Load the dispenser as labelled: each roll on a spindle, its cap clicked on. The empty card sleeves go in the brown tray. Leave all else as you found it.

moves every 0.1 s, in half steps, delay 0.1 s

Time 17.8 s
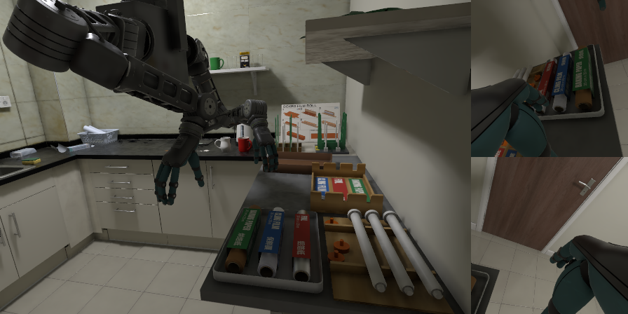C515 R465562410502600500446502416096t515488623i521606624m504606625r487607622e423474375 L519572489496600495471504596096t515512623i521394624m504394625r487393622e474539594

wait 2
R501502504503504499500
R502508513509510497500
R504512520514516496500
R507514530519522493500
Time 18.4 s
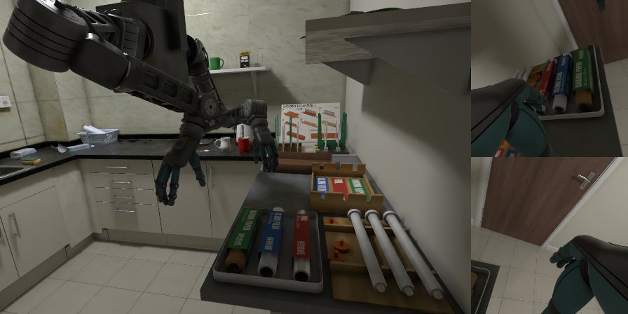C515 R466563412504600505442506419096t515488623i521606624m504606625r487607622e423474375 L519572489496600495471504596096t515512623i521394624m504394625r487393622e474539594

R511514539526528491500e493506502
R514512547530536491500e485508500
R521510553535544490500e489506501
R531504560539552489500e489506501
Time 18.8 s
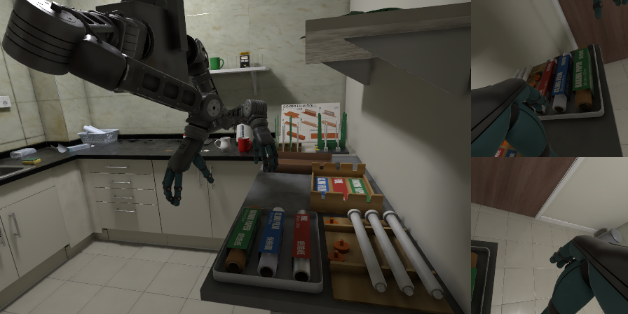C515 R469566421514597522426525438096t515488623i521606624m504606625r487607622e422475375 L518572489496600495471504596096t515512623i521394624m504394625r487393622e474540594

R540496565541560490500e489506501
R550488566545568491500e489504501
R566474563549576492500e485502500
R581460555551582493500e481506500
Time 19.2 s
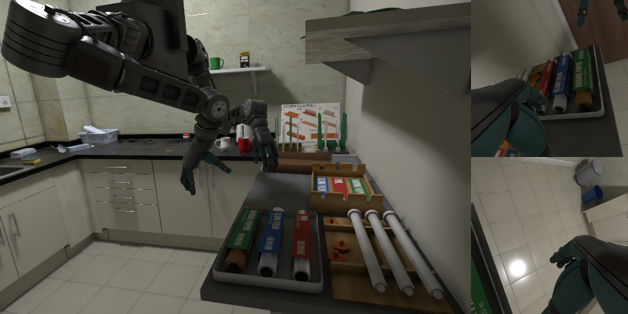C515 R480564436536585539410543489096t515488623i521606624m504606625r487607622e420477375 L519572489496600495471504596096t515512623i521394624m504394625r487393622e474539594

R593448543552588496500e485504501
R605436527555594499500e484496499
R616424506557596499500e483500501
R621416482558598502500e481500500
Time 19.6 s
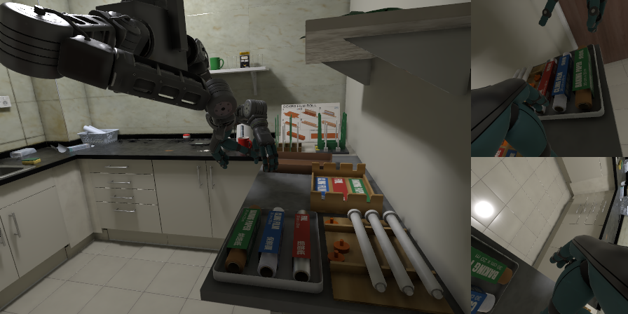C515 R502551443565568534430535562096t515488623i521606624m504606625r487607622e417477375 L519572489496600495471504596096t515512623i521394624m504394625r487393622e474539594

R622410459562598503500e483498501
R618406439564596504500e485500501
R609408422566592504500e485502501
R597414407566588504500e489500501
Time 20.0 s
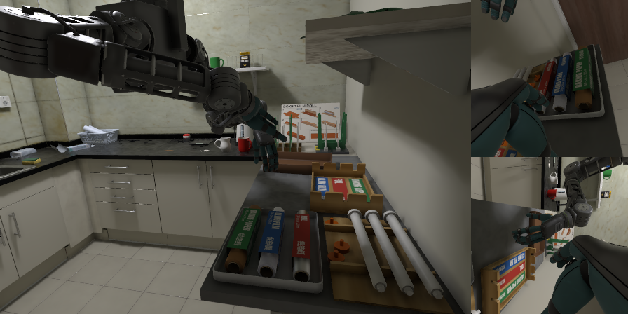C515 R528532432580560510492494600096t515488623i521606624m504606625r487607622e414478375 L519572489496600495471504596096t515512623i521394624m504394625r487393622e474539594

R584422397564584504500e491502501
R567432389562578503500
R552444384562574503500
R537456384558568504500
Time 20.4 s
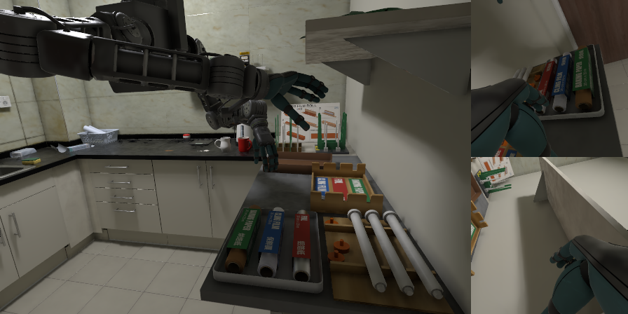C515 R544516408578562490549451572096t515488623i521606624m504606625r487607622e411478376 L519572489496600495471504596096t515512623i521394624m504394625r487393622e474540594

R523466388553562504500
R512476397549556505500
R502484408545550504500
R498490422539544504500e493506502
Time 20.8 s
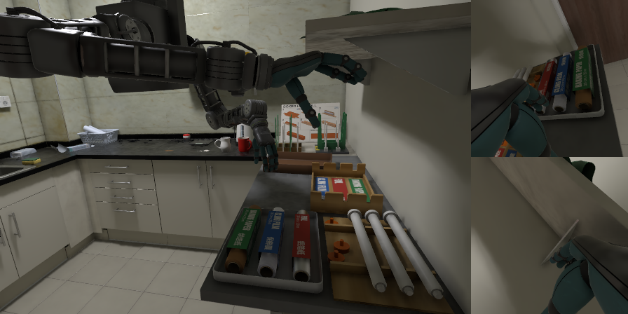C515 R548509385569570483572434521096t515488623i521606624m504606625r487607622e409478376 L519572489496600495471504596096t515512623i521394624m504394625r487393622e474540594

R494496435532536504500e495508503
R493498449525528502500e493506502
R493498462518522502500e496502501
R495500477512514502500e496502501
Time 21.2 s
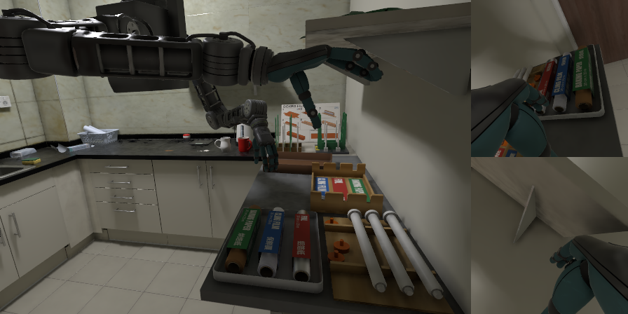C515 R546509372564575483574434486096t515488623i521606624m504606625r487607622e408479376 L519572489496600495471504596096t515512623i521394624m504394625r487393622e474539594

R497500489506506502500
R499500497502502501500
hold
hold
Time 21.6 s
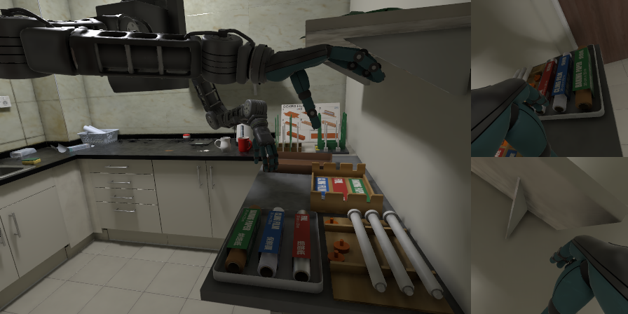C515 R546508369562577484574436480096t515488623i521606624m504606625r487607622e407479376 L519572489496600495471504596096t515512623i521394624m504394625r487393622e474539594

hold
Rt500510501i500490501m500489500r500489500 L502484482494492504500t500490501i500510501m500511500r500511500
Rt500512501i500488501m500488500r500488500 L504468461488482511500t500489501i500512501m500512500r500512500
R501500498t500513501i500487501m500488500r500489500 L506456447484476516500t500487501i500513501m500512500r500512500
Rt500512500i500489500m500488500r500488500 L506452441482474517500t500488500i500511500m500512500r500512500
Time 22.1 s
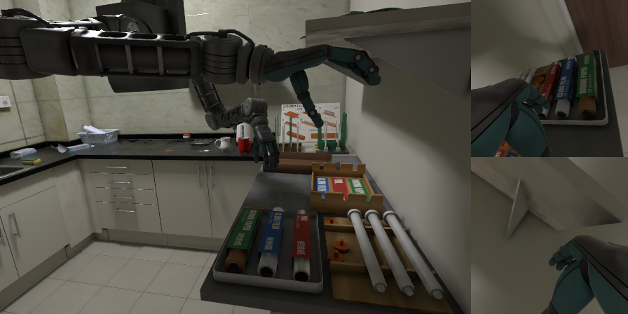C515 R545509370562577484574436480086t515496624i521596626m504598625r488598622e407479376 L519569485493599490465507593086t515504624i521404626m504402625r487402622e474540591

Rt500508501i500496500m500497500r500493500 L508446437482472517500t500488500i500511500m500512500r500512500e515502459
Rt501528498i500485500m500492500r500494500 L506446437482470517500t500493500i500503500m500502500r500506500e540492475
Rt500506500i500497500m500498500 L508444437483468513500t501472497i500514499m500507499r500504500e548486480
Rt502526495i500485499m500489499r500498500 L504442436483468513500t500492500i500504500m500503500e548484475
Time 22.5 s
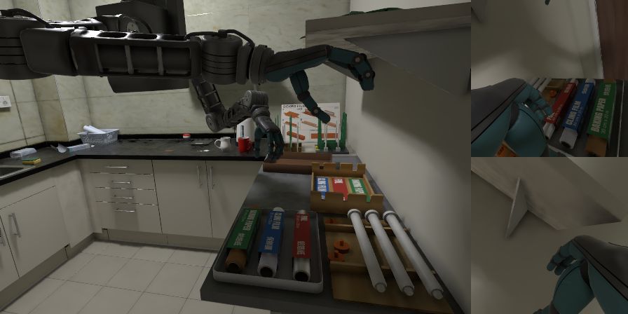C515 R546509369562577484574436480061t515511625i521586626m504589625r488588622e407479376 L520557471483595475445512583061t515491624i521416626m504415625r488415622e477541582

Rt499488500i500505500m500499500 L504442434483468513500t502475495i500517498m500512499e548482469
Ri500505500 L506442437484466512500t499513501i500495500m500500501e547480465
L506440437484466512500m500498500e542478455
Rt500493500 L504438436486466510500e518486437
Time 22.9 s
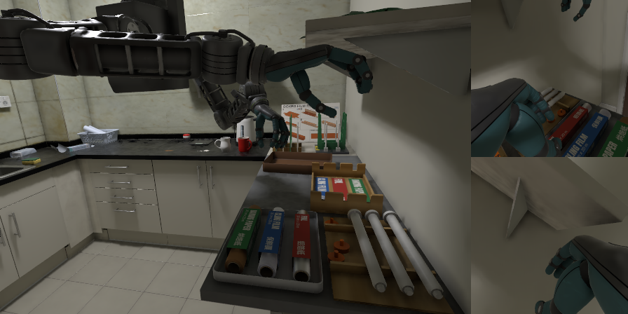C515 R546509369562577484574436480053t515516624i521582626m504584625r488586622e407479376 L521545457483590460425515565032t516471623i521427625m504422625r488417622e487537575

L502438435489464509500t500507500e493494418
L502438435489464507500e497488417
L503438438490464505500e519472426
L505442445492466504500e535460436
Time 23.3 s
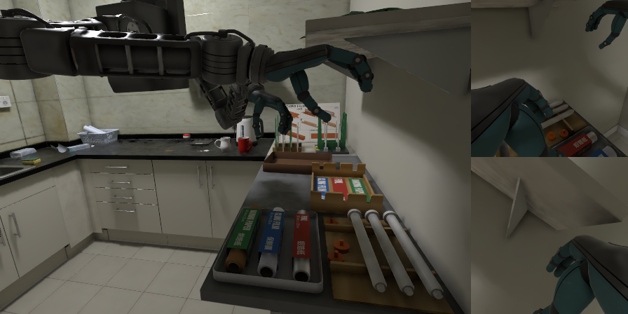C515 R545509369562577484574436480061t515509624i521585626m504585625r488586622e407479376 L521531442489585448410514542056t515489624i521418625m504418625r488417622e489534559

L502454454494474504500e534460448
L502466469495482503500e527466462
L501482484497490501500e516480482
hold
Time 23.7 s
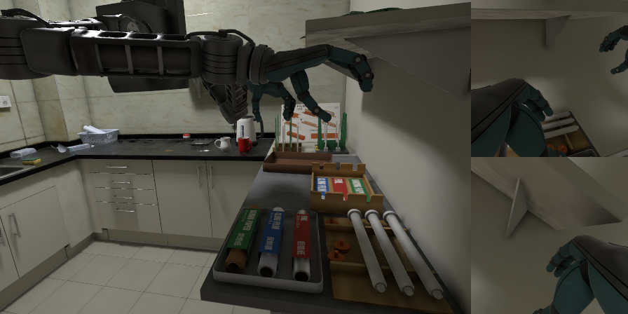C515 R546508369562577484574436480061t515509624i521585626m504585625r488586622e407479376 L522520432497582443403512522056t515489624i521418625m504418625r488417622e496526547

hold
hold
B496500498
B483500492
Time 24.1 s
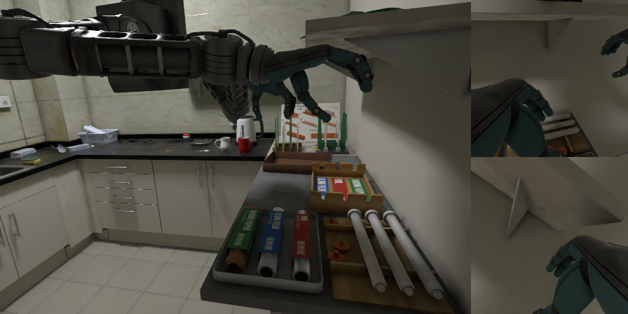C515 R546509369562577484574436480061t515509624i521585626m504585625r488586622e407479376 L523520431498582443403512520056t515489624i521418625m504418625r488417622e497525546

B468499485
B457498480
B457498480
B466498484
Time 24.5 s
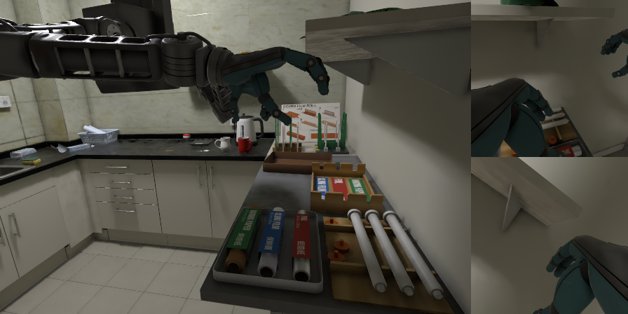C515 R524509367561577481573436477061t515509624i521585626m504585625r488586622e390479380 L504520430495582443404512525056t515489624i521418625m504418625r488417622e486525546

B482498492
hold
hold
hold
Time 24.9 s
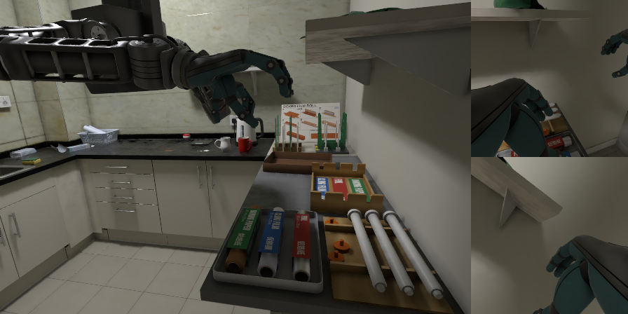C515 R514508366561576479572436475061t515509624i521585626m504585625r488586622e376479383 L495520430494582443405512527056t515489624i521418625m504418625r488417622e477525546

hold
hold
hold
hold
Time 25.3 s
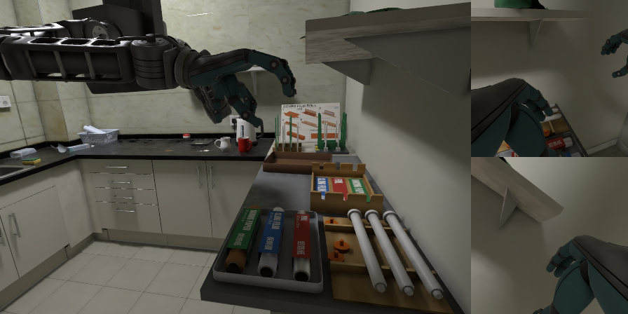C515 R515509366561577479572436475061t515509624i521585626m504585625r488586622e377479383 L496520430494582443405512527056t515489624i521418625m504418625r488417622e478525546

hold
R500504500 L500504500
R500510500e500510500 L500510500e500510500
R500520500e500520500 L500520500e500522500
R500530500e500530500 L500530500e501532498
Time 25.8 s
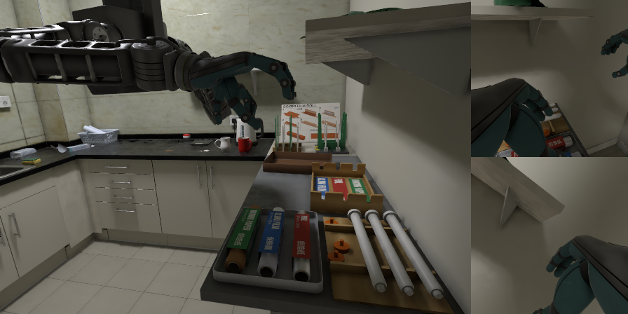C515 R515510366561577479572436475061t515509624i521585626m504585625r488586622e377480383 L496522430494582443405512527056t515489624i521418625m504418625r488417622e478526546

R500538500e500538500 L500538500e500538500
R500546500e499546502 L500546500e499542502
R500552500e499550502 L500552500e497544503
R500546500e500546500 L500546500e499542502
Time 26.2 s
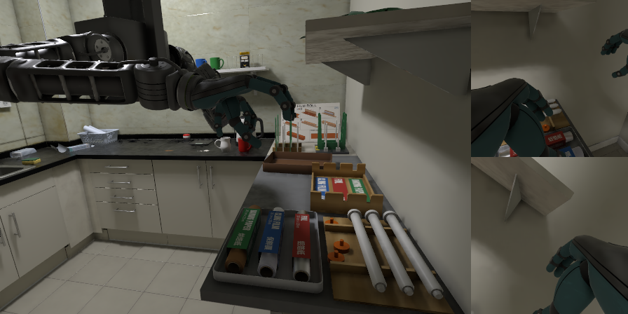C515 R515519366561577479572436475061t515509624i521585626m504585625r488586622e377488383 L496531430494582443405512527056t515489624i521418625m504418625r488417622e478534547

R500544500e500544500 L500544500e499542502
R500538500e500540500 L500538500e500540500
R500540500e500538500 L499540502e500540500
R500536500e500538500 L500538500e500540500
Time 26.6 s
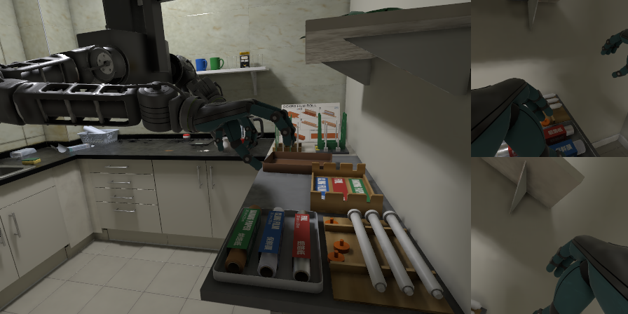C515 R515529366561577479572436475061t515509624i521585626m504585625r488586622e377498383 L496540430494582443405512527056t515489624i521418625m504418625r488417622e477543547

R500540500e500540500 L500540500e500540500
R500540500e500540500 L500538500e500540500
R500540500e500540500 L500542500e500540500
R500538500e500540500 L500540500e500540500
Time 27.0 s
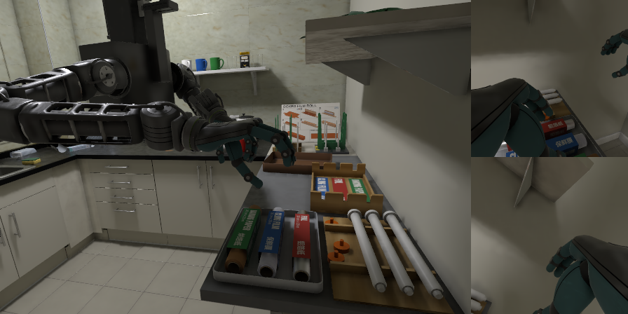C515 R515538366561577479572436475061t515509624i521585626m504585625r488586622e377507383 L496549430494582443405512527056t515489624i521418625m504418625r488417622e477552547

R500538500e500538500 L500538500e500540500
R500540500e500540500 L500538500e500540500
R500538500e500538500 L500538500e500540500
R500540500e500540500 L500540500e500540500
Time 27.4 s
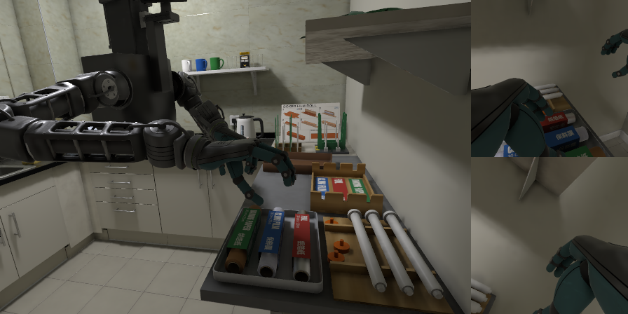C515 R515546366561577479572436475061t515509624i521585626m504585625r488586622e377515383 L496558430494582443405512527056t515489624i521418625m504418625r488417622e477560547

R500540500e500540500 L500540500e500540500
R500540500e500540500 L500540500e500540500
R500540500e500540500 L500540500e500540500
R500540500e500540500 L500540500e500540500
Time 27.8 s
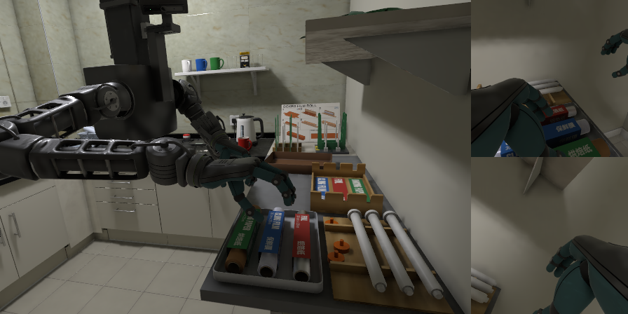C515 R515555366561577479572436475061t515509624i521585626m504585625r488586622e377524383 L496566430494582443405512527056t515489624i521418625m504418625r488417622e477569547

R500538500e500538500 L500538500e500540500
R500538500e500538500 L500538500e500540500
R500538500e500538500 L500538500e500540500
R500534500e501534498 L500534500e503538499
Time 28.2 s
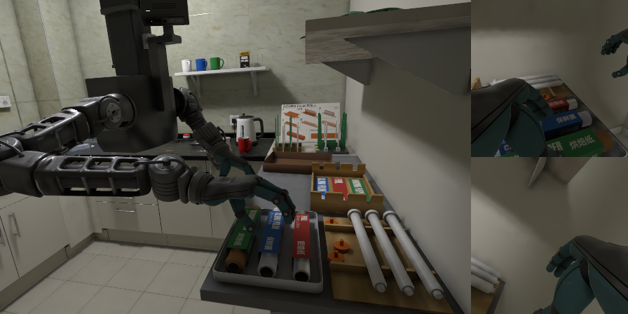C515 R515564366561577479572436475061t515509624i521585626m504585625r488586622e377533383 L496575430494582443405512527056t515489624i521418625m504418625r488417622e477578547

R500524500e501526498 L500524500e504532495
R500514500 L500514500e503520497
hold
hold
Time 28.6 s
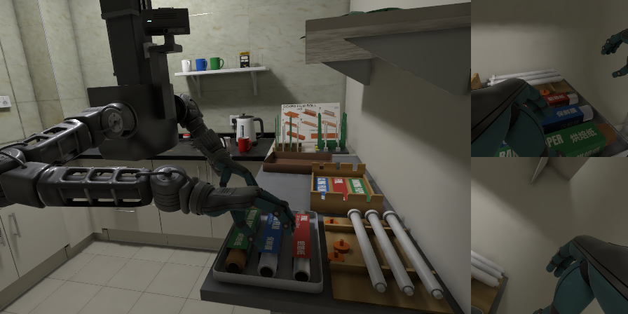C515 R515568366561577479572436475061t515509624i521585626m504585625r488586622e377539383 L496580430494582443405512527056t515489624i521418625m504418625r488417622e478585546

hold
hold
hold
L509520499500498500500e511496510
L520542498500496500500e526490519
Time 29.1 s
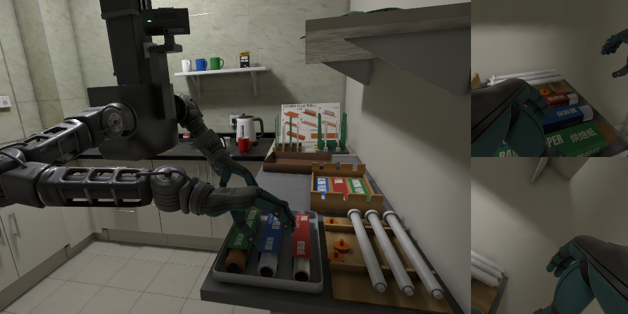C515 R514568366561577479572436475061t515509624i521585626m504585625r488586622e377539383 L496580430494582443404512527056t515489624i521418625m504418625r488417622e478585546

L524554497500496500500e535484522
L521558494500496500500e536480520
L516558490e528480511
L509554486500498500500e520484502
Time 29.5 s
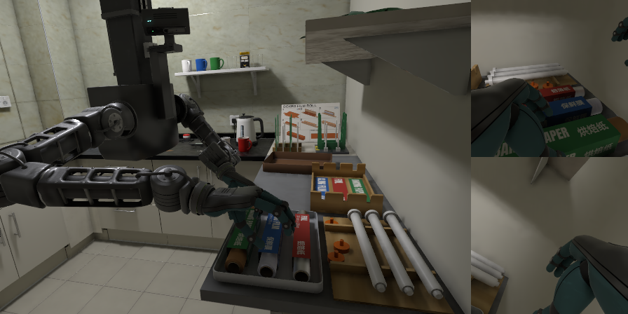C515 R515568366561577479572436475061t515509624i521585626m504585625r488586622e377539383 L501592429496582443404512524056t515489624i521418625m504418625r488417622e484581550

L504540487e513488498
L499526489t500494500i500505500m500505500r500505500e508490496
L498514493e509488497
Li500505500m500505500r500505500e511488499
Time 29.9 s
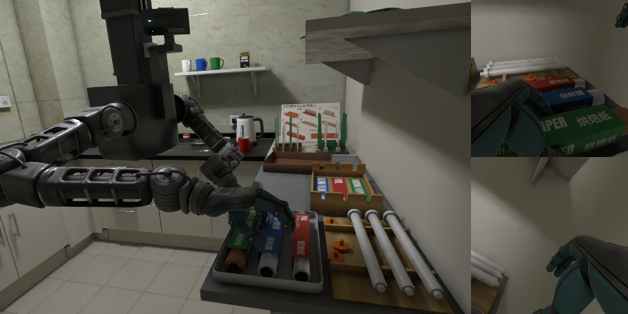C515 R514568366561577479572436475061t515509624i521585626m504585625r488586622e377539383 L501600426497582443404512523052t515487624i521420625m504420625r488419622e488578550

L503502499t500501500i500501500m500505500r500505500e513488500
Lm500505500r500505500e513488500
L500502500t500496500i500502500m500499500r500504500
Lt500489499i500504500m500499500
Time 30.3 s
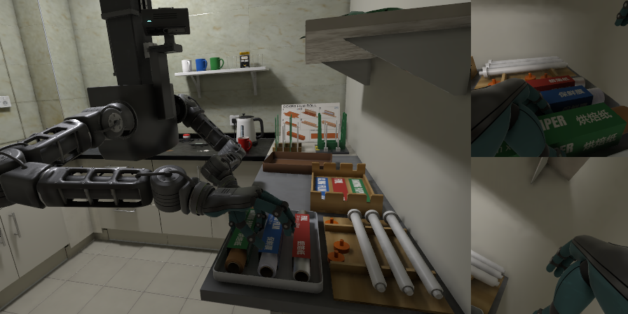C515 R515568366561577479572436475061t515509624i521585626m504585625r488586622e377539383 L501600426497582443404512523049t515488625i521422625m504425625r488425622e490576550

Lt501485498i500506499m500500499
Lt501487498m500502499
Lt500488498i500508499m500504499r500503499
hold
Lt500489499
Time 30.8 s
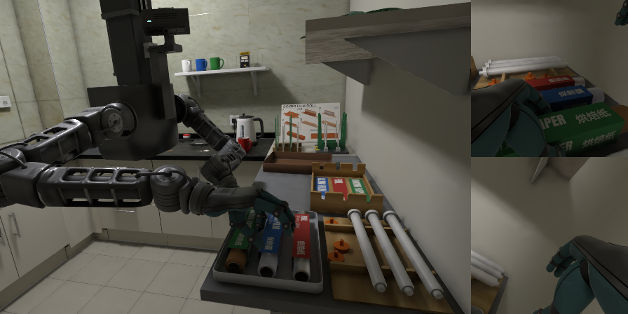C515 R515568366561577479572436475061t515509624i521585626m504585625r488586622e377539383 L501600426496582443404512523045t515483624i521423625m504424625r487425622e490576550

L500496500m500503500
L500470500
L499438502
L504414514500502500500e524472504
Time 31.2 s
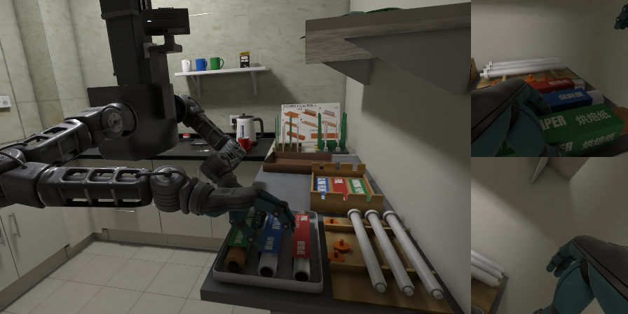C515 R514568366561577479572436475061t515509624i521585626m504585625r488586622e377539383 L501596426496582443404512523045t515484624i521424625m504425625r487426621e491575549

L508408534500504500500e533470521
L515428564500508500500e535482553
L518458588499512502500e532496584
L523480600497512501500e527502605
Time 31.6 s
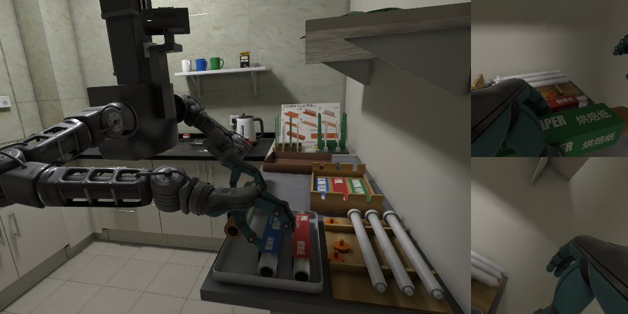C515 R515568366561577479572436475061t515509624i521585626m504585625r488586622e377539383 L503580436494582443405512528045t515484624i521424625m504425625r487426621e497570555

L523492604498512499500e518500615
L523498604500514500500e510496619
L521498603499514502500e503490621
L523502604499514502500e494484624
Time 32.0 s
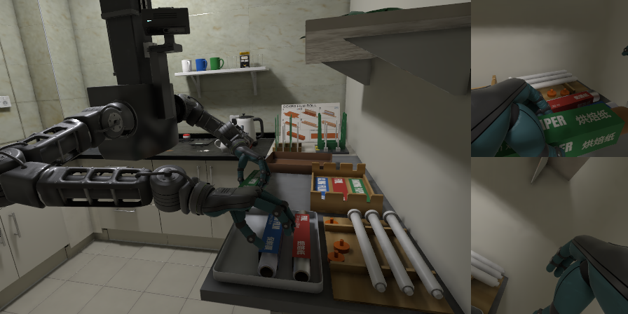C515 R514568366561577480572436475061t515509624i521585626m504585625r488586622e377539383 L508578458488581443408512537044t515484624i521424625m504425625r487426621e501570579

R501500504502500501500 L523510604497514501500e483478625
R503504530509498499500 L523524600495514503500e473476624
R504506560518496497500 L523540593494512504500e465474617
R507508584524496497500 L521558585492510504500e455476601
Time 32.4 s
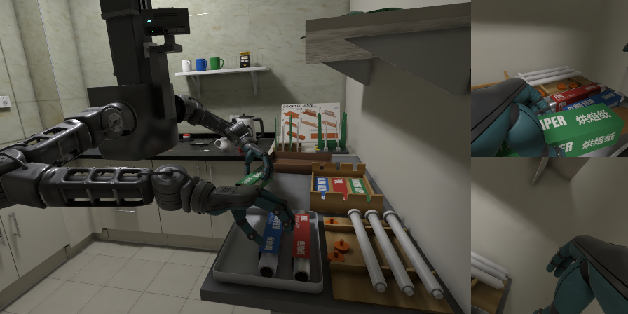C515 R515569371562577484572436473061t515509624i521585626m504585625r488586622e377539383 L513581480481579442412512545044t515484624i521424625m504425625r487426621e498566606

R507508597528496497500 L518568569487508506500e452482583
R507510601530494497500 L511552537480504510500
R507510601530494497500 L502518507474500515500
R509508602528494497500 L494474479469498517500
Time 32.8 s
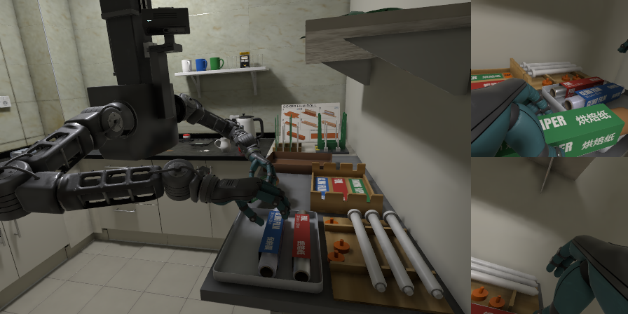C515 R517571393564577503572441462061t515509624i521585626m504585625r488586622e378546384 L516593492473570434413512548044t515484624i521424625m504425625r487426621e489563624

R509510602528494497500 L490442467469496517500
R509512602530492497500e520560523 L490426472469496517500
R507512601530492497500e522560528 L496422480467496517500
R507512603530494497500e524566535 L508424496467494517500
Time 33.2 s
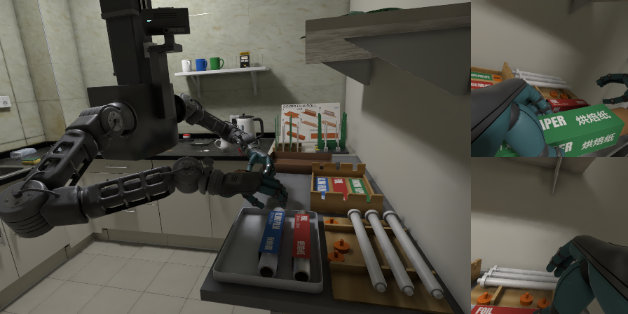C515 R519573416565572522572449453061t515509624i521585626m504585625r488586622e383560389 L514579486467549419410511543044t515484624i521424625m504425625r487426621e487566624

R509512604531494495500e524570541 L515430511467494517500
R509512604531494495500 L521436526466494514500
R509514604530494497500 L524442535466494514500
R507514603530494497500 L528450545468492515500
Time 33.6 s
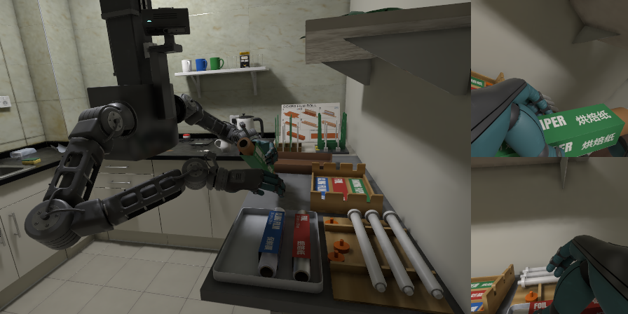C515 R521575439566563541573458446061t515509624i521585626m504585625r488586622e388575398 L518563488467523409407509536044t515484624i521424625m504425625r487426621e485567626

R507514601528494497500 L532456550466492514500
R509516602528494497500e519558571 L533460555466492514500
R509516602530494497500e517554577 L532464558466492514500t502488498i499506499
R509516604530494497500e513552584 L530472562467492512500
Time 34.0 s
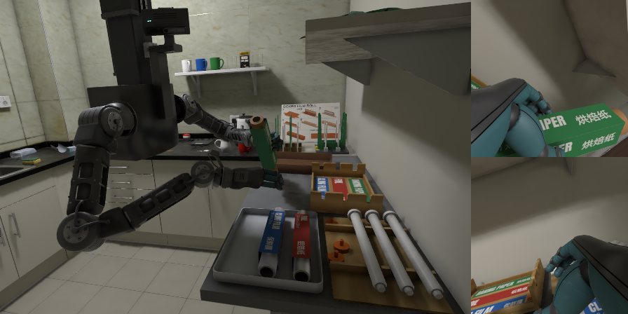C515 R523578462566550556574469441061t515509624i521585626m504585625r488586622e393589413 L525553500471496404404507528044t514484624i521425625m504425625r487426621e479565633

R507516603531494495500e509546591 L530478564467492512500
R509516604531494495500e505540594 L529486568465492512500
R509518604528494497500e505534596 L525494571465490510500
R509516604528494497500e502528597 L522500574465490510500
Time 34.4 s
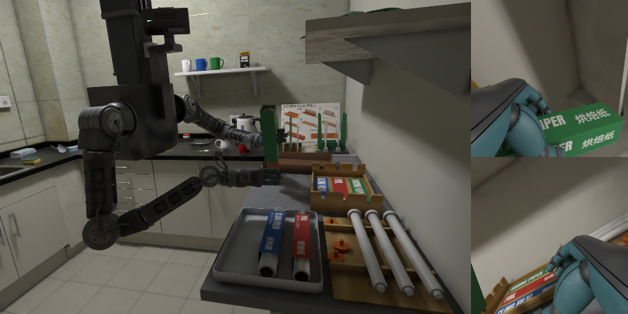C515 R525581485564533569576481438061t515509624i521585626m504585625r488586622e396600433 L532548514479470407402504521044t515483624i520424625m504425625r487426621e472563639

R507518601530494497500e499522601 L522502574465492510500
R509516597528496497500e499514596 L522502570468494509500
R509514591526496498500 L520500563470494509500e477506507
R506512571521496498500 L515500551475494507500e480508504
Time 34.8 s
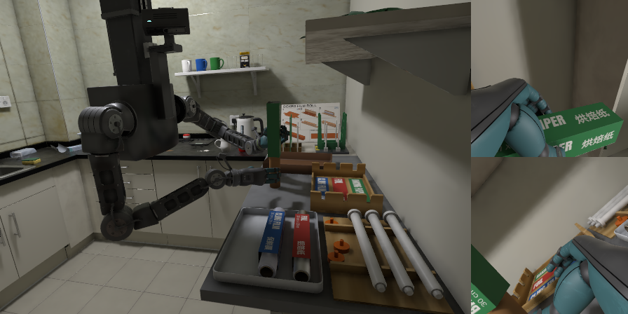C515 R527584508562516577578492439061t515509624i521585626m504585625r488586622e397605454 L537547531487447416401501514044t515483624i520424625m504425625r487426621e467562643

R503510549515498499500 L512502535482494505500
R500506525507498498500 L507500517491498503500
R501502509 L503500505
R503498499500500500500
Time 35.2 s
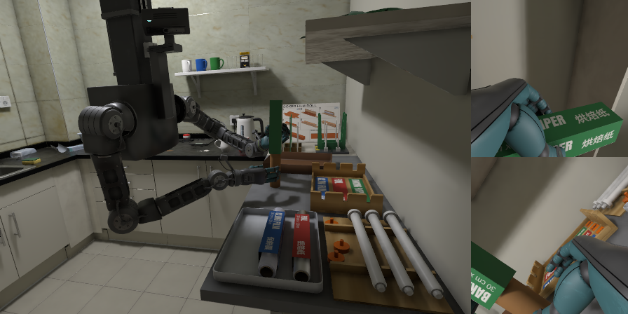C515 R528586517560507579580497440061t515509624i521585626m504585625r488586622e396604466 L539547538492437423401499511044t516483624i520424625m504425625r487426621e464563644

R501498498 Lt499489498i501507499r500501500
hold
R501502503
R511504518e511500512
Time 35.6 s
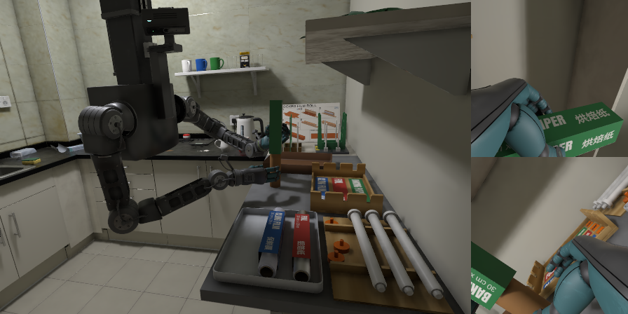C515 R528585517561507579580497440061t515509624i521585626m504585625r488586622e397604466 L539547538492437423401499511044t515484624i521424625m504425625r487426621e464562644

R519506538501500503500t500506500i500496500m500495500r500495500e522498522
R526508548e531496529
R526506548501500503500i500496500m500495500r500495500e533494529
R522504536t500504500i500496500m500495500r500495500e527494521
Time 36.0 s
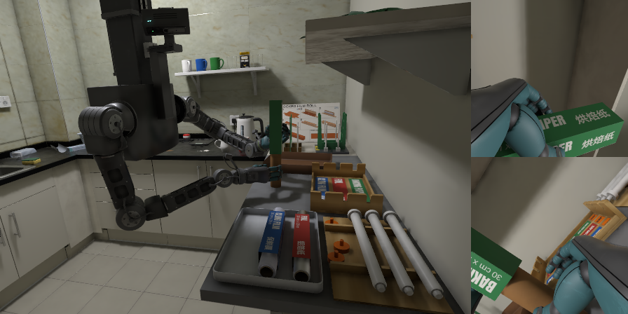C515 R533587525560507579580498439053t515513624i521582626m504581625r488582622e401604470 L540547538492437423401499511044t515484624i521424625m504425625r487426621e464563644

R516504522t500504500i500495500m500495500r500495500e519496512
R509502511i500495500m500495500r500495500e513498504
R504500506t500504500i500494500m500495500r500495500e508500496
Rt500504500i500494500m500499500r500495500e507500492
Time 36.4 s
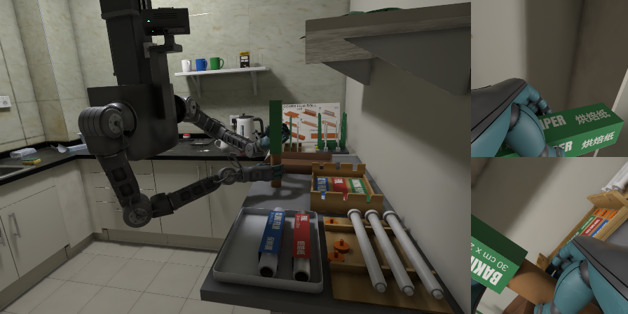C515 R536587530561507579579499439044t515517624i521576626m504576626r488576622e406603473 L539547537492437423401499511044t515484624i521424625m504425625r487426621e464563644

Rt500499500i500497500r500495500
R502500501t500508499i500496499m500498499r500495500
Rt501517497i500492498m500495499r500498499
Rt502524495i500489497m500493498r500497499
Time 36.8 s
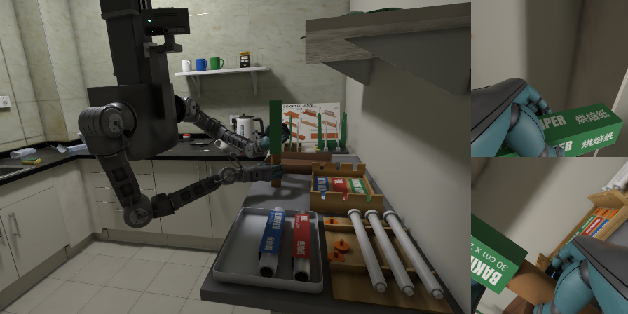C515 R536587530561508579579499439041t515517625i521573626m504574625r488572622e406603472 L539547537492437423401499511044t515483624i521424625m504425625r487426621e464562644

hold
Rt501522495i499488498m500493499 L500494500
Rm500493499 L501468503
L501436504
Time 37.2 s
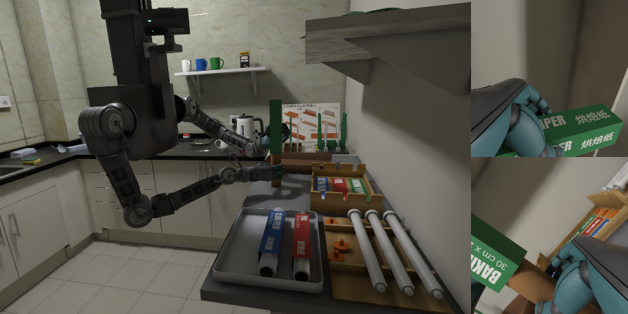C515 R536587530561508579579499439038t515520624i521572625m504573625r487572622e407603472 L540545537492437423401499511043t515483624i521424625m504425625r487426621e464562644

Ri500488497 L502408507
L504394508
L504388508
L502388507
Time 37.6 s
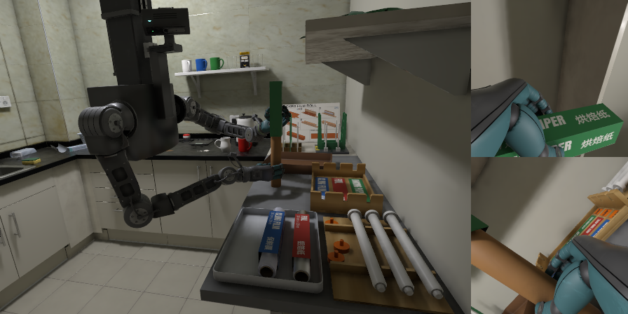C515 R536587530561508579579499439037t515520624i521572625m504572625r487572622e407603472 L540525539492437422401499511043t515483624i521425625m504425625r487426621e464556647

L505392512502498501500
L510404520507496504500e501470511
L521446534516494509500e483462520
R499496497 L530490545526492517500e467478519
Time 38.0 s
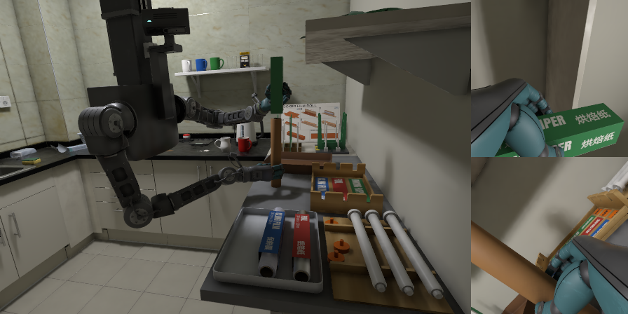C515 R536587530561508579579499439037t515520624i521572625m504572625r487572622e407603472 L542505541494439421401497510043t514483624i521425625m504425625r487426621e465549649

R490478478e509504452 L538512552529488520500e463494516
R486458451e514506418 L536516551530488518500t502490499e470510507
R484442426 L537516550531488516500e476518503
R483434417 L539520555532486519500
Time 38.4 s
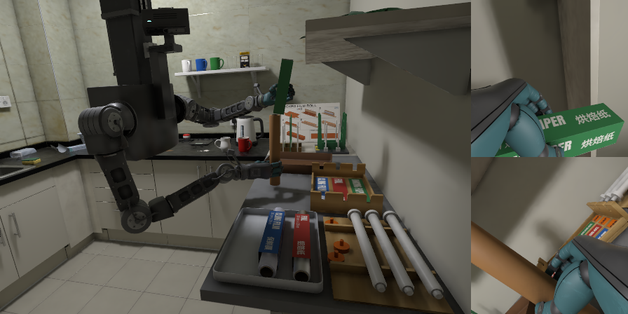C515 R534583525561508579579499439037t515520624i521572625m504572625r487571622e408604463 L549506551506458410401483502043t515483624i521425625m504425625r487426621e458547652

R482436412 L533526555532486519500
R483442408503502499500 L529530553530484518500
R487448403503504499500 L526534550531484516500
R490452400503506499500 L524538550531482516500
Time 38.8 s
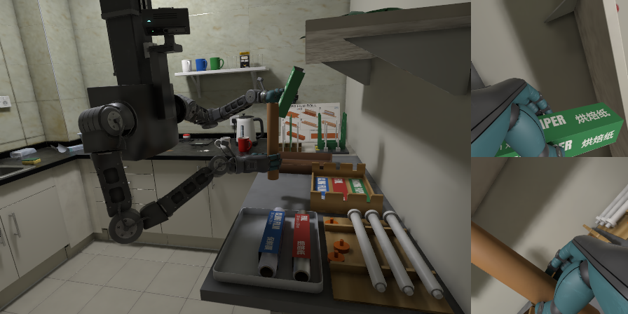C515 R530568503562507578579499438037t515520624i521572625m504572625r487571622e408602444 L558514564522485404406471483043t515483624i521425625m504425625r487426621e455549653

R493460397503506499500 L524544550531480516500
R494466395503506499500 L520546548529480514500
R495470398503508499500 L516550547529480514500
R497474405503508499500e478470438 L516552547529478514500e492490506
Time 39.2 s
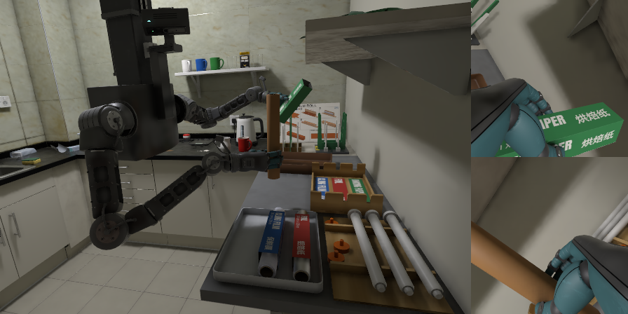C515 R528560480565505576576500435037t515520624i521572625m504572625r487571622e404597428 L563525575536510407413467463043t516483624i521425625m504425625r487426621e453548654

R497480425503506499500 L516554549530478512500e492488506
R499486445503504499500 L514558547528478511500
R501492471 L513558546528478511500
L513558546530478512500t500490499r501502500
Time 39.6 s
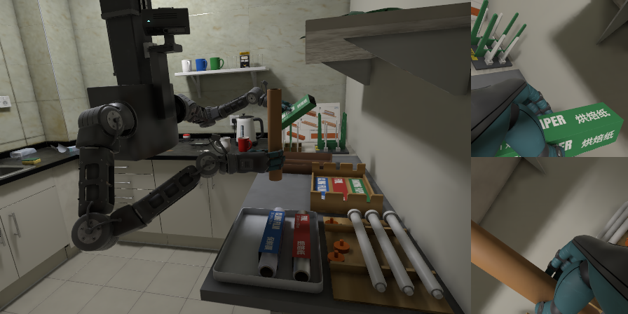C515 R527556466568504573573500432037t515520624i521572625m504572625r487571622e400592417 L567536584547530417422469445043t516483624i521425625m504425625r487426621e452546655

L514558547530476512500
R499500502 L514560547530476512500
L513560544528478511500
L513560544528478511500e516470503
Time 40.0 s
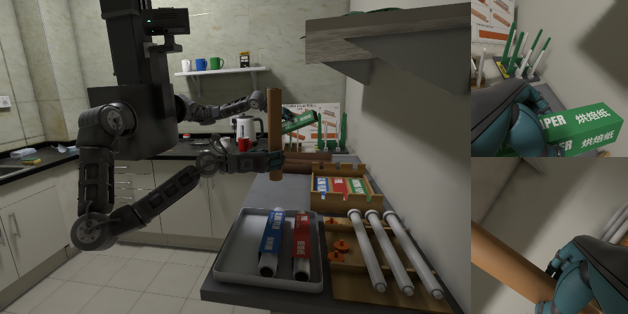C515 R527556465568504573573500432037t515520624i521572625m504572625r487571622e400591416 L570552597557554438437479425043t515483624i521425625m504425625r488427622e453544655

L513560544530476512500
L515560545530476512500
L516560543528476511500
L516560543528478511500
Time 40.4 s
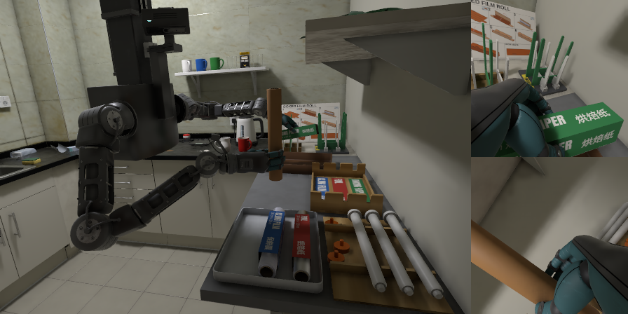C515 R527556465568504573573500432037t515520624i521572625m504572625r487571622e400591416 L574566607561570462453493412043t515482624i521425625m504425625r488427622e457537655

L514558540528478511500
L513554538526480510500
L513544531520484509500
L510532522515488507500
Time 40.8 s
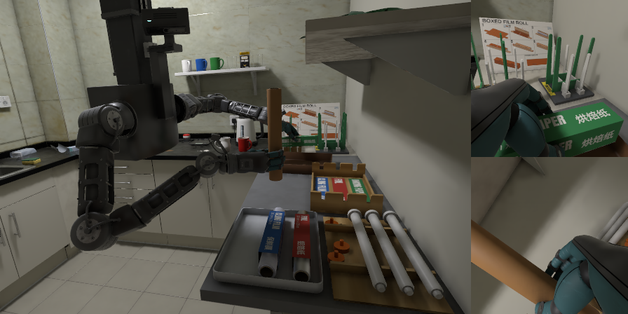C515 R527556465568504573573500432037t515520624i521572625m504572625r487571622e400591416 L577578617559580486467508406042t515482624i521425625m504425625r488427622e467526653

L505516512
hold
hold
Rm501493498
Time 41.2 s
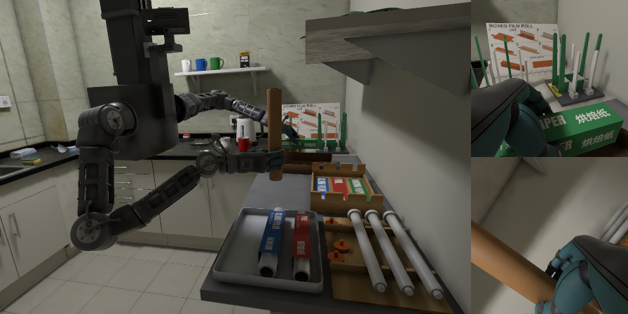C515 R527556465568504573573500432037t515520624i521572625m504572625r487571622e400591416 L577582620558581492471512405042t515482624i521425625m504425625r488427622e472521651

L501500498502500501500
hold
L495506490
L487514475500504500500
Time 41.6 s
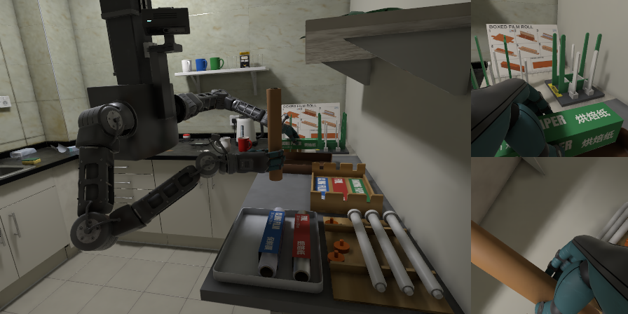C515 R527556465568504573573500432037t515520624i521572625m504572625r487571622e400591416 L577582619558581493471512405042t515482624i521425625m504425625r488427622e472521651

L482526465500506500500
L481538460498506499500
L485546468498506499500e518494491
L490552480499504502500e523494486
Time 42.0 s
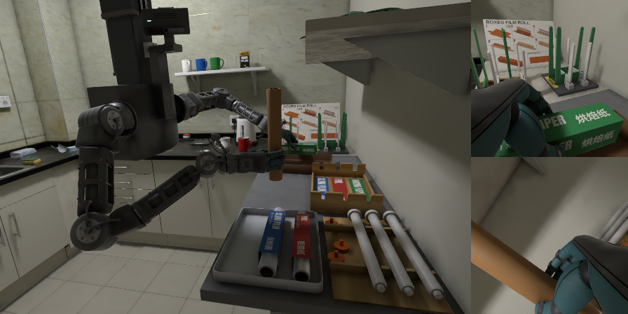C515 R527556465568504573573500432037t515520624i521572625m504572625r487571622e400591416 L574588612557581490467512406042t515482624i521425625m504425625r488427622e475519649

L495548490
L499536496500502500500
L502524501t500495500i500503500m500501500r500501500
R500500500 Lt501500500i500501500m500501500r500501500
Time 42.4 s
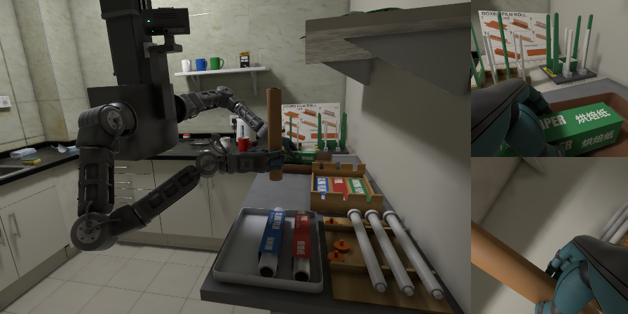C515 R527555465568504573573500432037t515520624i521572625m504572625r487571622e400591416 L572598610557582489465512407043t515482624i521425625m504425625r488427622e480517646

L500502500t500502500i500498500m500498500r500498500
Lt500503500i500496500m500496500r500496500
Lr500496500
hold
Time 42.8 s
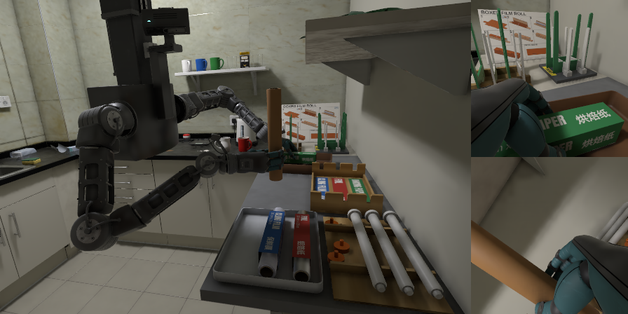C515 R527556465568504573573500432037t515520624i521572625m504572625r487571622e400591416 L573598610557582489465512407048t516485625i521422625m504422625r488424622e480517646

Lm500498500r500496500
hold
L496486501
L488460505
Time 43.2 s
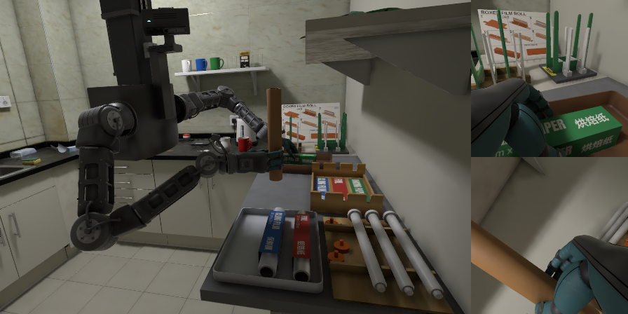C515 R527556465568504573573500432037t515520624i521572625m504572625r487571622e400591416 L572598610557582489465512407051t515486625i521421625m504420625r488420622e480517646

L480436508
L480422508
L486416506
L491416501r499500500
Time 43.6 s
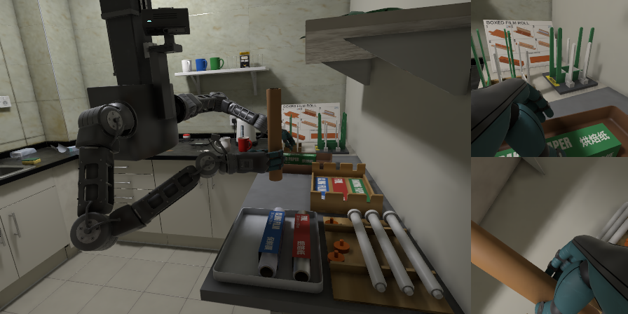C515 R527556465568504573573500432037t515520624i521572625m504572625r487571622e400591416 L569583611557582489465512407051t515486625i521421625m504420625r488419622e469524652

L496424501
L497436501
Rt503522495i499489498m500493497 L499458502
L500482500
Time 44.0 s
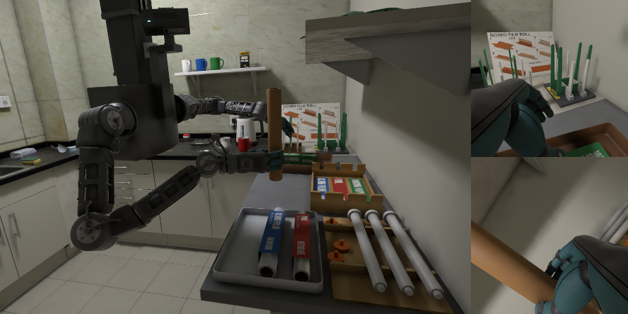C515 R527556465568504573573500432037t515520624i521572625m504572625r487571622e400591416 L568568612557582489465512407051t515486625i521421625m504420625r487420622e464530654

hold
hold
hold
Rt500521495
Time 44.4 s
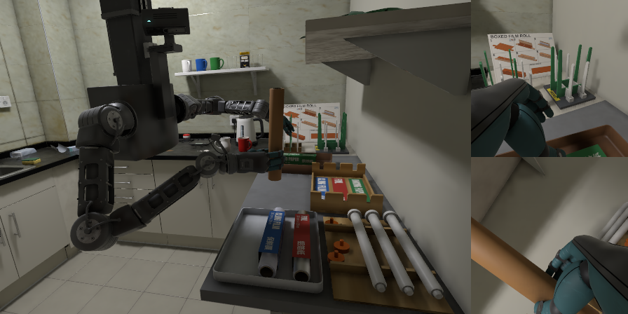C515 R527556465568504573573500432037t516520624i520572626m504572625r487571621e400591416 L568567612557582489465512407051t515486625i521421625m504420625r487420622e464530654

B500500499
B501500493
B502500480
B503501465
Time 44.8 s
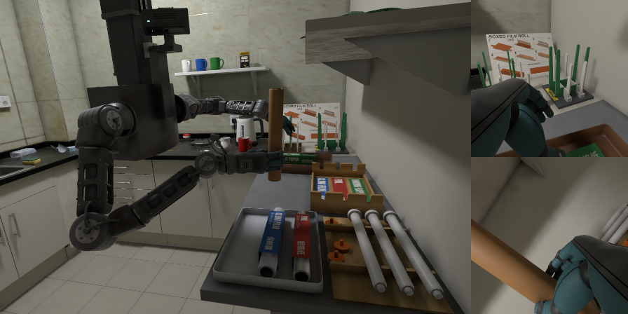C515 R527556463569504572572500431037t516520624i520572626m504572625r487571621e399591416 L569567609557582488464512408051t515486625i521421625m504420625r487420622e465530654

B503501452
B504500442
B505501434
B505502429
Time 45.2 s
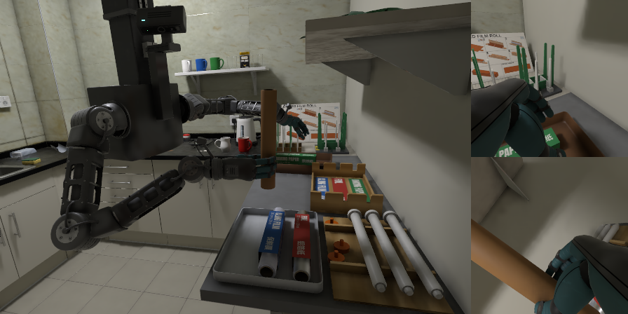C515 R518556445579504561561500421037t516520624i520572626m504572625r487571621e386591418 L582567583554582480450512414051t515486625i521420625m504420625r487420622e483530644

B506502427
B506502428
B505502432
Rt499521495 B504501439
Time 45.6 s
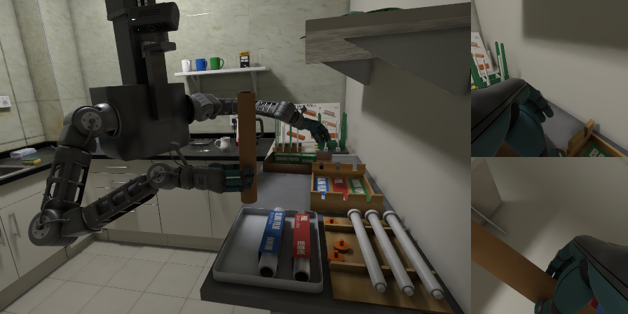C515 R501556422591504542542500409037t516520624i520572626m504572625r487571621e367591424 L594567542548582468432512427051t515486625i521421625m504420625r487420622e511530624

B503501449
B502502462
B501501475
hold
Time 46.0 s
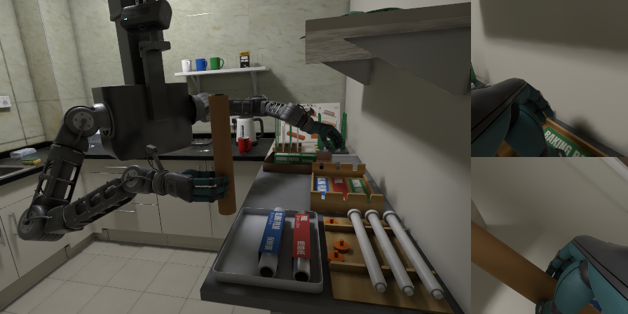C515 R487556410596504529529500404037t514520624i520572625m504572625r487571621e353591432 L596567516543582462423512438051t515486625i521421625m504420625r487420622e527530606

hold
hold
hold
hold
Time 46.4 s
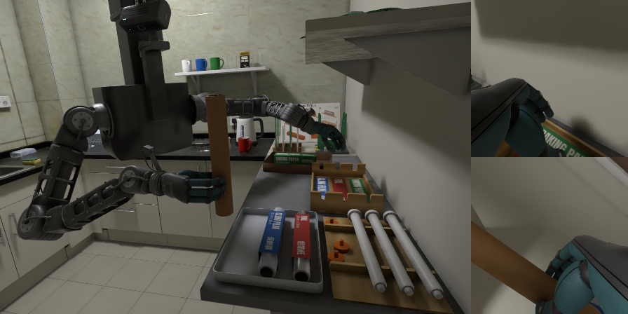C515 R486556410596504528528500404037t514520624i520572625m504572625r487571621e352591433 L596567515543582461422512438051t515486625i521420625m504420625r487420622e529530604

hold
hold
hold
L492498487496508494500t500495500i500505500m500505500r500505500
L482496471494518487500
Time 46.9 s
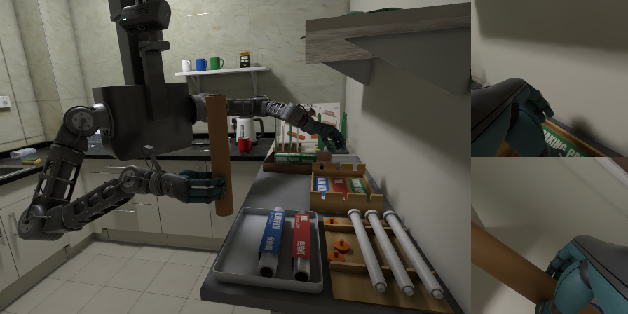C515 R486556409596504528528500404037t514520624i520572625m504572625r487571621e352591433 L596567514543582461422512438051t515486625i521420625m504420625r487420622e529530604

L473498460491526482500t500495500i500505500m500505500r500505500
L472496457488530479500t500499500i500501500m500501500r500504500
L470496455488530479500t500495499i500503500m500501500
L471496453488530479500t499498500i500502500m500502500
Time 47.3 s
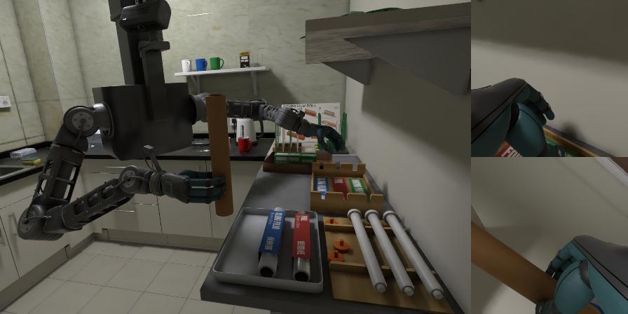C515 R486556409596504528528500404037t514520624i520572625m504572625r487571621e352591433 L591566506544573448414518452041t516482625i521426625m504425625r487425622e525536607

L471496453488530479500t500496500i500502500e486516510
L471496453487532481500t500501500m500501500e489510509
L471496453487532481500t500501500
L475494454488530479500t500501500i500499500
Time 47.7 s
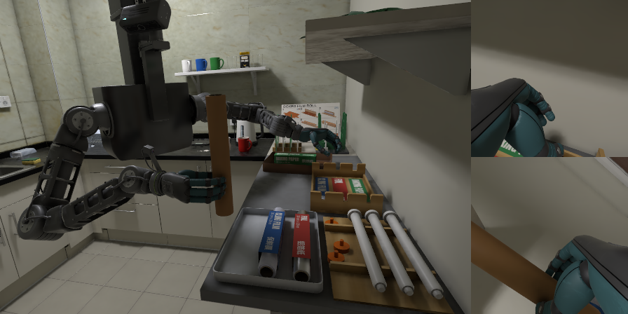C515 R486556409596504528528500404037t514520624i520572625m504572625r487571621e352591433 L584565495541561432409527470036t515478624i521428625m504427625r487427622e523539609

Rt502521495i501489498m500493498 L475494454486530479500
L473496453486530479500
L473496453488530479500
L475496454488530479500e499530491
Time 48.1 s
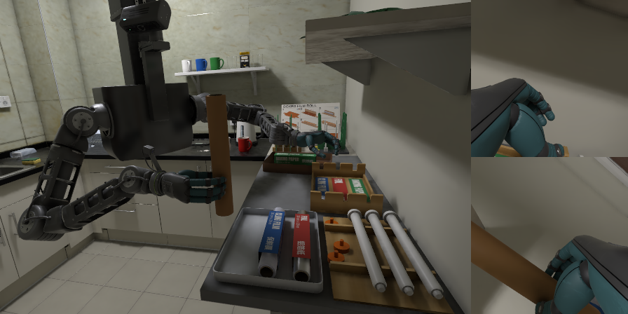C515 R486556409596504528528500404037t515520624i521572626m504572625r487571621e352592433 L579563486533549420409538486037t515479624i521427625m504427625r487427622e523541609

L475496454488530479500e481576488
L474496452487530481500e466608481
L472496449488532479500e464612468
L473496445490530478500e468604454
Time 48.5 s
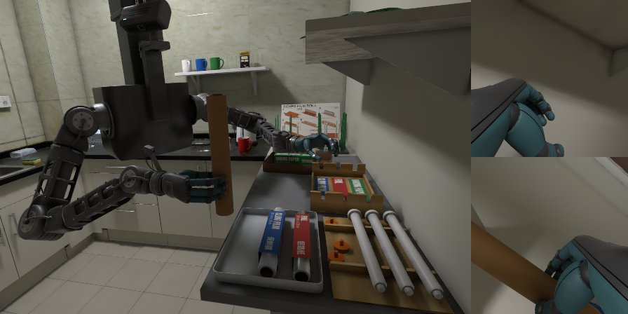C515 R486556410596503528528500404037t515520624i521572626m504572625r487571621e352591433 L572562475521537410414551502037t515479624i521427625m504427625r487427622e520555606

L476500431494528479500e486584439
L478506413500524479500e511558426
L482514400511512485500e547510425
L491520398522496490500e567474427
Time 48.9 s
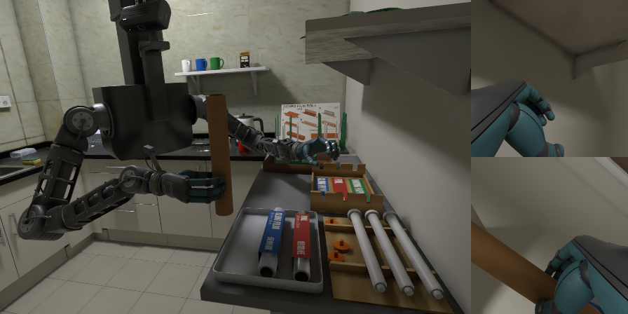C515 R486556410596504528528500404037t515520624i521572626m504572625r487571621e352592433 L565562458504530405427566518037t515479624i521427625m504427625r487427622e517572593

L503524413529484495500
L507528425532478500500
L509530433531474502500
L507530433531474502500
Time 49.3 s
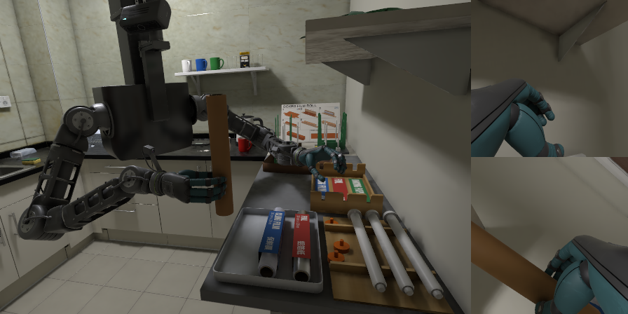C515 R486556409596503528528500404037t515520624i521572626m504572625r487571621e352591433 L564567439513547413428565525037t515479624i521427625m504427625r487427622e530566576

L507528433531476502500
L507526433530476503500
L507526433530474503500e499504391
L507526431531474502500
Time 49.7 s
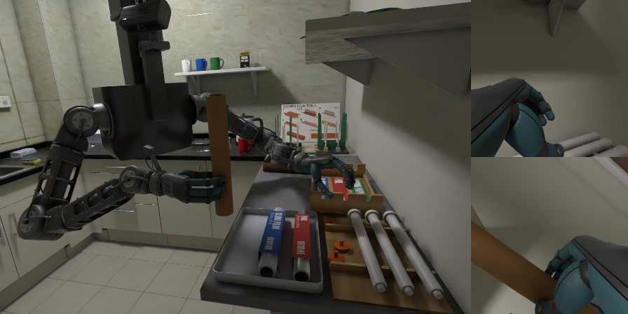C515 R486556409596504528528500404037t515520624i521572626m504572625r487571621e352591433 L566575425527566429423559525037t515479624i521427625m504427625r487427622e533568556

L510526430531476502500
L507528431529476501500
L506526435527476500500
L507524439527478502500
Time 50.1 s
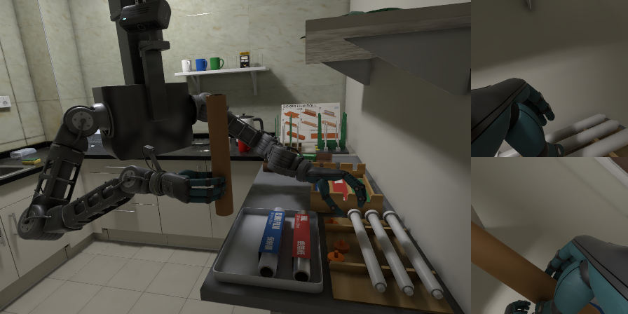C515 R486556409596504528528500404037t515520624i521572626m504572625r487571621e352591433 L568581410537580452418552523037t515479624i521427625m504427625r487427622e529567530

L506520449522482503500
L505514464515488500500
L503508484507494498500
L501502496503498499500
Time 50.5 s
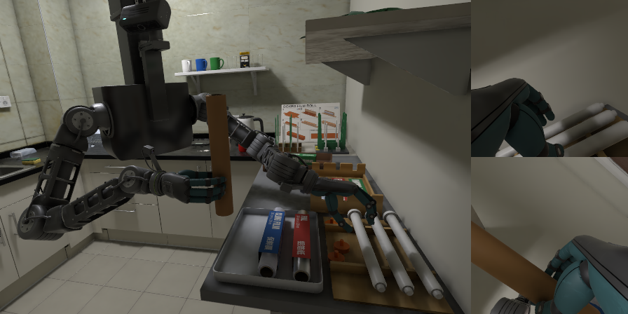C515 R486556409596504528528500404037t515520624i521572626m504572625r487571621e352591433 L569586400542586471415548520037t515479624i521427625m504427625r487427622e522563511

hold
hold
L504516499
L511534499
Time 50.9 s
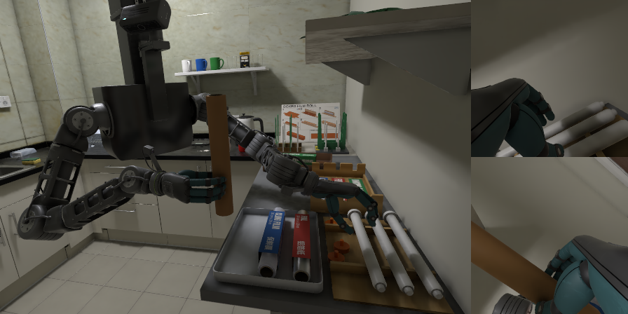C515 R486556409596504528528500404037t515520624i521572626m504572625r487571621e352591433 L570586399542586473415548520037t515479624i521427625m504427625r487427622e521562509

L514546496500502500500e497504497
L514548494e496502494
L514546494
L510540495t500495500i500505500m500505500r500505500
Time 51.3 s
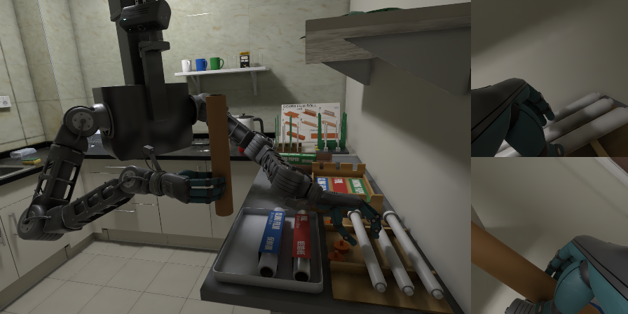C515 R486556409596504528528500404037t515520624i521572626m504572625r487571621e352592433 L572595399542586472415548521037t515479624i521427625m504427625r487427622e520563508

L508530494
L506520496t500495500i500505500m500505500r500506500
L505510497t500496500i500505500m500505500r500506500
Lt500496500i500505500m500505500r500506500
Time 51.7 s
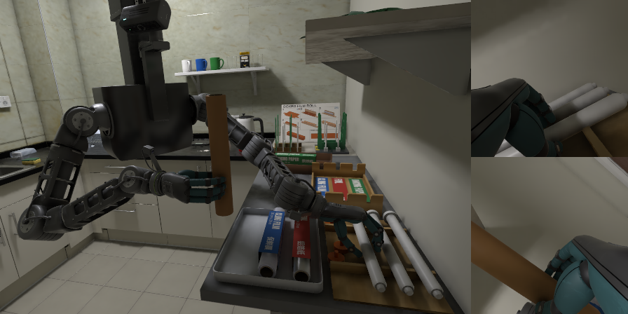C515 R486556409596504528528500404037t515520624i521572626m504572625r487571621e352592433 L574602398542586472415548521028t515475624i521432625m504432625r487432622e517564506

L500500500t500496500i500505500m500505500r500506500
Ri499488497r501497499 L500502500t500501500i500505500m500501500r501500500
Lt500493498i500503499m500501499r501502499
Lt501486496i499505498m500503498r501503499
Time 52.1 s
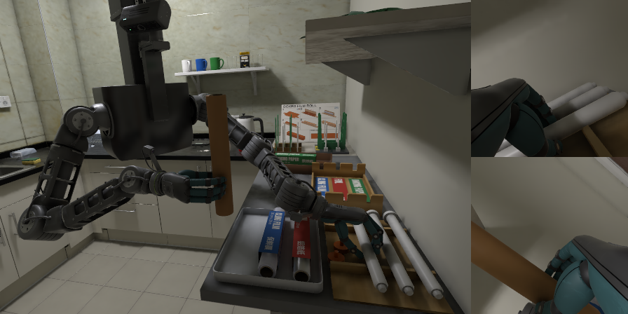C515 R486556409596504528528500404037t515520624i521572626m504572625r488571621e352592433 L575602397542586472415548521023t515474625i521436626m504436626r487436622e517564506

Lt501480494i499508497m500504498r500503499
Lt501482495
L497496501i500509497m500505498r500504499
L492470504499500502500
L487438508497502503500
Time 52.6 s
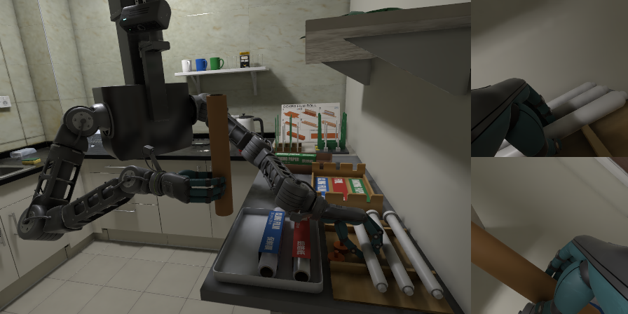C515 R486556409596504528528500404037t515520624i521572625m504572625r488571621e352592433 L574603398542586472415548521021t515472624i521436625m504436625r487436622e517564506

L480412510489506507500
L473402512481508513500e537492543
L470406514477512518500
Rr500498500 L471416512475514519500
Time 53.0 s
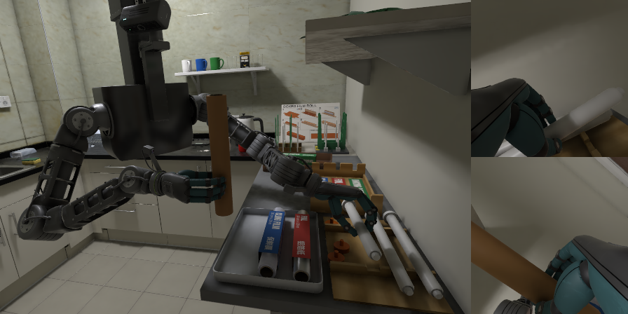C515 R486556409596504528528500404037t515520624i521572625m504572625r488571621e352591433 L570586399536586464413545520021t516472624i521436625m504436625r487437622e523563513

L472428510472514521500
L472434508472516521500
L475436507472516521500
L475438507472514521500e512502529
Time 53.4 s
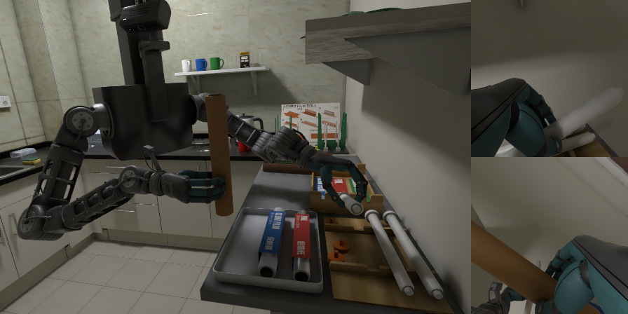C515 R486556409596504528528500404037t515520624i521572625m504572625r488571621e352591433 L562569401518581444409535522021t516472624i521436625m504436625r487437622e528564522

L475438507472514521500e512500527
L475440507472516521500
L475442507472516522500
L473442506474514521500
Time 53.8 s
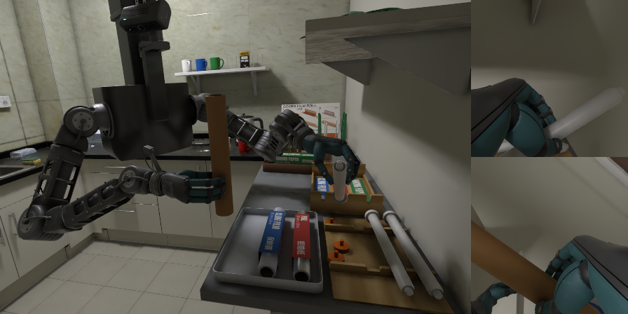C515 R486556409596504528528500404037t515520624i521572625m504572625r488571621e352592433 L556555402498569428407525526021t516472624i521436625m504436625r487437622e530564527

L475442505474514521500
L475444505475514519500
L480452504478512516500
L484464503483508513500e501500509
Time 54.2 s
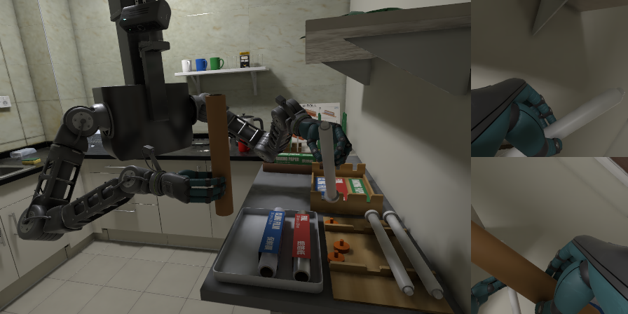C515 R486556409596504528528500404037t515520624i521572625m504572625r488571621e352592433 L550541403480552417407516532021t516472624i521436625m504436625r487437622e530566530

L491480501489506507500
hold
hold
hold
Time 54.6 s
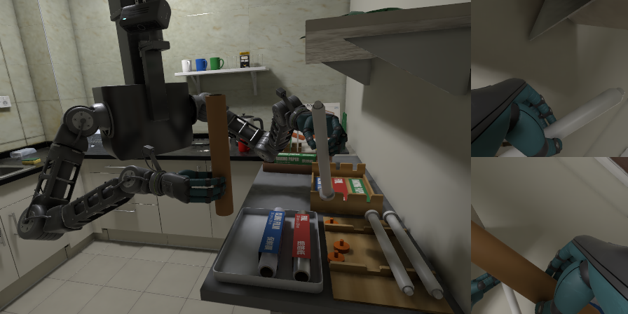C515 R486556409596504528528500404037t515520624i521572625m504572625r488571621e352591433 L547536403473543414407513535021t516472624i521436625m504436625r487437622e530566531

B500500503
B499499513
Lt499483495m501504499r500503499 B498499528
B497498542
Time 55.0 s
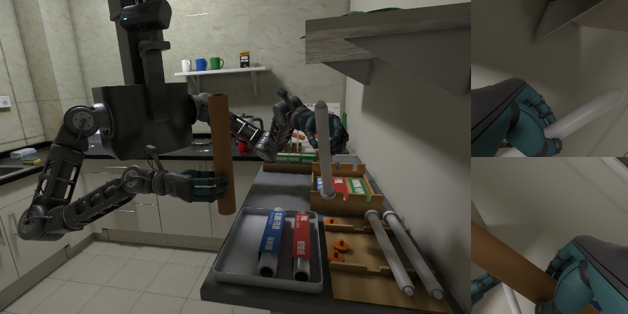C515 R489556411595504530530500405037t515520624i521572625m504572625r488571621e353591432 L550536407476543413406513533021t516472624i521436625m504436625r487437622e530566533

B496497553
B495497562
B494497568
B494497572
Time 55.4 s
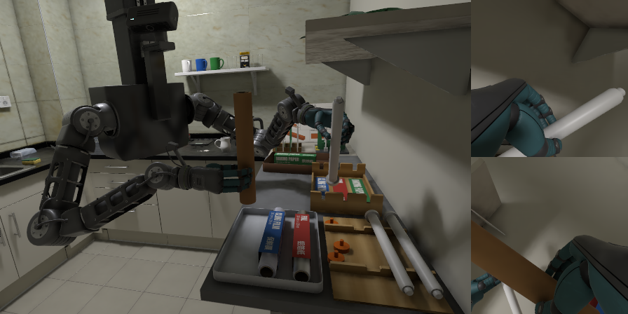C515 R504556427589504546546500411037t515520624i521572625m504572625r488571621e365591425 L565536432491543410402513517021t516472624i521436625m504436625r487437622e525566552

B494497573
B494498570
B494498564
B495498555
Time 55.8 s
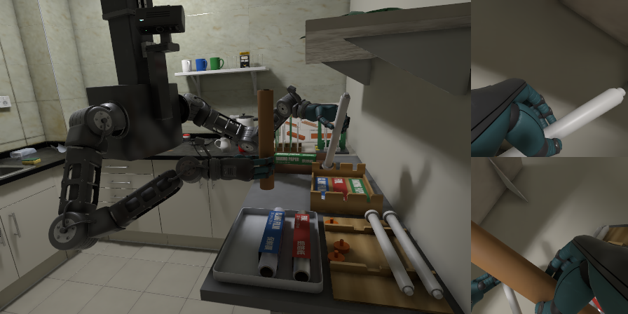C515 R520556450577503564564500423037t515520624i521572625m504572625r488571621e385591418 L578536469510543410401513495021t516472624i521436625m504436625r487437622e513566577

B496500545
B497500532
B498499518
hold
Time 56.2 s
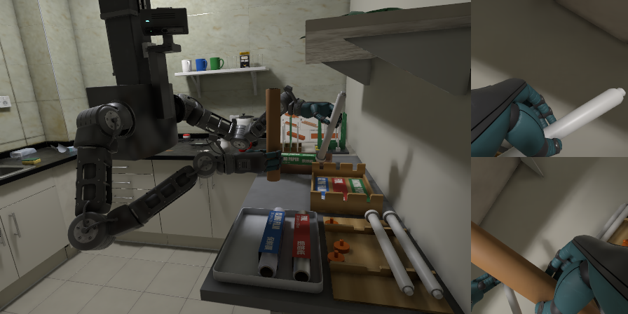C515 R526556466568503573573500432037t515520624i521572625m504572625r488571621e398591417 L582536491521544412402513483021t516472624i521436625m504436625r487437622e502566592

hold
hold
hold
hold
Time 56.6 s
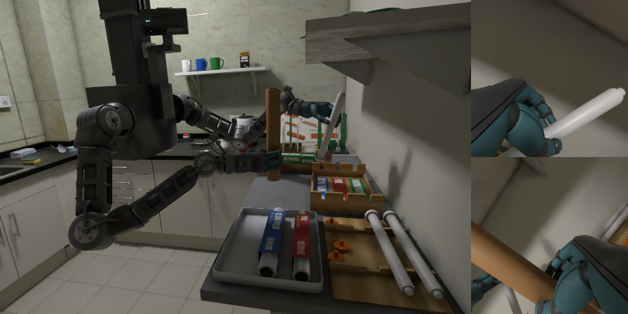C515 R526556465568504573573500432037t515520624i521572625m504572625r488571621e398591417 L582536491521543412402513483021t516472624i521436625m504436625r487437622e501566593

hold
R503470511500498500500 L473510512492504499500
R503438524 L443522526483508501500
R504416535501496498500 L422530534477512501500
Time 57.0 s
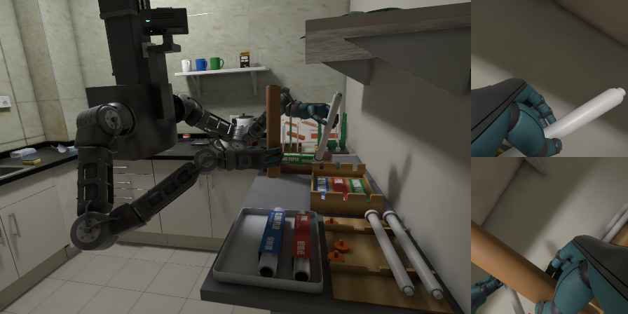C515 R526551467568503574574500432037t515520624i521572625m504572625r488571621e400591416 L578537493520540410402513484021t515472624i521436625m504436625r487437622e500568595

R504406539501494498500e573480496 L412534539472514502500
R506398540e583474495 L409540540470514503500
R507400538498496499500e587470503 L412540539468516502500
R504400539500494500500e589468510 L416542540466518502500
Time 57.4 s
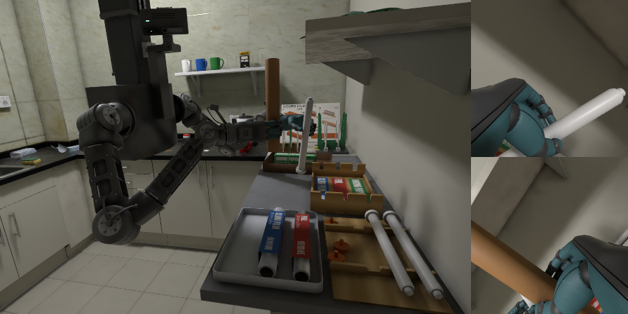C515 R527531475566503575575500434037t515520624i521572625m504572625r488571621e415587416 L559545501510520403401508491021t515472624i521436625m504436625r487437622e484579609

R504398539501494498500e590462514 L422542540466518502500
R506400542501496498500e590456520 L432542535468516500500
R509404545499496497500e590450527 L442536530470514501500
R511414558501496498500e587448536 L457530522477512501500
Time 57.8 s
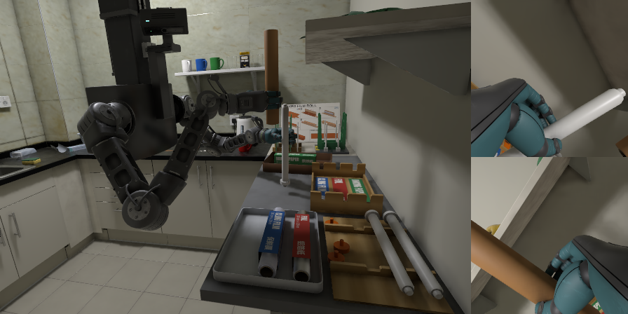C515 R528509484563502578578499437037t515520624i521572625m504572625r488571621e435579419 L542552510498496400400506501021t515472624i521436625m504436625r487437622e466582624

R513426571501496498500 L472522516483510501500
R515450583e567450540 L486510510
R519476586500498500500e553442517 L497504503496502501500
R515494570e535448501 L499500497
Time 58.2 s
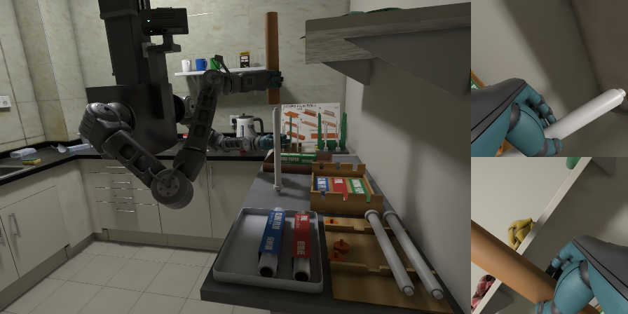C515 R531496498561502579579498439037t515520624i521572625m504572625r488571621e453568427 L537556513493485401400506506021t515472624i521436625m504436625r487437622e461578632

R511502550e521462498 L501500498500500500500
R506504527e511480499
Re503496499
hold
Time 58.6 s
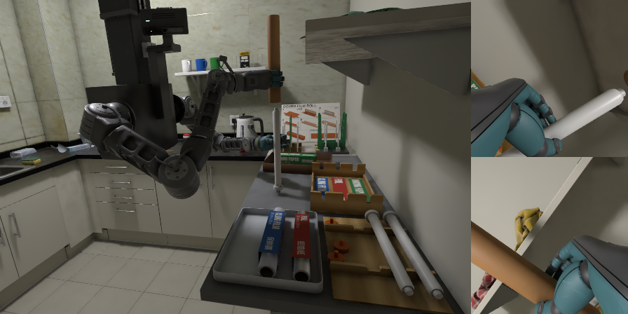C515 R534496510561501579579499439037t515520624i521572625m504572625r488571621e459559428 L536556513493485401400506506021t515472624i521436625m504436625r487437622e461578632

hold
hold
Lm500504499r500504498
R501506496 L500504500
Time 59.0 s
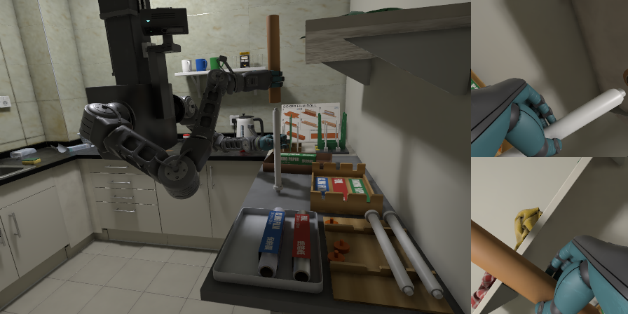C515 R534496509561501579579499439037t515520624i521572625m504572625r488571621e458559428 L536556513493485401400506506021t515472624i521436625m504436625r487437622e461578632

R502516492498500499500 L499510497
R502522492 L499514497
R501522496499500497500 L500512500
R503522499
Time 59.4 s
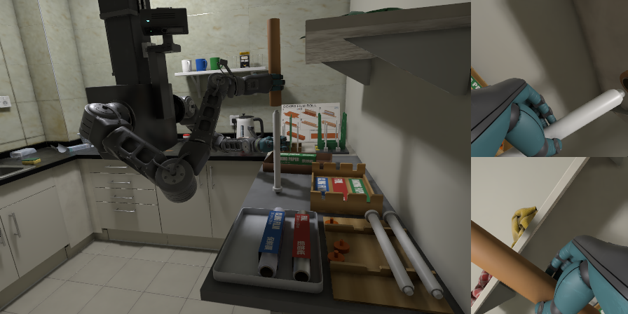C515 R534499508561502579579498439037t515520624i521572625m504572625r488571621e457561426 L536558513493484401400506506021t516472624i521436625m504436625r487438621e461578632

R502524501
R500522500 L500504500r501502499
R500522500
R501520498
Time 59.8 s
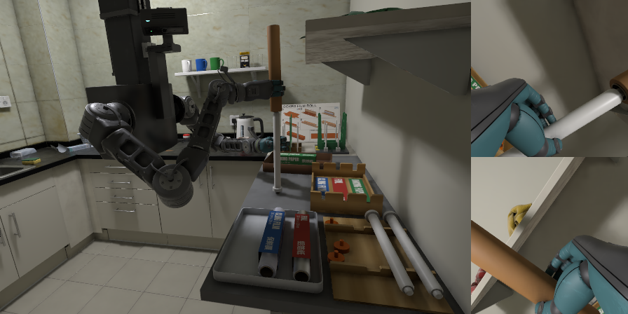C515 R535504508561502579579497439037t515520624i521572625m504572625r488571621e454565426 L536558513493484402400506506021t516472624i521436625m504436625r487438621e461578632

R501524498e490508493
R500528500
hold
R499506502499500502500
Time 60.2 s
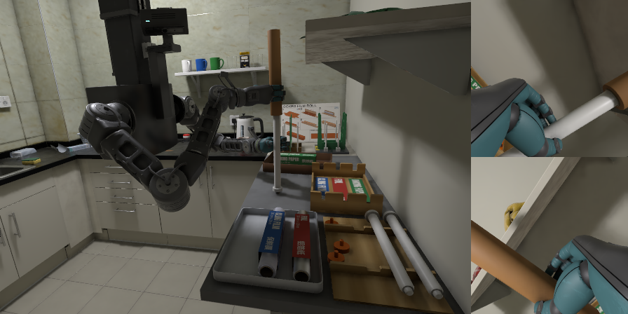C515 R535508508561501579579497439037t516520624i521572625m504572625r488571621e452567425 L536558513493484402400506506021t516472624i521436625m504436625r488437621e461578632

hold
hold
R500514500
R500526500t499521495 Lt499487497i500507499m500503499r500501500
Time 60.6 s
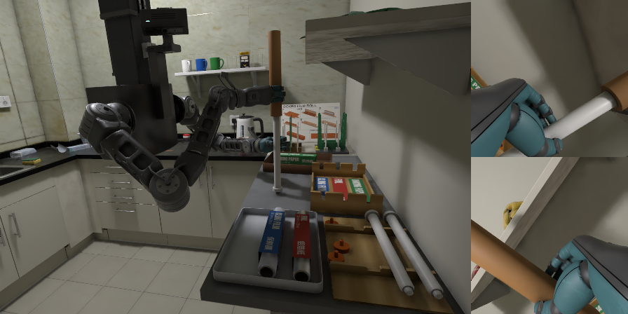C515 R535509508561502579579497439037t516520624i521572625m504572625r488571621e452567425 L536558513493484402400506506021t516472624i521436625m504436625r488437621e461578632

R500538500 Lt500496499i500502500m500501500
R501536498 L499504502t500501500i500499500m500499500r500499500
R501534498 L500504519t500503500i500497500m500497500r500497500
R501536498e481516494 L502502540t499505500i500495500m500495500r500495500
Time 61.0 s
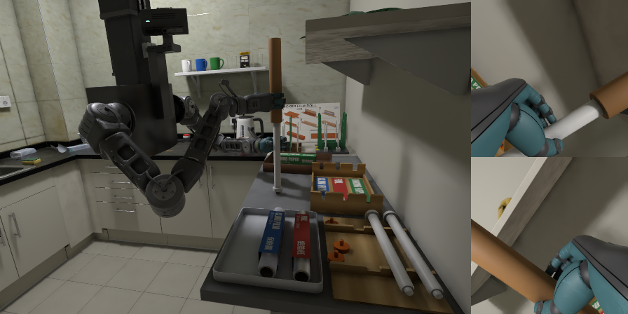C515 R535515508561502580580497439037t516520624i521572625m504572625r488571621e448571425 L536558514493484401400506506023t517473624i522435626m504435626r488436621e461578632

R500556500e471526493 L503498558t499516500i500484500m500483500r500482500
R503576499t498521495e458536495 L502500559t499516500i500483500m500482500r500481500
R506596496502502501500e448546498 L502500547
R504606495e442548503 L500504532
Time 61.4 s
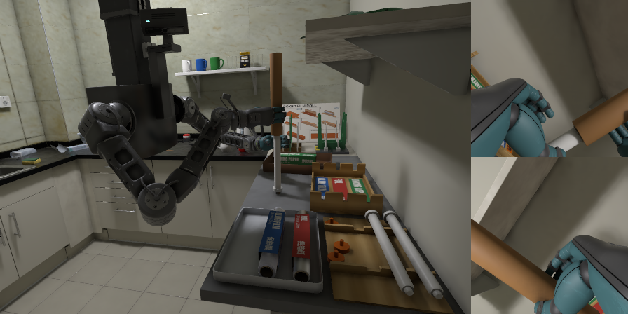C515 R535529507561502579579497439037t516520624i521572625m504572625r488571621e442577424 L537559525493485401400506506054t515488624i522419626m504418626r487419621e460567642

R503614497e439548506 L502518513497500503500m500499500
R503612497502500501500e439544512 L503534497496500507500
R503610497e442542517 L502536482493500508500
R503610497e445538522 L500528473496500507500
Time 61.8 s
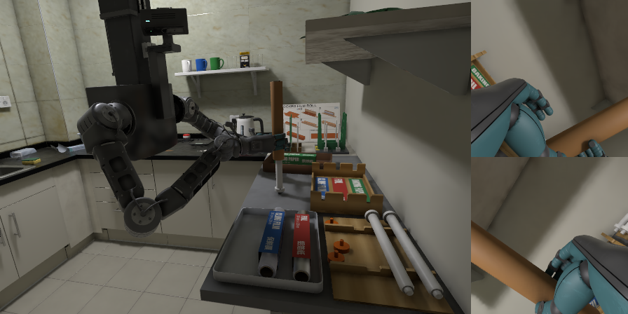C515 R536554507561501579579498439037t515520624i521572625m504572625r488571622e429587425 L538563527494482402400503506060t515491624i522416626m504415626r488415621e460564644

R501604498e449534528 L499516470
R500592500e455530530 L500506473499500502500
R502570501 L501502477
R502546501 L500500481
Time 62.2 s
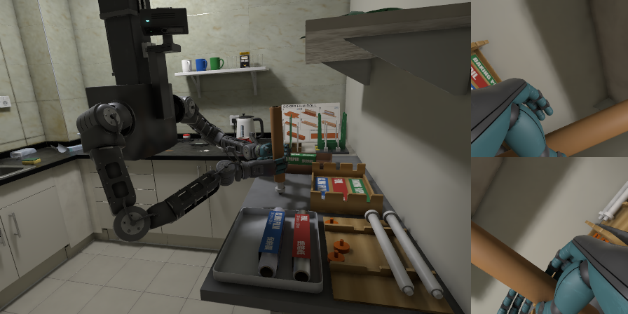C515 R536575507561502579580498439037t514520624i521572625m504572625r488572622e418595431 L537566521494480402400500506060t515491624i522416626m504416626r487415621e460571639

R500522500
R500506500
hold
hold
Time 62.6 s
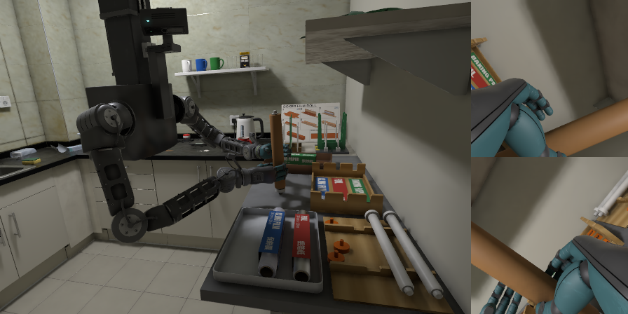C515 R536580507561501579579498439037t514520624i521572625m504573625r488572622e415597434 L537566519494480402400500506060t515491624i522416626m504416626r488415621e460573637

hold
hold
L500500487501500498500
L500498475501500496500
L498496468502500494500
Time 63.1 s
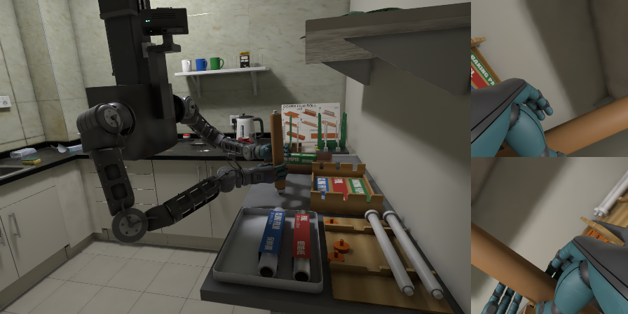C515 R536580507561501579579498439037t514520624i521572625m504573625r488572622e415597434 L537566518494481402400501506060t515491624i522416626m504416626r488415621e460574636

Rt502521495i500489498r499497499 L497498472504500495500t500494500i499505500m500505500r500505500
L498500480
L500498487501500498500i500505500m500505500r500505500
L501498492t500496500i500505500m500506500r500505500
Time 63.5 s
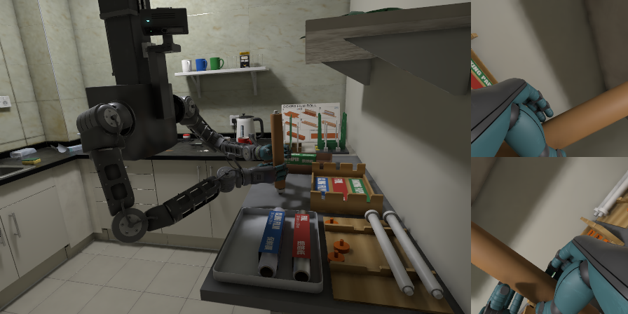C515 R536580507561502579579498439037t514520624i521572625m504573625r487572621e415597434 L536566513493483402400503506052t515487624i521420626m504419626r488419621e461578632

Lt500496500i500505500m500506500r500505500
L501502498i500506500m500506500r500505500
L501502498t500496500i500506500m500500499r500505500
Lt500496500i500506500r500505500
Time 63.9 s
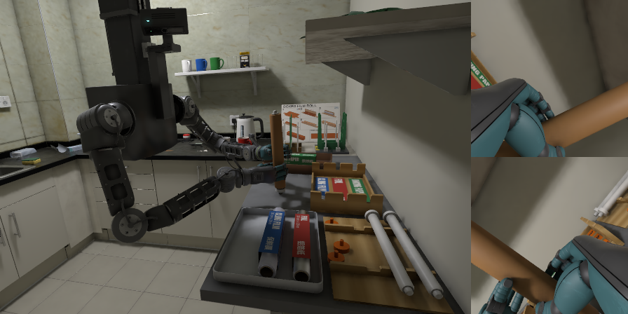C515 R536580507561502579579498439037t514520624i521572626m504572625r487572621e415597434 L537566511493482402400504506041t515482624i521426626m504425626r488425621e461579631

Lt499500500i500501500m500501500r500499500
Lt500492499i500505499m500505500r500501500
Lt501484497i500509498m500507499r500502500
Lt502478495i499513497m500507498r500503499
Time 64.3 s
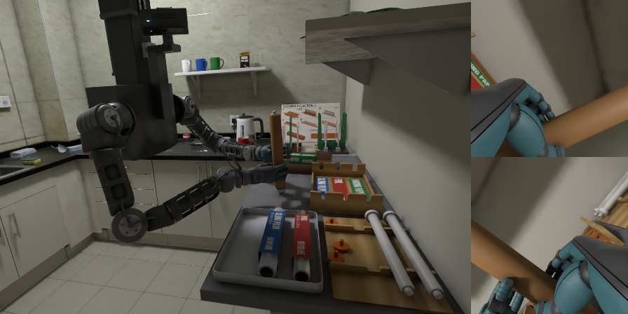C515 R536580506561501579579498439037t514520624i521572626m504572625r487572621e415597434 L537566511493482402400504506039t515481624i521428626m504426625r488426622e461580630

Rt501516496i500492498m501495499r500498500 Lr500504499
Rt500505499i500497499m500498499r500499500 Lt501479495i499514497m500508498
Rt500499500i500501500m500501500r500501500
Rt500497500i500504500m500503500r500504500 Lm500508498
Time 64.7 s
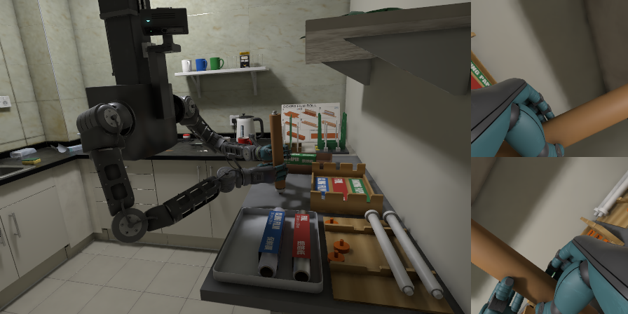C515 R536580506561501579579498439038t514519624i521572625m504573625r487571621e415597434 L537566511493482402400504506036t515479624i521429626m504427625r487427621e461580630

R500500500t500496500i500505500m500505500r500506500
Rt501494500i500509500m500508500r500509500
Ri500506500m500505500r501506500
Rt501498500
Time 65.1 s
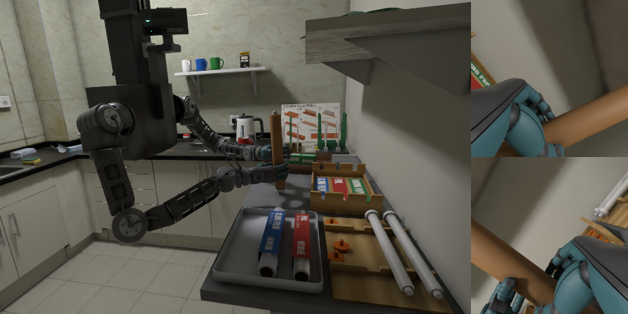C515 R536579506561501579579498439051t514514624i521579625m504579625r487579621e415597434 L537566511493483402400504506036t515480624i521429626m504428625r487427621e461580630

R497500495t500496500i500505500m500505500r501505500 L500498500
R483492476t500496500r500505500
R466484449497500501500 L500498500501500498500
R466480422490500505500i500501500e481458403
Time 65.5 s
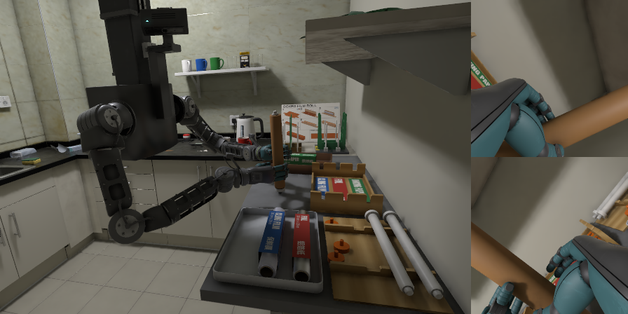C515 R533578503561502579579498439060t515509624i521585625m504584625r488585621e413597432 L537566511493483402400504506036t515480624i521429626m504428625r487427621e461580630

R481478410480500508500e498430382 L499498497500500500500
R502476410473498512500
R514478416468498515500
R521480421466498514500
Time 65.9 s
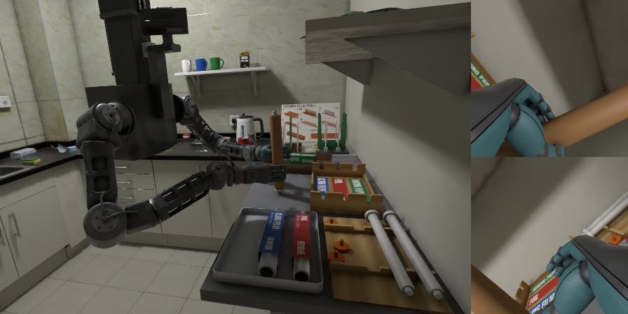C515 R530574484560519578580495440062t515508624i521585625m504585625r487586621e412583409 L536566511493483402400504506036t515480624i521429626m504428625r487427621e461579631

R521482421464498514500t500507500i500494500m500494500r500494500
R524486419463498516500t500513500i500488500m500488500r500488500
R525488422463496516500i500488500m500488500r500488500
R526490426466494514500t500511500i500488500m500488500r500488500
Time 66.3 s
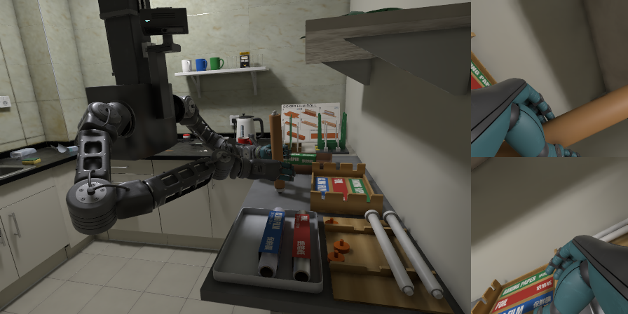C515 R535572466555546570581489443045t515517624i521577626m504577625r487577621e416562393 L536566511493483402400504506036t515480624i521429626m504428625r487427621e461579631

R526494426466492514500t500509500m500490500r500490500
R527500429466490514500t500508500i500495500m500496500r500495500
R530504432467490512500t500503500i500496500m500496500r500497500e517438487
R531510436467488512500t500499500i500499500m500500501
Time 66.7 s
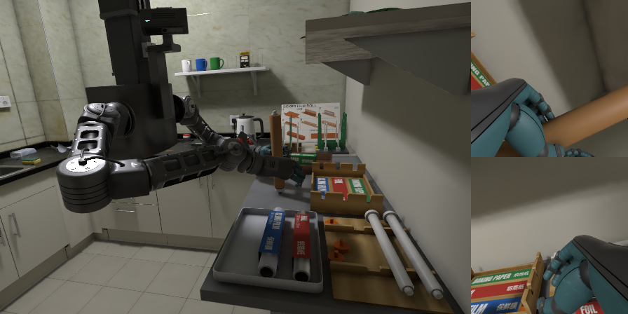C515 R540572449545567558586484452025t515527624i521568626m504567625r487567621e419546387 L536566511493483402400504506036t515480624i521429626m504428625r487427621e461579630

R532514439469484513500t501505499i500495499m500497500
R533518441469482513500t501500500i500499500m501500500r500499500
R533522443469482511500t501508498i500495499m500498499
R534524446469480511500t500499500i500501500m500499500
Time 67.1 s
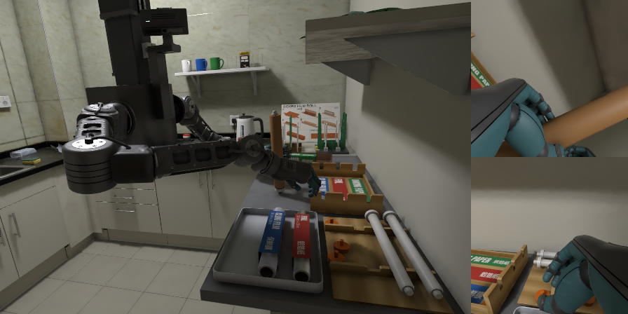C515 R546576435531584545593483466020t515529624i521564625m504565625r487566621e424535386 L536566511493483402400504506036t515480624i521429626m504428625r487427621e461580630

R534526446469480513500m499500500
R534524448469480513500m500501500
R534526448471480512500
R534528448471480512500
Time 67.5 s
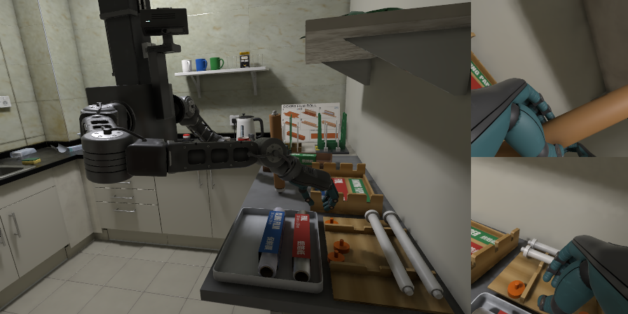C515 R552581424518593531597487482021t515529624i521565625m504565625r487565621e432532390 L536566511493483402400504506036t515480624i521429626m504428625r487427621e461580630

R534528448469480511500
R533526450469482511500
R530524453474484510500
R522518463479486508500
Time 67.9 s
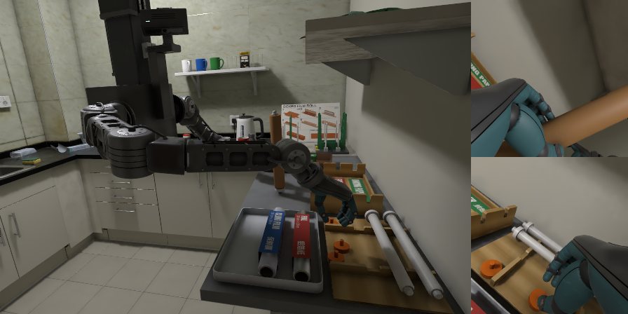C515 R559588410504599510600496500021t515529624i521565625m504565625r487565621e442532396 L536566511493483402400504506036t515480624i521429626m504428625r487427621e461580630

R515514473484490505500
R509508486491494503500e519490514
R504502495e504494506
Re502498501
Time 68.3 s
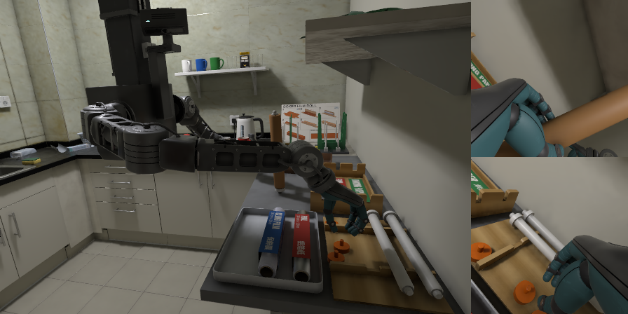C515 R562591405500600500600500507021t515529624i521565625m504565625r487565621e449532402 L536566511493483402400504506036t515480624i521429626m504428625r487427621e461580630

hold
hold
R502512507
R506524514
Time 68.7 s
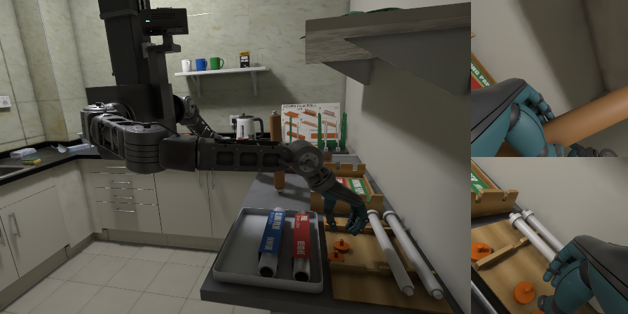C515 R562591405500600500600500507021t515529624i521565625m504565625r487565621e449532402 L536566511493483402400504506036t515480624i521429626m504428625r487427621e461580630

R507534519
R505536516
R503536509
R503534505t500504500i500496500m500496500r500495500
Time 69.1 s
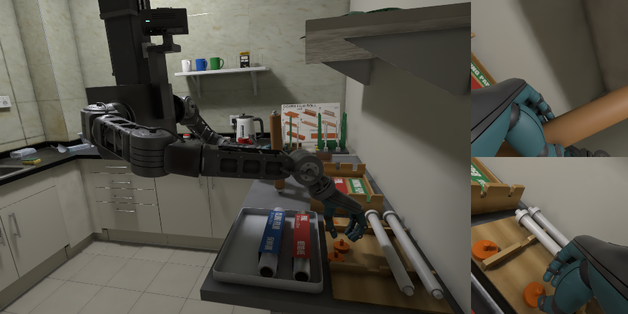C515 R563598409500600500600500507021t515529624i521565625m504565625r487565621e450535404 L536566511493483402400504506036t515480624i521429626m504428625r487427621e461580630

R503524503
R501516503i500496500m500496500r500495500
R500508500t500503500i500496500m500496500r500495500
R500504500i500496500m500496500r500495500
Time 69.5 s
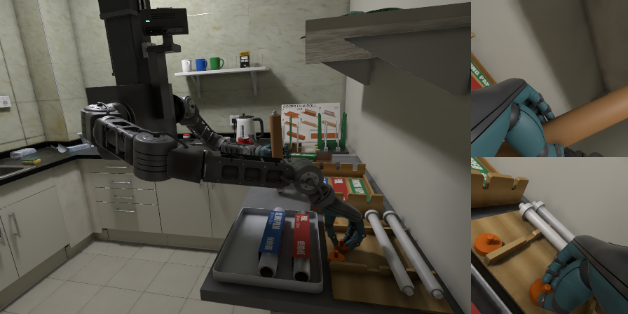C515 R563603409500600500600500507014t515532624i521561625m504561625r487560622e451538405 L536566511493483402400504506036t515480624i521429626m504428625r487427621e461580630

Rt500503500i500496500m500496500r500495500
R500502500t500503500i500496500m500495500r500495500
Rt500503500i500495500m500495500r500495500
Rt500503500i500499500m500495500
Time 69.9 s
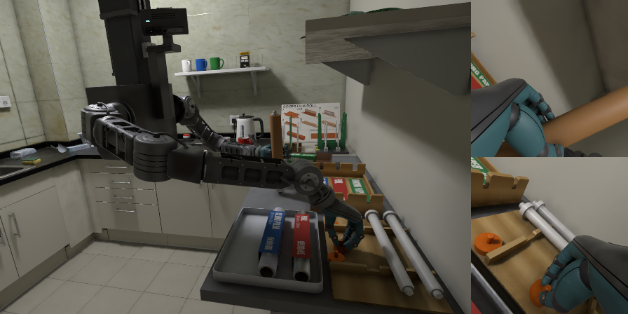C515 R563603409500600500600500507006t515535624i521557626m504556625r487554622e451538405 L536566511493483402400504506036t515480624i521429626m504428625r487427621e461580630

Rt499500500i500499500m500501500r500497500
Rt500504499i500497499m500500499
R500496500t501508497i500494498m500500499
R495470503 L503500503497500501500
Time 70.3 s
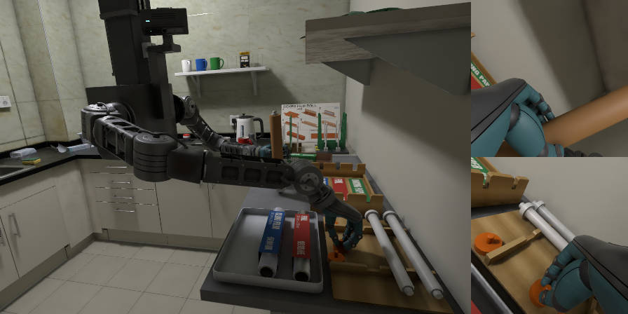C515 R563603409500600500600500507004t515536624i521556626m504554625r487550622e451538405 L536566511493483402400504506036t515480624i521429626m504428625r487427621e461580630

R489436507t501508498i499493498m500498500r500499500 L506500506497500503500
R486412517t501506499i499494498e483452474 L506500506495500503500
R483404532500498500500t501504499m500499500 L506500506494500504500
R482408551500496500500 L506500508494500504500
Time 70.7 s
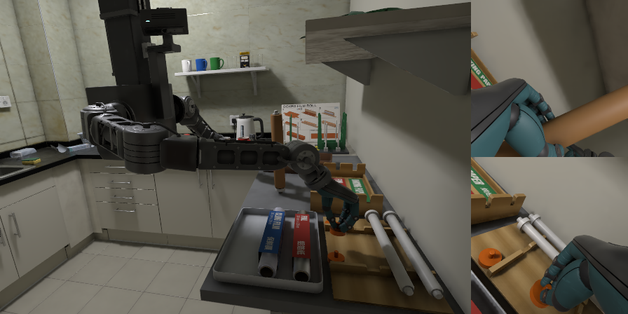C515 R561589412501600500600499507002t515537624i521556626m504552625r487549622e448532401 L537566512493480402400503506036t515480624i521429626m504428625r487427621e462579631

R479416565502494501500t502506498 L506498508495500503500
R480420575502494501500t502507498 L506500508497500503500
R479424579499494502500t502508498i499494498e498462499 L506500506497500503500
R479426579499494502500e504460506 Le496502499
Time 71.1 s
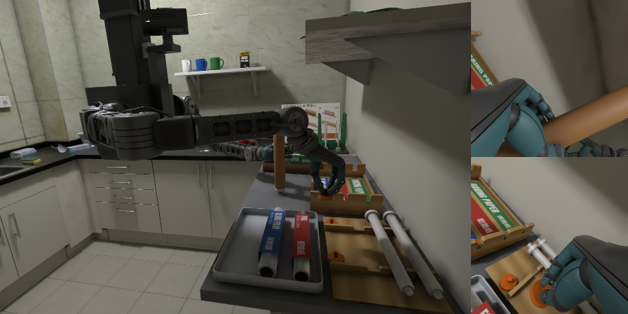C515 R557570426501600500599499511002t515537624i521555626m504552625r487549622e446523399 L539566514494477403400500506036t515480624i521429626m504428625r487427621e462578632

R481428580502494501500t503508498i499493498m500499500r500499500e506462508
R479430579502494501500i500492497e507468511
R479426579502494501500e513462517
R481428580502494501500
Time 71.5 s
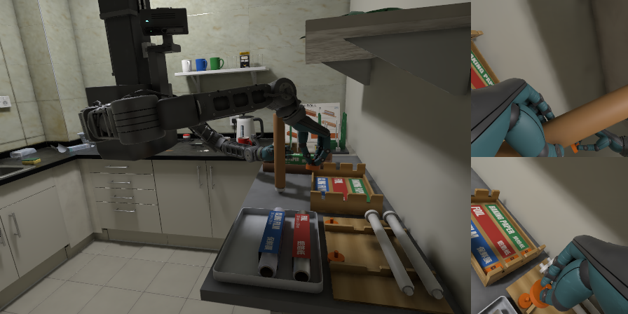C515 R552555444501600501599499515001t515537624i521555626m504552625r487548622e447515400 L539566514494476403400500506036t515480624i521429626m504428625r487427621e462578632

R481426580500494500500 L500498500
R479426579500494500500
R479428579502494501500
R481428580502494501500
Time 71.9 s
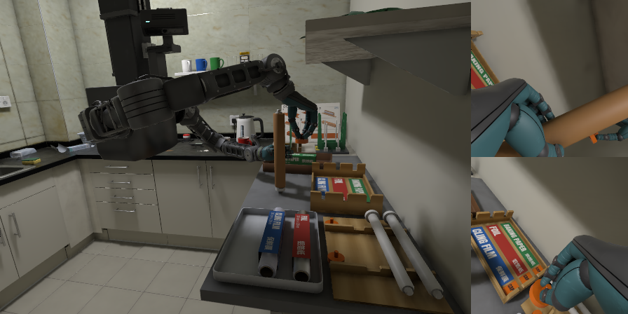C515 R548539461501600501598499519001t515537624i522555626m504552625r487548622e450507405 L539566514494476403400500506036t515480624i521429626m504428625r487427621e462579632

R481428580500494500500e519456538
R479428579500494500500
R479430579502494501500
R483438587502494501500
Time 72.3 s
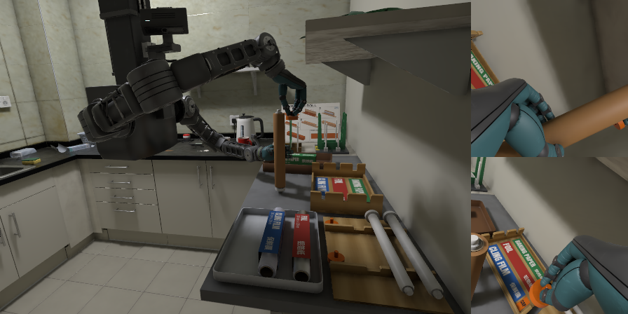C515 R544523479500600502597499524001t515537624i522555626m504552625r487548622e454499413 L539566514494476403400500506036t515480624i521429626m504428625r487427621e462578632

R487448592500496500500
R492472596500498500500e523470564
R497492594500498500500e522478564
R501506576
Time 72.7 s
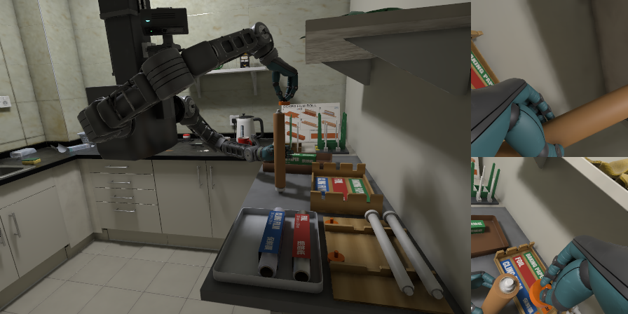C515 R542514499500600502597499526001t515537624i522555626m504552625r487548622e460492425 L539566514494476403400500506036t515480624i521429626m504428625r487427621e462578632

R504508554
R504506527
R501504509
hold
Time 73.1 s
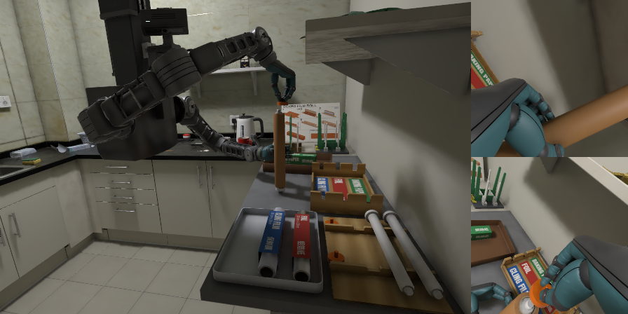C515 R543515509500600502596499526001t515537624i522555626m504552625r487548622e463491434 L539566514494476403400500506036t515480624i521429626m504428625r487427621e462578632

hold
R488504498503500497500
R478510497506500496500
R480512498504500495500
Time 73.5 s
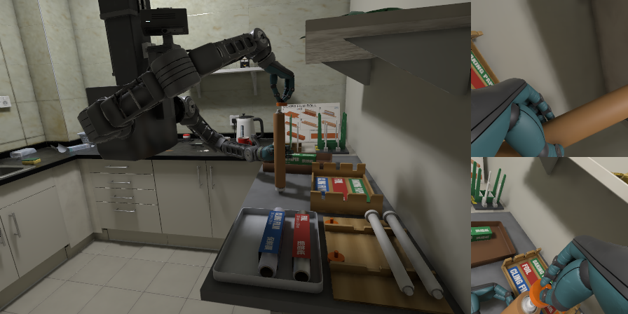C515 R541516509502600504596497526001t515537624i522555626m504552625r487548622e463491433 L539566514494476403400500506036t515480624i521429626m504428625r487427621e462578632

R489508501503500497500t504508497i499492497m500499499
R496508501
R498508499
R500508500t502505499i499493498
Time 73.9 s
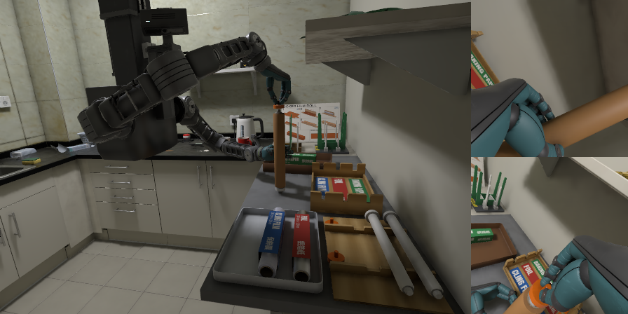C515 R539518509504600505596495526001t516537624i522555626m504551624r487548622e461492428 L539566514494476403400500506036t515480624i521429626m504428625r487427621e462578632

R500510500t501503500i499495499m500501501
R500508500
R501506498
Rt501505498
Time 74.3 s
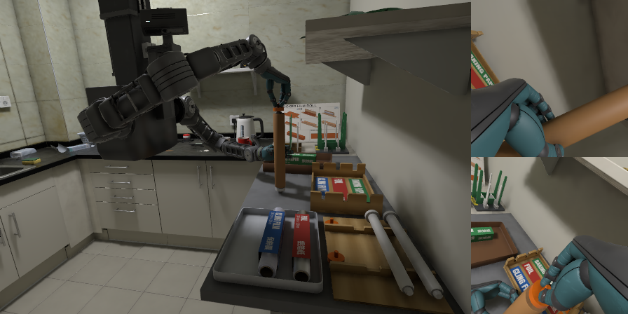C515 R539520509504600505596495526002t516536625i521555626m504552625r487548622e462493428 L539566514494476403400500506036t515480624i521429626m504428625r487427621e462578632

hold
hold
R501502503
R502508501
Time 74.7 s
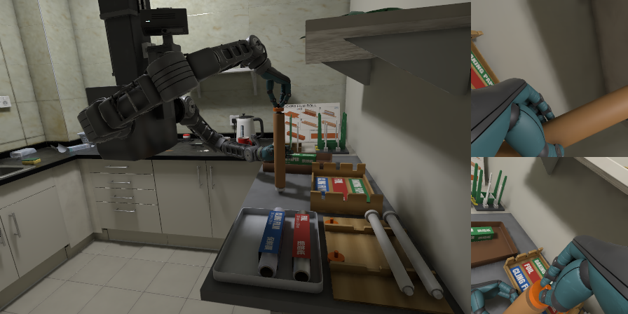C515 R539520509504600505596495526002t516536624i521555626m504552625r487548622e462493428 L539566514494476403400500506036t515480624i521429626m504428625r487427621e462578632

R500512500
R500514500
R500518500
R498522499t501505499i499494498
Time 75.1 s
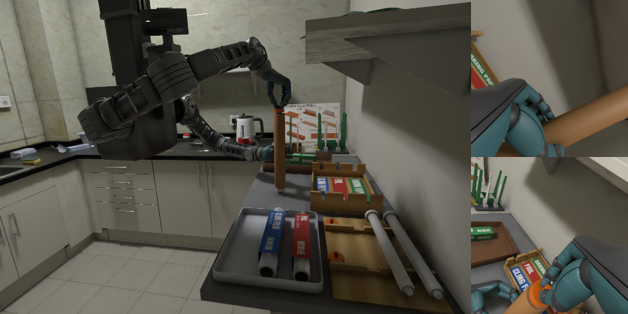C515 R539521509504600506596494526002t516537624i521555626m504552625r487548622e462494428 L539566514494477403400500506036t515480624i520429626m504428625r487427621e462578632

R498528499t501506499m500499500
R497532501t500507498
R496534501t500509498
R496536501i500493497m500499499
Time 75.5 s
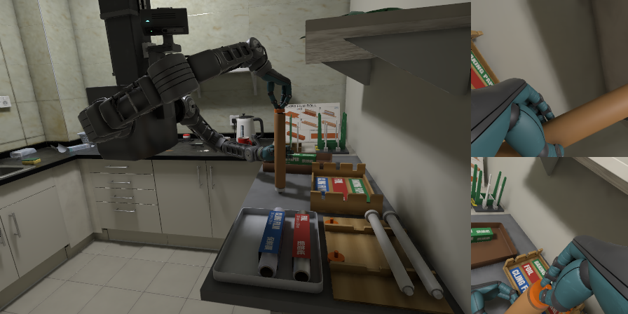C515 R539521509505600506596493526001t516537624i521555626m504551625r487548622e462494427 L539566514494476403400500506036t515480624i520429626m504428625r487428621e462578632

R496536499t500508498
hold
hold
hold
R496500499
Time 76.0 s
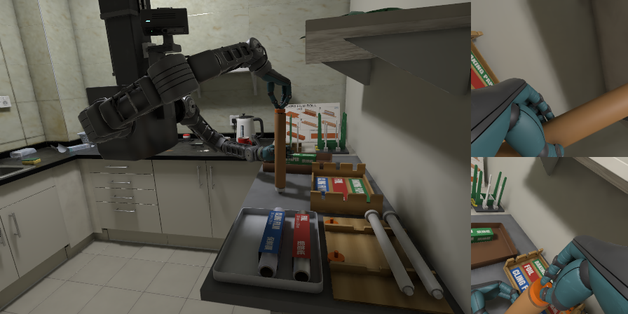C515 R539522509505600507596494527000t516539623i522557626m504551624r487548622e462495427 L540566514494476403400500506036t515480624i520429626m504428625r487428621e462578632

R496496499
R499492502
R502488501t501508497r500499500
R502488501
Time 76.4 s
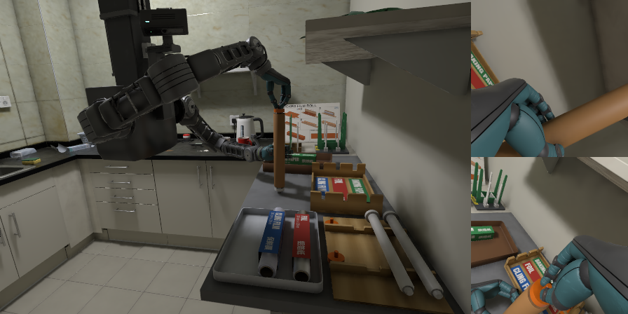C515 R539521509503600505596495526000t515539624i522556626m504551624r487548622e462494428 L539566514494476403400500506036t515480624i520429626m504428625r487428621e462579632

hold
hold
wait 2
Rt501504499i499496499
Rt500501500i500499500
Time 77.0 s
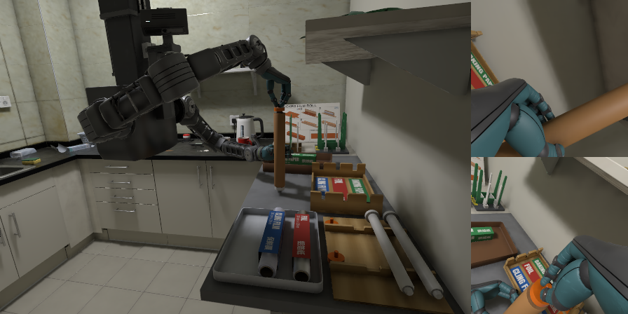C515 R539520509504600505596495526000t515539624i522557626m504551624r487547622e462494428 L539566514494476403400500506036t516480624i521429626m504428625r487428621e462578632

Rt500498500i500502500m500502500r500502500
Rt500496500i500504499m500505500r500505500 Lt499478495m500506499
Rt500490500i500509499m500513500r500512500
Rt500490500m500512501r500516501
Rt500495500i499505500r500513500
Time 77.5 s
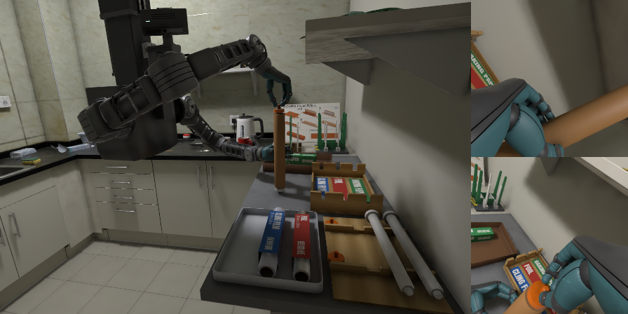C515 R539519509504600505596495526014t515532624i522563626m504560624r487555622e462494428 L539566514494476403400500506036t515480624i520429626m504428626r487428621e462578632

Ri499500500
R497486489
R495462471499502497500
R491462444500506494500
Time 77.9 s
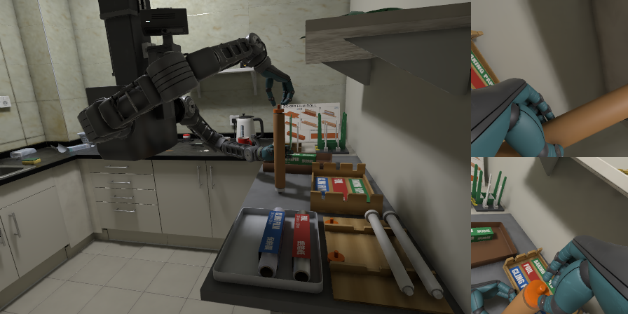C515 R539517507504600505596495526021t515529624i521565626m504565625r487565622e462494428 L539566514494476403400500506036t514480624i520429626m504428626r487427621e462578632

R485490417499510489500e459498432
R482518398497512489500e448510414 L504486499503500499500
R482530393498512487500e444522413 L514462496506500496500
R483534396500512487500t500487501i500512500m500513501r500512500e441532416 L532452493514500490500t502478494m501507498
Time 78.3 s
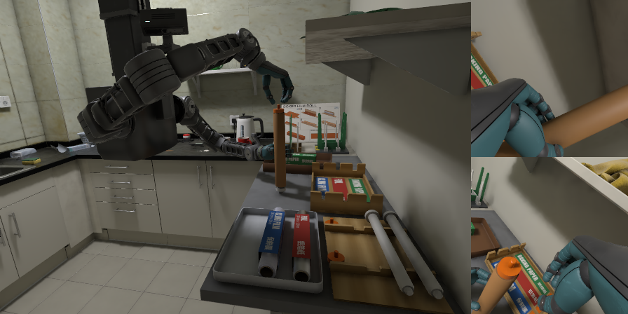C515 R535516489512599504597487519021t515529624i521565626m504565625r487565622e453493415 L540564514494478403400500506036t514480624i520429626m504428626r487427621e462578632

R483536396500512487500t500480501i500519500m500520501r500519500e437534423 L547464490522502484500
R483534396498512487500m500517500r500515500e432532430 L556478489528502479500
R483536396498514487500r500509500e432534438 L560482490530500478500
R483538396498514487500e428536443 L561484488530500480500
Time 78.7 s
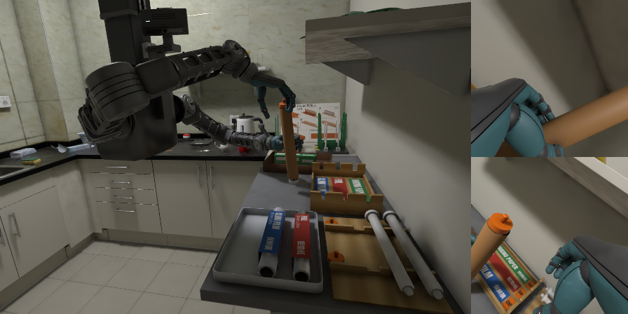C515 R531524466523597501597477510057t515511625i521582626m504583626r487582622e439500398 L550558512491496401401512508036t514480624i520429626m504428626r487427621e474569633

R483538396499512485500i500501500e422538448 L561484488530502480500
R484540398500512485500e420540453 L561484488531502481500
R484542398500512487500e422538462 L560484490531500481500
R484544398498512487500 L558488489530498478500
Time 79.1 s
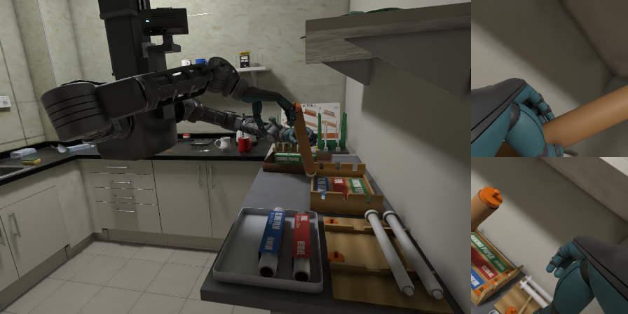C515 R527532443534594498594466501060t515509625i521584626m504584625r487585622e422509386 L563556509491520402404524514036t514480624i520429626m504428625r487427621e489551631

R482544398498512487500 L557492487530496478500
R482544400500514487500 L557498485530494480500
R484546400500514487500 L557502485530492480500t503478495
R486548401498512487500 L555510484531492481500
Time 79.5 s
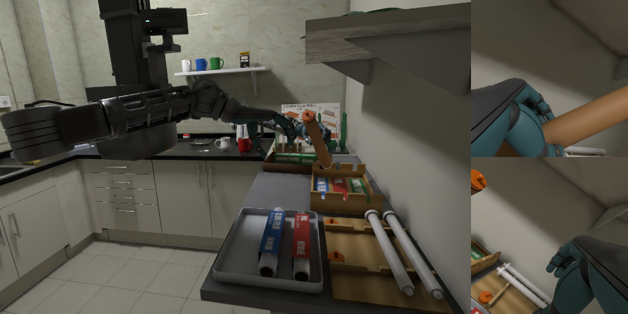C515 R524541424541591494591458494060t515509625i521584626m504584625r487585622e405517381 L574556506497539408408534517036t514480624i520429626m504428625r487427621e498537626

R484548400498512487500 L555516484529490482500
R484550400499512485500 L555522486529486482500
R484550400499512485500 L551530485529484482500
R484550400500512487500 L549530484527482481500e520520456
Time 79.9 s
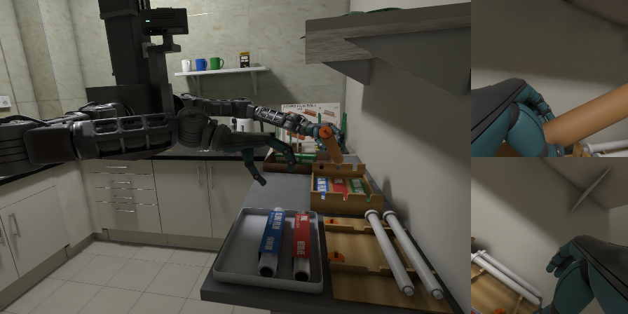C515 R520553399551585488584448486060t515509625i521584626m504584625r487585622e390523380 L588562503513560421412544519036t515480624i520429626m504428625r487428621e505532617

R485550403500512487500 L551536485524482483500e516526457
R484548405500512487500 L551538485524482483500e515528452
R486546407500512487500 L549540486527480481500e515530448
R488540420499510489500 L547536486525482481500e513528445
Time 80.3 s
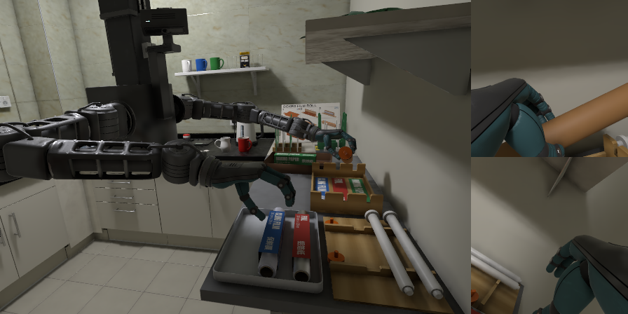C515 R516563378558580483577440479060t515509625i521584626m504584625r487585622e381525381 L600570500531571437417552517036t516480624i520429626m505428625r487428621e509537607

R490532438499508491500 L547538486522484484500
R495518463 L540532488519484485500
R499506485499502497500 L530524491516488488500
L519512493511492493500
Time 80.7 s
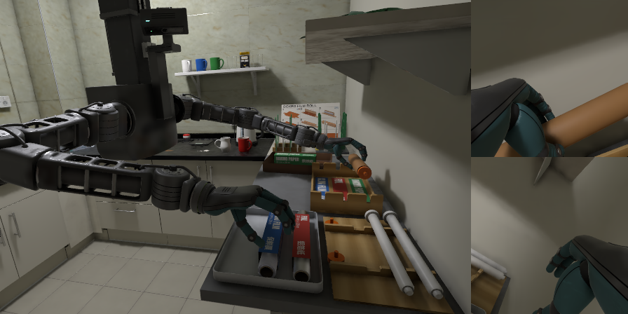C515 R514569367561577480573436476060t515509625i521584626m504584625r487585622e379526381 L609578498547575454421559517036t516480624i521429626m505428625r487428621e511543595

R501500503500502500500
hold
hold
L500500500
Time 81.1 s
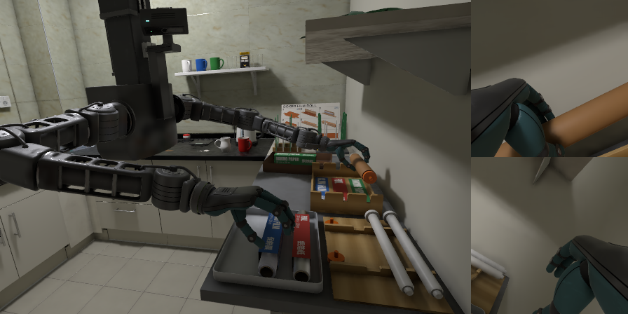C515 R514569367561577479573436475060t515509625i521584626m504584625r487585622e380526381 L611580497549576457422560517036t516480624i521429626m505428625r487428621e511544592

hold
hold
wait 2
L502506501500504500500t500478494i501513496m500506498
L502514501498506499500
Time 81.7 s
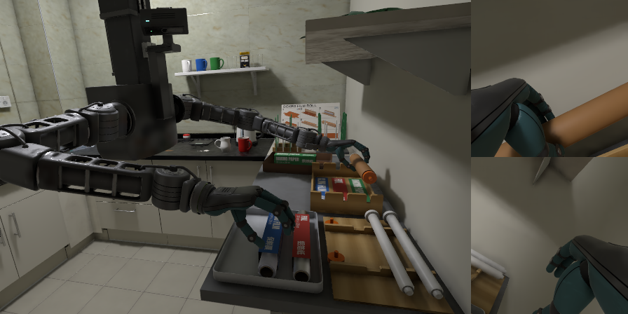C515 R514569367561577479573436475060t515509625i521584626m504584625r487585622e380526381 L611580497549576457422560517036t516480624i521429626m505428625r487428621e511544592

L502522501496504501500
L502524501491502501500
L501524504491500501500t501477495i499511498r499501500
L502524507493500502500
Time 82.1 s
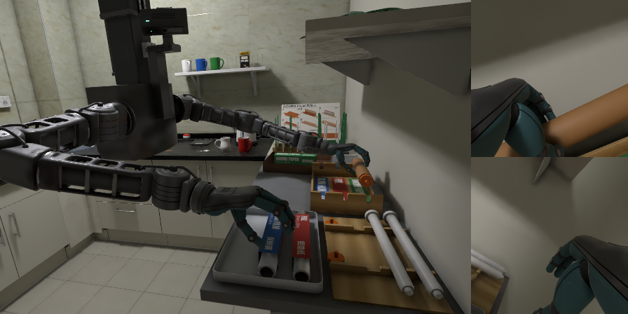C515 R514569367561577479573436475060t515509625i521584626m504584625r487585622e380526381 L611584497548574453422561517036t515481624i522430625m504428625r487428621e510548591

L503522509496500501500
L504518514496500501500
L503512511498500499500
L503510509503500499500
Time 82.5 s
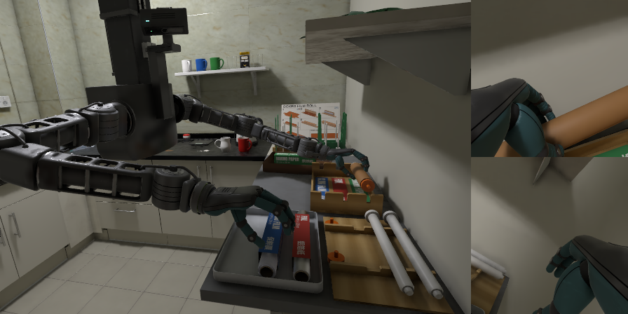C515 R514569367561577479573436475060t515509625i521584626m504584625r487585622e380526381 L612589499547573450422560515036t515480624i522430626m504428625r487428621e508553591

L503508505507500498500
L502512501509498499500e506490496
L502514501511498497500
L500512500511500497500
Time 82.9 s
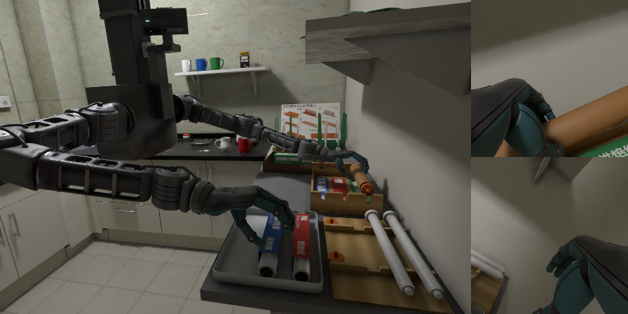C515 R514569366561577479573436475060t515509625i521584626m504584625r487585622e380526381 L612592500548574453422561517036t515480624i522429626m504428625r487427621e508553591

L500512500509500497500
L500512500509500499500
L499510497506500500500
L501506498504500499500
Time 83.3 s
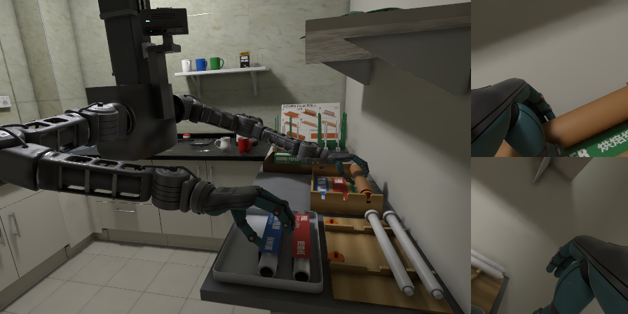C515 R514569367561577479573436475060t515509625i521584626m504584625r487585622e380526381 L612595500549577459423561522036t515480624i522429626m504428625r486427621e509552589

Li499513496r501502500
hold
hold
L501500498t500489498i500506499m500503499r500501500
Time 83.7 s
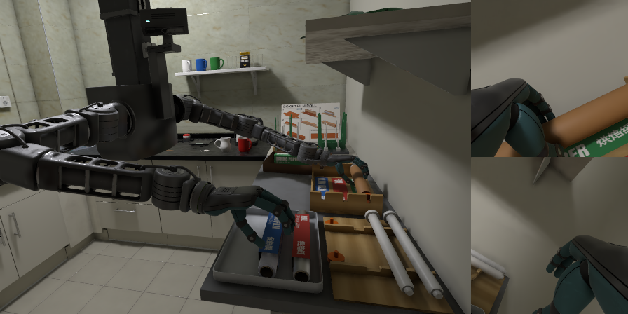C515 R514569367561577479573436475060t515509625i521584626m504584625r487585622e380526381 L612596500549577461424560523036t515480624i521430625m504428625r487428622e509552588

Lt500499500i500500501m500500501r499500500
Lt500502500i500498500m500498500r499497500
Lt500503500i500496500m500496500r500495500
Lt500507499i500490499m500491499r500492500
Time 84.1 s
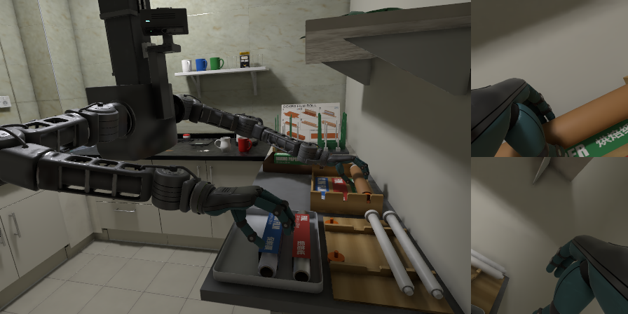C515 R514569367561577479573436475060t515509625i521584626m504584625r487585622e380526381 L612596500549577461424560523039t515482625i521428626m504427626r487428622e509552588

L499500502m500493500r501494500
Lt500503500i500495500m500496500
hold
L494486500t500498500i500501500
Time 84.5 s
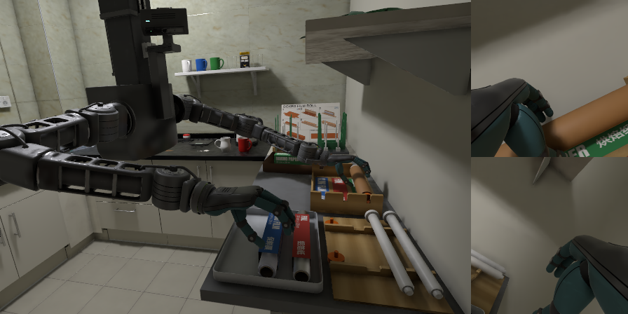C515 R514569367561577479573436475060t515509625i521584626m504584625r487585622e380526381 L612596500549577460424560523054t515489624i521419625m504419625r487420622e509552588

L484456503
L470434497499500504500t500499500
L453432476498502508500e509448532
L437442453496502513500e510450514
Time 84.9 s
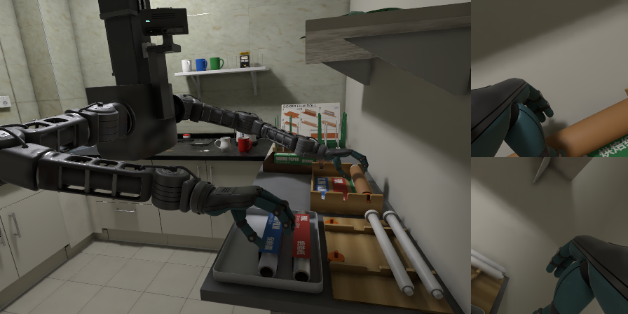C515 R514569367561577479573436475060t515509625i521584626m504584625r487585622e380526381 L610590500549577461424560523052t515487624i521420625m504419625r487419622e510548594

L432454436495502515500e510464495
L433468426494504517500t500496500i500502500m500501500r500502500e511474478
L435476422494504517500t500489499i500506499m500503499
L435480420494502517500t500495500i500503500m500502500
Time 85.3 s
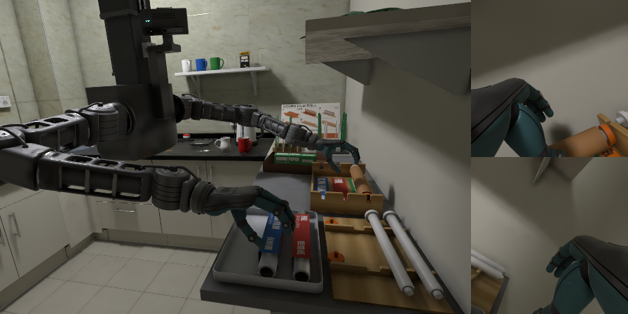C515 R514569367561577479573436475060t515509625i521584626m504584625r487585622e380526381 L594577487540581457418552522051t515486624i521420625m504420625r487420622e512539593

L433484420494502517500t501489498i500507499m500505499
L433490420494502519500t500505501i500498501m500501501e506492454
L433494420494504519500e506492449
L436500418494504517500e502498448
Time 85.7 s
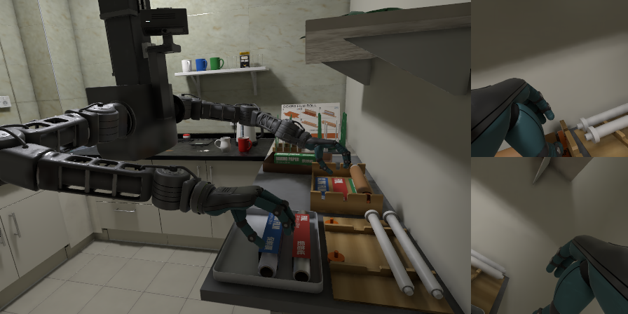C515 R514569367561577479573436475060t515509625i521584626m504584625r487585622e380527381 L579574470528584453412541521037t516477623i521426625m504424625r487421622e514538584

L436506418494502517500m500499500
L433512420494502517500
L435520422494502517500
L437526423494502517500e489516438
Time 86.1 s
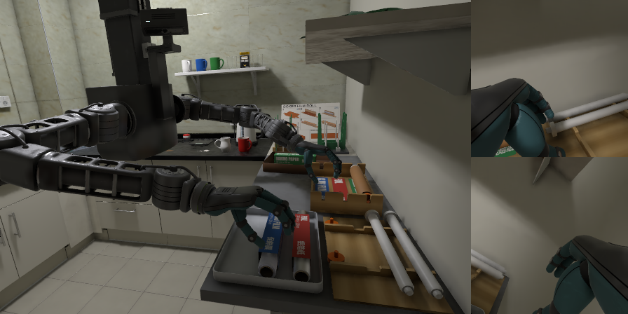C515 R514569367561577479573436475060t515509625i521584626m504584625r487585622e380527381 L564575452515585449407530522047t515484625i521422626m504422626r487421622e513539572

L437528423493502517500e487512437
L440528424493502515500e484512438
L443530429495502515500
L450526440496502513500
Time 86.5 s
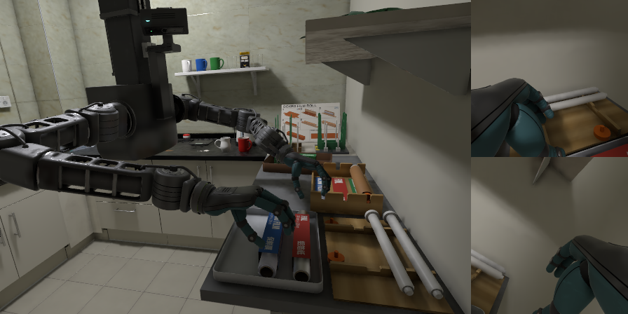C515 R514569367561577479573436475060t515509625i521584626m504584625r487585622e380526381 L549581435504583445404519522047t515484625i521422626m504422626r487421622e510542558

L460520454497502510500
L476512471498502506500
hold
L500500500
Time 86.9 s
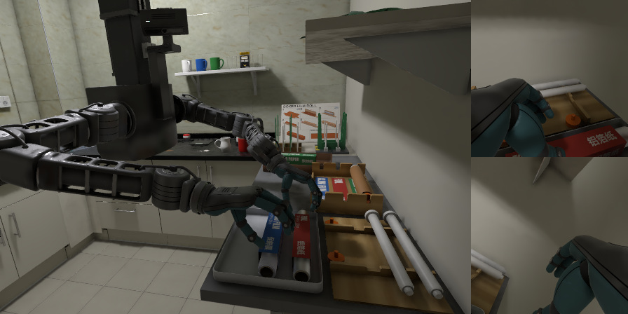C515 R514569367561577479573436475060t515509625i521584626m504584625r487585622e380527381 L540585425497582443404512523047t515484625i521422626m504422626r487421622e506546549

hold
hold
L501516492
L499534485
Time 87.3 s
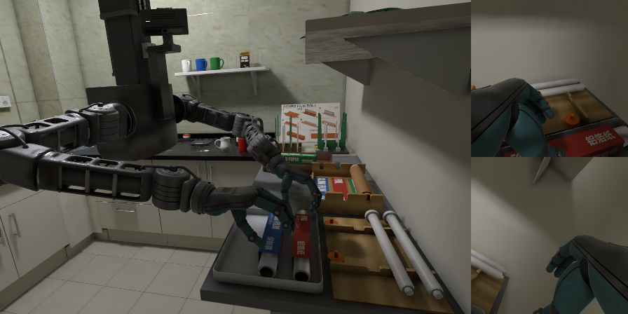C515 R514569367561577479573436475060t515509625i521584626m504584625r487585622e380527381 L540586425497582443404512523047t515484625i521422626m504422626r487421622e506546549

L496546480
L498550480e483516476
L498548480e482514471
L497542482e482512477
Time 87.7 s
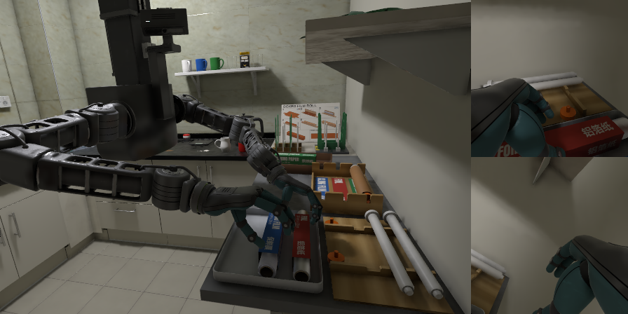C515 R514569367561577479573436475060t515509625i521584626m504584625r487585622e380527381 L539594421496582443404512523047t515484625i521422626m504422626r487421622e503549544

L496530486
L497520491t500494500i500506500m500506500r500505500
L499512496
Lt500494500i500506500m500506500r500505500
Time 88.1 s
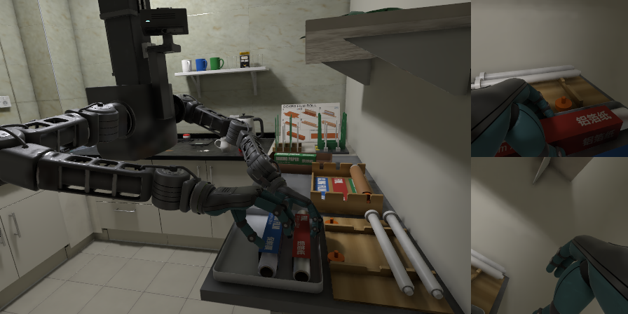C515 R514569367561577479573436475060t515509625i521584626m504584625r487585622e380526381 L539601418497582443404512523045t515483625i521423626m504423626r487422622e500552540

L499502497t500499499i500502499m500501499r500506500
Lt500494499i500504499m500501499r500507500
Lt500490498i500506499m500502499r500505500
L500502500t501486498i500507499m500503500r500502499
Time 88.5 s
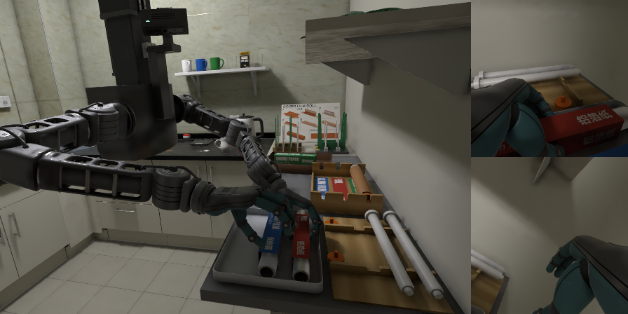C515 R514569367561577479573436475060t515509625i521584626m504584625r487585622e380526381 L539602417497582443404512523039t515481624i521427625m504427625r487429622e499552539

Lr500502499
hold
Lm500503499
Rt500504500i500497500m500496500r500497500 L500496500i499507499
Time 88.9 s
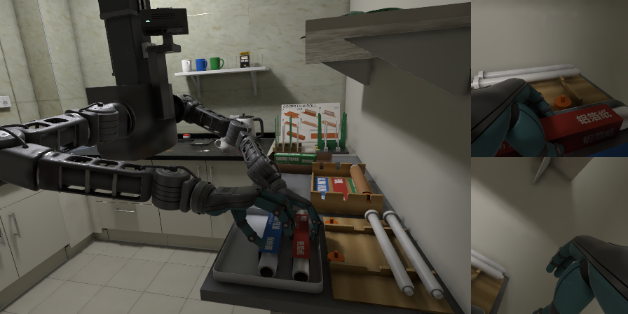C515 R514569367561577479573436475060t515509625i521584626m504584625r487585622e380526381 L539602417497582443404512523036t515479625i521427625m504428625r487429622e499552539

Rt500503500i500499500m500499500 L500470500
Rt500503500i500497500m500497500 L499438502
Rt500503500 L499412510
Rt500501500 L494402525500504500500e533460540
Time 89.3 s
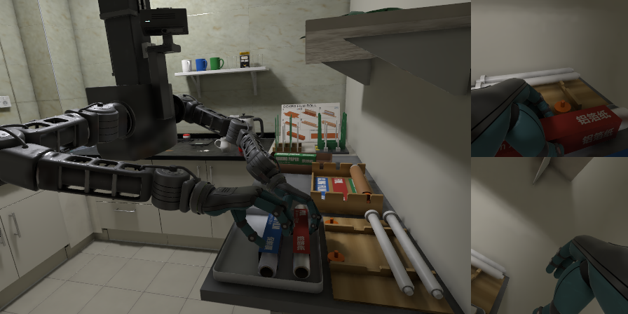C515 R514569367561577479573436475056t515512625i521582626m504582625r487582622e380526381 L538596418497582443403512523036t515479625i521428626m504428625r487430621e501550541

Rt500503500i500498500m500499500 L485420554499506502500e541466570
Rt500500499i500500499 L476448581499510502500e540484593
L471476596500512500500e532496609
Ri500501500 L470490602498512499500e523502610
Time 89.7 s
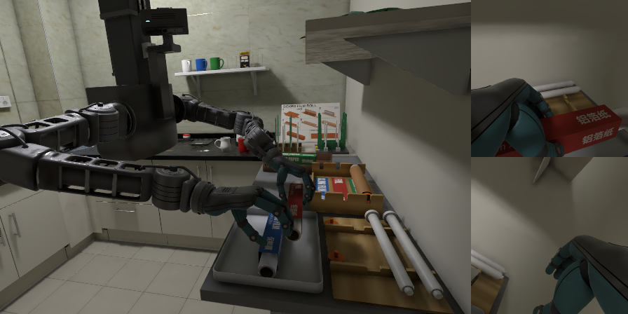C515 R514569367561577479573436475051t515514625i521580625m504581625r487582622e380526381 L535579428494582443404512527036t515479625i521428626m504428625r487430621e509544554

Rt500499500 L470498602497512501500e514502614
L469500603499512502500e506500613
L469500603499512502500e497498613
L469502603499512502500e490496610
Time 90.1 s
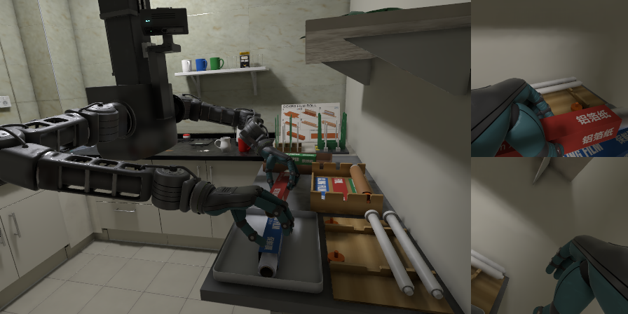C515 R514569367561577479573436475053t515513624i521581625m504581625r487582622e380526381 L529577451489581443407513535036t515479625i521428626m504428625r487430621e512544579

L470506602499514502500t500489498e481494612
R501500504502498501500 L470516602499514502500e471496608
R503502528508494501500 L471530598497512503500e462502605
R505504556516488501500 L474546593494510504500e456504599
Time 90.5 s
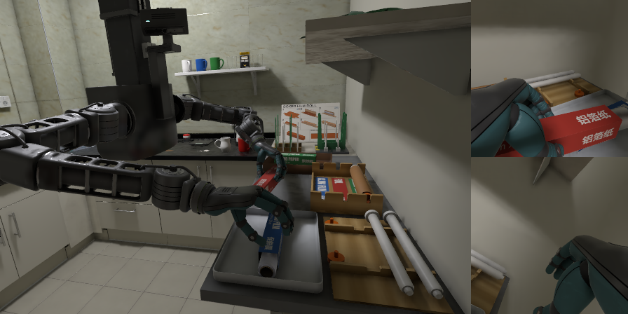C515 R514569367561577480573436475053t515513624i521581625m504581625r487582622e380526381 L522579473484581443411512543036t515479625i521428626m504428625r487430621e509543603

R506506580524482504500 L478562583492510506500e451510587
R508508593528478505500 L484570570489508507500e451516573
R509508595530478503500 L489556541482504511500e460524546
R509508595530478503500 L495528509474500515500e472530522
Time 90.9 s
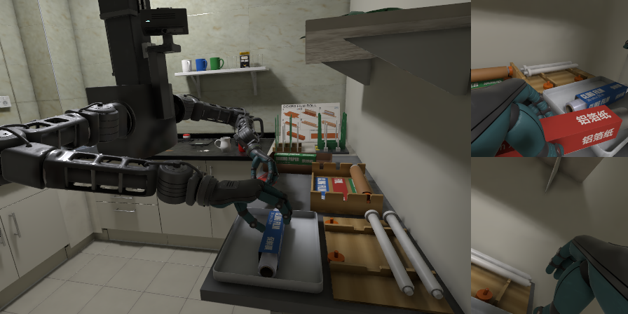C515 R516570384560580500577442474053t515513624i521581625m504581625r487582622e381527381 L517591491477576440413512548036t515479625i521428626m504428625r487430621e499545622

R509508595530476503500 L493482483470498516500e484526505
R509510597530476503500 L489444469467498517500
R509510597530478505500 L490424467467496517500
R510512600530478505500 L495420475467494517500
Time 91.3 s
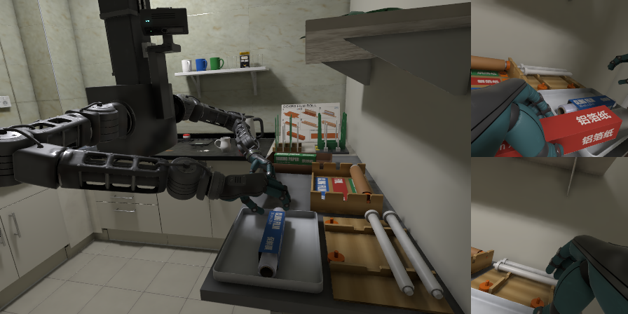C515 R518572406556578529583449476053t515513624i521581625m504581625r487582622e385527380 L515588489469558425412511545036t515479625i521428626m504428625r487430621e494551625

R511512602530480503500 L504422493467494517500
R509512602531482502500 L514428509467494517500
R509514604531486502500 L520434523467494517500
R509514604530488503500 L523440533466494514500
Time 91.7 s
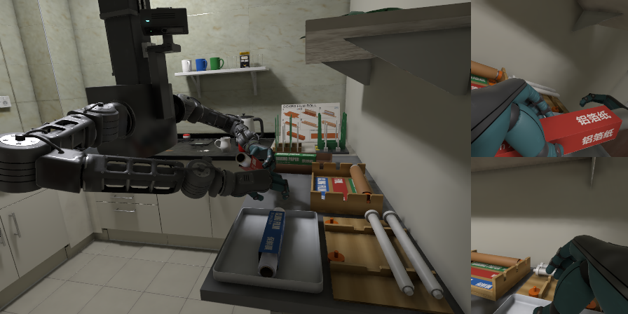C515 R520574429548570553587457478053t515513624i521581625m504581625r487582622e394532380 L516570486467534412408510539036t515479625i521428626m504428625r487430621e491556626

R509514604530492503500e537568516 L528448543466492514500
R511514602531496502500e534582524 L531454548466492514500
R509518604533500502500e529596533 L533460555466492514500
R508516606533502502500 L534462559466492514500
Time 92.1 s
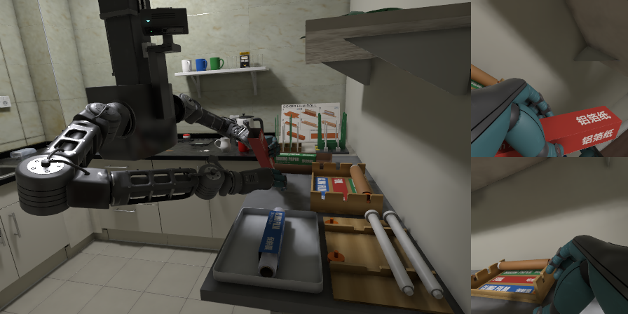C515 R522577452543556571590464474053t515513624i521581625m504581625r487582622e402546383 L522557494469507405405508531036t515479625i521428626m504429625r487430621e482561632

R506516605531506502500 L531468560467492512500
R506516605530508503500 L530476564467492512500
R506518605530512503500 L527486567465490512500
R508518606530514503500e506618613 L525492571465490512500
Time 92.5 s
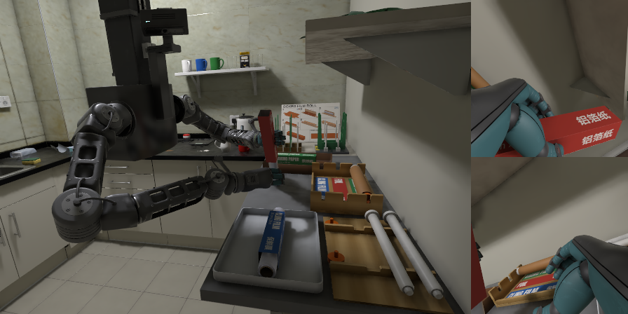C515 R524580476545538581589473464053t515513624i521581625m504581625r487582622e407570396 L529549508475481405403505524036t515479625i521428626m504429625r487430621e472567636

R506520605530516503500e499608628 L524498575465492512500
R506518605530516503500 L524500577465492510500e448530498
R507518603528516505500 L521502572466492508500
R505514594526514504500 L518500562468492509500
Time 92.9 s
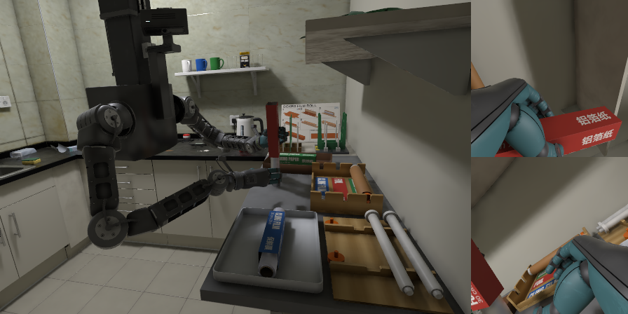C515 R527583499553520582585485449053t515513624i521581625m504581625r487582622e407594423 L535547524484455412401502516036t515479625i521428626m504429625r487430621e460574637

R505512577522512503500 L516500549474494509500
R503508556516508501500 L512498535482496505500
R502504528508504501500 L507500519491498503500
R502500507502502501500
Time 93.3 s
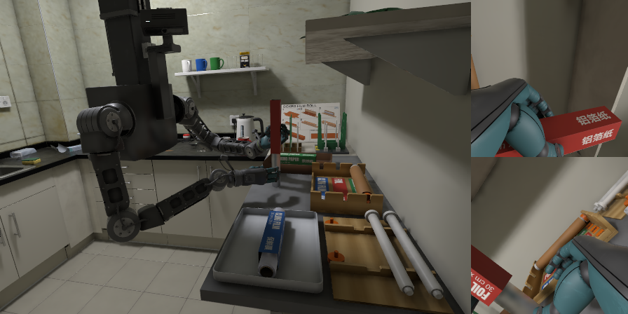C515 R528585515560509580580495441053t515513624i521581625m504581625r487582622e403604451 L539547535491439421401500512036t515479625i521428626m504429625r487430621e453578635

R501500498
L501498498
hold
hold
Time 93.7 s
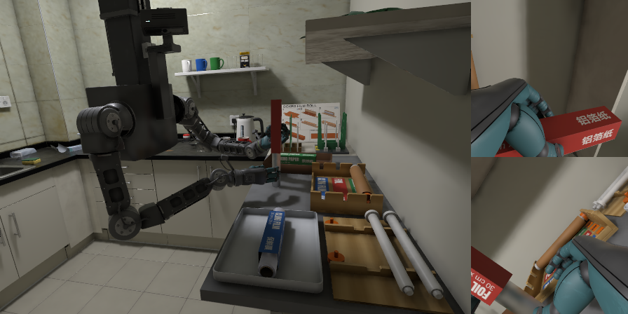C515 R528586517561507579579497439053t515513624i521581625m504581625r487582622e402604454 L539546537492437423401499511036t515479625i521428626m504429625r487430621e453578635

R508502515502500501500
R517504531
R522504543504500501500e521498538
R526504544t500505500i500495500m500495500r500495500e525496540
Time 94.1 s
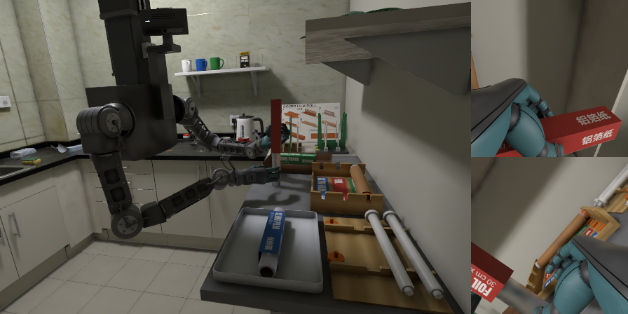C515 R530586520561507579579497439053t515513624i521581625m504581625r487582622e404604457 L539546537492437423401499511036t515479625i521428626m504429625r487430621e453578635

R525504540502500501500e528496532
R523502533t500505500i500495500m500495500r500495500e529494520
R517500524t500504500i500495500m500495500r500495500e524494510
R512500516t500504500i500495500m500495500r500494500e518496504
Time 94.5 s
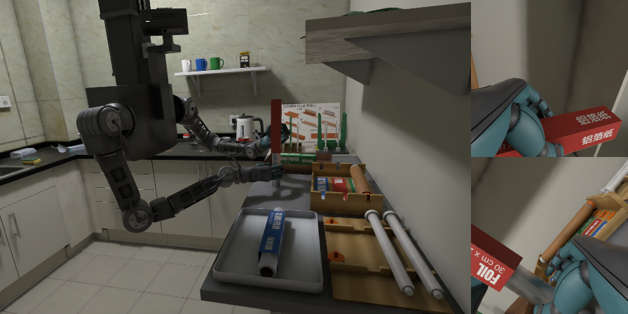C515 R536587529561506579579499439044t515517624i521576625m504576625r487577622e409603464 L539546537492437422401499511036t515479625i521428626m504429625r487430621e453578635

R506502508i500495500m500495500r500494500e512498495
R503502503t500504500i500495500m500495500r500494500e509498490
Ri500495500m500495500r500494500e507498490
R501500503t500499500i500495500m500499500r500494500e507498490
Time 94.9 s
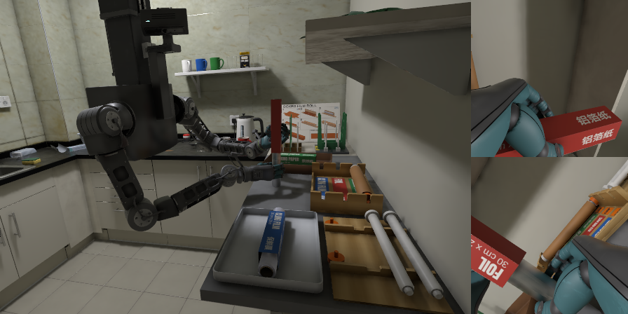C515 R537587531561506579579499439035t515520624i521570625m504570625r487570622e413602464 L539546537492437422401499511036t515479625i521428626m504429625r487430621e453578635

Rt500504499i500498499m500499499r500498499e504500493
Rt500514497i500495498m500497498r500497499
Rt501523495i500491497m500495498
Rt501523494i500490497m500495498
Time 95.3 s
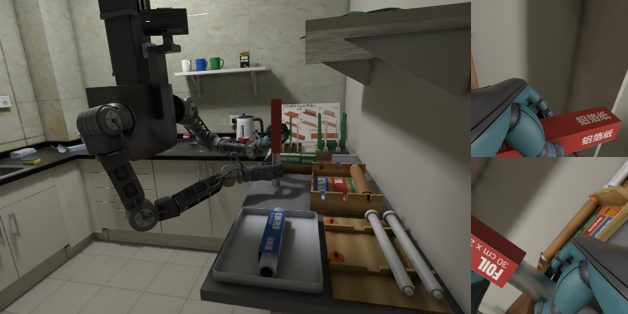C515 R537587531561506579579499439032t515521624i521567625m504568625r487567622e414602463 L540546537492437422401499511036t515479625i521428626m504429625r487430621e453578635

Ri500489498m500494499 L500494500
Rt501521495r501496499 L499468502
Ri499489497 L501436503
Rm501494498 L503408505
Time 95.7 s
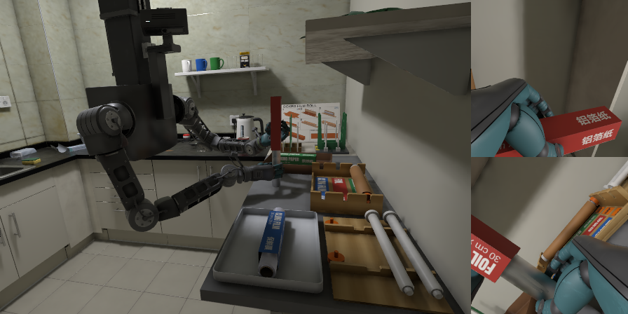C515 R537587531561506579579499439030t515523624i521567625m504568625r487568622e414602463 L539542537492437422401499511036t515479625i521428626m504429625r487430621e453578636

L502394507
L500390506
L500390506500498500500
L504392508502496501500
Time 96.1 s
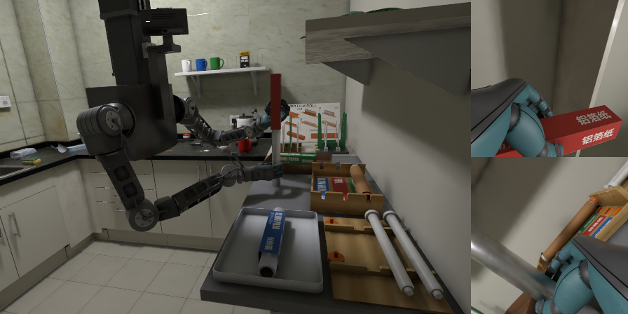C515 R537587531561506579579499439030t515522624i521567625m504567625r488567622e414602463 L540519538492437422401499511036t515479625i521428626m504429625r487430622e457575637

L506402513503494505500t500489498i501506499m500503499
L512444521509488511500
R499496497 L517488526517480518500e491518489
R492480479 L517510531520474523500e483522486
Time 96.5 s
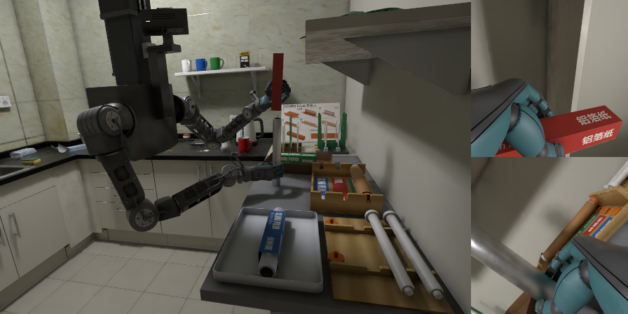C515 R538587531561506579579499439030t516522624i521567625m504567625r488567622e414602463 L543503542501442419400493504036t515479625i522428626m504429625r487430622e462575635

R487460456 L519514531518474523500
R483446434 L522514528519474521500
R480438426e502490415 L523512526520476521500
R476434423503502499500e500486416 L521512528520476521500
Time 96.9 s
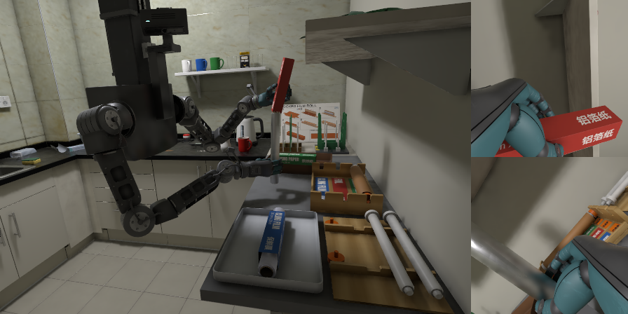C515 R534578520561506579579499439030t516522624i521567625m504567625r488567622e414602452 L548506548526457413404477483036t515479625i522428626m504429625r487430622e460578633

R474438422e492482422 L520512530520474521500
R473442420503504499500e485482430 L520514530518474523500
R471444419501506498500e479482434 L521516528520476523500
R470450423501508498500e474484443 L521520528522478522500
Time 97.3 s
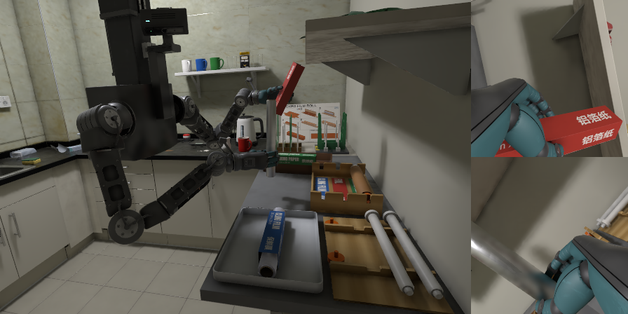C515 R528565503563504578578499437030t516522624i521567625m504567625r488567622e412598435 L553510554547476415414466462036t515479625i522428626m504429625r487430622e463575634

R472456430503508497500e471486453 L520524530523478520500
R476466444503508497500e474488464 L519532531523478520500
R482476458503506499500 L517538531525478521500
R490488478 L517544533527480519500
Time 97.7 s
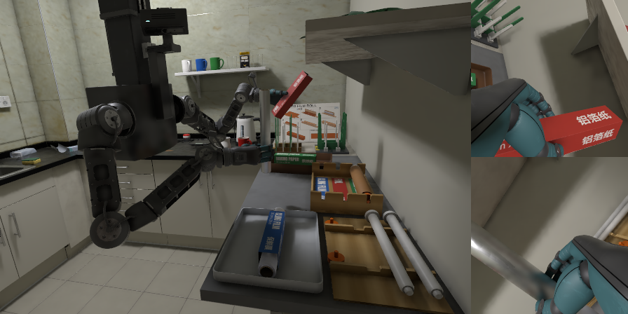C515 R522556489567503574574499433030t516522624i521567625m504567625r488567622e406595424 L558517561563499422428463442036t515479625i522428626m504429625r487430622e467566639

R497496495500502500500 L516548535527482519500
L516556535529484520500e502460521
L514560534529484520500e502460521
L512568533529486520500e499466516
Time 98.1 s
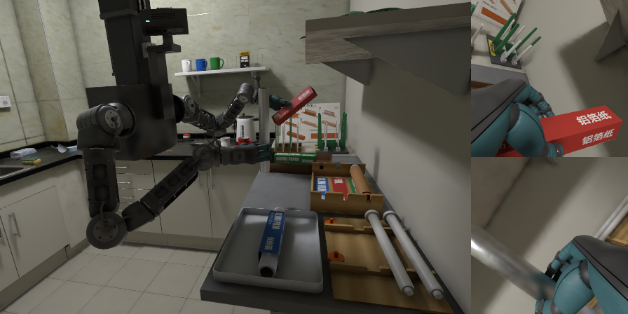C515 R522555488568502573573499432030t516522624i521567625m504567625r488567622e405594423 L561528568570522432440467427036t515479625i522428626m504429625r487430622e468558644

L512572535532488519500e498472512
L511576537532488519500e496474513
L509582537532488519500e498474512
L510582535532490519500
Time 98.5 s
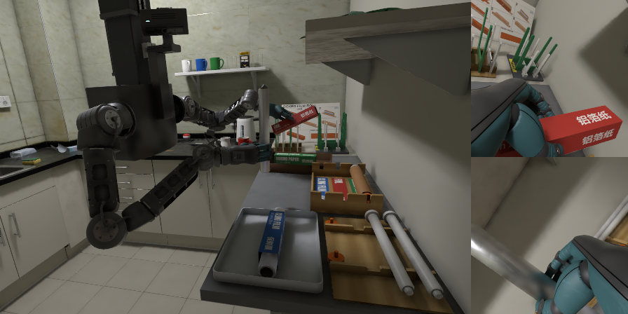C515 R522555488568502573573499432030t516522624i521567625m504567625r488567622e405594423 L564547577571549449453480414036t515479625i522428626m504429625r487430622e467552647

L512584535532490519500
L511582537532490519500
L509582537532490519500
L508580534530490518500
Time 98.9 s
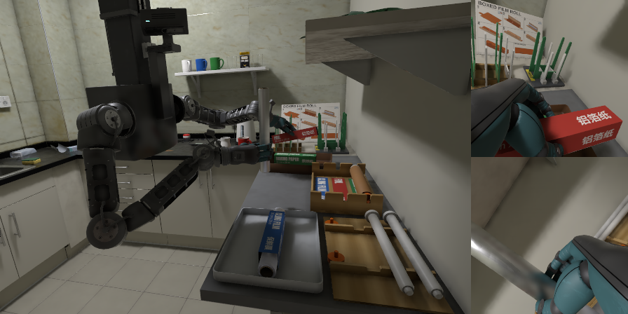C515 R522555488568502573573499432030t516522624i521567625m504567625r488567622e405594423 L566566586566568469461496408036t515479625i522428626m504429625r487430622e469550647

L509576530529492515500
L509560524524494512500
L505542516516494509500e510514489
L503522509509496505500
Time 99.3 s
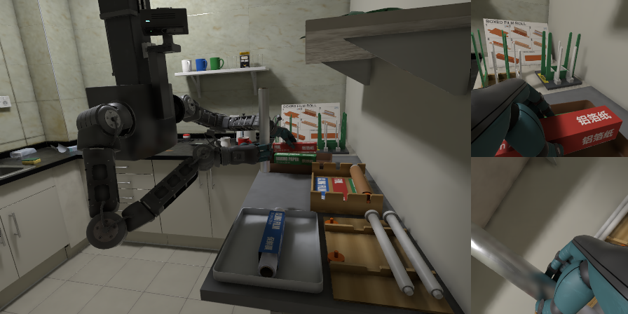C515 R522555488568502573573499432030t516522624i521567625m504567625r488567622e405594423 L568581593560579487466510407036t515479625i522428626m504429625r487430622e471555644

hold
hold
L500500500
L500502500
L498518499
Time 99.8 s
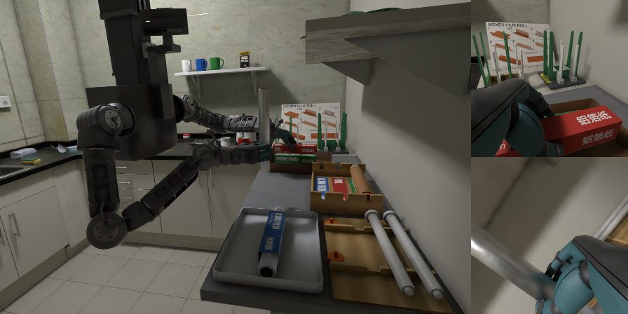C515 R522555488568502573573499432030t516522624i521567625m504567625r488567622e405594423 L568583594559580489467512407036t515479625i522428626m504429625r487430622e472555643

L498534499
L496548499499502497500t501489498i499506499r501502500
L496554499
L499556502
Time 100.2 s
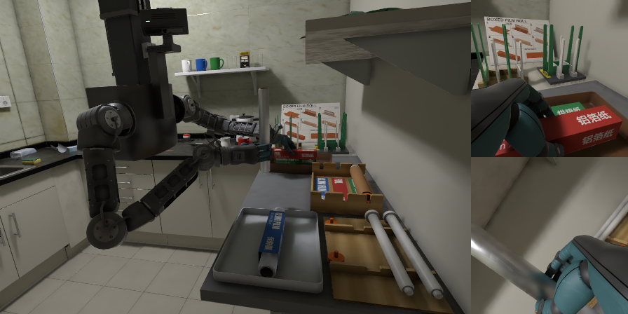C515 R522555488568502573573499432030t516522624i521567625m504567625r488567622e405594423 L568591594559580489466512407036t515479625i521428626m504429625r488430622e470557643

L503552505
L506538514
L508524528e494486511
L509510530
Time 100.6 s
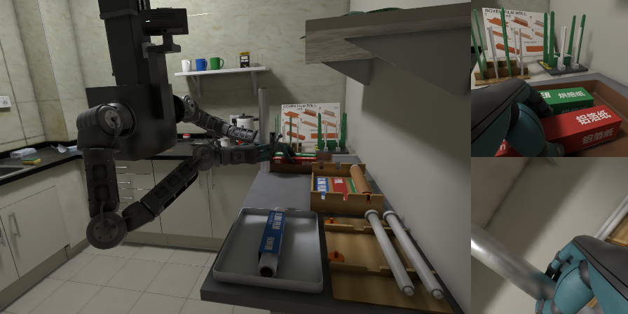C515 R522555488568502573573499432030t516522624i521567625m504567625r488567622e405594423 L568601596560579488466512407036t515479625i521428626m504429625r488430622e468560642

R502500501 L509504524t500491498i500504499m500502499
L505500512t500497500i500501500m500501500r500501500
L501500503t500501500i500499500m500499500r500499500
Lt500503500i500497500m500497500r500496500
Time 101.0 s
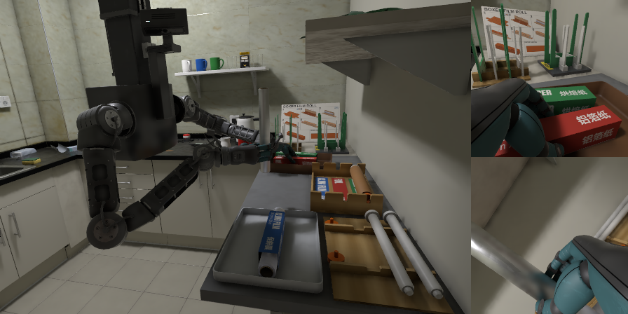C515 R522555488568502573573499432030t516522624i521567625m504567625r488567622e405594423 L570602600560579489466512407037t515480625i521427626m504428625r488430622e467557644

Lt500503500i500496500m500496500r500496500
hold
Li500499500m500499500r500496500
Lr500497500
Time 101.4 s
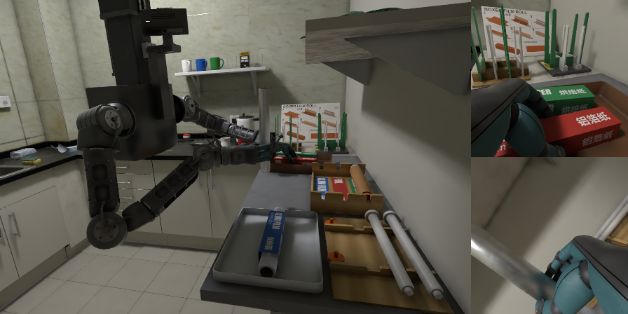C515 R522555488568502573573499432030t516522624i521567625m504567625r488567622e405594423 L570602600560579489466512407044t515483625i521423626m504425625r488426622e468557644

L498496499
Rt502521495i500490498m500494498 L491474503
L484448505t500499500m500499501
L483426507
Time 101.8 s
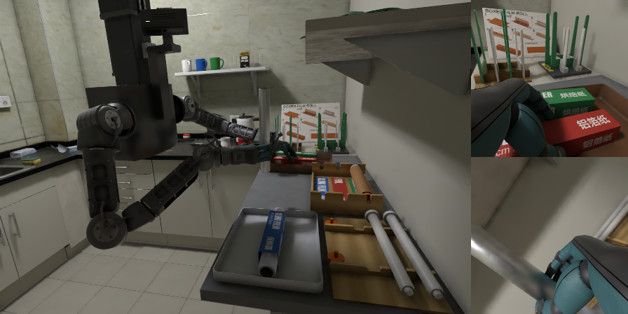C515 R522555487568502573573499432030t516523624i521568625m504567625r488567622e405594423 L568598600560579488466512407044t515483625i521423626m504425625r488423622e467556645

L485416508e500432525
L488416505
L493418502
L496430501
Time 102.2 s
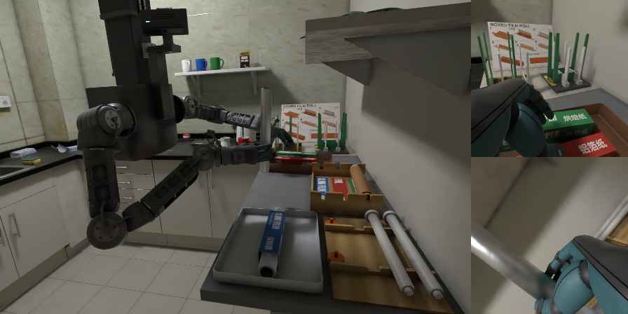C515 R522555488568502573573499432030t517523624i521568626m504567625r488567622e405594423 L565580602560579489466512407044t515482625i521423626m504424626r488423622e467542650

Rt499520495r500497499 L498446499
L500470500
L500490500
hold
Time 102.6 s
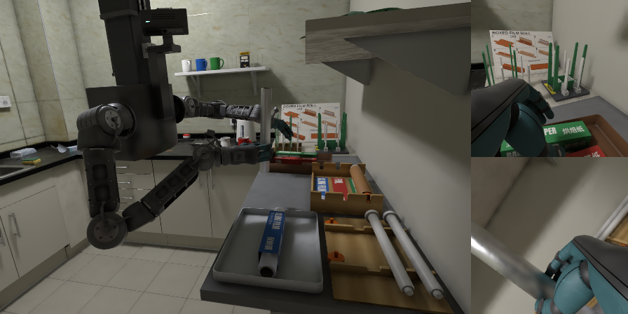C515 R522555488568502573573499432030t517523624i521568626m504567625r487567622e405594423 L565571602560580489466512407044t515482625i521423626m504424626r488423622e468536651

hold
B500500499
B501500493
B503501482
B506501468
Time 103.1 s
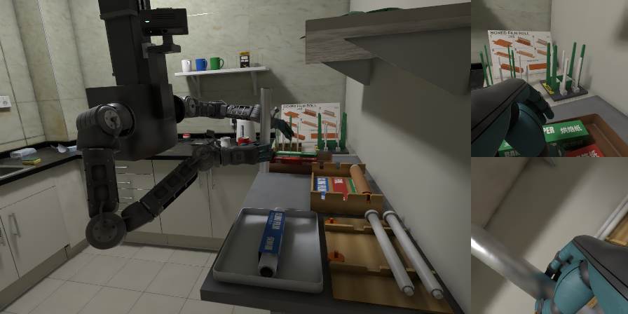C515 R521555486569502572572499431030t516523624i521568626m504567625r487567622e404594423 L566571599559580488465512407044t515482625i521423626m504424626r488423622e469536651

B508501455
B510501444
B512502436
B513503430
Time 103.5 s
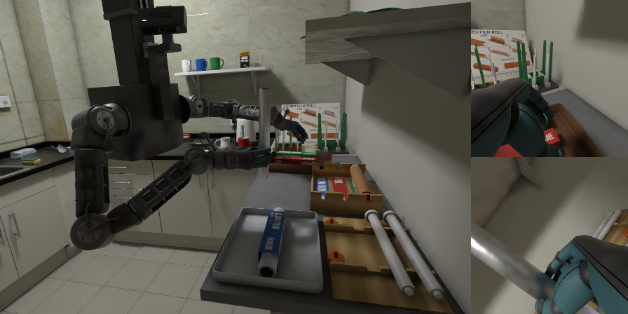C515 R518555468579502561561499421030t516523624i521568626m504567625r487567622e395594423 L579571574557580479452512413044t515482625i521423626m504424626r488423622e488536641

B513504426
Rt498520494i500489497m500493497 B513505425
B512505427
B511505432
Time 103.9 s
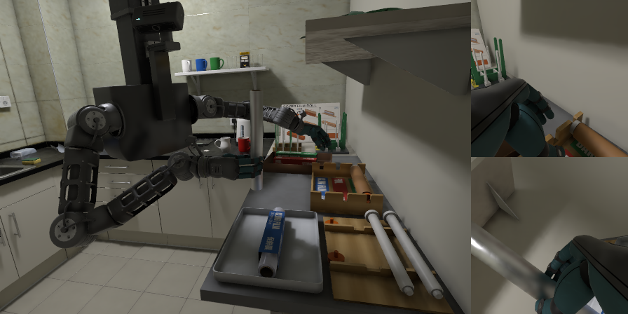C515 R510555444591502542542499409030t516523624i521568626m504567625r487567622e379594426 L593571533551580467434512426044t515482625i521423626m504424626r488423622e518536619

B510505439
B508505447
B506505457
B504503470
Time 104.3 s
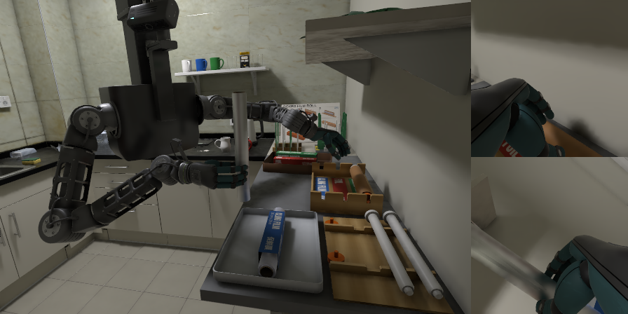C515 R499555427597502525525499403030t515522624i521567625m504567625r487567622e367594433 L596571500544580459422512439044t515482625i521423626m504424626r488423622e539536596

B502501484
hold
Rt501521495m500494498r500497499
hold
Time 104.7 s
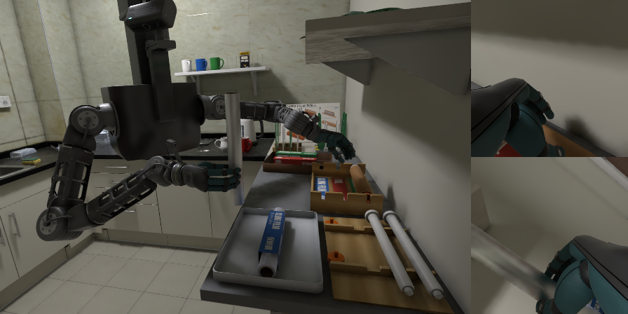C515 R496555423598502521521499402030t515522624i521567625m504567625r487567622e363594436 L596571492542580457419512443044t515482625i521423626m504424626r488423622e545536589

hold
hold
hold
hold
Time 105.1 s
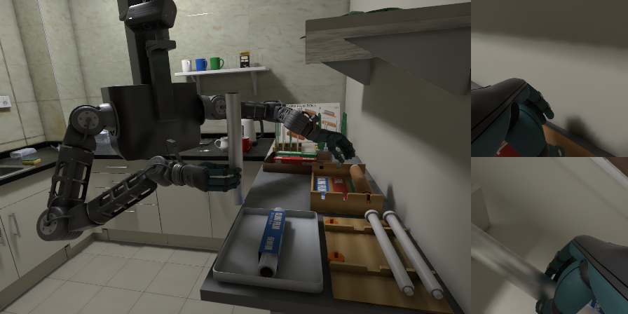C515 R496555423598502521521499402030t515522624i521567625m503567625r487567622e363594436 L596571492542579457419512443044t515482625i521423626m504424626r488423622e545536589

L497498470505506497500t500497499i500502499m500502499r500503500
L492498432510514495500t500492499i500504499m500503499
L485496403515518492500t500497500i500501500m500501500
L486496393518522491500t500495499i500503500m500502500
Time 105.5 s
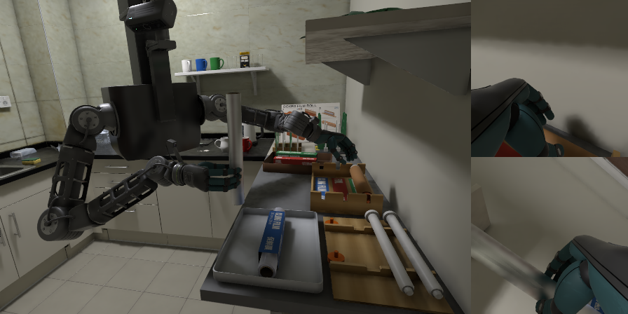C515 R496555423598502521521499402030t515522624i521567625m503567625r487567622e363595436 L595570483541581458416517449037t515478624i521426625m504426625r488426622e545548583

L485498388518524491500t499500500i500500501m500501500
L485500390516522490500t500502500i500501500
L483504390516522488500e505522405
L485510390518524489500
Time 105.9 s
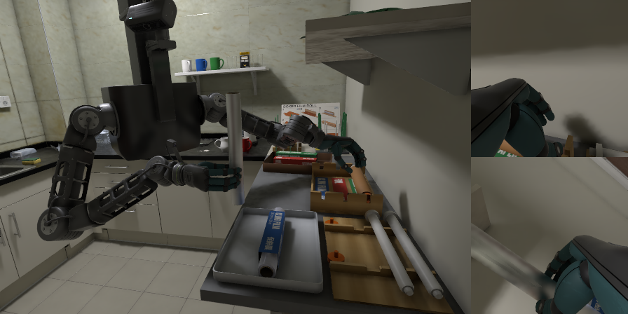C515 R496555423598502521521499402030t515522624i521567625m503567625r487567622e363594436 L591570459540583462410529467036t515478624i521427625m504427625r488426622e546561560

L487514391518524491500t500501500
L487518391515522492500
L484522392516522490500
L484528392516522490500
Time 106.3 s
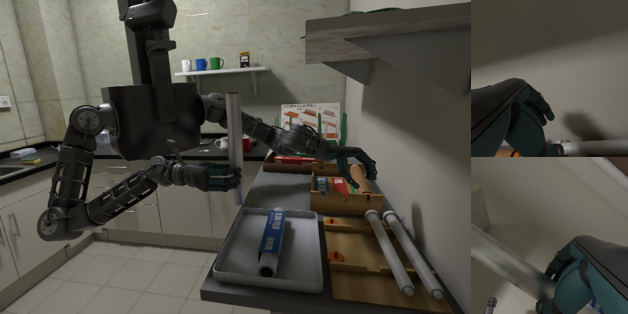C515 R496555423598502521521499402030t515522624i521567625m503567625r487567622e363595436 L588573438540585466408537485037t515479624i521427625m504427625r488426622e545564540

L486534395516522490500e483494423
L487536397515522492500
L488536401515522492500
L487536410513520492500
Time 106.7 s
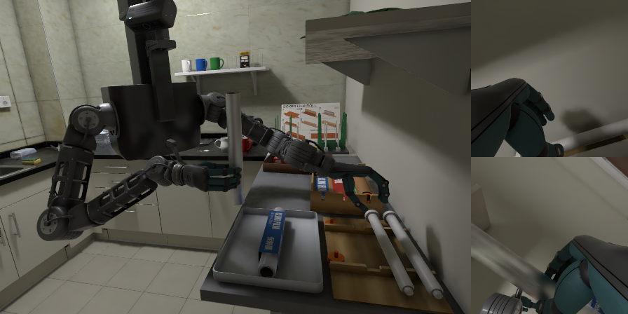C515 R496555423598502521521499402030t515522624i521567625m503567625r487567622e363594437 L584581412541586470411545508037t515479624i521427625m504427625r488426622e541563522

L490528427510514495500
L494522448508510496500
L498512474503506499500
hold
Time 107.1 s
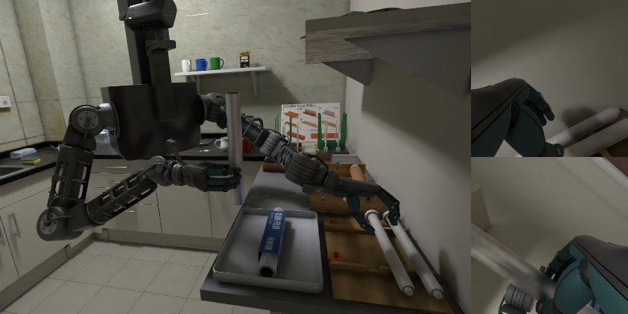C515 R496555423598502521521499402030t515522624i521567625m503567625r487567622e363594437 L582586398542586473415548521037t515479624i521427625m504427625r488426622e535561508

L501502503
L502502501500500500500
hold
L500502500
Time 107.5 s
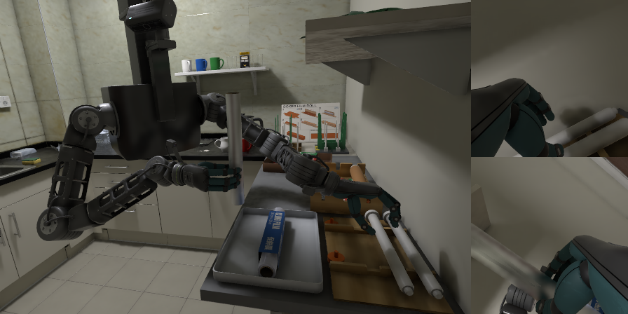C515 R496555423598502521521499402030t515522624i521567625m503567625r487567622e363594436 L582586398542586472415548521037t515479624i521427625m504427625r488426622e535561508

L505518497
L510534495
L513544492
L515548492
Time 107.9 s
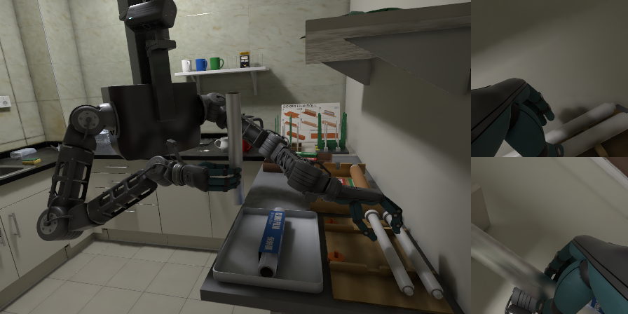C515 R496555423598502521521499402030t515522624i521567625m503567625r487567622e363594436 L583591397542587472415548521037t515479624i521427625m504427625r488426622e534562507

L513546492
L511542491t500496500i500504500m500505500r500506500e490500486
L508532494
L506518496t500496500i500504500m500505500r500506500
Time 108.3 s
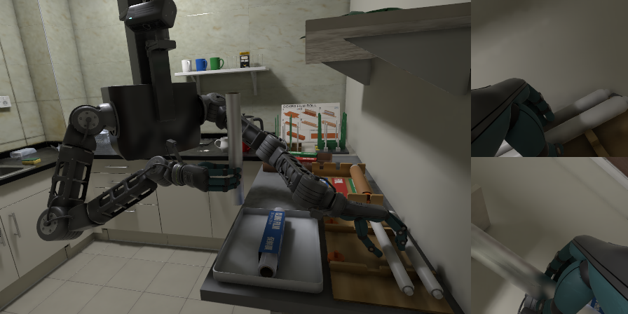C515 R496555423598502521521499402030t515522624i521567625m503567625r487567622e363594436 L586601395542587472415548521033t515477624i521429625m504429625r488429622e531563504

L505510497t500496500i500504500m500505500r500506500
Li500504500m500505500r500506500
L500502500t500497500i500504500m500505500r500506500
L500502500t500501500i500504500m500505500r500501499
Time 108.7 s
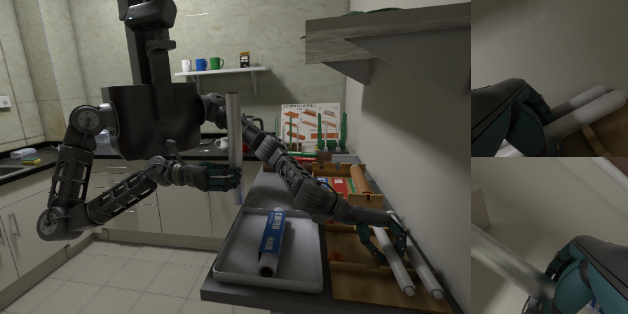C515 R496555423598502521521499402030t515522624i521567625m503567625r487567622e363594436 L587603394542586472415548521024t515474624i521434625m504435625r488436622e530563503

Li500504500m500499500r500500499
Lt500498500i501500500m500501500r500502499
Lt500490498i500502499m500502499r500501500
Lt501484496i500506498m500505498
L498496499t501482495i499509497m500506498r500503499
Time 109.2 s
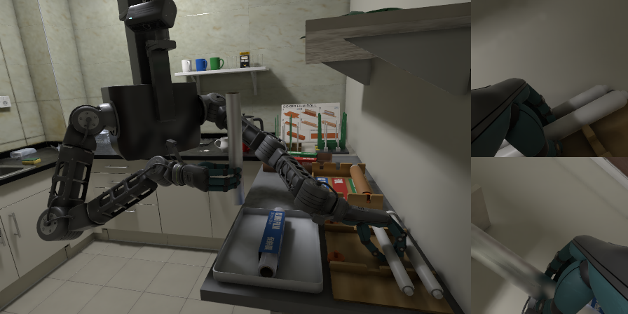C515 R496555423598502521521499402030t515522624i521567625m503567625r487567622e363594436 L587603395542586472415548521023t515474624i521436625m504436626r488436622e530563503

L492468504
L487436508497502503500m500506498
L481412513489506509500i500509498
L475402513483510513500e538488546
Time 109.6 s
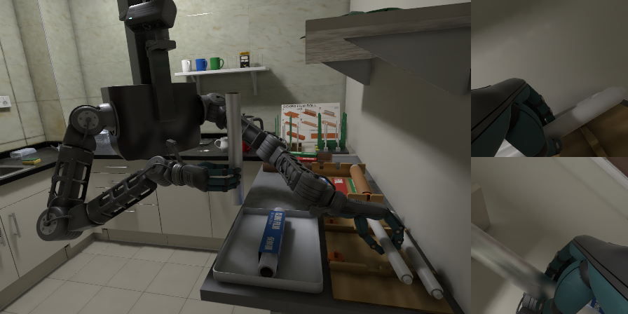C515 R496555423598502521521499402030t515522624i521567625m503567625r487567622e363594436 L585596395541587471414547521020t516472624i521436625m504437625r487437621e532563506

L471406512477514518500e536488545
L470414509474516521500e528492543
L472426510474516523500
L472434508474516523500
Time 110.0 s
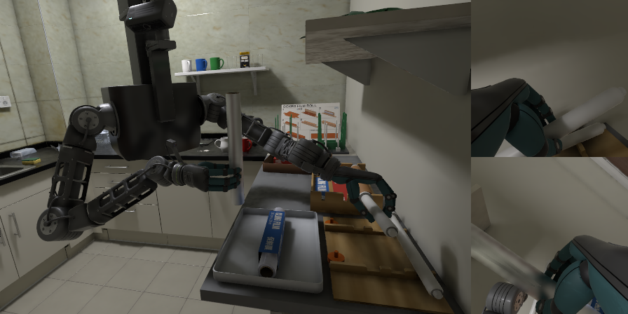C515 R496555423598502521521499402030t515522624i521567625m503567625r487567622e363594436 L578576397526585454411539522020t516472624i521436625m504437625r487437621e540561515

L475438507474516521500
L475436507474516521500
L475440507474516523500
L475440507474514523500e510498526
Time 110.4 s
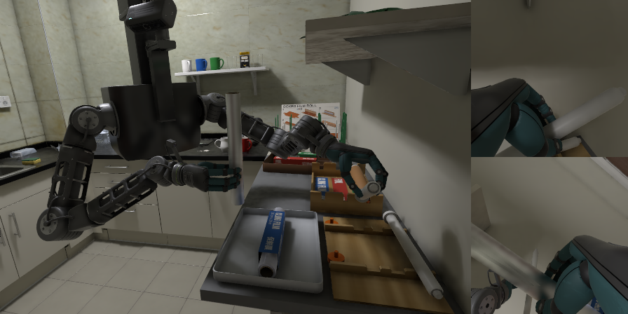C515 R496555423598502521521499402030t515522624i521567625m503567625r487567622e363594436 L572563398508578438408530526020t516472624i521436625m504437625r487437621e542561522

L475440507472514521500e509496524
L475440505472516521500
L473442504474516521500
L475444505476516522500
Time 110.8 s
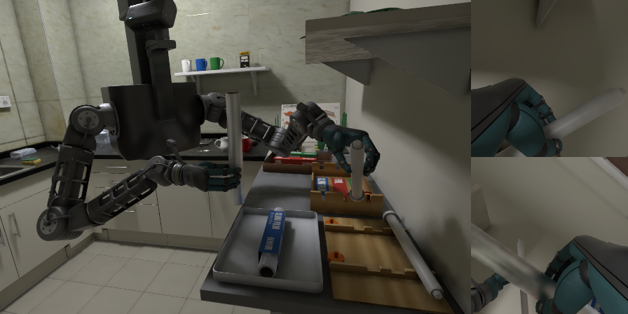C515 R496555423598502521521499402030t515522624i521567625m503567625r487567622e363594436 L566550399488564424407520531020t516472624i521436625m504437625r487437621e544561528

Rt502521494m501494498r501498500 L480452504479514519500
L486466504483510513500
L491480501489504507500
hold
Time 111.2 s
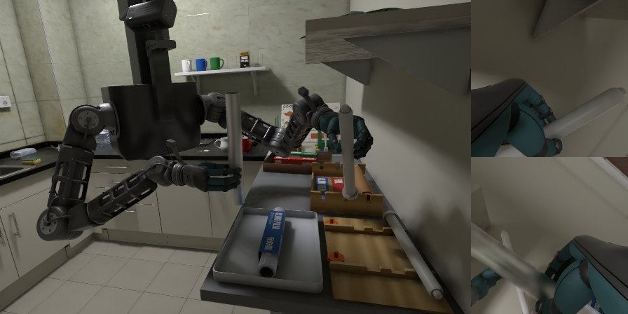C515 R496555423598502521521499402030t516523624i521567625m504567625r488567622e363594436 L560537400470546416409512539020t516472624i521436625m504437625r487437621e544562530

hold
Lt499483495i499509497m501505498
B500500501
B499499507
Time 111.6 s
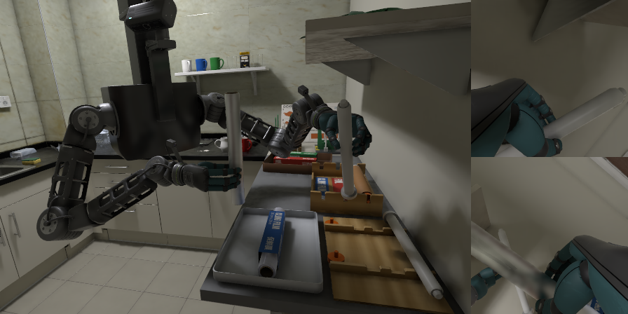C515 R496555423598502521521499402030t516523624i521567625m504567625r488567622e363594436 L560536400470544416408511539020t516472624i521437625m504437625r487437621e544562530

B498498519
B496497532
B494496545
B493494556
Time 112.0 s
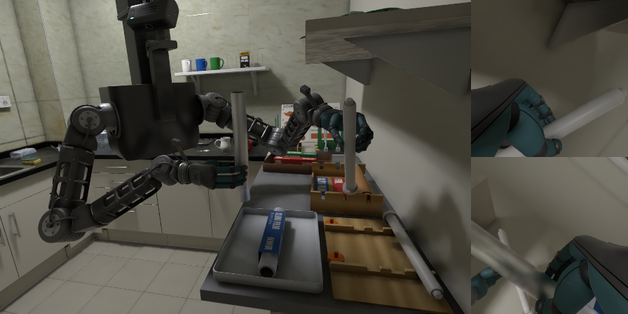C515 R501555429596502528528499404030t516523624i521567625m504567625r488567622e366594434 L566536410476544414406511532020t515472624i520437625m504437625r487437621e542562537

B492494564
B490494570
B489494573
B489495575
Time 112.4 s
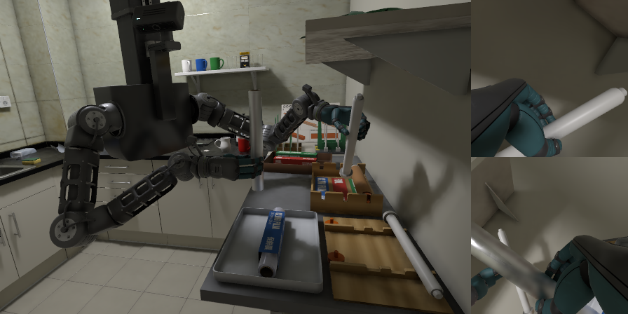C515 R513555449589502546546499411030t516523624i521567625m504567625r488567622e379594427 L581536443493544411401511513020t515472624i520437625m504437625r487437621e533562561

B489495573
B490496569
B491497563
B492498554
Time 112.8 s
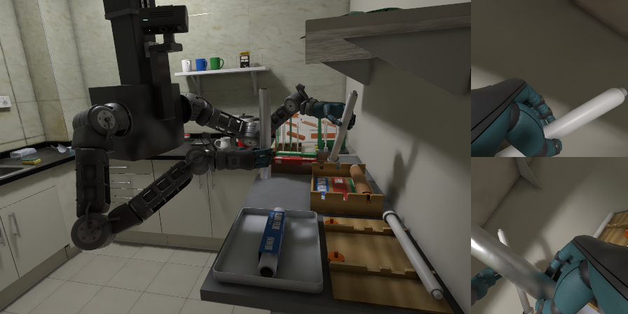C515 R521555473576502564564499424030t516523624i521567625m504567625r488567622e396594423 L588536482513544411401511491020t515472624i520437625m504437625r487437621e516562587

B493499543
B495500531
B497500518
hold
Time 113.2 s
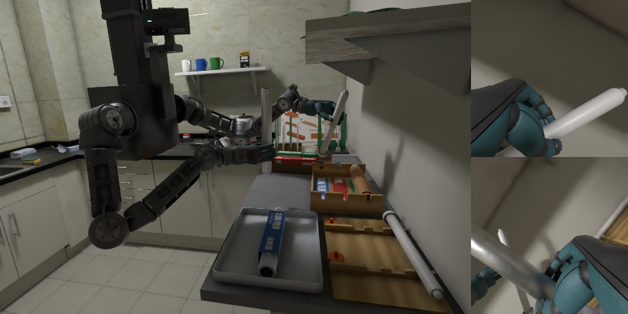C515 R523555488568502573573499432030t516523624i521567625m504567625r488567622e406594423 L589536505523544413403511480020t515472624i520437625m504437625r487437621e503562602

hold
hold
Rt500520495i499489497r500496499
hold
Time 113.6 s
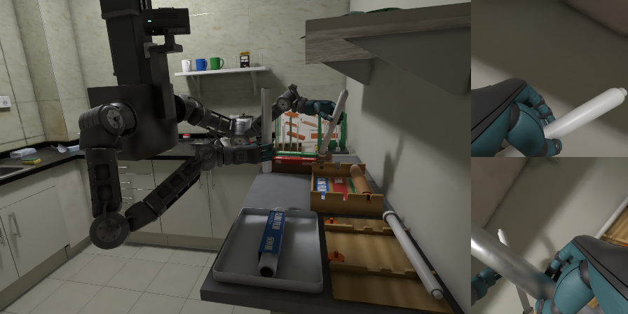C515 R523555488568502573573499432030t516523624i521567625m504567625r488567622e407594422 L589536505524544414403511479020t515472624i520437625m504437625r487437621e502562603

hold
hold
R504472501500498500500 L469510505492504499500
R508442501 L436522511483508501500
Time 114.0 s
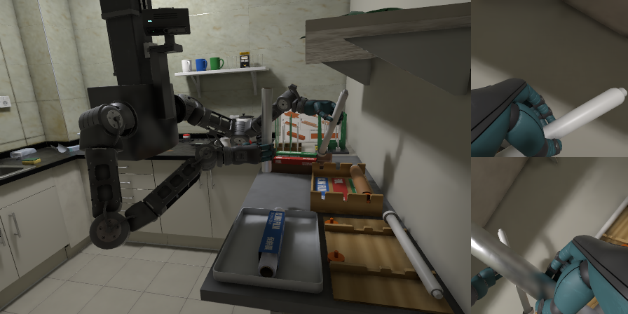C515 R524555488568503573574499432030t516523624i520567625m504567625r487567622e407594422 L589536506523544413403511479020t515472624i520437625m504437625r487437621e502562603

R508418501499496497500e559474479 L414532514477512501500
R510406501e570464478 L403536515472516502500
R513402500501496498500e575460482 L397540513468516500500
R512400502501494498500e573458488 L397540513466516500500
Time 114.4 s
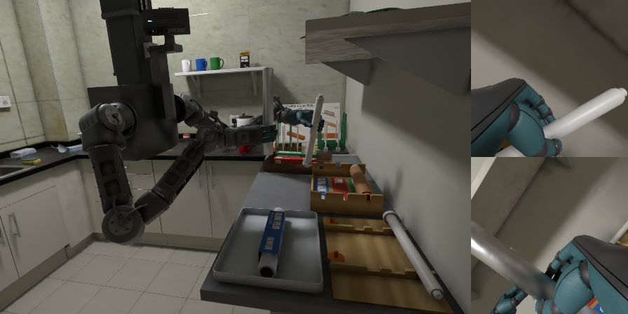C515 R526536488566502575575498434030t516523624i520567625m504567625r487567622e419589419 L569543509515527405401507487020t515472624i520437625m504437625r487437621e490572614

R510402501e575454490 L402544511466518502500
R512402502498496499500 L408544511466520502500
R513402504499496497500 L418542507468518502500
R514402509501496498500 L429538505470516501500
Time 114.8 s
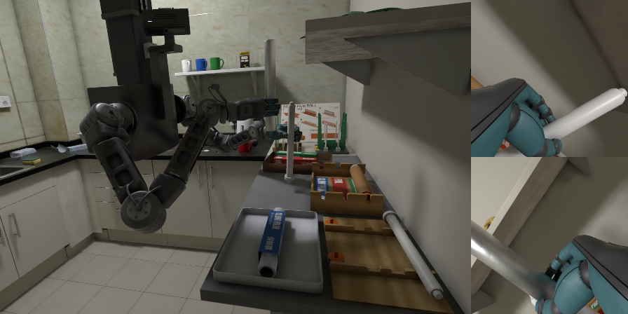C515 R528515489563502577577497437030t516523624i520567625m504567625r487567622e435579416 L547551511502502400400504498020t515472624i520437625m504437625r487437621e471580625

R517410526501496498500e572442519 L446530504475514500500
R521422545499496497500 L463522503481510500500
R522450562 L482512503
R519478571500498500500e551476552 L496504501497502501500
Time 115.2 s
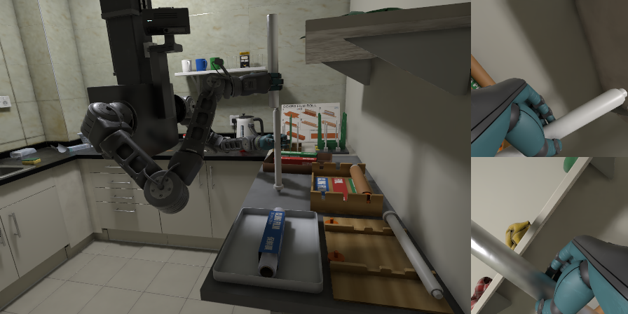C515 R532497496561501579579496439030t516523624i520567625m504567625r487567622e451567420 L536556512494485401400503506020t515472624i520437625m504437625r487437621e461580631

R515494564e534476530
R510502547e520474509
R505504523e510484501
R502502507e503494499
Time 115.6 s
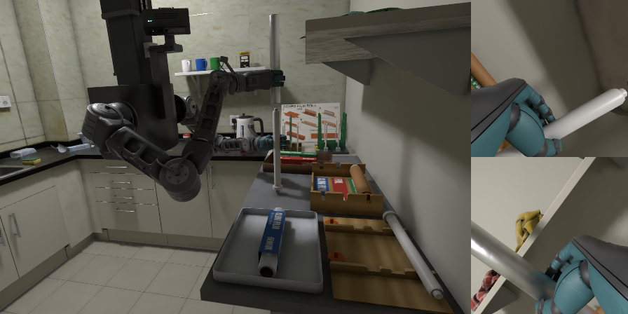C515 R535495508561501579579496439030t516523624i520567625m504567625r487567622e459561427 L536556512494484401400503506020t515472624i520437625m504437625r487437621e461580631

hold
hold
hold
hold
R499510502 L500508500
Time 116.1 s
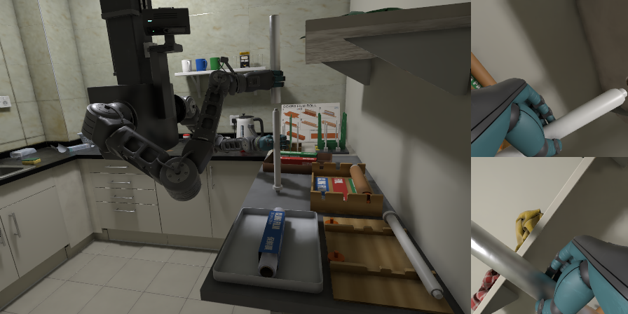C515 R536496508561501579579496439030t516523624i520567625m504567625r487567622e459560427 L536556512494484401400503506020t515472624i520437625m504437625r487437621e461580631

R501522504 L500514500
R501524503 L500514500
R500520500501500498500 L500508500
R500522500
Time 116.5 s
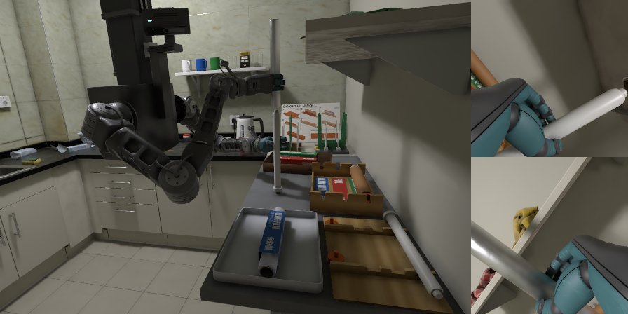C515 R536499509561501579579496439030t516523624i520567625m504567625r487567622e458563427 L536558512493484401400503506020t515472624i521437625m504437625r487437621e461580631

R500524500t499521495
R500522500
R500522500
R500522500e490510493
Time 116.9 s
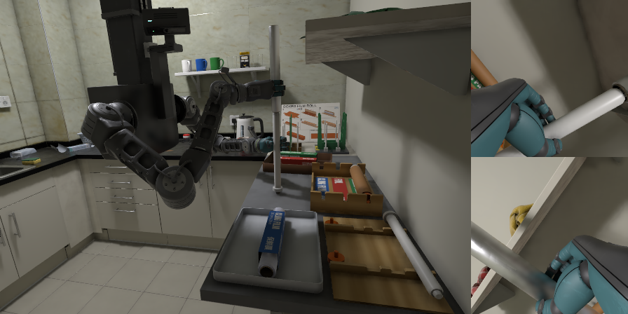C515 R536504509561500580579495439030t515523624i520567625m504567625r487567622e455567427 L536558512493484402400503506020t516472624i521437625m504437625r487437621e461580631

R500522500
R500514500
hold
hold
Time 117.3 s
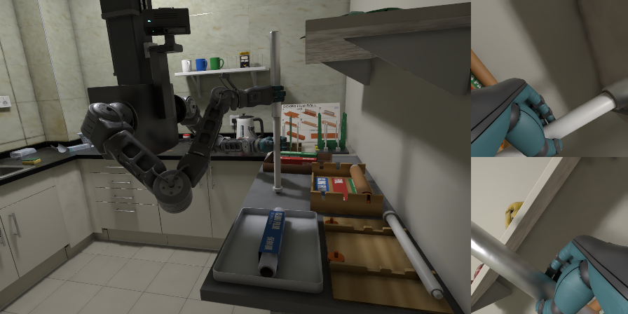C515 R536509509561500580579496439030t515523624i520567625m504567625r487567622e453569426 L536558512493484402400503506020t516472624i521436625m504437625r487437621e461580631

R500512500
R498524499 L498508499t499488497i500507498m500504499
R498532499 Lt500496499i500502499m500501499r500501500
R498532499 L499506504t500501500i500499500m500499500r500499500
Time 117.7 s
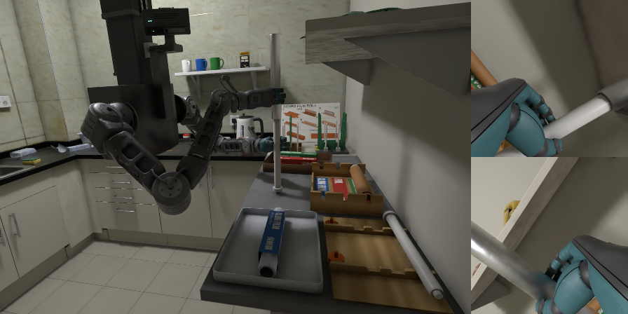C515 R536511509561500580579495439030t515523624i520567625m504567625r487567622e452571426 L536558512493484402400503506020t516472624i521436625m504437625r487437621e461580631

R501530498e483514493 L502506521t499503500i500497500m500497500r500497500
R501534498e483514493 L502504540t499505500i500495500m500495500r500495500
R502552501e472526495 L503500556t499515500i500485500m500483499r500486500
R502576501e457538497 L502500559t499511500i500487500m500486500r500485500
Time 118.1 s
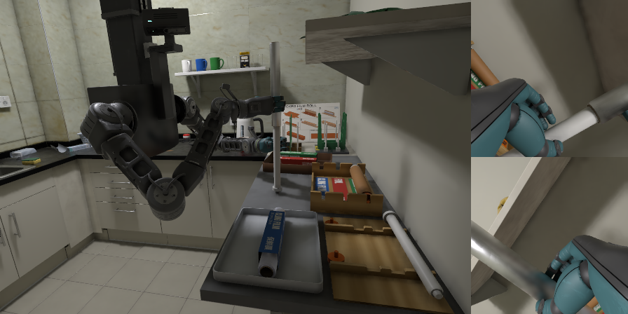C515 R536518508561500580579495439030t515523624i520567625m504567625r487567622e448574425 L536559517494484401400503506027t516475624i521433625m504434625r487434621e460576636

R504596499e448544500 L501500549r500489500
R503608497e442546503 L502502532
R503610499500502500500e441546508 L502516513497500501500
R503612499e441542513 L503532499494500504500
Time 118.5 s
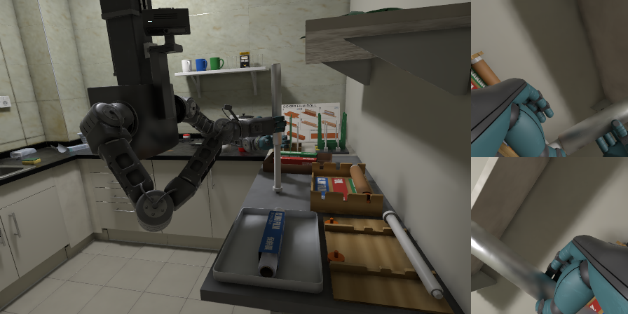C515 R536535509560500580580496440030t515523624i520567625m504567625r487567622e437584425 L537559527494485401400503506051t515486624i521420625m504420625r487420622e459565644

R502612501 L503534484494500504500
R503610499 L502526473495500503500
R503602499501500503500e448532525 L501516471
R501592498e456526526 L500506475
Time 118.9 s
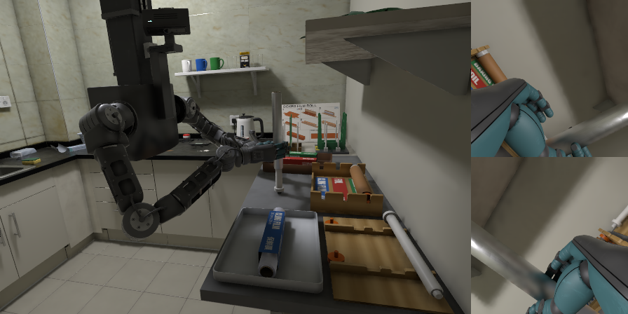C515 R537562508561500579579495439030t515523624i520567625m504567625r487567622e424593430 L538565525494481402400500506051t515486624i521420625m504420625r487420622e460569641

R501570498e465522524 L500500479
R500548500e477516520 L499500483
R499522502e488506511
hold
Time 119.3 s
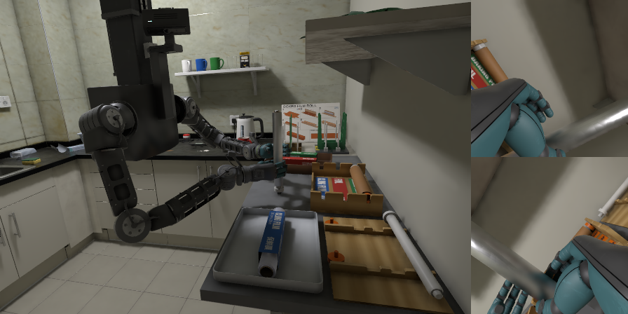C515 R536578508561501580580497439030t515523624i520567625m504567625r487567622e416598435 L537566520494480402400500506051t515486624i521420625m504420625r487420622e460574637

L502500501
hold
L500500500
hold
L501500492
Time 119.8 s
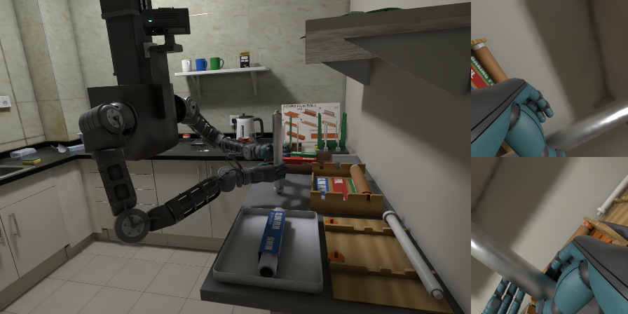C515 R536579508561501579579497439030t515523624i520567625m504567625r487567622e416598435 L537566519494480402400500506051t515486624i521420625m504420625r487420622e460574637

L500498479502500501500
R501500498t501521494i501489497r500497499 L500496468
L500496466502500501500
L501498471504500501500t500494500i500505500m500505500r500505500
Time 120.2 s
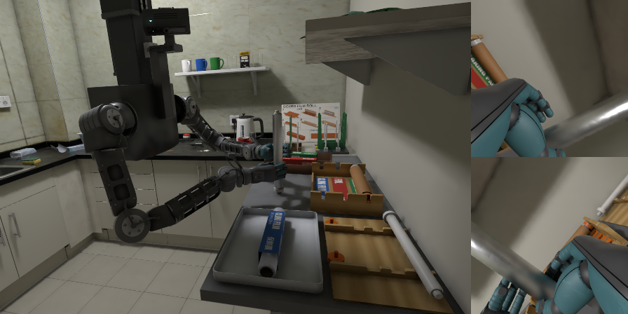C515 R536579508561501579579497439030t515523624i521567625m504567625r487567622e416598435 L537565515494481402400500506051t515486624i521420625m504420625r487420622e460577634

L500498479
L500498487i500505500m500505500r500505500
Lt500496500i500505500m500505500r500505500
L501500498t500496500i500504500m500505500r500505500
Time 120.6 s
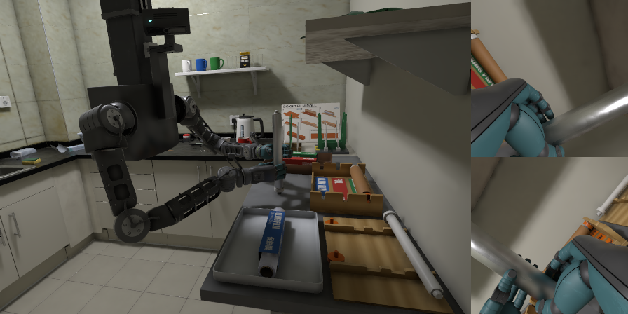C515 R536579508561501579579497439030t515523624i522567625m504567625r487567622e416598435 L537565510494483402400499506041t515481624i521425625m504425625r487425622e461581630

L501500498i500504500m500505500r500505500
Lt500501500i500504500m500505500r500505500
Lt500502500i500504500m500505500r500505500
Li500504500m500505500r500505500
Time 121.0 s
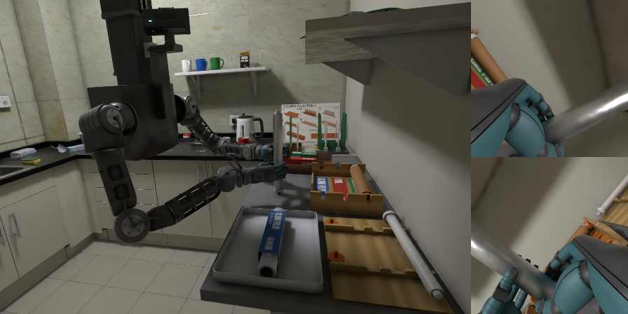C515 R536579508561501579579497439030t515523624i522567625m504567625r487567622e416598435 L537565510494483402400499506034t515480624i521431625m504432626r487431622e461582629

Li500504500m500506500r500505500
Li500505500m500500499r500501500
Li500505500m500499499r500499500
Lt501496500i500501500m500502499r500502499
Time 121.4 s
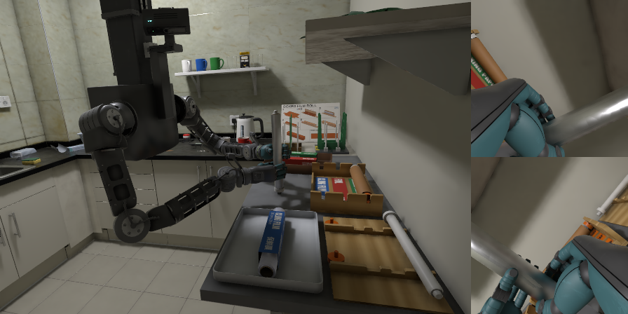C515 R536579508561501579579497439030t515522624i522567625m504567625r487567622e416598435 L537565510494483402400500506033t515482625i521435626m504434626r487434622e461582629

Lt501487498i500505498m500506499
Lt502479496i500509497m500508499
Lt502476494i499512496m500508497r501503499
Lm500508497r501504499
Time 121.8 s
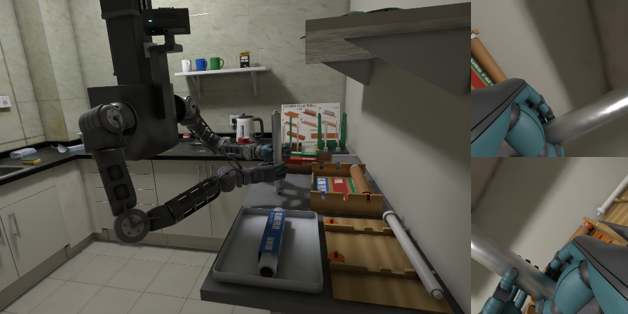C515 R536579508561501579579496439030t515522624i522567625m504567625r487567622e416598435 L537565510494483402400500506029t515480624i521435625m504435626r487434622e461582629

Rt502521494i499490497 Li499513496m500509497
hold
hold
Rt501514497i500494498m500496499r500498500
Rt500503500i500499500m500499500r500499500
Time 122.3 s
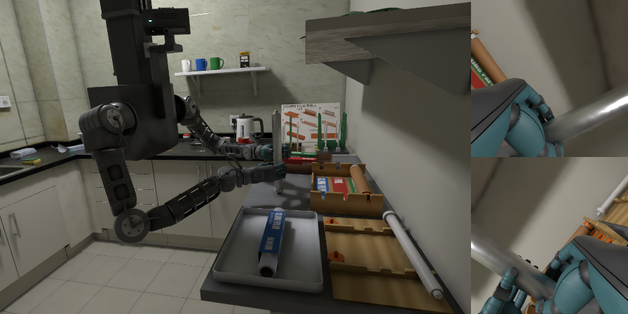C515 R536579508561501579579497439030t515522624i521567625m504567625r487567622e416598435 L537565510494483402400500506029t515479624i521436625m504436626r488435622e461582629

Rt500499500i500502500m500502500r500502500
Rt500497500i500504500m500504500r500504500
Rt500495500i500508500m500508500r500509500
Rt500495500i500507500m500507500r500508500
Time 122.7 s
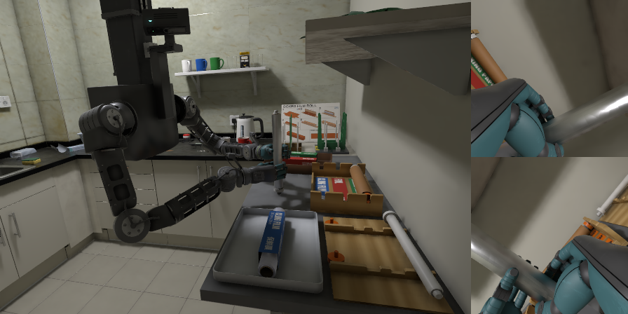C515 R536579508561501579579497439034t515519624i521569625m504569625r487569622e416598435 L537565510494483402400500506028t515479624i521436625m504436626r488435622e461582629

Rt500497500
Rt500501500
R496498492t500497500i500505500m500505500r500505500
R478492470
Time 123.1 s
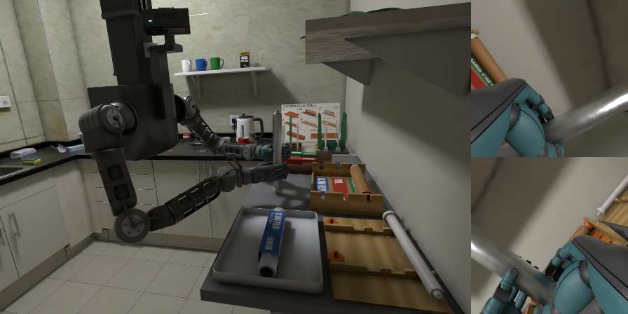C515 R536579508561501579579497439045t515516624i521576625m504576625r487577622e416598435 L537565510494483402400499506028t515479624i520436625m504436626r488436622e461582629

R464484442496500499500t500497500 Lt500477494
R462480416490496497500e467466407
R470476402483492494500e473442386
R484472394475490492500e481424383
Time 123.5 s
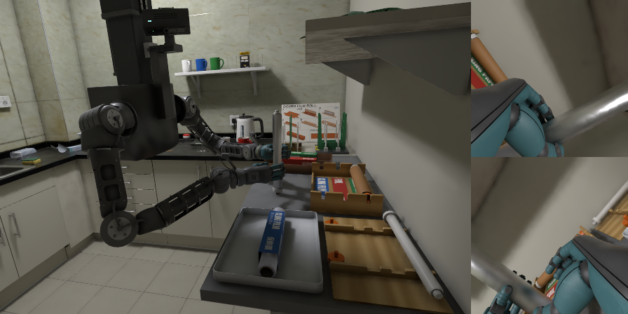C515 R530576497560503580580494440052t515513624i521580625m504580625r487581622e410594423 L537565510494483402400499506028t515479624i520436625m504436626r488436622e461582629

R494472393471488491500e485412390
R499474392470486490500e483406402
R501476393468486490500t500510500i500492500m500492500r501491500e483402417
R504480396465486491500t500513500i500488500m500488500r501488500 Lm501509496r500502499
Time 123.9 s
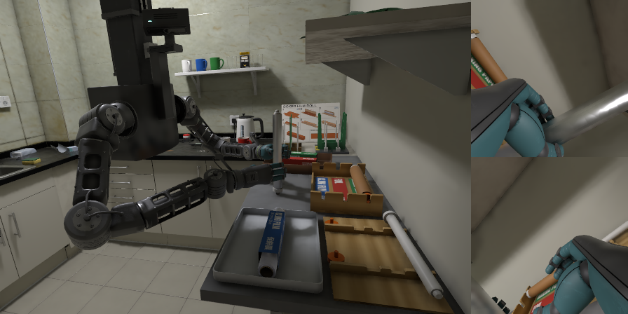C515 R527571474553517583584478450052t515513624i521580625m504580625r487581622e405576399 L537565510494483402400499506028t515479624i520436625m504436626r488436622e461582629

R506484401466486495500t500513500i500488500m500488500r500487500
R511490407465486497500t500501500i499500500m500501500r500495500
R517496413465486499500t501507499i500497500m500499500r500496500
R521500421466488502500t500504500i500496500m500496500
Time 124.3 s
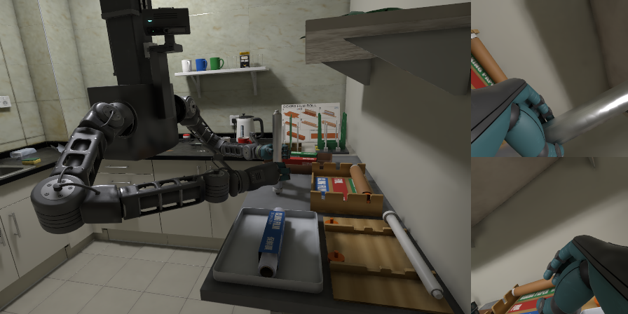C515 R528568452546536581587463467029t515525625i521569625m504569625r487568622e403555386 L537565510494483402400499506028t515479624i520436625m504436625r488436621e461582629

R524506426465488504500t501507498i500495499m500496499
R528512433464488507500t500499500i500499500m500499500
R532516441463488509500t500503499i500498500m500499500
R534520448463488509500t500510498i500494499m500497500
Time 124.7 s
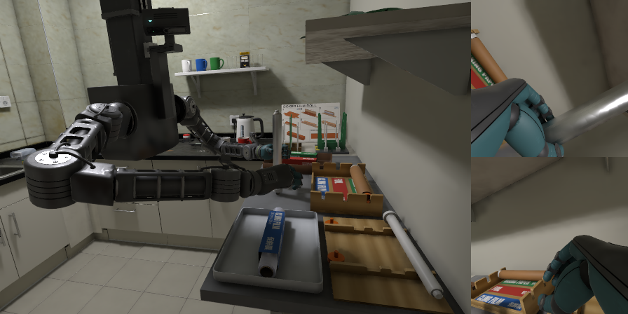C515 R532571435537558573591460486021t516530623i521566625m504567625r488566622e408538382 L537565510494483402400499506028t515479624i520436625m504436625r488436621e461582629

R535522448463488509500t500498500i500500501m500499500e546470506
R535522450465490510500t500501500i500499500m500499500e545480510
R535522450465490512500t500494502i500502501
R534524452465488510500
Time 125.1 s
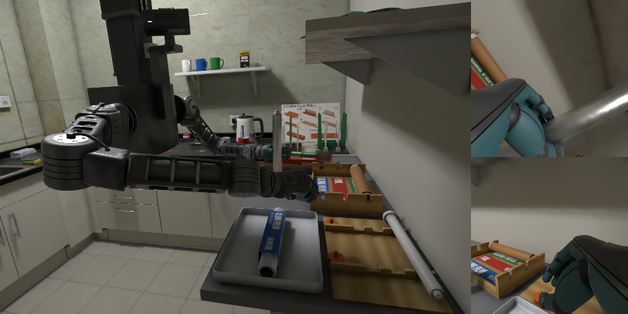C515 R539576422525578558594466504018t515532623i521564625m504566625r488566622e417531383 L537565510494483402400499506028t515479624i520436625m504436625r488436621e461582629

R536526453465488510500i500501500
R534524452463490509500t500499500
R534522452463490509500 Lt499477494r500501500
R534526452465490510500
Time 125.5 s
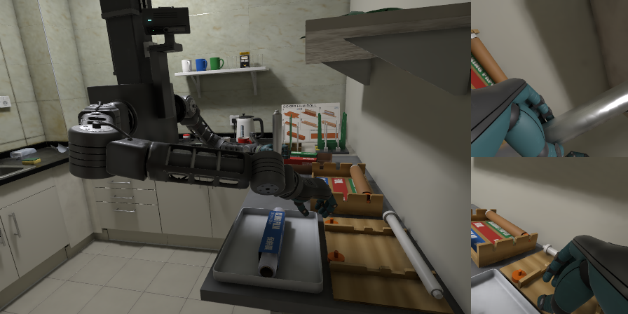C515 R546582411514592537595477520021t515529624i521564625m504565625r488566622e429528387 L537565510494483402400499506028t515479624i520436625m504436625r488436621e461581629

R536526453465490510500
R533524456465490510500
R529522461470490509500
R523518467477492507500
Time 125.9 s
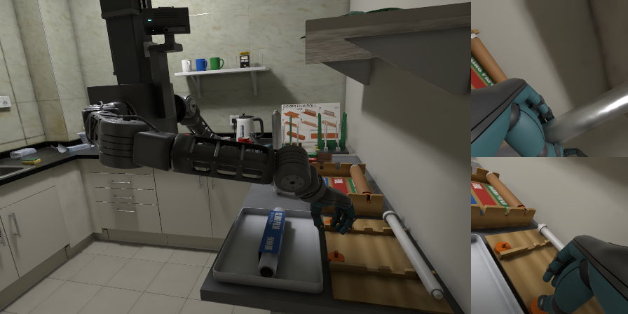C515 R553588399504599513595492531021t515529624i521565625m504565625r488566622e442526394 L537565510494483402400499506028t514479624i520436625m504436625r487435622e461581629

R516514478484494505500
R507508490491498501500
hold
hold
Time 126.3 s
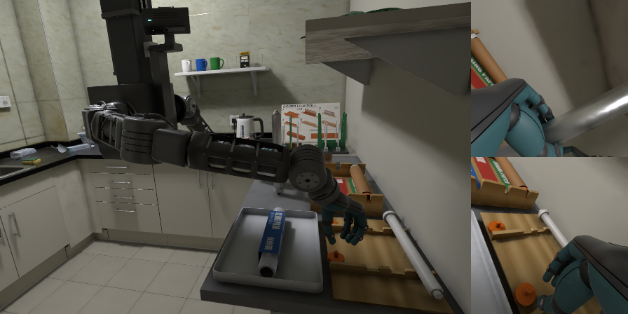C515 R556591394500600500593500536021t515529624i521565625m504565625r488566622e449527399 L537565510494483402400499506028t514479624i520436625m504436625r487435622e461581629

R500498500
R501504503500504500500
R501520511500512500500
R499536516500518500500
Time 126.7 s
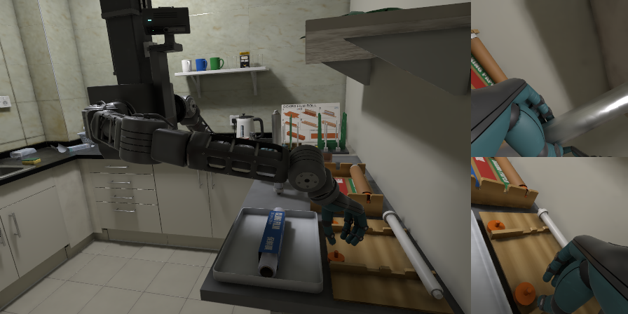C515 R556591394500600500594500535021t515529624i521565625m504565625r488566622e448526399 L537565510494483402400499506028t514479624i520436625m504436625r487435622e461581629

R497546516500520500500 Lt501478495i500512497m500510496r500502500
R498544512500516500500t500504500i500496500m500496500r500494500
R500534506
R501522503t500504500i500495500m500496500r500494500 Lr500503499
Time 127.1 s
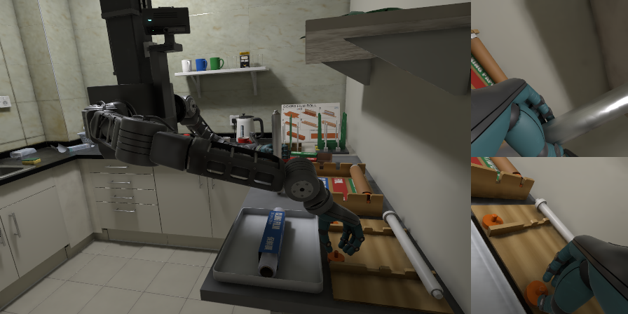C515 R556600397500600500597500523020t515530624i521564625m504565625r488565622e447527398 L537565510494483402400499506028t514480624i521436625m504436625r487435622e461581629

R501512498t500504500i500495500m500496500r500494499
Rt500504500i500495500m500496500r500494500
R500502500i500495500m500496500r500494500
Rt500504500i500495500m500496500r500495500
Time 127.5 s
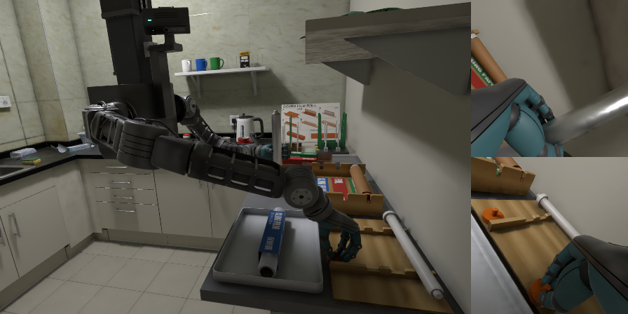C515 R556603397500600500598500522009t515535624i521558625m504559625r488556622e448529399 L537565510494483402400499506028t514480624i521436625m504436625r487435622e461581629

Rt500499500i500500499m500496500
Ri500501499m500496500
Rm500495500r500499500
R500502500t500504499i500497500m500501500r500499500
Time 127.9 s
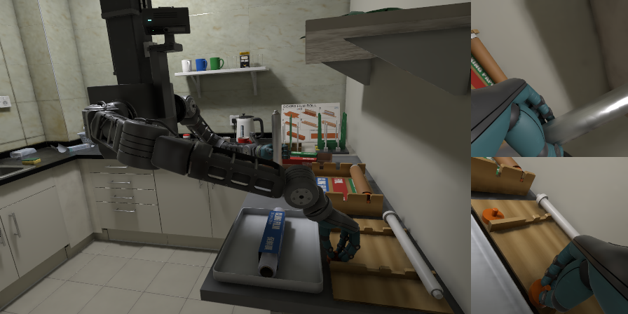C515 R556603397500600500598500522006t515535625i521556626m504555625r488552622e448529399 L537565510494483402400499506028t514480624i521436625m504436625r487435622e461581629

Rt501508498i500495499m500501499 Lt502477494i500511496
Rt501511497i500493498m500501499r500499500
hold
Ri499494498
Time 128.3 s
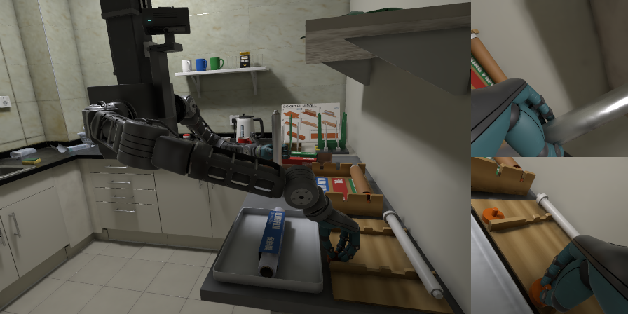C515 R556603397500600500598500522003t515537624i521556625m504554624r488551622e448529399 L537565510494483402400499506028t514480624i521437625m504436625r487435622e461581629

Rt501505498i499495498
Rt501502500i499497499m500501501
hold
R497492501
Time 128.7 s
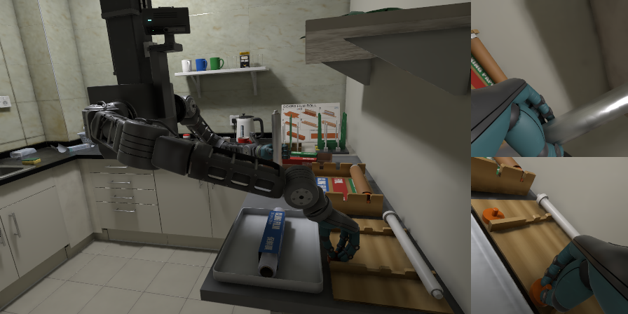C515 R556603397500600500598500522002t514537624i521556625m504553624r488550622e448529399 L537565510494483402400500506028t514480624i521436625m504436625r487435622e461581629

R495464503t502504499i500496499
R491434508
R488412519500498500500m500499500r500499500
R484406537500496500500t501504499
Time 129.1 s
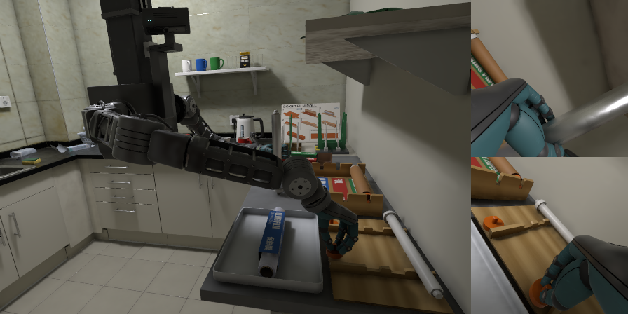C515 R555596398500600500598500522004t515537624i521556626m504554625r488550622e446525397 L537565510494483402400500506028t514480624i521436625m504436625r487435622e461581629

R482412555500494500500i499495499
R482422568500492500500t501505498i499494498
R486430577499492502500t501506498m500499499e493434508
R486432582501492503500t501508498i500494498e502406526
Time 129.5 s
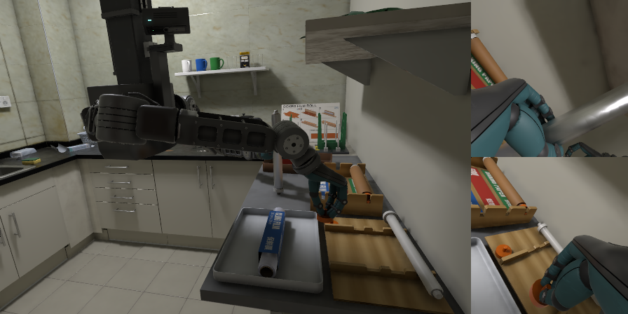C515 R551577409501600500597499526003t515537624i521556626m504553625r488549622e441513394 L537565510494483402400499506028t514480624i521436625m504436625r487435622e461581629

R484432581502490501500t502507498i500495498e503394537
R483434579500490500500t502505499e499402542
R483436581500492500500t501503499i499495498m500501500e499416544
R484436583500492500500e499426544
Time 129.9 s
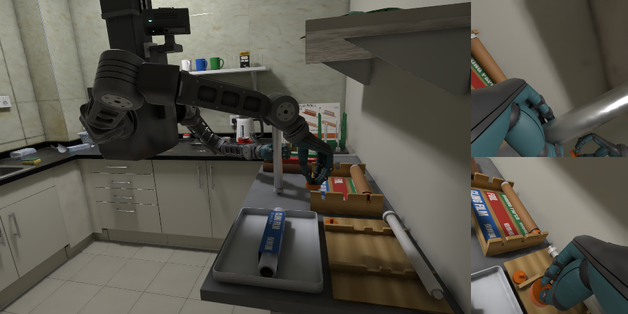C515 R549564425500600501595499532002t515538624i521556626m504552624r488549622e441492401 L537565510494483402400500506028t514480624i521436625m504436625r487435622e461582629

R484434583500490500500t501504499m500501501e496434545
R484434581502490501500i500496499e496442545
R484436583502492501500e496448545
R484434583500492500500e496452545
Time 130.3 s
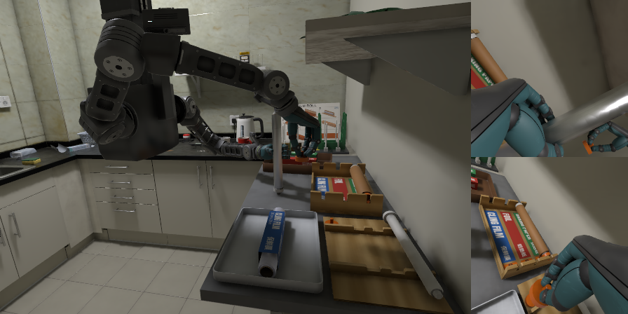C515 R545548445501600501592499539003t515537624i521556626m504554625r488549622e440477410 L537565510494483402400499506028t514480624i521436625m504436625r487435622e461582629

R484436583500490500500e496456545
R484434583502490501500e496460545
R484434581502490501500e495464547
R484434581500490500500
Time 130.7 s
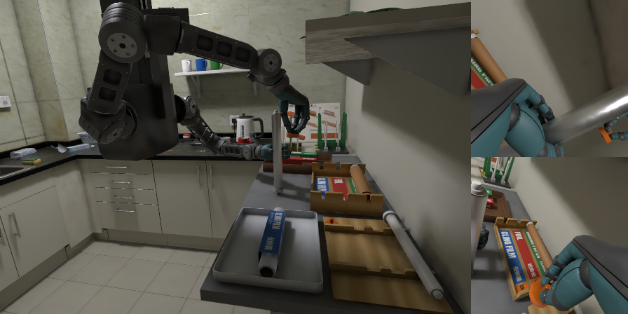C515 R542534463500600501589499545003t515537624i521556626m504554625r488549622e438467420 L537565510494483402400499506028t514480624i521436625m504436625r487435622e461581629

R486436584500492500500
R485440586502492501500
R488448589502492501500
R493462594500494500500
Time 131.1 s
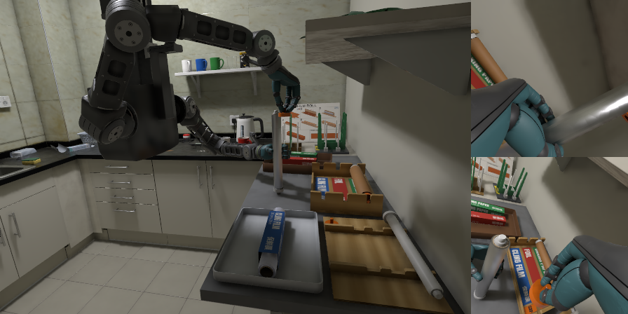C515 R539520482500600502586499551003t515537624i521556626m504554625r488549622e438461430 L537565510494483402400500506028t514480624i521436625m504436625r487435622e461582629

R497482596500496500500
R502500587
R506510567
R504510545
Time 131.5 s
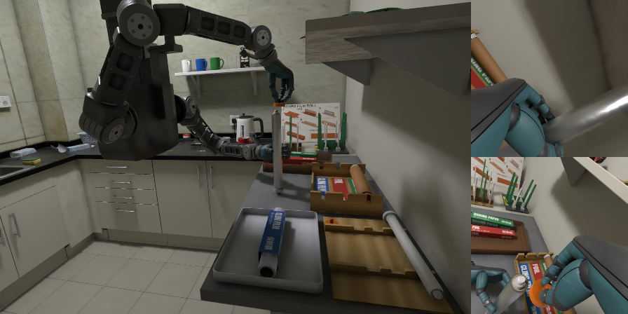C515 R538515502500600502584499554003t515537624i521556626m504554625r488549622e440457446 L537565510494483402400499506028t514480624i521436625m504436625r487435622e461582629

R502506521
hold
R500500500
hold
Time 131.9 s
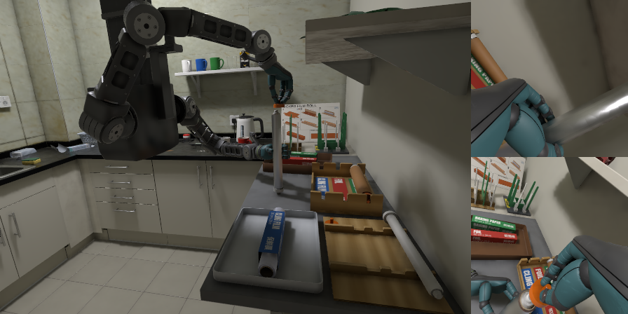C515 R539516508500600502584499553003t515537624i521556626m504554625r488549622e441456452 L537565510494483402400499506028t514480624i521436625m504436625r487435622e461582629

R497500501
R491502501503500499500
R485504501505500497500
R487504500505500497500
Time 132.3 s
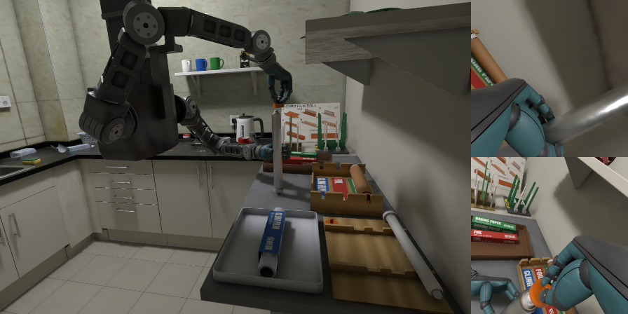C515 R538516508501600502584498554003t515537624i521556626m504554625r488549622e440456452 L537565510494483402400499506028t514480624i521436625m504436625r487435622e461582629

R492504499505500497500 Lm501511496r500502500
R496506501
R499508502500500500500
R500510500
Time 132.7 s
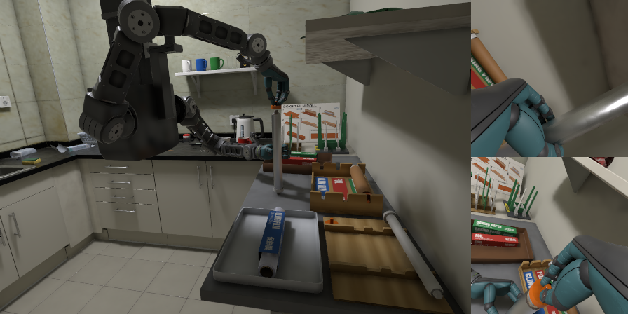C515 R536517508502600506584495553003t515537624i521556626m504554625r488549622e438455450 L537565510494483402400500506028t515480624i521436625m504437625r487435622e461582629

R500510500
R500508500
R500506500
hold
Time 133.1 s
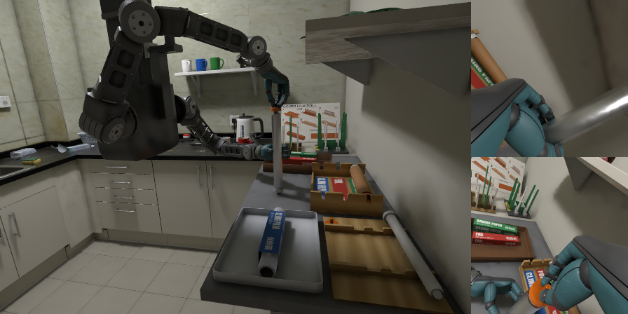C515 R536519508502600505584495553003t515537624i521556626m504554625r488549622e438455450 L537565510494483402400499506028t515480624i521437625m504437625r487436622e461582629

hold
hold
R502504501
R502510501
R500514500
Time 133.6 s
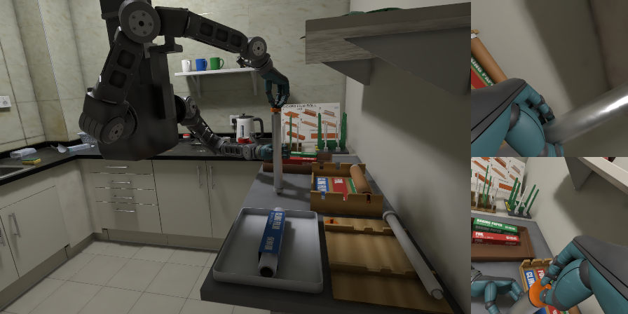C515 R536520508502600505584495553003t515537624i521556626m504554625r488549622e438455450 L537565510494483402400499506028t515480624i521436625m504437625r487436622e461582629

R501514498t502504499i499495498 Lm500510495r500503499
R499520497t502505499i499494498
R496526499t502506499i499493498m500499500
R496530499t502507498
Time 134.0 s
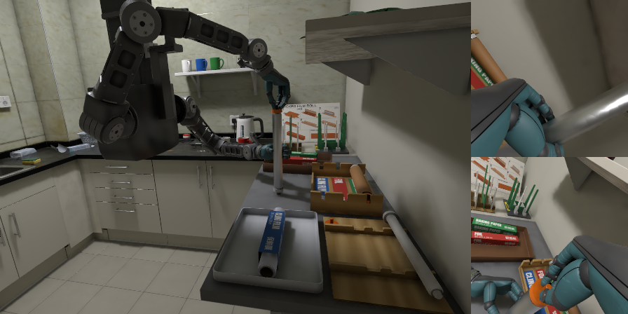C515 R537521508503600506584494553003t515537624i521556626m504553625r488549622e439455450 L538565510494483402400500506028t515480624i521436625m504437625r487436622e461582629

R496532501t501507497i500493497m500499499
R494536500t501508497i500492497
hold
R492536498
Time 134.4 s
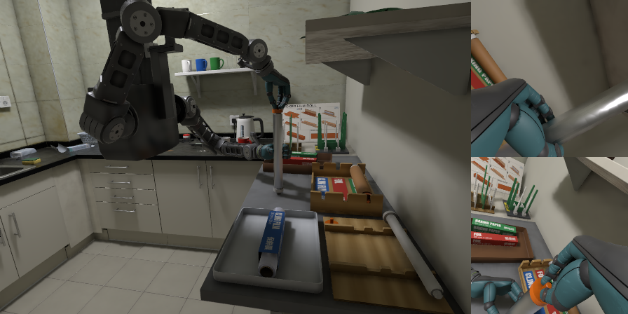C515 R537521509503600506584494553001t516539623i522558626m504552624r488549622e439455450 L538565510494483402400500506028t515479624i521436625m504437625r487436622e461582629

hold
hold
R492536499
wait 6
R494500500
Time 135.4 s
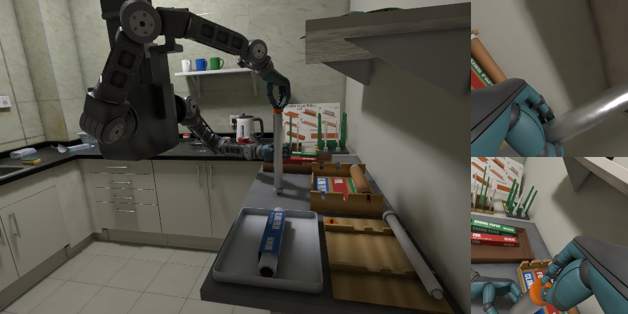C515 R537521509504600507584493553000t516540623i522558626m504552624r488549622e439455450 L538565510494483402400500506028t515479624i521436625m504437625r487436622e461582629

R492498499
R496494501
R500490500t501506499i499494498
R503490499t502505499
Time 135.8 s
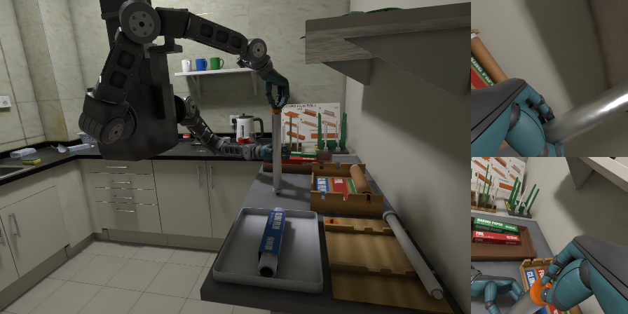C515 R536521508502600505584495553001t515539623i522557626m504553624r488549622e438455450 L537565510494483402400499506028t515480624i521436625m504437625r487436622e461582629

hold
hold
R500498500t502507498
hold
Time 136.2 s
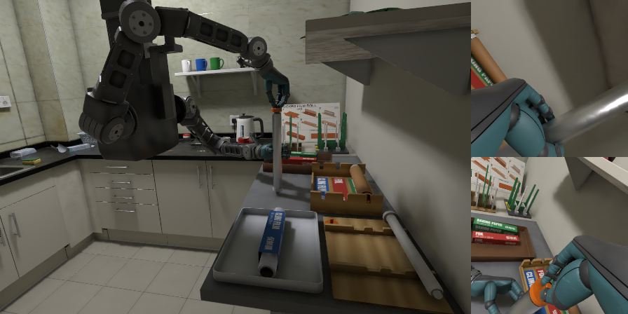C515 R536520508502600505584495553001t515539624i522557626m504553624r488549622e438455450 L537565510494483402400500506028t515480624i521436625m504437625r487436622e461582629

Rt502509497i499493498 Lt499477495i499511497
Rt502506498i499495498
Rt501502499i500498499
Rt500498500i500501500m500501500r500501500
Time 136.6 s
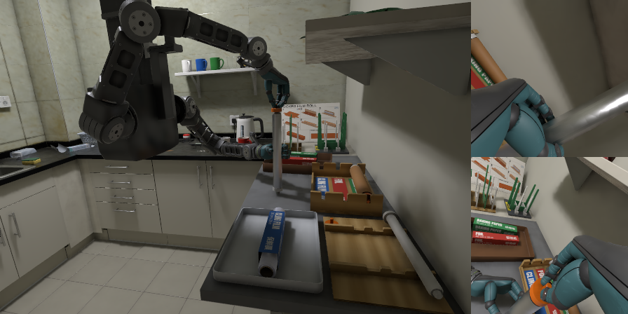C515 R536520508502600505584495553001t515539624i521558626m504553624r488549622e438455450 L537565510494483402400500506028t515480625i521437625m504437625r487436622e461582629

Rt500496500i500503500m500504500r500504500
Rt500495500i500505500m500506500r500506500
Rt500491500i500507499m500511500r500512500
Rt500493501m500508501r500511500
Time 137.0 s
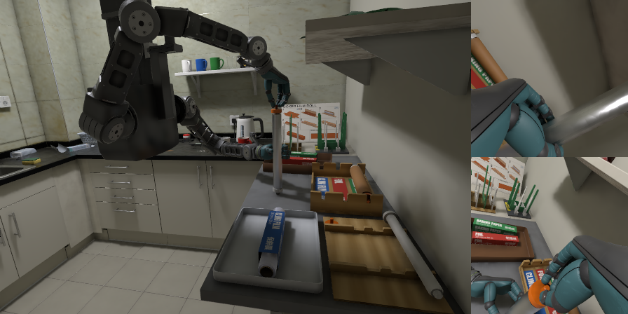C515 R536519508502600505584495553010t515535624i522562626m504557624r488554622e438455450 L537565510494483402400499506028t514480625i521437625m504437625r487436622e461582629

Ri499502500r500510500
R499498497t500499500m500502501r500505500
R499476485503498499500
R498460466506496496500
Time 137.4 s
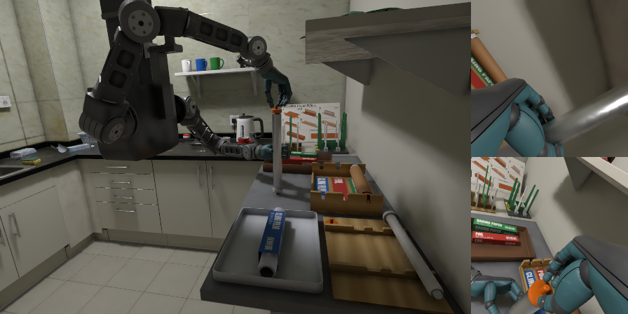C515 R536519508502600506584495554021t515529624i521565626m504564625r488565622e438455450 L537565510494483402400499506028t514480625i521437625m504437625r487436622e461582629

R500484441513490487500
R502522423519484481500 L503494499503500499500
R505546418522482478500 L509470497506498496500
R507552420522482478500t500494500i500506500m500506500r500506500 L520444498511496493500
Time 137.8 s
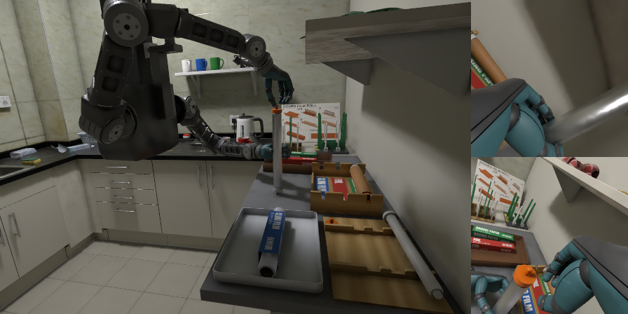C515 R536518495512598517578480559021t515529624i521565626m504565625r488565622e435458433 L538564510494484401400500506028t514480625i521437625m504437625r487436622e461582629

R506554416522486478500t500482500i500517500m500518500r500517500 L535440496520494490500
R503554411520488477500t500481500i500518500m500518500r500518500 L549446492530492486500
R498552407517494478500m500513500 L556452491533492483500
R495550404514502481500 L556456491533490483500
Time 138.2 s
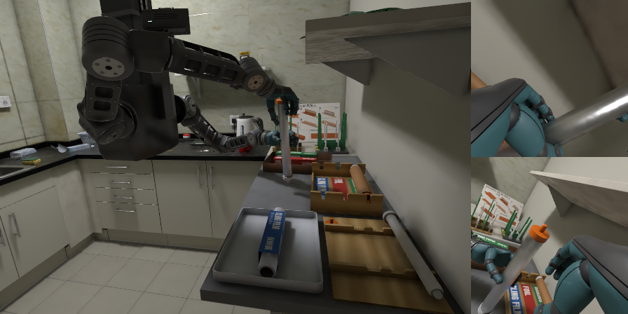C515 R537528479525592531567460563049t515515624i521579626m504579626r488580622e434478405 L545554509497498400400507502028t514480625i521437625m504437625r487436622e468581626

R493546403511508485500 L555458492533490483500
R489544404508512488500 L553458492533492483500
R489540404507518490500 L555462492533490483500
R486540405505522491500 L553468492533490483500e555460480
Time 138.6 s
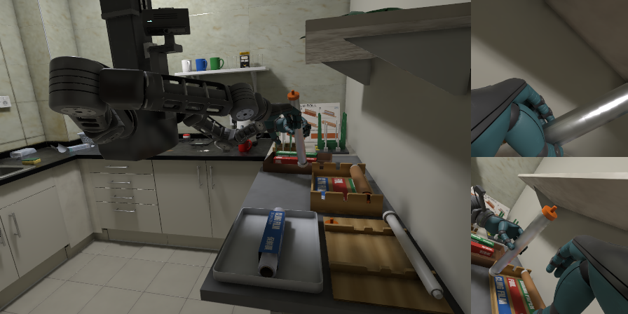C515 R535540456539584537565446554060t515509624i521584626m504584625r488584622e424497389 L558545507506526404402522499028t514480625i521437625m504437625r487436622e482573622

R483538402502528492500 L550480489533492483500
R481534402502530494500 L549492491533490483500
R481532403499532496500 L549506491533490483500
R479532403499534497500 L547518490533490483500t502476494m501510496r501503499
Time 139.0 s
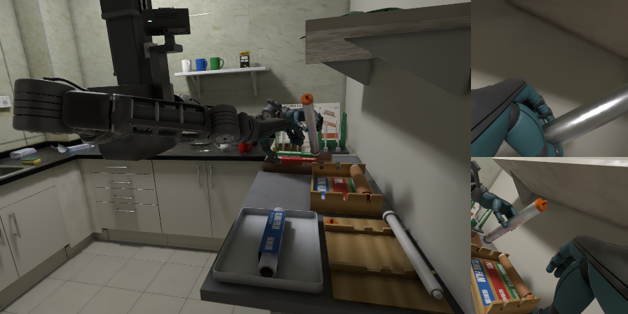C515 R532548434551581529571441538060t515509624i521584626m504584625r488584622e409505383 L570543505518547414406534500028t514480625i521437625m504437625r487436622e492566617

R481530403499534497500 L547532490533492483500
R481530408499532497500 L544540489533492483500
R485524428499526497500 L534538492525492487500
R489516448501520498500 L523534495518494491500
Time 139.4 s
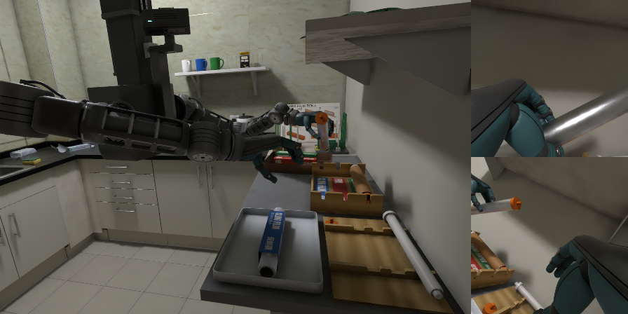C515 R527554414558580516577440520060t515509624i521584626m504584625r488584622e398506381 L580551503530563428411546504028t514480625i521437625m504437625r487436622e498564611

R492514460500516500500 L518532497515496492500
R492514460498516499500 L518530497514496494500
R491516451498518499500 L523538495517494493500
R487522431501524498500e468546496 L532560491523494486500e505508477
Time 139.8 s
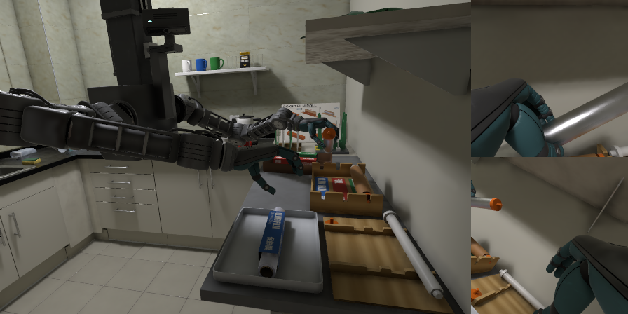C515 R525557404561579508578439510060t515509624i521584626m504584625r488584622e393509381 L585558502536569438414550507028t515480625i521437625m504437625r487437622e499565607

R482530412501532496500e461558496 L539578489528492484500e503512470
R480534405499534496500e465550497 L539580489530492484500
R482530406499534496500e475540500 L533572490528492486500e501510477
R484528411499532497500e481530500 L528556492523494488500e500516468
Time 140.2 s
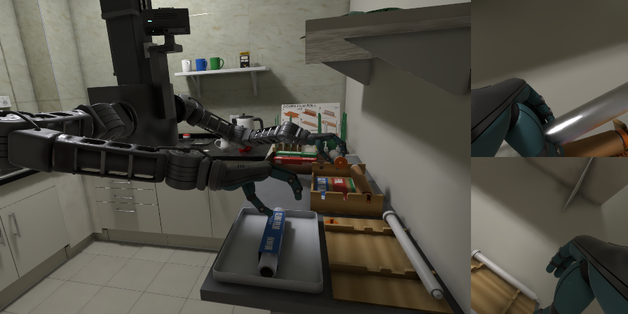C515 R521564385563578494577437492060t515509624i521584626m504584625r488584622e386519380 L593575501547576455419558513028t515480625i521437625m505437625r487437622e499568601

R485524422499528497500e489518501 L520536496515496492500e496516473
R489518438499524497500 L509518499
R492512460501516498500 L502504501503498499500
R497506482
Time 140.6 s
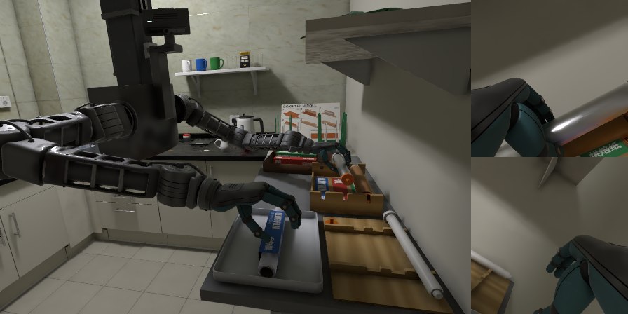C515 R517568369561577481573436477060t515509624i521584626m504584625r488584622e383524380 L596582500552577463422560517028t515480625i521437625m505437625r487437622e499570596

R499502496500502500500
hold
R501500503
hold
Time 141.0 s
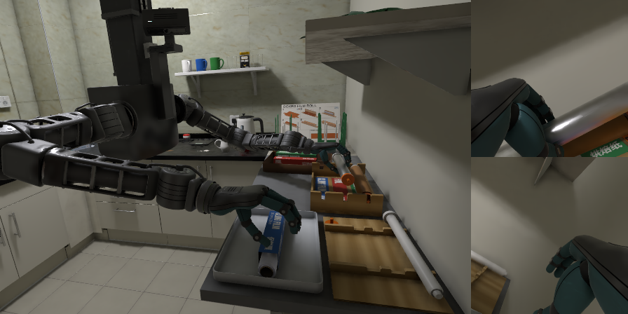C515 R517569367561577480573436476060t515509624i521584626m504584625r488584622e383524380 L597582500552577464422560517028t515480625i521437625m505437625r487437622e499570595

L500498500
R502500501
hold
Lt500476494m500509497r500501500
hold
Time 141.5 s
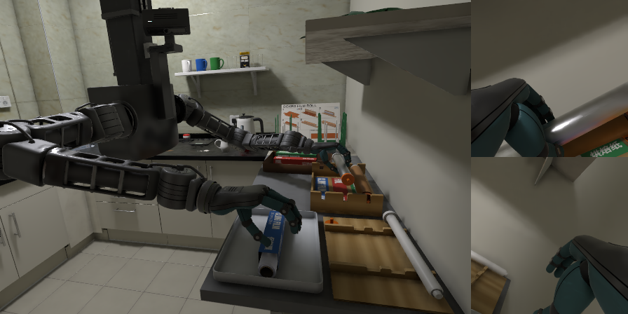C515 R517569368561577480573436476060t515509624i521584626m504584625r488584622e383524380 L596582500552577464422560517028t515480625i521437625m505437625r487437622e499570595

hold
hold
L497502501497502501500
L497506501496504501500
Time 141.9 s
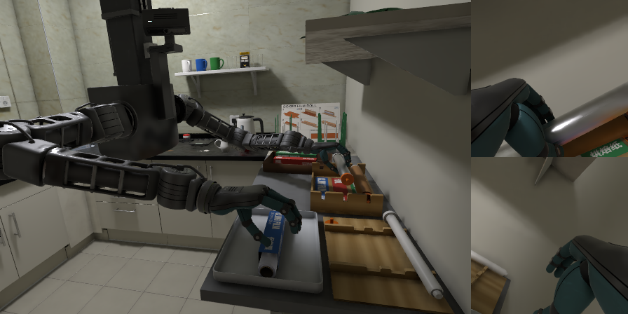C515 R517569367561577480573436476060t515509624i521584626m504584625r488584622e383524380 L596582500552577463422560517028t515480625i521437625m504437625r487436622e499570595

L497514501493504502500
L499522502491502501500
L501526504491500501500
L503524505493500502500
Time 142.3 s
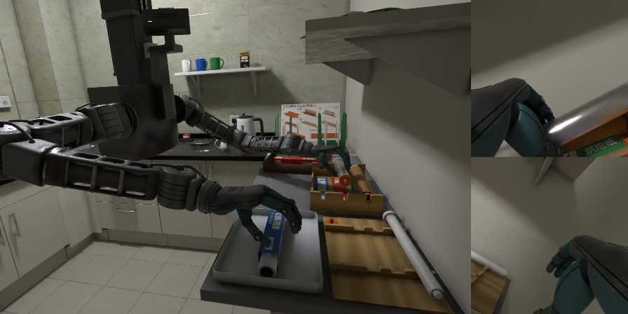C515 R517569368561577480573436476060t515509624i521584626m504584625r488584622e383524380 L596586500550576458422560515028t515480625i521437625m504437625r487436622e498572596

L502520507495500503500
L505516512
L505512512
L503510509503500499500
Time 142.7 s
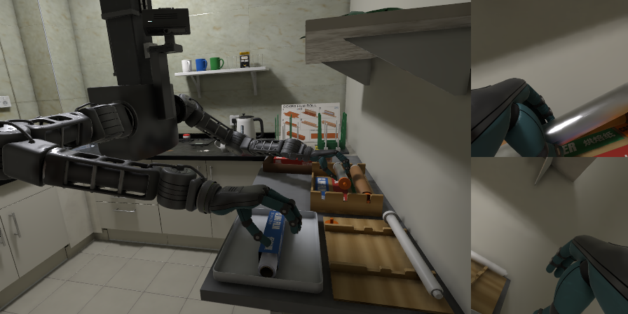C515 R517569367561577480573436476060t515509624i521584626m504584625r488584622e383524380 L597590502549575456421560513028t514480625i521437625m504437625r487436622e496574597

L501510504505500497500
L500514500509500499500
L501514498511500497500
L501512498511500497500
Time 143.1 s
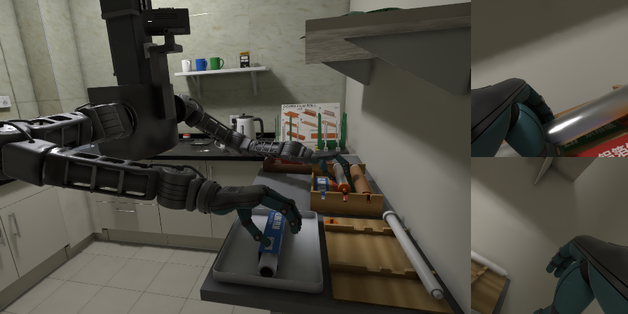C515 R517569367561577480573436476060t515509624i521584626m504584625r488584622e383524380 L597593503550576460422560516028t514480625i521437625m504437625r487436622e495575597

L499514497509498497500
L499514497507498498500
L499512497507500498500
L499506497
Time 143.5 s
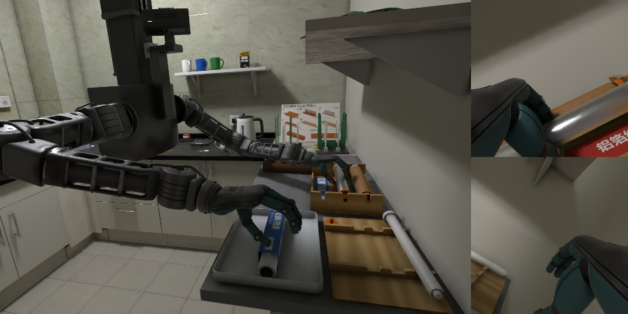C515 R517569367561577480573436476060t515509624i521584626m504584625r488584622e383524380 L597596503552578465423561520028t514480625i521437625m504437625r487436622e495575595

L498502499503500499500
L500500500502500501500
hold
hold
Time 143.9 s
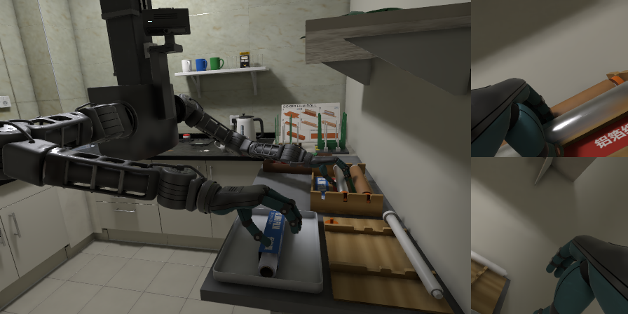C515 R517569367561577480573436476060t515509624i521584626m504584625r488584622e383524380 L597597502553578467423561521028t514480625i521437625m504437625r487436622e495575595

hold
L498502499t500482496i500508498m501507497
L496502501t500494499i500503499m500503499r500501500
L496502501t500501500i500499500m500499500r500499500
L496502501t500503500i500497500m500497500r500497500
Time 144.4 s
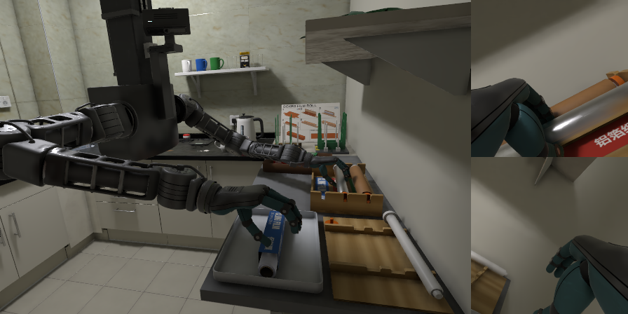C515 R517569367561576480573436476060t515509624i521584626m504584625r488584622e383524380 L597597502553578467423560521029t515480625i521436626m505436625r487436622e495575595

L493504502t500505500i500495500m500495500r500495500
L491498501t500506499i500489499m500488499r500487499
L486474504t500502500i500489499m500488499r500490499e505486518
L476446503499500502500t500498500i500493500m500492499r500494499
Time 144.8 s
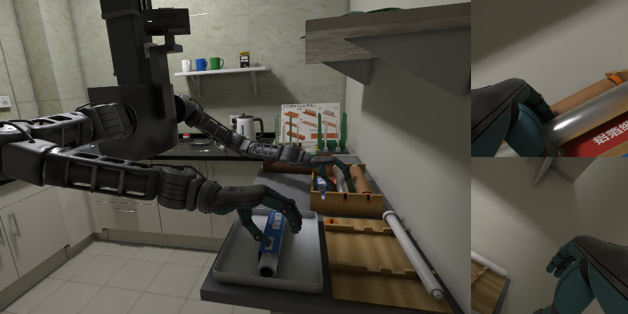C515 R517569368561577480573436476060t515509624i521584626m504584625r488584622e383524380 L595597503552578467423561521041t514485624i521429625m504429626r487429622e495576595

L460430487498502506500t501496500i500499500m500499500
L446434466496502511500r500501500
L436446444493504515500m500502500
L432458432493504517500t500503500i500496500m500497500r500496500e513496473
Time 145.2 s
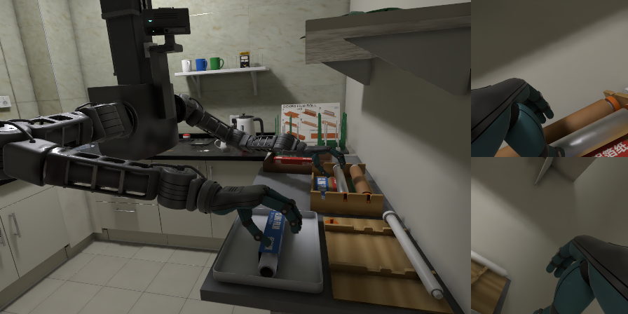C515 R517569368561577480573436476060t515509624i521584626m504584625r488584622e383523380 L589586501550579465422559521046t515484624i521423625m504422625r487423621e497572599

L433468428493504517500t500504500e513498460
L434474424493504517500e511502453
L433480422493504517500
L433484422494504519500
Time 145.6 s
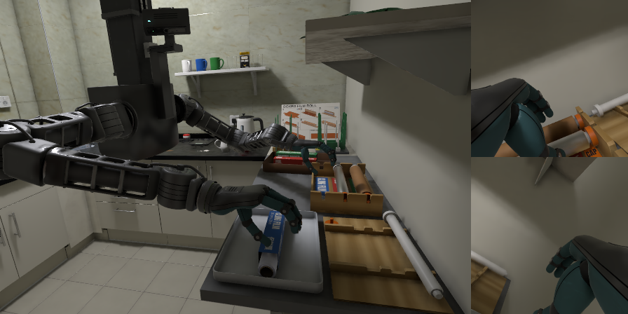C515 R517569368561577480573436476060t515509624i521584626m504584625r488584622e383524380 L572577484538583459415548520051t515486624i521420625m504420625r487420621e499572591

L435488422492504518500
L435494422493504517500
L433502422493504517500e495506437
R500500500 L433506422492504518500e492504439
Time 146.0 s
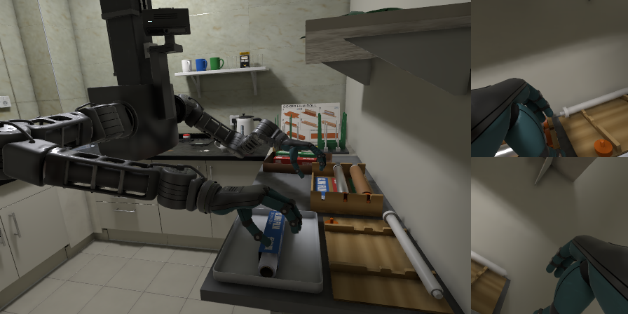C515 R517569368561576480573436476060t515509624i521584626m504584625r488584622e383524380 L556574467525585454410538521052t515487624i521420625m504420625r487419621e499574578

L435514422492504518500e486508439
L435520422492504518500e480510439
L434526424493504517500e477512440
L434528424493504517500e475510441
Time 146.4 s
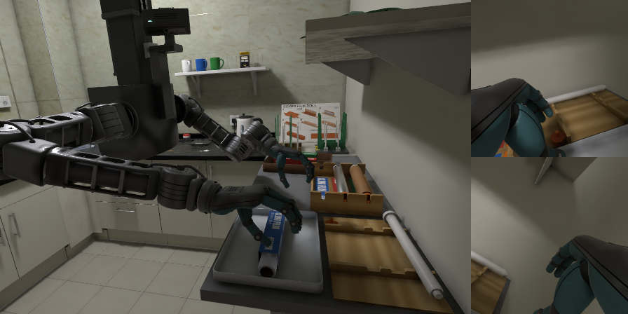C515 R517569368561577480573436476060t515509624i521584626m504584625r488584622e383523380 L541577450512585448406526521052t515487624i521420625m504420625r487419621e496576564

L439528428493502517500e473510445
L446526434493502515500e476504450
L454522447496504511500e490496467
L467514464497502510500e504486480
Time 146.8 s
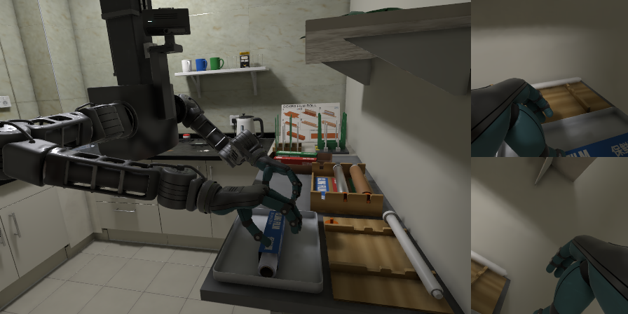C515 R517569367561577480573436476060t515509624i521584626m504584625r488584622e383524380 L527583434501583444404516522052t515487624i521420625m504420625r487419621e490577552

L485508482e507490492
hold
hold
hold
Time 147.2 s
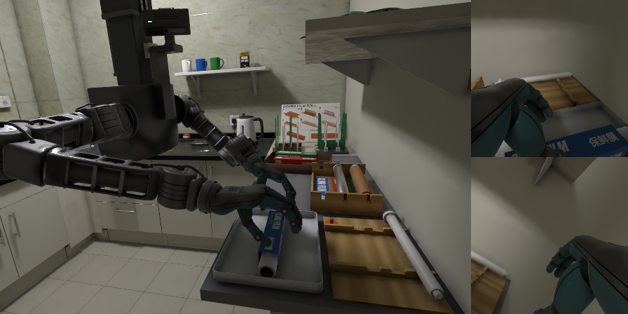C515 R517569368561576480573436476060t515509624i521584626m504584625r488584622e383524380 L522585429497582443403512523052t515487624i521420625m504420625r487419621e490576550

L499516491500502500500e506494502
L497534484e510486501
L496544480e511484497
L495548477e511484493
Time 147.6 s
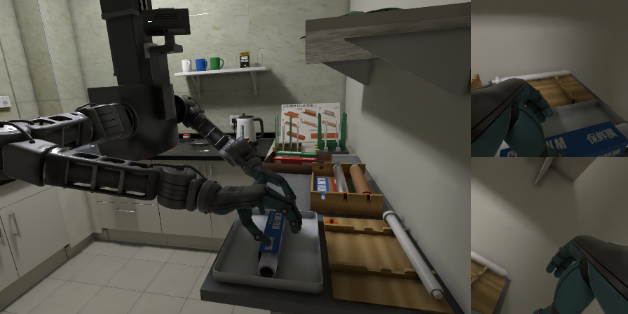C515 R517569368561577480573436476060t515509624i521584626m504584625r488584622e383524380 L522588427496582443404512524052t515487624i521420625m504420625r487419621e492574550

L495548477e507484490
L496540480e507484490
L497530484e507486492
L499520491t500494500i500505500m500505500r500505500e506490496
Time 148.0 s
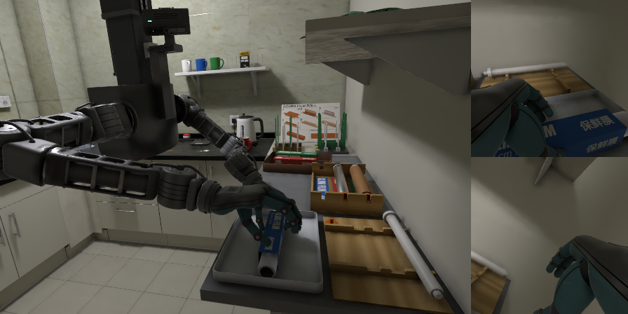C515 R517569368561577480573436476060t515509624i521584626m504584625r488584622e383524380 L521598423496582443404512524052t515487624i521420625m504420625r487419621e493571547

L499510496e506488500
Lr500505500e508488501
L501502498t500501500i500499500m500504500r500505500
Lt500498500i500501500m499500500e506490500
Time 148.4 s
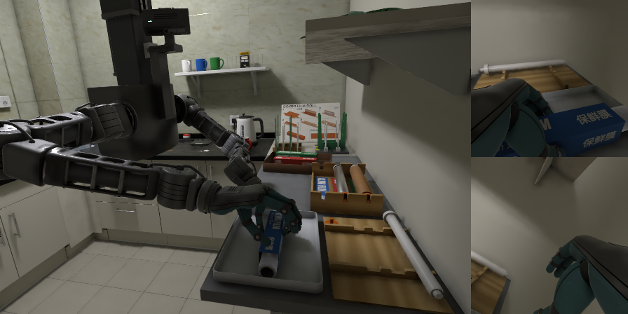C515 R517569368561577480573436476060t515509624i521584626m504584625r488584622e383524380 L520601421496582443404512524045t515484624i521423625m504424625r487424621e495568546

L500502500t500493499i500503500m500501500
Lt501488499i500506500r500501500
Lt501488498m500502499r501502500
Lt500488498i500506499m500504499
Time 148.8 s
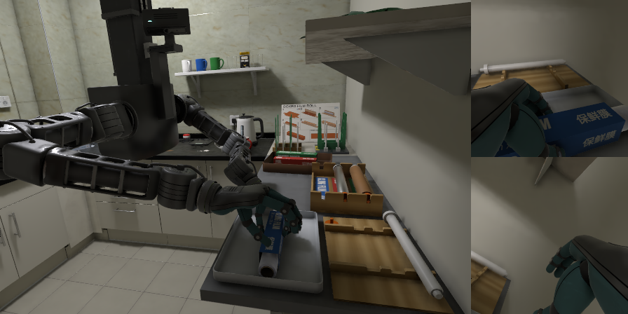C515 R517569368561577480573436476060t515509624i521584626m504584625r488584622e383524380 L520601421496582443404512524043t515483624i521424625m504425625r487426622e496567546

Li500507499
Rt500501501m500499500 L500496500
L500468500r500503499e521470500
Rt500501500 L499436502498502499500e534450505
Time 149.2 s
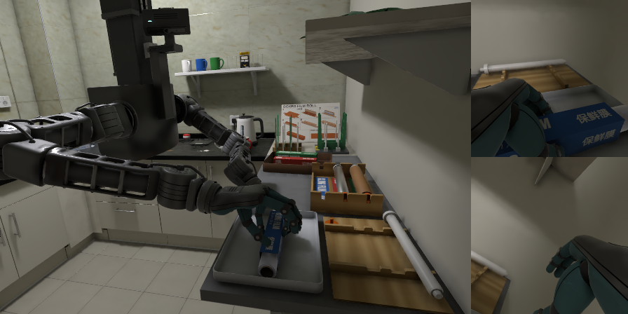C515 R517569367561577480573436476060t515509624i521584626m504584625r488584622e383524380 L520601421496582443404512524041t515481624i521425625m504426625r488427622e496567546

L502410513e533454515
L498406531500504500500e531466529
L498424560500508500500e533480561
L497452587499510502500e532492590
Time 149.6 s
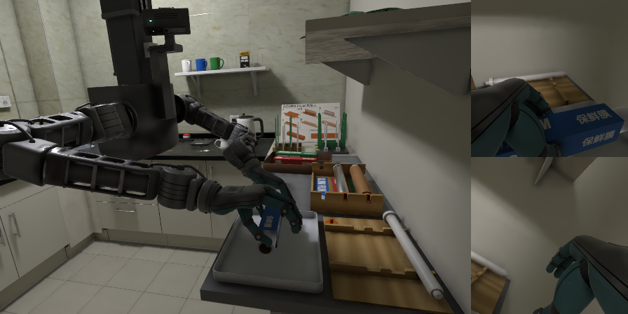C515 R518569367561576480573436476058t515510624i521584626m504584625r488584622e383524380 L520587423496582443404512524041t515482624i521426625m504426625r488427621e503558550

L498478604499512502500e521510605
L499490609500514500500
L497498608500514500500
L497498608497514501500
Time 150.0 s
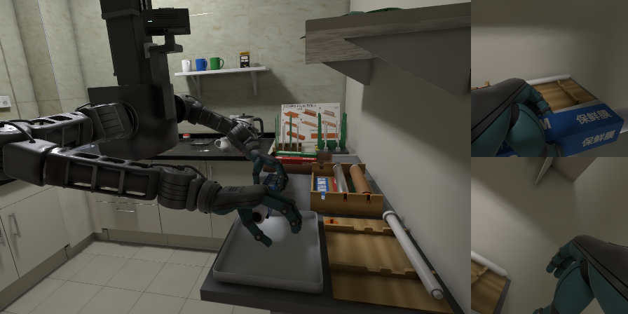C515 R517569368561577480573436476058t515510624i521584626m504584625r488584622e383524380 L520578443491582443406512532041t515482624i521426625m504426625r488427621e508559572

L497504608497514501500
R501500504 L499508609499512502500e484484623
R506502527508494501500 L497520606497512503500e472482619
R512504554518486504500 L499534601495512503500e461484616
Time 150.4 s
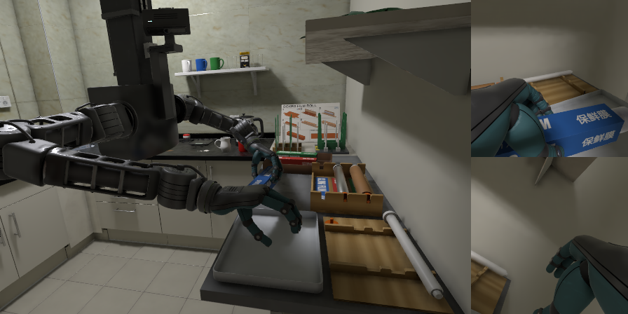C515 R517569368561577480573436476058t515510624i521584626m504584625r488584622e383524380 L519578469485581443410512542041t515482624i521426625m504426625r488427621e506558598

R517508579524482504500 L500556592492512504500t501489499r500501500
R519508590528480505500 L500568578489510507500
R520510595530478505500 L501562549484506510500
R521506593530476503500 L501542517477502514500
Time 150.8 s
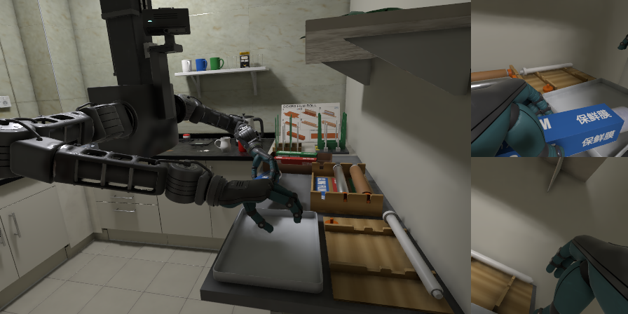C515 R520570381561579497576440475058t515510624i521584626m504584625r488584622e387523380 L519587487478577441413512548041t515482624i521426625m504426625r488427621e496556621

R521508591530476503500 L497494491472498516500
R523510593530478503500 L490450474469496517500
R521512597530478505500 L490424467467496519500
R521512597530478503500 L494420473467496519500
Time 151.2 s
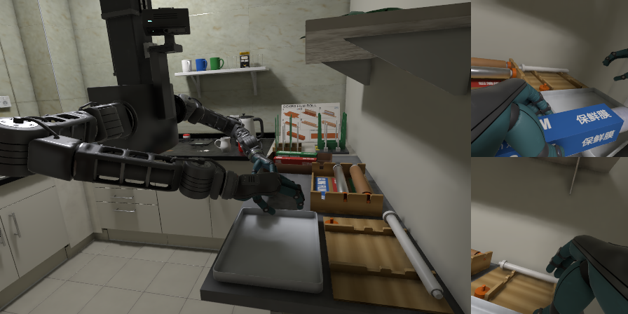C515 R525572403557578526582448476058t515510624i521584626m504584625r488584622e395523379 L518590489471563428412512546040t515481625i521426625m504426625r488427621e492559624

R519510597530480503500 L504422489467494517500e492508504
R516514600532482504500 L513426506465494516500
R515512604533486502500 L520432523466494514500
R513514605533490502500 L525440533466494514500
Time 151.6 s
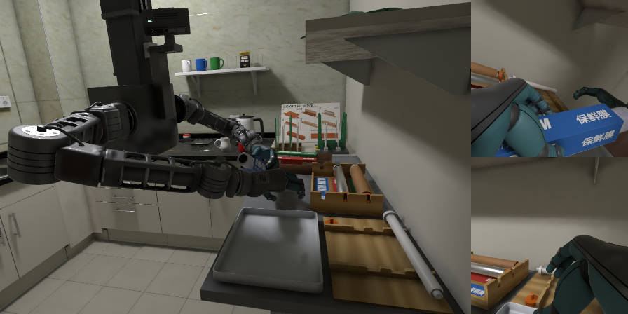C515 R530574425548571551587456478058t515510624i521584626m504584625r488584622e404528380 L517573485467539414409510540040t515481625i521426625m504426625r488427621e490561625

R511514604531494502500 L526446542466492514500
R509514604531496502500 L530454550466492514500
R504516604532498504500e528582530 L533458555466492514500
R502516606530502503500e526588538 L534462557466492514500
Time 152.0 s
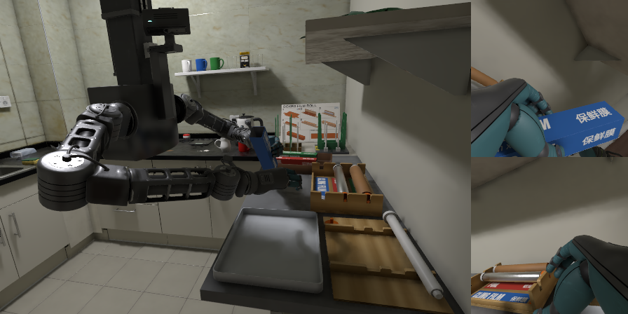C515 R533577452543555572590464474058t515510624i521584626m504584625r488584622e412544384 L524557493469508405406508532040t515481625i521426625m504426625r488427621e484563630

R500516605531506502500e520600548 L531468560466492514500
R495518606530510503500 L530474564467492512500
R493518607530512503500 L528484570465490512500
R493518607530514503500 L525492573465490512500e451522514
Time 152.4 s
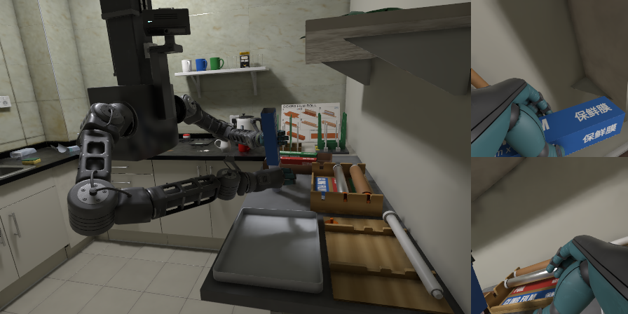C515 R533580475545538581589473463058t515510624i521584626m504584625r488584622e417565394 L531549507475481405403505524040t515481625i521426625m504426625r488427621e475565636

R491518606530516503500 L524498575465492510500e454518513
R491518606530516505500e489600618 L524502575465492510500e461512511
R492518603528516505500e486586623 L521502572465492510500
R493514594526514504500e481572624 L519500565468492509500
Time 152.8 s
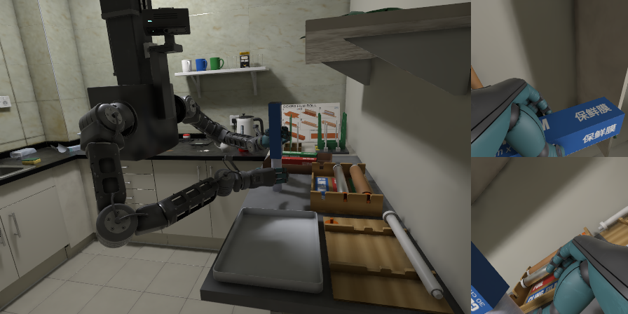C515 R532583499553520582585486449058t515510624i521584626m504584625r488584622e416588416 L538547523484455412401502516040t515481625i521426625m504426625r488427621e466568639

R493512575522512503500e478552608 L517498552475494507500
R496508553515510500500 L513500538482496505500
R497504528508504501500 L507500519491498503500
R499502508
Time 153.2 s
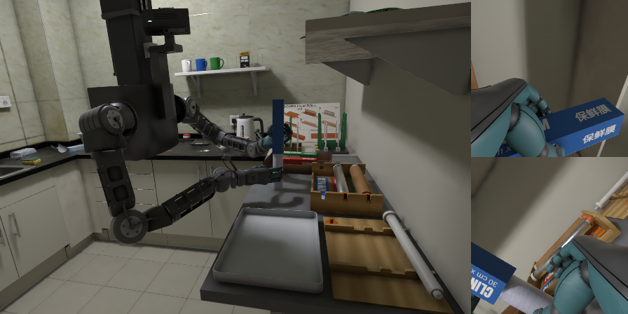C515 R531585516560508579580496440058t515510624i521584626m504584625r488584622e412600439 L542547536491438422401500512040t516481625i521426625m504426625r488427621e461570640

hold
hold
hold
hold
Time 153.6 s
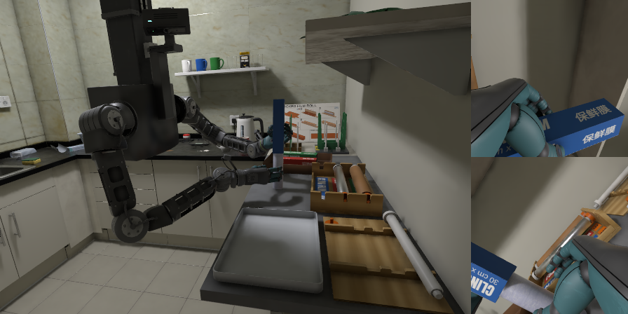C515 R531585517560507579580497440058t515510624i521584626m504584625r488584622e412601441 L542547536492437422401499511040t516481625i521426625m504426625r488427621e461570640

hold
R498500499
hold
hold
hold
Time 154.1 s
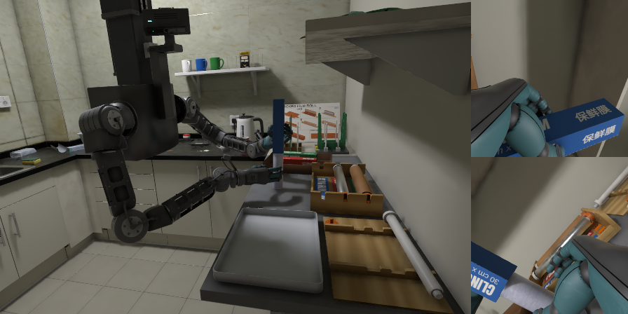C515 R531585517560507579580497440058t515510624i521584626m504583625r488584622e412601441 L542547536492438422401499511040t516481625i521426625m504426625r488427621e461570640

R515502513491500501500
R527504526484500503500t500505500i500496500m500495500r500495500
R533502534487500502500
R529504533491500501500t500505500i500496500m500495500r500495500
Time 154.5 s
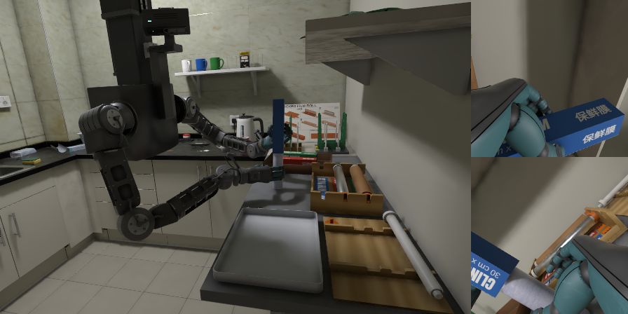C515 R535586520560513579580494440054t515512624i521582626m504581626r488582622e416600442 L542547536492438422401499511040t516481625i521426625m504426625r488427621e461570640

R521506528t500504500i500495500m500495500r500495500e527496519
R513504517t500504500i500495500m500495500r500495500
R508502509t500504500i500494500m500495500r500495500
Rt500499500i500494500m500495500r500495500
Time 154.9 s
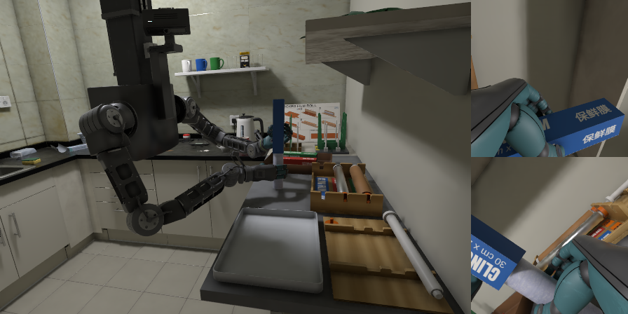C515 R539587525560516578580493440044t515517624i521577626m504576626r488577622e422599446 L542547536492438422401499511040t516481625i521426625m504426625r488427621e461570640

R501500503i500493500m500495500r500495500
Ri500493500m500494500r500495500
Rt500502500i500498500m500499500r500493500
Rt501511499i500495498m500499499
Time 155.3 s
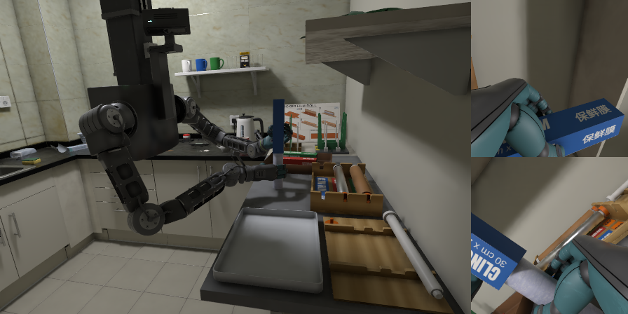C515 R539587526560516578580492440039t515515624i521569626m504569626r488570622e423599447 L542547536492438422401499511040t516481625i521426625m504426625r488427621e461570640

Rt501520496i500492497m500498498
Rt502524495i500489497m500495498r500496499
L500494500
Rt501522495i500487497m501494498r500495498 L501468504t501489498m500502501r499502500
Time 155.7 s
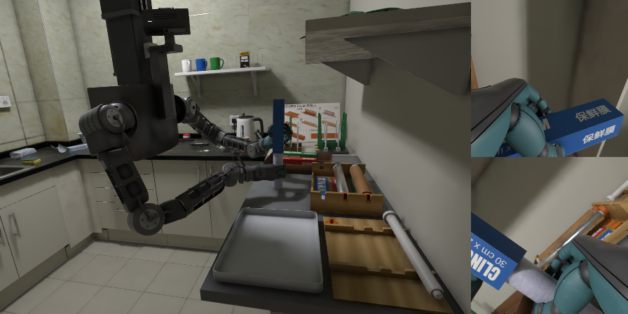C515 R539587526560516578580492440035t515519624i521569625m504569625r487568622e423599447 L542547536492438422401499511040t516481625i521426625m504426625r488427621e461570640

L503436511
R502500501m500495499 L503412516
Ri499488497r501496499 L502398520
L502394520
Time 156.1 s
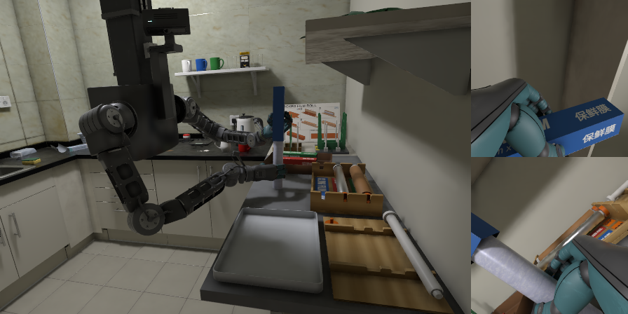C515 R539587526560516578580492440035t515518624i521568625m504568625r487568622e423599447 L542532539492438422401499511040t516481624i521425625m504426626r487427622e461566643

L502392520
L502394520500498500500
L503404522505494504500
L507450525514488509500
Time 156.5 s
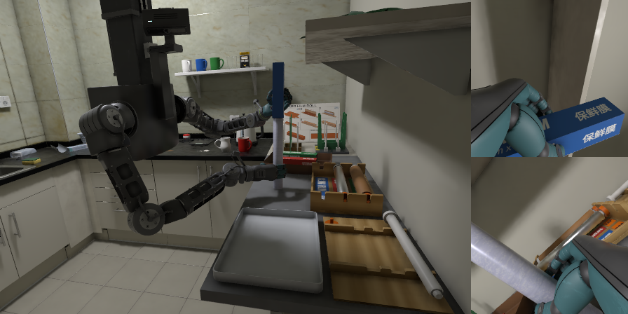C515 R539587526560516578580492440035t515518624i521568625m504568625r488568622e423599447 L543508543493438422401499510040t516481624i521425625m504426626r487427622e462562645

R497498495 L508500528523484514500
R493480477 L508524528527480515500t499490498i500507499m501502499r501502500
R488458452 L510530528527480515500e472552468
R486440432 L511528525526480517500e480524485
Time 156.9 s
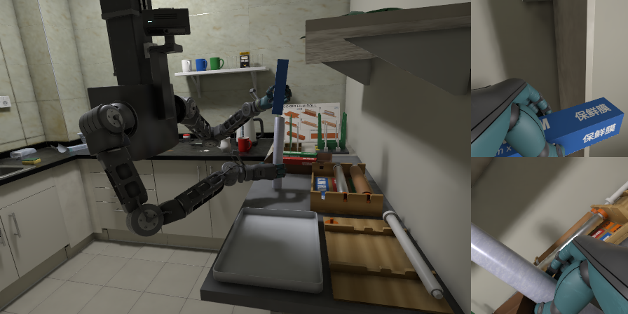C515 R538585523560516578580493440035t515519624i521568625m504568625r488568622e423599445 L545508549508453412401488497040t516481624i521425625m504426626r487427622e457573639

R485432424503502499500 L510528526528480517500e485510495
R487426422505502497500 L510528526529478515500e489502501
R489428423509504497500 L509532524529480515500e495494509
R499430426514506496500 L511534525529480515500e496488511
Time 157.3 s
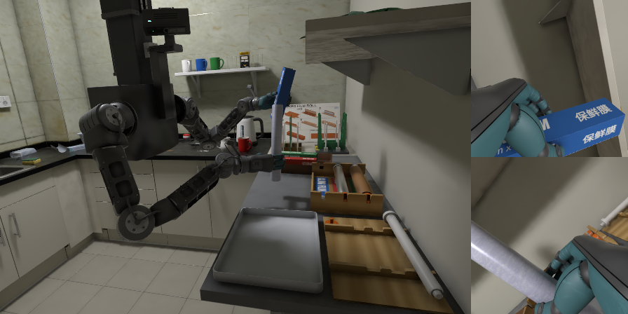C515 R535570506562513578579493439035t515519624i521568625m504568625r488568622e422594429 L548515554527475407405479478040t516481624i521426625m505426626r487427622e453576638

R504438434516508497500 L511534525529480515500e498486512
R508448448514508494500 L511536525527480515500e500482515
R510464463514508496500 L512542523526480517500
R506480483 L510544522528480517500
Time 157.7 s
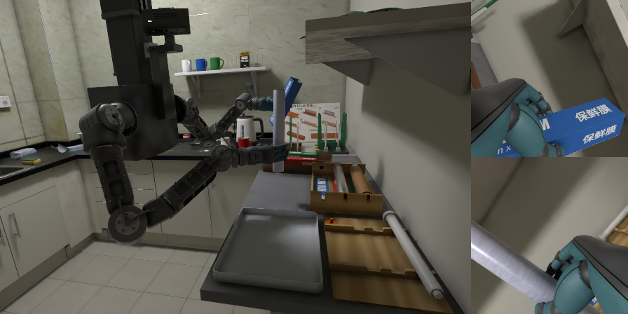C515 R536558493566504575575497434035t515519624i521568625m504568625r488568622e420591422 L551523559541495409411475462040t516481624i521426625m505426626r487427622e453573640

R501494496503502499500 L510544522529480515500
R501500498 L510548522529480515500
L512552521529480515500
L512554521529480515500e515464518
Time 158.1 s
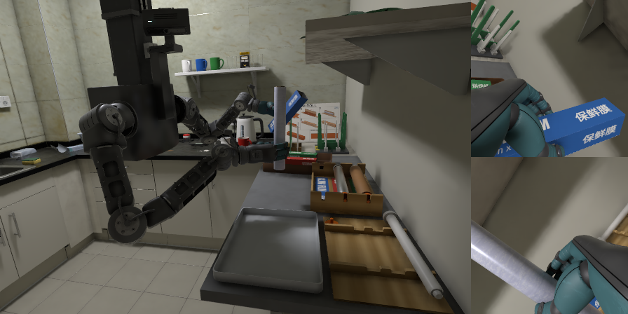C515 R536555491567501574574499433035t515519624i521568625m504568625r488568622e420591422 L554536565554523419423476441040t516481624i521426625m505426626r487427622e454569644

L512556521526480517500e517460518
L512558521526480517500
L513558519529480515500
L513558519529480515500
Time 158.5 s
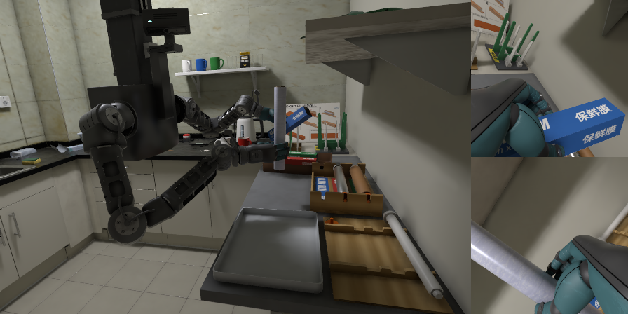C515 R536555491567501574574499433035t515519624i521568625m504568625r488568622e420591423 L557549570561545435435481426040t516481624i521426625m505426626r487427622e458561647

L513558519528480517500e542450507
L514560521528480517500
L514560521529480515500
L513560519529480515500
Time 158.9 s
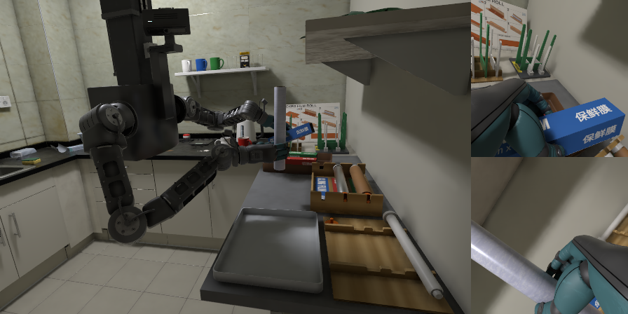C515 R536555491567501574574499433035t515519624i521568625m504568625r488568622e420591423 L560563576563564457449492414040t516481624i521426625m505426626r487427622e466552648

L513560517528480517500
L513560517526482517500
L512554514523484514500
L509544511520486511500m499502499r500503499
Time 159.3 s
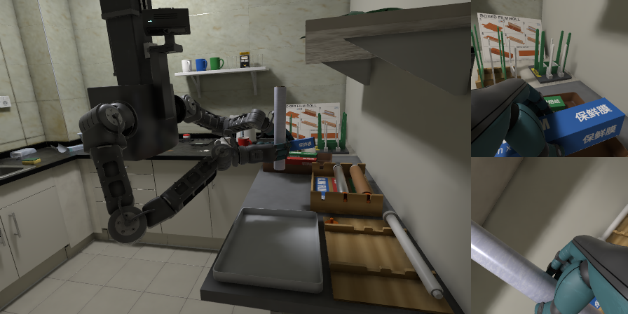C515 R536555491567501574574499433035t515519624i521568625m504568625r488568622e420591423 L563577580559578480462505408040t516481624i521426625m505426626r487427622e474558641

L508532509514490509500
L504516506507494504500
L501504503
hold
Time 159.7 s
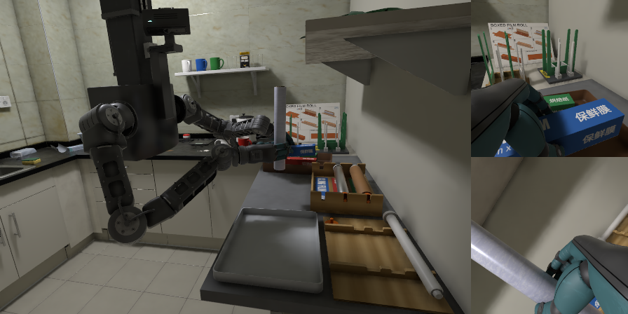C515 R536555491567501574574499433035t515519624i521568625m504568625r488568622e420591423 L564582582556582491467512406040t516481624i521426625m504426625r487428621e477563636

hold
L499518497
L495536496
L492548498502502501500e491504503
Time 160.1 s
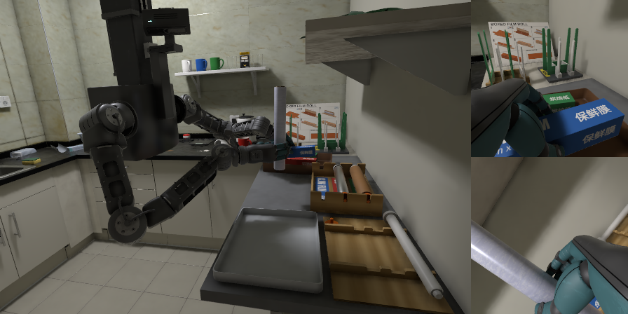C515 R536555491567501574574499433035t515519624i521568625m504568625r488568622e420591422 L564585582556582491467512406040t516481624i521426625m504426625r487428621e477563636

L494552498
L500550500
L501544498498500499500
L500536500
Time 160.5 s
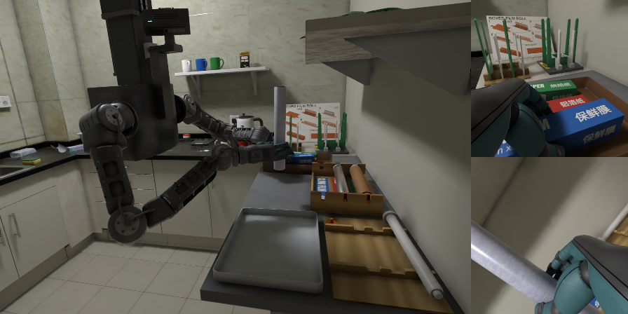C515 R536555491567501574574499433035t515519624i521568625m504568625r488568622e420591422 L563596582556582491467512407040t516481624i521426625m504426625r487428621e474566636

L500526500t500492499i500504499r500501500
L500514500t500497500i500502500m500501500
Lt500501500i500499500m500499500r500499500
Lt500503500i500497500m500496500r500497500
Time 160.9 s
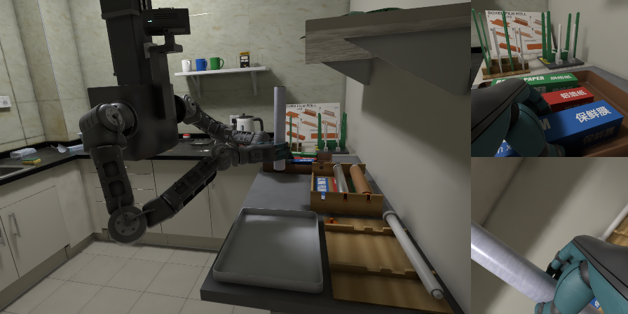C515 R536555491567501574574499433035t515519624i521568625m504568625r488568622e420591422 L563601582556582490467512406041t516482625i521425625m504426625r487428622e473567635

Lt500503500i500496500m500496500r500496500
hold
Lt500502500i500499500
Rt500522495i500489497m501495498 Lt500502500
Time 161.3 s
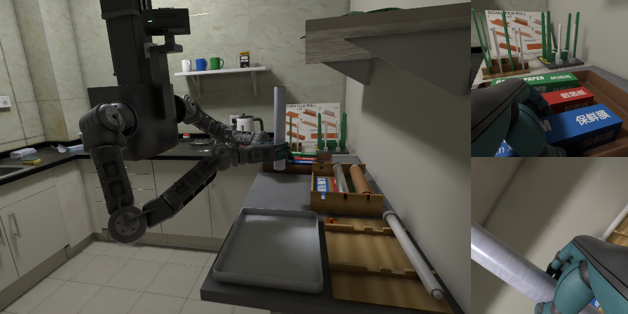C515 R536555491567501574574499433035t515519624i521568625m504568625r488568622e420591423 L563601582556582490467512406048t516484625i521421625m504422625r487424622e473567635

L498496499
L491472501
L484446505e503474518
L481428507t499500500m500499500r500497500e507466519
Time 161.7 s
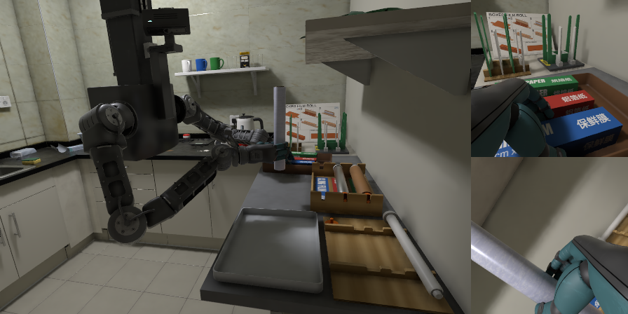C515 R536555491567501574574499433035t515519624i521568625m504568625r488568622e420591423 L561597582556582490467512407049t516486625i521422625m504422625r487424622e473567636

L485418508t499499500
L488416505
L491418501
L496430501
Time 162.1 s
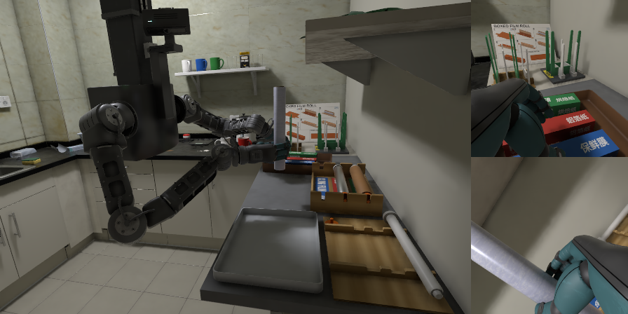C515 R536555491567501574574499433035t515519624i521568625m504568625r488568622e420591422 L558579583556582490467512407049t515485625i521422625m504421625r487421622e474560640

L500444500
L502470501
L500492500
hold
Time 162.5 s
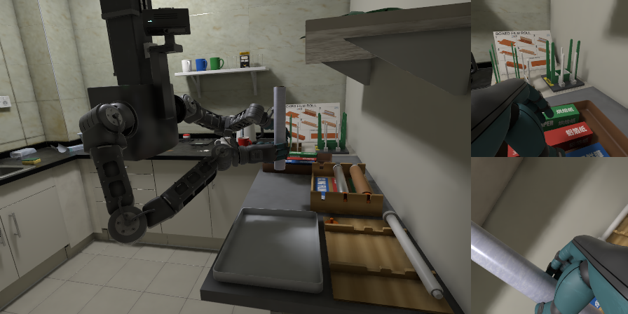C515 R536555491567501574574499433035t515519624i521568625m504568625r488568622e420591423 L558569584556582490467512407049t515485625i521422625m504421625r487421622e477558639

hold
hold
B501500493
B504500482
B507501469
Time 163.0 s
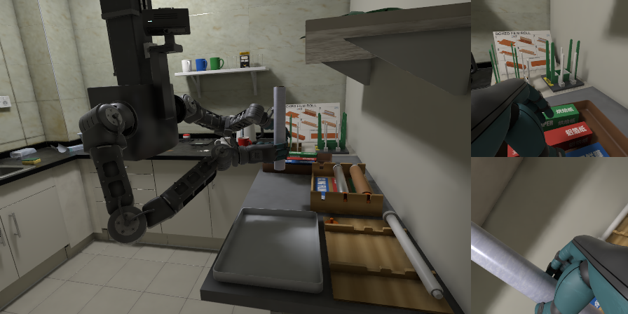C515 R536555491567501574574499433035t515519624i521568625m504568625r488568622e419591422 L558569583556582490466512407049t515485625i521422625m504421625r487421622e478558638

B510501457
L503498499 B512501447
B514503438
B515504431
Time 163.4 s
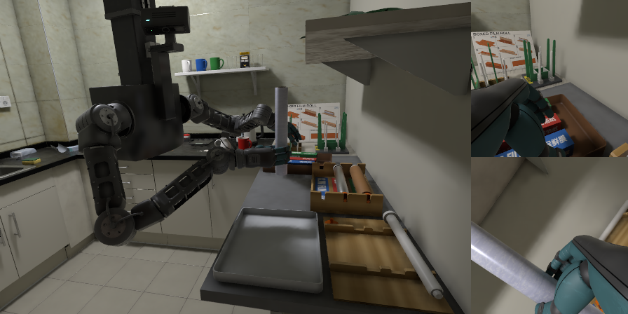C515 R535555473576501565565499424035t515519624i521568625m504568625r488568622e411591420 L568569562554582483455512412049t515485625i521422625m504421625r487421622e495558628

B516504427
B517505425
B516507425
B515508427
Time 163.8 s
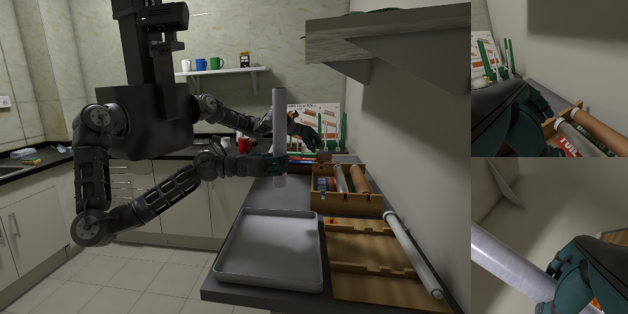C515 R528555446588501547547499412035t515519624i521568625m504568625r488568622e396591421 L580569525550582472437512423049t515485625i521422625m504421625r487421622e523558605

B514507432
B512507439
B509507447
R501500503 B507505457
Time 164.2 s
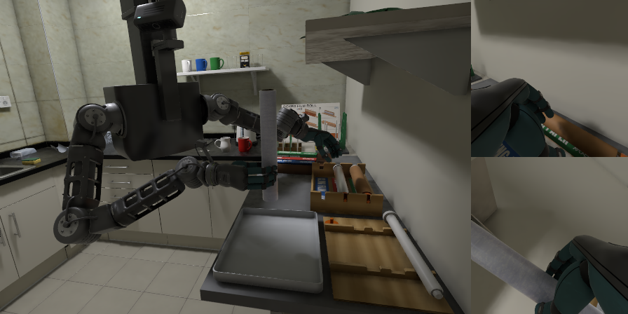C515 R519555425596501529529499404035t515519624i521568625m504568625r488568622e382591426 L585569493544582463424512437049t515485625i521422625m504421625r487421622e546558579

B506504469
B503503482
hold
hold
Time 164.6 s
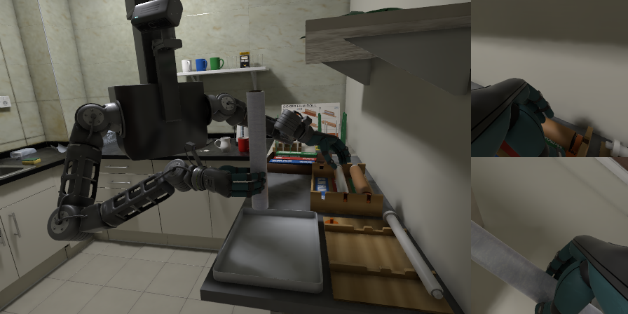C515 R511555412598501517517499402035t515519624i521568625m504568625r488568622e376591430 L584569472539582458416512446049t515485625i521422625m504421625r487421622e554558566

hold
hold
Rt502522495m500495499r500495498
hold
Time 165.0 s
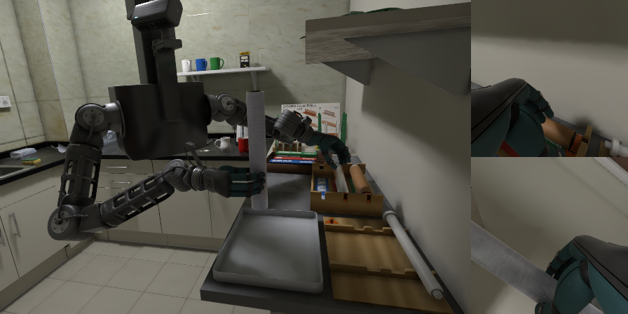C515 R510555413598501517517499402035t515519624i521568625m504568625r488568622e376591430 L584569473539582458416512446049t515485625i521422625m504421625r487421622e554558566

hold
hold
L504498468505508497500t500494500i500505500m500505500r500505500
L510498436511516493500
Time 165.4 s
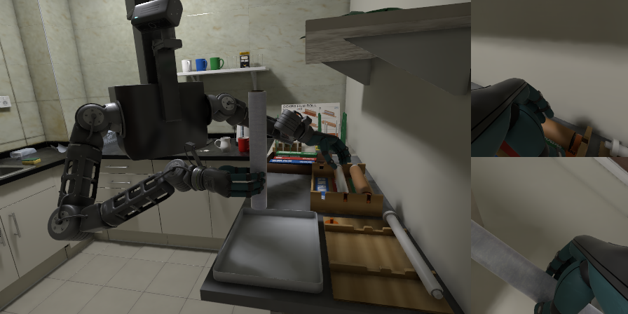C515 R510555413598501517517499402035t516518624i521568625m504568625r487567621e376591430 L584569473539582458416512446049t515485625i521422625m504421625r487421622e554558566

L514498410516520490500i500505500m500505500r500505500
L513502399518524489500t500496500m500501500
L515504395519526487500t500499500i500501500
Rt500523495r500497499 L515510395517526487500m500501500e502502423
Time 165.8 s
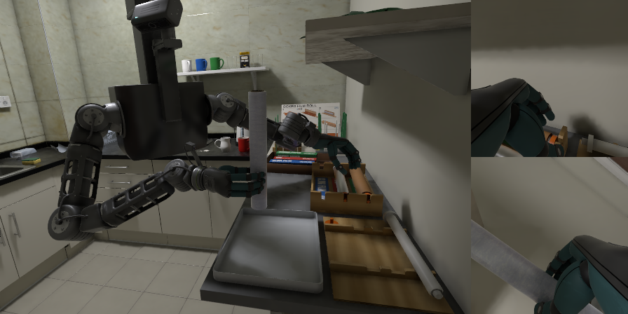C515 R511555413599501517517499402035t516518624i521568625m504568625r487567621e376591430 L586569458538584461411521458038t515480625i521427625m504426625r487426622e555562550

L515514395516526488500e499498424
L515518395516526488500e494498427
L514524397516524488500e490498427
L516530398518524489500
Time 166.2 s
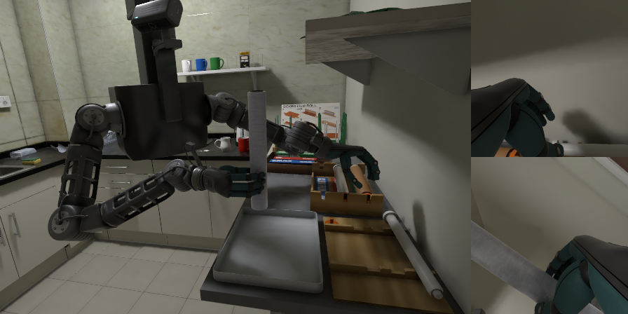C515 R511555413599501517517499402035t515519624i521568625m504568625r487568621e376591430 L589572432539586466408535483036t515479625i521427625m504427625r487427622e554563533

L515534400518524489500
L515536402516524488500
L513540408514524490500
L512540418513522492500
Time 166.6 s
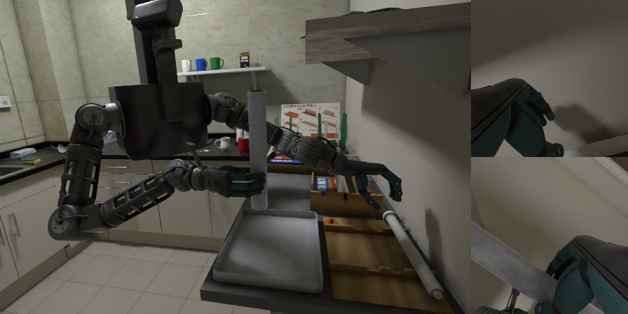C515 R511555413599501517517499402035t515519624i521568625m504568625r487568621e376591430 L592579411541586471410544505036t515479625i521427625m504427625r487427622e550562517

L508532435511518493500
L507524452506512494500e486488464
L505514477503506497500
hold
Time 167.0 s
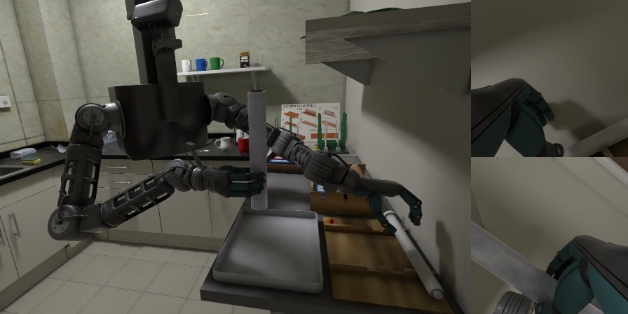C515 R510555413599501517517499402035t515519624i521568625m504568625r487568621e376591430 L594586396542586472415548520036t515479625i521427625m504427625r487427622e545560506

L502502501
hold
hold
L505516497
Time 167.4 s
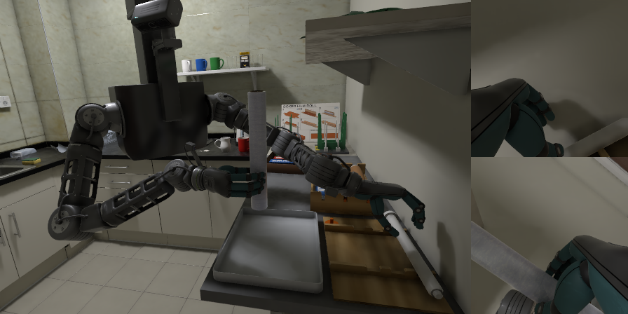C515 R510555413598501517517499402035t515519624i521568625m504568625r487568621e376591430 L594586395542586472415548521036t515479625i521427625m504427625r487427622e545559505

L510534495
L511548491
L512550489
L513546492
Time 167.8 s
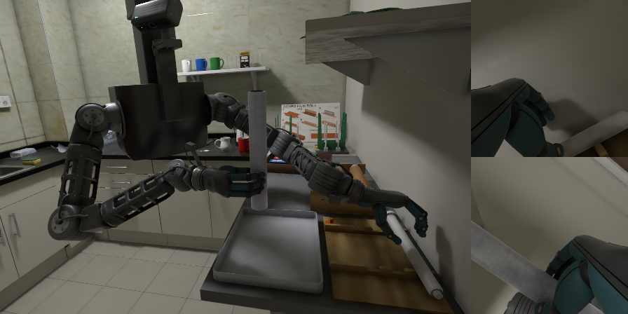C515 R511555413598501517517499402035t515519624i521568625m504568625r487568621e376591430 L596593394542586472415548521036t515479625i521427625m504427625r487427622e543561503

L513540494t500495500i500505500m500505500r500505500
L510530495
L506520496t500495500i500505500m500505500r500505500
L503510497t500495500i500505500m500505500r500505500
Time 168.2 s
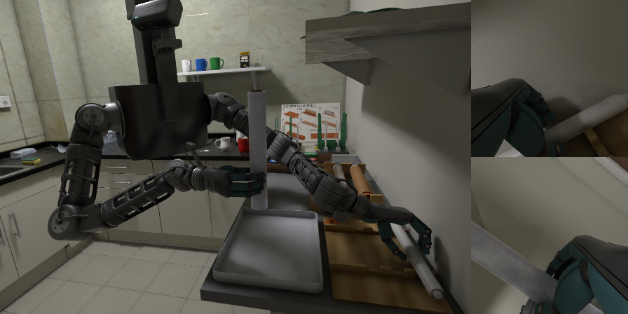C515 R511555413598501517517499402035t515519624i521568625m504568625r487568621e376591430 L598601392542586472415548521029t515475625i521431625m504431625r487430622e540562500

L503504499t500495500i500505500m500505500r500505500
L500502500t500495500i500506500m500505500r500505500
L500502500t500495498i500502499m500501499r500505500
L500504500t501488496i499505498m500502498r501502499
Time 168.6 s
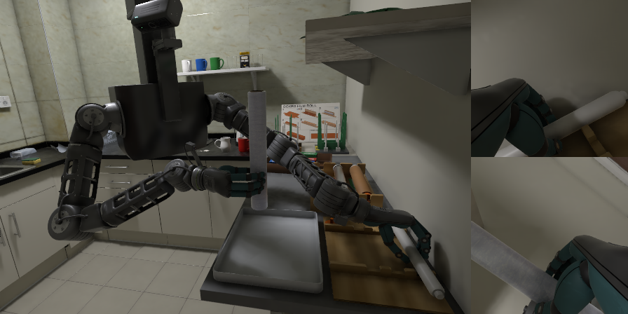C515 R511555413598501517517499402035t515519624i521568625m504568625r487568621e376591430 L599603392542586472415548521023t515473625i521435626m504435626r487435622e540562500

Lt501482494i499508497m501503498r501503499
Lm501504499
Li500510497m500505498
L499496502
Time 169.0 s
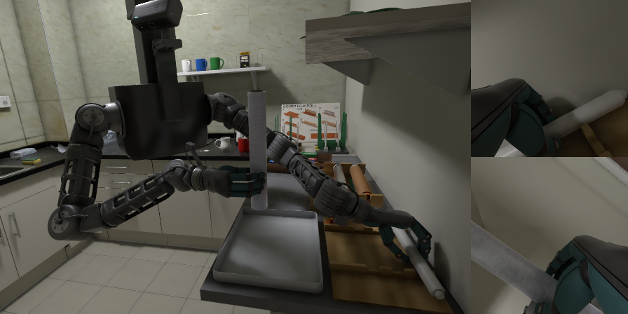C515 R511555413598501517517499402035t515519624i521568625m504568625r487568621e376591430 L599603392542586472415548521021t515471624i521435625m504435625r487435622e540562500

L492468504499500502500
L487436508497502503500e526488525
Rt499522495m500495498r501496499 L480410510489506509500e538484539
L473400512482510515500e537486548
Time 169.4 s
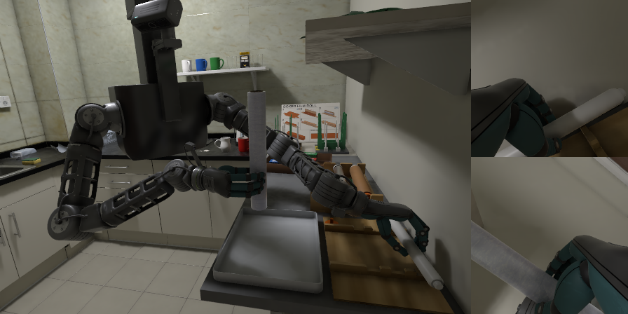C515 R510555413598501517517499402035t515519624i521568625m504568625r487568621e376591430 L597596393541587471414547521021t516471624i521435625m504435625r488436622e542561502

L470406514479514519500e533490548
L470418509476516522500e527492547
L472426508474516523500e522494543
L475432507472516522500e519496540
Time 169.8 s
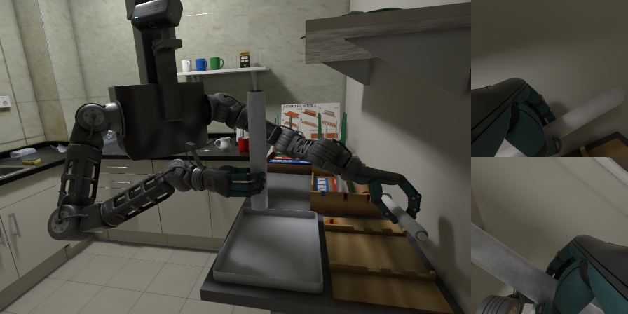C515 R510555413598501517517499402035t514519624i521568625m504568625r488568621e376591430 L590577394525585455411539523021t516471624i521435625m504435625r488436622e550559513

L475438507474516523500
L475440507474518523500
Rt501522495 L475438507474518521500
L475440507474516521500
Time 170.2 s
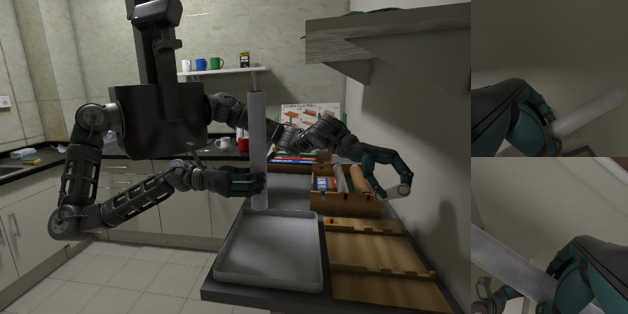C515 R510555413598501517517499402035t514519624i521568625m504568625r488568621e376591430 L584562395504577436408528527021t516471624i521435625m504435625r488436622e553558521

L475440505474516523500
L475440505474516523500
L475442505474516521500e506496521
L475446505474516521500e507496519
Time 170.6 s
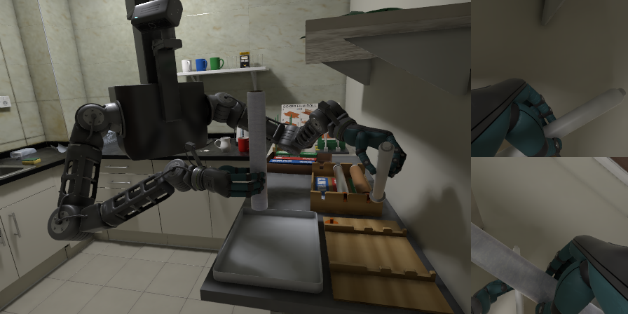C515 R510555413598501517517499402035t514519624i521568625m504568625r488568621e376591430 L577548396484562423408518534021t516471624i521435625m504435625r488436622e555559526

L480452504477514518500
Rt502523495i500490498r500496499 L485464501483510513500
L492480499491506508500
hold
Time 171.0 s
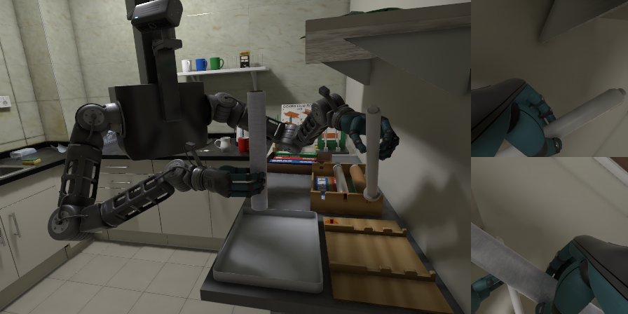C515 R510555413598501517517499402035t514519624i521568625m504568625r488568621e376591430 L572537397469546417409512541021t516471624i521435625m504435625r488436622e555558528

L500500500
hold
B500500501
B499499507
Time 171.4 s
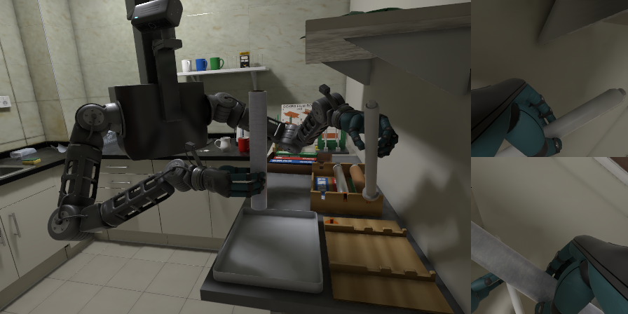C515 R510555413598501517517499402035t515519624i521569626m504569625r488568621e376591430 L572536397467544417410511542021t516471624i521435625m504435625r488436622e555558529

B497497518
Lt499484495m501504499r500504498 B495495531
B492493543
B490492553
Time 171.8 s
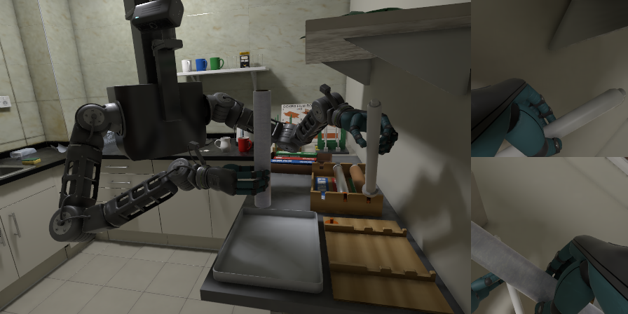C515 R514555417597501522522499403035t515519624i521569626m504569625r488568621e379591428 L576536404471544415408511537021t516471624i521435625m504435625r487436622e553558535

B488491562
Lr500502499 B487490569
Rt501522495i500488497m500494498 B485490574
B484491576
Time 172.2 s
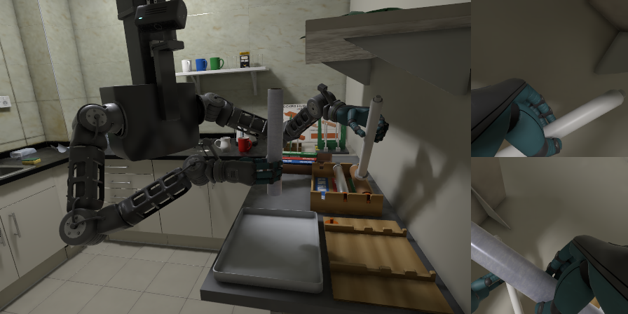C515 R525555437592501540540499408035t515519624i521569626m504569625r488568621e391591422 L588536436487544411403511519021t516471624i521435625m504435625r487436621e542558560

L499500502 B484492575
B484493572
B484495568
B486496561
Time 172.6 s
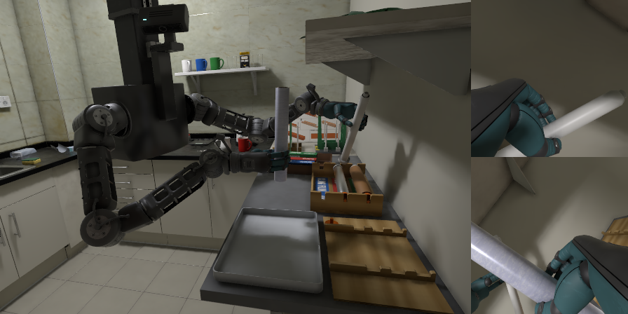C515 R532555462582501557557499418035t515519624i521569626m503569625r488568621e406591420 L595536473505544411401511500021t515471624i521435625m504435625r487436621e522558589

B488497552
B490498542
B493499530
B497500517
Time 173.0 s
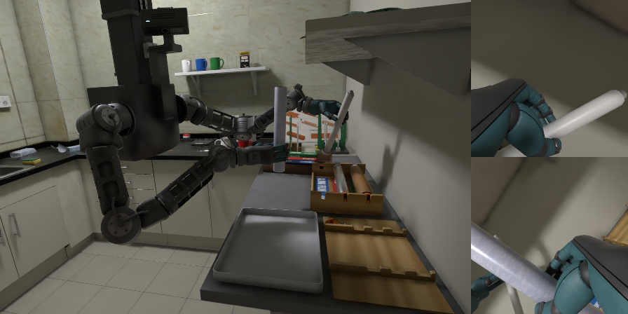C515 R535555485571501571571499429035t515519624i521569626m503569625r488568621e417591422 L594536507521544413402511482021t515471624i521435625m504435625r487436621e504558607

hold
hold
hold
hold
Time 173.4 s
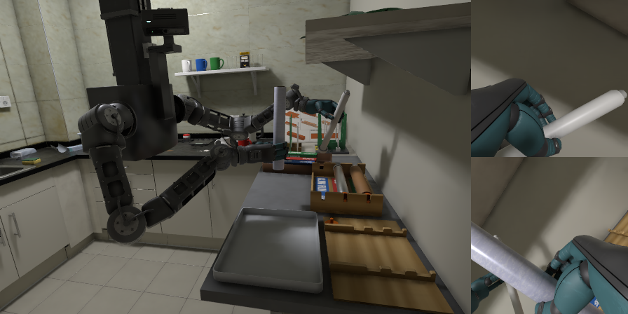C515 R536555491567501574574499433035t515519624i521569626m503569625r488568621e419591423 L594536516525544414403511478021t515471624i521435625m504435625r487436621e500558610

hold
hold
hold
R498466499500498500500 L473520498489504501500
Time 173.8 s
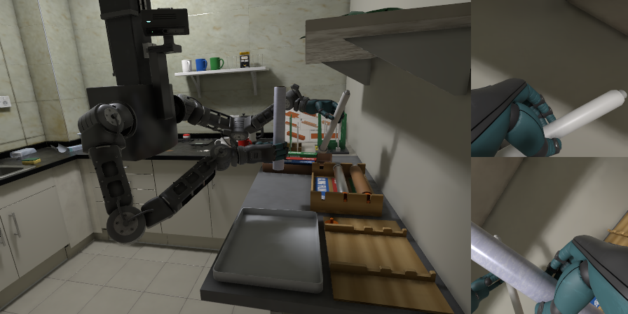C515 R535555491567501574574499433035t515519624i521569626m503569625r488568621e419591423 L594536516525544414403511478021t515471624i521435625m504435625r487436621e500558610

R496430499 L442540496479510500500
R493406496501496498500e547462473 L420554495473514500500
R493394496501494498500e552452468 L409554494468516500500
R493388496501494498500e557448474 L404552492466518502500
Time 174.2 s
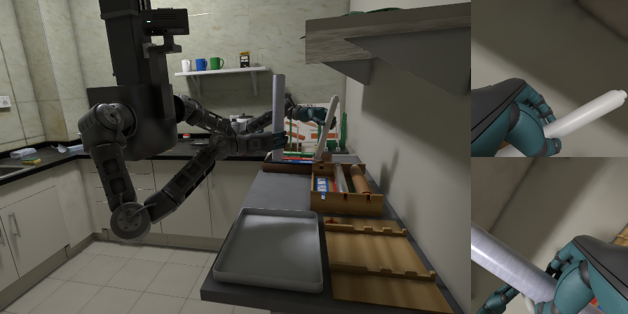C515 R535543491566500575575499434035t515519624i521569626m503569625r487568621e425587419 L583543515519533407402508482021t515471624i521435625m504435625r487436621e492566616

R495388496501496498500e557446480 L400546491466518502500
R494388498501496498500e557444485 L397540492466518502500
R494388500501496496500e556442489 L395534494466518502500
R496392511501494496500 L397528492466518500500
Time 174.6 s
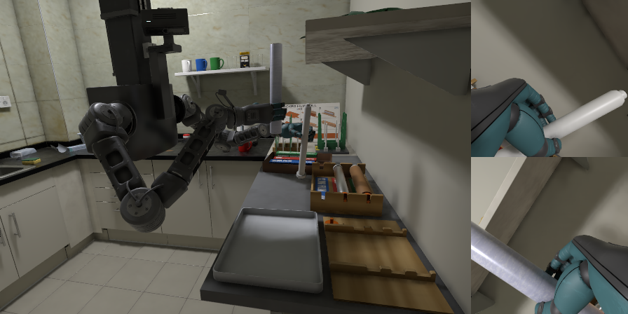C515 R533518490564499577577498436035t515519624i521569626m503569625r487568621e437575414 L560552514507508401400504494021t515471624i521435625m504435625r487436621e476576625

R502398528 L406520493468516500500
R509426557500496500500 L424512495477512501500
R515458578e562468556 L444506497483510501500
R516486574e544482552 L471502499
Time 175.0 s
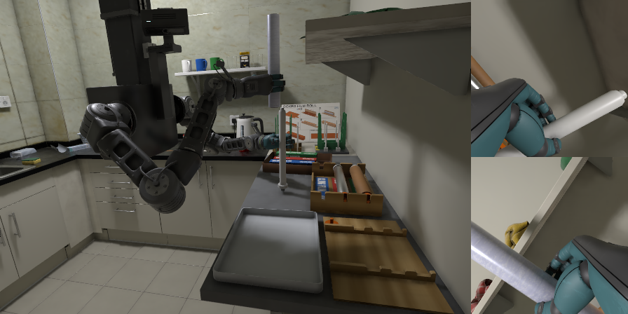C515 R533498496561498579579497439035t515519624i521569626m503569625r488568621e451563419 L540556512496486401400502503021t515471624i521435625m504435625r487436621e462581629

R512500554e527496540
R506504527 L500500500t501484496m500504499
R501500509
hold
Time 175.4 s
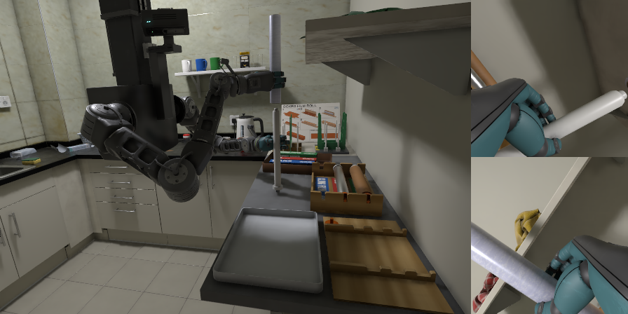C515 R536496509561498579579497439035t515519624i521569626m503569625r488568621e458561427 L536556513494482402400502506021t515471624i521435625m504435625r487436621e460581631

hold
hold
hold
R501500498
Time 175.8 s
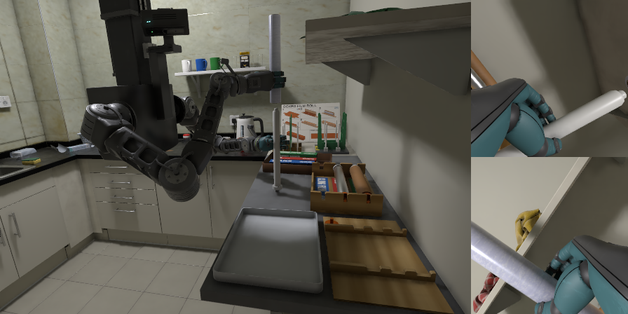C515 R536496509561498579579497439035t515519624i521569626m503569625r487568621e458561428 L536556513494482402400502506021t515471624i521435625m504435625r487436621e460581631

R501500496 L500500500498500499500
hold
hold
hold
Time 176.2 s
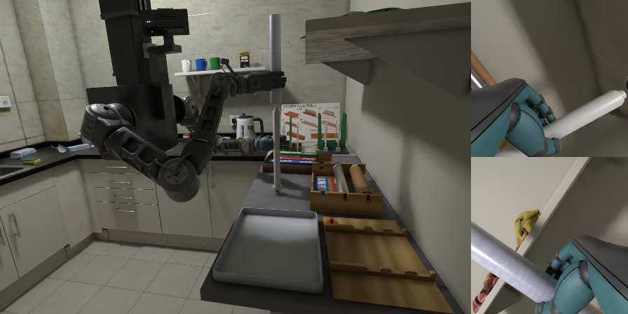C515 R536496508561498579579497439035t515519624i521569626m503569625r488568621e458561427 L536556513494481402400503506021t515471624i521435625m504435625r487436621e460581631

R503512499 L501508498
R503524499504500501500 L501514498
R501526498 L500512500
R500520500 L499508502
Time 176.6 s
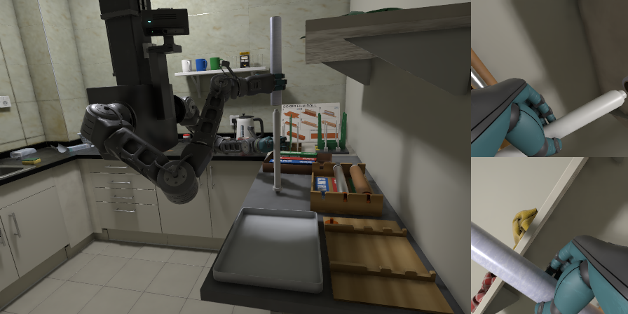C515 R537499508561497579579498439035t515519624i521569626m503569625r488568621e457563427 L536557512494481402400503506021t515471624i521435625m504435625r487436621e460581631

R500520500t500522495i499488497m501494498r501496499
R499522502e489512494
R499524502e489510494
R500522500 L500504500
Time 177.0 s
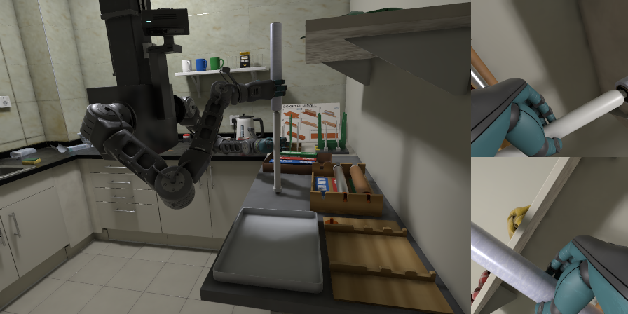C515 R537504508561497579579499439035t515519624i521569626m504569625r488568621e455567427 L536558513494481402400503506021t516471624i521435625m504435625r487436621e460581631

R500522500
R500522500
R500514500 Lt499484495r501502499
hold
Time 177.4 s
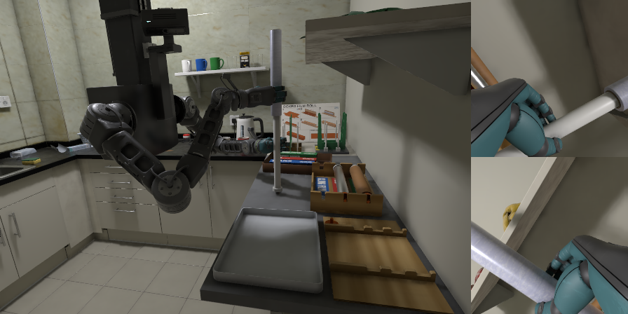C515 R537509508561497579579499439035t515519624i521569626m504569625r488568621e452570427 L536558513494481402400503506021t516471624i521435625m504435625r487436621e460580631

hold
R500512500
R500524500 Lt499488497i500507498m500503499r500501500
R501530498e485514495 Lt499496499i500502499m500501499
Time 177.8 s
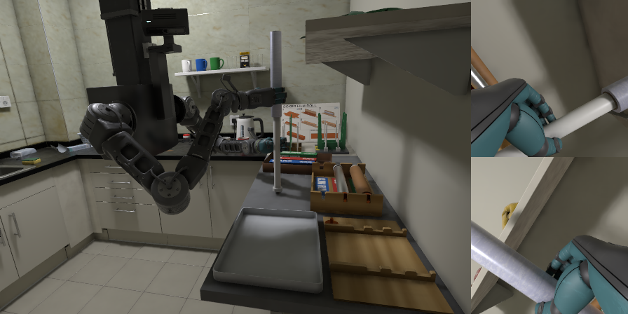C515 R537510508561497579579499439035t515519624i521569626m504569625r488568621e451571427 L536558513494481402400503506021t516471624i521435625m504435625r488436621e460580631

R501530498e483514493 L499504504t500501500i500499500m500499500r500499500
R501532498e484516497 L500504521t500503500i500497500m500497500r500497500
R500534500e482518498 L501502542t500505500i500496500m500495500r500495500
R499552504e473526500 L503500558t500517500i500484500m500484500r500485500
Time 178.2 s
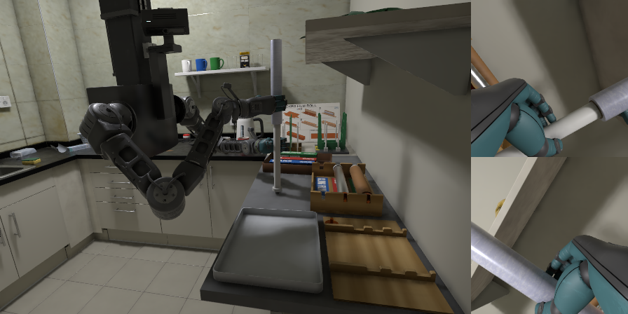C515 R537517508561497579579499439034t515519624i521568626m504569625r488568621e448574426 L536559514494481402400503506024t516472624i522433625m504433625r488434621e460579633

R501574504e460538500 L504498560t499515500r500485500
R499594504e449546502 L502500547i499490500
R499606504498502499500e441548506 L500502532
R499612504e438548511 L501518515499500502500
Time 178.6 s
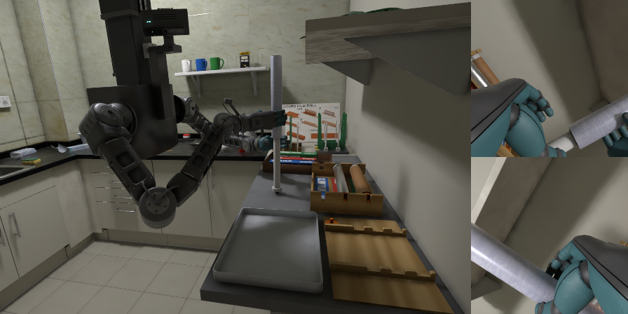C515 R537529508560497580580498439034t515519624i521568626m504569625r488568621e439582426 L537559525494481402400503506053t516487625i522419625m504419625r488420621e459567643

R499610502e438544516 L501532503499500504500
R499612502e439542518 L499532489
R500610500e441540525 L498524479499500502500
R500602500e446536531 L498516472499500502500
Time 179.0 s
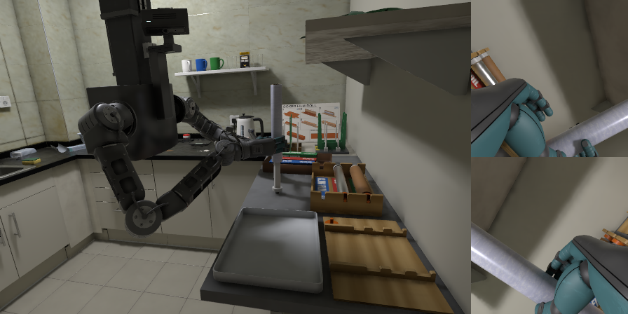C515 R536557509561497579579498439035t515518624i521569626m504569625r488568621e426591430 L537564527494480402400501506056t515489624i521418625m504418625r488418621e458566643

R500592500e452530533 L500506475
R500570500e462522532 L498502479
R500548500e471518531 L499498483
R502522501
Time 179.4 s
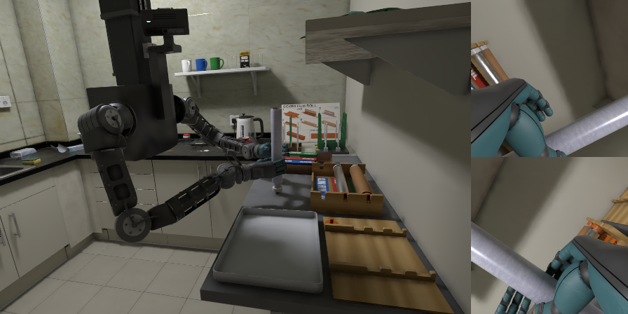C515 R536577509561497579579498439036t514518624i521569626m504569625r488568621e416598437 L536566522494480402400500506056t515489624i521418625m504418625r488418621e459572639

R502508501
hold
hold
hold
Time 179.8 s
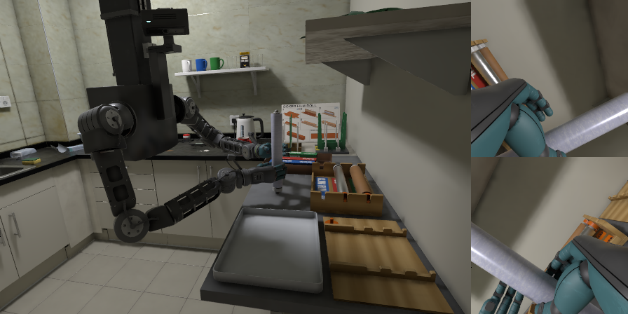C515 R536580510561497579579498439036t515518624i521569626m504569625r488568621e414600439 L536566521494480402400500506056t515489624i521418625m504418625r488418621e459573638

hold
R500498500
hold
R500498500t502524494r500497499
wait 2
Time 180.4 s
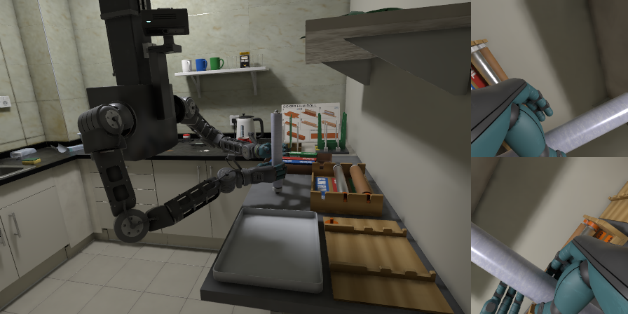C515 R536579510561498579579498439036t515518624i521569626m504569625r488569621e414600439 L536566521494480402400500506056t515489624i521418625m504418625r488418621e459573638

hold
L500498487
L500498475502500501500
L500496468
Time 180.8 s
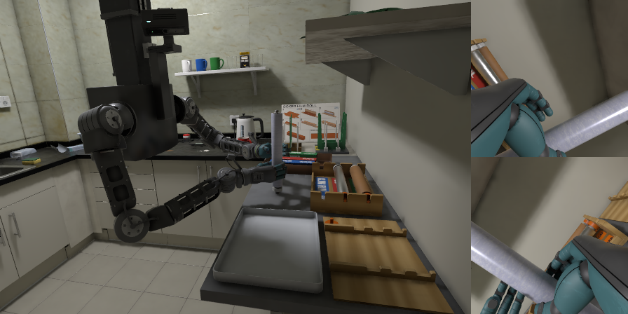C515 R536579510561497579579498439036t515518624i521569626m504569625r488569621e414600439 L536565519494480402400500506056t515489624i521418625m504418625r488418621e459574637

L499496470t500494500i500505500m500505500r500505500
L498498479502500501500
L500498485t500494500i500505500m500505500r500505500
Lt500496500i500505500m500505500r500505500
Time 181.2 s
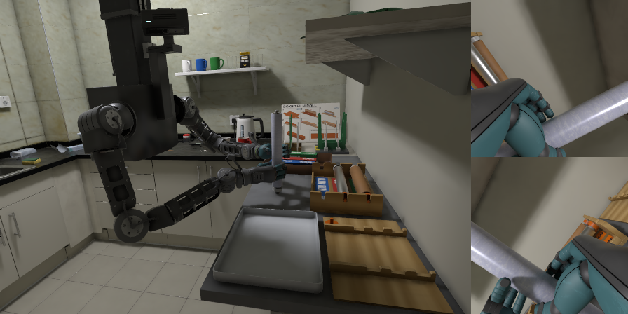C515 R536579510561498579579498439036t515518624i521569626m504569625r488569621e414600439 L536565513494482402400499506047t515484624i521422625m504422625r488422621e459579632

L501500496t500496500i500505500m500505500r500505500
Lt500496500i500505500m500505500r500505500
L499500497t500496500i500505500m500505500r500505500
Lt500497500i500502500m500501500r500503500
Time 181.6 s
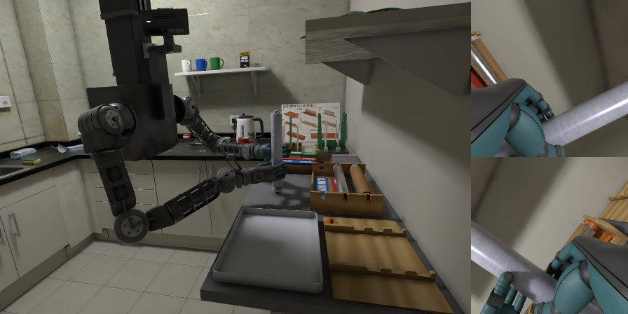C515 R536579510561498579579498439036t515518624i521569626m504569625r488569621e414600439 L536565512494482402400499506039t515481625i521427626m504427626r488427621e459580631

Lt501489498i500506499m500502499r500501500
Lt502480495i500509497m500504498r500502500
Lt502478494i500511497m500506498r500503499
Lt501478495i500513497m500508498
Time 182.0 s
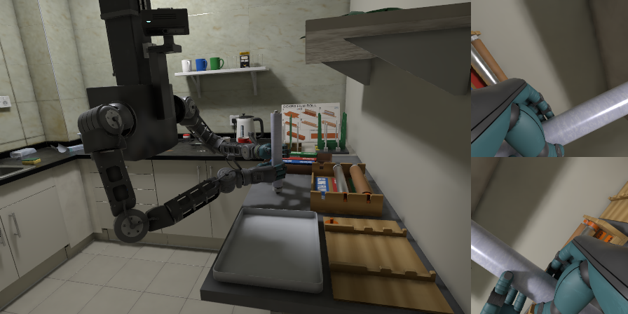C515 R536579509561497579579498439036t515518624i521569626m504569625r488569621e414600439 L536565512494482402400499506037t516479624i521428625m504427625r488427622e459581631

Lr500504499
Rt501518497i500491498m500496499r500498500
Rt500506499i500497499m500499499r500499500
R499500502t500499500i500501500m500501500r500501500
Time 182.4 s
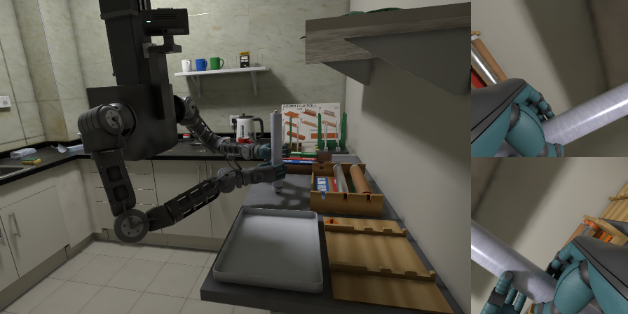C515 R536579510561497579579498439036t515518624i521569626m504569625r488569622e414600439 L536565512494482402400499506036t515479624i521428625m504428625r487427621e459581631

Rt500497500i500503500m500503500r500503500
R497500503t500495500i500505500m500505500r500505500
R497500503t500494500i500511499m500509500r500509500
R494500498t500496500i500508500m500507500r500508500
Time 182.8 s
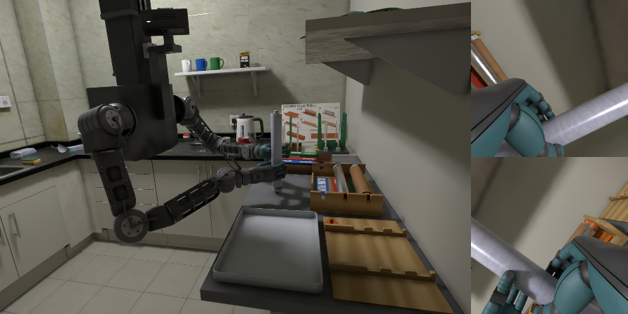C515 R535579510561497579579498439045t515514624i521573626m504573625r488573622e414600439 L536565512494482402400499506036t515479624i521429625m504428625r487428621e459581631

R481494475498500499500t500497500i500509500m500508500r500509500
R466488449i500504500
R471478428489498503500m500504500e488464401
R486470418477496505500e516432371
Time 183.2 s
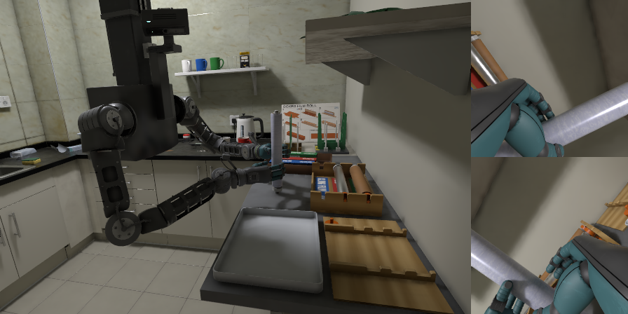C515 R530578503561499579579497439058t515510624i521583626m504582625r488583622e409599434 L536565512494482402400499506036t515479624i521429625m504428625r487428621e459581631

R511466421470496507500r500501500e539410372
R525468435465494510500e553398389
R529468442463494511500
R530468440465494512500t500507500i500494500m500494500r500494500
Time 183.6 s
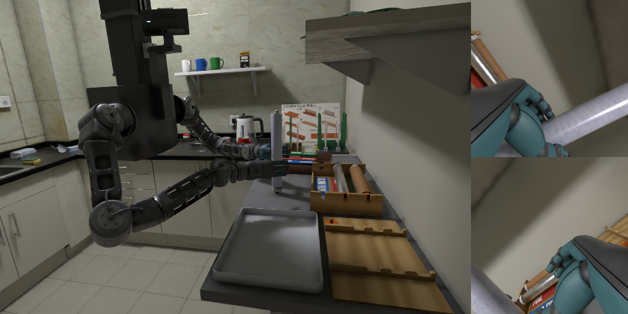C515 R533571487557521579582489444059t515510624i521583625m504583625r488584622e416581408 L536565512494482402400499506036t515479624i521429625m504428625r487428621e459581631

R530470440465494512500t500512500i500488500m500488500r500488500
R532470441463494511500t500512500i500488500m500488500r500488500
R531474443463492511500t500511500i500488500m500488500r500488500
R530478445465492510500t500509500i500495500m500495500r500495500
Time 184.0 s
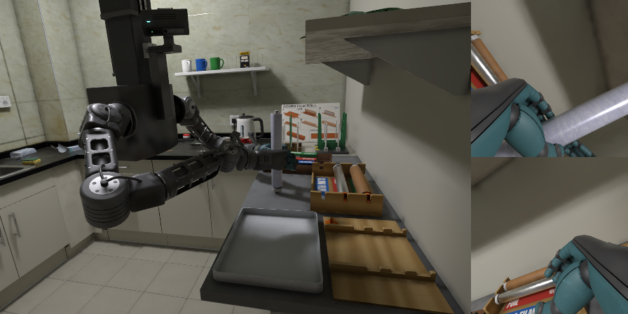C515 R539566473551547572585482451036t515521624i521572625m504572625r488572622e424559394 L536565512494482402400499506036t515479624i521429625m504428625r487428621e459581631

R532486447465490510500t500503500i500495500m500495500r500495500
R532492452465488510500t500504500m500497500
R532498453466486508500t500502499i500497499m500499500
R531506457466484508500t501510497i500493498m500497499e521432498
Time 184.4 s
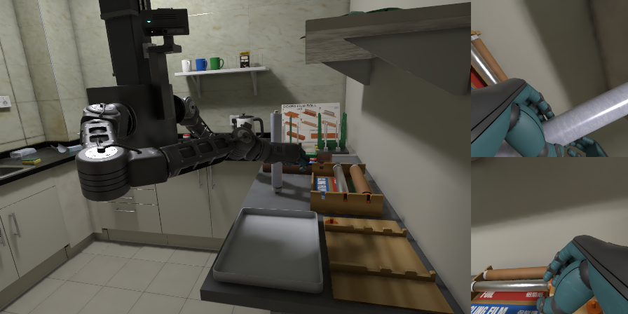C515 R545564461541568561590477463023t515527625i521566626m504566625r488566622e428541389 L536565512494482402400499506036t515479624i521429625m504428625r487428621e459581631

R531514462468482509500t500504499i500497499m500499499e529440507
R531520464468480509500t501509498i500495499m500497499e528456511
R529528467470478509500t501513496i500493498m500496499
R530532472470478507500t501513496i500493498m500496499
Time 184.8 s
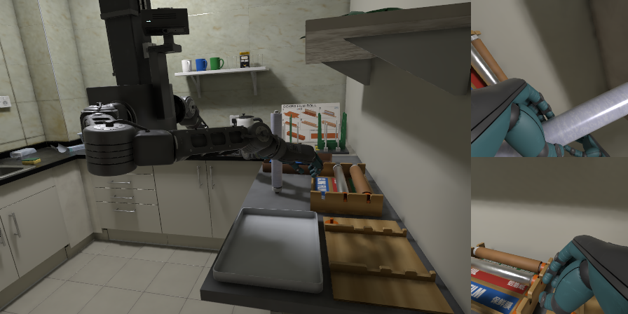C515 R551569452528583547596477482011t516536622i521560624m504563624r488566622e434528390 L536565512494482402400499506036t515479624i521429625m504428625r487428621e459581631

R529534474470476507500t499491503i500506502m500502501
R529536474470476507500
R529538474472476508500
R528540473472476508500
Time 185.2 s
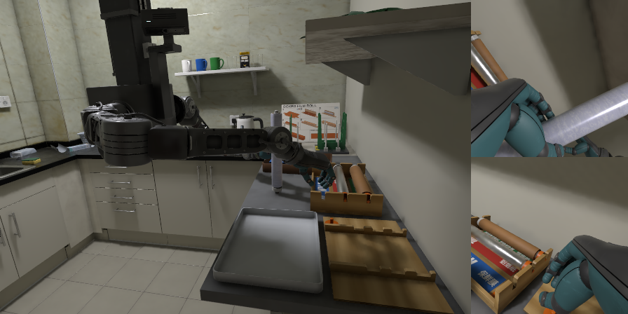C515 R557576445515593532598482504016t515532624i521563625m504564625r488566622e441526394 L536565512494482402400499506036t515479624i521429625m504428625r487428621e459581631

R528540473470476507500t500498500
R529538474470476507500
R529536476473478506500
R524534476475480507500
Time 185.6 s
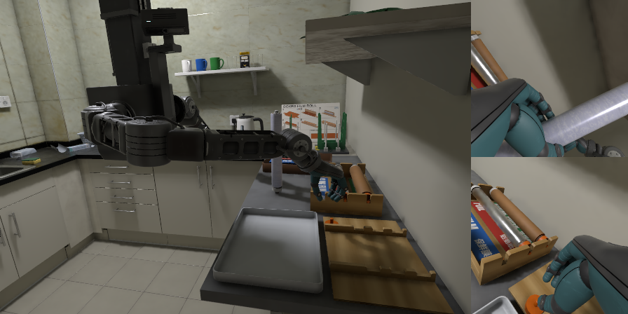C515 R562584439506599516597491522020t515529624i521564625m504564625r488566622e450528402 L536565512494482402400499506036t515479624i521429625m504428625r487428621e459581631

R519528481477484505500
R515520486484488503500
R509510492491494501500
hold
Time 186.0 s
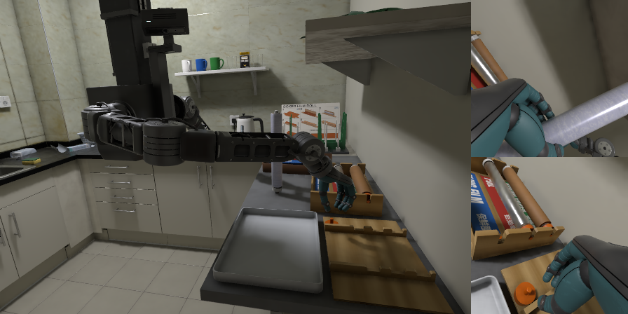C515 R566591434500600501593500536020t515529624i521564625m504564625r488566622e457530409 L536565512494482402400499506036t515479624i521429625m504428625r487428621e459581631

Lt502478494i499512497
hold
R499504502
R499518508
R499534516e504508506
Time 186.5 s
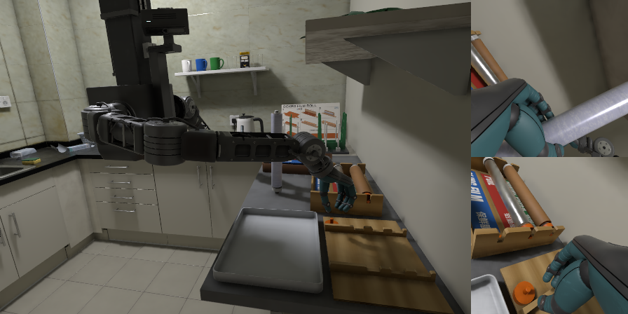C515 R566591434500600500593500536020t515529624i521564625m504564625r488566622e457531410 L536565512494482402400499506036t515479624i521428625m504428625r487428621e459581631

R500544519e505514510
R500544515t500505500i500495500m500496500r500495500e505518510
R499538508
R499528502t500505500i500494500m500496500r500495500
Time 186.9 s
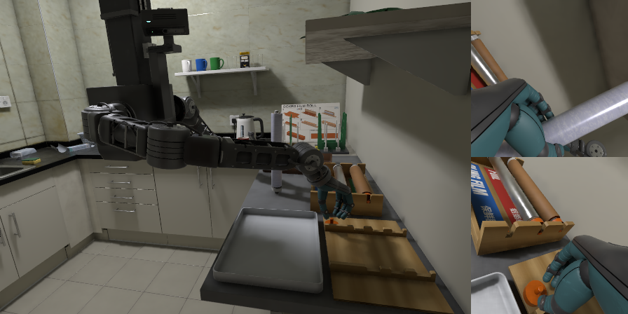C515 R566599437500600500593500536019t515530624i521563626m504564625r488565622e458533411 L536565512494482402400499506036t515479624i521428625m504428625r487428621e459581631

R501512498t500504500i500494500m500496500r500495500
R499510497t500504500i500494500m500496500r500496500
Rt500504500i500494500m500496500r500496500
R494512498t500499500i500499499m500495500r500496500
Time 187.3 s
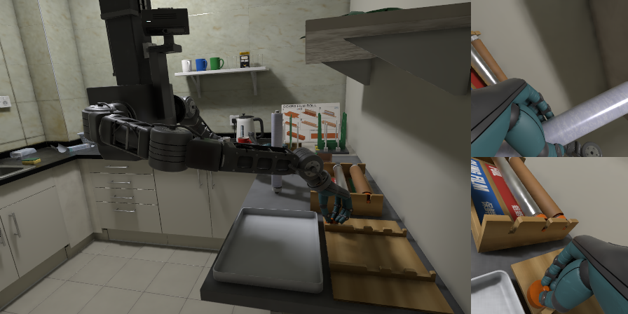C515 R567602438501600500593499536007t515535625i521557626m504558625r488558621e458535412 L536565512494482402400499506036t516479624i521428625m504428625r487428621e459581631

Rt500499500m500495500
Rm500495500r500496501
Rt501506499i500496500m500501500r500494501
Rt501510497i500493498m500501499
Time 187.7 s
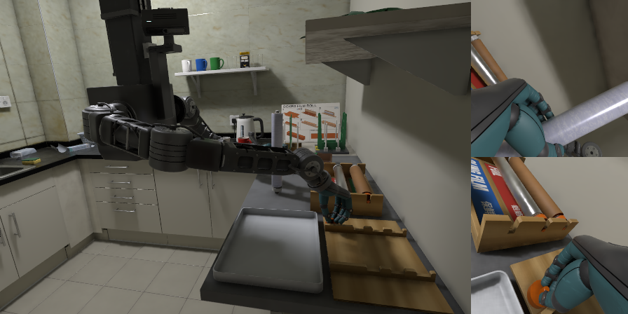C515 R567602438501600499593499536005t515534625i521556625m504552625r488554621e459535412 L536565512494482402400499506036t516479624i521428625m504428625r487428621e459581631

R490508497t501512497i500492498m500501499
R488482498t501510497i499491497r500499500 L497500503498500499500
R484448503t502510497i499491497m500499500 L496500505
R484414512t502506498i499491497r500499500 L499500504496500499500
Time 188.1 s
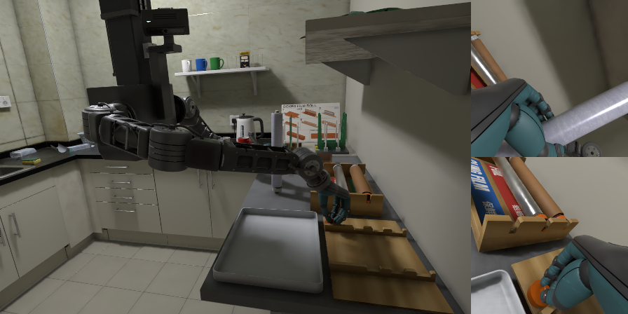C515 R566601438500600499593500536002t514538624i522556626m504553624r488549622e458534411 L536565512494481402400500506036t516479624i521428625m504428625r487428621e459581631

R482402524t503504499i499493497m500500501e485444476 L501498504
R478404537t503503499m500501500e490438484 L501500504496500499500
R474408548501502503500t503505499i499494498e487448487 L498500506496500499500
R472414556t503507498m500500499e492452493 L498500506496500499500e499494504
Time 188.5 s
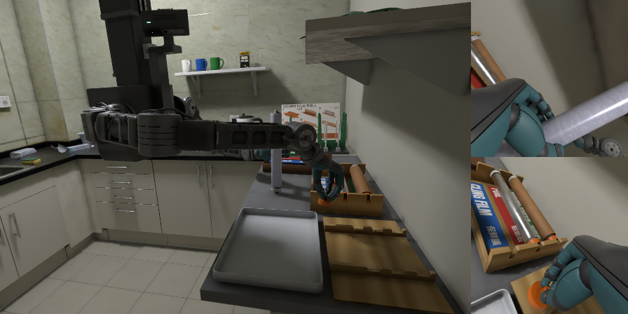C515 R562581443501600500593500536003t513536624i521555626m504553625r488548622e455523406 L536565513494479402400501506036t516479624i521428625m504428625r487428621e459581632

R472418560500504500500t503509498i500493498 L500502506e497502503
R470420562m500499500 L499500502498500499500t500478494r501504499e497506501
R472416562500502500500t503509497i499491497
R472420562499502502500
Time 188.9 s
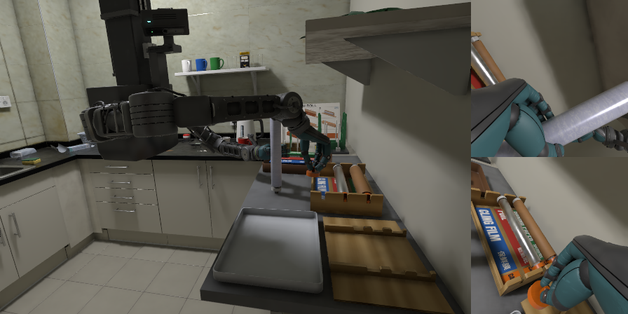C515 R556563456501600500594500533002t514537624i522555626m504553624r488548622e453512406 L535565515494477403400501506036t516479624i521428625m504428625r487428621e459580632

R472418562499504502500 L502500501
R471418564t503508498
R472418562502502501500t503505499i500493497m500501500e505452525
R472420562502502501500t503504499
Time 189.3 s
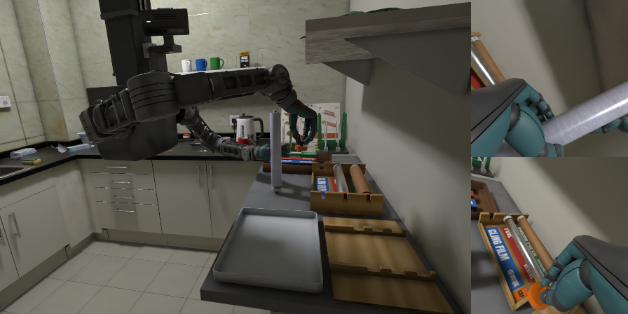C515 R550545469500600499595500531002t514537624i521555626m504552624r488548622e454503409 L535565515494477403400502506036t515479624i521429625m504428625r488428621e459580632

R472418562500504500500i500495498
R472418562
R471420564499502502500
R475430572499502502500e508456547
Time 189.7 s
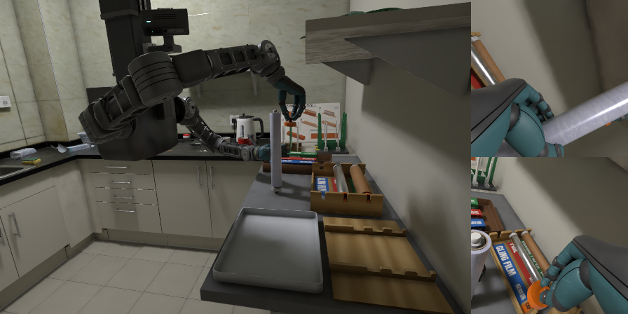C515 R544527483500600500596500529003t514536624i522554626m504553624r488548622e455493416 L535565515494477403400502506036t515479624i521429625m504428625r488428621e459580632

R479442579500502500500e509456556
R485468587500502500500e515468559
R493492588e520482561
R498506573
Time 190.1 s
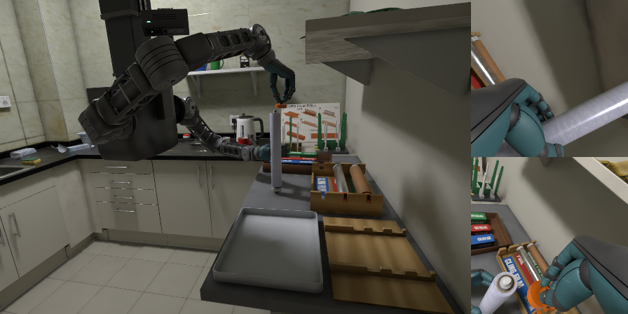C515 R540515500500600500596500527003t514536624i522554626m504553624r488548622e457485427 L535565515494477403400501506036t515479624i521429625m504428625r488428621e459580632

R501510551
R502506526
R501502509
hold
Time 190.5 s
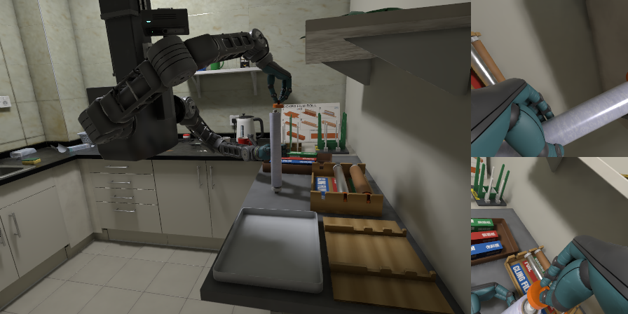C515 R540516512500600500596501527003t514536624i522554626m504553624r488548622e461484436 L535565515494477403400502506036t515479624i521429625m504428625r488428621e459580632

hold
hold
R487500496502500494500
R476500490502500488500
R478500489501500490500
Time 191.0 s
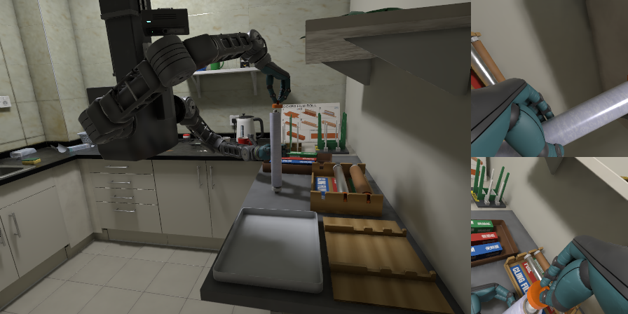C515 R538516512503600500596497527003t514536624i522554626m504553624r488548622e460484434 L536565515494477403400502506036t515479624i521429625m504428625r488428621e459580632

R487502496500500494500
R494504500
R498506499
R501510498
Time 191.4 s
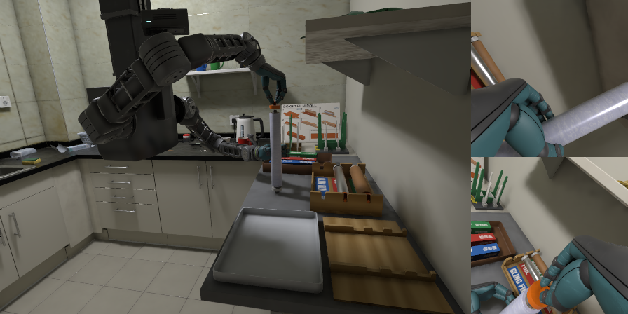C515 R535517511507600500596493527003t514536624i522554626m504553624r488548622e458483430 L535565515494477403400502506036t515479624i521429625m504428625r488428621e459580632

R500510500
R500508500
R500506500
hold
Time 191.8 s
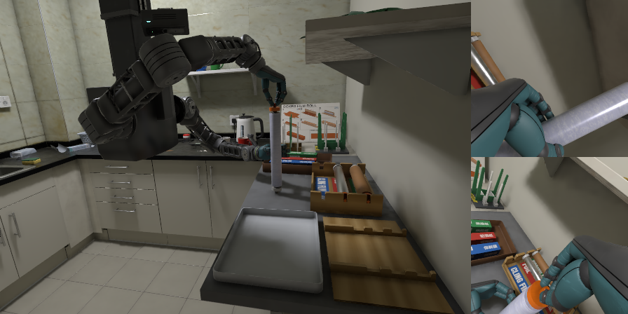C515 R535519511507600500596493527003t514536624i522554626m504553624r488548622e458484429 L535565515494477403400502506036t515479624i521429625m504428625r488428621e459580632

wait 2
R502502501
R502508501
R500512500
R500514500
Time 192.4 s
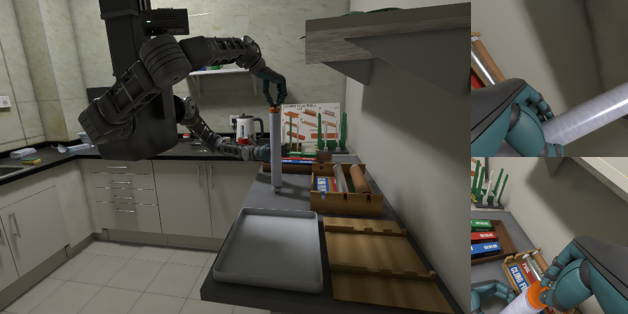C515 R536520511507600500596493527003t514536624i522554626m504553624r488548622e458484429 L535565515494477403400502506036t515479624i521429625m504428625r488428621e459580632

R500516500
R498518499t502506499i499494498
R498522499t502506499i499494498m500499500
R498526499t502506499i499493498m500498500
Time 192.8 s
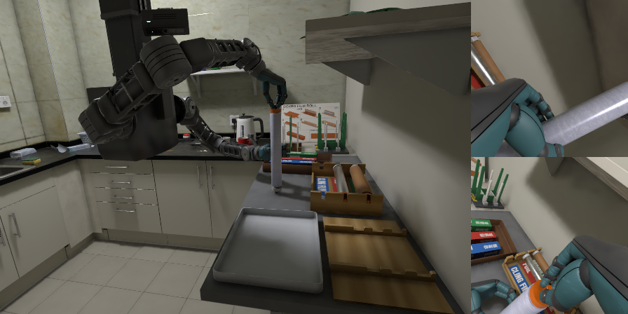C515 R536521511508600501596492527002t515537624i521554626m504554624r488548622e458485428 L536565515494477403400501506036t515479624i521428625m504428625r488428621e459580632

R498530499t502506498
R498534499t501508497
hold
Rt501507498
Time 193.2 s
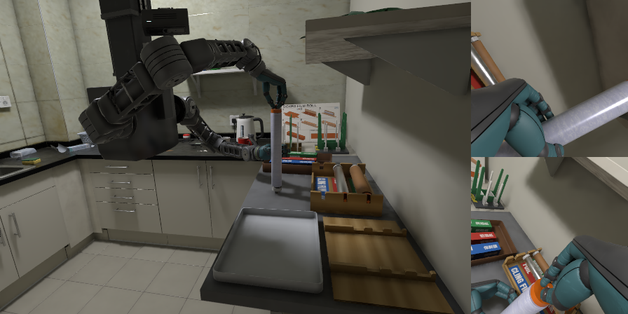C515 R536521511508600501596492527001t515539623i521556626m504554625r488548622e458485428 L536565515494477403400501506036t515479624i520428625m504428625r488429621e459579632

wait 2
R496494499
R497486497
R500480500t501507498i499494498m500499499
R502482501t501506498i499496498
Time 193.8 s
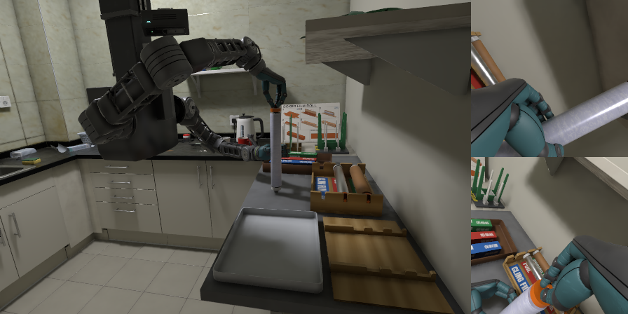C515 R535520511507600500596493527000t515538624i521554626m504554625r488548622e458485429 L535565515494477403400501506036t515479624i520428625m504428625r488428621e459580632

R502486501
Rt501507498i500494498
Rt501508498i500494498m501497499
R500494500
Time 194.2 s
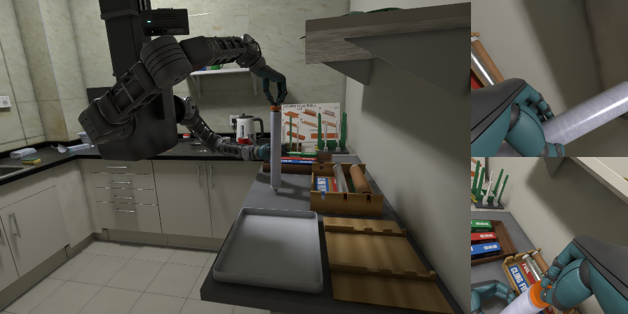C515 R536518511507600500596493527001t515539624i521554626m503555625r488548622e458484429 L535564515494476403400502506036t516479624i521428625m504428625r488429621e459580632

Rt501509497m501496498 Lt498478495i500512498r500503499
Rm500495498r500499500
R500500500
hold
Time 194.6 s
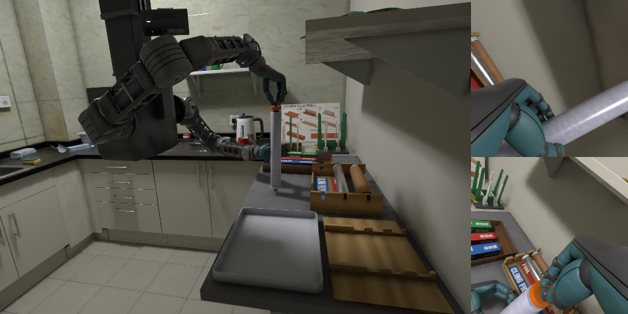C515 R536518511507600500596493527000t515539624i522553626m504555626r488548622e458484429 L535564515494476403400502506036t516479624i521428625m504428625r488429621e459580632

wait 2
Rt500507498m501496498
Rt500503499i500498499m500498499
Rt500499500i500501500m500501500r500501500
Rt500498500i500503500m500503500r500503500
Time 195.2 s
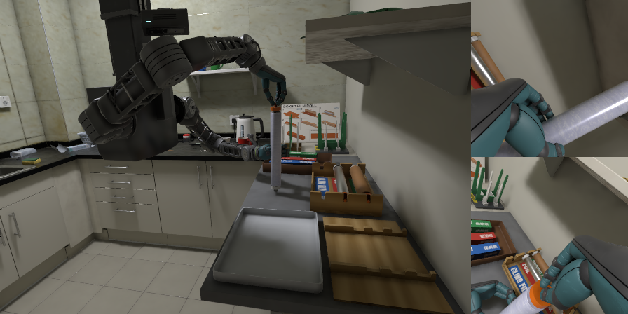C515 R536518511507600500596493527001t515539624i522553626m503555626r488547622e458484429 L535564515494477403400502506036t516479624i521428626m504428625r488429621e459580632

Rt500496500i500505500m500505500r500505500
Rt500491500i500511500m500510499r500514500
Rt500492500m500508499r500512500
Rr500511500
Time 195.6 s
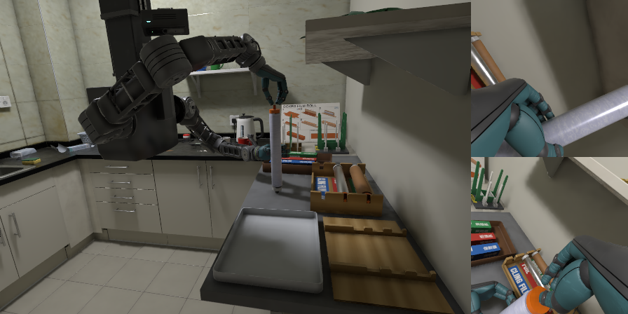C515 R536518511507600500596493527010t515534624i522559625m503561626r488553622e458484429 L535565515494477403400501506036t514480624i521429626m504428625r488428621e459580632

Ri499502500m500501500r500506500
hold
R501500498
R498480487
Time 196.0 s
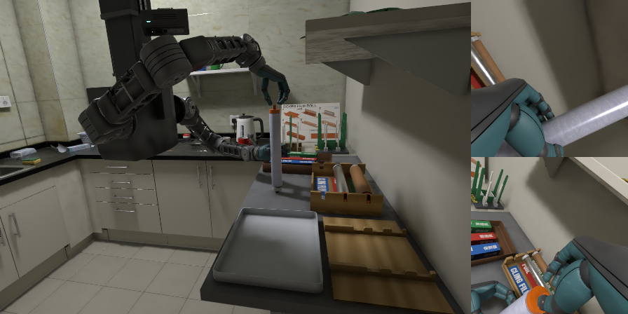C515 R536518511507600500596493527021t515529624i521565626m503565625r488565622e458484429 L535565515494477403400501506036t514480624i521429626m504428625r488428621e459580632

R495456469501502498500
R492464441500506494500
R488496414499508489500e459502432 L500498500
R486520401500510487500e450512419 L504480499503500497500
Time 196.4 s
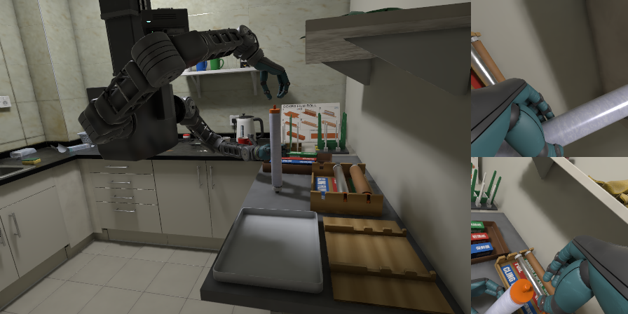C515 R534512501510599500597490524021t515529624i521565626m503565625r488565622e455483424 L536565515494477403400502506036t514480624i521429626m504428625r488428621e459580632

R486530401502512488500t500496500i500504500m501504500r500504500e448520420 L511456497508502494500
R489534402500512487500t500484500i500516500m501515500r500514500e449526425 L525454495518502489500t502477494m501507498r500503500
R489534402500512487500t500481500i500518500m500518500r500515500e447530430 L536468493526502483500
R488536401499512489500i500514500m500514500r500515500e444534434 L542480493529504482500
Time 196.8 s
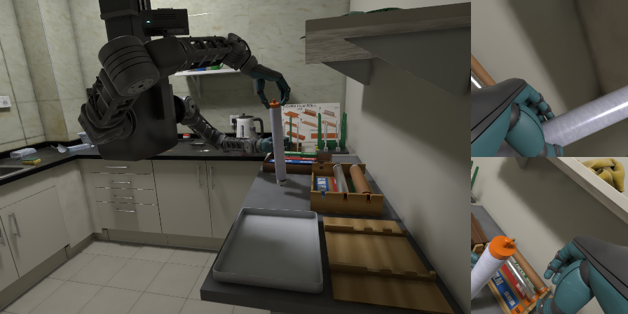C515 R531518480520598499597480516039t515520624i521575626m504574625r488574622e443487407 L539558514492487401401507508036t514480624i521429626m504428625r488428621e464576634

R488536401499512489500t500493500e440536439 L542484493529504482500
R489536404500510487500e436536444 L542484494529502482500
R488536406500510487500 L538484493531502483500
R489536410499510489500 L536486493529504482500
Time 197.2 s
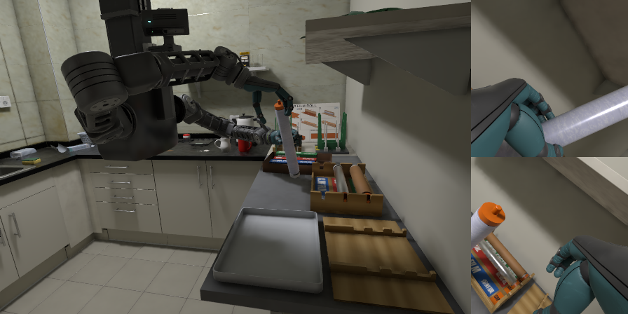C515 R528526458529596497595471508060t515509624i521584626m504584625r488585622e430495393 L548555512489510401403519513036t514480624i521429626m505428625r488428621e478561636

R491534417501510490500 L537488495526502483500
R491534417501510490500 L537488495526500483500
R488538412499512489500e438536472 L534494492529500482500
R488542408499512489500e431536474 L537498491531498483500t503477494m500506498
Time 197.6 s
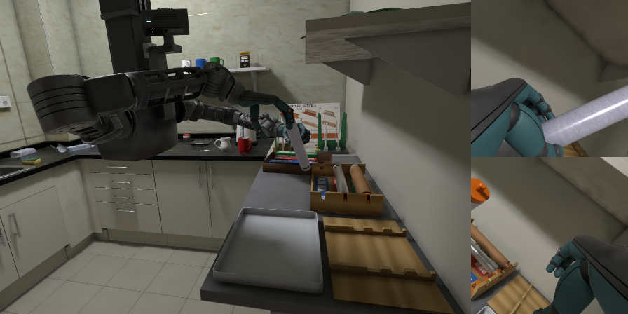C515 R526534440537593495593463500060t515509624i521584626m504584625r488585622e417505385 L556555510490532406406528519036t514480624i521429626m505428625r488428621e488544636

R489544404500512487500e431542478 L536502493531496483500
R489544404500510487500e432544482 L532510491531494483500
R488544406500510487500e437540488 L530518491531490483500
R488544406500512487500e443532494 L528524490529490482500
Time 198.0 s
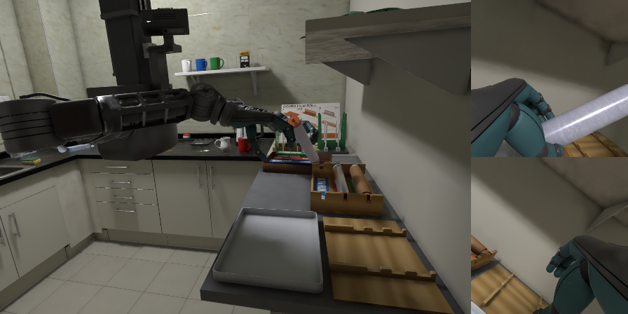C515 R523543419545589491589455493060t515509624i521584626m504584625r488585622e402513381 L563557509499554416409535524036t515479624i521429626m504428625r488428621e494534633

R488546406500512487500 L528530490529488482500
R488546406500512487500 L526532491529486482500
R488546406499512489500 L523538493526484483500
R488546408499510489500 L523542493526482483500e515520471
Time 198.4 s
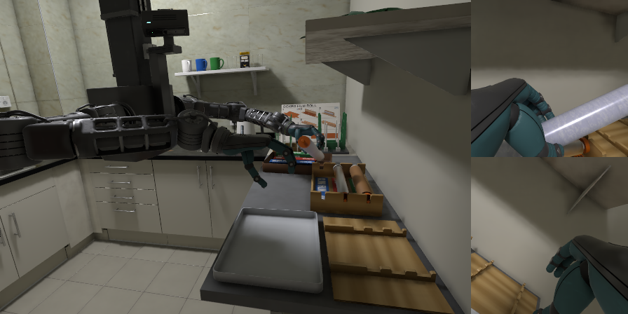C515 R520553398552585487583447486060t515509624i521584626m504584625r488585622e390520380 L570565507515570430412542524036t515479624i521429626m504428625r488428621e498538628

R489546408502510488500 L522542490526482483500
R489546408502512488500 L522540490526484483500
R490544413500512487500 L521542492524484485500
R490538425499510489500 L519536493521486486500
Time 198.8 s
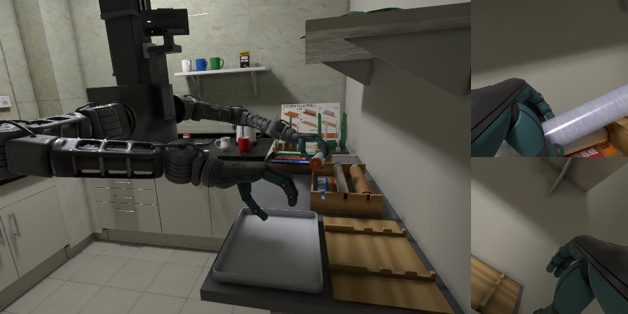C515 R517563378558580482577440479060t515509624i521584626m504584625r488585622e383524380 L575575506532579447415549522036t515479624i521429626m504428625r488428621e501543621

R492530441500506494500 L514528494518490489500
R496520461499504496500 L510516495513492494500
R500508481 L505506497
hold
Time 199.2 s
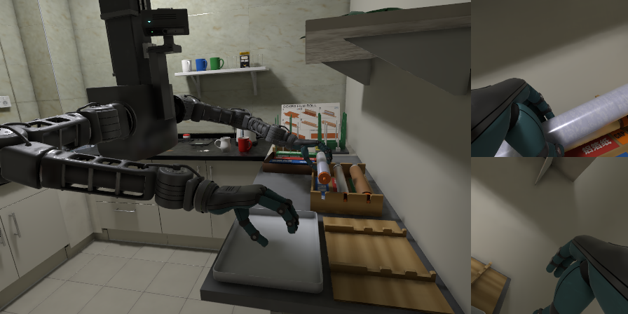C515 R516569367560577480573436476060t515509624i521584626m504584625r488585622e381526381 L578581505541582459417552521036t516479624i521429626m504428625r488428621e503546615

L499500502
hold
hold
hold
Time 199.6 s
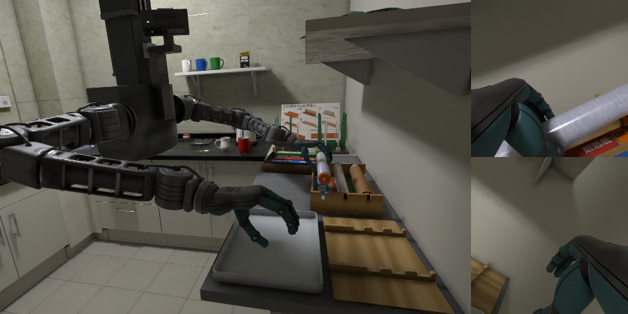C515 R516569367561577480573436476060t515509624i521584626m504584625r488585622e381526381 L578581505541582459417552521036t516479624i521429626m504428625r488428621e503547615

L502506501496502501500
L501514503491504501500
L499520502489504501500
L499522502489502501500
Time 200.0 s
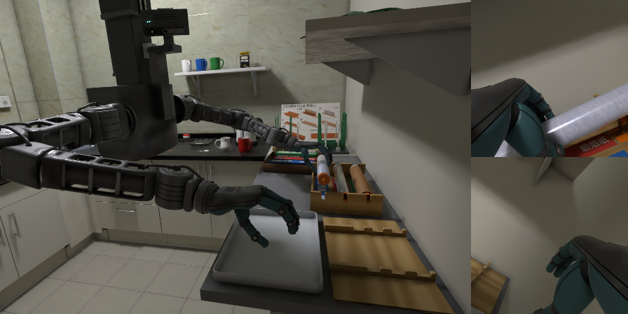C515 R516569367561577480573436476060t515509624i521584626m504584625r488585622e381526381 L578583506539580455417552521036t516479624i521429626m504428625r488428621e502548615

R500500500 L501524503491500503500
L503524505491500501500
L503520509494500500500
L502518513
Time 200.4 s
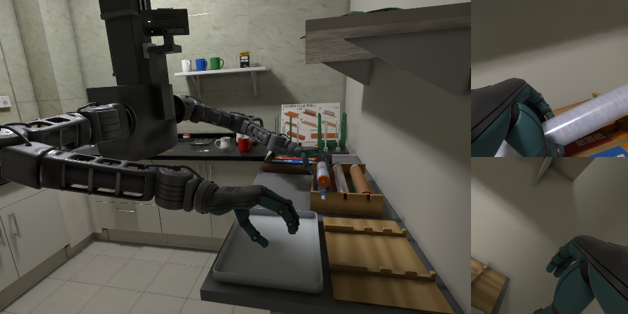C515 R516569367561577480573436476060t515509624i521584626m504584625r488585622e381526381 L578589506538577450417553517036t516479624i521429626m504428625r488428621e500552616

L503512511
L503510509503500499500e501494503
L503510505507500498500
L502512501509500499500
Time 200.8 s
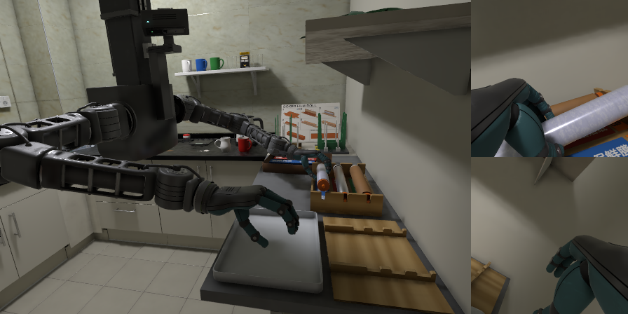C515 R516569367561577480573436476060t515509624i521584626m504584625r488585622e381526381 L579591508539578450417553518036t516479624i521429626m504428625r488428621e499553617

L499514497511500499500
L499514497511500497500
L501512498509500497500
L501512498507500498500
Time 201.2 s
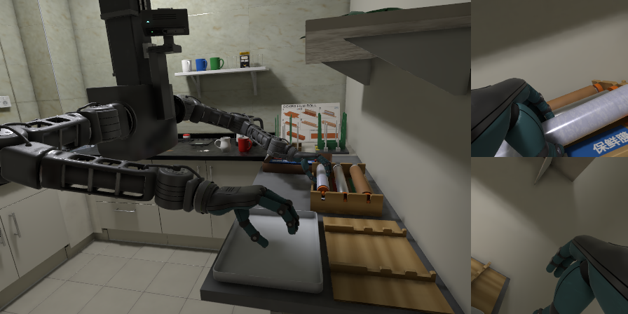C515 R516569367561577479573436476060t515509624i521584626m504584625r488585622e381526381 L579595508540581456418553522036t516479624i521429626m504428625r488428621e500552616

L499510496506500500500
L499508496506500500500
hold
hold
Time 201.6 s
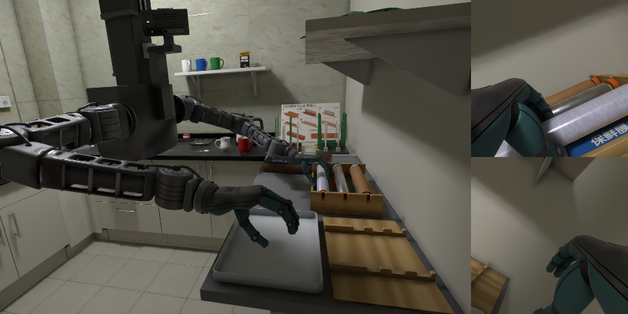C515 R516569367561577479573436476060t515509624i521584626m504584625r488585622e381526381 L579597508540582460418552525036t516479624i521429626m504428625r488428621e501553614

hold
hold
L500500500t500489498i500506499m500503500r500502499
Lt501500500i500501500m500501500r500501500
Lt500502500i500498500m500498500r500498500
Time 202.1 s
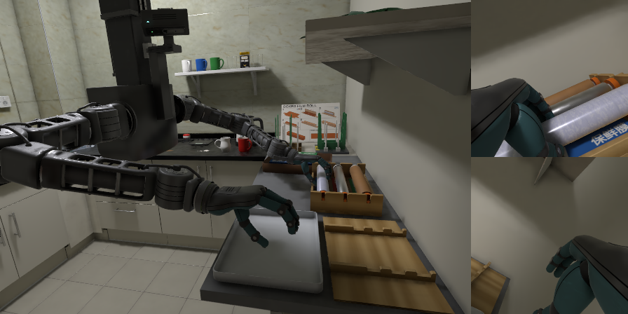C515 R516569367561577480573436476060t515509624i521584626m504584625r488585622e381526381 L579597508540582460418552525037t516480625i521428626m504428626r488428621e501553614

Lt500503500i500496500m500496500r500495500
Lt499505500i500492500m500493500r500493500
Lt499504500i500494500m500495500
Lt499502500i500497500
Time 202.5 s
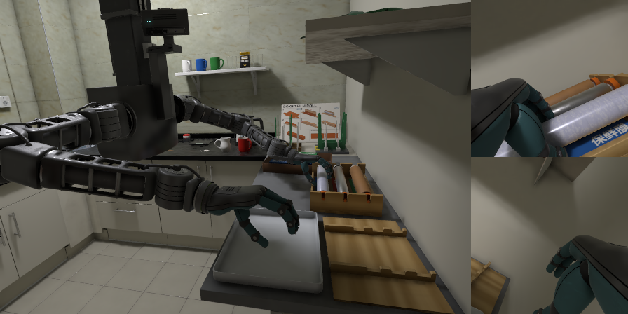C515 R516569367561577480573436476060t515509624i521584626m504584625r488585622e381526381 L579597508540582460418552525047t516485625i521423626m504423626r488423621e501553614

hold
L494484504t500499500
L486454510
L477426520501504498500
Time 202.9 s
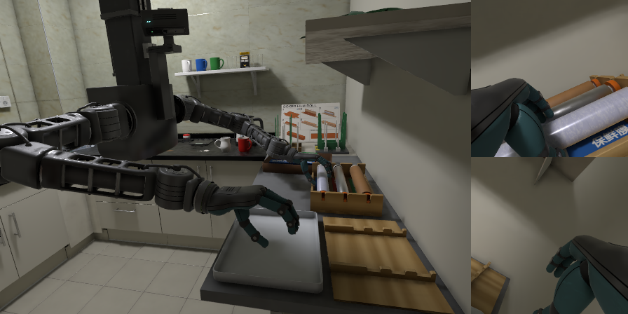C515 R516569367561577479573436476060t515509624i521584626m504584625r488585622e381526381 L578594508540582460418552524049t515485625i521421626m504421626r488421621e501552615

L463414530501512498500e484444556
L449416536500522500500t500511500i500490500m500489500r500489500
L440426537500528500500
L443444534500528500500
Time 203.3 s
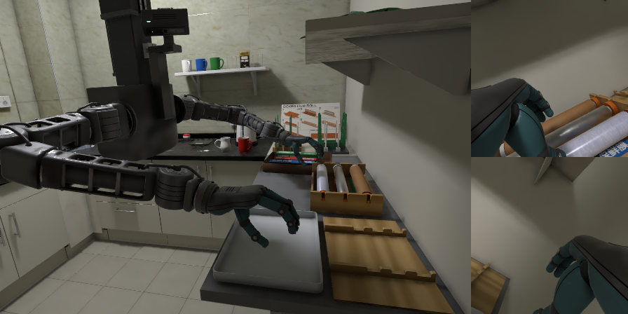C515 R516569367561577480573436476060t515509624i521584626m504584625r488585622e381525381 L571578514538582457421553531053t515487625i521419626m504419626r488419622e498542626

L455460528498524499500
L472474516498516499500
L487488506500508500500
hold
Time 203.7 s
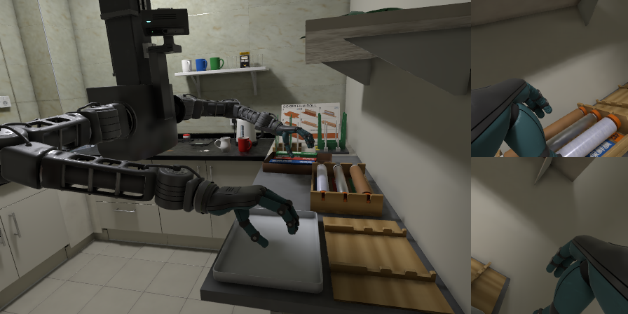C515 R516569367561577480573436476060t515509624i521584626m504584625r488585622e381526381 L560568520530581450428554544070t515496625i521411626m504411626r488411621e490534637

hold
hold
hold
hold
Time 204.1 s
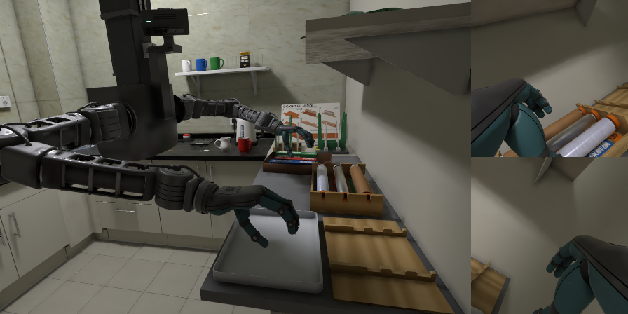C515 R516569367561577480573436476060t515509624i521584626m504584625r488585622e381526381 L560568520530581450428554545070t515496625i521411626m504410626r488411621e490533637

hold
hold
hold
hold
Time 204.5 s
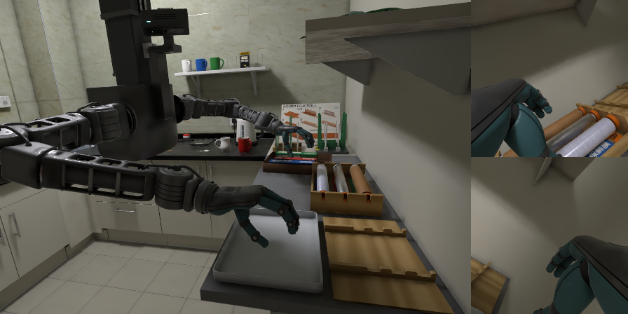C515 R516569367561577480573436476060t515509624i521584626m504584625r488585622e381526381 L560568520530581450428554545070t515496625i521411626m504410626r488411621e490534637

done
